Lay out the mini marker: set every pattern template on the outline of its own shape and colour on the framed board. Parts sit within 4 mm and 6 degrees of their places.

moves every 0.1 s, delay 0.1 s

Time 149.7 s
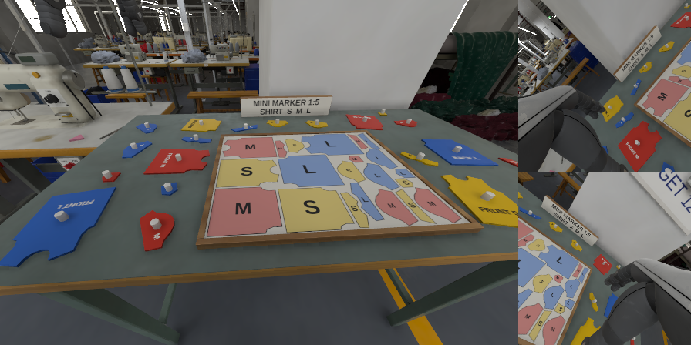C540 R577499294500600500511500599096t515488623i521606624m504606625e616503243 L454499316500600500488500401096t515512623i521394624m504394625e400501278 E506540

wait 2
R500501500 L500501500
Re501499498 Le498499499
Re502497497 Le498497498
R500500500e502497497 L500500500e497497498
Re503497497 Le497497498
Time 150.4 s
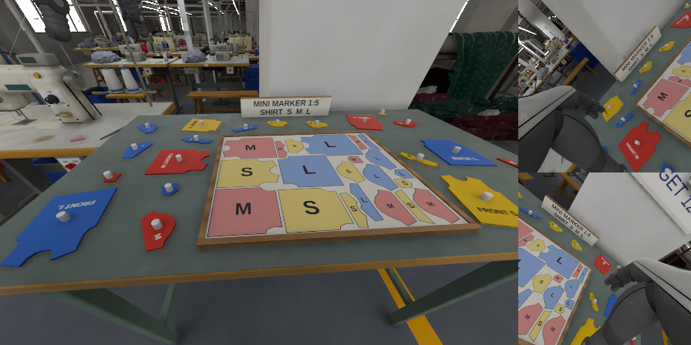C540 R577501295500600500511500599096t515488623i521606624m504606625e617504243 L454500317500600500488500401096t515512623i521394624m504394625e400501278 E506540

Re503496496 Le496496498
Re503495494 Le496495497
R500501500e504494493 Le495494496
Re504494493 L500501501e495494496
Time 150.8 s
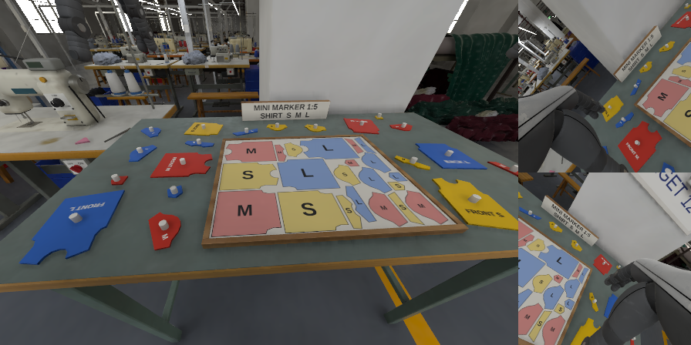C540 R578505298500600500511500599096t515488623i521606624m504606625e619507243 L454505319500600500488500401096t515512623i521394624m504394625e398504280 E506540

Re504493492 Le494493495
Re504492492 Le494493495
Re504491491 Le494491494
Re504490491 L500501500e494491493
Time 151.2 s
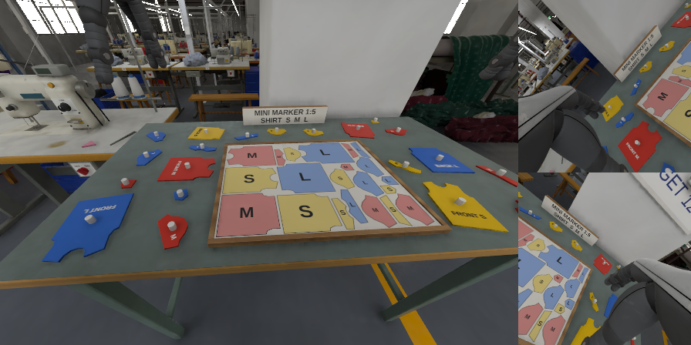C540 R578513302500600500512500599096t515488623i521606624m504606625e621510244 L455512324500600500488500401096t515512623i521394624m504394625e396508281 E506540

Re504490491 Le494491494
Re504489490 Le494490493
Re504489490 Le494490493
Re504489490 Le494489493
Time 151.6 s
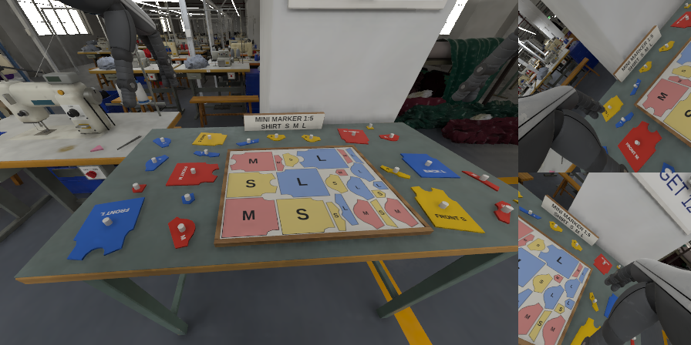C540 R579521306500600500511500599096t515488623i521606624m504606625e623514244 L455521328500600500488500401096t515512623i521394624m504394625e394512283 E506540

Re504487489 Le494488492
Re503486489 Le494487492
Re503486489 Le495487492
Re503488491 Le496488493
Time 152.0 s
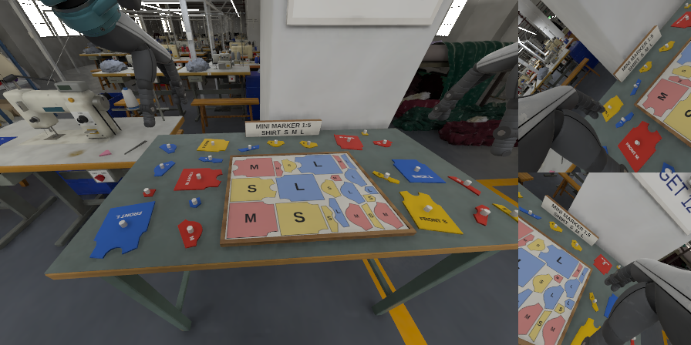C540 R579532312500600500512500599096t515488623i521606624m504606625e625519245 L456532333500600500488500401096t515512623i521394624m504394625e393517285 E506540

Re502487491 Le496488493
Re502488492 Le496489494
Re502488492 Le496489494
Re502486491 Le496487493
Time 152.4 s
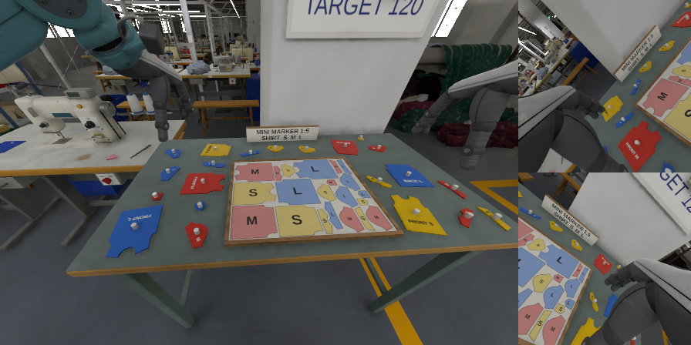C540 R580540315500600500511500599096t515488623i521606624m504606625e626522246 L456540337500600500488500401096t515512623i521394624m504394625e392521287 E506540

Re501486492 Le496487494
Re501487493 Le497488494
Re501488494 L500500500e497489495
Re501486493 Le498488495
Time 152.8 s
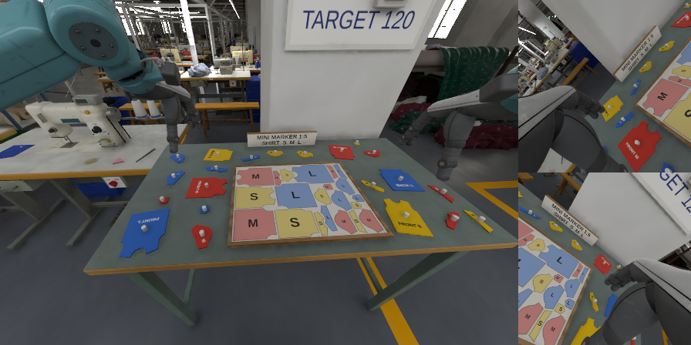C540 R580549319500600500511500599096t515488623i521606624m504606625e627525247 L457549341500600500488500401096t515512623i521394624m504394625e391524288 E506540

Re501486493 Le498487495
Re501488494 Le498489495
R500500500e501489495 Le499490496
Re500487495 L500499500e499488495
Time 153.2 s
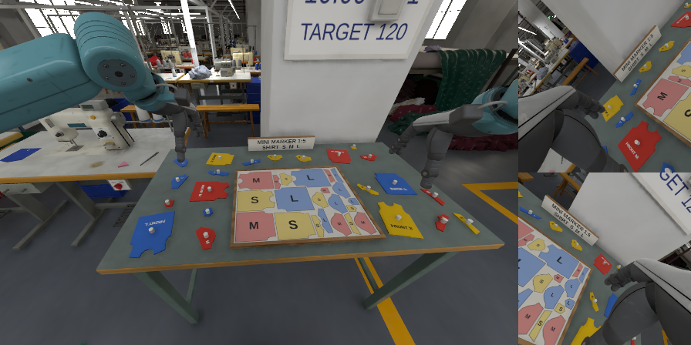C540 R580558323500600500511500599096t515488623i521606624m504606625e627528248 L457558345500600500488500401096t515512623i521394624m504394625e390527289 E506540

R500499499e500486495 Le499487495
Re500485495 Le499487495
Re500485495 Le500487496
R500500500e500487496 Le499489496
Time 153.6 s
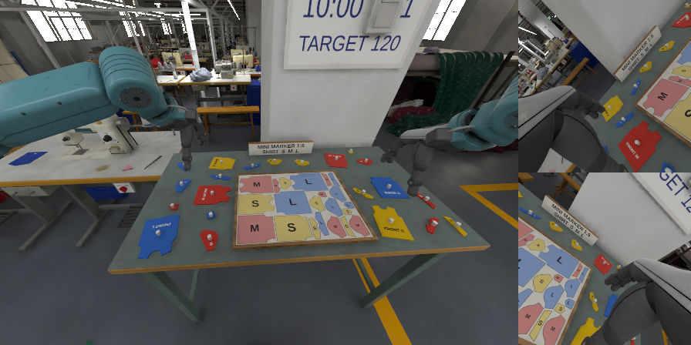C540 R581566326500600500511500599096t515488623i521606624m504606625e628531249 L458566348500600500488500401096t515512623i521394624m504394625e390531291 E506540

Re501491497
Re500492498 L500499500e500492498
Re500492498 Le500492498
R500498500e500492498 Le500492498
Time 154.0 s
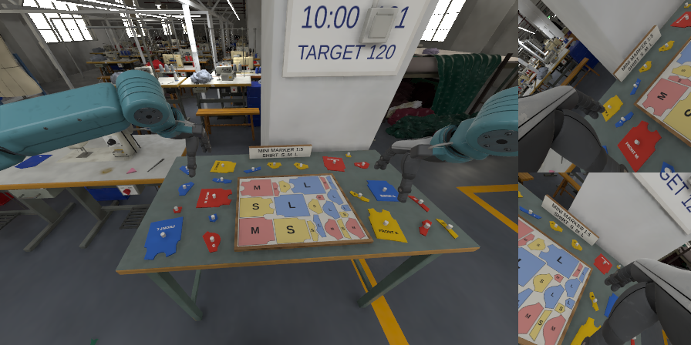C540 R581573328500600500511500599096t515488623i521606624m504606625e628533250 L458573350500600500488500401096t515512623i521394624m504394625e390534291 E506540

Re500493499
hold
Re500497499 Le500497499
R500499500
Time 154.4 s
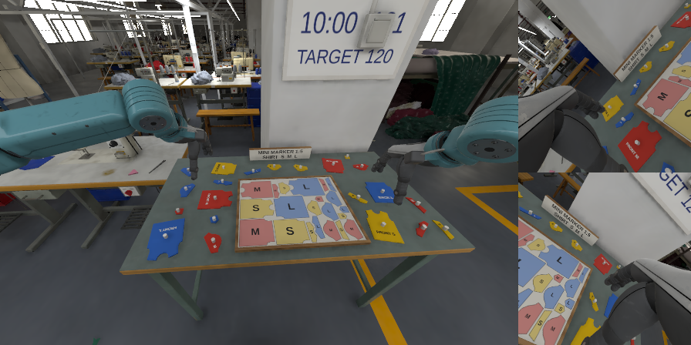C540 R581576329500600500511500599096t515488623i521606624m504606625e628534250 L458576351500600500488500401096t515512623i521394624m504394625e391535292 E506540

hold
hold
hold
hold
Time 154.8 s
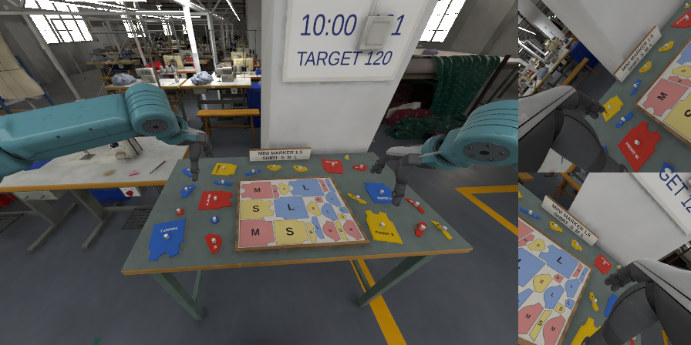C540 R581577330500600500511500599096t515488623i521606624m504606625e628535251 L458577351500600500488500401096t515512623i521394624m504394625e391536292 E506540

hold
hold
B505497502
B514492505
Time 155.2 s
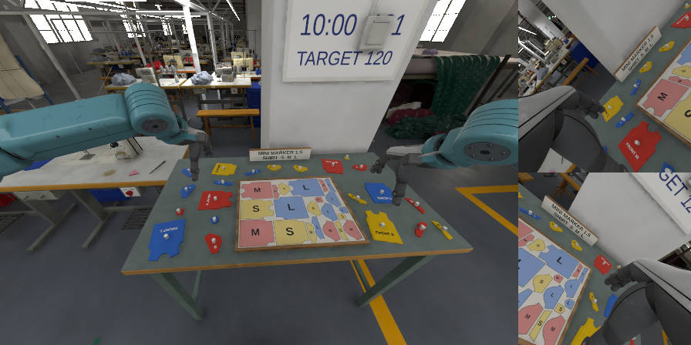C540 R581577330500600500511500599096t515488623i521606624m504606625e628535251 L458577351500600500488500401096t515512623i521394624m504394625e391536292 E506540

B524486509
B533481512
B541477514
B548474517
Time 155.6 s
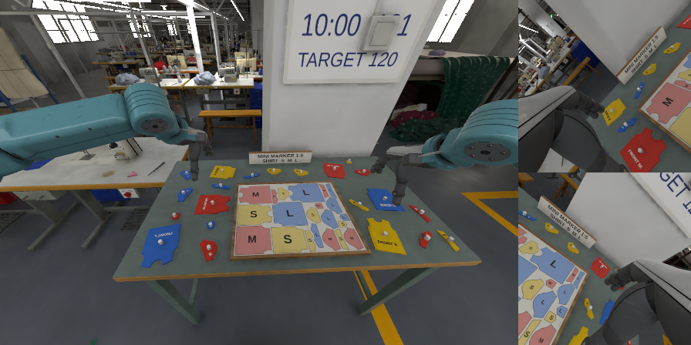C540 R581577330500600500511500599096t515488623i521606624m504606625e630535254 L458577351500600500488500401096t515512623i521394624m504394625e392536294 E506540

B552472519
B555470520
B556469520
B555469520
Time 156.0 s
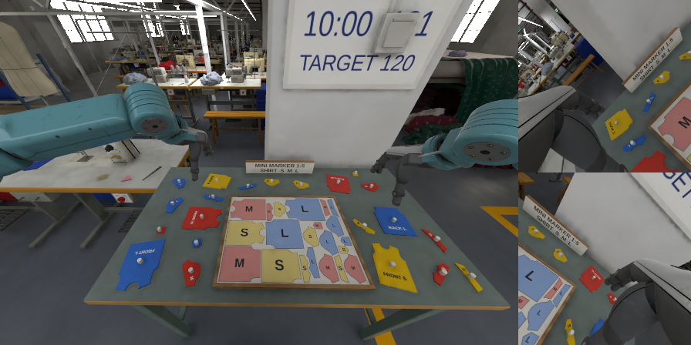C540 R581577330500600500511500599096t515488623i521606624m504606625e628535251 L458577351500600500488500401096t515512623i521394624m504394625e391536292 E506540

B553471519
B549473518
B543476516
B536480513
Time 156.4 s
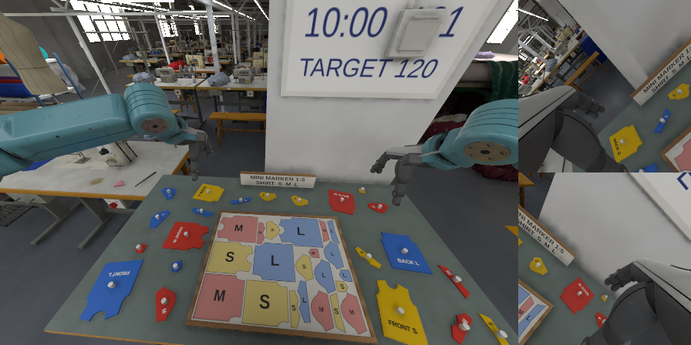C540 R581577329500600500511500599096t515488623i521606624m504606625e629535253 L458577351500600500488500401096t515512623i521394624m504394625e391536293 E506540

B528485510
B518490507
B508495503
hold
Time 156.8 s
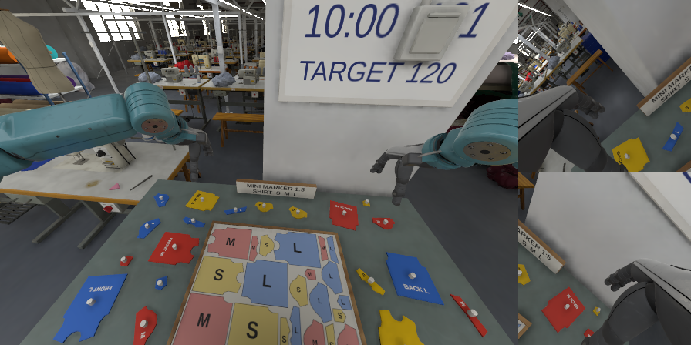C540 R581577329500600500511500599096t515488623i521606624m504606625e628535250 L458577351500600500488500401096t515512623i521394624m504394625e390536292 E506540

hold
hold
hold
hold
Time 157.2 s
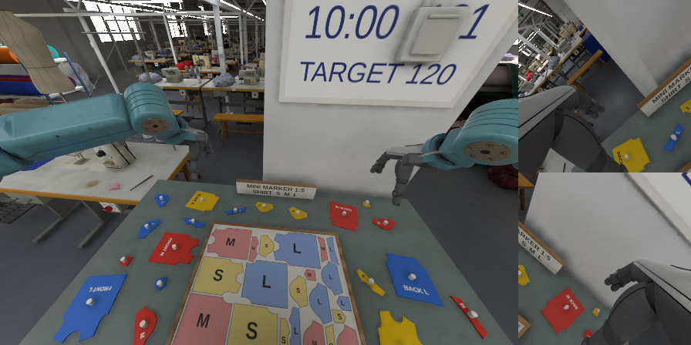C540 R581577330500600500511500599096t515488623i521606624m504606625e628535251 L458577351500600500488500401096t515512623i521394624m504394625e391536292 E506540

hold
hold
hold
E498504
E491521
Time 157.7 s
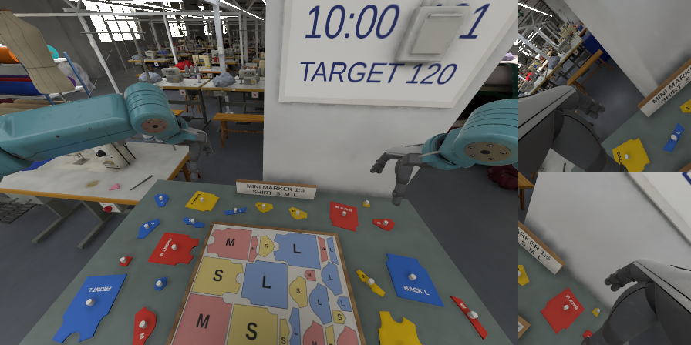C540 R581577330500600500511500599096t515488623i521606624m504606625e628535251 L458577351500600500488500401096t515512623i521394624m504394625e391536292 E506540

E481543
E475556
E478548
hold
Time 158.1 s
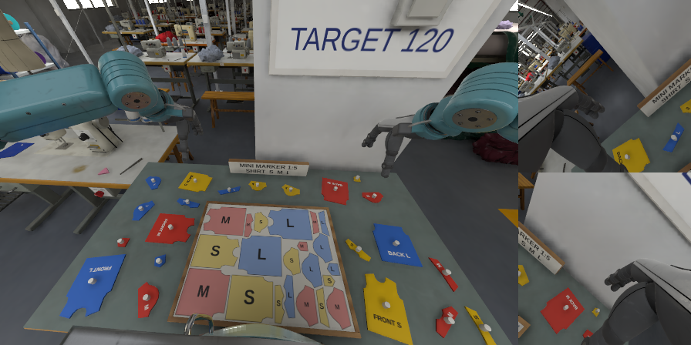C550 R573573338500600500504500600096t515488623i521606624m504606625e626531263 L449573350500600500496500400096t515512623i521394624m504394625e386532285 E502550

hold
hold
hold
hold
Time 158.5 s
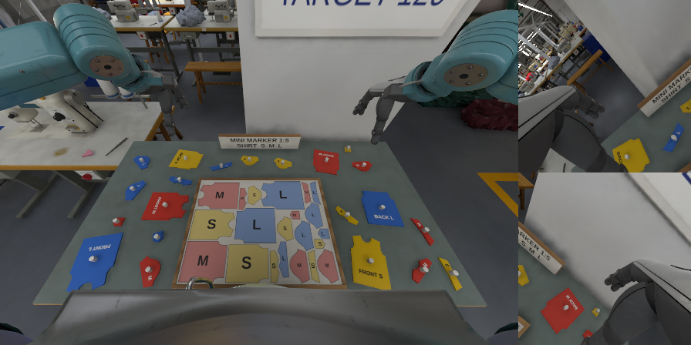C554 R569572341500600500500500600096t515488623i521606624m504606625e625530268 L445572349500600500499500400096t515512623i521394624m504394625e384531283 E500554

hold
R500501500 L499501500m500501500
R500505502500499500500t500506501i500494501m500494500 L495504501500497500500t500494501i500506501m500506500
R500510505t500511501i500489501m500488500 L490508503500493500500t500489501i500511501m500512500
R500518508500498500500t500511501i500488501m500488500 L482515505500488500500t500489501i500512501m500512500
R499525511500496500500t500512500i500488500m500488500 L475520506500484500500t500487500i500512500m500512500
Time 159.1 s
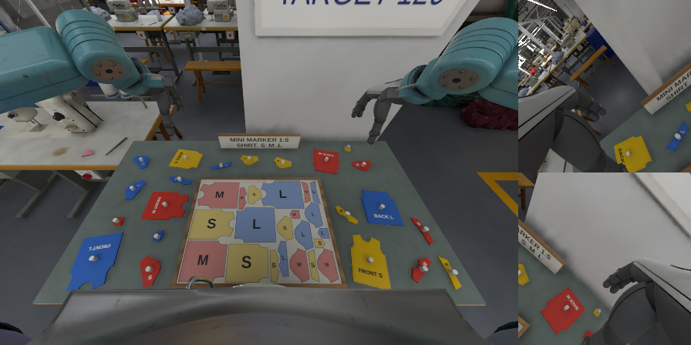C554 R570575342500600500499500600087t515496624i521597626m504598625e624530268 L442574350500600500506500400087t515504624i521403626m504402625e384532282 E500554

R499529513500496500500t500512500i500489500m500488500 L471523507500482500500t500488500i500511500m500512500
R500529513500496500500t500512500i500489500m500488500 L470523507500482500500t500488500i500511500m500512500
R500529512500496500500t500513500i500489500m500488500 L471523507500482500500t500487500i500511500m500512500
R500528512500496500500t500512500i500488500m500488500 L472522507500482501500t500488500i500512500m500512500
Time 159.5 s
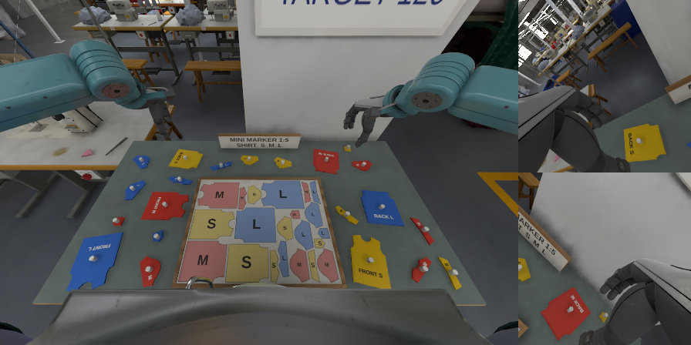C554 R569589348500600499492501600056t515511624i521582626m504582625e623536272 L428585353500600500536500407055t515489624i521418626m504418625e382537280 E500554

R500528512501496500500t500510500i500488500m500488500 L472523507500482501500t500490500i500512500m500512500
R499528512501496500500t500509500i500487500m500488500e494507508 L472523507500483500500t500491500i500513500m500512500e500506500
R500529513500496500500t500509500i500489500m500489500 L471523507500483500500t500491500i500511500m500511500e501505501
R500528513500496501500t500510500i500494500m500495500 L471522507501482500500t500490500i500506500m500505500
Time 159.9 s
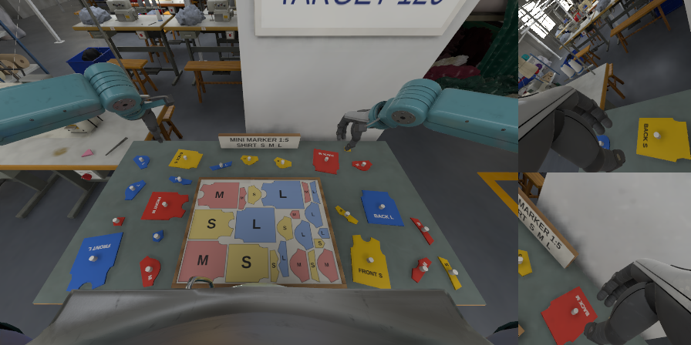C554 R569601354500600500486500599030t515523624i521567626m504568626e620539275 L415595356500600499559499419029t515477625i521433626m504433625e382540281 E500554

R500529512500496500500t500499500m500499500 L472523507500482500500t500501500m500501500
R500528512501496500500t500503499i500496499m500497499 L472522507500482501500t500497499i500505499m500503499
R500528512501496500500t500502500i500499500m500498500 L472522507500482501500t500498500i500501500m500502500
R499528512500496500500t500503500i500498500m500499500 L472523507501482500500t500496499i500502499m500501499
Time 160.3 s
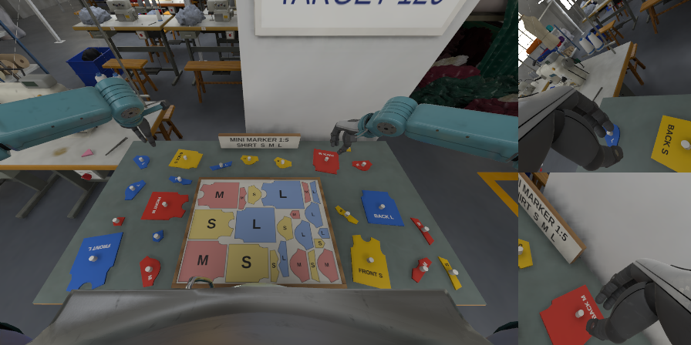C554 R569613359500600500480500598021t515527624i521562625m504564625e616545279 L403605359500600499578499438020t515473624i521438625m504436625e384544282 E500554

R499527512500497500500t500504499i500498499m500500499 L472523507501482500500t500495499i500502499m500501500
R500525512501497500500t500502500i500501500m500499500 L471523507500482501500t500499500i500499500
R500519509501497500500i500501500m500499500 L472522507500483501500t500499500i500501500
R500512505 L472522507500483500500t500498500i500501500e514508511
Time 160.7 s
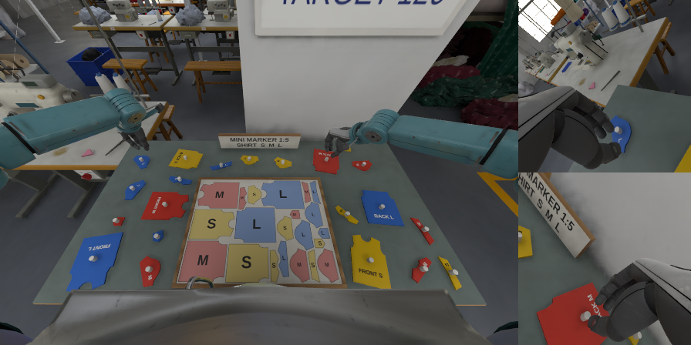C554 R569624364500600500475500597018t515530624i521563625m504564625e612550283 L391615363500600500592500461017t515470624i521438625m504437625e388549286 E500554

R500506502 L472521507500483500500m500501500
L474518507501484501500t500501500i500498500m500499500
L481515505501488501500i500497501
L488510503500492500500
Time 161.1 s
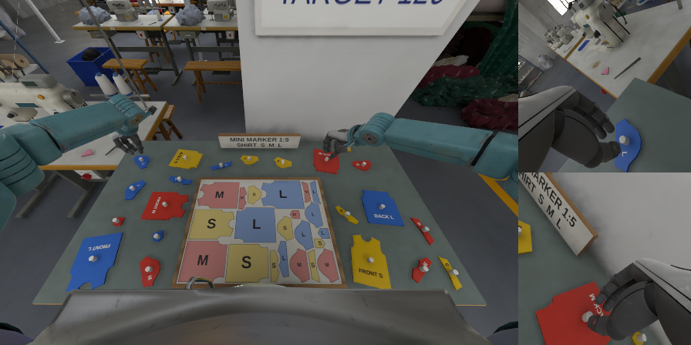C554 R569625364500600500475500597018t515530624i521563625m504563625e611551283 L381622365500600500598500481016t515468624i521438625m504437625e394552290 E500554

L495505501
L499502500t500500501
hold
hold
R500511500t500502500i500498500m500498500e497501502 L500501500501500501500
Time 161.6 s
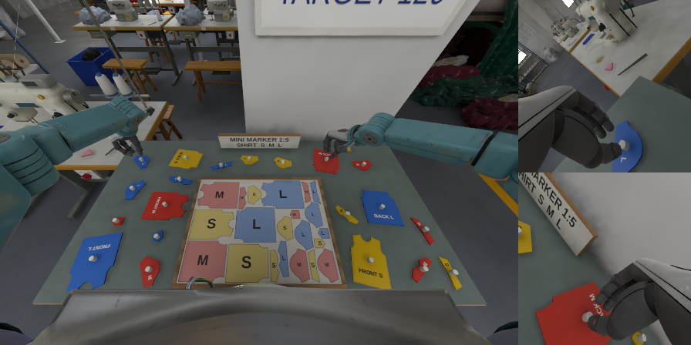C554 R569625364500600500475500597018t515530624i521563625m504563625e611551283 L379624366500600500599499486019t515470625i521436626m504436625e398554292 E500554

R500521500t500505500i500495500m500495500 L499502500
R500521500 L499503500
R501515500t500505500i500495500m500495500
R500507500t500504500i500495500m500495500 L500501500
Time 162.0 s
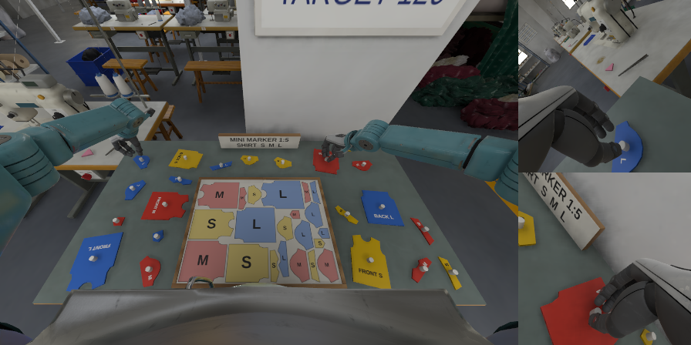C554 R569632364500600500475500597010t515534624i521559625m504559625e609554285 L379625366500600500599500486018t515470625i521436626m504436625e398555292 E500554

Rt500502500i500495500m500495500
Rt500502499i500498499m500500499
R501500500t500505498i500498498m500500499
R501490500
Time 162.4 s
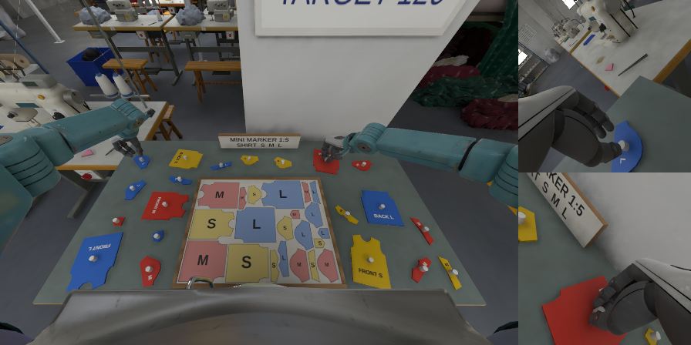C554 R569633365500600500475500597007t515535625i521556626m504557625e609554285 L378625366500600500599500486018t515470625i521436626m504436625e398555292 E500554

R499477499500499500500t500507498i500496499m500498499
R492466494500493500500t500505499
R484464486500485500500
R470476474499474500500i499497499m500497499
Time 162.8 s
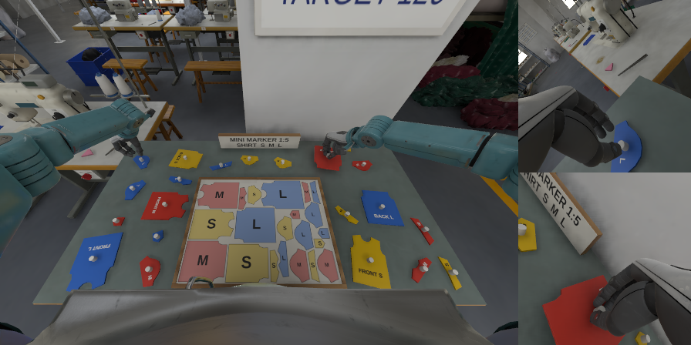C554 R567623363500600500468500595006t515536624i522556625m504557625e613548282 L378625366500600500599500486018t515470625i521436626m504436625e398555292 E500554

R459491464499466500500t501505499
R453499459500463501500i499497499e500496501
R451500458500464501500
R450500457499466500500
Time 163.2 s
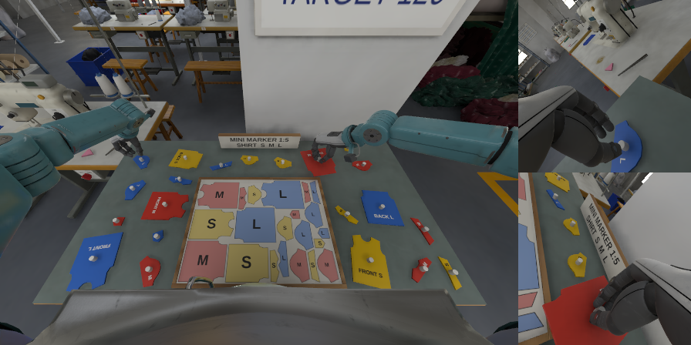C554 R552619350500600500432500574006t515536624i521556625m504557625e614546282 L378625366500600500599500486018t515470625i521436626m504436625e398555292 E500554

R450500456499467500500
R449500455499469501500
R448500455499471501500
R448500455500473501500e475503519
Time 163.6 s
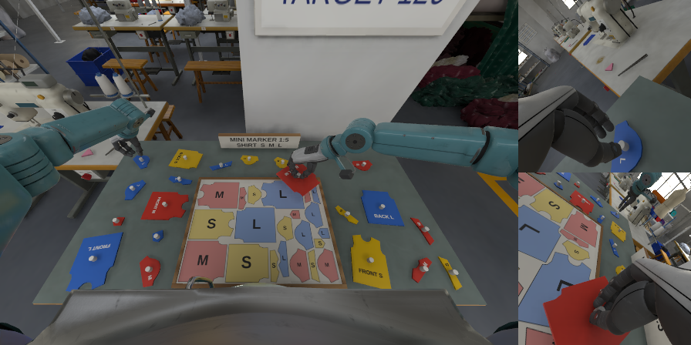C554 R528618329500600500404500528006t516536625i521556625m504557625e607549288 L378625366500600500599500486018t515470625i521436626m504436625e398555292 E500554

R448500455500475500500
R448500454500477500500
R447500453499479500500t500505499i500497499
R446499453499480501500e455505520
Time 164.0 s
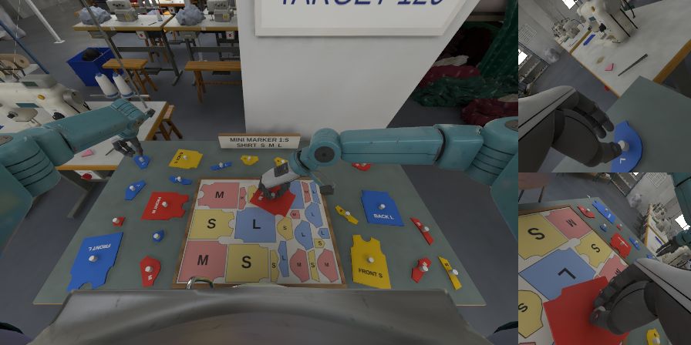C554 R505619309500600500400500492006t516536625i521556625m504557625e593551297 L378625366500600500599500486018t515470625i521436626m504436625e398555292 E500554

R446499453500482501500
R446499452500484500500
R445501451500486500500
R445504453500488501500
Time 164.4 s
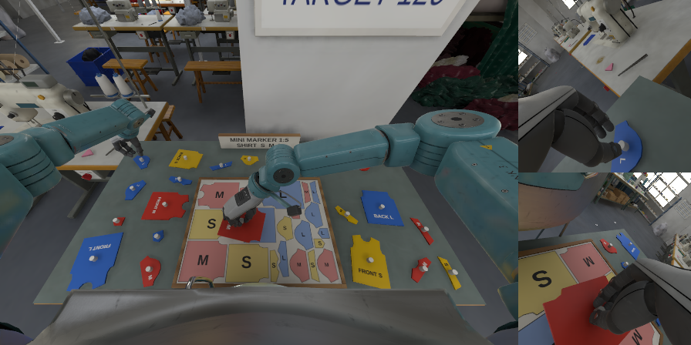C554 R481619289501600500406500466006t515536625i521556625m504557625e569554304 L378625366500600500599500486018t515470625i521436626m504436625e398555292 E500554

R449507456500490501500t500505498e441510499
R462508466500493500500t500506498
R477508479e474513494
R490505491500499501500
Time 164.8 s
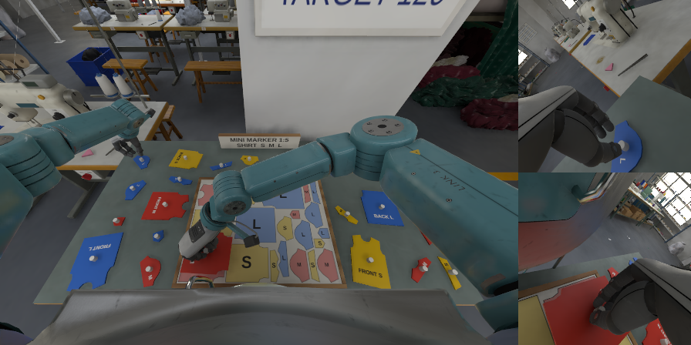C554 R462622272501600500411501454005t515536624i521556625m504557625e549558302 L379625366500600500599500486018t515470625i521436626m504436625e398555292 E500554

R497501498
hold
R500500500
hold
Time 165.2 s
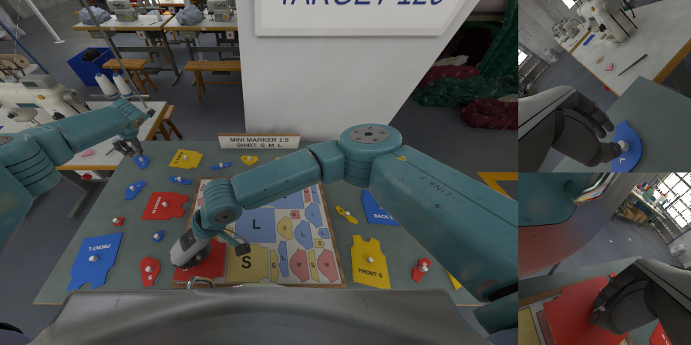C554 R460622271500600500411500454005t515536624i521556625m504557625e549559302 L378625366500600500599500486018t515470625i521436626m504436625e398555292 E500554

Re505518495
Re508535488
Re507541483
R500500500500500500500e504539480
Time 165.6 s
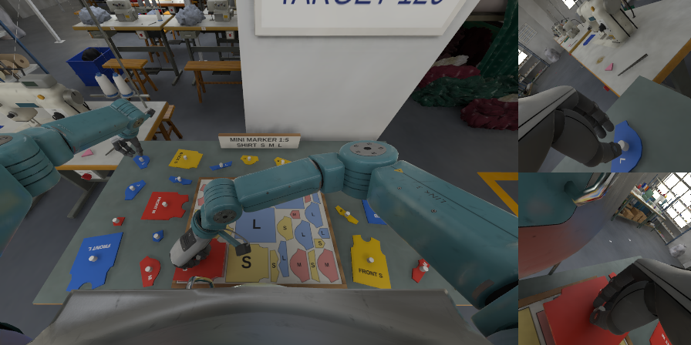C554 R461622271500600500411500454005t515536624i521556625m504557625e550567299 L378625366500600500599500486018t515470625i521436626m504436625e398555292 E500554

R500500500e502538477
Re499536475
Re496534473
Re493531471
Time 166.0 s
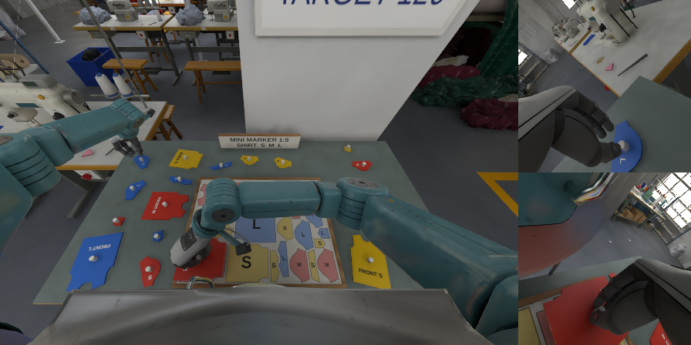C554 R461622271500600499411499454005t515536624i521556625m504557625e551587287 L378625366500600500599500486018t515470625i521436626m504436625e398555292 E500554

Re491529469
Re488526467
Re486523466
Re488517472
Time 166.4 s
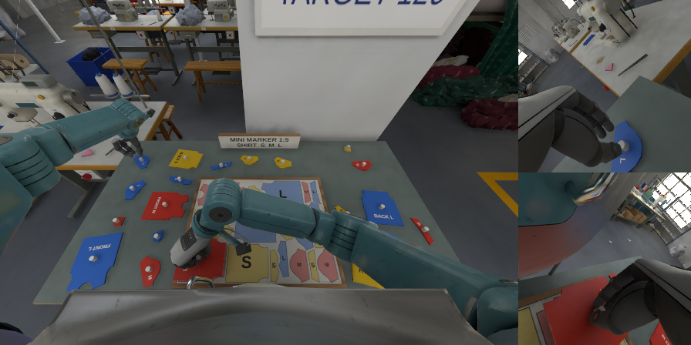C554 R461622271500600499411499454005t515536624i521556625m504557625e548596276 L378625366500600500599500486018t515470625i521436626m504436625e398555292 E500554

hold
hold
hold
hold
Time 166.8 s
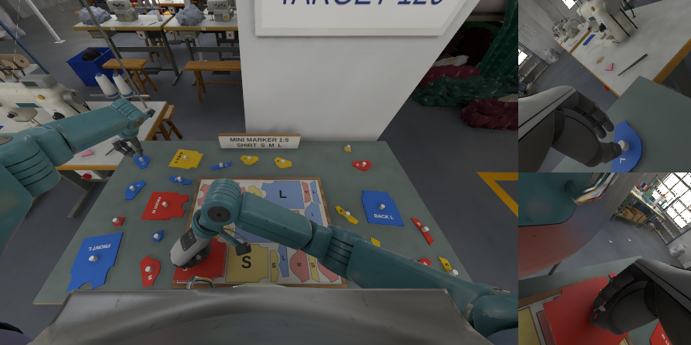C554 R461622271500600500411500454005t515536624i521556625m504557625e545600269 L378625366500600500599500486018t515470625i521436626m504436625e398555292 E500554

R499508500500499500500e503498504 L500510500t500498500i500502500
R499517500500498499500e506496507 L500520501t500494500i500506500m500504501
R499518501e506497507 L500521501i500506500
R500514501t500504499m500498500e506498505 L500515500t500494500i500506500m500505500
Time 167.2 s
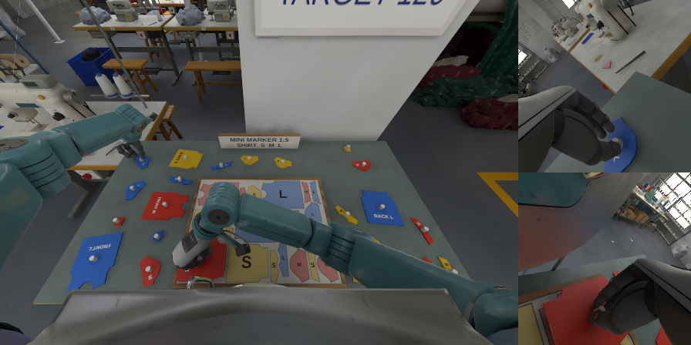C554 R460628271501600500412501452005t515536624i521556625m504557625e546599271 L378631366500600500599500486011t515466625i521441626m504439626e401558293 E500554

R500509500t500501500i500499500m500499500e505498505 L500508499t500499499i500507499m500506499
R500505500t500499500i500501500m500501500e504497505 Li500507499m500506499
Rt500499500i500502500 L500501500t500497499i500502499m500501499
Rt500498500i500503500m500503500 L500499500t500492498i500502499
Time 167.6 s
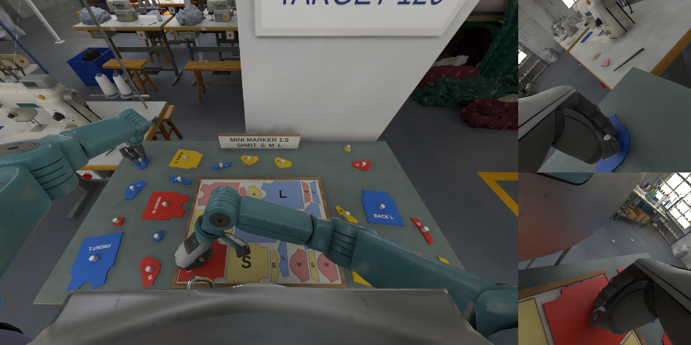C554 R460630271501600500412500452008t515535625i521557625m504558625e548598273 L378633366500600500599500486006t515466624i521446626m504444625e402559293 E500554

R500500500t500497500i500503500m500503500e502498503 L500489500
R500497500e502495508 L501476500500501500500
R500489500t500495500i500504500m500504500e502491513 L508463497500506499500t500496499m500502499
R501482501t500497500i500504500e503488516 L518456491500513499500
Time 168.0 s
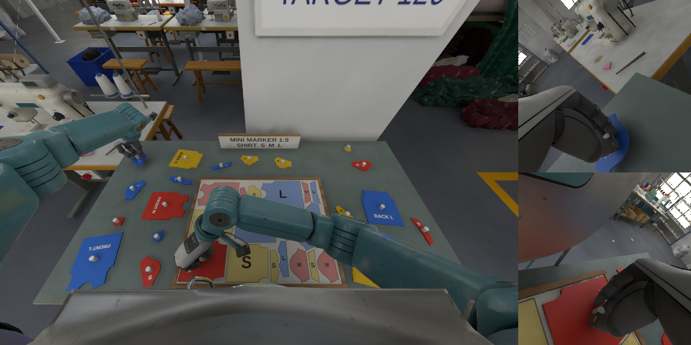C554 R460628271501600500412501452014t515532625i521560625m504561625e548596276 L380624365500600500598500482005t515463624i521445625m504441625e396554291 E500554

R508481504500504501500e510491512 L531461484500523500500
R517484507500508500500 L543470479499531500500t501495499
R532490514500515500500 L550475476499536500500
R545496521500522500500 L552477474499538500500
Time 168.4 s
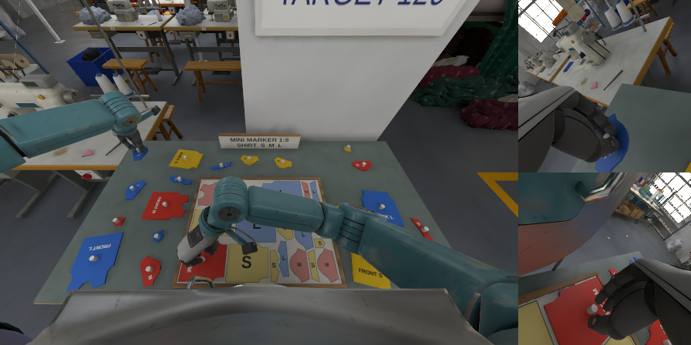C554 R468622274500600500407500464018t515530625i521563625m504563625e557594280 L397610357499600501583501444005t515463624i521445625m504441625e382546280 E500554

R553499523500525500500e555509485 L553480474499539500500m500503499e482488479
R554500523500525500500e553509477 L554481474499540499500e486489483
R554500522500526499500 L554484474499540499500e490493486
R553500521500526499500 L553486474499539499500e493494490
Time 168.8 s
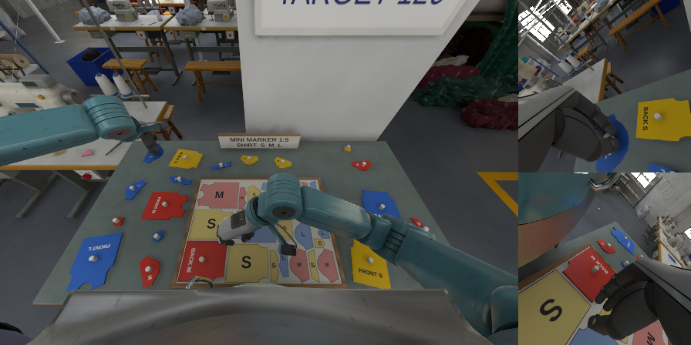C554 R488621283499600500400499496018t515530625i521563625m504563625e575597274 L416602347499600500545501411005t516463624i521445625m504441625e377542274 E500554

R553501521500526500500 L553489474499539499500e496495494
R553501520500526500500 L554491474500539499500e499497498
R553500519500526499500 L554493474500540499500e501497502
R552500518500526499500 L554495474499540500500e504496508
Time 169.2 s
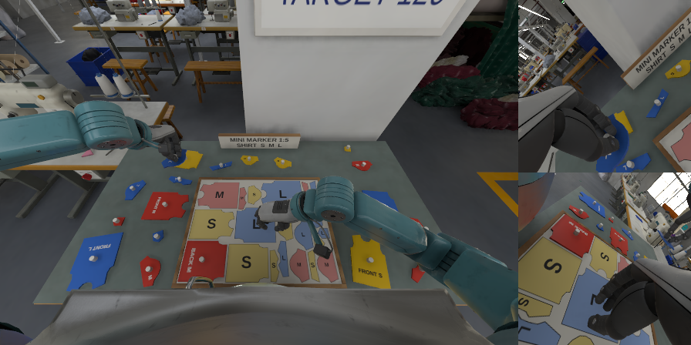C554 R511621292499600500406499535018t515530625i521563625m504563625e596595262 L439598336500600501489501401005t516463624i521445625m504441625e375541271 E500554

R552501517500526499500 L554497475499539500500
R552501516500525500500 L554499475500539499500
R552500515500525500500 L553502475500540499500
R552500515500526499500 L553504474499540500500
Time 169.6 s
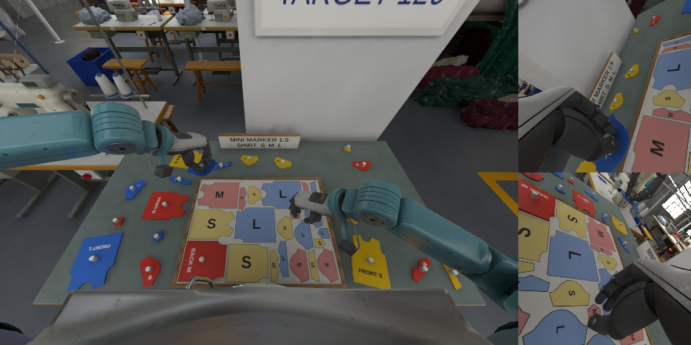C554 R534621299499600500426500567018t515530625i521563625m504563625e612587249 L461597325500600501436500423005t516463624i521445625m504441625e378540276 E500554

R552500514500526499500 L554507474499539500500e529499531
R552501513500526499500 L554509475500539499500
R551501512500526500500 L554510475500539499500
R551500511501526500500 L553513474499539499500
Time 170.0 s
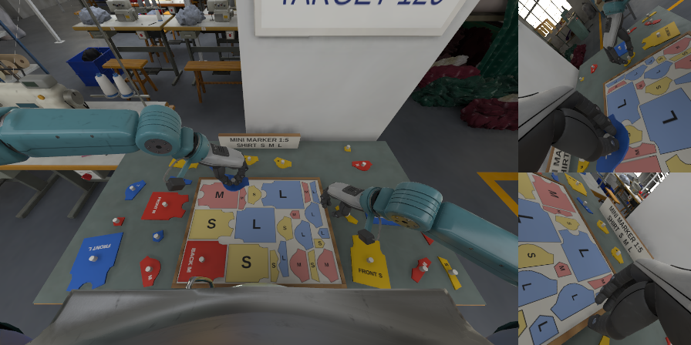C554 R559621305500600499462500593018t515530625i521563625m504563625e625573237 L487601312499600500402499478005t516463624i521445625m504441625e394541292 E500554

R551500510501526499500 L553515474500539499500
R551500510500526499500 L553517475500538500500
R551500509500526500500 L552519475500538500500
R551500508500526500500 L552522475500539499500
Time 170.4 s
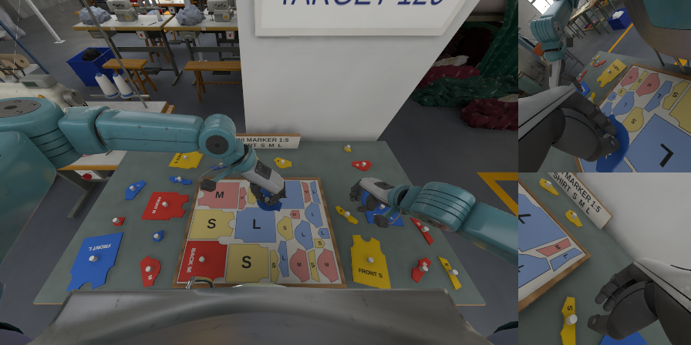C554 R578621309500600500495500600018t515530625i521563625m504563625e630564232 L507607302499600500404499528005t516463624i521445625m504441625e412546301 E500554

R549504506500526499500 L552527475500538499500e572524507
R547508505500524499500 L549532476501536500500
R537509504500519499500 L538528481501528500500
R524508502500512500500 L525521487501518499500e538524488
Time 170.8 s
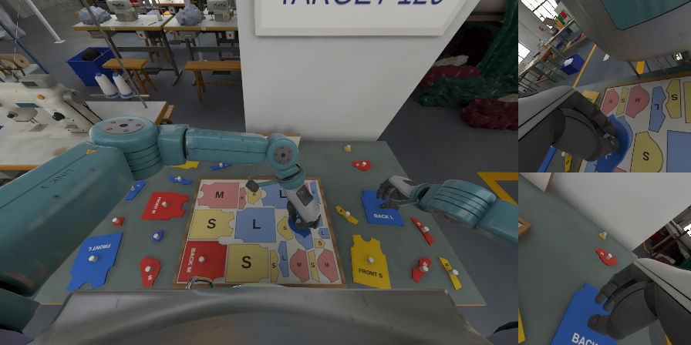C554 R600624311500600500534500594018t515530625i521563625m504563625e632557229 L530620291499600500436500577004t516463624i521445625m504441625e448559303 E500554

R511505501500506500500 L511512494501509499500e518517491
L503504498
hold
hold
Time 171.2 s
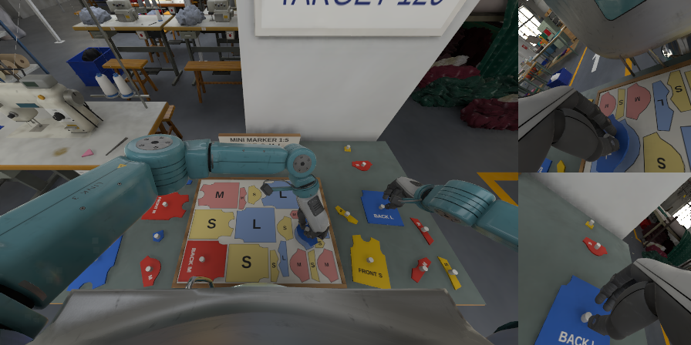C554 R603625312500600500539500592018t515530625i521563625m504563625e632559228 L533623289500600500442500582004t516463624i521445625m504441625e453563300 E500554

R500511500500500499500t500503500i500498500m501498500 L499503500500503500500
R500521501t500506500i500495500m501495500 L498507499500506500500e504510496
R499521501t500506500i500495500 L498511499500505500500e503515494
R499515500t500506500i500494500m500495500 L499513500
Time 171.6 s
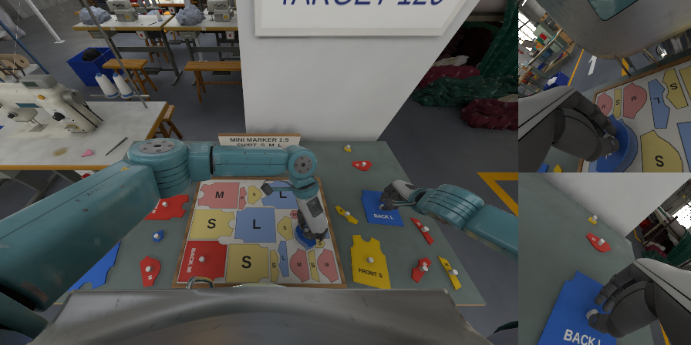C554 R603631312501600500539500592012t515534625i521561626m504561625e630563228 L532625289500600500447500584004t516463624i521445625m504441625e454565300 E500554

R500508500t500500499i500494500m500495500 L500512500
Rt500499500i500494500m500495500 L500510500t500497499m500501500
Rt500505499i500498499m500499499 L500507500t500499500i500501500
R500500499t501508498i499499498 L500504500t500501500i500499500m500499500
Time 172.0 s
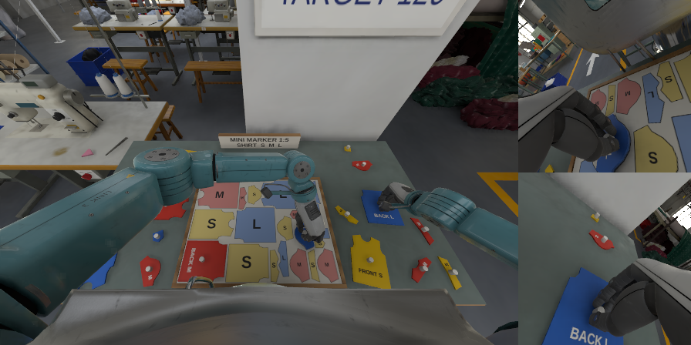C554 R603633312501600500539500592007t515534625i522555626m504556626e629566227 L532630289500600500447500585005t516463624i522445625m504441625e455569298 E500554

R500491498500500500500t501509498i499498498m500500499 Lt500501500i500498500
R499479499 Lt500502500m500498500
R493471499500497500500t500505499i500496499 L500500501t500503500i500497500m500497500
R485471498500493500500m500497499 L500497501
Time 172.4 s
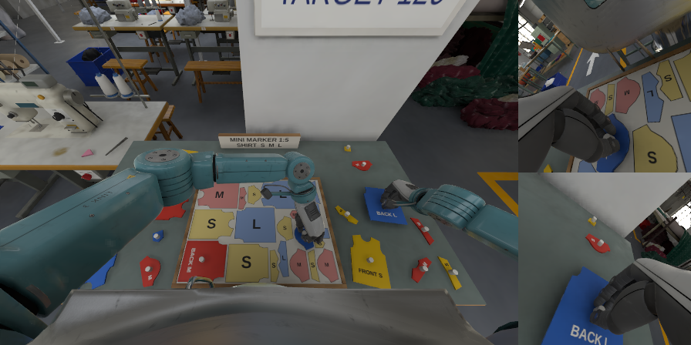C554 R603627312501600500538499592006t515537624i521557625m504558625e630563228 L532630289500600500447500585008t516464624i522443625m504440625e454569298 E500554

R475478497500489500500 L500489500t500506500i500493500m500496500
R466487495500485500500t500506498 L499482500500499500500i500495500m500498500
R462494494500483500500 L492481502500494500500t500503500m500499500
R461498494500482500500 L483484504499486500500
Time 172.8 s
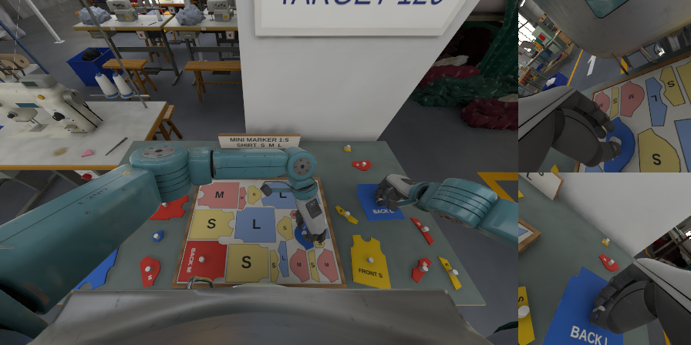C554 R589619310501600501518499598006t515537625i521557625m504557625e632558230 L531624289500600500444500583018t515470624i522437625m504436625e451566299 E500554

R460499495499482500500 L471490507500475500500
R461500495499482500500 L460496509500466500500
R461500495500483501500 L455499510499463500500e431494496
R461500494500483501500 L454500510499462500500
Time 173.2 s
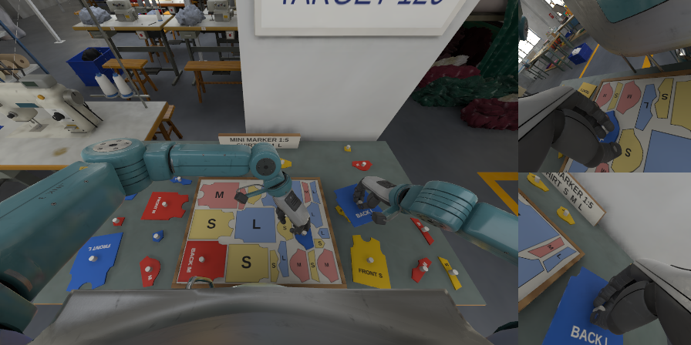C554 R572619307501600500491500600006t515537624i521557625m504557625e628568233 L516621293500600501413500550018t515470625i522437625m504436625e426564300 E500554

R461500494500482500500 L455500509499462500500
R462500494500482500500 L455500509499461500500
R461500494500483501500 L455500510500461500500
R461500494500483501500 L456500510500462500500
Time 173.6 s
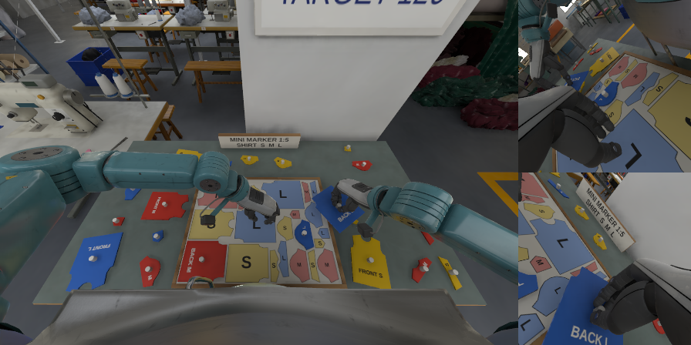C554 R557619305501600500469500595006t515537624i521557625m504557625e624575237 L498621297500600500400500501018t515470625i522437625m504436625e406563294 E500554

R462500494500482500500 L455500510500462500500
R462500495499482500500 L455500511500461500500
R462500495499483500500 L455501511500461500500
R461500494500483500500 L455501510500461501500
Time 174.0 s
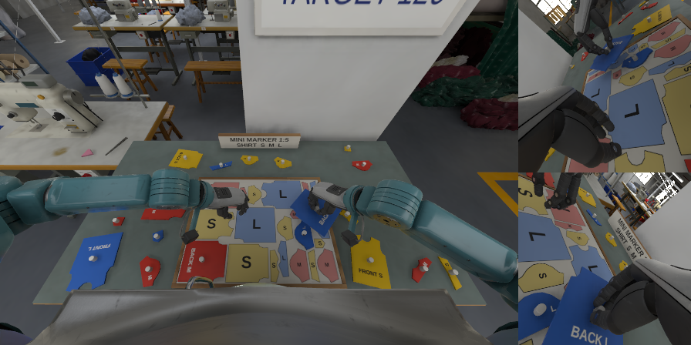C554 R539619302501600500442501582006t515537624i521557625m504557625e614586247 L477621302500600500419500441018t515470625i522437625m504436625e385566275 E500554

R461500494500483501500 L455500510500462501500
R462500494500483501500 L455500510500462500500
R462500495500482500500 L455501510500461500500
R461500495500482500500 L455501511500461500500e491496485
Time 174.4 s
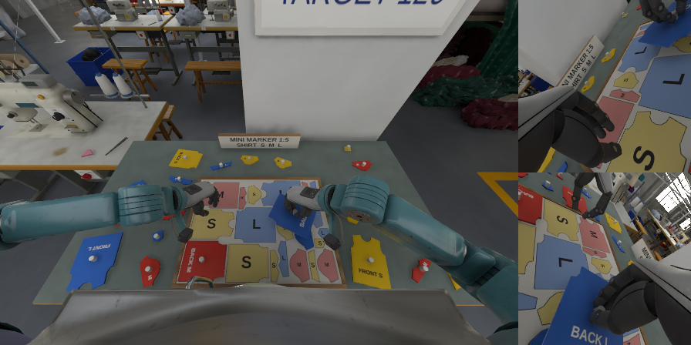C554 R522619300501600500423500564006t515537624i521557625m504557625e603593257 L457621306500600500465500406018t515470625i522437625m504436625e377566263 E500554

R461501494500483500500 L455500511500462501500e493495490
R462502494499483500500 L455500511500462501500e495497492
R463506495499483501500 L455500510500461501500e497499495
R465509495500484501500 L456502510500461500500e499499498
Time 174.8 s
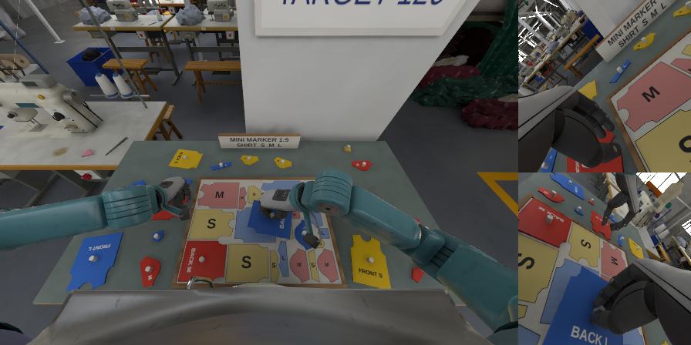C554 R505621298501600500409501542006t515537624i521557625m504557625e591596266 L437621311500600500521500402018t515470625i522437625m504436625e374564259 E500554

R474508496500489500500 L457506510500462500500
R484505498500493500500 L459509510499465501500
R493503499 L470510507499474501500
R498501499500499501500 L482508504500484501500
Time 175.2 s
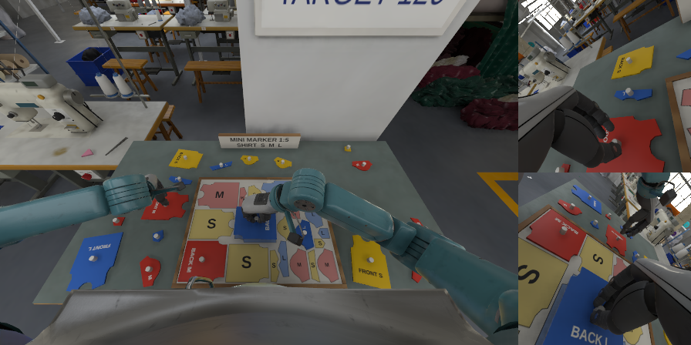C554 R497623297501600500405501530006t515537624i521557625m504557625e585597269 L422624314500600500563500422018t515470625i522437625m504436625e374565259 E500554

L492504502500493501500
L498501500500498500500
hold
hold
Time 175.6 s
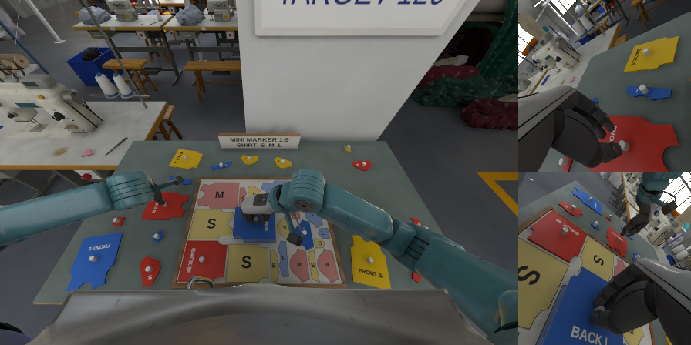C554 R497624297500600500405500530006t515537624i521557625m504557625e585597269 L419625315500600500570500429018t515470625i522437625m504436625e375566259 E500554

R502507500 L501512499t500496500i500503500m500503500
R503514499 L501522499t500494500i500505500m500505500
R502515499500499500500 L501521499t500494500i500505500
R500511500t500504499 L500514500t500495500i500506500m500505500
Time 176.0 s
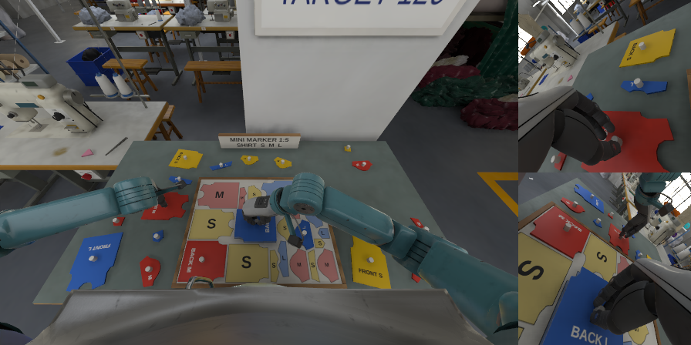C554 R498628296500600500405500530006t515537624i521557625m504557625e586598267 L419632315500600500570500429010t515465625i522441626m504440625e376568258 E500554

R500508500t500501500i500499500m500499500 L500508500t499500500i499506500m500505500
R500505500t500499500i500501500m500501500 Lt500501500i499500500m500505500
Rt500499500i500502500m500502500 Lm500505500
Rt500498500i500502500m500503500 L500501499t501497499i500504499m500501500
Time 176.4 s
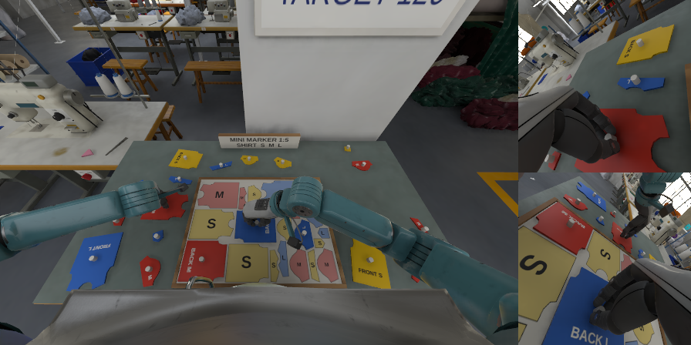C554 R498630296500600500404500529008t515536625i521558626m504558625e586598266 L419633315500600500570500429007t515466625i521442626m504445626e376569258 E500554

R500500500t500497500i500503500m500503500 L500491499t501493498i500507498m501501499
R500497500 L500479500500501500500
R500489500t500494500i500505500m500504500 L503469501500506500500t500494499
R500482500500501500500t500496500m500503500 L507465502500514501500i500505499
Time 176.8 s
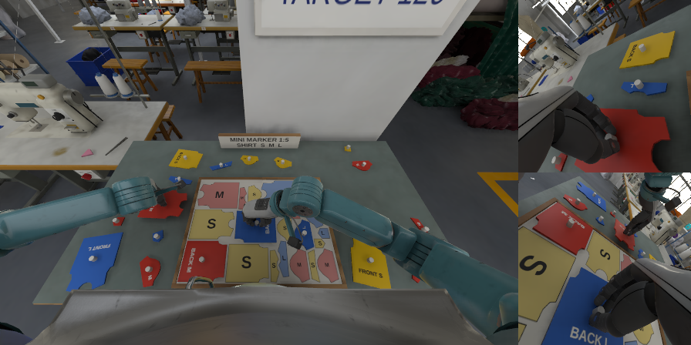C554 R498628296500600500404500529014t515532625i521561626m504561625e586598267 L419625315500600500567500426005t515465625i521444626m504445625e375566258 E500554

R501484502500506500500t500498500i500502500 L513464503500525500500e490475497
R501489504500512500500 L517465503500534500500t501494498
R503492507500521500500 L519472503500538500500i499505498
R504491512500527500500 L520479504500539500500m500502499
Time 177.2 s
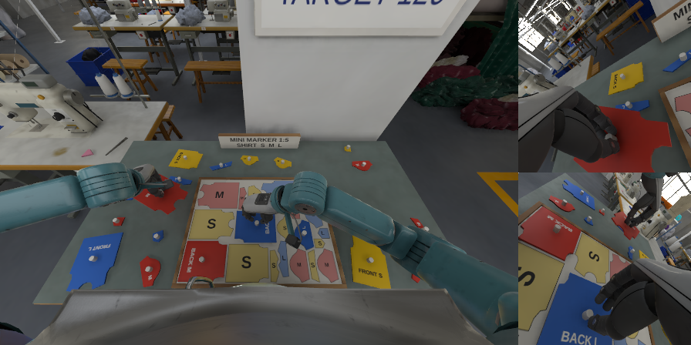C554 R499623298500600500411500546018t515530625i521563625m504564626e585599266 L426612316499600500528500404005t514465625i522444626m504444626e370556255 E500554

R506494517500529500500 L520484505499540500500
R507498520500528500500 L520488504499540499500
R509500522501527500500 L520490504500539499500
R510500525501525500500 L520492505500539499500
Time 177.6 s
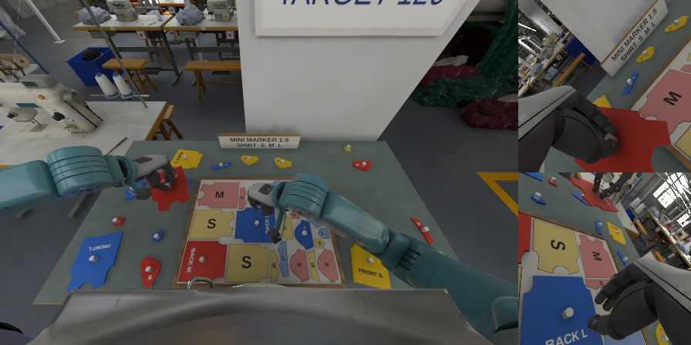C554 R502621306500600500438500579018t515530625i521563625m504564626e579602264 L435606318499600500470499405005t514465624i521444626m504445625e368551253 E500554

R511501529500523499500 L519495505500539499500
R512501532500521499500 L519497505500539499500
R513500535501519500500 L520500505500539500500
R515500537501518500500 L520502505500540500500
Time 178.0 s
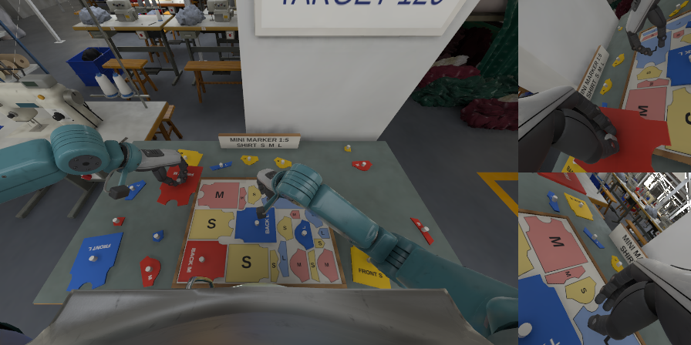C554 R506621318500600499463500593018t515530625i521563625m504564626e576602265 L442604319499600500427499431005t514465624i521444626m504445625e369551256 E500554

R516499540500516500500 L520505504500540500500
R517499543500515500500 L520507504500539499500e518510530
R518500547501513500500 L520510504500539500500t502494499
R519501549501511500500 L519512504500540500500
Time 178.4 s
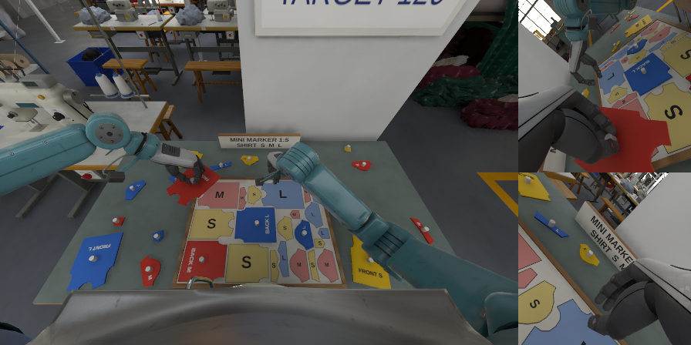C554 R515621339500600499488500599018t515530625i521563625m504564626e571599272 L452607321500600500400500490005t514465624i521444626m504445625e378556271 E500554

R520504551501509500500e496485521 L520517503500540500500
R519508550501508500500e496484521 L520520504500539500500
R516509539501505500500 L519525504500538500500
R510508524501502500500 L518528504500535500500
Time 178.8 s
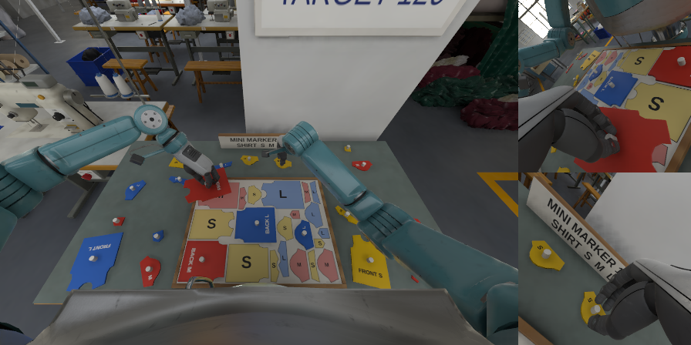C554 R522624358500600499500501600018t515530625i521563625m504564626e569593280 L460616323500600499412500547005t515465625i521444626m504445625e394563285 E500554

R504504511 L513523502501527500500
R501501503 L508514501501517500500
L503507500501508501500
R500500500500500500500
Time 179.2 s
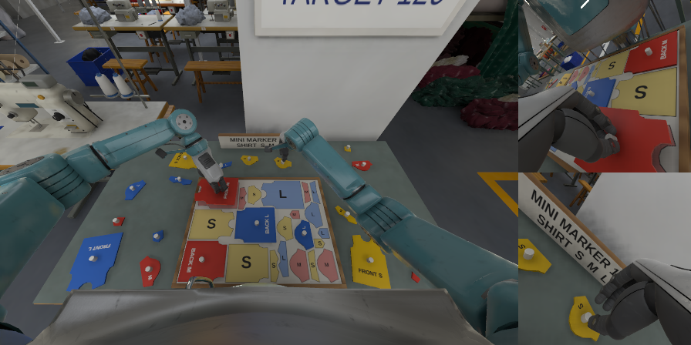C554 R524625361500600500500500600018t515530625i521563625m504564626e569592281 L464623324500600500429500570005t515465625i521444626m504445625e404566291 E500554

R500500500
hold
hold
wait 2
Le503511496
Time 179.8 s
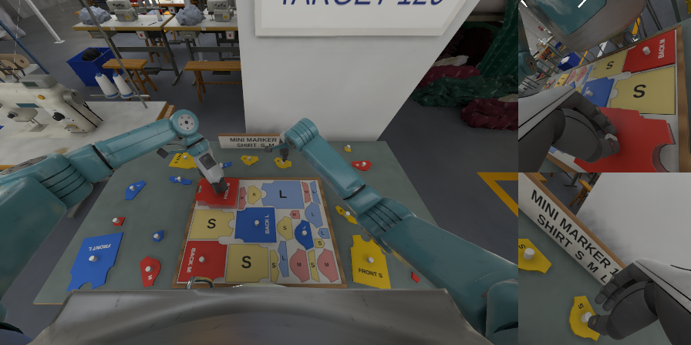C554 R524625361500600500501500600018t515530625i521563625m504564626e569592281 L464623324500600500429499570005t515465625i521444626m504445625e404566291 E500554

Le507521493
Le509523492
Le510521493
Le512521493
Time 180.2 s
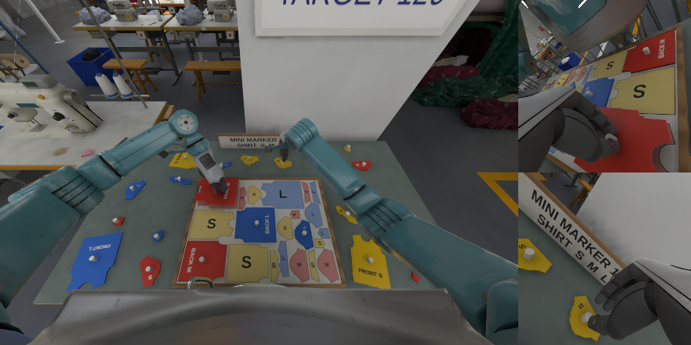C554 R524625361500600500500500600018t515530625i521563625m504564626e569592281 L464623324500600500428500570005t515465625i521444626m504445625e406573289 E500554

Le514521493
Lt503493498i499504499e515520493
Le515517494
hold
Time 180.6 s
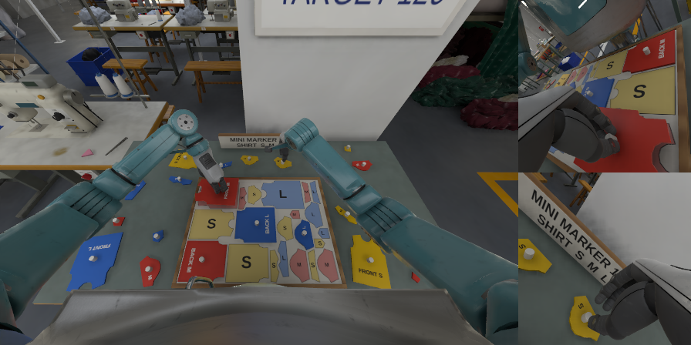C554 R524625361500600500500500600018t515530625i521563625m504564626e569592281 L464623324500600500428500570006t515465625i521444626m504445625e412582285 E500554

hold
hold
R500511500t500506500i500495500m500495500 L501507501500501500500t500495498i500506498
R500521500 L502514501500502500500e500497502
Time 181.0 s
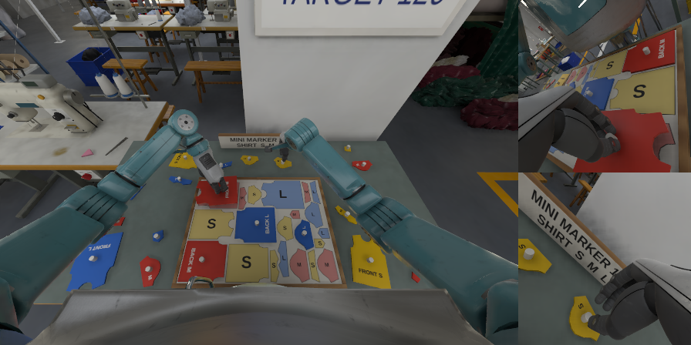C554 R524627361500600500500500600017t515531625i521562626m504563626e569593281 L464624324500600500429500570005t516464625i521443627m504445625e414584285 E500554

R500521500t500506500i500494500m500494500 L501515500500502500500e499497502
R500514500t500506500i500494500m500494500 L500512500t500496499i500504499
R500508500t500503500i500496500m500494500 L500508500t500498500i500501500m500501500
Rt500502499i499498499m500499499 L500505500t501500500i500499500m500499500
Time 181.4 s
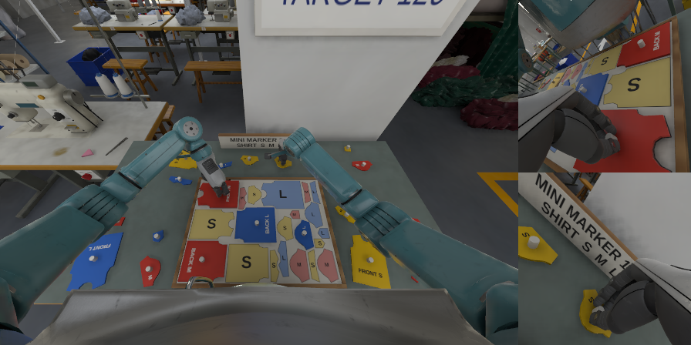C554 R524633362500600500501500600006t515536625i522557626m504556626e568594279 L465630324500600500430500571006t516465625i522443626m504445625e414584285 E500554

Rt501506497i499497498m500499498 Lt501501500i499498500m500498500
R500500499 Lt500502500i499497500m500497500
R500490500 L500500500t500502500i500496500m500497500
R500478500t500505499 L500497500
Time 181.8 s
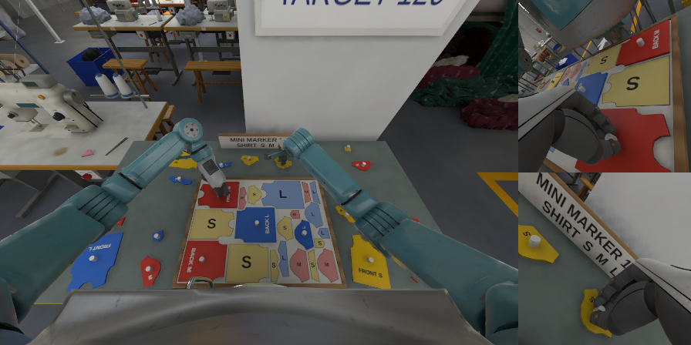C554 R524633361500600500501500600006t515537624i521557625m504557625e568594279 L465630324500600500430500571009t516467625i521442626m504443625e414584285 E500554

R498472497500496500500 L500489500t500504500i500491500m500494500
R495471494500490500500 L499482499500499500500t500502500i500495500m500495500e492492503
R491471489500482500500 L493481495500494500500i500498499e480491498
R489473484500476500500 L484484490500487500500t499500500e470495487
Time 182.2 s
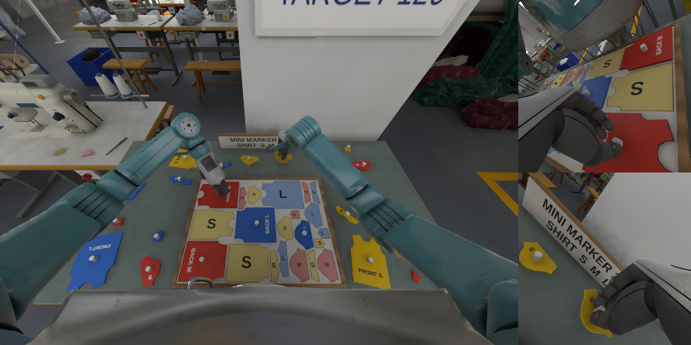C554 R521619359500600500486500599006t515537624i521557625m504557625e571591281 L463624323499600500427499569019t516470625i521435626m504437625e410581285 E500554

R487481482500473500500 L471491482499477499500
R486487482500472500500 L460497476499468499500
R486492482499472500500 L455499473500464499500
R487494482499472500500 L455500472500464500500
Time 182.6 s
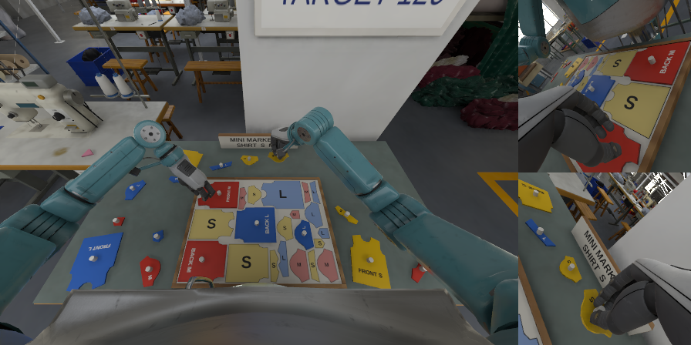C554 R516613351500600501448500585006t515537624i521557625m504557625e577589282 L448621314500600500405500532018t515470625i521436625m504437625e389581266 E500554

R487496482499472500500 L456500472499464500500
R487497482500473500500 L457500473500465500500
R489498485500477501500 L462500477500469500500
R491499487499481501500 L468500481500475500500e471440465
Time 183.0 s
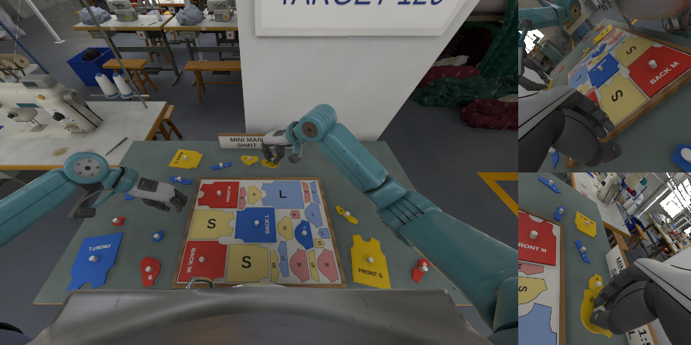C554 R511612344500600501421500562006t515537624i521557625m504557625e579588283 L432621304499600500401500487018t515470625i521436625m504437625e373572246 E500554

R492501489499483500500 L473500483500478499500e477420484
R492501489500483500500 L475500483500478499500e487405502
R492501489500482500500 L473500483500477500500e499413509
R492502489499482500500 L470500483500476500500e506435504
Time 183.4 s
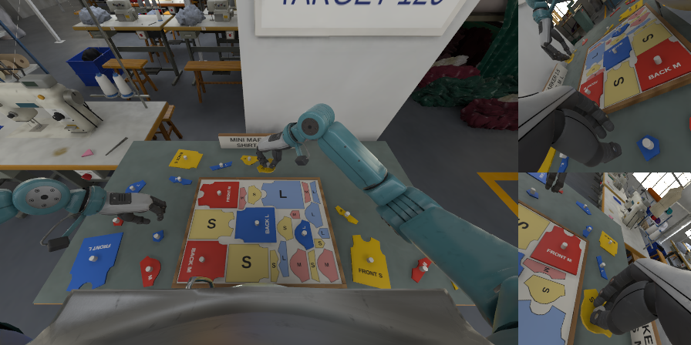C554 R507612339500600501406500535006t515537624i521557625m504557625e578586285 L419621295500600499413500450018t515470625i521436625m504437625e364530239 E500554

R490504487499479500500 L464500481500473500500
R487505483500475500500 L458500477500467501500
R486508482500473500500 L455500473501464501500
R487512482500473500500 L454500471500464500500
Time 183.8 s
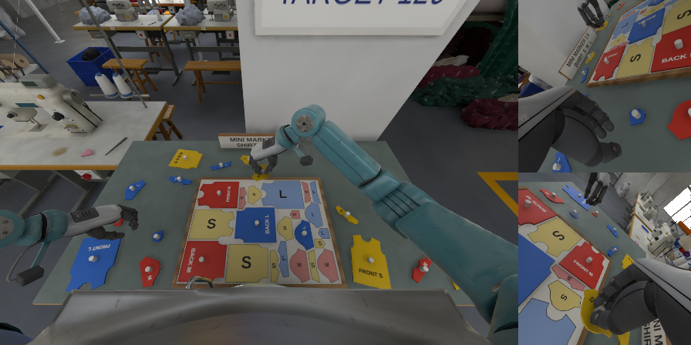C554 R502614332500600500400500501006t515537624i521557625m504557625e575585287 L402621285500600500446500416018t515470625i521436625m504437625e367514231 E500554

R487516482500473500500 L456504472500465500500
R488519483500474500500 L457509473499466500500e504492485
R490517487500480500500 L466510478499473500500e501498492
R493511491500487500500 L477509485500482501500e499501497
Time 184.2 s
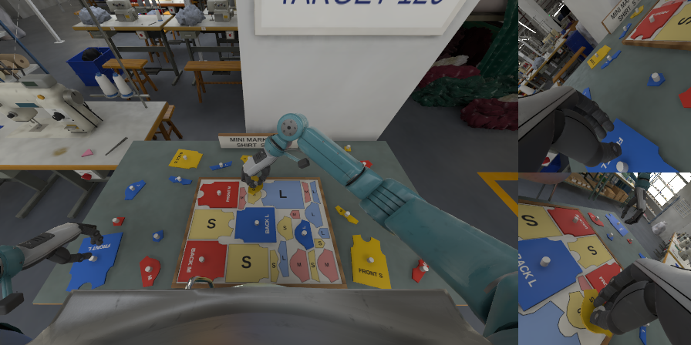C554 R496622325500600500406500465006t515537624i521557625m504557625e568584288 L384624275501600500491500400018t515470625i521436625m504437625e368511223 E500554

R497506496500493500500 L489506491500491501500
L496503497
R500500500 L499501500499499500500
hold
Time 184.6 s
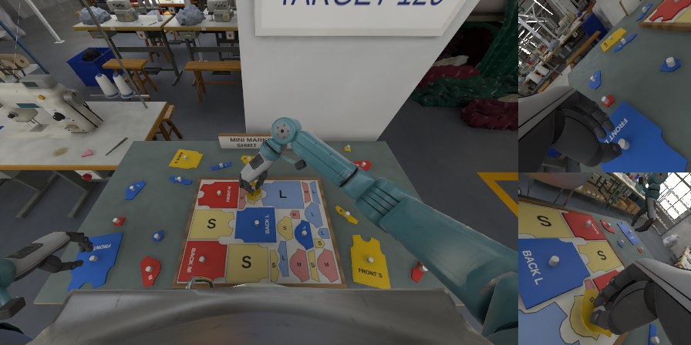C554 R496623324500600500409500459006t515537624i521557625m504557625e567584289 L381625273500600500500500400018t515470625i521436625m504437625e368512223 E500554

hold
R501508499 L501511500t500497500m500501500
R502515499 L502521500t500494500i500504500m500505500
R502516499499501499500 L502521500t500494500
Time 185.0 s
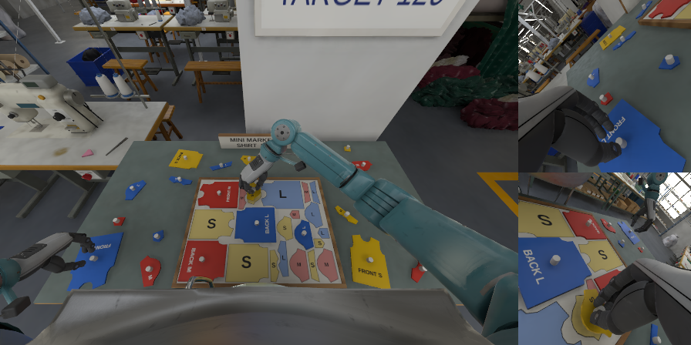C554 R496626324500600500409500459006t515537624i521557625m504557625e567585288 L381629273500600500500500400017t515469625i521436625m504437625e367513224 E500554

R501512500t500504499i500497499m500499500 L500515500t500494500i500505500m500505500
R500508500500500500500t500501500i500499500 L500508500t500499500i500505500m500505500
R500505500t500499500i500501500m500501500 Li499500500m500505500
Rt500499500i500502500m500501500 Lt500497499i499501499m500501499
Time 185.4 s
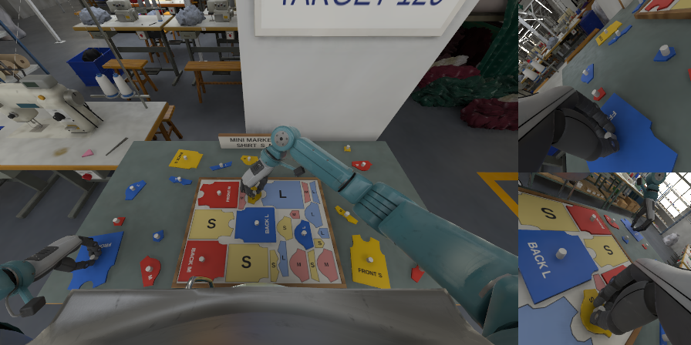C554 R496630324500600500409500460007t515536625i521557626m504558625e566587287 L381633273500600500500500400007t515464625i521441626m504443626e365519226 E500554

Rt500498500i500502500m500502500 L500501499t501493498i499503499m500500499
R499499500t500497500i500503500m500503500 L500491499
R500497500i500502500 L501478500501501500500i500504499m500501499
R500489500t500495500i500504500m500504500 L506467502501506500500m500502499
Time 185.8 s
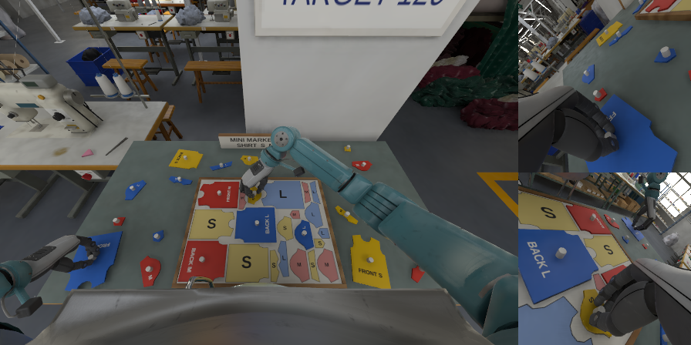C554 R496630323501600500409500460012t515533625i521560625m504560625e567586287 L382629273500600500499500400006t515462624i521440626m504442625e367515225 E500554

R501482500500501500500t500497500 L513462505500512500500e513470484
R504482502500507500500 L523464509500520500500e512477482
R508486505500515500500 L532469512500526500500e509488482
R516491510500526500500 L536475514500528500500
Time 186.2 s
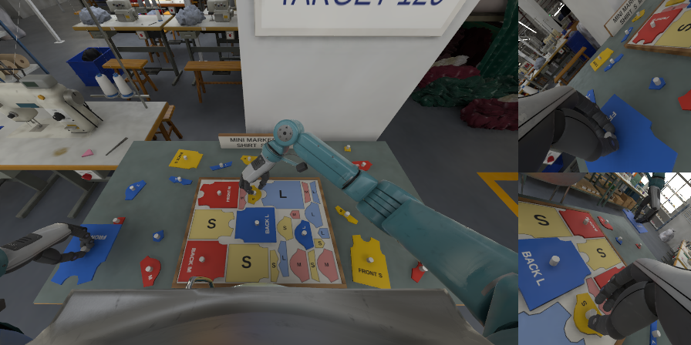C554 R497624324501600500406500466018t515531625i521563626m504563625e568585288 L389616275500600500477500403006t515462624i521441625m504443625e371506220 E500554

R524495514500535500500 L538478515500529500500
R528498516500537500500 L541481515500528500500
R529499517500537500500 L542482515500526500500
R532500519500536500500 L543484516500525499500
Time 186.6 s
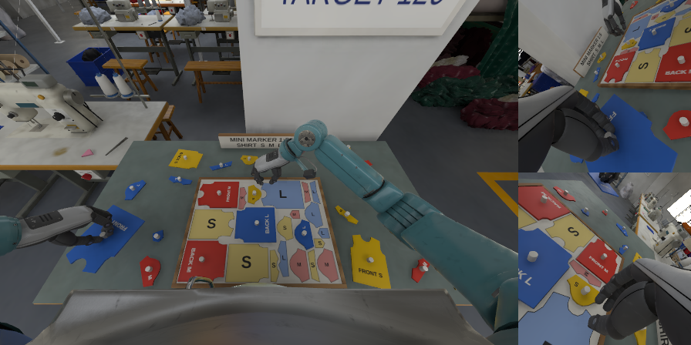C554 R509621331501600500403501523018t515531625i521563626m504563625e582589280 L408605282499600500436499423006t515462624i521441625m504443625e370507219 E500554

R534500520500534500500 L545485517500524499500e490515525
R535500521500532500500 L546487517500523499500
R537500522501531500500 L547489517500521499500t500495499
R536501521501527500500 L545491517500519499500
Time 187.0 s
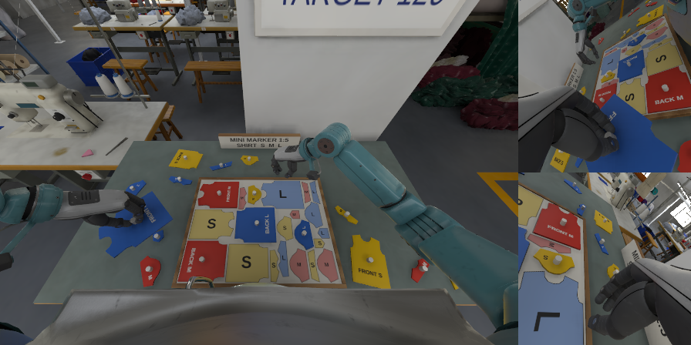C554 R524621340500600500425500566018t515531625i521563626m504563625e589591274 L428600289500600500413500450006t515462624i521441625m504443625e365518231 E500554

R534500520500524499500 L542492516500516500500
R535500520500522499500 L540494516500514500500e504594536
R537501522500522500500 L542496517501514499500e519587546
R540501524500522500500 L547498518501515500500e531572556
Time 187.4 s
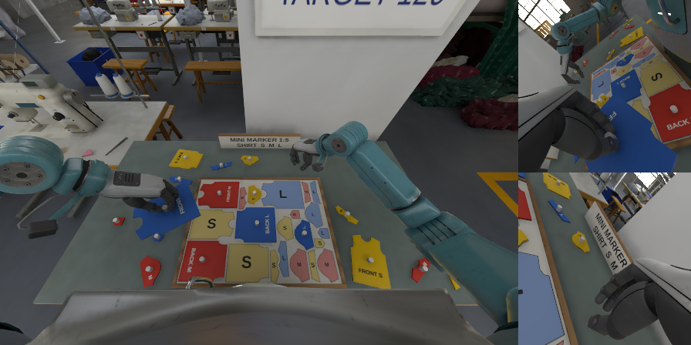C554 R540621349500600499452500588018t515531625i521563626m504563625e593591272 L446597296500600500404500471006t515462625i521441625m504443625e367554246 E500554

R546500526500522499500 L552500519500516500500e542557561
R549499529501521499500 L555503520500515500500
R551500530501520500500 L557506520500514500500
R553500531500519500500 L559510520500513500500
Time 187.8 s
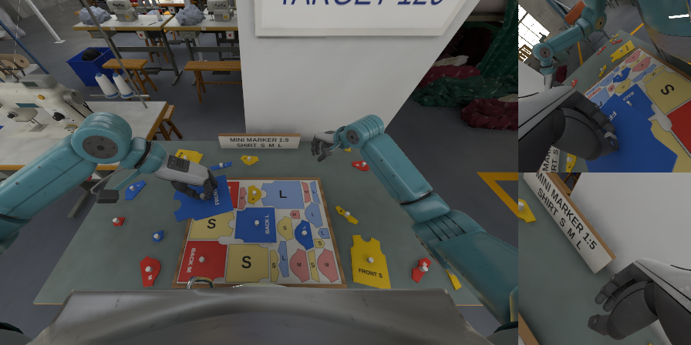C554 R558621359500600499478501598018t515531625i521563626m504563625e594589272 L465598304500600500400500490006t515462625i521441625m504443625e381571266 E500554

R556499533500518499500 L560513521501512500500
R557501534501516499500 L561517522501510499500
R557505534501514499500 L562522523500509499500
R553508531501511500500 L563527523500508499500
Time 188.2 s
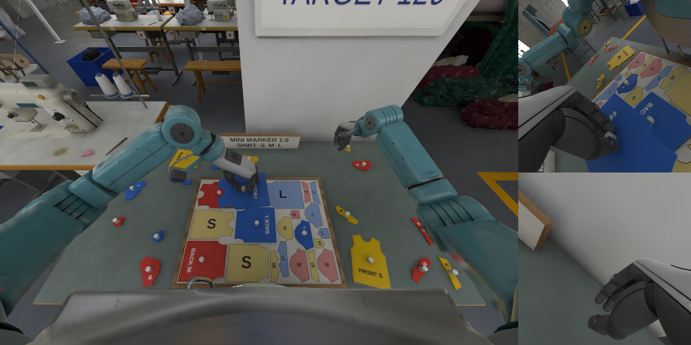C554 R585622375500600499506501600018t515531625i521563626m504563625e595582280 L495606314499600499400499509006t515462625i521441625m504443625e412580287 E500554

R538509523501507500500 L563535523501507499500
R523507514501504499500 L557539521501505499500e555501512
R510504506 L541533515501503499500e540499507
R502501502 L524522509
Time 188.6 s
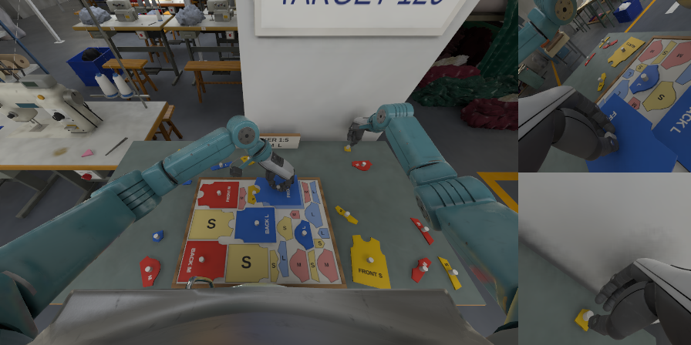C554 R597625382500600500514500599018t515531625i521563626m504563625e592576286 L518620322499600499402499518006t515462625i521441625m504443625e435580293 E500554

L511511504
hold
hold
R500511500t501503500i500498500m500499500 L497503502
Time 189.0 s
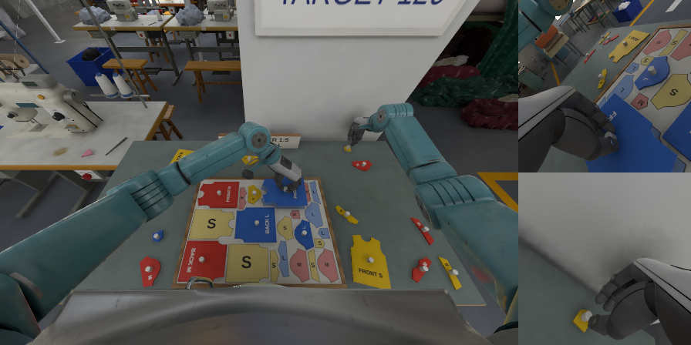C554 R597625382500600500513500599018t515531625i521563626m504563625e592576286 L521623323500600500402500518006t515462625i521441625m504443625e439581293 E500554

R499521500t501506500i500495500m500495500 L496507503501500499500
R499521500t500506500i500494500 L498511502
R499514500t500506500i500494500m500495500 L499513501
R500507500t500505500i500494500m500495500 L500512500
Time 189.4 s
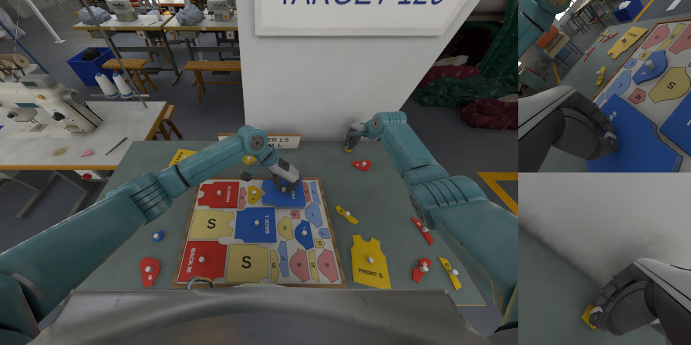C554 R597633382500600500513500599008t515536625i521558626m504559625e590578286 L520628324500600501402500518006t515462625i521441625m504443625e438582291 E500554

Rt500500499i500494500m501500500 L500509500t499496499i500503499m500501500
Rt500504498i500497499m501499499 L500506500t500499500i500501500m500501500
R500500500t500506498m501499499 L500504500t500501500i500499500m500499500
R500490500t501508498i499498498m500497499 Li500498500m500499500
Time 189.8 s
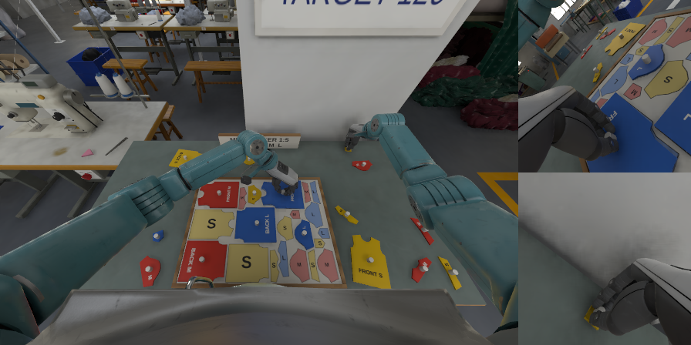C554 R597633382500600500513500599006t515536624i522555626m504558625e590578286 L520630324501600501402500518007t514463625i521440626m504443626e438583291 E500554

R501478499500501500500t501506499i499498499 Lt500502500i500498500m500497500
R504468490500504500500 L500501500t500503500i500497500m500497500
R506466478500509501500 L500498500
R511478461499516501500t500505499 L500490499t500508500i500496500m500497500
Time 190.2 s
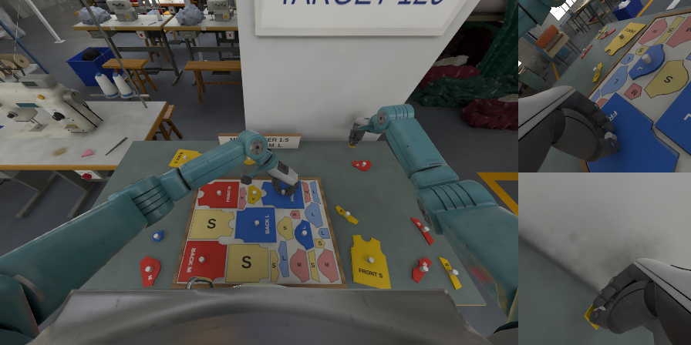C554 R598621377500600500520500598005t516537625i521556626m504558626e596579281 L520630324500600501402500518012t514465625i521437625m504439625e438583291 E500554

R515492447499521500500 L500483500500499500500t501506500i500499500m500497500
R517499440499524500500i500496499e528516453 L499484502499493500500t501504500
R517500439500524500500t500506498 L498488504499486500500
R517500439499524500500 L496491509500478500500t500499500
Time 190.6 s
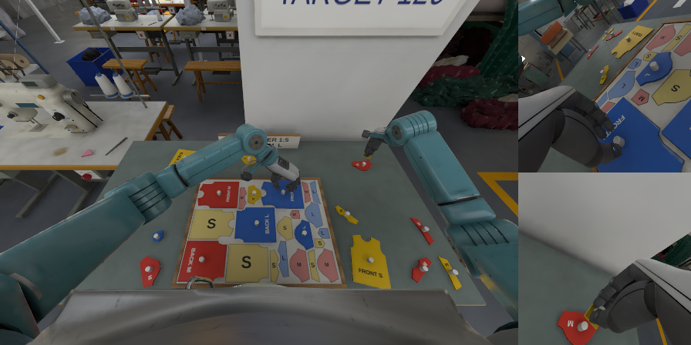C554 R605619353500600501551499586005t516537625i521556626m504558626e607586262 L520624325500600500400500507019t515471625i521436625m504437625e436582292 E500554

R517500439499525500500 L493492515500471500500
R518501440499525500500 L491495521500470500500
R518501439499525500500 L490498526500472500500
R518501439499525500500 L488500530500474500500
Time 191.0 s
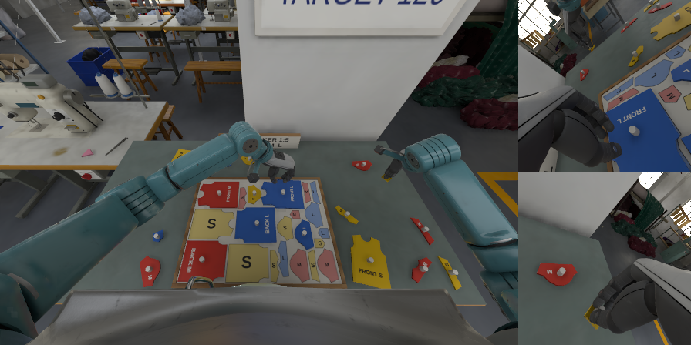C554 R612619327500600501578499563005t516537625i521556626m504558626e613589243 L516621334500600500406500466018t515470625i521436625m504437625e433583290 E500554

R518501439499524500500 L486501533500477500500
R517501439498524500500 L484500538501480500500
R517501439498525500500 L483500542501483500500
R517505441499525500500e493502458 L482503545500486500500
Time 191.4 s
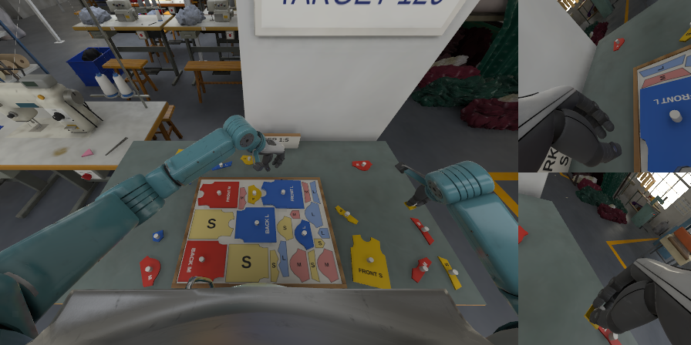C554 R619619301500600501595500531005t516537625i521556626m504558626e613590225 L510622350500600500421500439018t515470625i521436625m504437625e434582292 E500554

R516510445499523500500 L482506545500489500500
R512510458499517500500 L485506536501493500500
R508509473499511500500 L490505524501496500500
R504505487t499504499i500497499 L495503512
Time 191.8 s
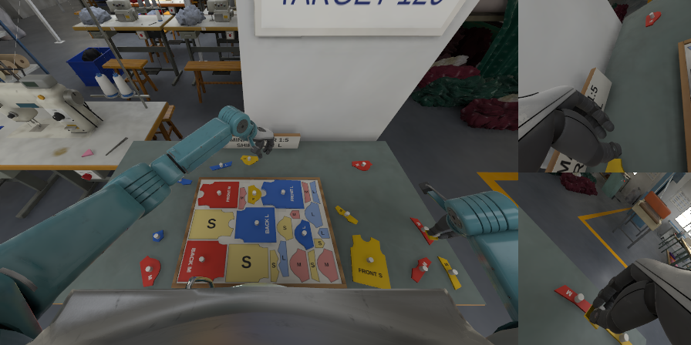C554 R624622284500600501600500506005t516537625i521556626m504558626e609591211 L503624365501600500429500430018t515470625i521436625m504436625e438577295 E500554

L499501504501500500500
hold
hold
B500501500
B500508500
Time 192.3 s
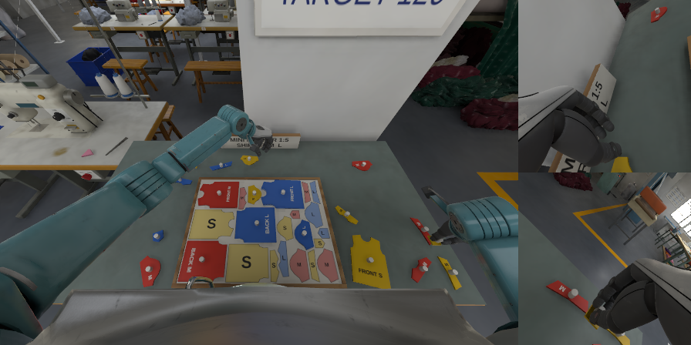C554 R624623282500600500600500505005t515537625i522556626m504558626e608591210 L503624366501600500429501430018t515470625i521436625m504436625e438577295 E500554

B500520500
R498499500 B500534500
B500546500
B500554499
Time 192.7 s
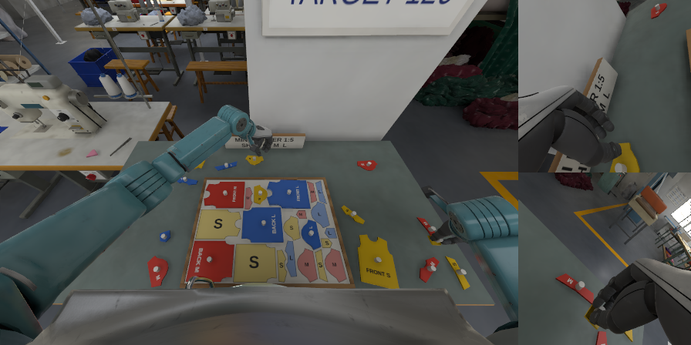C554 R624623282500600500600500505005t515537625i522556626m504558626e608591210 L503624366500600500429500430018t515470625i521436625m504436625e438577295 E500554

B500558499
B500558500
B500554500
B500547500
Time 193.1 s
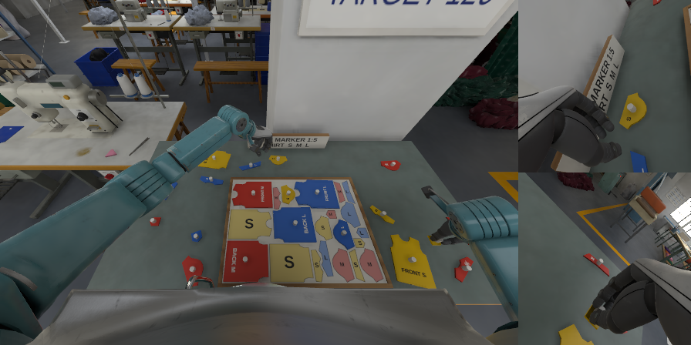C554 R624623282500600500600500505005t515537625i522556626m504558626e606591210 L503624366501600500429501430018t515470625i521436625m504436625e436577295 E500554

B500536500
B500523500
B500510500
hold
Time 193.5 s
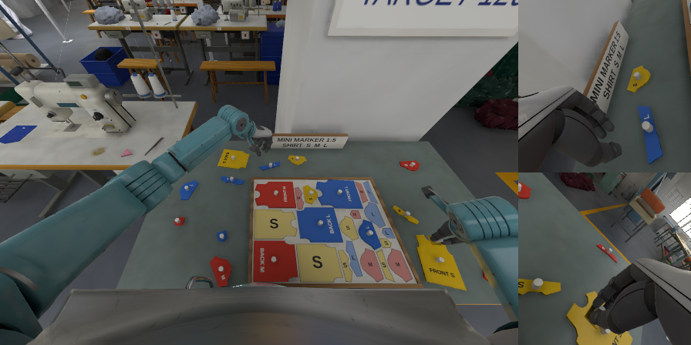C554 R625623282500600500600500505005t515537625i522556626m504558626e609591210 L503624366501600500429501430018t515470625i521436625m504436625e439577295 E500554

B500500500
B500501500
B500503500
B500505500
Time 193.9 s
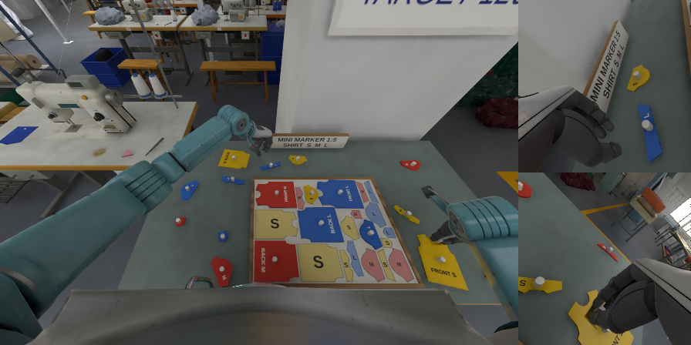C554 R624623282500600500600500505005t515537625i522556626m504558626e608591210 L503624366501600500429501430018t515470625i521436625m504436625e438577295 E500554

B500506500
B500506500
B500507500
B500507500
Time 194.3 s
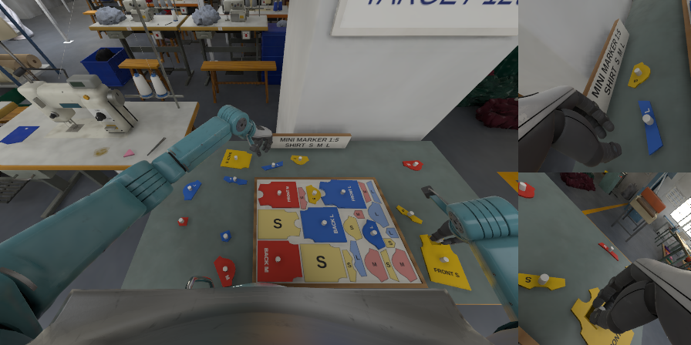C554 R624623282500600500600500505005t515537625i522556626m504558626e608591210 L503624366501600500429501430018t515470625i521436625m504436625e438577295 E500554

B500508500
B500508500
B500509499
B500509500
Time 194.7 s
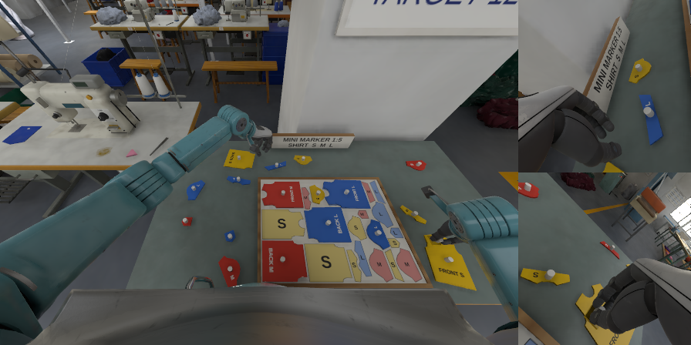C554 R624623282500600500600500505005t515537625i522556626m504558626e608591210 L503624366501600500429501430018t515470625i521436625m504436625e439577295 E500554

B500510500
B500510500
B500510500
B500510500
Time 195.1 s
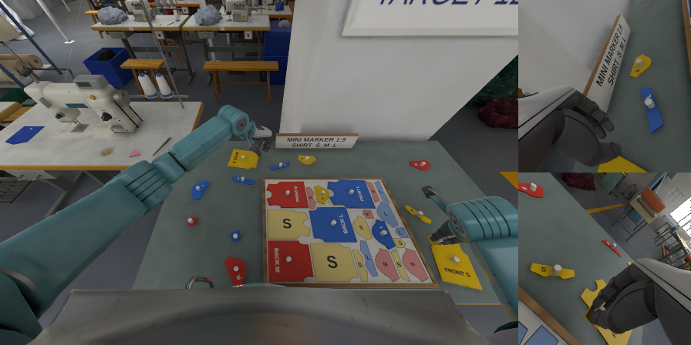C554 R624623282500600500600500505005t515537625i522556626m504558626e608591210 L503624366501600500429501430018t515470625i521436625m504436625e438577295 E500554

B500511500
B500511500
B500510500
B500510500
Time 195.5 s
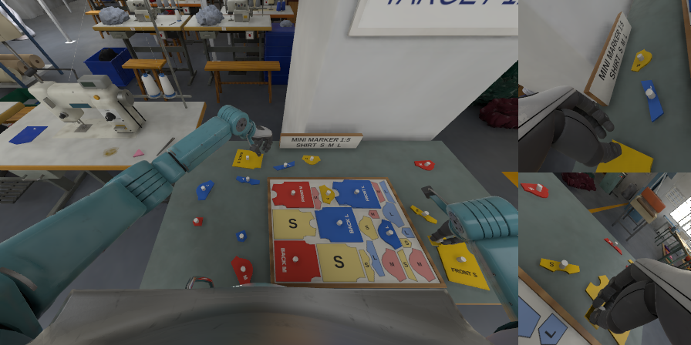C554 R624623282500600500600500505005t515537625i522556626m504558626e608591210 L503624366501600500429501430018t515470625i521436625m504436625e438577295 E500554

B500510500
B500510500
B500509500
B500509500
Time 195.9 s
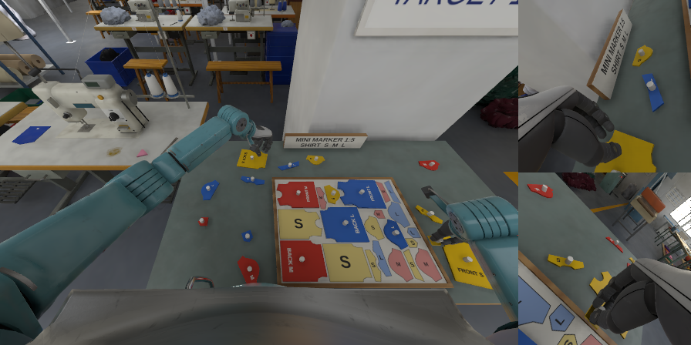C554 R624623282500600500600500505005t515537625i522556626m504558626e608591210 L503624366501600500429501430018t515470625i521436625m504436625e438577295 E500554

B500508500
B500508500
B500507500
B500506500
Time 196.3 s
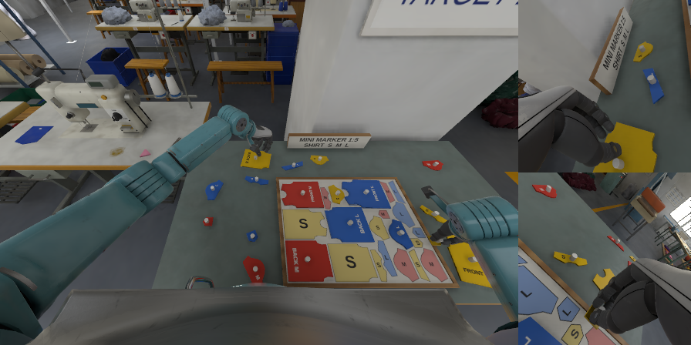C554 R624623282500600500600500505005t515537625i522556626m504558626e608591210 L503624366501600500429501430018t515470625i521436625m504436625e438577295 E500554

B500505500
B500505500
B500504500
B500503500
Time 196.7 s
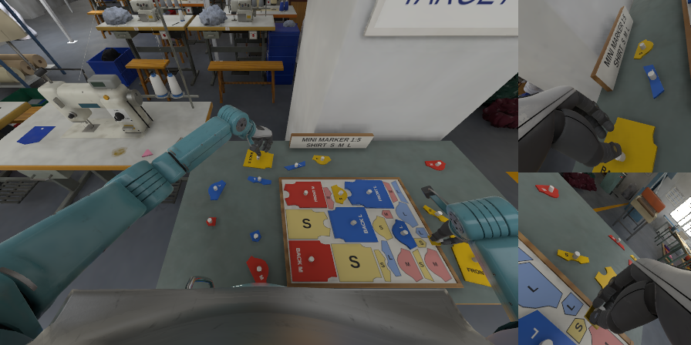C554 R624623282500600500600500505005t515537625i522556626m504558626e608591210 L503624366501600500429501430018t515470625i521436625m504436625e438577295 E500554

B500502500
hold
hold
hold
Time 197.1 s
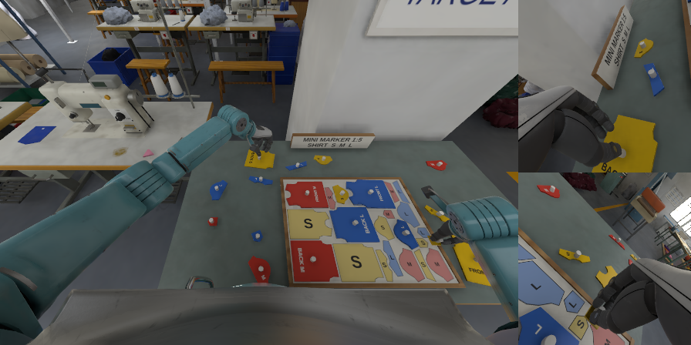C554 R624623282500600500600500505005t515537625i522556626m504558626e608591210 L503624366501600500429501430018t515470625i521436625m504436625e439577295 E500554

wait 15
R494503501 L494507502
R489507501500499500500 L489515503t500496500i500503500m500503500
R492511501 L491518502499500500500t500494500i500505500m500505500
R497513500 L497517501t500494500i500505500m500505500
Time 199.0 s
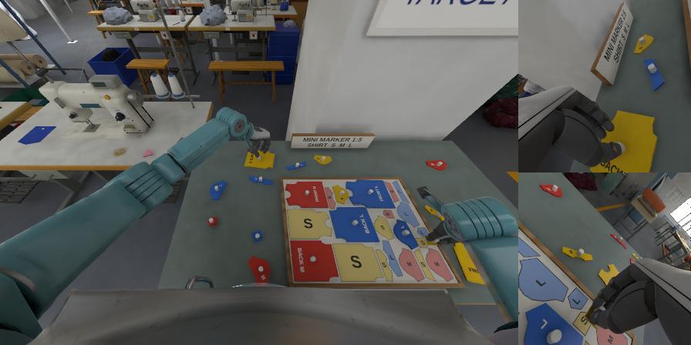C554 R622624283500600500600500506005t515537625i522556626m504558626e607592210 L501627367501600500429501430017t515469625i521437626m504437625e438578295 E500554

R500512500 L501514500t500494500i500506500m500506500
R500510500t500504499i499499499m500498499 L501510500t500494500i500506500m500506500
R500507500t500501500i500499500m500499500 L499506500t500499500i500501500m500506500
R500504500t500499500i500501500m500501500 L499503500t500495498i500502499m500501499
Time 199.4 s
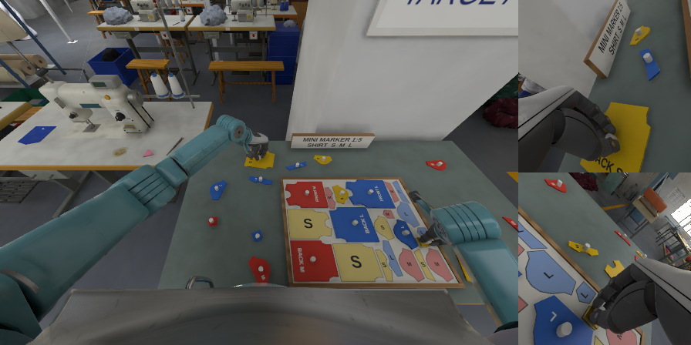C554 R621630283500600500600500506005t515537625i521556626m504558626e606593209 L500633367501600500429500430005t515464626i521443626m504444626e440579294 E500554

Rt500499500i500501500m500502500 Lt500493497i499503498
Rt500498500i500502500m500502500 L499501500
R500499500t500497500i500503500m500503500 L499491500
R500496500t500496500i500504500m500504500 L500479499
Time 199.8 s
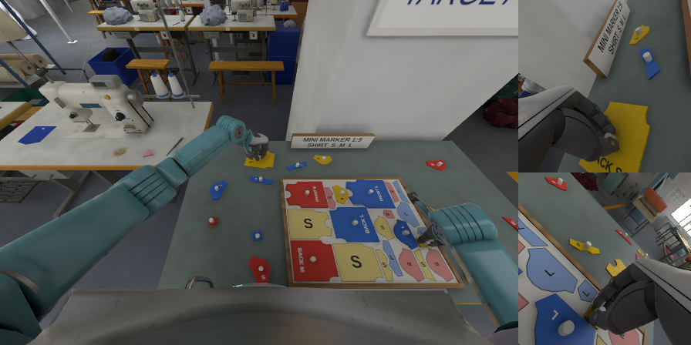C554 R621630283500600500600500506009t515535625i522557626m504560626e606593209 L500633367500600500429500430005t515463624i521442625m504443626e439579294 E500554

R500489500i500504500 L501473494
R501483502t500499500i500502500m500500499 L502474488500499501500
R507484512500495500500t500498500i500503500m500501500 L504478478500498500500
R514489524500489500500e517490514 L505484470500497500500
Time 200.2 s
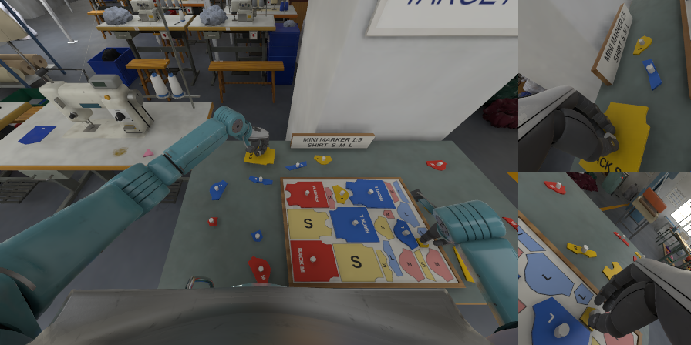C554 R622625284500600500600500507015t515532625i522561626m504563625e608592211 L501622363500600500430500429005t515463624i521442626m504443626e434579294 E500554

R523492537500481500500e522484518 L506492466
R528493546500473500500e524480519 L506497466500498500500
R527495544500469500500 L506500466499497500500
R522498537501468500500 L506501466499497500500
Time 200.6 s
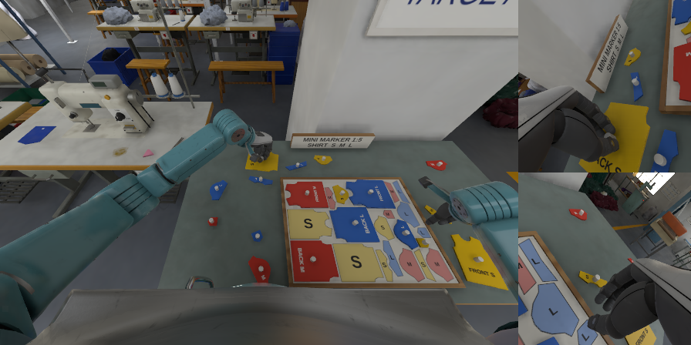C554 R632622300500600499592500538019t515530625i522563626m504564626e617584219 L503619349500600501433501426005t515463624i521442626m504443626e428585288 E500554

R518499529501467500500 L506500466500498500500
R514500522501466500500 L506500466500498500500
R510500515501466500500 L506500466499497500500e496508491
R506500509501465501500 L506500466499497500500e498508491
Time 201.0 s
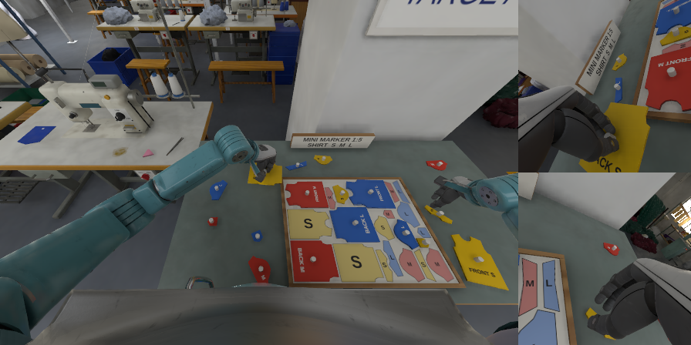C554 R639621312500600499563501577019t515530625i522563626m504564626e623575219 L505619334500600501436501424005t515463624i521442626m504443626e426590284 E500554

R503500504501464501500 L506500466499498500500
R501501500501464500500 L506500466500498500500
R499501496500464500500 L506502466500497501500
R498500494500464500500 L506505466
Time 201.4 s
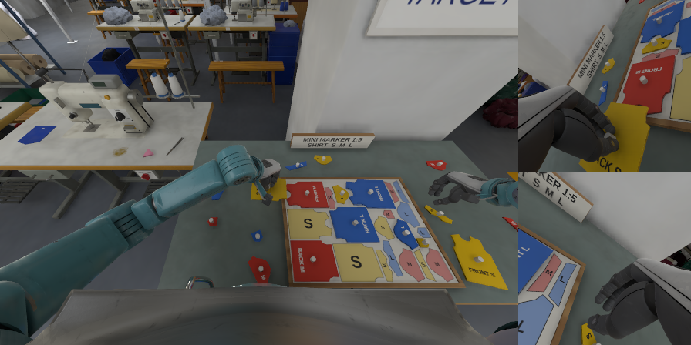C554 R640621313500600499522501598019t515530625i522563626m504564626e627569218 L507619321501600500438501421005t515463624i521442626m504443626e426593280 E500554

R497499492501463500500 L506507467499498500500
R495500490501462500500 L505508470500498500500
R493500489500461501500 L504507477500498500500t500495499m501503499
R493500488500460501500 L502505486
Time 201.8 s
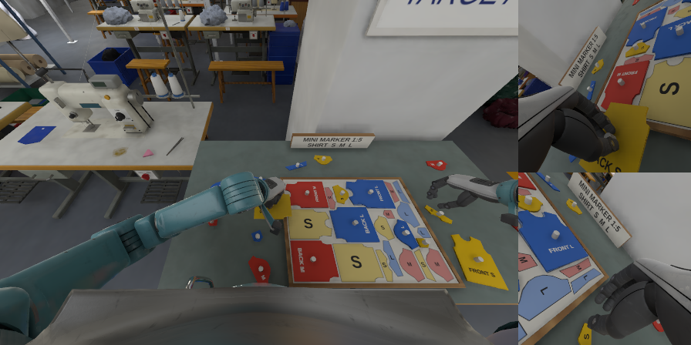C554 R639621310500600500468500595019t515530625i522563626m504564626e629565220 L510622307500600500441500419005t515463624i521442626m504443626e427598274 E500554

R493501488500460500500 L501502494
R493502488500459500500
R493503488499459500500
R494504488500459500500
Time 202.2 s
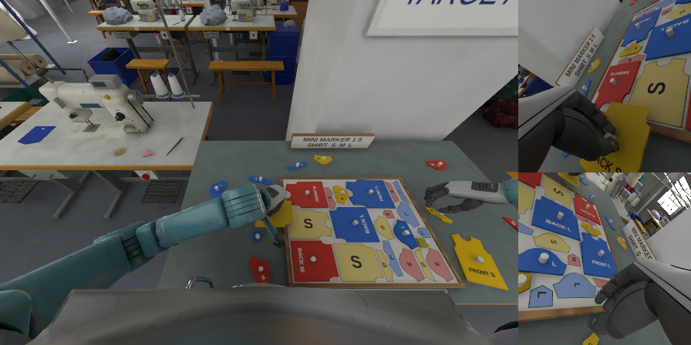C554 R636622305500600500420500560019t515530625i522563626m504564626e630564229 L510623303500600500442500419005t515463625i521442625m504443626e428600272 E500554

R495504489500459500500 L500500500
R495504491500461500500
R496503495500471499500
R498503497499482499500
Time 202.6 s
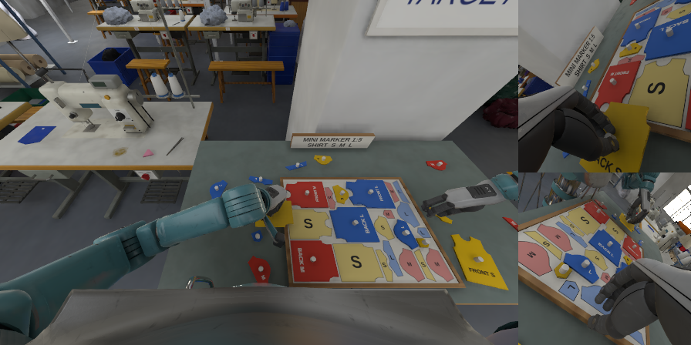C554 R633624300499600501400499499019t515530625i522563626m504564626e628565242 L510623303500600500442500419005t515463625i521442625m504443626e428600272 E500554

R499501499499491500500
R500500500
hold
hold
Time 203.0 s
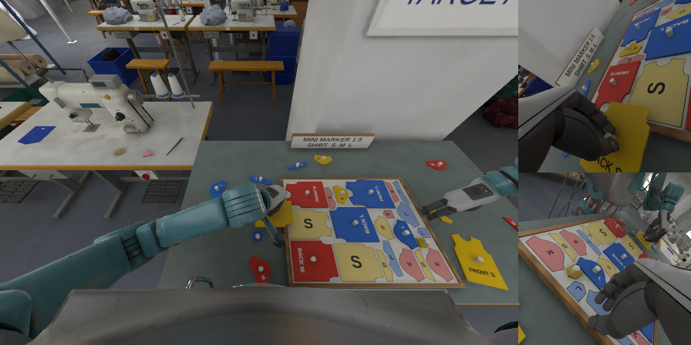C554 R633624299499600500401499487019t515530625i522563626m504564626e628566244 L510623303500600500442500419005t515463625i521442625m504443626e428600272 E500554

hold
B497494500
B491485500
B484474500
B479464500
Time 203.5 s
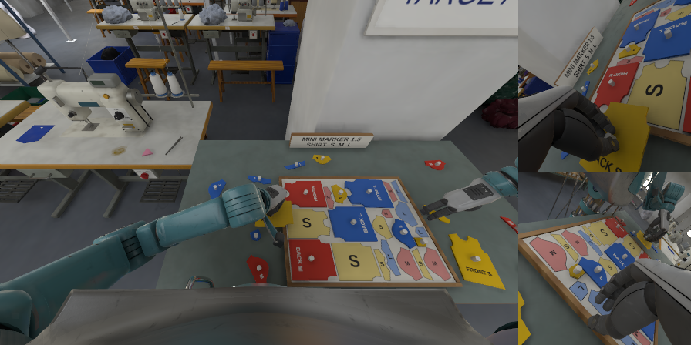C554 R633624299500600500401500488019t515530625i522563626m504564626e629566244 L511623303500600500442500419005t515463625i521442625m504443626e429600271 E500554

R501501499 B474456501
B471451501
B469448501
B469446500
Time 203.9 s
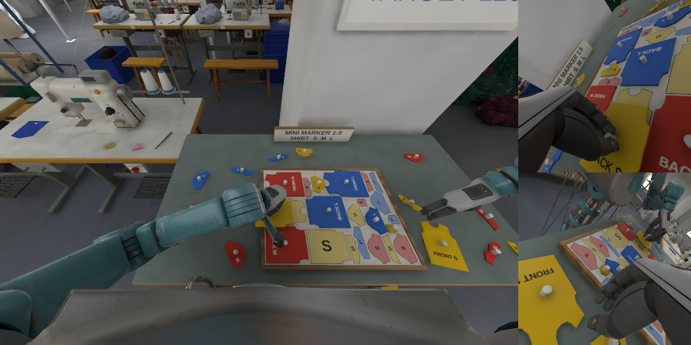C554 R633624299500600500401500488019t515530625i522563626m504564626e631566243 L510623303500600500442500419005t515463625i521442625m504443626e431600270 E500554

B469447500
B471450501
B474456501
B478464500
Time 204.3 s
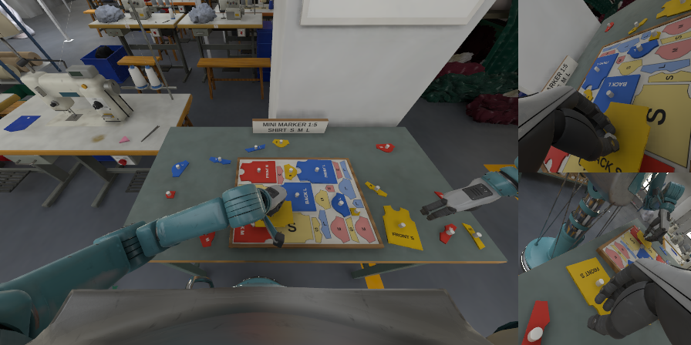C554 R633624300499600500401499488019t515530625i522563626m504564626e630566243 L510623303500600500442500419005t515463625i521442625m504443626e430600271 E500554

B483472500
B490482501
B496493500
hold
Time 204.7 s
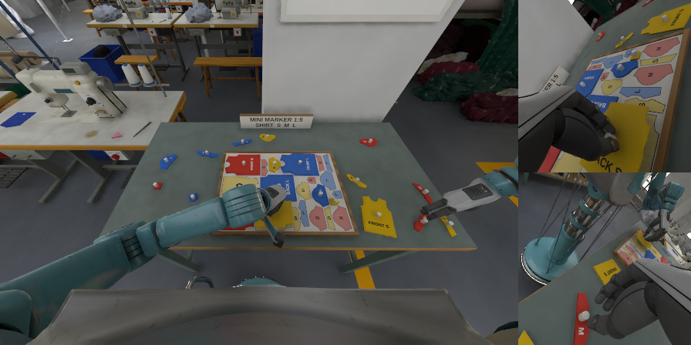C554 R632624300499600500401499488019t515530625i522563626m504564626e627566245 L510623303500600500442500419005t515463625i521442625m504443626e427600272 E500554

hold
hold
hold
hold
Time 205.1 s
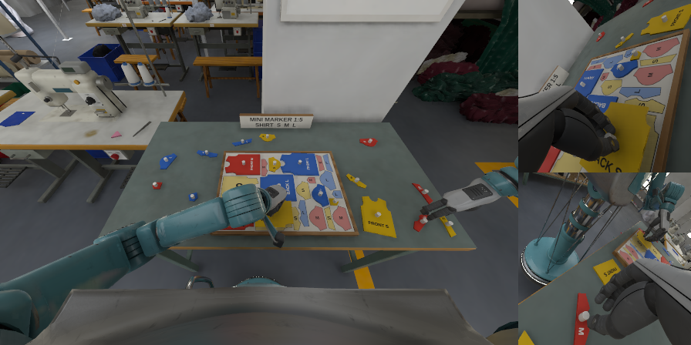C554 R633624299500600500401500488019t515530625i522563626m504564626e628566244 L510623303500600500442500419005t515463625i521442625m504443626e428600272 E500554

hold
R499512499t500505500i500497500m500497500 L499508500
R499523498t500508500i500494500m500494500 L499516500t501495498
R499523498 L499517500
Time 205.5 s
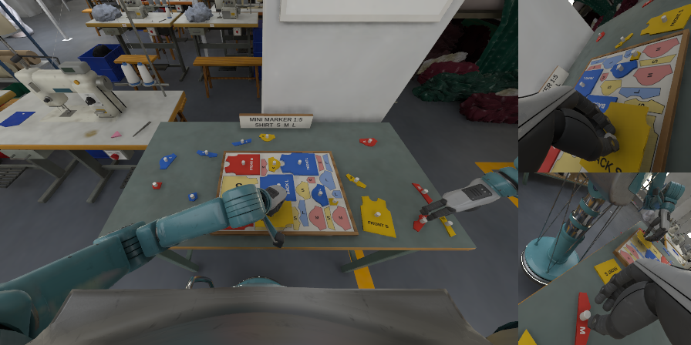C554 R632628299499600500401499488016t515532625i522562626m504562626e627568245 L510625303500600500442500419005t515463625i521442625m504443626e427600271 E500554

R500516499t500507499i500493499m500494499 L500513500t501496499i500503499m500502499
R500509500i500495500m500494500 L500509500t500499500i500501500m500501500
Ri499498499m500499500 L500505500t499500500i500499500m500499500
Rt500507497i499497498m500499499 Lt499501500i500498500m500498500
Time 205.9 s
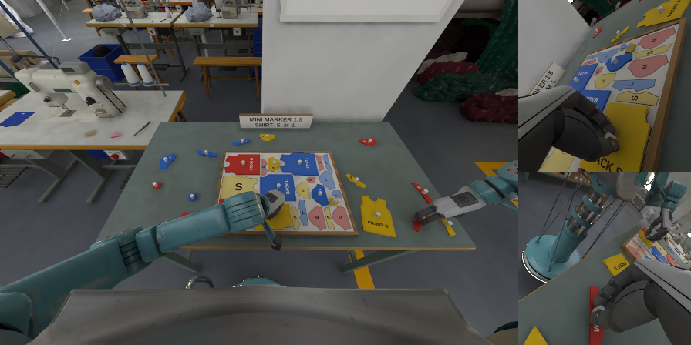C554 R632633299499600500401499488005t515537625i522557626m504556626e626570246 L510630303500600500442500419006t515464625i521442626m504443626e426601269 E500554

R500500500i499497498 Lt499502500i500498500m500497500
R500490500t500507498 L500500500t500503500i500497500m500497500
R499477501t500506499m501498499 L500497500t500503500
R489468505500503499500 L500489500t500507500i500496500m500496500
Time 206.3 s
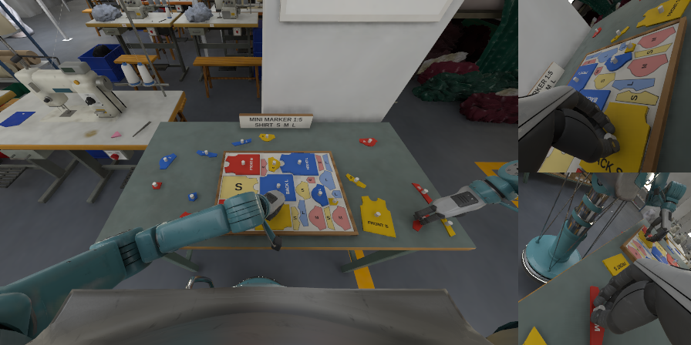C554 R632630299500600500401500488005t515538624i521558625m503558625e627568244 L510630303500600500442500419011t515466625i521439626m504440626e426601269 E500554

R475466511500507500500 L499482501t500505500i500498500
R455478519500513500500 L494482506500499500500t500503500
R439492525500518500500 L487485514
R432499528500522501500 L477490525500498500500t500499500
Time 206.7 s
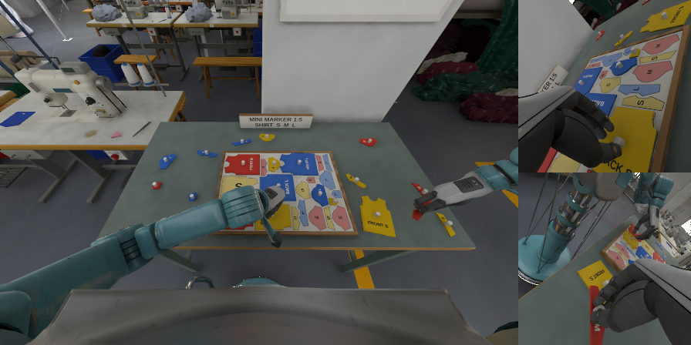C554 R618619305501600500400501502005t515538625i521558625m504558625e628567240 L508623305500600500443500418019t515471625i521437626m504437626e425599272 E500554

R432500529500524501500 L469495533500497500500
R433500529501525501500 L464498537500496500500
R434500528501526501500 L463499539500497500500e473485506
R435500528501527501500 L464500538500497500500e475485506
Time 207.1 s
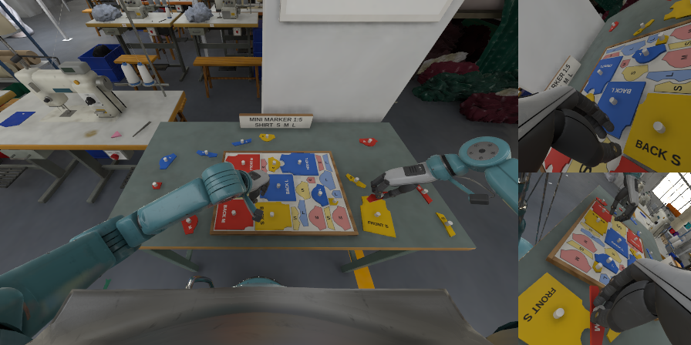C554 R590619317501600499407501536005t515538625i521558625m504558625e623575243 L495621319500600500446500416018t515470625i521437626m504437626e415594274 E500554

R435500528501528501500 L464500538500496500500
R435500528501530501500 L464500538500496500500
R436500528501531500500 L464500538501497500500
R438500527501532500500 L464500537501497500500
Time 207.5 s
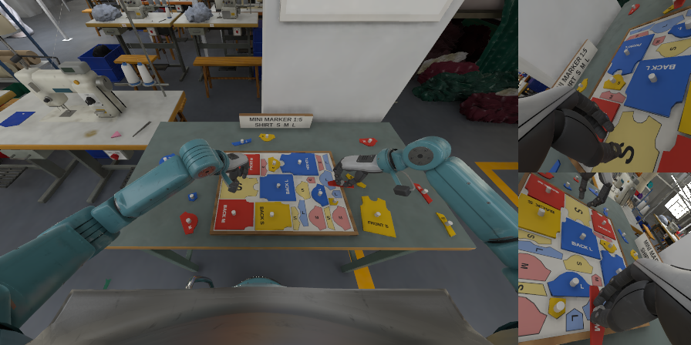C554 R562619329500600499430501571005t515538625i521558625m504558625e611586254 L480621336500600500450500413018t515470625i521437626m504437626e407588276 E500554

R439500527502534500500 L464500538500496500500
R439500526501535500500 L464500538500496500500
R440499526501536500500 L464500537501497500500
R441499526501537499500 L464501537501497500500
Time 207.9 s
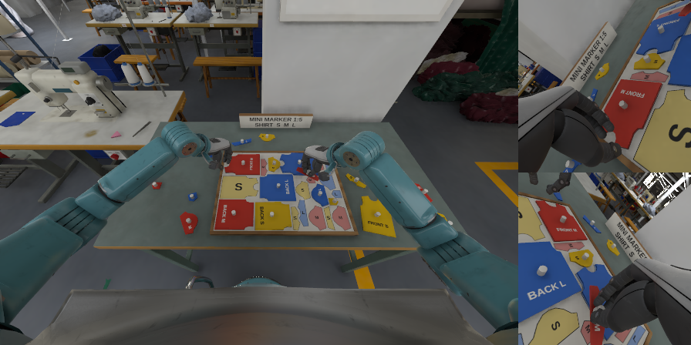C554 R536619340499600499473501596005t515538625i521558625m504558625e585597268 L464621352500600500455500411018t515470625i521437626m504437626e403583279 E500554

R442500525501538499500e424497532 L464501538500496500500
R444504524501539499500e426487529 L466505537500496500500
R448507522501537499500e429479526 L468509534
R461508515501528499500e448477520 L476509525501498501500
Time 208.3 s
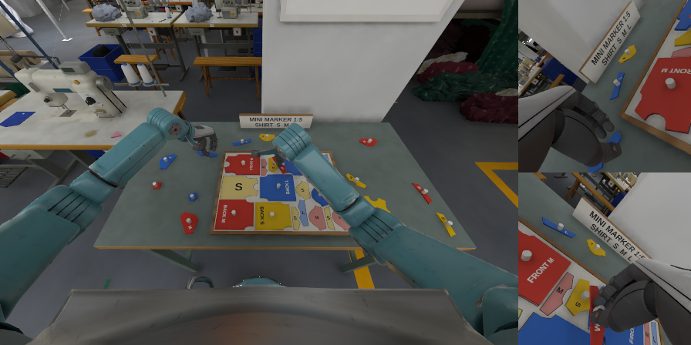C554 R512621351499600499529501596005t515538625i521558625m504558625e553593281 L449623369501600499459500409018t515470625i521437626m504437626e405579284 E500554

R476507509501518499500t502506498e470481514 L485506515
R490504504501509499500e486489508 L495503506
L499501502500499500500
hold
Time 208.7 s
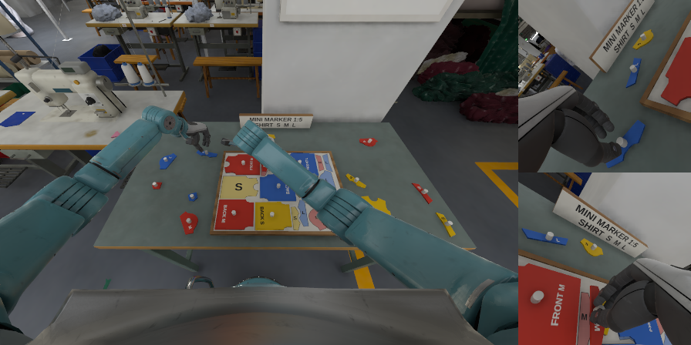C554 R503623354500600500550500586005t515538625i521558625m504558625e545588285 L444625374500600500461500408018t515470625i521437626m504437626e407577286 E500554

hold
R500508501500500500500e502499501 L501511500t500496500i500503500m500504500
R500516501e504498503 L501521500t500494500i500506500m500506500
R500517500e505499503 L500521500t500494500
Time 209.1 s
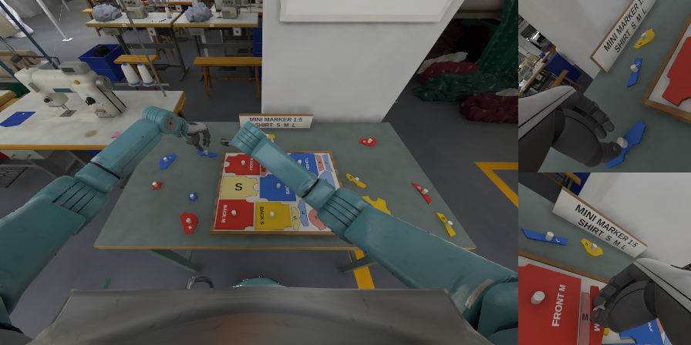C554 R503624354500600500550500587005t516538625i521558625m504558625e546588285 L444627375500600500461500408017t515469625i521437626m504437626e407578286 E500554

R500513500t500504499i500497499e503500502 L500514501t500494500i500506500m500506500
R500508500t500501500i500499500m500499500e502499502 L500507500t500494500i500506500m500506500
R500504500t500499500i500501500m500501500e503498502 Lt500497499i500502499m500501499
R500502500t500499500i500502500m500502500e502498502 L500502499t500494497i500503498m500501498
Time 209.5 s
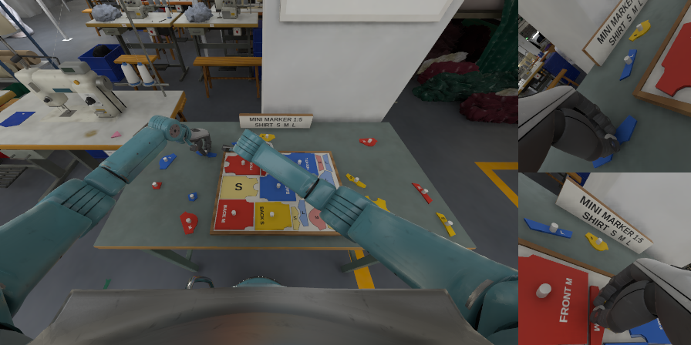C554 R503630354500600500550500586006t515538625i522558626m504558625e547587286 L444633375500600500461500408006t515464625i521443626m504443626e409580286 E500554

Rt500498500i500502500m500503500 L500501499
R500500500t500497500i500503500m500503500 L500490500m500502499
R500497500t500496500i500504500m500504500e503497504 L500478500500501500500t500495499
R501489500i500504500m500502500e506492509 L504471497501505500500
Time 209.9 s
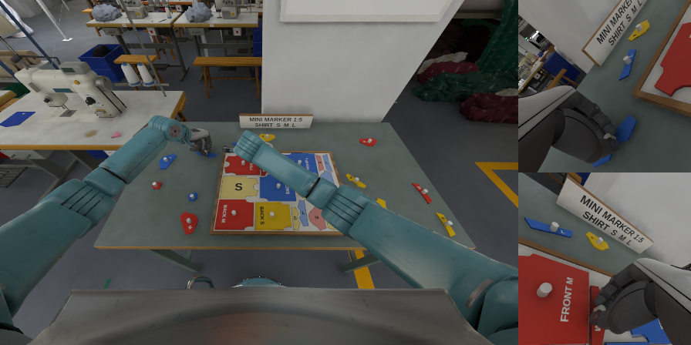C554 R503630354500600500550500587010t515536625i522560626m504561626e548587286 L444632374500600500461500408005t515463624i522443625m504442625e409579286 E500554

R502481499t500497500i500502500m500501500e509490510 L510471493500511500500
R511480494500495500500t500497500m500501500e522496506 L520478486500520500500
R524484488499488500500 L528487480500526500500
R542491480499478500500 L533495476500528500500
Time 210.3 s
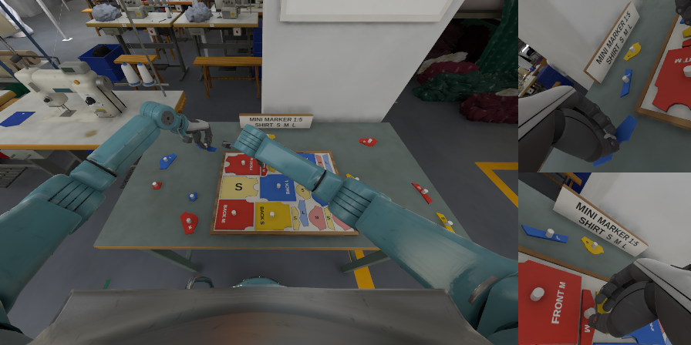C554 R505624353500600500548500588017t515532625i522564626m504563625e554584289 L448621371500600501446501416005t515463625i522443625m504443626e406576286 E500554

R556497472500470500500 L535498475499527500500
R562501468500466500500e594500468 L537500474499526500500
R561501467499465500500e591486462 L538500473500525500500
R559500469499464500500e584474458 L539500471500523500500
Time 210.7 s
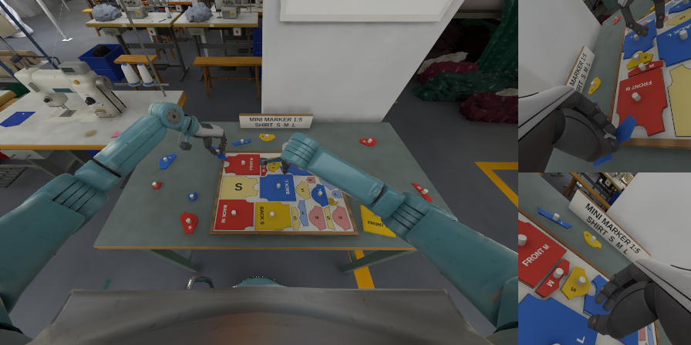C554 R527622343500600501510499600019t515530625i522564626m504564626e586587280 L463619361500600501417500444005t515463625i522443625m504442626e407577287 E500554

R557500470499463500500e575463455 L540500470499521500500
R555500471499462500500 L542500469499520500500
R553499473499462501500 L544500469499518500500
R548499476499465501500 L542501469499516500500
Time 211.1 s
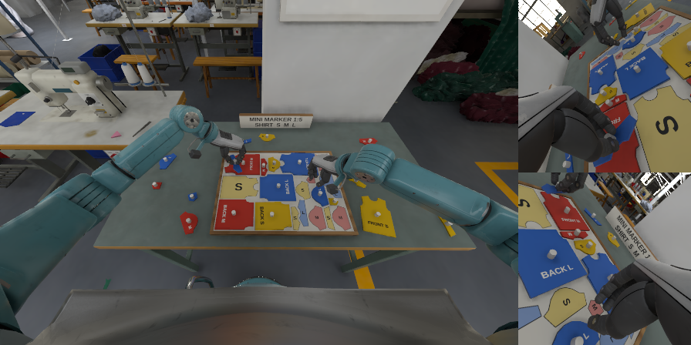C554 R554622327501600500450501587019t515530625i522564626m504564626e623567257 L483619346500600501403500477005t515463625i522443625m504442626e415579289 E500554

R543499480499468501500 L539500471500514499500
R540500481500468501500 L539500471500512499500
R539500482500467501500 L541500470500511500500
R539500482500466500500 L543500469499510500500
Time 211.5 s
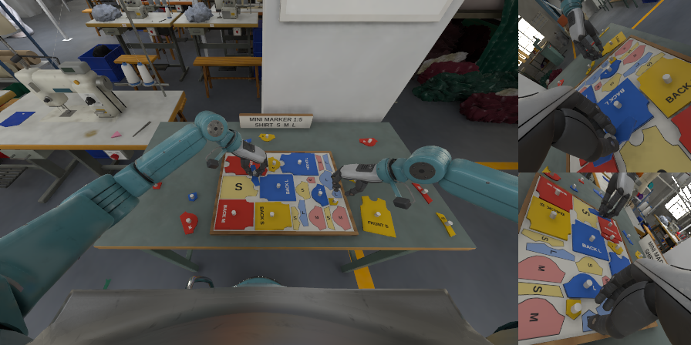C554 R572622318501600500415501553019t515530625i522564626m504564626e631555248 L500619333500600501400500497005t515463625i522443625m504442626e423582290 E500554

R540500481500463501500 L548500465499510500500
R540501480500460501500 L552502462500509500500
R539505481500459500500 L554505460500508500500
R535509484499461500500e495507513 L551508462500507499500e536504498
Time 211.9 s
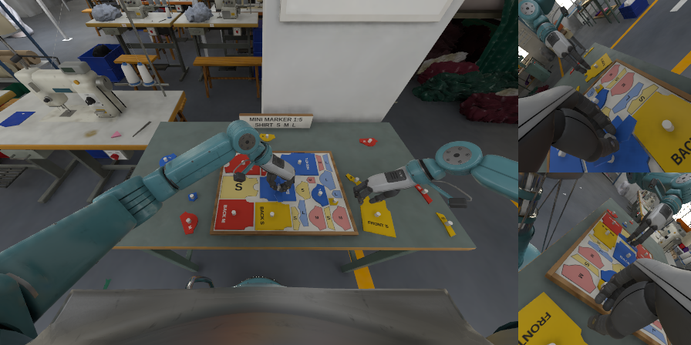C554 R588622309500600501400500500019t515530625i522564626m504564626e631554248 L521620317500600500401500511005t515463625i522443625m504442626e438584290 E500554

R525510489499471500500 L538509472500504499500
R514507494500482500500 L523507484500502500500
R506504497 L510504492
R502502499499498499500
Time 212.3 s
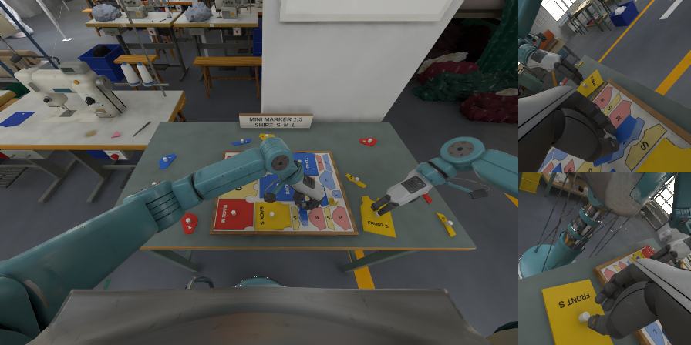C554 R597625305499600500406499465019t515530625i522564626m504564626e629556251 L535623307500600500401500516005t515463625i522443625m504442626e446585289 E500554

L500500500500500499500
hold
R500502500t500505500i500496500m500496500 L500502500
R500512500t500507500i500494500m500495500 L500509500500499500500
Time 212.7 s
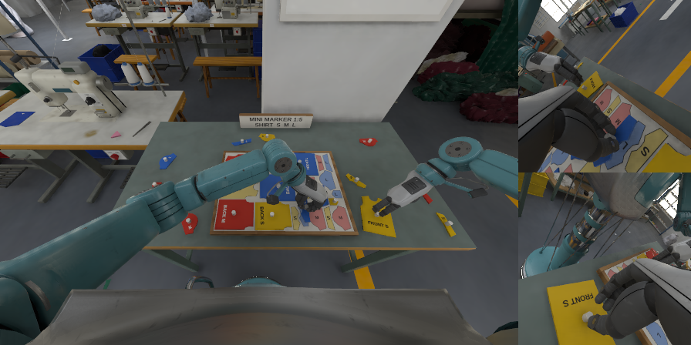C554 R598625304500600499407500463019t515530625i522563626m504564626e629556252 L536623306500600500401500517005t515463625i522443625m504442626e446585289 E500554

R500521499m500494500 L500515499500498500500
R500521499501500500500t500507500i499494500m500494500 L500515499
R500514500t500506500i499494500m500494500 L500511500500499500500t501497499i499502499
R500507500t500503499i500498499m500499499 L499508500t500499500i500501500m500501500
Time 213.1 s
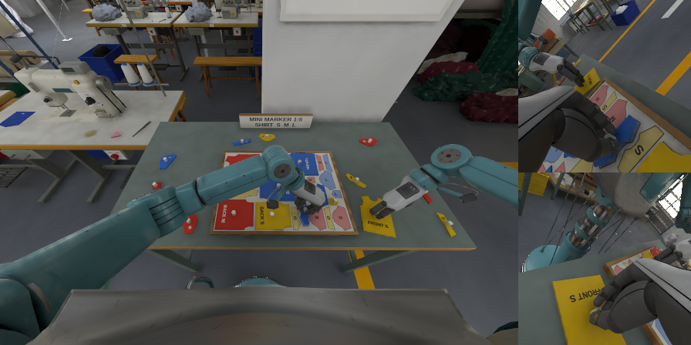C554 R598632304500600500407500463007t515537625i521558626m504558626e628559252 L536628306500600500401500515005t515463625i522443625m504442626e446587287 E500554

Rt500507497i500497498m500499498 L500505500t500501500i500499500m500499500
Lt500501500i500499500m500498500
R500501500 Lt500502500i500498500m500497500
R500490500t500505498 L500499500t500502500i500497500m500496500
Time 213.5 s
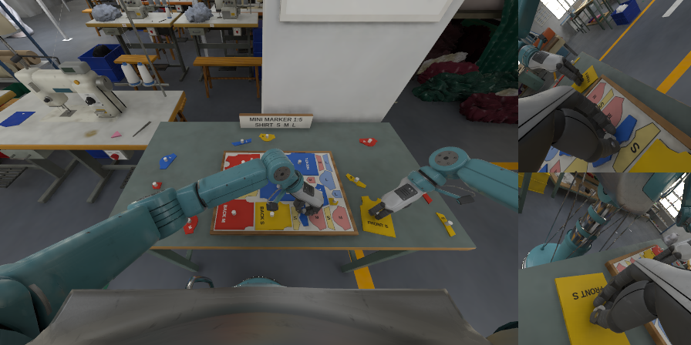C554 R598633304500600500407500463005t515538625i521557625m504558625e628560252 L536630306500600500401500514008t515465625i521442625m504442625e446588286 E500554

R498478501 L500496500t500503500i500496500
R491468503500503500500 L500488500t500504500i500495500m500496500
R480468504499507500500 L498481501
R465478508500511500500 L488481505500498500500
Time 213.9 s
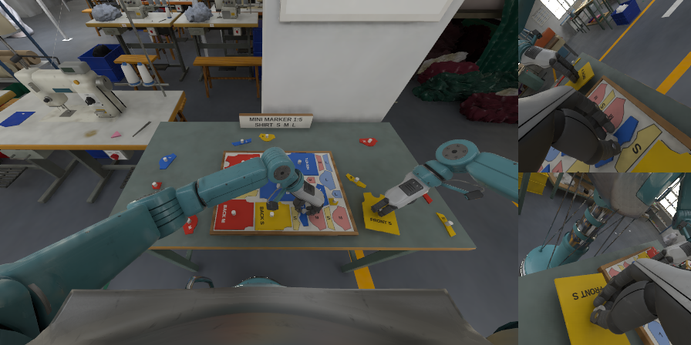C554 R596625305500600500407500464006t515537624i521557625m504558625e629556251 L536628306500600500401500514014t515468625i521439625m504438625e446587287 E500554

R454491510500515500500 L475484511500495500500
R449497511500517500500 L457492519500491500500
R449499511500517501500 L443497525499488500500
R449500511500517501500e492509513 L436500528499488500500
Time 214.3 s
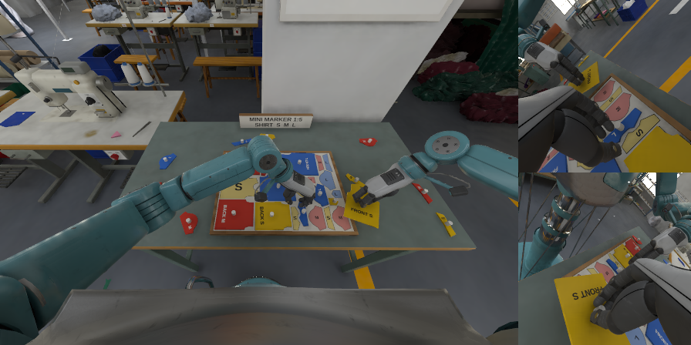C554 R578619309501600500401501484006t515537624i521557625m504558625e628557253 L525621311500600501400500507018t515470625i521437625m504436625e436586288 E500554

R449500511500517501500 L436501528500488500500
R449499512501517501500 L437501528500487500500
R449500511501517500500 L437501528500487500500
R449500511500517500500 L436500528500488501500
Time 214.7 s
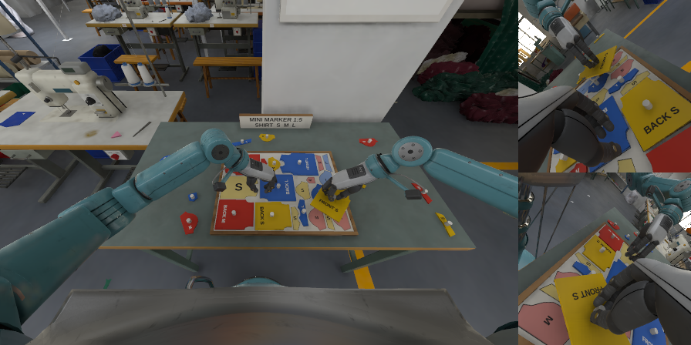C554 R554620315500600500401500512006t515537624i521557625m504558625e622564262 L494622325501600500401501485018t515470625i521437625m504436625e410585282 E500554

R448500511500517501500 L436500528500487501500
R449500511500517501500 L436500528500487500500
R449500511500517500500 L436501527500487500500
R449500511501517500500 L437501527500487500500
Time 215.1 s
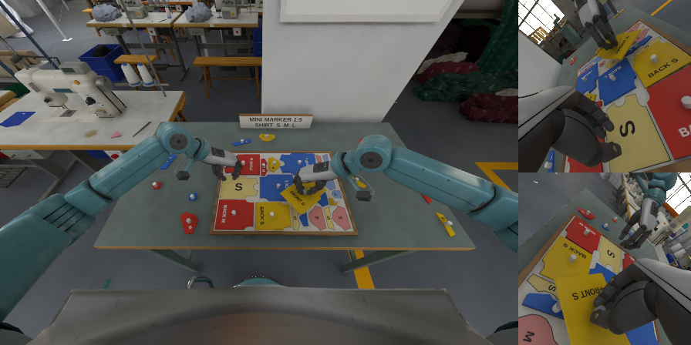C554 R532620319500600499407500537006t515537624i521557625m504558625e611573272 L467622337501600500406501467018t515470625i521437625m504436625e396580276 E500554

R449500511501517500500 L437501528500488501500
R450500511500517500500 L437500528500488501500
R450500512500517500500 L436500528500487500500
R449500511501517500500 L436500528500487500500
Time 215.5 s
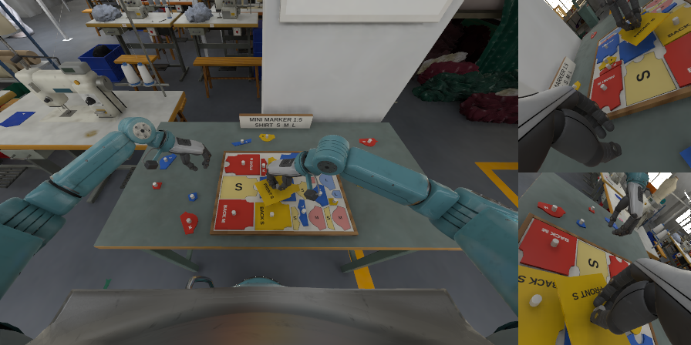C554 R512620324500600500417500556006t515537624i521557625m504558625e597580280 L443622347501600500412501452018t515470625i521437625m504436625e391577274 E500554

R449501511501517500500e448511517 L437501528500487501500
R451506511500517500500 L439505527500488501500
R456510510500515500500 L444509524500489501500
R467510507500511500500 L459509518500492501500
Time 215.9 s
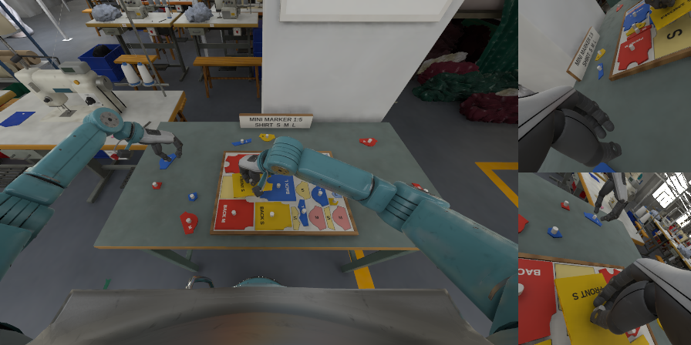C554 R488621329500600500436500577006t515537624i521557625m504558625e569585288 L413623361501600500424501435018t515470625i521437625m504436625e391572278 E500554

R481508504501507499500 L476508511500495501500
R493505501 L491505505
R498502500500501500500t500504499m500498500 L498502501501499501500
hold
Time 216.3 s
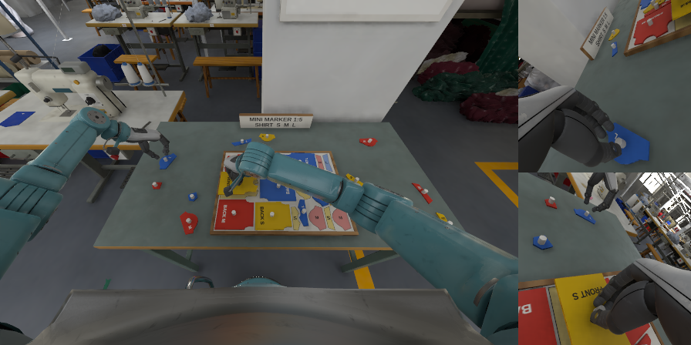C554 R480623331501600500443500582006t515537624i521557625m504558625e563586288 L403626365501600499428500430018t515470625i521437625m504436625e393570281 E500554

L500500500
R501500500
hold
L501500501
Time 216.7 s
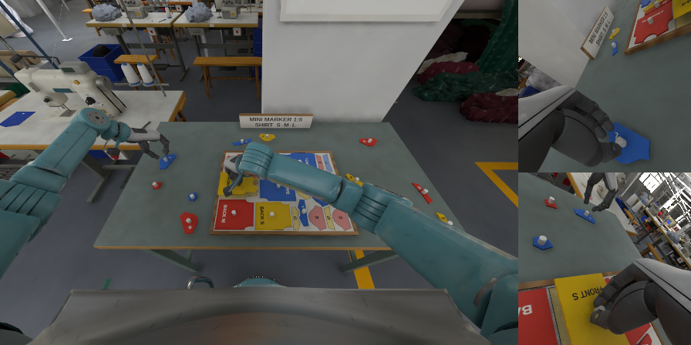C554 R480623331500600500443500582006t515537624i521557625m504558626e563586287 L403626365500600500429500430018t515470625i521437625m504436625e392571280 E500554

hold
L500500501
hold
hold
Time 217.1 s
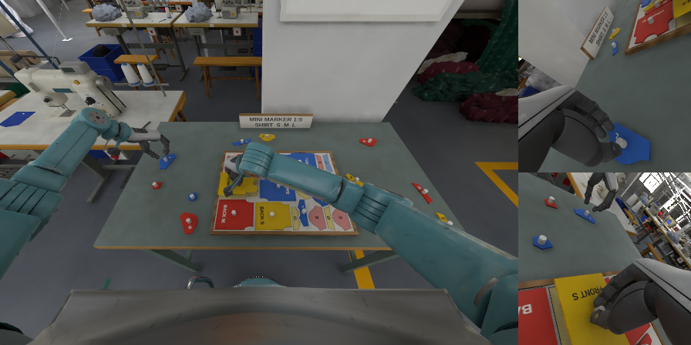C554 R481623331500600500443500582006t515537624i521557625m504558626e563586288 L403626365500600500429500430018t515470625i521437625m504436625e393570281 E500554

hold
Re497506494
Re491516485
R499500500e485522479
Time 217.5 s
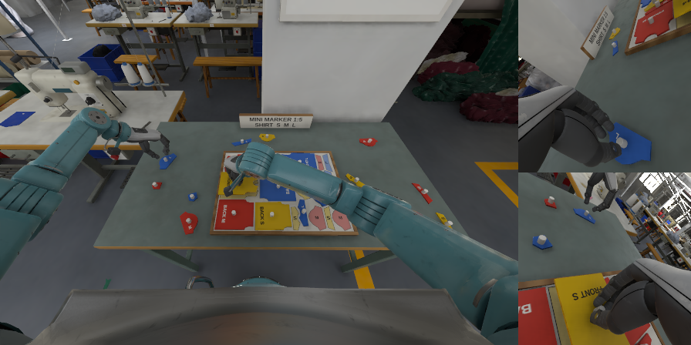C554 R481623331500600500443500582006t515537624i521557625m504558626e561590285 L403626365500600500429500430018t515470625i521437625m504436625e393570281 E500554

Re482523476
Re480520475
Re478518474
Re480513478
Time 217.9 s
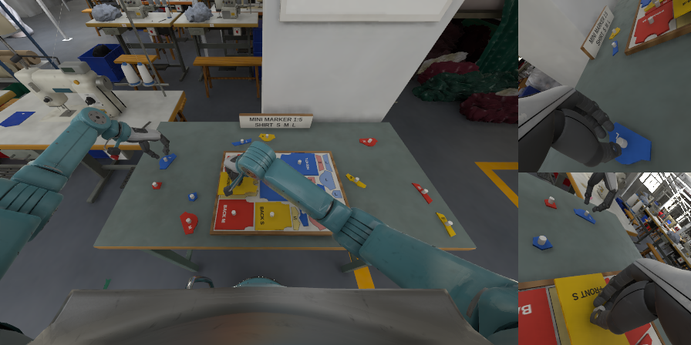C554 R480623331500600500443500582006t515537624i521557625m504558626e553598274 L403626365500600500429500430018t515470625i521437625m504436625e393570281 E500554

hold
R500500500
hold
hold
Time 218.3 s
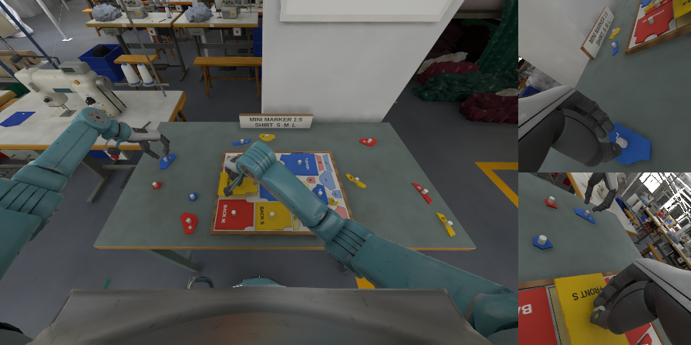C554 R481624331500600500443500582006t515537624i521557625m504558626e550600271 L403626365500600500429500430018t515470625i521437625m504436625e393571281 E500554

R500501500 L500501500t500497500m500501500
R501507500500501500500e505500501 L501510500t500493500i500504500m500505500
R501514501500502500500e509500502 L501518500
R501515501e508501501 L501518500499500500500t500493500i500505500m500505500
R500512500t500504499e504502498 L501513499t500494500i500505500m500506500
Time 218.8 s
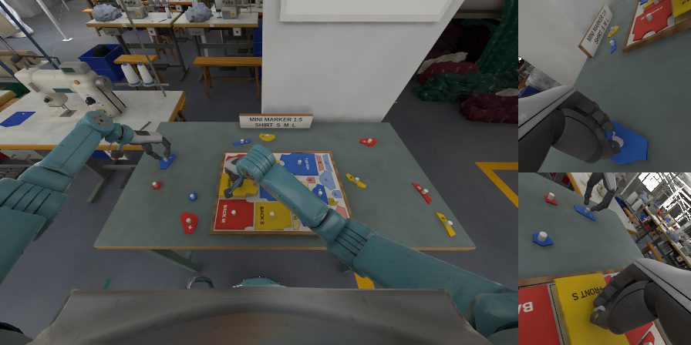C554 R481628331501600500444500583006t515537624i521557625m504558626e552600272 L403631365500600500429500430009t515464625i521440625m504440626e395572282 E500554

R500508500500500501500t500501500i500499500m500499500e502501497 L500507499t500499499i500501500m500505500
R500505500t500499500i500501500m500501500e501501498 Lt500496498i499501499m500501499
Rt500499500i500502500m500502500 Lt501493498i499503499
Rt500498500i500503500m500503500 L500500500t501493498i499502499
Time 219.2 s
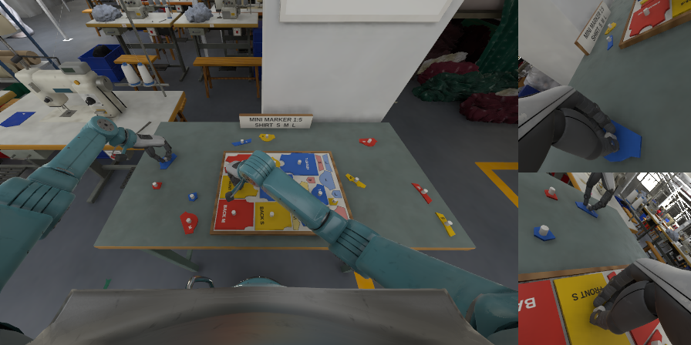C554 R481630331499600500444499583007t515536625i522558625m504558626e553600272 L404633365500600500429500430006t515463625i521441625m504443626e396572282 E500554

R500501500t500497500i500503500m500503500 L500489501i500503499
R500498500 L501478500m501502499
R500490500t500493500i500503500m500503500 L508469495500499500500i500504499
R502482499t500495500i500503500 L519467489500498500500t500495499e478495481
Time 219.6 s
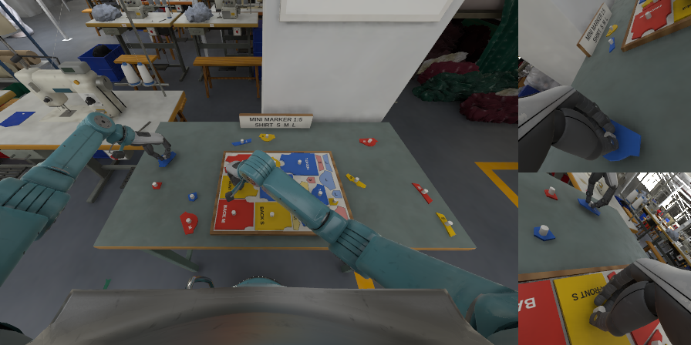C554 R481629331500600500444500583012t515534625i522561625m504561626e553600272 L404627365500600499429500430005t515461624i521441625m504442625e392571279 E500554

R511480496t500497500 L535478480500497500500e478499476
R524482492 L548491472500496500500
R543490486500501500500e543502497 L554498468500495499500
R558497480500502500500 L555498468500495499500
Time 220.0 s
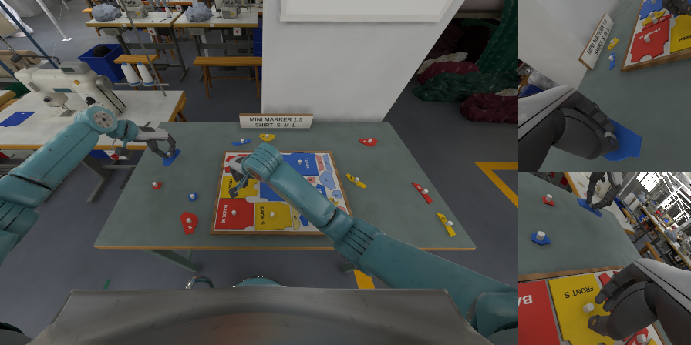C554 R488622329499600501445499583019t515530624i522563625m504563626e562600272 L420619355499600500433499426005t515462625i521441625m504442625e384572269 E500554

R565500477 L556499468500495499500
R566500477499501499500 L555500468500495499500
R566501477499501499500 L554500468499495499500
R566501477499501500500 L554500469499495499500
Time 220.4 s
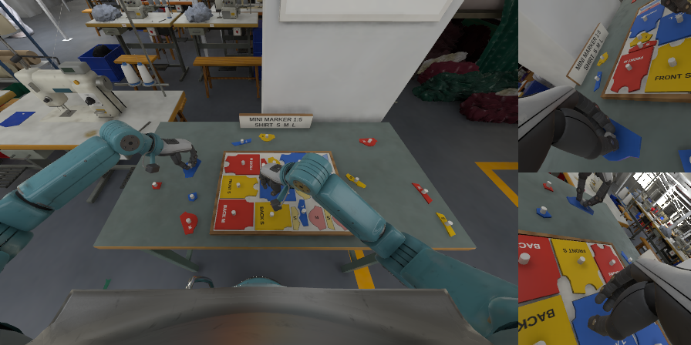C554 R512621320499600501446499584019t515530624i522563625m504563626e581601263 L441619343499600500438500422005t515462625i521441625m504442625e384575266 E500554

R567501477499501500500e558482457 L554499469500495499500
R567501477499502499500e558473454 L554500468500495500500
R566501477 L554500469499495500500
R564501478500501500500 L552500470499495500500
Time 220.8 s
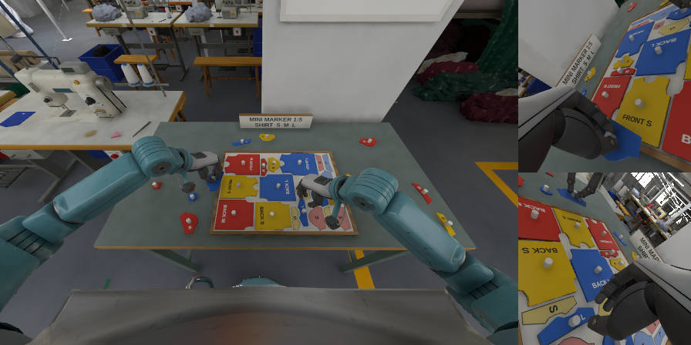C554 R544622309500600500448499586019t515530624i522563625m504563626e613589240 L467619327500600500445500417005t515462625i521441625m504442625e396586269 E500554

R554501482500501500500 L544500474500496500500
R543500485 L536499479500496500500
R537500487499501499500e524453478 L531500482500497500500
R537501487e512468473 L531502483500497500500
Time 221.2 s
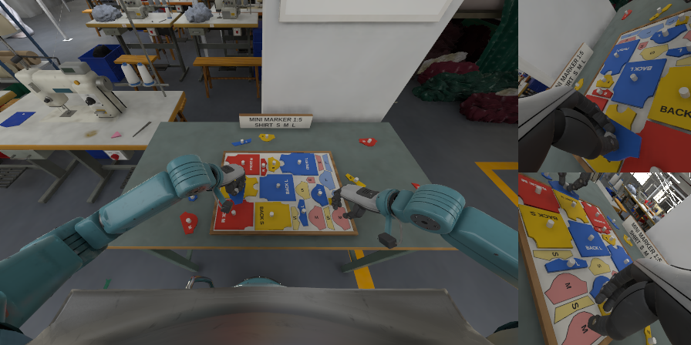C554 R564622302499600501449499586019t515530625i522563625m504563626e627571228 L483619318500600500450500413005t515462625i521441625m504442625e406592271 E500554

R539504487500501500500e500488462 L532505481500497500500
R541505486e492501457 L533507480500497500500
R538506487e491502464 L530508482500497500500
R530506490500501499500e494498476 L523507487
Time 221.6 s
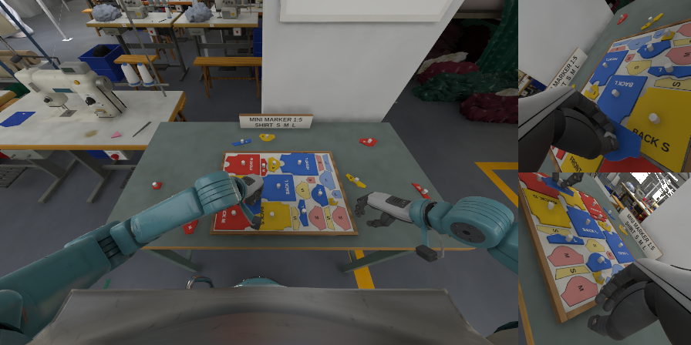C554 R582623295499600501450499587019t515530625i522563625m504563626e627563210 L499621309500600500455500411005t515462625i521441625m504442625e422599271 E500554

R518504494e497497487 L515505492500499500500
R507502497 L506503496
hold
hold
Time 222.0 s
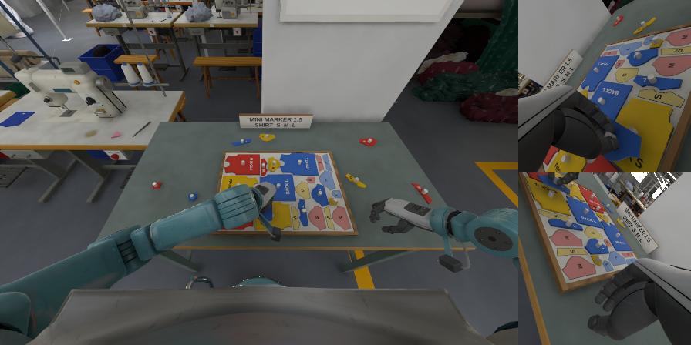C554 R589624293500600501451499587019t515530625i522563625m504563626e626563206 L504623306500600500456500410005t515462625i521441625m504442625e426601270 E500554

R500500500
hold
hold
L499500500
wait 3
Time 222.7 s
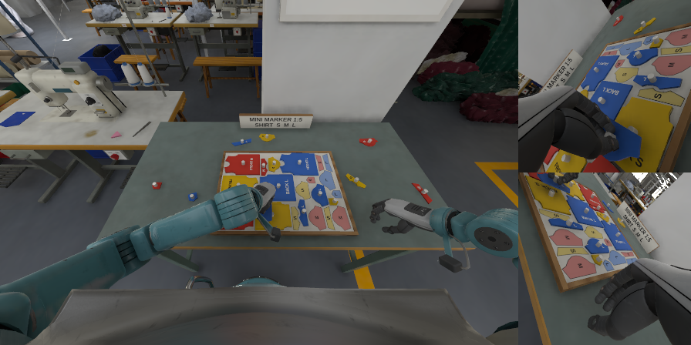C554 R589624293500600501451499587019t515530625i522563625m504563626e626563206 L504623306500600500456500410005t515462625i521441625m504442625e425601270 E500554

B502498500
B506490500
B511479500
B517469501
B522460501
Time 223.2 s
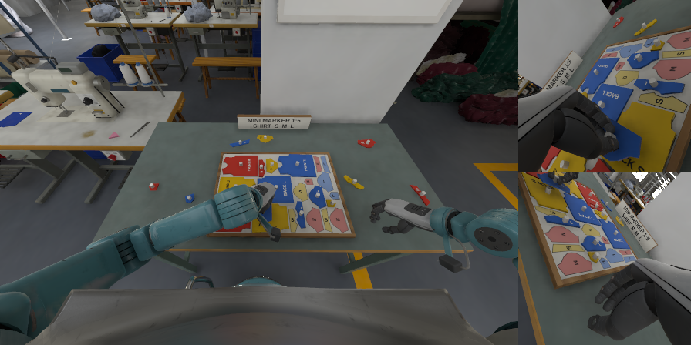C554 R589624293500600501451499587019t515530625i522563625m504563626e629563208 L504623306500600500456500410005t515462625i521441625m504442625e428601271 E500554

B526453501
B528448500
L501500500 B530445500
B530445501
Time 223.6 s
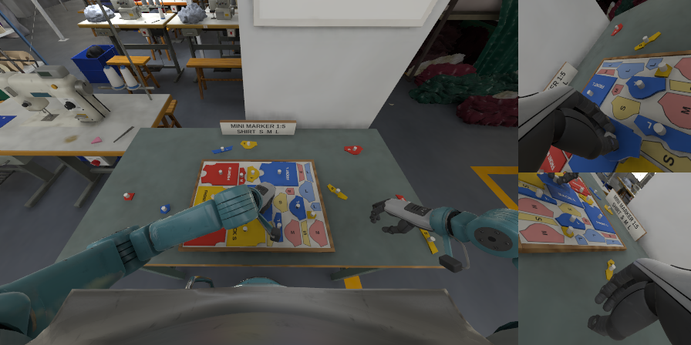C554 R589624293500600501451499587019t515530625i522563625m504563626e630563208 L504623305500600500456500410005t515462625i521441625m504442625e429601271 E500554

B529447501
B526452501
B523458501
B518466501
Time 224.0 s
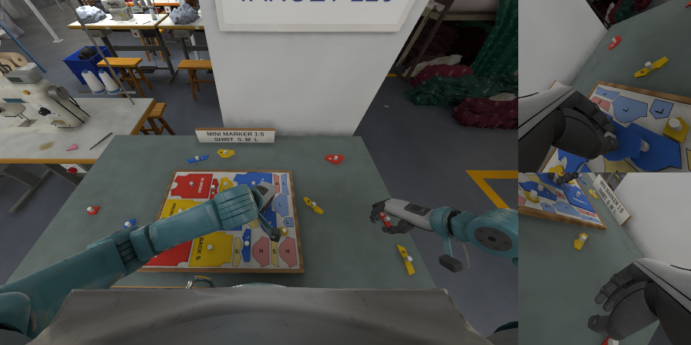C554 R589625293500600501451499587019t515530625i522563625m504563626e628563207 L503623305500600500456500410005t515462625i521441625m504442625e427600271 E500554

B513476500
B508487500
hold
hold
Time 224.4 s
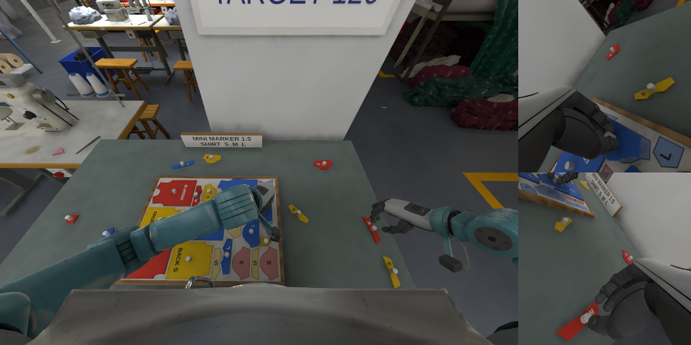C554 R589625293500600501451499587019t515530625i522563625m504563626e626563206 L503623305500600500456500410005t515462625i521441625m504442625e425601269 E500554

hold
hold
hold
hold
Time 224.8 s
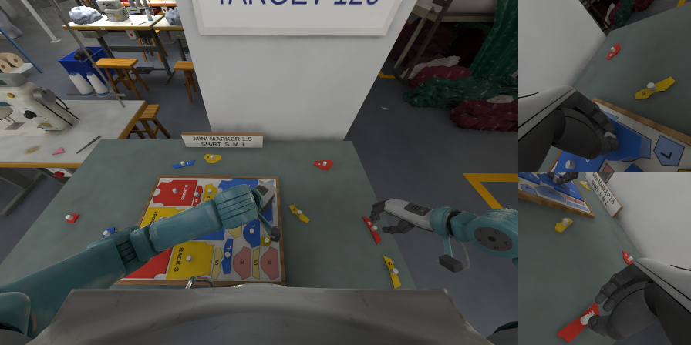C554 R589624293500600501451499587019t515530625i522563625m504563626e626563206 L504623305500600500456500410005t515462625i521441625m504442625e425601270 E500554

hold
L502508500500499500500
L503516500500498500500
L502517500
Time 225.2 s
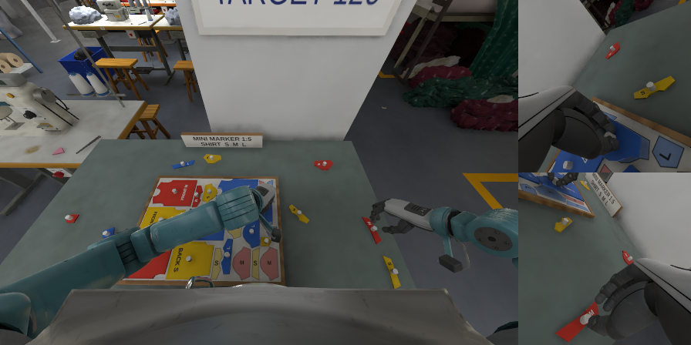C554 R589624293500600501451499587019t515530625i522563625m504563626e626563206 L504626306500600500457500410005t515462625i521441625m504442625e426601268 E500554

L501514500t500496499i500503499m500501500
L500509500t500499500i500501500
L500505500t500501500i500499500m500499500
L500502500t500501500i500498500m500499500
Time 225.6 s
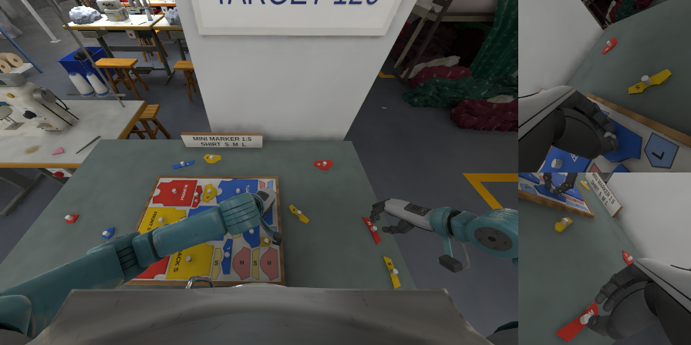C554 R589624293500600501451499587019t515530625i522563625m504563626e626563206 L504630306500600500458500409006t515462625i522441626m504442626e425602267 E500554

Lt500502500i500497500m500497500
L500500500t500503500i500497500m500497500
L500498500
L500490500t500509500i500496500m500496500
L499482500500499500500t500506500i500498500m500498500
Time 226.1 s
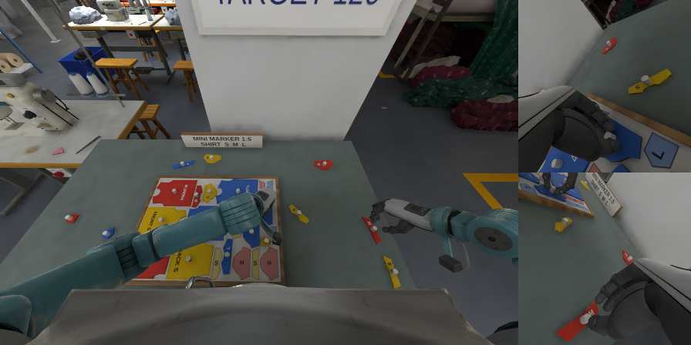C554 R589624293500600501451499587019t515530625i522563625m504563626e626563206 L504630305500600500458500409012t515465625i522437625m504438625e425602267 E500554

L496481502500493500500i499500500
L491485503500486500500t500501500
L483491506500477500500i500501500
L475495509500469501500e508504495
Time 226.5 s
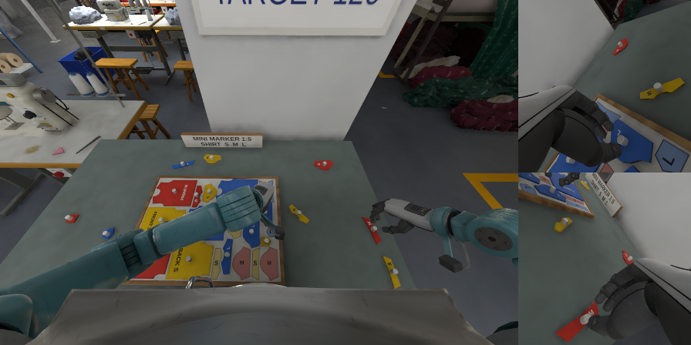C554 R589624293500600501451499587019t515530625i522563625m504563626e626563206 L502623306500600500467500405019t515470625i521436625m504436625e428602268 E500554

L470498512500466501500e507503496
L468500514500467500500e504503496
L465500516500469500500
L464499518500472501500e510508485
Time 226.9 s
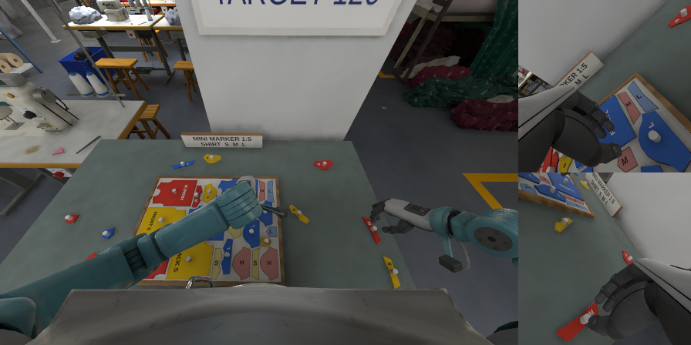C554 R589624293500600501451499587019t515530625i522563625m504563626e626563206 L489621312501600500519499402019t515471625i521436625m504436625e430604265 E500554

L461500520500474501500e518512477
L459501522500475501500e517510481
L456502525500477501500e508503495
L454501529500479501500
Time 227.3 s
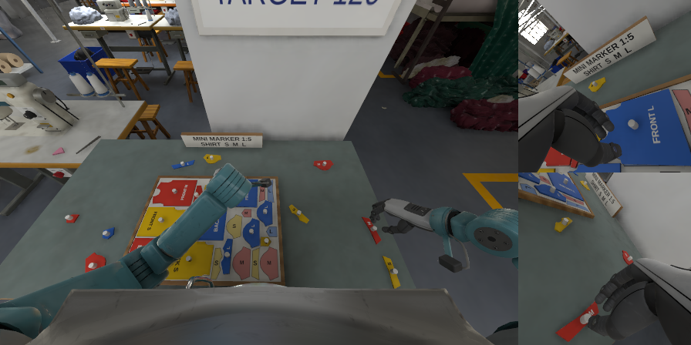C554 R589624293500600501451499587019t515530625i522563625m504563626e626563207 L472621321501600499555499417019t515470625i521436625m504436625e436607259 E500554

L451500533501481501500
L449500536501483501500
L447500540501485501500
L445500544501487501500
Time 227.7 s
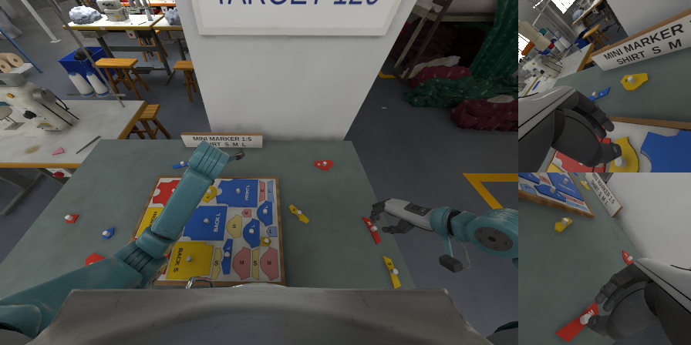C554 R589624293500600501451499587019t515530625i522563625m504563626e626563206 L450622336500600499576499435019t515470625i521436625m504436625e432604266 E500554

L444504548500489500500
L446508548500491500500
L458508538501495500500
L473507525502498501500e490488513
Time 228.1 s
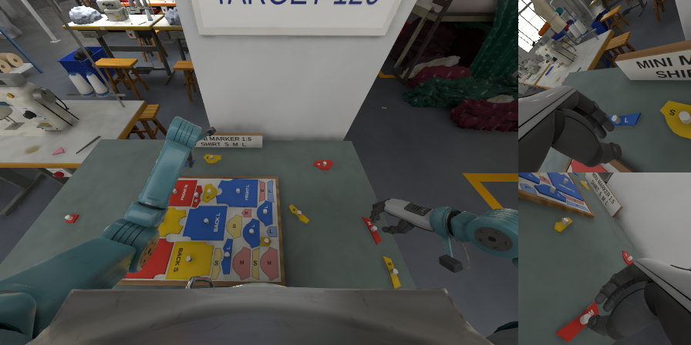C554 R589624293500600501451499587019t515530625i522563625m504563626e626563206 L428624355501600499585499448019t515470625i521436625m504436625e427596276 E500554

L487505513
L496502504501500500500
hold
L500500500
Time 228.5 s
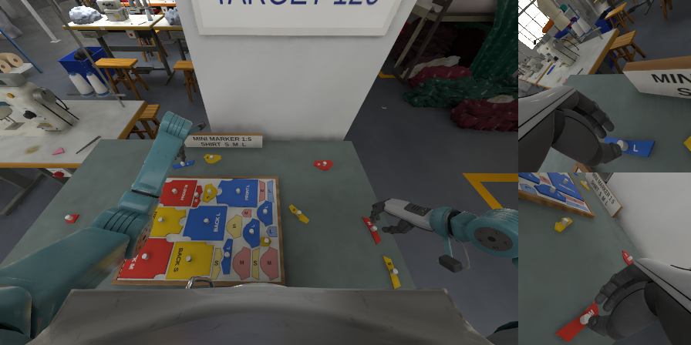C554 R589624293500600501451499587019t515530625i522563625m504563626e626563206 L422626360501600500586500449019t515470625i521436625m504436625e426595278 E500554

L500502500t500495500i500503500m500503500
R501501500 L500510500500500501500t500493500i500505500m500505500
R501502499499500500500 L501519499t500493500i500505500m500505500
R501503499 L501520499t500493500i500506500m500505500
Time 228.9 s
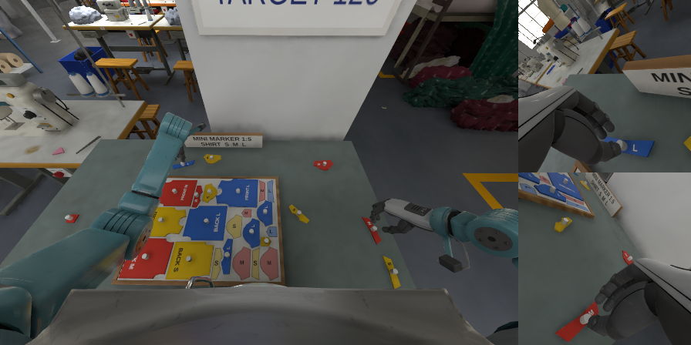C554 R589625293500600501451499587019t515530625i522563625m504563626e626563207 L422628360500600500586500449011t515466625i521440626m504440626e426595277 E500554

R501502499 L500514500t500493500i500506500m500505500
R501501500 L500507500t500499499i500501500m500505500
L500504500t501494498i499503499m500501499
Lt501491497i499504498m500501499
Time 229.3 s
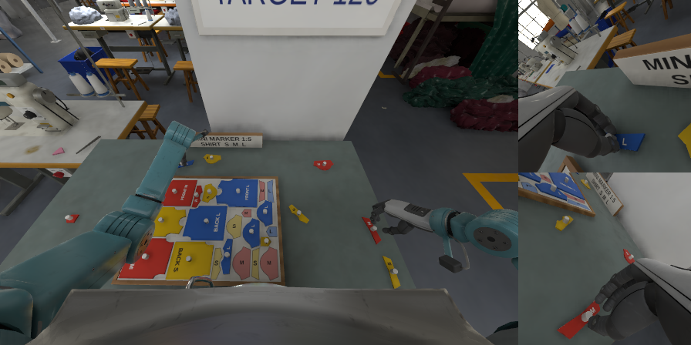C554 R590626293500600500451500587019t515530625i522563625m504563626e626563207 L422633360499600500586501449006t514464626i522443626m504443626e426596277 E500554

L500500500
L500490499t501492498
L502477498500501500500m500502499
L512460493500506500500
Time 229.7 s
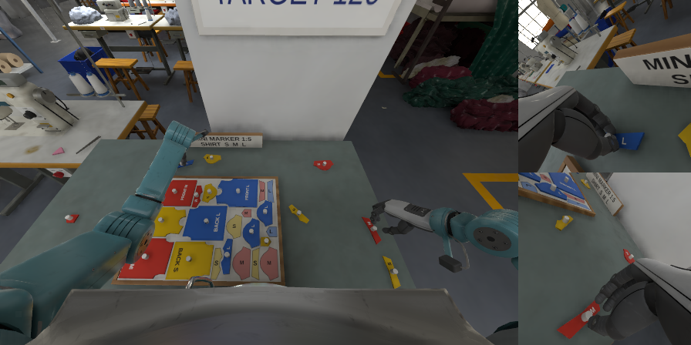C554 R590625293500600500451500587019t515530625i522563625m504563626e626563207 L423630360500600500586500448005t515462625i521442626m504442626e426596277 E500554

L525451484500512500500
L544455473500521500500e498505493
L560465465499530500500e501508490
L566475463499535500500e505508490
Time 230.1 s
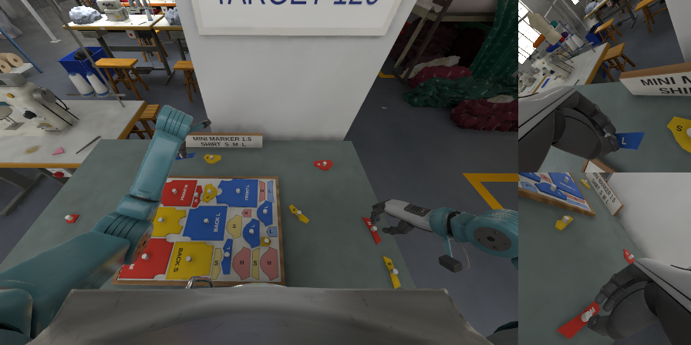C554 R590625293500600500451500587019t515530625i522563625m504563626e626563207 L437612351500600501571501430005t515462625i521442626m504442626e426598274 E500554

L566481466499536500500e502503495
L565489470499537500500e498499500
L563496474499538500500e502500501
L562503477498539500500e506502500
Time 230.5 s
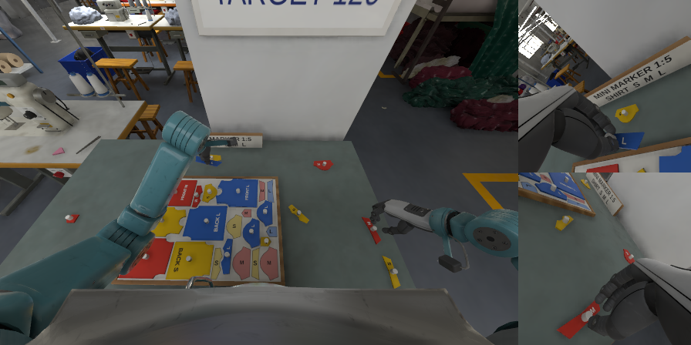C554 R590626293500600500451500587019t515530625i522563625m504563626e626563207 L464605338499600501525502403005t515462625i521442626m504442626e426599273 E500554

L561508481499540499500e500497505
L559514485499540499500e498495507
L557521487499541499500e503497506
L555529490499541499500
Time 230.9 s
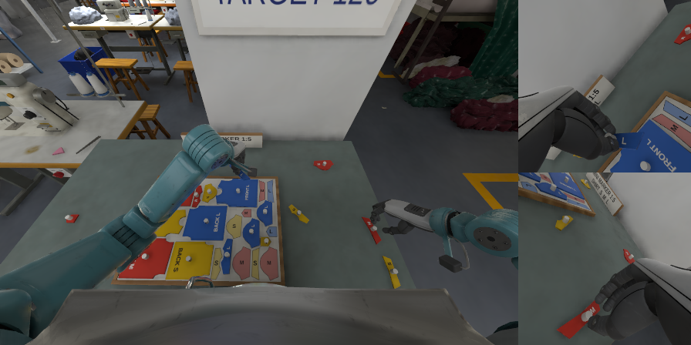C554 R590625293500600500451500587019t515530625i522563625m504563626e626563207 L489609330498600500467500405005t515462625i521442626m504442626e428597275 E500554

L550534493499539499500
L537530496500529499500
L523523499500519499500
L511512500
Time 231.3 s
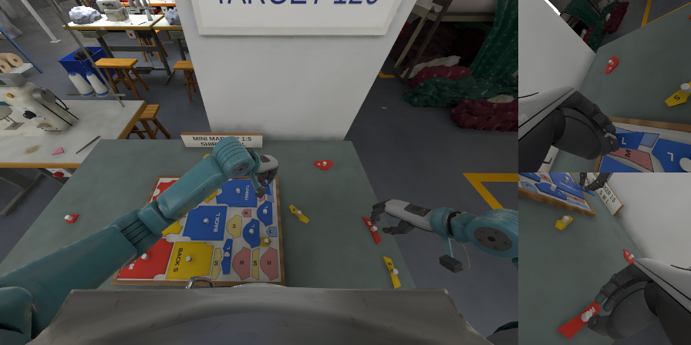C554 R590625293500600500451500587019t515530625i522563625m504563626e626562206 L508622327498600500427499432005t515462625i521442626m504442626e431596277 E500554

L503504500500503499500
hold
L500501500500500499500
L500500500
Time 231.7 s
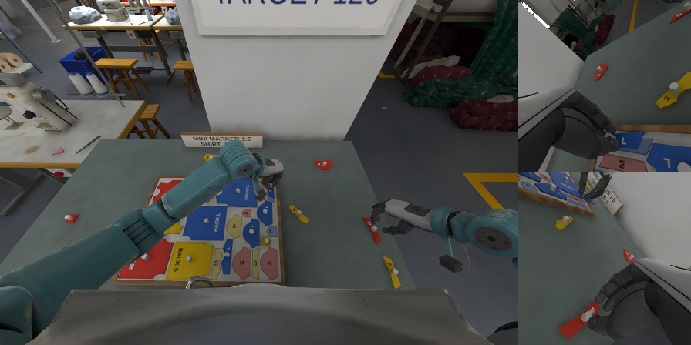C554 R590625293500600500451500587019t515530625i522563625m504563626e626563207 L509624327499600500423500436005t515462625i521442626m504442626e431596277 E500554

R500502500t500504500i500497500m501496500 L500501500
R500511499t500506500i500495500m501494500 L500507500500502500500
R500519499t500506500 L500514499500503500500
R500519500t500505500i500495500m500494500 L500515499500503499500
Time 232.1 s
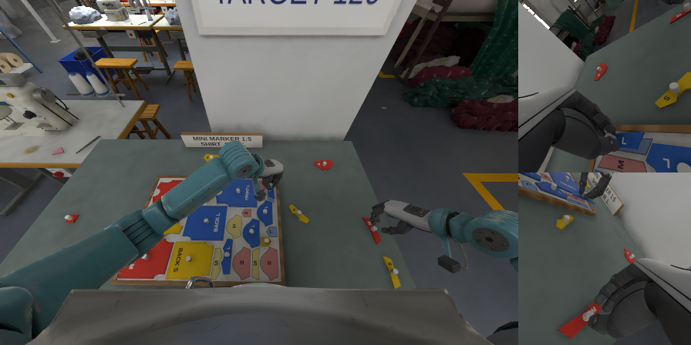C554 R590628292500600500451500587011t515534625i522560625m504559626e626564207 L509626327500600500422500437005t515462625i521442626m504442626e431597276 E500554

R499514500t500505500i500495500m500494500 L500512500t500495498i500504499
R500507500t500501500i500498500m500499500 L500508500500500500500t500498500i500501500m500501500
Rt501505498i499498499m500500499 L501504500t500501500i500499500m500499500
Rt501506498 L501502500t500501500i500498500m500498500
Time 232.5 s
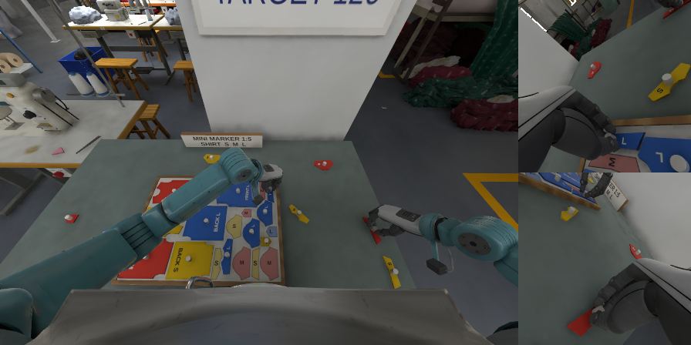C554 R589633293500600500451500587006t515535625i522557626m504555626e626565208 L509630327500600500421501439005t515463625i521442626m504443626e430598275 E500554

R500500500m500499499 L500502500t500502500i500497500m500497500
R500490500 L500500500t500502500i500497500m500497500
R498478501t500504499 L500497500t500502500
R490469504 L500489500t501507499i500495499m500493500
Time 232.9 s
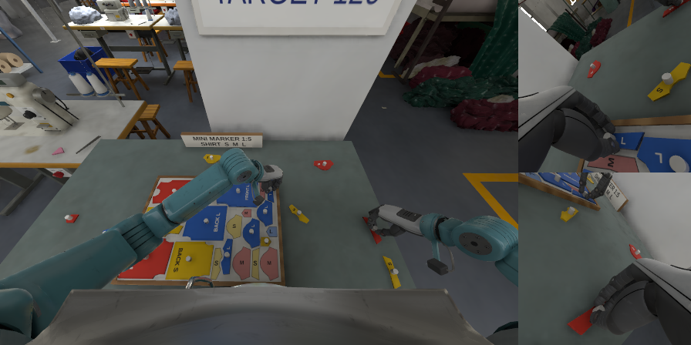C554 R589631292500600500451500587006t515537624i521558626m504557625e626564207 L509630327500600500421500439010t514465625i521440626m504441625e430598275 E500554

R480468508500501500500 L499482501500499500500t501505499i500497500m500496500
R471479511500502500500 L497483503500496500500i500498500m500498500
R466491514500502500500e510496535 L494488505500492500500t500501500m500501500
R464497514500502500500e509497540 L492491506500490500500
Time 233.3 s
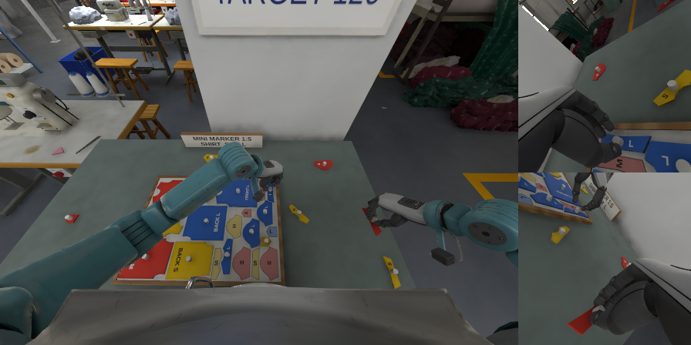C554 R582620296500600500452500588006t515536625i521558626m504557625e628563212 L509625327500600500423500436020t515470624i521436626m504435625e430597277 E500554

R465499513500502500500e502507538 L488494508500487500500
R466499513501502501500e492524530 L482496512500483500500t500499500
R466499514501502501500 L478499514500479500500
R464500514500502501500 L477500516500477500500
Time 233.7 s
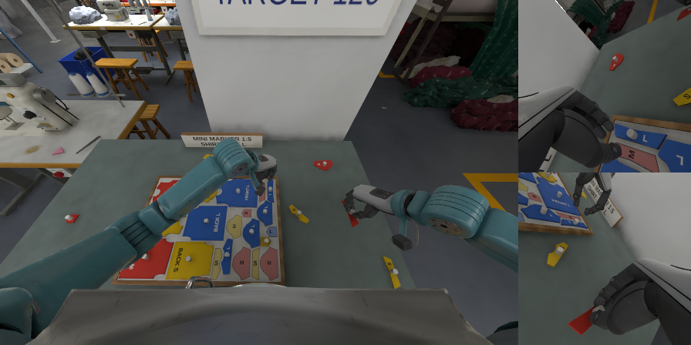C554 R565619302500600500455500589006t515536625i521558626m504557625e626572230 L502622332500600500440500420019t515470625i521436626m504436625e430598275 E500554

R455500518500502500500 L469500522500472500500e494498501
R444500522500503500500 L460500527500467500500e490494506
R438499524500503500500 L453500532500466501500e492494506
R438499524500503500500 L452500534500467500500e498495506
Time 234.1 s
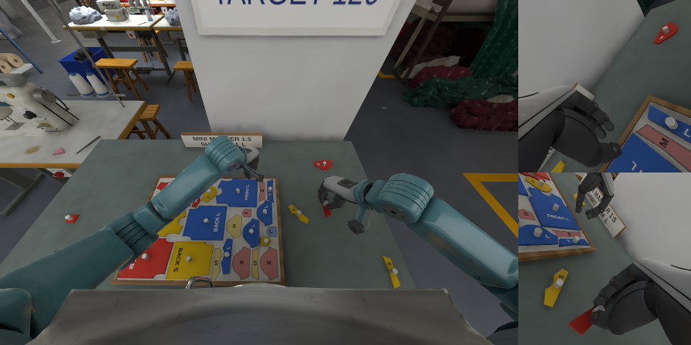C554 R544619311500600500459500591006t515536625i521558626m504557625e606594248 L488622342501600500480500402018t515470625i521436626m504436625e427596276 E500554

R439499524501503500500 L450500535500468500500e499494507
R439500523501503500500 L448501535500469501500e499492509
R440505523500503501500 L446504536500472501500
R445509521500503501500 L449507536500475501500
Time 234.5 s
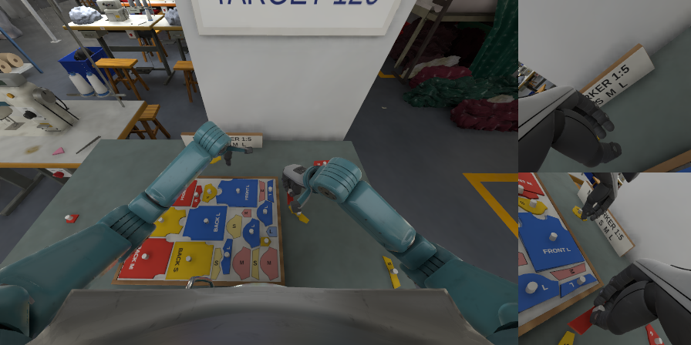C554 R521619320501600500463500593006t515536625i521558626m504557625e586601261 L469622355501600500522499402018t515470625i521436626m504436625e426594279 E500554

R459509516501503501500 L461509527501482500500
R475507510 L476508517501490500500
R490505504 L489505508501496501500
R498502501t499504499i500497499 L497501503
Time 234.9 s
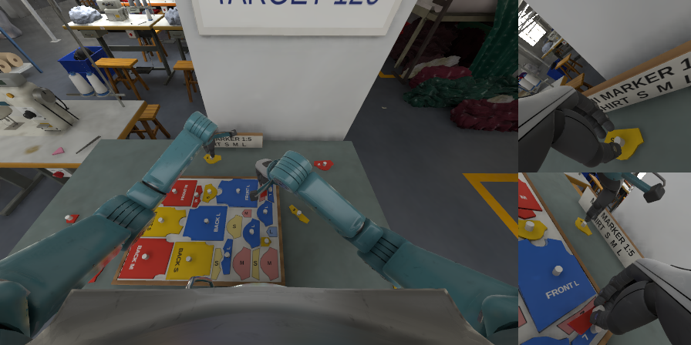C554 R502623327500600500466500594006t515536625i521558626m504557625e568602268 L451626368501600500548499413018t515470625i521436626m504436625e427590283 E500554

hold
L500500500500500500500
R500502500 L500502500t500497500i500504500m500503500
R501508500500499500500 L500511500t500495500i500506500m500505500
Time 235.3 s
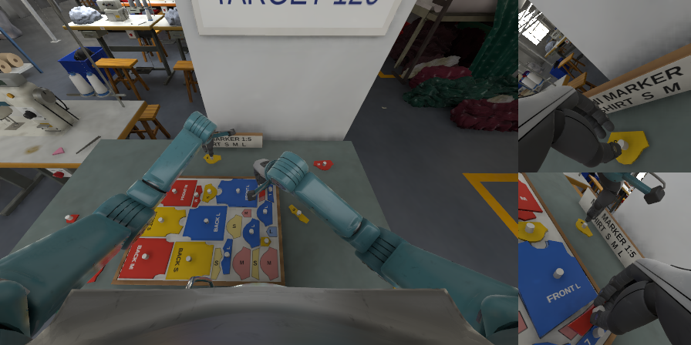C554 R502623327500600500466500594006t514536625i521558625m504557626e568602268 L450626368500600500549500413018t515470625i521436626m504437625e427590283 E500554

R501515500500498499500 L500520500t500495500i500506500m500505500
R501515500 L501519500t500495500i500507500m500505500
R501512500500499500500t500503499 L500514500t500495500i500506500m500505500
R500508500t500501500i500499500m500499500 L500508500t500500499i500502500m500505500
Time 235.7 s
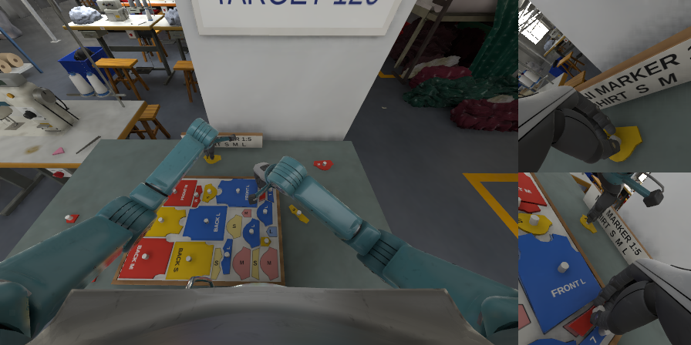C554 R503629327500600500464500593006t514536625i521558625m504557626e569603266 L451632368500600500549500413007t515465625i522443626m504442625e428592282 E500554

R500505500t500499500i500501500m500501500 Lt500498499i499503499m500501500
Rt500499500i500502500m500502500 Lt501493498i499505498m501501499
R500501500t500498500i500503500m500503500 L500500499
R500500500t500497500i500503500m500503500 L500490499
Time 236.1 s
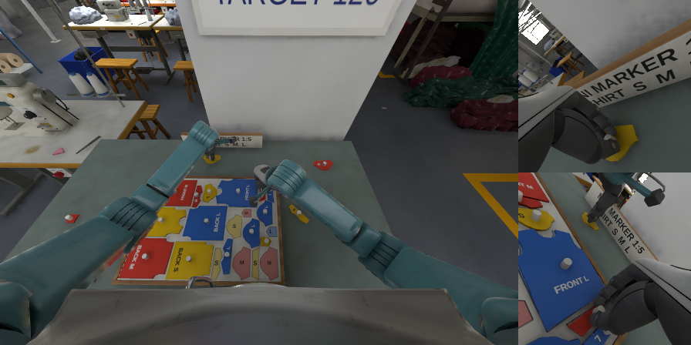C554 R503630327500600500464500593009t514535625i521559625m504558626e569603265 L451633368500600500549500413005t515464625i521445626m504444625e428592282 E500554

R500497500t500496500m500503500 L500477499500501500500t500494498
R500489500t500496500 L503465492500507500500m500502499
R501482499i500501500m500502500 L507460482499515500500e480497497
R505483496500501500500t501498500i500502500m500503500 L514467466499526500500e471502488
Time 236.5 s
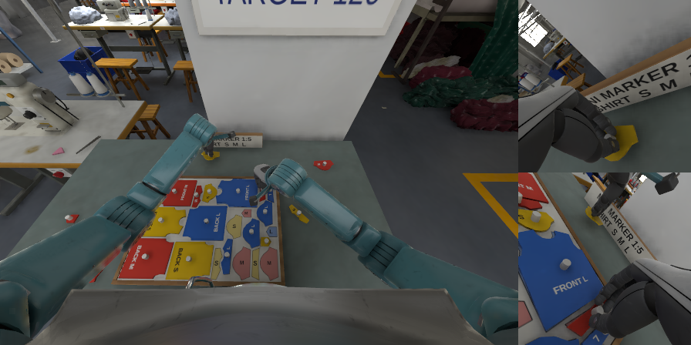C554 R503627327500600500464500593015t514531625i521561625m504561626e569603266 L452622365500600500542500409005t515464624i521445626m504443626e423591281 E500554

R510487493t501499500m500502500 L519477453500535500500
R519491487500502500500 L522486445500539500500
R526494482500503500500 L524490443499538500500
R530497479499504500500 L525494441499537500500
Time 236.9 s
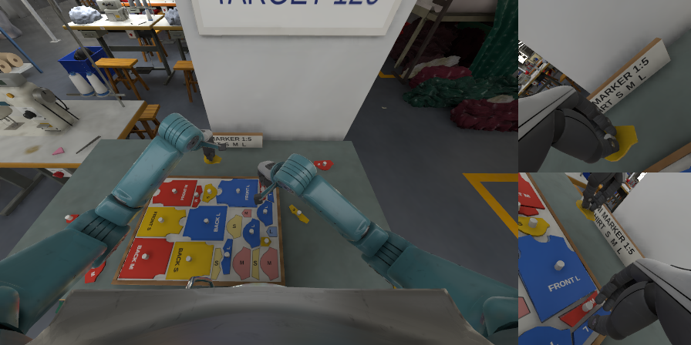C554 R509622323500600501466499594018t515530625i521563625m504563626e575603263 L460613345500600501493501400005t515464624i521445626m504443625e410594271 E500554

R530499479499504500500 L525498439499536500500
R530502479500504499500 L525503437499534500500
R530504479500503499500e529497478 L526508437498532500500
R529506480500503500500e530495477 L527517437498530499500
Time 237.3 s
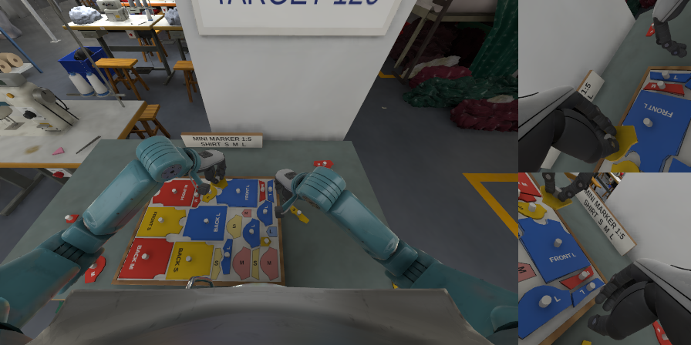C554 R520622315500600500471500596019t515530625i521563625m504563626e584604256 L469612323499600501450501413005t515464624i521445626m504443625e402594264 E500554

R527509482500503500500 L525524440499527499500
R520508486499503500500 L519523453499520499500
R512505492 L512518470499512500500
R506503497 L506510486499506500500
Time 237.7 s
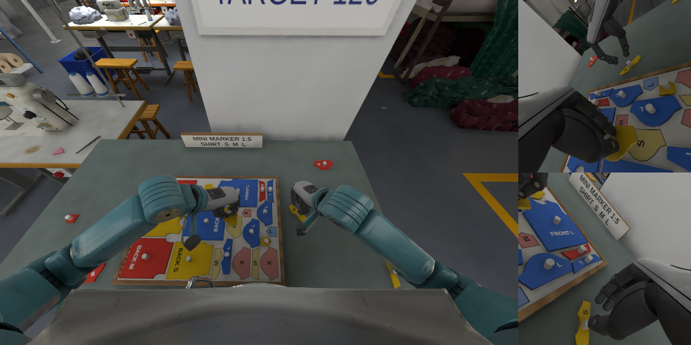C554 R532625307500600500476500597019t515530625i521563625m504563626e596602245 L479621297500600500420500440005t515464624i521445626m504443625e398597253 E500554

L502504496
hold
L500500500
hold
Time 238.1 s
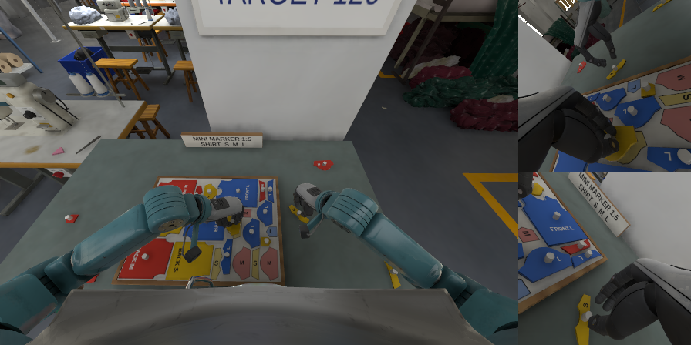C554 R533625306500600500476500597019t515530625i521563625m504563626e596601245 L480623295500600500418500442005t515464624i521445626m504443625e398597252 E500554

Le507507493
Le516515484
Le522519479
Lt502495499e525518478
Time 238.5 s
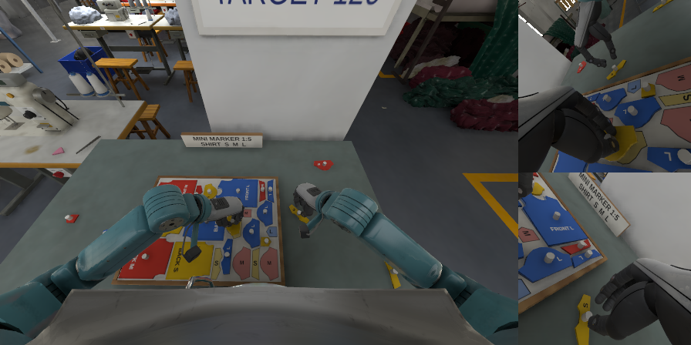C554 R533625306500600500476500597019t515530625i521563625m504563626e596601245 L480623295500600499418500442005t515464624i521445626m504443625e403602247 E500554

Le521514483
hold
hold
hold
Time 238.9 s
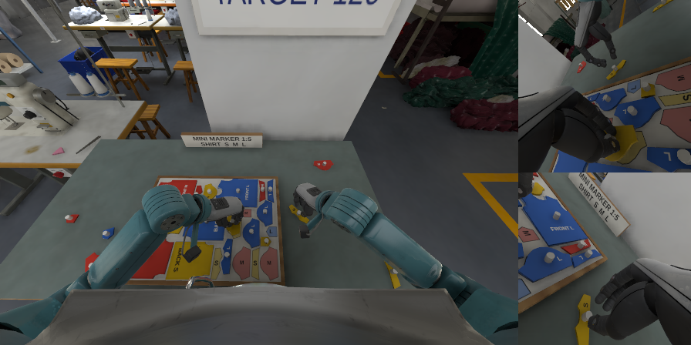C554 R533625306500600500476500597019t515530625i521563625m504563626e596601245 L480623295500600500418500442005t516464625i521445626m504444625e409605242 E500554

R499511500501500500500t500506500i500495500m500494500 L501508500501499500500
R499521499 L501515500501498500500
R500521499t500506500i500494500m500494500 L500516500
R500515500t500506500i500494500m500494500 L500513500500499500500t500496499i500503499m500501499
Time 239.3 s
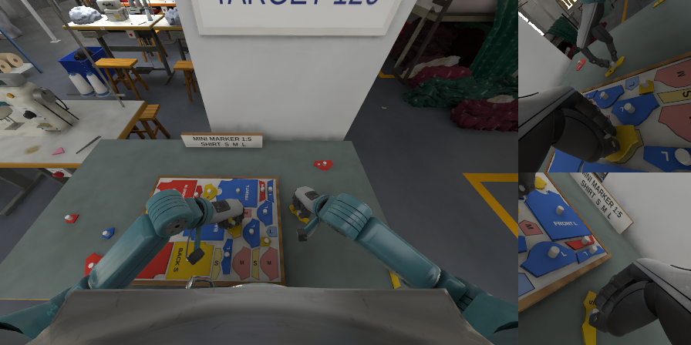C554 R532632306500600500476500597008t515535625i521559626m504558626e597602241 L480628295500600500419500441005t516464625i521445626m504444625e408606239 E500554

Rt500501500i500494500m500494500 L500509500t500499500i500501500m500501500
R500503500t500504499i500498499m500499499 L500505500t500501500i500499500m500499500
Rt501506497i499498498m500499498 Lt500501500i500499500m500498500
R501501499 Lt500502500i500498500m500497500
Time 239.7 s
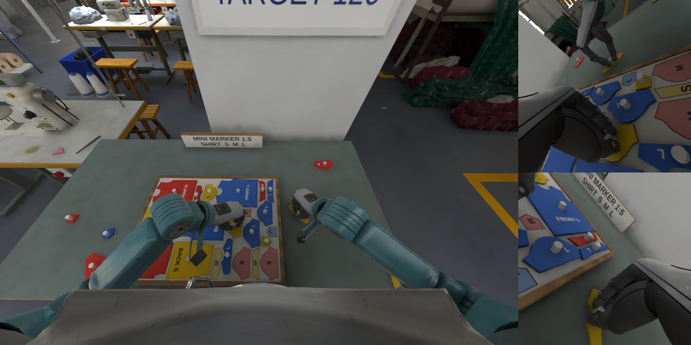C554 R532633306500600501476499597006t515535625i522556626m504556626e597602241 L480630295500600500420501440007t515465625i521444626m504443625e408606238 E500554

R501491500t501506498m500499499 L500500500t500503500i500497500m500497500
R499478500i500497499 L500497500
R495470498500495500500 L500489500t500506500i499491500m500496500
R490468494500489499500t500504499 L498482500t500503500i500494500
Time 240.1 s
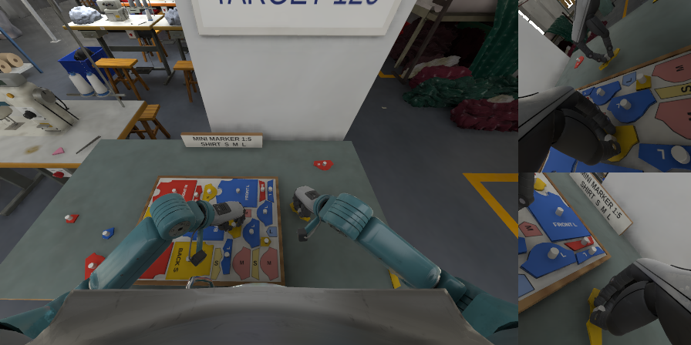C554 R531626306500600500473499596006t515537624i521558625m504557625e596602244 L480628295500600500420500440014t515469625i521440626m504439625e409606239 E500554

R483472490500481499500t500503499 L488481503500498500500
R476477486500474500500 L474484506500496500500t500499500
R473484484499471500500 L455490509500493500500i500501500e471486489
R472489484499470500500 L439497512500490500500e461479478
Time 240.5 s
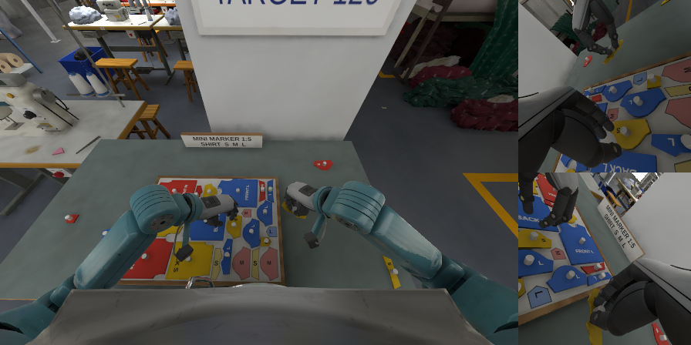C554 R524616301501600501446500584006t515536624i521557625m504557625e596600251 L472622297500600501422501437019t515470625i521436626m504437625e405604240 E500554

R472492484500470500500t500505499 L431500513500489500500e458472474
R473494484500470501500 L430500512500489500500e461468473
R473495484499470501500 L432500511500489500500e468469473
R473497484499470500500 L433500509500490501500e476472474
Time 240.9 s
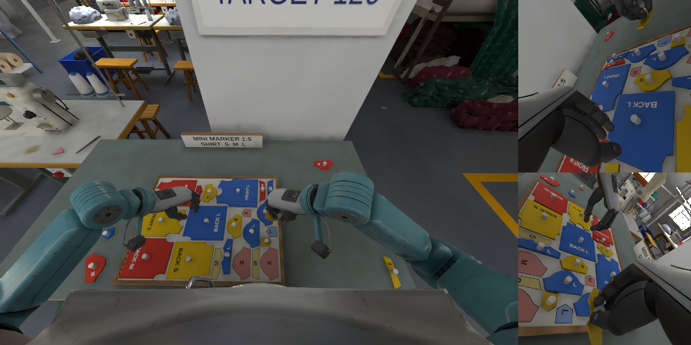C554 R511613293500600501412500548006t515536624i521557625m504557625e592597261 L440621303501600500435501424018t515470625i521437626m504437625e384589227 E500554

R473498484499470500500 L433500508500490501500e482476476
R473499484499470500500t500504499 L433500507500489501500e488481479
R473500485500470500500 L434500505500489501500
R474501485500470500500 L434500504500489501500
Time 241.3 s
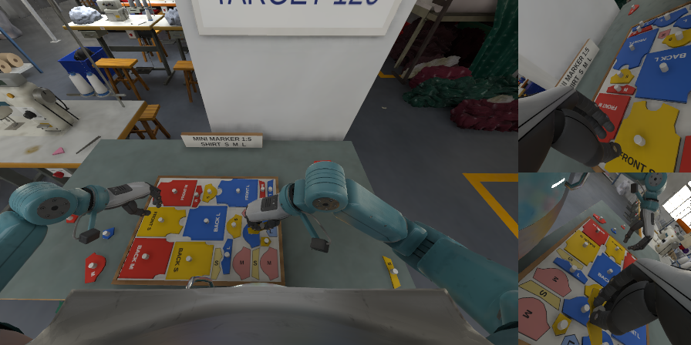C554 R499612286501600501400501504006t515536624i521557625m504557625e584596271 L411621306500600500447501415018t515470625i521437626m504437625e379581217 E500554

R474502484499471500500 L435501502500489501500
R473503484499471500500 L436501501500489500500
R473505484500470500500 L437500500500489500500
R473506485500470501500 L437500498500489501500
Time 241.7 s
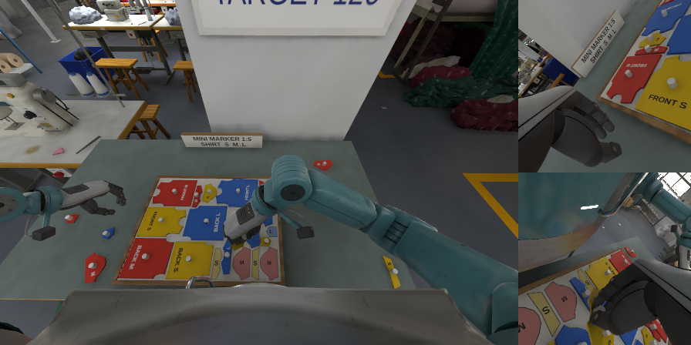C554 R487614279501600501408501460006t515536624i521557625m504557625e571594279 L383621307501600501462501407018t515470625i521437626m504437625e377578214 E500554

R473508485500470501500 L438500497500489501500
R473511484500471500500 L439501496500489501500
R474516484500471500500 L441505495500489501500
R476518486500473500500 L445509493499490501500
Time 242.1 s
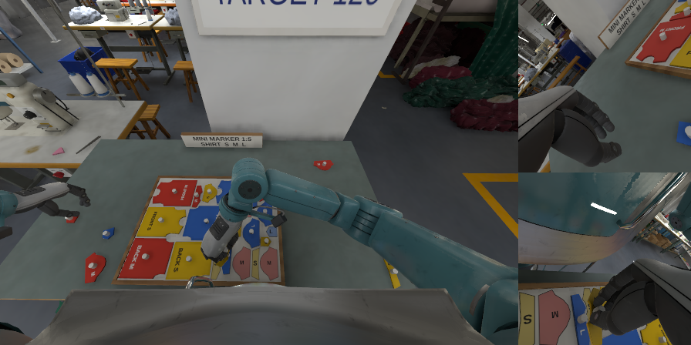C554 R475619273500600501434501425006t515536624i521557625m504557625e555591283 L357622305501600501477501403018t515470625i521437626m504437625e376576216 E500554

R482515489500480500500e474489508 L460509494499492501500
R489510494500488500500e486486511 L476507497500495501500
R496505498500494500500e495491507 L489504499
R499502499
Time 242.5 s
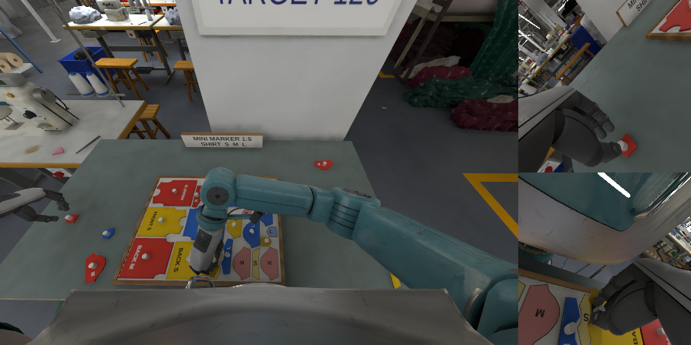C554 R470624270501600501451501413006t515536624i521557625m504557625e548587286 L344625303500600501485501401018t515470625i521437626m504437625e375575219 E500554

hold
R500500500500501501500
hold
hold
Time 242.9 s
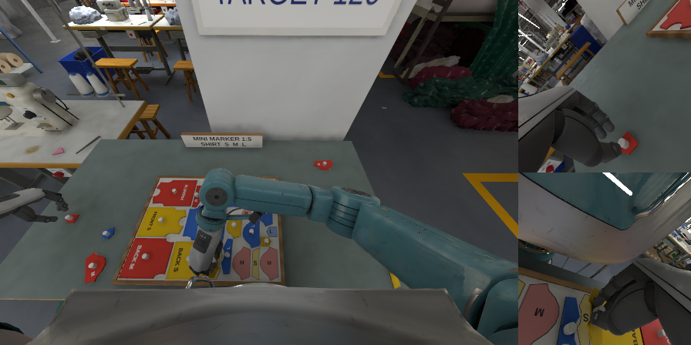C554 R470624270500600501452500413006t515536624i521557625m504557625e548587286 L344625303500600500485500401018t515470625i521437626m504437625e375575219 E500554

hold
hold
R500507500e501497503 L501511500t500494500i500507500m500505500
R500514500499500500500e502495505 L502521501500500499500
R500514500e502495505 L501521501t500494500i500508499m500505500
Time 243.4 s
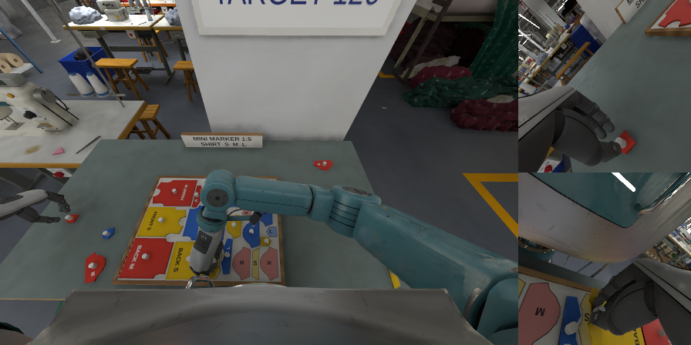C554 R470627270500600500452500413006t515536624i521557625m504557625e548586287 L345630303500600500485500401010t515466625i521441626m504440626e375577220 E500554

R501511500t500503499i500498499e501496503 L500515500t500494500i500508499m500505500
R501507500t500501500i500499500m500499500e501497503 L500508499t500499500i500502500m500505500
R500504500500500500500t500499500i500501500m500501500e500496504 Lt500496498i500502499m500501499
Rt500499500i500502500m500502500 Lt500493497i499502498m500501498
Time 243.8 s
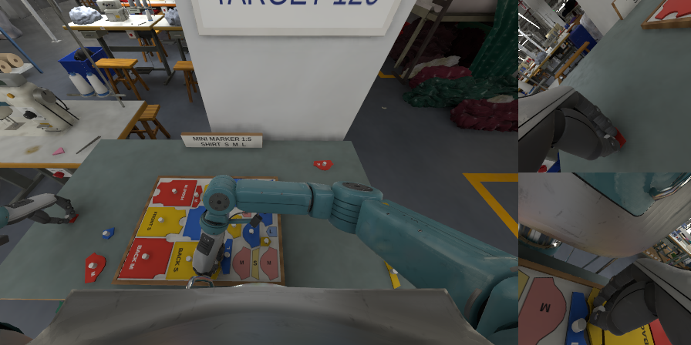C554 R470630269500600500452500413007t515535625i522558625m504557626e549584289 L345633304500600501485501401005t515465625i521446626m504443626e376578221 E500554

Rt500498500i500502500m500502500 L500500500m500500499
R500499500t500497500i500503500m500503500 L500490500t500494498m500501499
R500496500e500494505 L501477500m500502499
R500489500m500502500e500490507 L509469502
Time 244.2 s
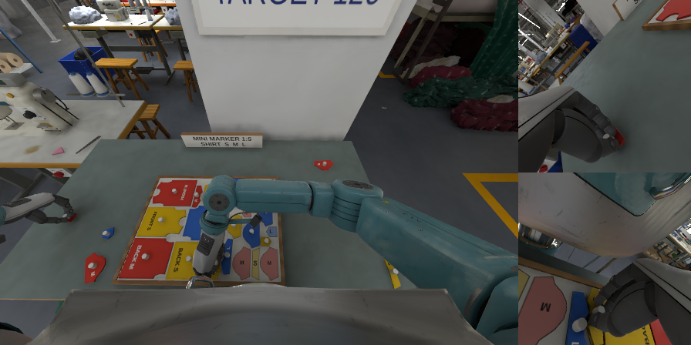C554 R470630269500600500452500413012t515533625i522560625m504560625e549584289 L345630303500600501485501401005t515463624i521445625m504442625e376578220 E500554

R501482501t500498500i500501500m500502500 L521468505
R506481506500505500500i500502500m500503500 L538478508
R514485513500511500500 L552490510
R524491523500518500500 L559497511
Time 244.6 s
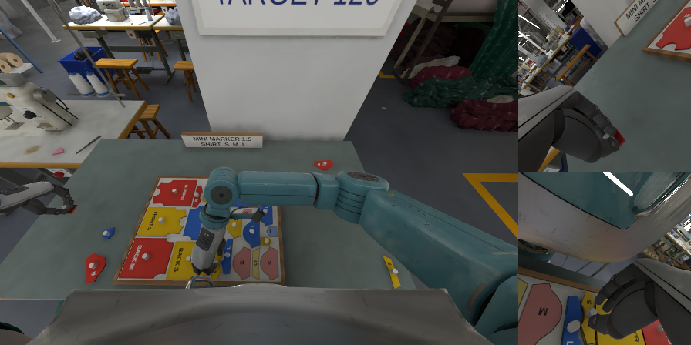C554 R472623271500600500447500415016t515531625i522562625m504562625e551580292 L357620306500600500485500401005t515463624i521445625m504442625e375575216 E500554

R534497532500523500500 L560499510
R538499536500525500500 L560500509
R540500537500524500500 L561500508
R541500539500523500500 L561500506
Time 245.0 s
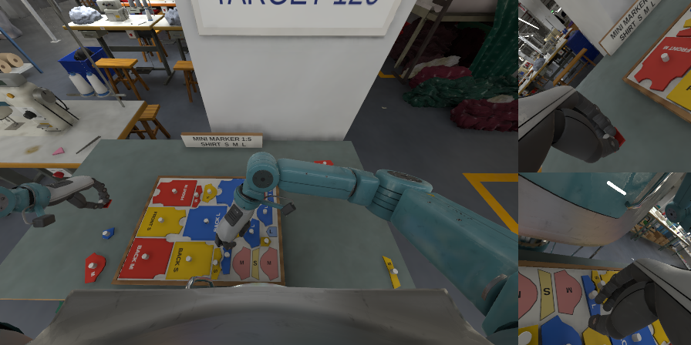C554 R486621285500600500422500437018t515531625i522563625m504563625e570580292 L383619310500600500485500401005t515463624i521445625m504442625e377578215 E500554

R542500540500522500500 L561499505500501499500
R542500540500520499500 L562499504
R543501541500519499500 L563500503
R544501542500518500500 L563500502
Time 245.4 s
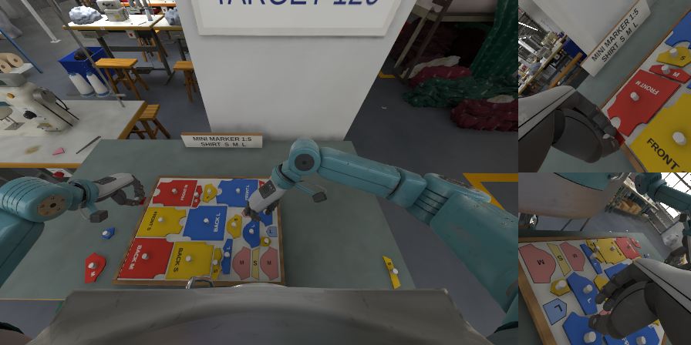C554 R505621302500600500406500465018t515531625i522563625m504563625e589577287 L409619312500600500485500401005t515463624i521445625m504442625e380583220 E500554

R546500543500517500500 L563500501e524529527
R547500544500515500500 L563499499e531531529
R547500546500514500500 L564499498e537530530
R548500546501513499500 L565500497e543528529
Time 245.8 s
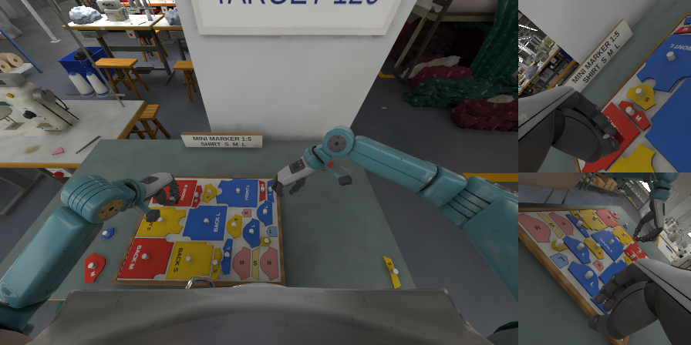C554 R525621321500600499401500489018t515531625i522563625m504563625e602573282 L437619311500600500485500401005t515463624i521445625m504442625e390594231 E500554

R549500547501512499500 L566500496
R551500548500510500500 L566500495
R552500549500509500500 L566501494
R551504548501508499500 L565505493500501500500
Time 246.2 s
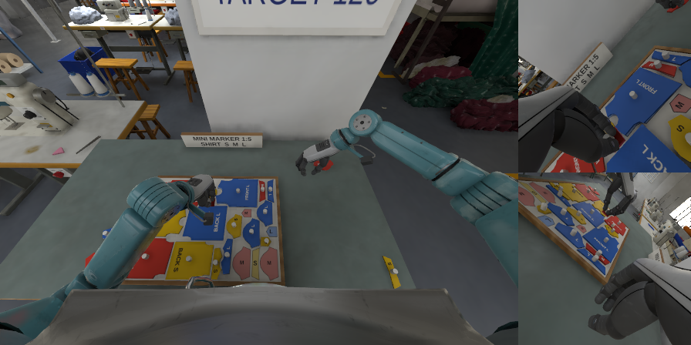C554 R547621341500600499400500506018t515531625i522563625m504563625e605569281 L465619309500600500485500401005t515463624i521445625m504442625e410606243 E500554

R547508545501506499500 L560508492
R536509534500504499500 L545509494
R522508522 L528507496
R509505510 L513504498
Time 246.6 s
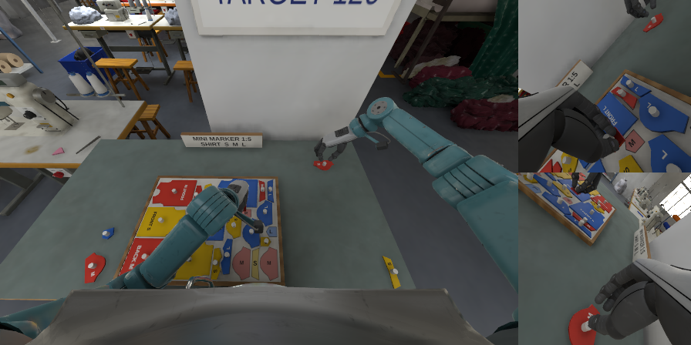C554 R565625358499600499401500514018t515531625i522563625m504563625e596566290 L488622306500600500484500401005t515463624i521445625m504442625e431610247 E500554

R501502503501500499500
hold
Lt499496499m501503499
hold
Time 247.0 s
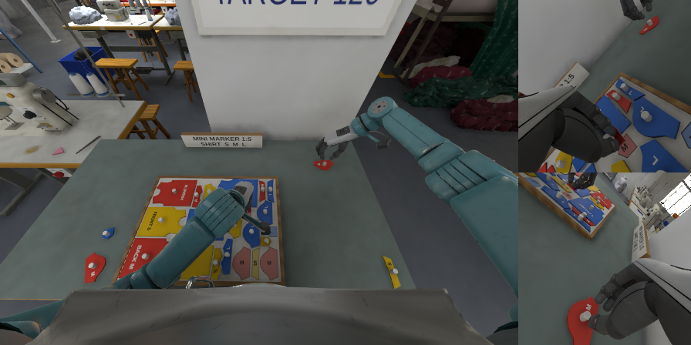C554 R566625359500600500401500514018t515531625i522563625m504563625e595566290 L490623306500600500484500401005t515463624i521445625m504442625e432611247 E500554

hold
R501511499t501506500i500495500m500495500 L500509498
R501521498 L501517497499499500500
R500521498t500506500i500495500m500494500 L500518498
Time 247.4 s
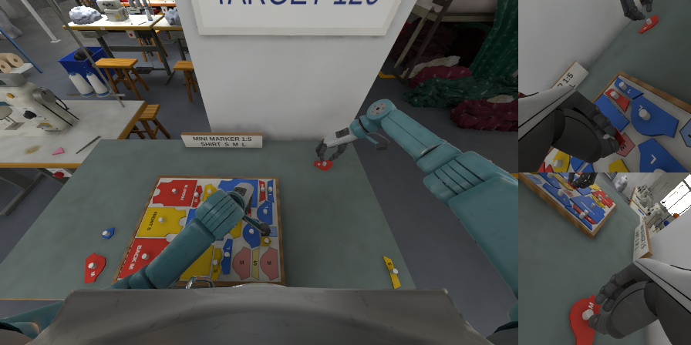C554 R566630359500600500401500514011t515535625i522560625m504560626e594567290 L490626306500600500485500401005t514464624i521445625m504442625e431611245 E500554

R500515499t500505500i500495500m500494500 L500514500t500496499i500502500m500502499
R500508500t500500499i500498500m500494500 L500509500t500499500i500501500m500501500
Rt500502499m500499499 L500505500t500501500i500499500m500499500
Rt500506498i499497499m501500499 L500503500t500501500i500498500
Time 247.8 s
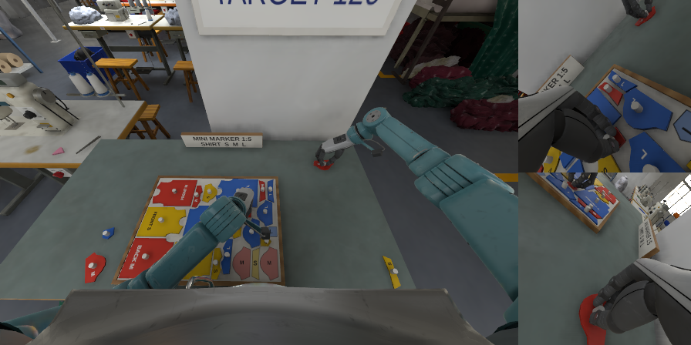C554 R566633359500600500401500514006t515535625i522557626m504555626e592569291 L490630306500600500485500401006t514465625i521445625m504442625e430611244 E500554

R501500500t500508498 L500501500t500502500i500497500m500498500
R501490500 L500500500t500502500i500496500m500497500
R499478500t500506498m500498499e514490496 L500497500
R492468494500501500500t501505499 L500489500t500504499i500492500m500494500e501499507
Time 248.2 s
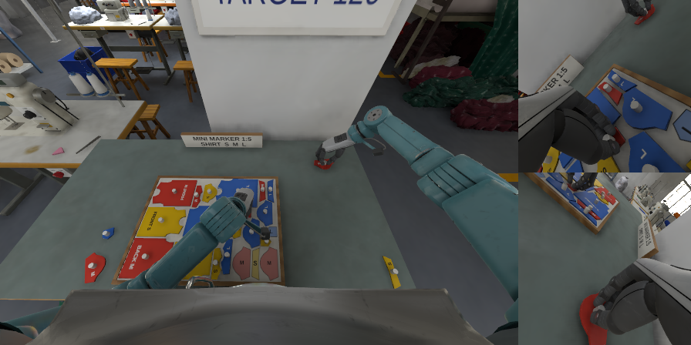C554 R566630359500600500401500514006t515537624i521558626m504558626e593568290 L490630305500600499485499401010t514467625i521443625m504440625e430611243 E500554

R484467484500503500500t501504499 L499482500500499500500i500494500m500497500e503498510
R472478472500507500500 L493480502500494500500t501502500i500496500
R463492463500511500500 L483483504500487501500
R460499460500514501500 L469490508500479501500
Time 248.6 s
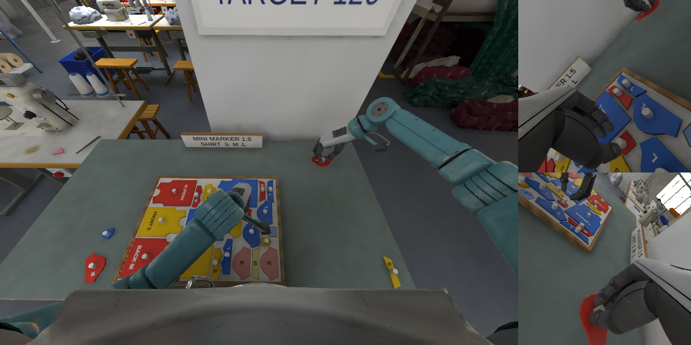C554 R555620348502600500403502524006t515537624i521558626m504557625e607566281 L486623306500600500494500400018t515470624i521437625m504436625e432611247 E500554

R461500462500515501500t500505498i500496498 L456496511500472500500
R463500465500517501500 L449499513500470500500
R465500467499519501500 L447500514500471501500
R468500469499521501500 L445501514500473501500e489499500
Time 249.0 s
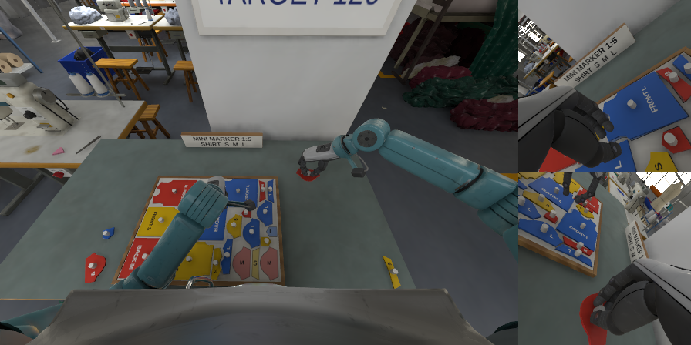C554 R539620333501600500412501548006t515537624i522557625m504557625e613568274 L466621312501600499535499406018t515469624i521437625m504436625e431611244 E500554

R471500471499523501500 L443501514500475501500e486498502
R473500473500525501500 L441500515500477501500e485497503
R475500476500527501500 L440500515500479501500e485496504
R477499479500529501500 L439500515500481501500e483495504
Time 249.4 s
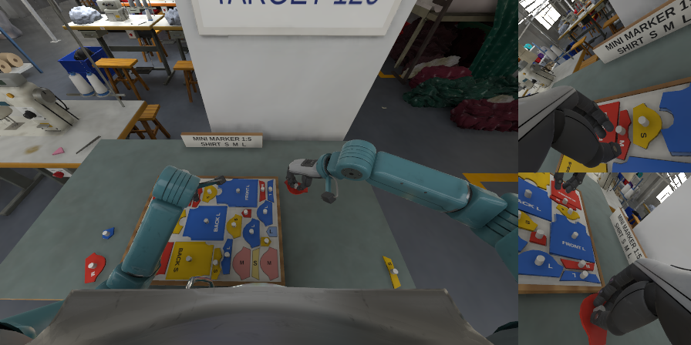C554 R527620321500600500435501576006t515537624i522557625m504557625e609575272 L441622318501600499565499424018t515469624i521437625m504436625e424610245 E500554

R479500482500531500500 L437500516501483501500e481494505
R482502484500534500500 L435500517501485501500e479493507
R485505485500535500500 L434501517500487501500e478492508
R487508487500536499500 L434503517500489501500e478490507
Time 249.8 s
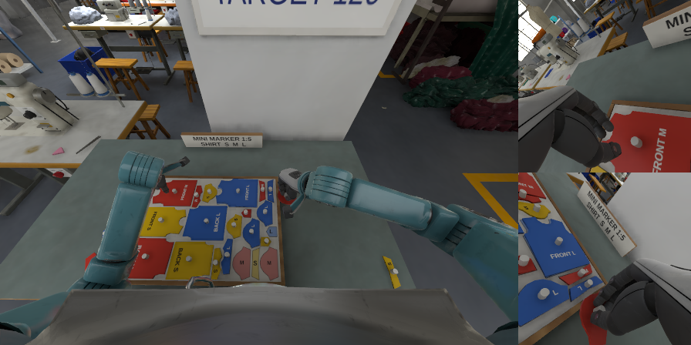C554 R520620314499600500472500596006t515537624i522557625m504557625e600584273 L417622325500600500580499439018t515469624i521437625m504436625e418608247 E500554

R489509490500535499500 L437505515501491500500e479490506
R493507493500527499500 L451506512501494500500
R497505496500518499500 L470505507
R500503499500509499500t501504499i499498499 L487503503
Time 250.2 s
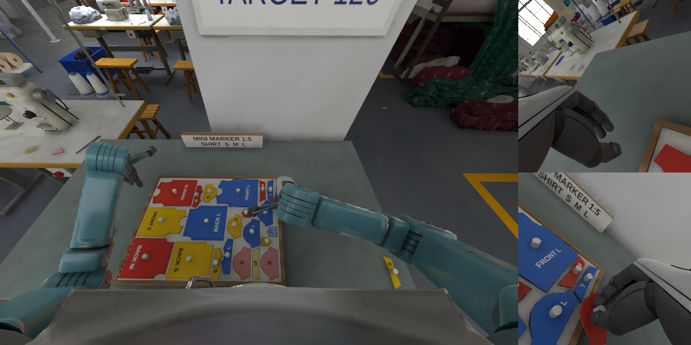C554 R516623310499600500519500598006t515537624i522557625m504557625e581596272 L392624331501600500586499449018t515469624i521437625m504436625e409603250 E500554

R500501500 L496501501
hold
hold
hold
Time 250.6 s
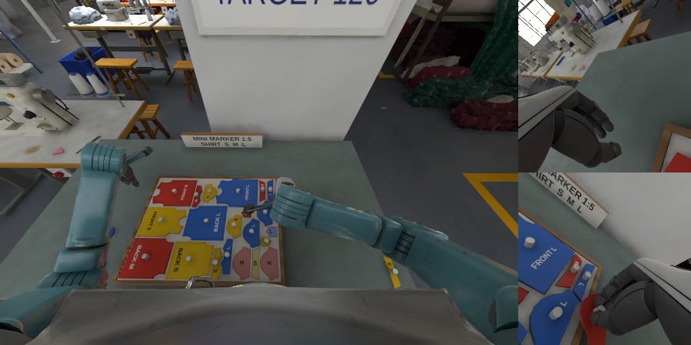C554 R516623310500600500521500598006t515537624i521558625m504557625e580596273 L391624331500600500586500449018t515469624i521437625m504436625e408603250 E500554

hold
L501500500
hold
L501500500
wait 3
B496501500
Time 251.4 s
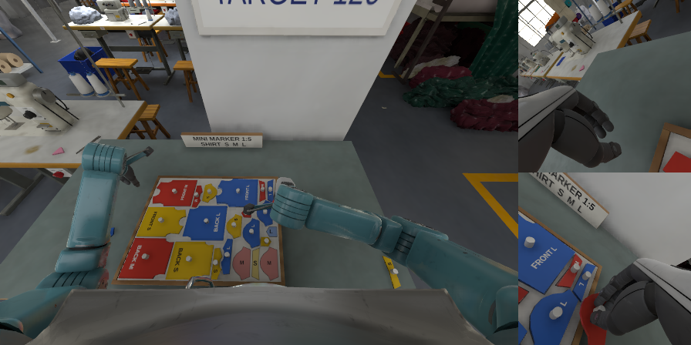C554 R516623311500600500521500598006t515537624i521558625m504557625e580596273 L391624331500600500586500449018t515469624i521437625m504436625e408603250 E500554

B486504500
B472508500
B458511500
B449513499
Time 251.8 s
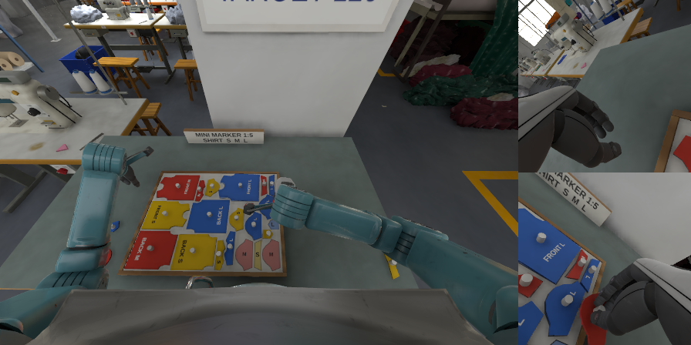C554 R516623310500600500521500598006t515537624i521558625m504557625e580596272 L391624331500600500586500449018t515469624i521437625m504436625e408603250 E500554

B446514499
B447514499
B452513500
B462510500
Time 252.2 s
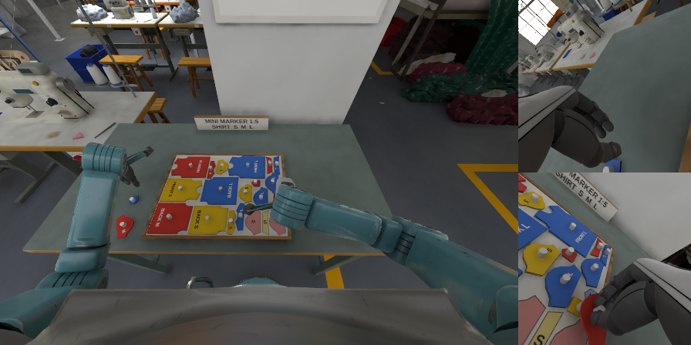C554 R516623311500600500521500598006t515537624i521558625m504557625e580596273 L391624331500600500586500449018t515469624i521437625m504436625e408603251 E500554

B475507500
L501501502 B490503500
hold
hold
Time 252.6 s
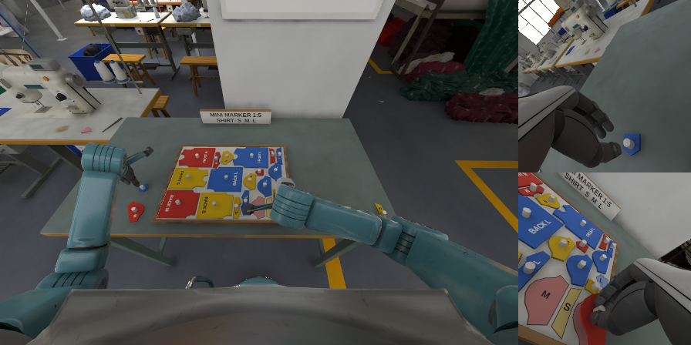C554 R516623311500600500521500598006t515537624i521558625m504557625e580596273 L391624331500600500586500449018t515469624i521437625m504436625e408603251 E500554

hold
hold
hold
hold
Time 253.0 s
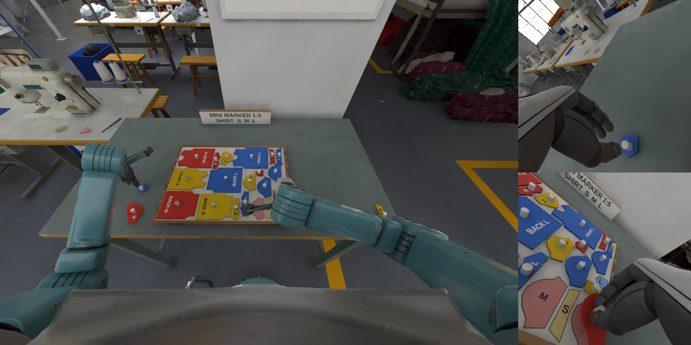C554 R516623311500600500521500598006t515537624i521558625m504557625e580596273 L391624331500600500586500449018t515469624i521437625m504436625e408603250 E500554

R501508499500501500500 L502512501t500497500m500502500
R502515498 L503523502t500494500i500503500m500504500
R502516498 L502523501m500504500
R501512500t500503500i500498500 L501516501t500495500m500504500
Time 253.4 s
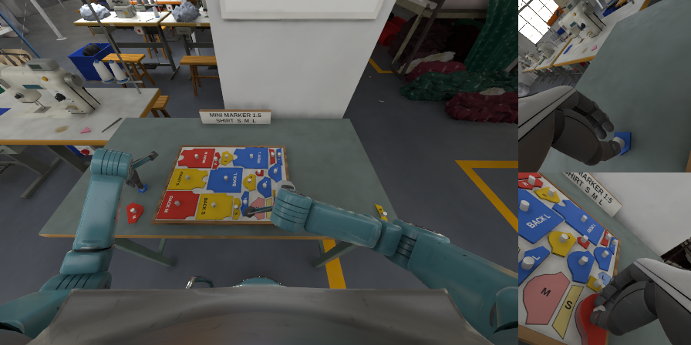C554 R517628310500600500522500598006t515537624i521558625m504557625e581597270 L392631331500600500586500449011t515465624i521439625m504439625e410605249 E500554

R500508500t500501500i500499500m500499500 L500509500t500501500i500503500m500504500
R500505500t500499500i500501500m500501500 Li500503501m500504501
Rm500502500 Li500498500m500505500
R500501500t500498500i500502500m500503500 L500499500m500505500
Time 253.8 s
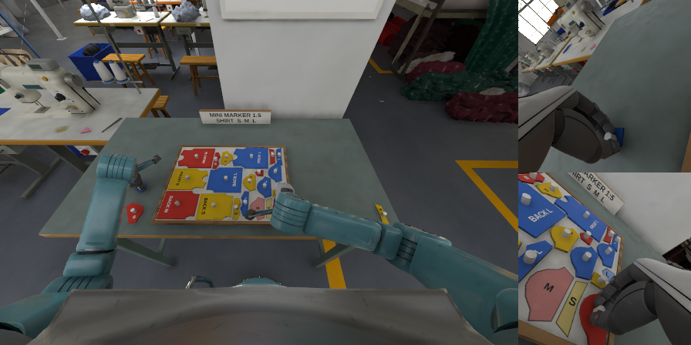C554 R517630310500600500522500598008t515536624i521559625m504558625e581598270 L392633332500600500586500449008t515466625i521441626m504444626e410605248 E500554

R500500500t500497500i500503500 L500490500t500499500i500499500m500501500
R500497500i500502500 L502477500t500494498i500505499m500500499
R500489500t500495500i500503500m500503500 L513465501500501501500
R501482502500501500500m500503500 L527460501500503501500t500495499m500501499
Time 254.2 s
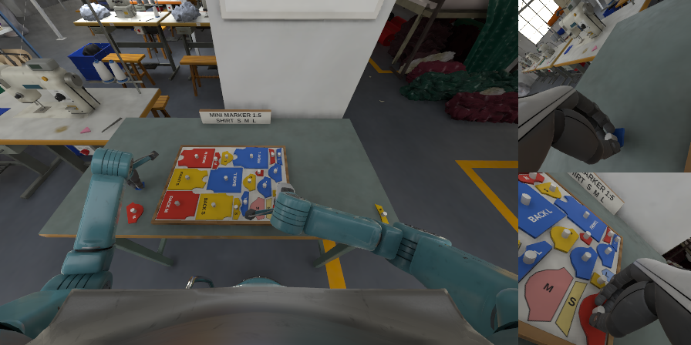C554 R517628310500600500522500598013t515533624i521561625m504560625e581597270 L394625332500600500586500448006t515464624i521442625m504444625e410604251 E500554

R511482511500503500500m500503500 L547469501500506500500t500497499m500502499
R523485523500506500500 L563481501499508499500i500502500e520502516
R541491537500510500500e524485507 L569487501499511500500e523502515
R556495548500514500500e531482504 L569490501500513500500e525502513
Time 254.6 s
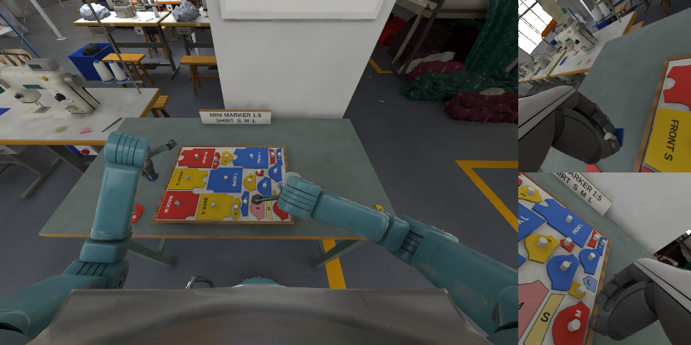C554 R527622319500600500530500595018t515530624i521563625m504563625e586593273 L418615332499600500579500439006t515464624i521442625m504444625e418605258 E500554

R563498548500515500500e531482500 L567493500500514500500e526502512
R562499541500514500500e528484497 L565495500500516499500t500496499i500503499
R560499532500513500500e526486494 L563497500499518499500
R558500524501512500500e525487492 L561498501499519499500
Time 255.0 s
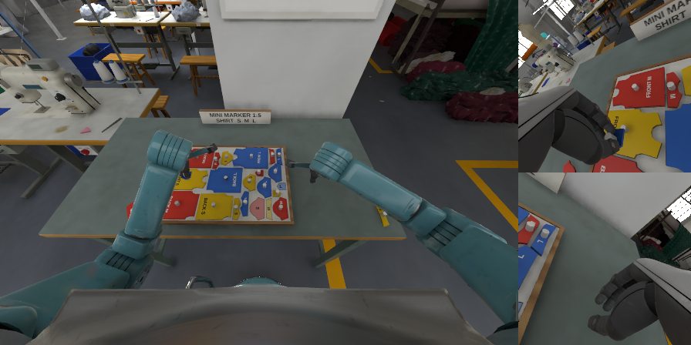C554 R550622336500600499548501588018t515530624i521563625m504563626e596588272 L443612331500600500565501424006t515464624i521442625m504444625e426605261 E500554

R556501513501511500500 L559500501500521500500
R553500503500510500500 L557501500500523499500t501497499
R550499492500509499500 L555502500500524499500
R549500482500508499500 L554503500500526499500
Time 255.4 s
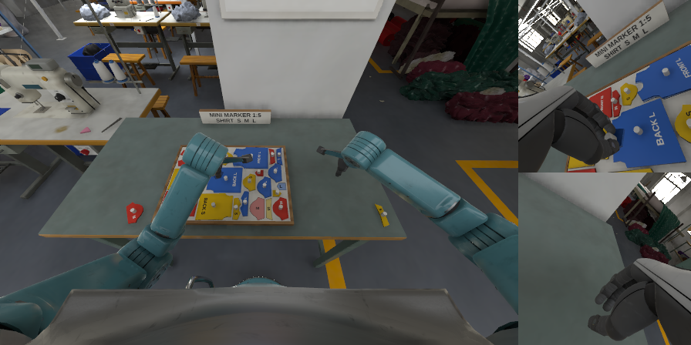C554 R574621340499600499561501579018t515530624i521563625m504563626e607583267 L469612331499600500538500407006t515465624i521442625m504444625e436605264 E500554

R546501469500507500500 L552504500500528499500t500496499
R543501457500507500500e538473457 L550505500500529499500e505495509
R539504445500506500500e539461452 L548506501500531499500e494490518
R534509439500504500500e536449453 L546507501500533499500e487485524
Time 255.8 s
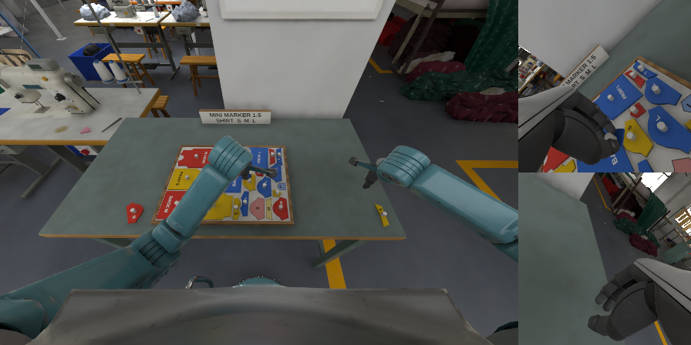C554 R595622321500600500570500571018t515530624i521563625m504563626e625570247 L494614332499600500490500400006t515465624i521442625m504445625e440602270 E500554

R523510449500502500500 L543508500500535499500e491485522
R514507465 L542509500500536499500e499488517
R506504483499501500500 L539514501500537499500
R502501495 L535517502500535499500
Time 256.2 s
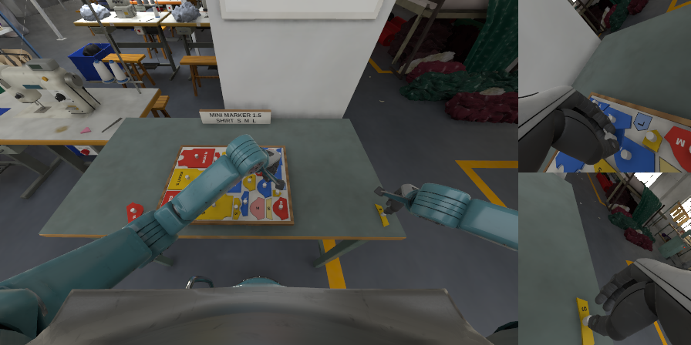C554 R602625305500600500571500570018t515530624i521563625m504563626e633554237 L512619331499600500441499419006t515465624i521442625m504445625e439596278 E500554

L525514501499527499500
L515510501499518499500
L506505501500509498500
Lt501497499
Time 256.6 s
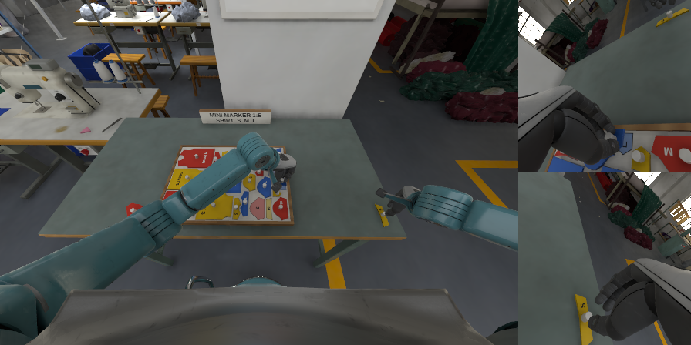C554 R602625305500600500572500570018t515530624i521563625m504563626e633554237 L520623332500600500420500440006t515465624i521442625m504445625e441594281 E500554

hold
L500500500m500501500
hold
hold
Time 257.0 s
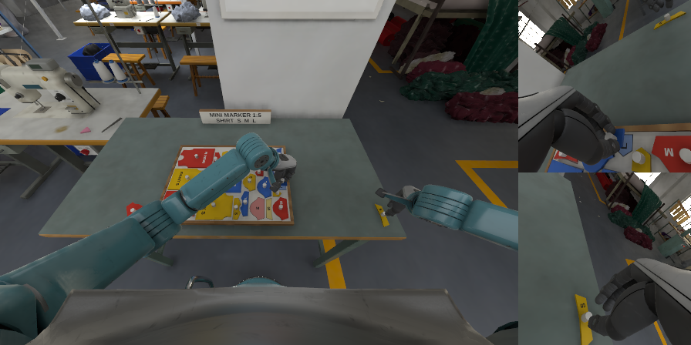C554 R602625305500600500572500570018t515530624i521563625m504563626e633554237 L520623332500600500420500440006t516465624i521442625m504444625e441594281 E500554

R500511500t500505500i500495500m500494500 L500508500
R500521500 L500515500500500501500
R500521500t500505500i500495500m500494500 L500516500
R500514500t500505500i500495500m500494500 L501512500t500498500i500502500
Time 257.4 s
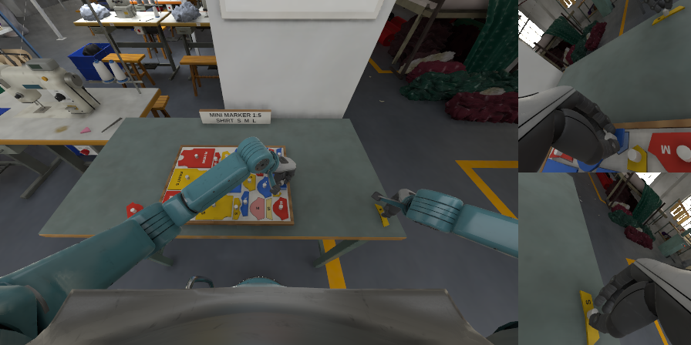C554 R602632305500600500572501570009t515535624i521558625m504558626e631559236 L520628332499600500420500440006t516465624i521442625m504444625e441595280 E500554

R500508500t500504500i500495500m500494500 L500509500t500499500i500501500
Rt500501500i500499500m500499500 L500505500t500501500i500499500m500499500
R500502499500500500500t501505498i500498499m500500499 Lt500501500i500498500m500498500
R500500499t501506498 Lt500502500i500497500m500497500
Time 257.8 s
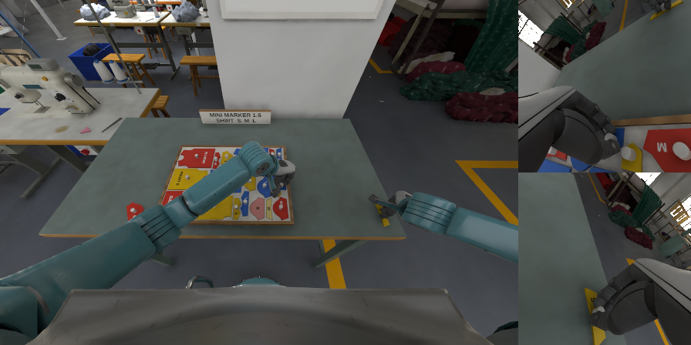C554 R603633305500600500572500570007t515535625i521557626m504555626e631560237 L520630332500600500420500440008t515466624i521442625m504444625e441595279 E500554

R500490499 L500500500
R499477503500499500500t500504499i500497499m501498499 L500497500i500497500m500498500
R494463515500494500500t500503499 L500489500t500501499i500495500m500497500
R486455528500487500500 L499482500500499500500t500501500i500497500m500495500
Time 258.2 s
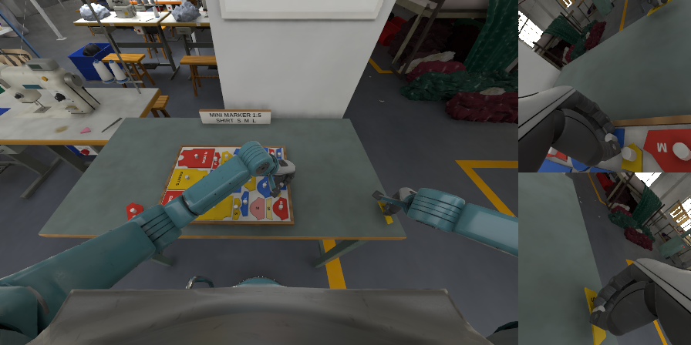C554 R601624308500600500569500572006t515536624i522557626m504556625e632555237 L520628332499600500420500440013t515468624i521439625m504441625e441595280 E500554

R476459544500477500500 L494481499500493500500t500502500
R466468555500468500500i499498499 L487485498500485500500
R461476554500464500500 L476491496500474500500
R459481545500463500500 L467496494500466500500
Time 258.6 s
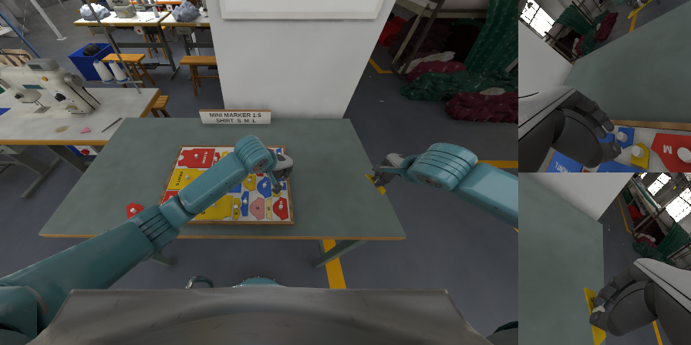C554 R589609328500600499533500594006t515535624i521557625m504556625e627564248 L514622331500600500436500424017t515469624i521437625m504437625e439597277 E500554

R458486534501462500500i500497499 L461498492500463500500
R457490525501462500500t501504499 L458499492500463500500
R456494517500462500500 L457500492500465501500
R456498509500461500500 L455501492500467501500
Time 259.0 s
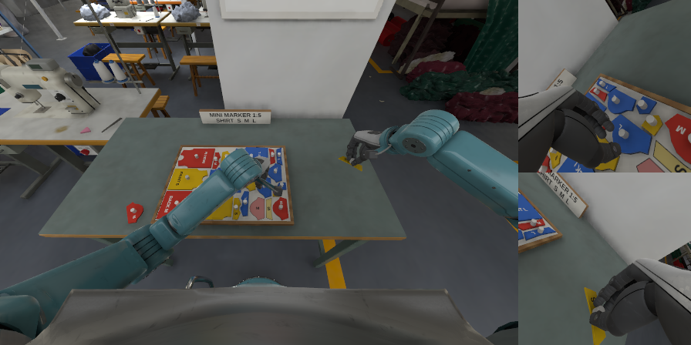C554 R570605340501600500478501597006t515535624i521557625m504556625e620569261 L497621327500600500484500401018t515469624i521437625m504437625e436603268 E500554

R456501502500461501500 L452501491500469501500
R456503496500461501500 L451500491500470501500e487506485
R456505490500460501500 L449500490500472501500
R456508486500460500500 L447501490499473501500
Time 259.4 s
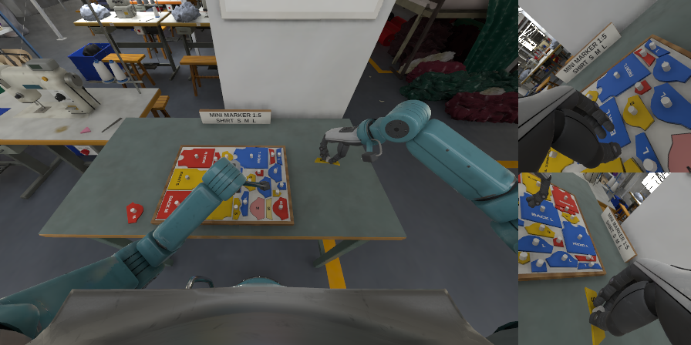C554 R551606339500600500427500568006t516535624i521557625m505556625e614571270 L476621324500600500528500404018t515469624i521437625m504437625e430606260 E500554

R456510481500460500500 L445501490499475501500
R457511478500459500500 L443500490500477501500
R458512475500459500500 L441500489500479501500e474500483
R459513472500458500500 L440500489500480501500e472498482
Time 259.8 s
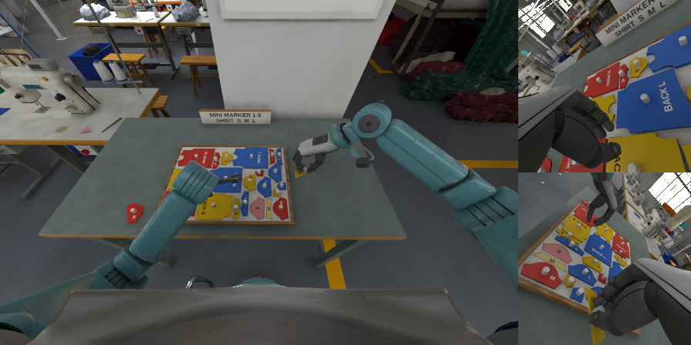C554 R532610330501600500401501515006t516535624i521557625m505556625e603575278 L451621319500600500559500419018t515469624i521437625m504437625e421607252 E500554

R460515470500458500500 L438500489500482501500e472496480
R461517470500458501500 L436500488499483500500e471495478
R464521469500459500500 L435500487499485500500e470493476
R467523471500461500500 L434501488500487501500e470491473
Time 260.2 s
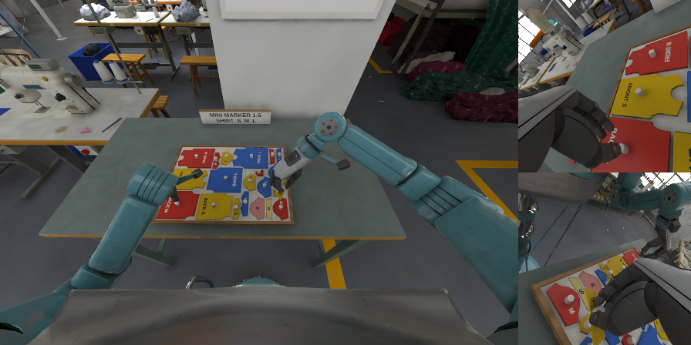C554 R515618317500600500411500454006t516535624i521557625m505556625e589579286 L424621314501600500578499437018t515469624i521437625m504437625e408605243 E500554

R476518478500470500500 L433504488500489501500e472489470
R486511487500482500500 L436508488500491501500e475488470
R495505494500492500500 L452509490500494501500
R499502498 L470507494500497501500
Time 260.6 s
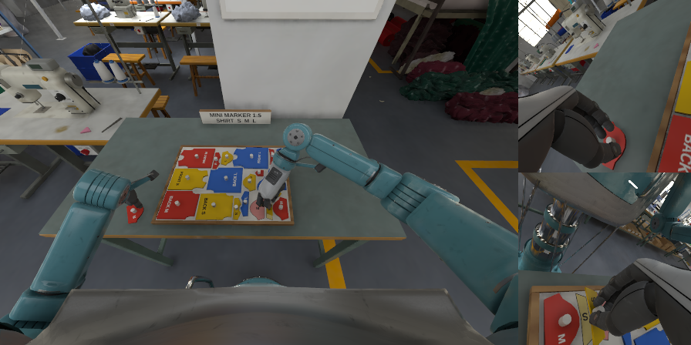C554 R508624310500600500430500429006t516535624i521557625m505556625e579580289 L398624310500600500585500448018t515469624i521437625m504437625e398601231 E500554

L486505497
hold
hold
hold
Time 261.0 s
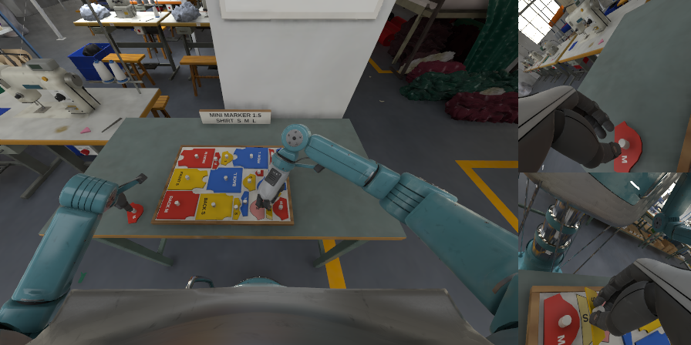C554 R508624310500600500430500429006t516535624i521557625m505556625e579580289 L394625309500600500586500449018t515469624i521437625m504437625e397600229 E500554

hold
L500500501
hold
L500500501
hold
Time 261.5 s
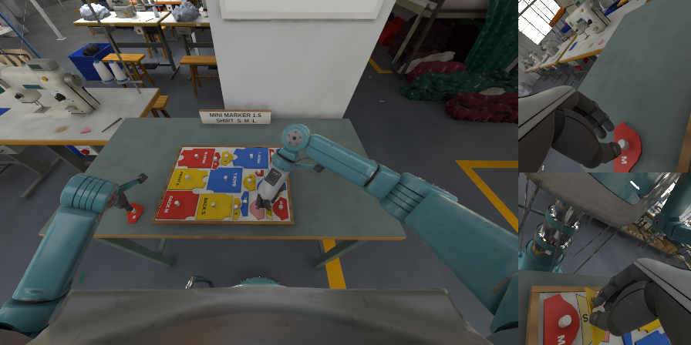C554 R508624310500600500430500429006t516535624i521557625m505556625e579580289 L394625309499600500586500449018t515469624i521437625m504437625e397600229 E500554

hold
hold
R500507500499497500500 L500511500t500496500i500504500m500505500
R500514500499495500500 L500521500500499499500
R500514500t499505499m500499500 L500521500t500496500i500504500m500505500
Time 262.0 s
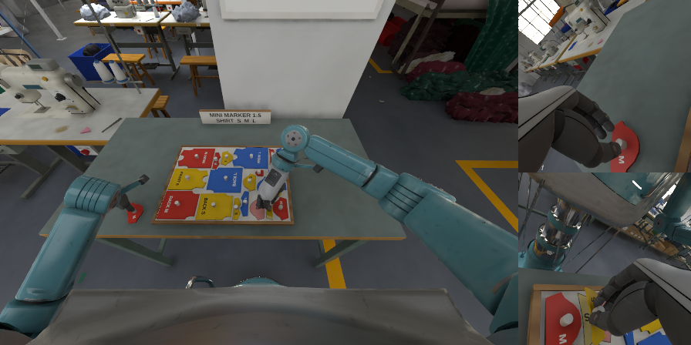C554 R508627310500600499433500426006t516535624i521557625m505556625e578581289 L394630309500600500586500449012t515467624i521439625m504440625e398601228 E500554

R500511500t500504499i500498499 L500514500t500496500i500505500m500505500
R500508500t500501500i500499500m500499500 L500507500t500501500m500505500
R500505500t500499500i500501500m500500499 L500503500i500501500m500505500
Rt500498500i500501500m500501499 Lt500499500i499501500m500500499
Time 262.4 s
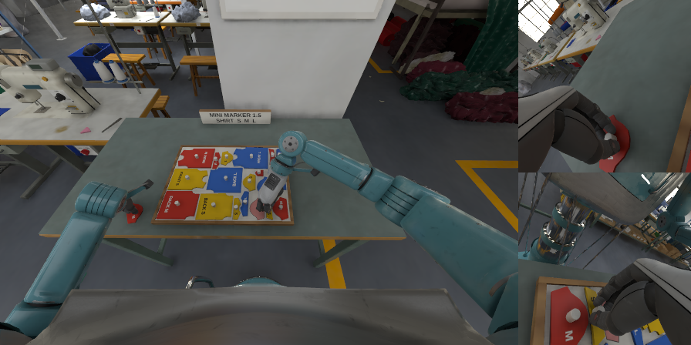C554 R508630310500600499433500426007t515535625i522558626m504556626e577582288 L394633310500600500586500449007t515467624i522443626m504445626e399601227 E500554

Rt500498500i500502500m500502500 L500499500t501493498i499502499m500500499
R500499500t500497500i500503500m500503500 L500489500
R500496500 L501477500501501500500t500495499
R500488501m500503500 L506465502500507500500i500503499e488493509
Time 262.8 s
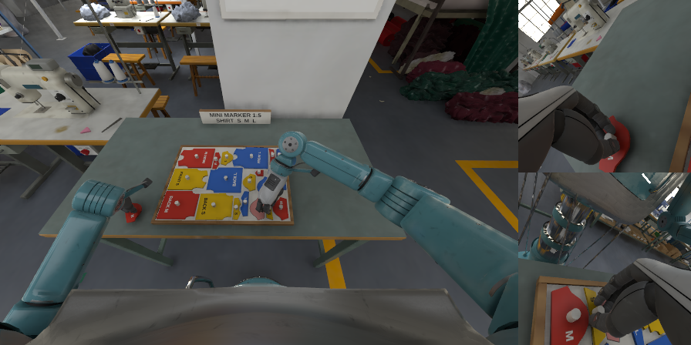C554 R508630310500600499433500426012t515533625i522560625m504559625e577582288 L394630309500600500586500449006t516464624i521442625m504444625e399601227 E500554

R500482501500501500500t500499500i500502500m500503500 L512459504500514500500e484489513
R501485501500507500500t500498500i500502500m500504500 L522460507500525500500
R504490501500515500500 L531464509500534500500i500504499
R508492501500526500500 L535469509500538500500
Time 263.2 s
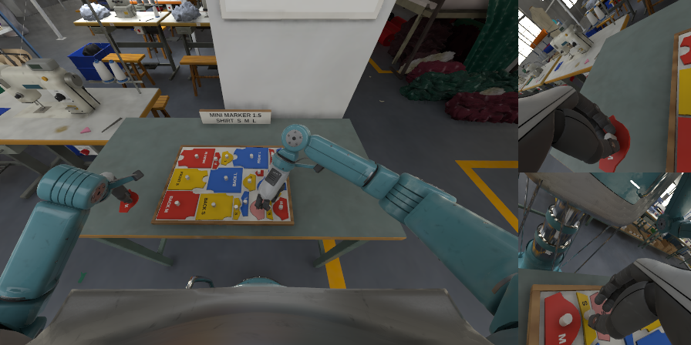C554 R509624311500600500428500431017t515531624i522562625m504562625e579580289 L402614312500600500569500427006t515464624i521442625m504444625e393597232 E500554

R511493503500535500500 L536475509500539500500
R514496504500538500500 L537479508500539500500
R517498505500537500500 L537481507500539499500
R520499506500536500500 L537484506500539499500
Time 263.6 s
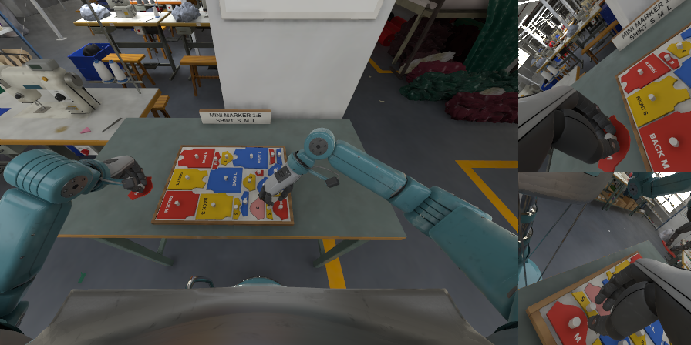C554 R514622312501600500403500474019t515530625i522563625m504564625e591582282 L417603315499600500518500402006t515465624i521443625m504444625e387592237 E500554

R522500507500535500500 L536487506500538499500
R524501507500533500500 L537490505500538499500
R526500508500532500500 L537492504500539499500
R529499509500531500500 L538495503500539499500
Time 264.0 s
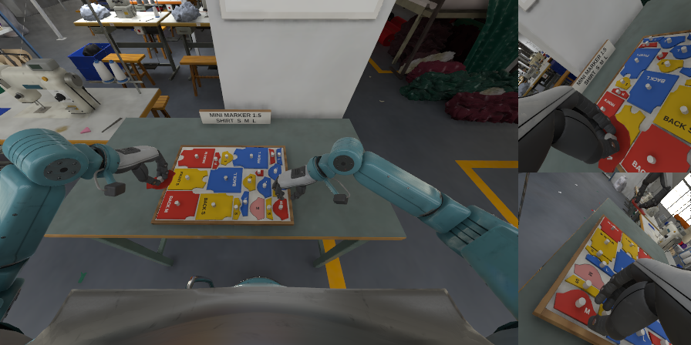C554 R525621315501600500405501531019t515530625i522563625m504564625e605583269 L435598317499600500455500411006t515465624i521443625m504444625e384586248 E500554

R531498509500529500500 L538497503500539499500e510499530
R534496510500528500500e521491481 L539500502500539499500e516502532
R536494511500527500500 L539502501500539499500e520502533
R538494512500525500500 L538505500500538500500e523501532
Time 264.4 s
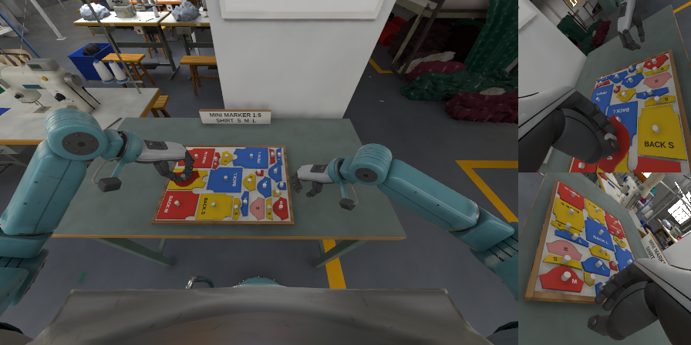C554 R540619320500600500426500568019t515530625i522563625m504564625e614579260 L451597317500600500413500450006t515465624i521443625m504444625e390586261 E500554

R540494512500523500500 L538507499500538500500e526501532
R543493513500522500500 L539510498500538500500e529501532
R545493514500521499500 L539513497500539500500e533501531
R548492515500520499500 L539515496500539500500
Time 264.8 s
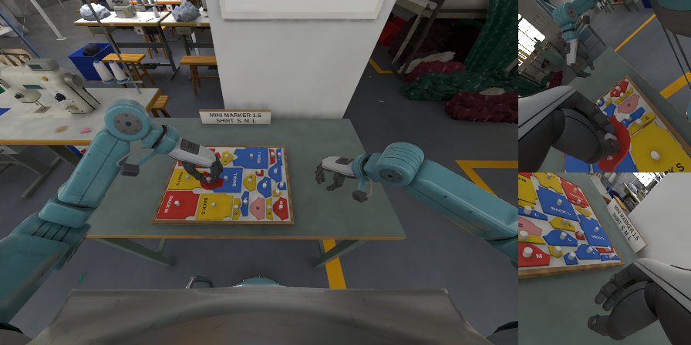C554 R558616325500600499453500588019t515530625i522563625m504564625e621573253 L468602317500600500400500506006t515465624i521443625m504444625e402586275 E500554

R551492516500519500500 L539517496500538499500
R553491516500517500500 L540520495500538499500
R555491517500515499500 L540524493500538500500e538490526
R556491517500514499500 L539530493501537500500e540490522
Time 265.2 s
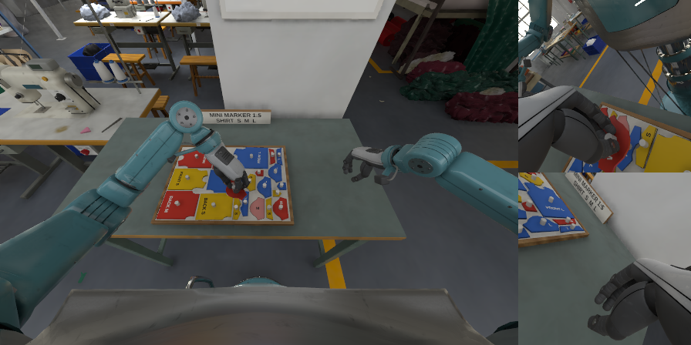C554 R581613332500600499477501597019t515530625i522563625m504564625e627565249 L485610314500600499420500559006t515465624i521443625m504444625e419584286 E500554

R553491516500512500500 L536534493501535500500e541492517
R541493513501508500500 L528529494501526500500e531491514
R527495509501504500500 L517519497501516500500e518491510
R512497504500502499500 L507509499500507499500e507494505
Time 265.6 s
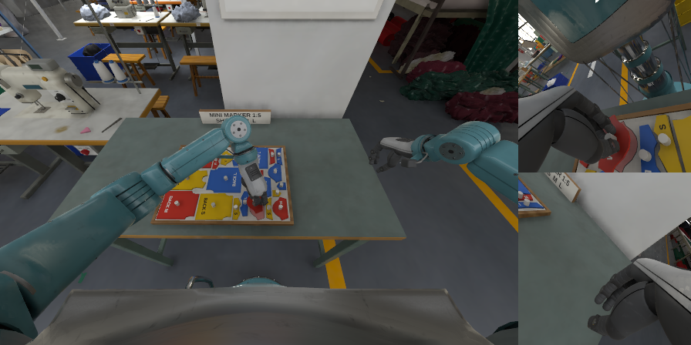C554 R599610338499600500489500599019t515530625i522563625m504564625e629560247 L497622312500600500449500586006t515465624i521443625m504444625e433580292 E500554

R503499501 L501503499500502499500
hold
hold
L501503499500498500500
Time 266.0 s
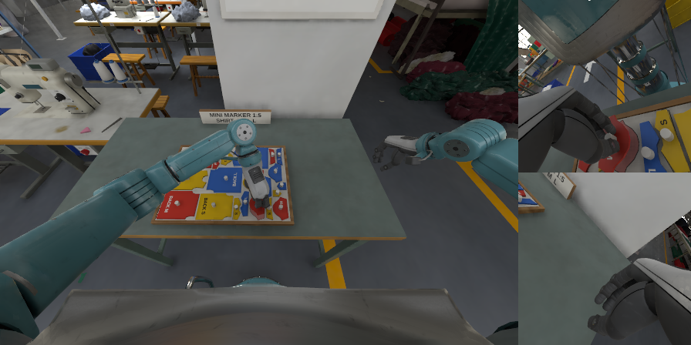C554 R600609338500600499490501600019t515530625i522563625m504564625e629560247 L498623311500600500451500587006t515465624i521443625m504444625e433580293 E500554

L501506497500497500500e496500499
L500510497e495498501
L499513499e497499501
L499512500
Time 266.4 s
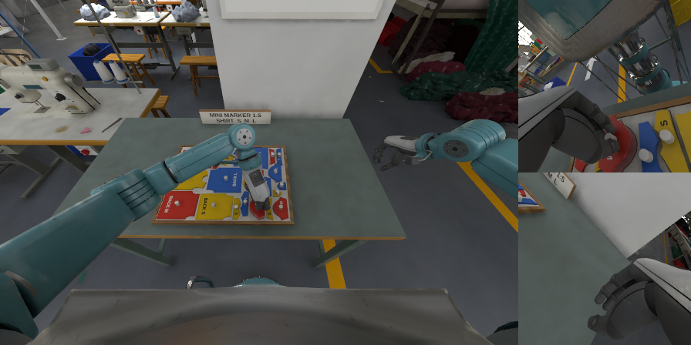C554 R600610338500600499490501600019t515530625i522563625m504564625e629560247 L498627311500600500448500586006t515465624i521443625m504444625e432580293 E500554

L500509500i500502499
L500507500t500499500i500501500m500501500
L501504500t500501500i500499500m500499500
L500502500t500502500i500499500m500498500
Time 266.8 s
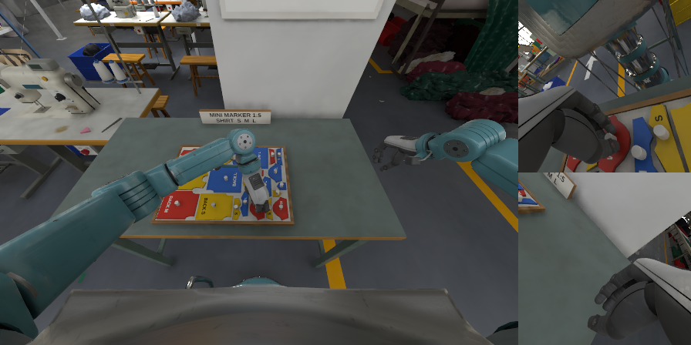C554 R600610338500600499490501600019t515530625i522563625m504564625e629560247 L498630311500600500448500586007t515465624i521442626m504444625e432581292 E500554

L500501500t500502500i500498500m500497500
L500499500t500503500i500497500m500497500
L500496500
L500489500t500504500i500495500m500496500
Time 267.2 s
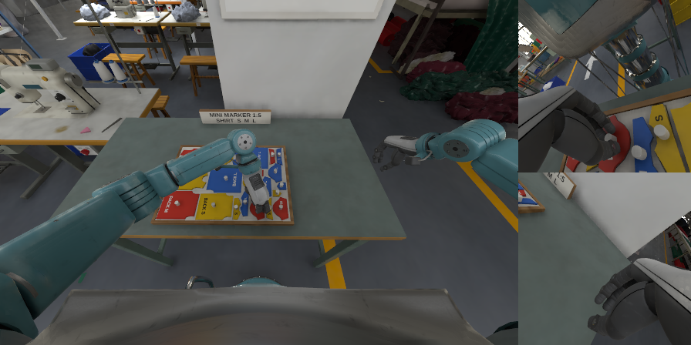C554 R600610338500600499490501600019t515530625i522563625m504564625e629560247 L498630310500600500448500586012t515467624i521440625m504441625e432581292 E500554

L498482501500499501500t500502500i500497500m500496500
L491481502500494501500
L480484504500487500500
L463491509500479499500
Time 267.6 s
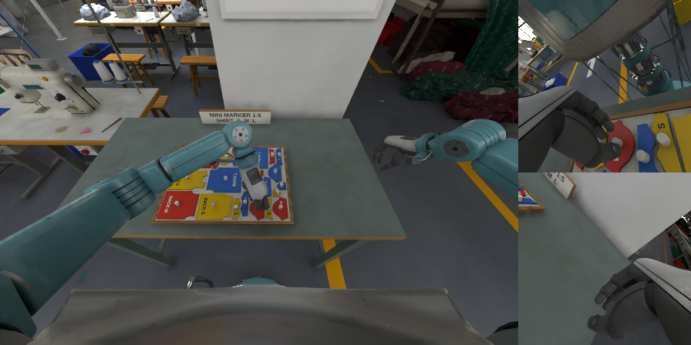C554 R599610338500600499490501600019t515530625i522563625m504564625e629560247 L495623311500600501443499582018t515470624i521437625m504437625e429579293 E500554

L450497512499473500500
L443498514499471500500
L441497515500472500500
L439494515500474500500
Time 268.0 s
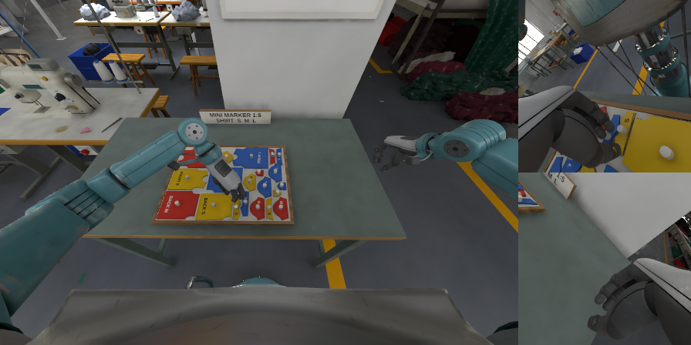C554 R600610338500600499490501600019t515530625i522563625m504564625e630560247 L474621317500600500416500554018t515470624i521437625m504437625e408580285 E500554

L438492514500475500500
L437492515500478500500
L437491515500480500500
L436491516500481500500
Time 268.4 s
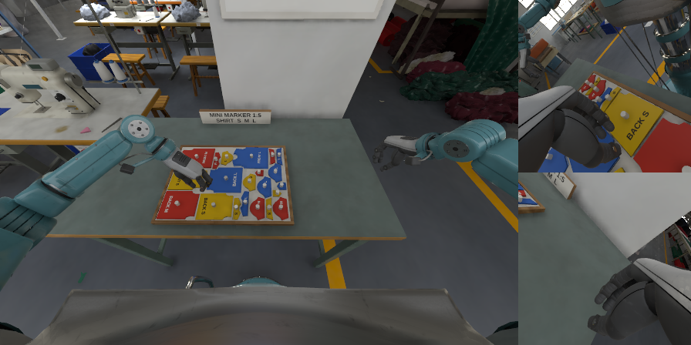C554 R600610338500600500490501600019t515530625i522563625m504564625e630560247 L443617324500600500402500517018t515470624i521437625m504437625e386574270 E500554

L434491516500483500500e476480482
L432490517500486501500e482480489
L432490517500488501500e488483493
L433491516500489500500
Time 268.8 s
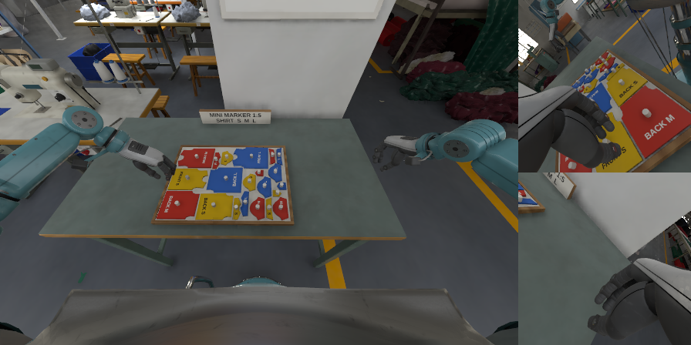C554 R600610338500600500490501600019t515530625i522563625m504564625e629560247 L414613331500600500400500495018t515470624i521437625m504437625e378566265 E500554

L436491515500491500500
L451493512500495501500
L470496508500498501500
L487498504
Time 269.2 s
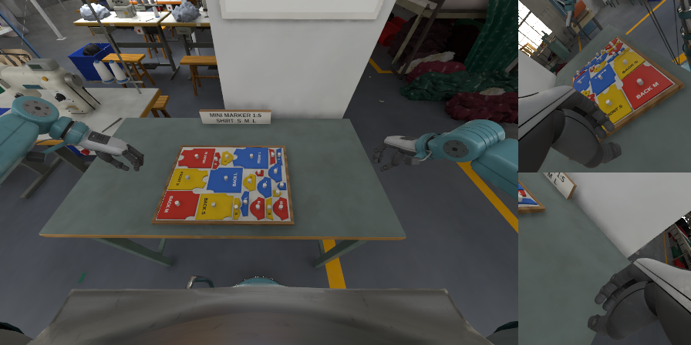C554 R600610338500600499490501600019t515530625i522563625m504564625e629560247 L393610337501600500401501486018t515470624i521437625m504437625e378562267 E500554

hold
hold
hold
hold
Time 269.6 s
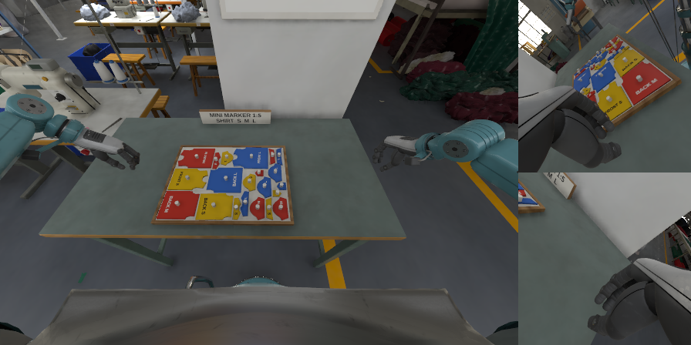C554 R600610338500600499490501600019t515530625i522563625m504564625e629560247 L392610337500600500401500486018t515470624i521437625m504437625e378562268 E500554

hold
hold
hold
hold
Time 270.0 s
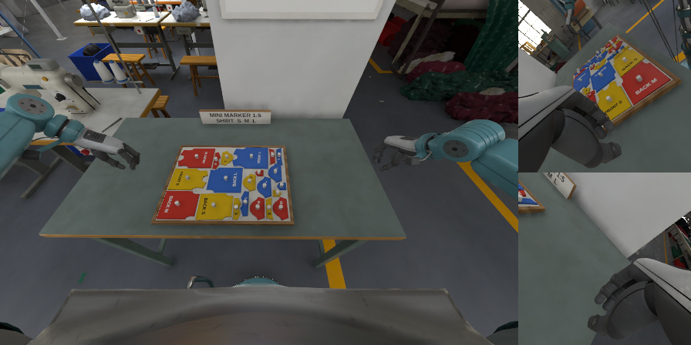C554 R600610338500600499490501600019t515530625i522563625m504564625e629560247 L392610337500600500401500486018t515470624i521437625m504437625e378562268 E500554

hold
hold
hold
hold
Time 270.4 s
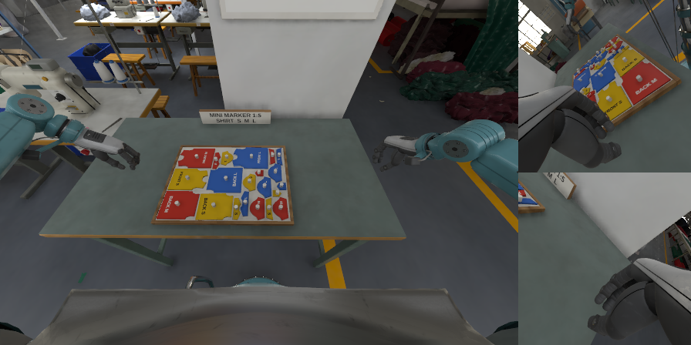C554 R600610338500600499490501600019t515530625i522563625m504564625e629560247 L392610337500600500401500486018t515470624i521437625m504437625e378562268 E500554

done
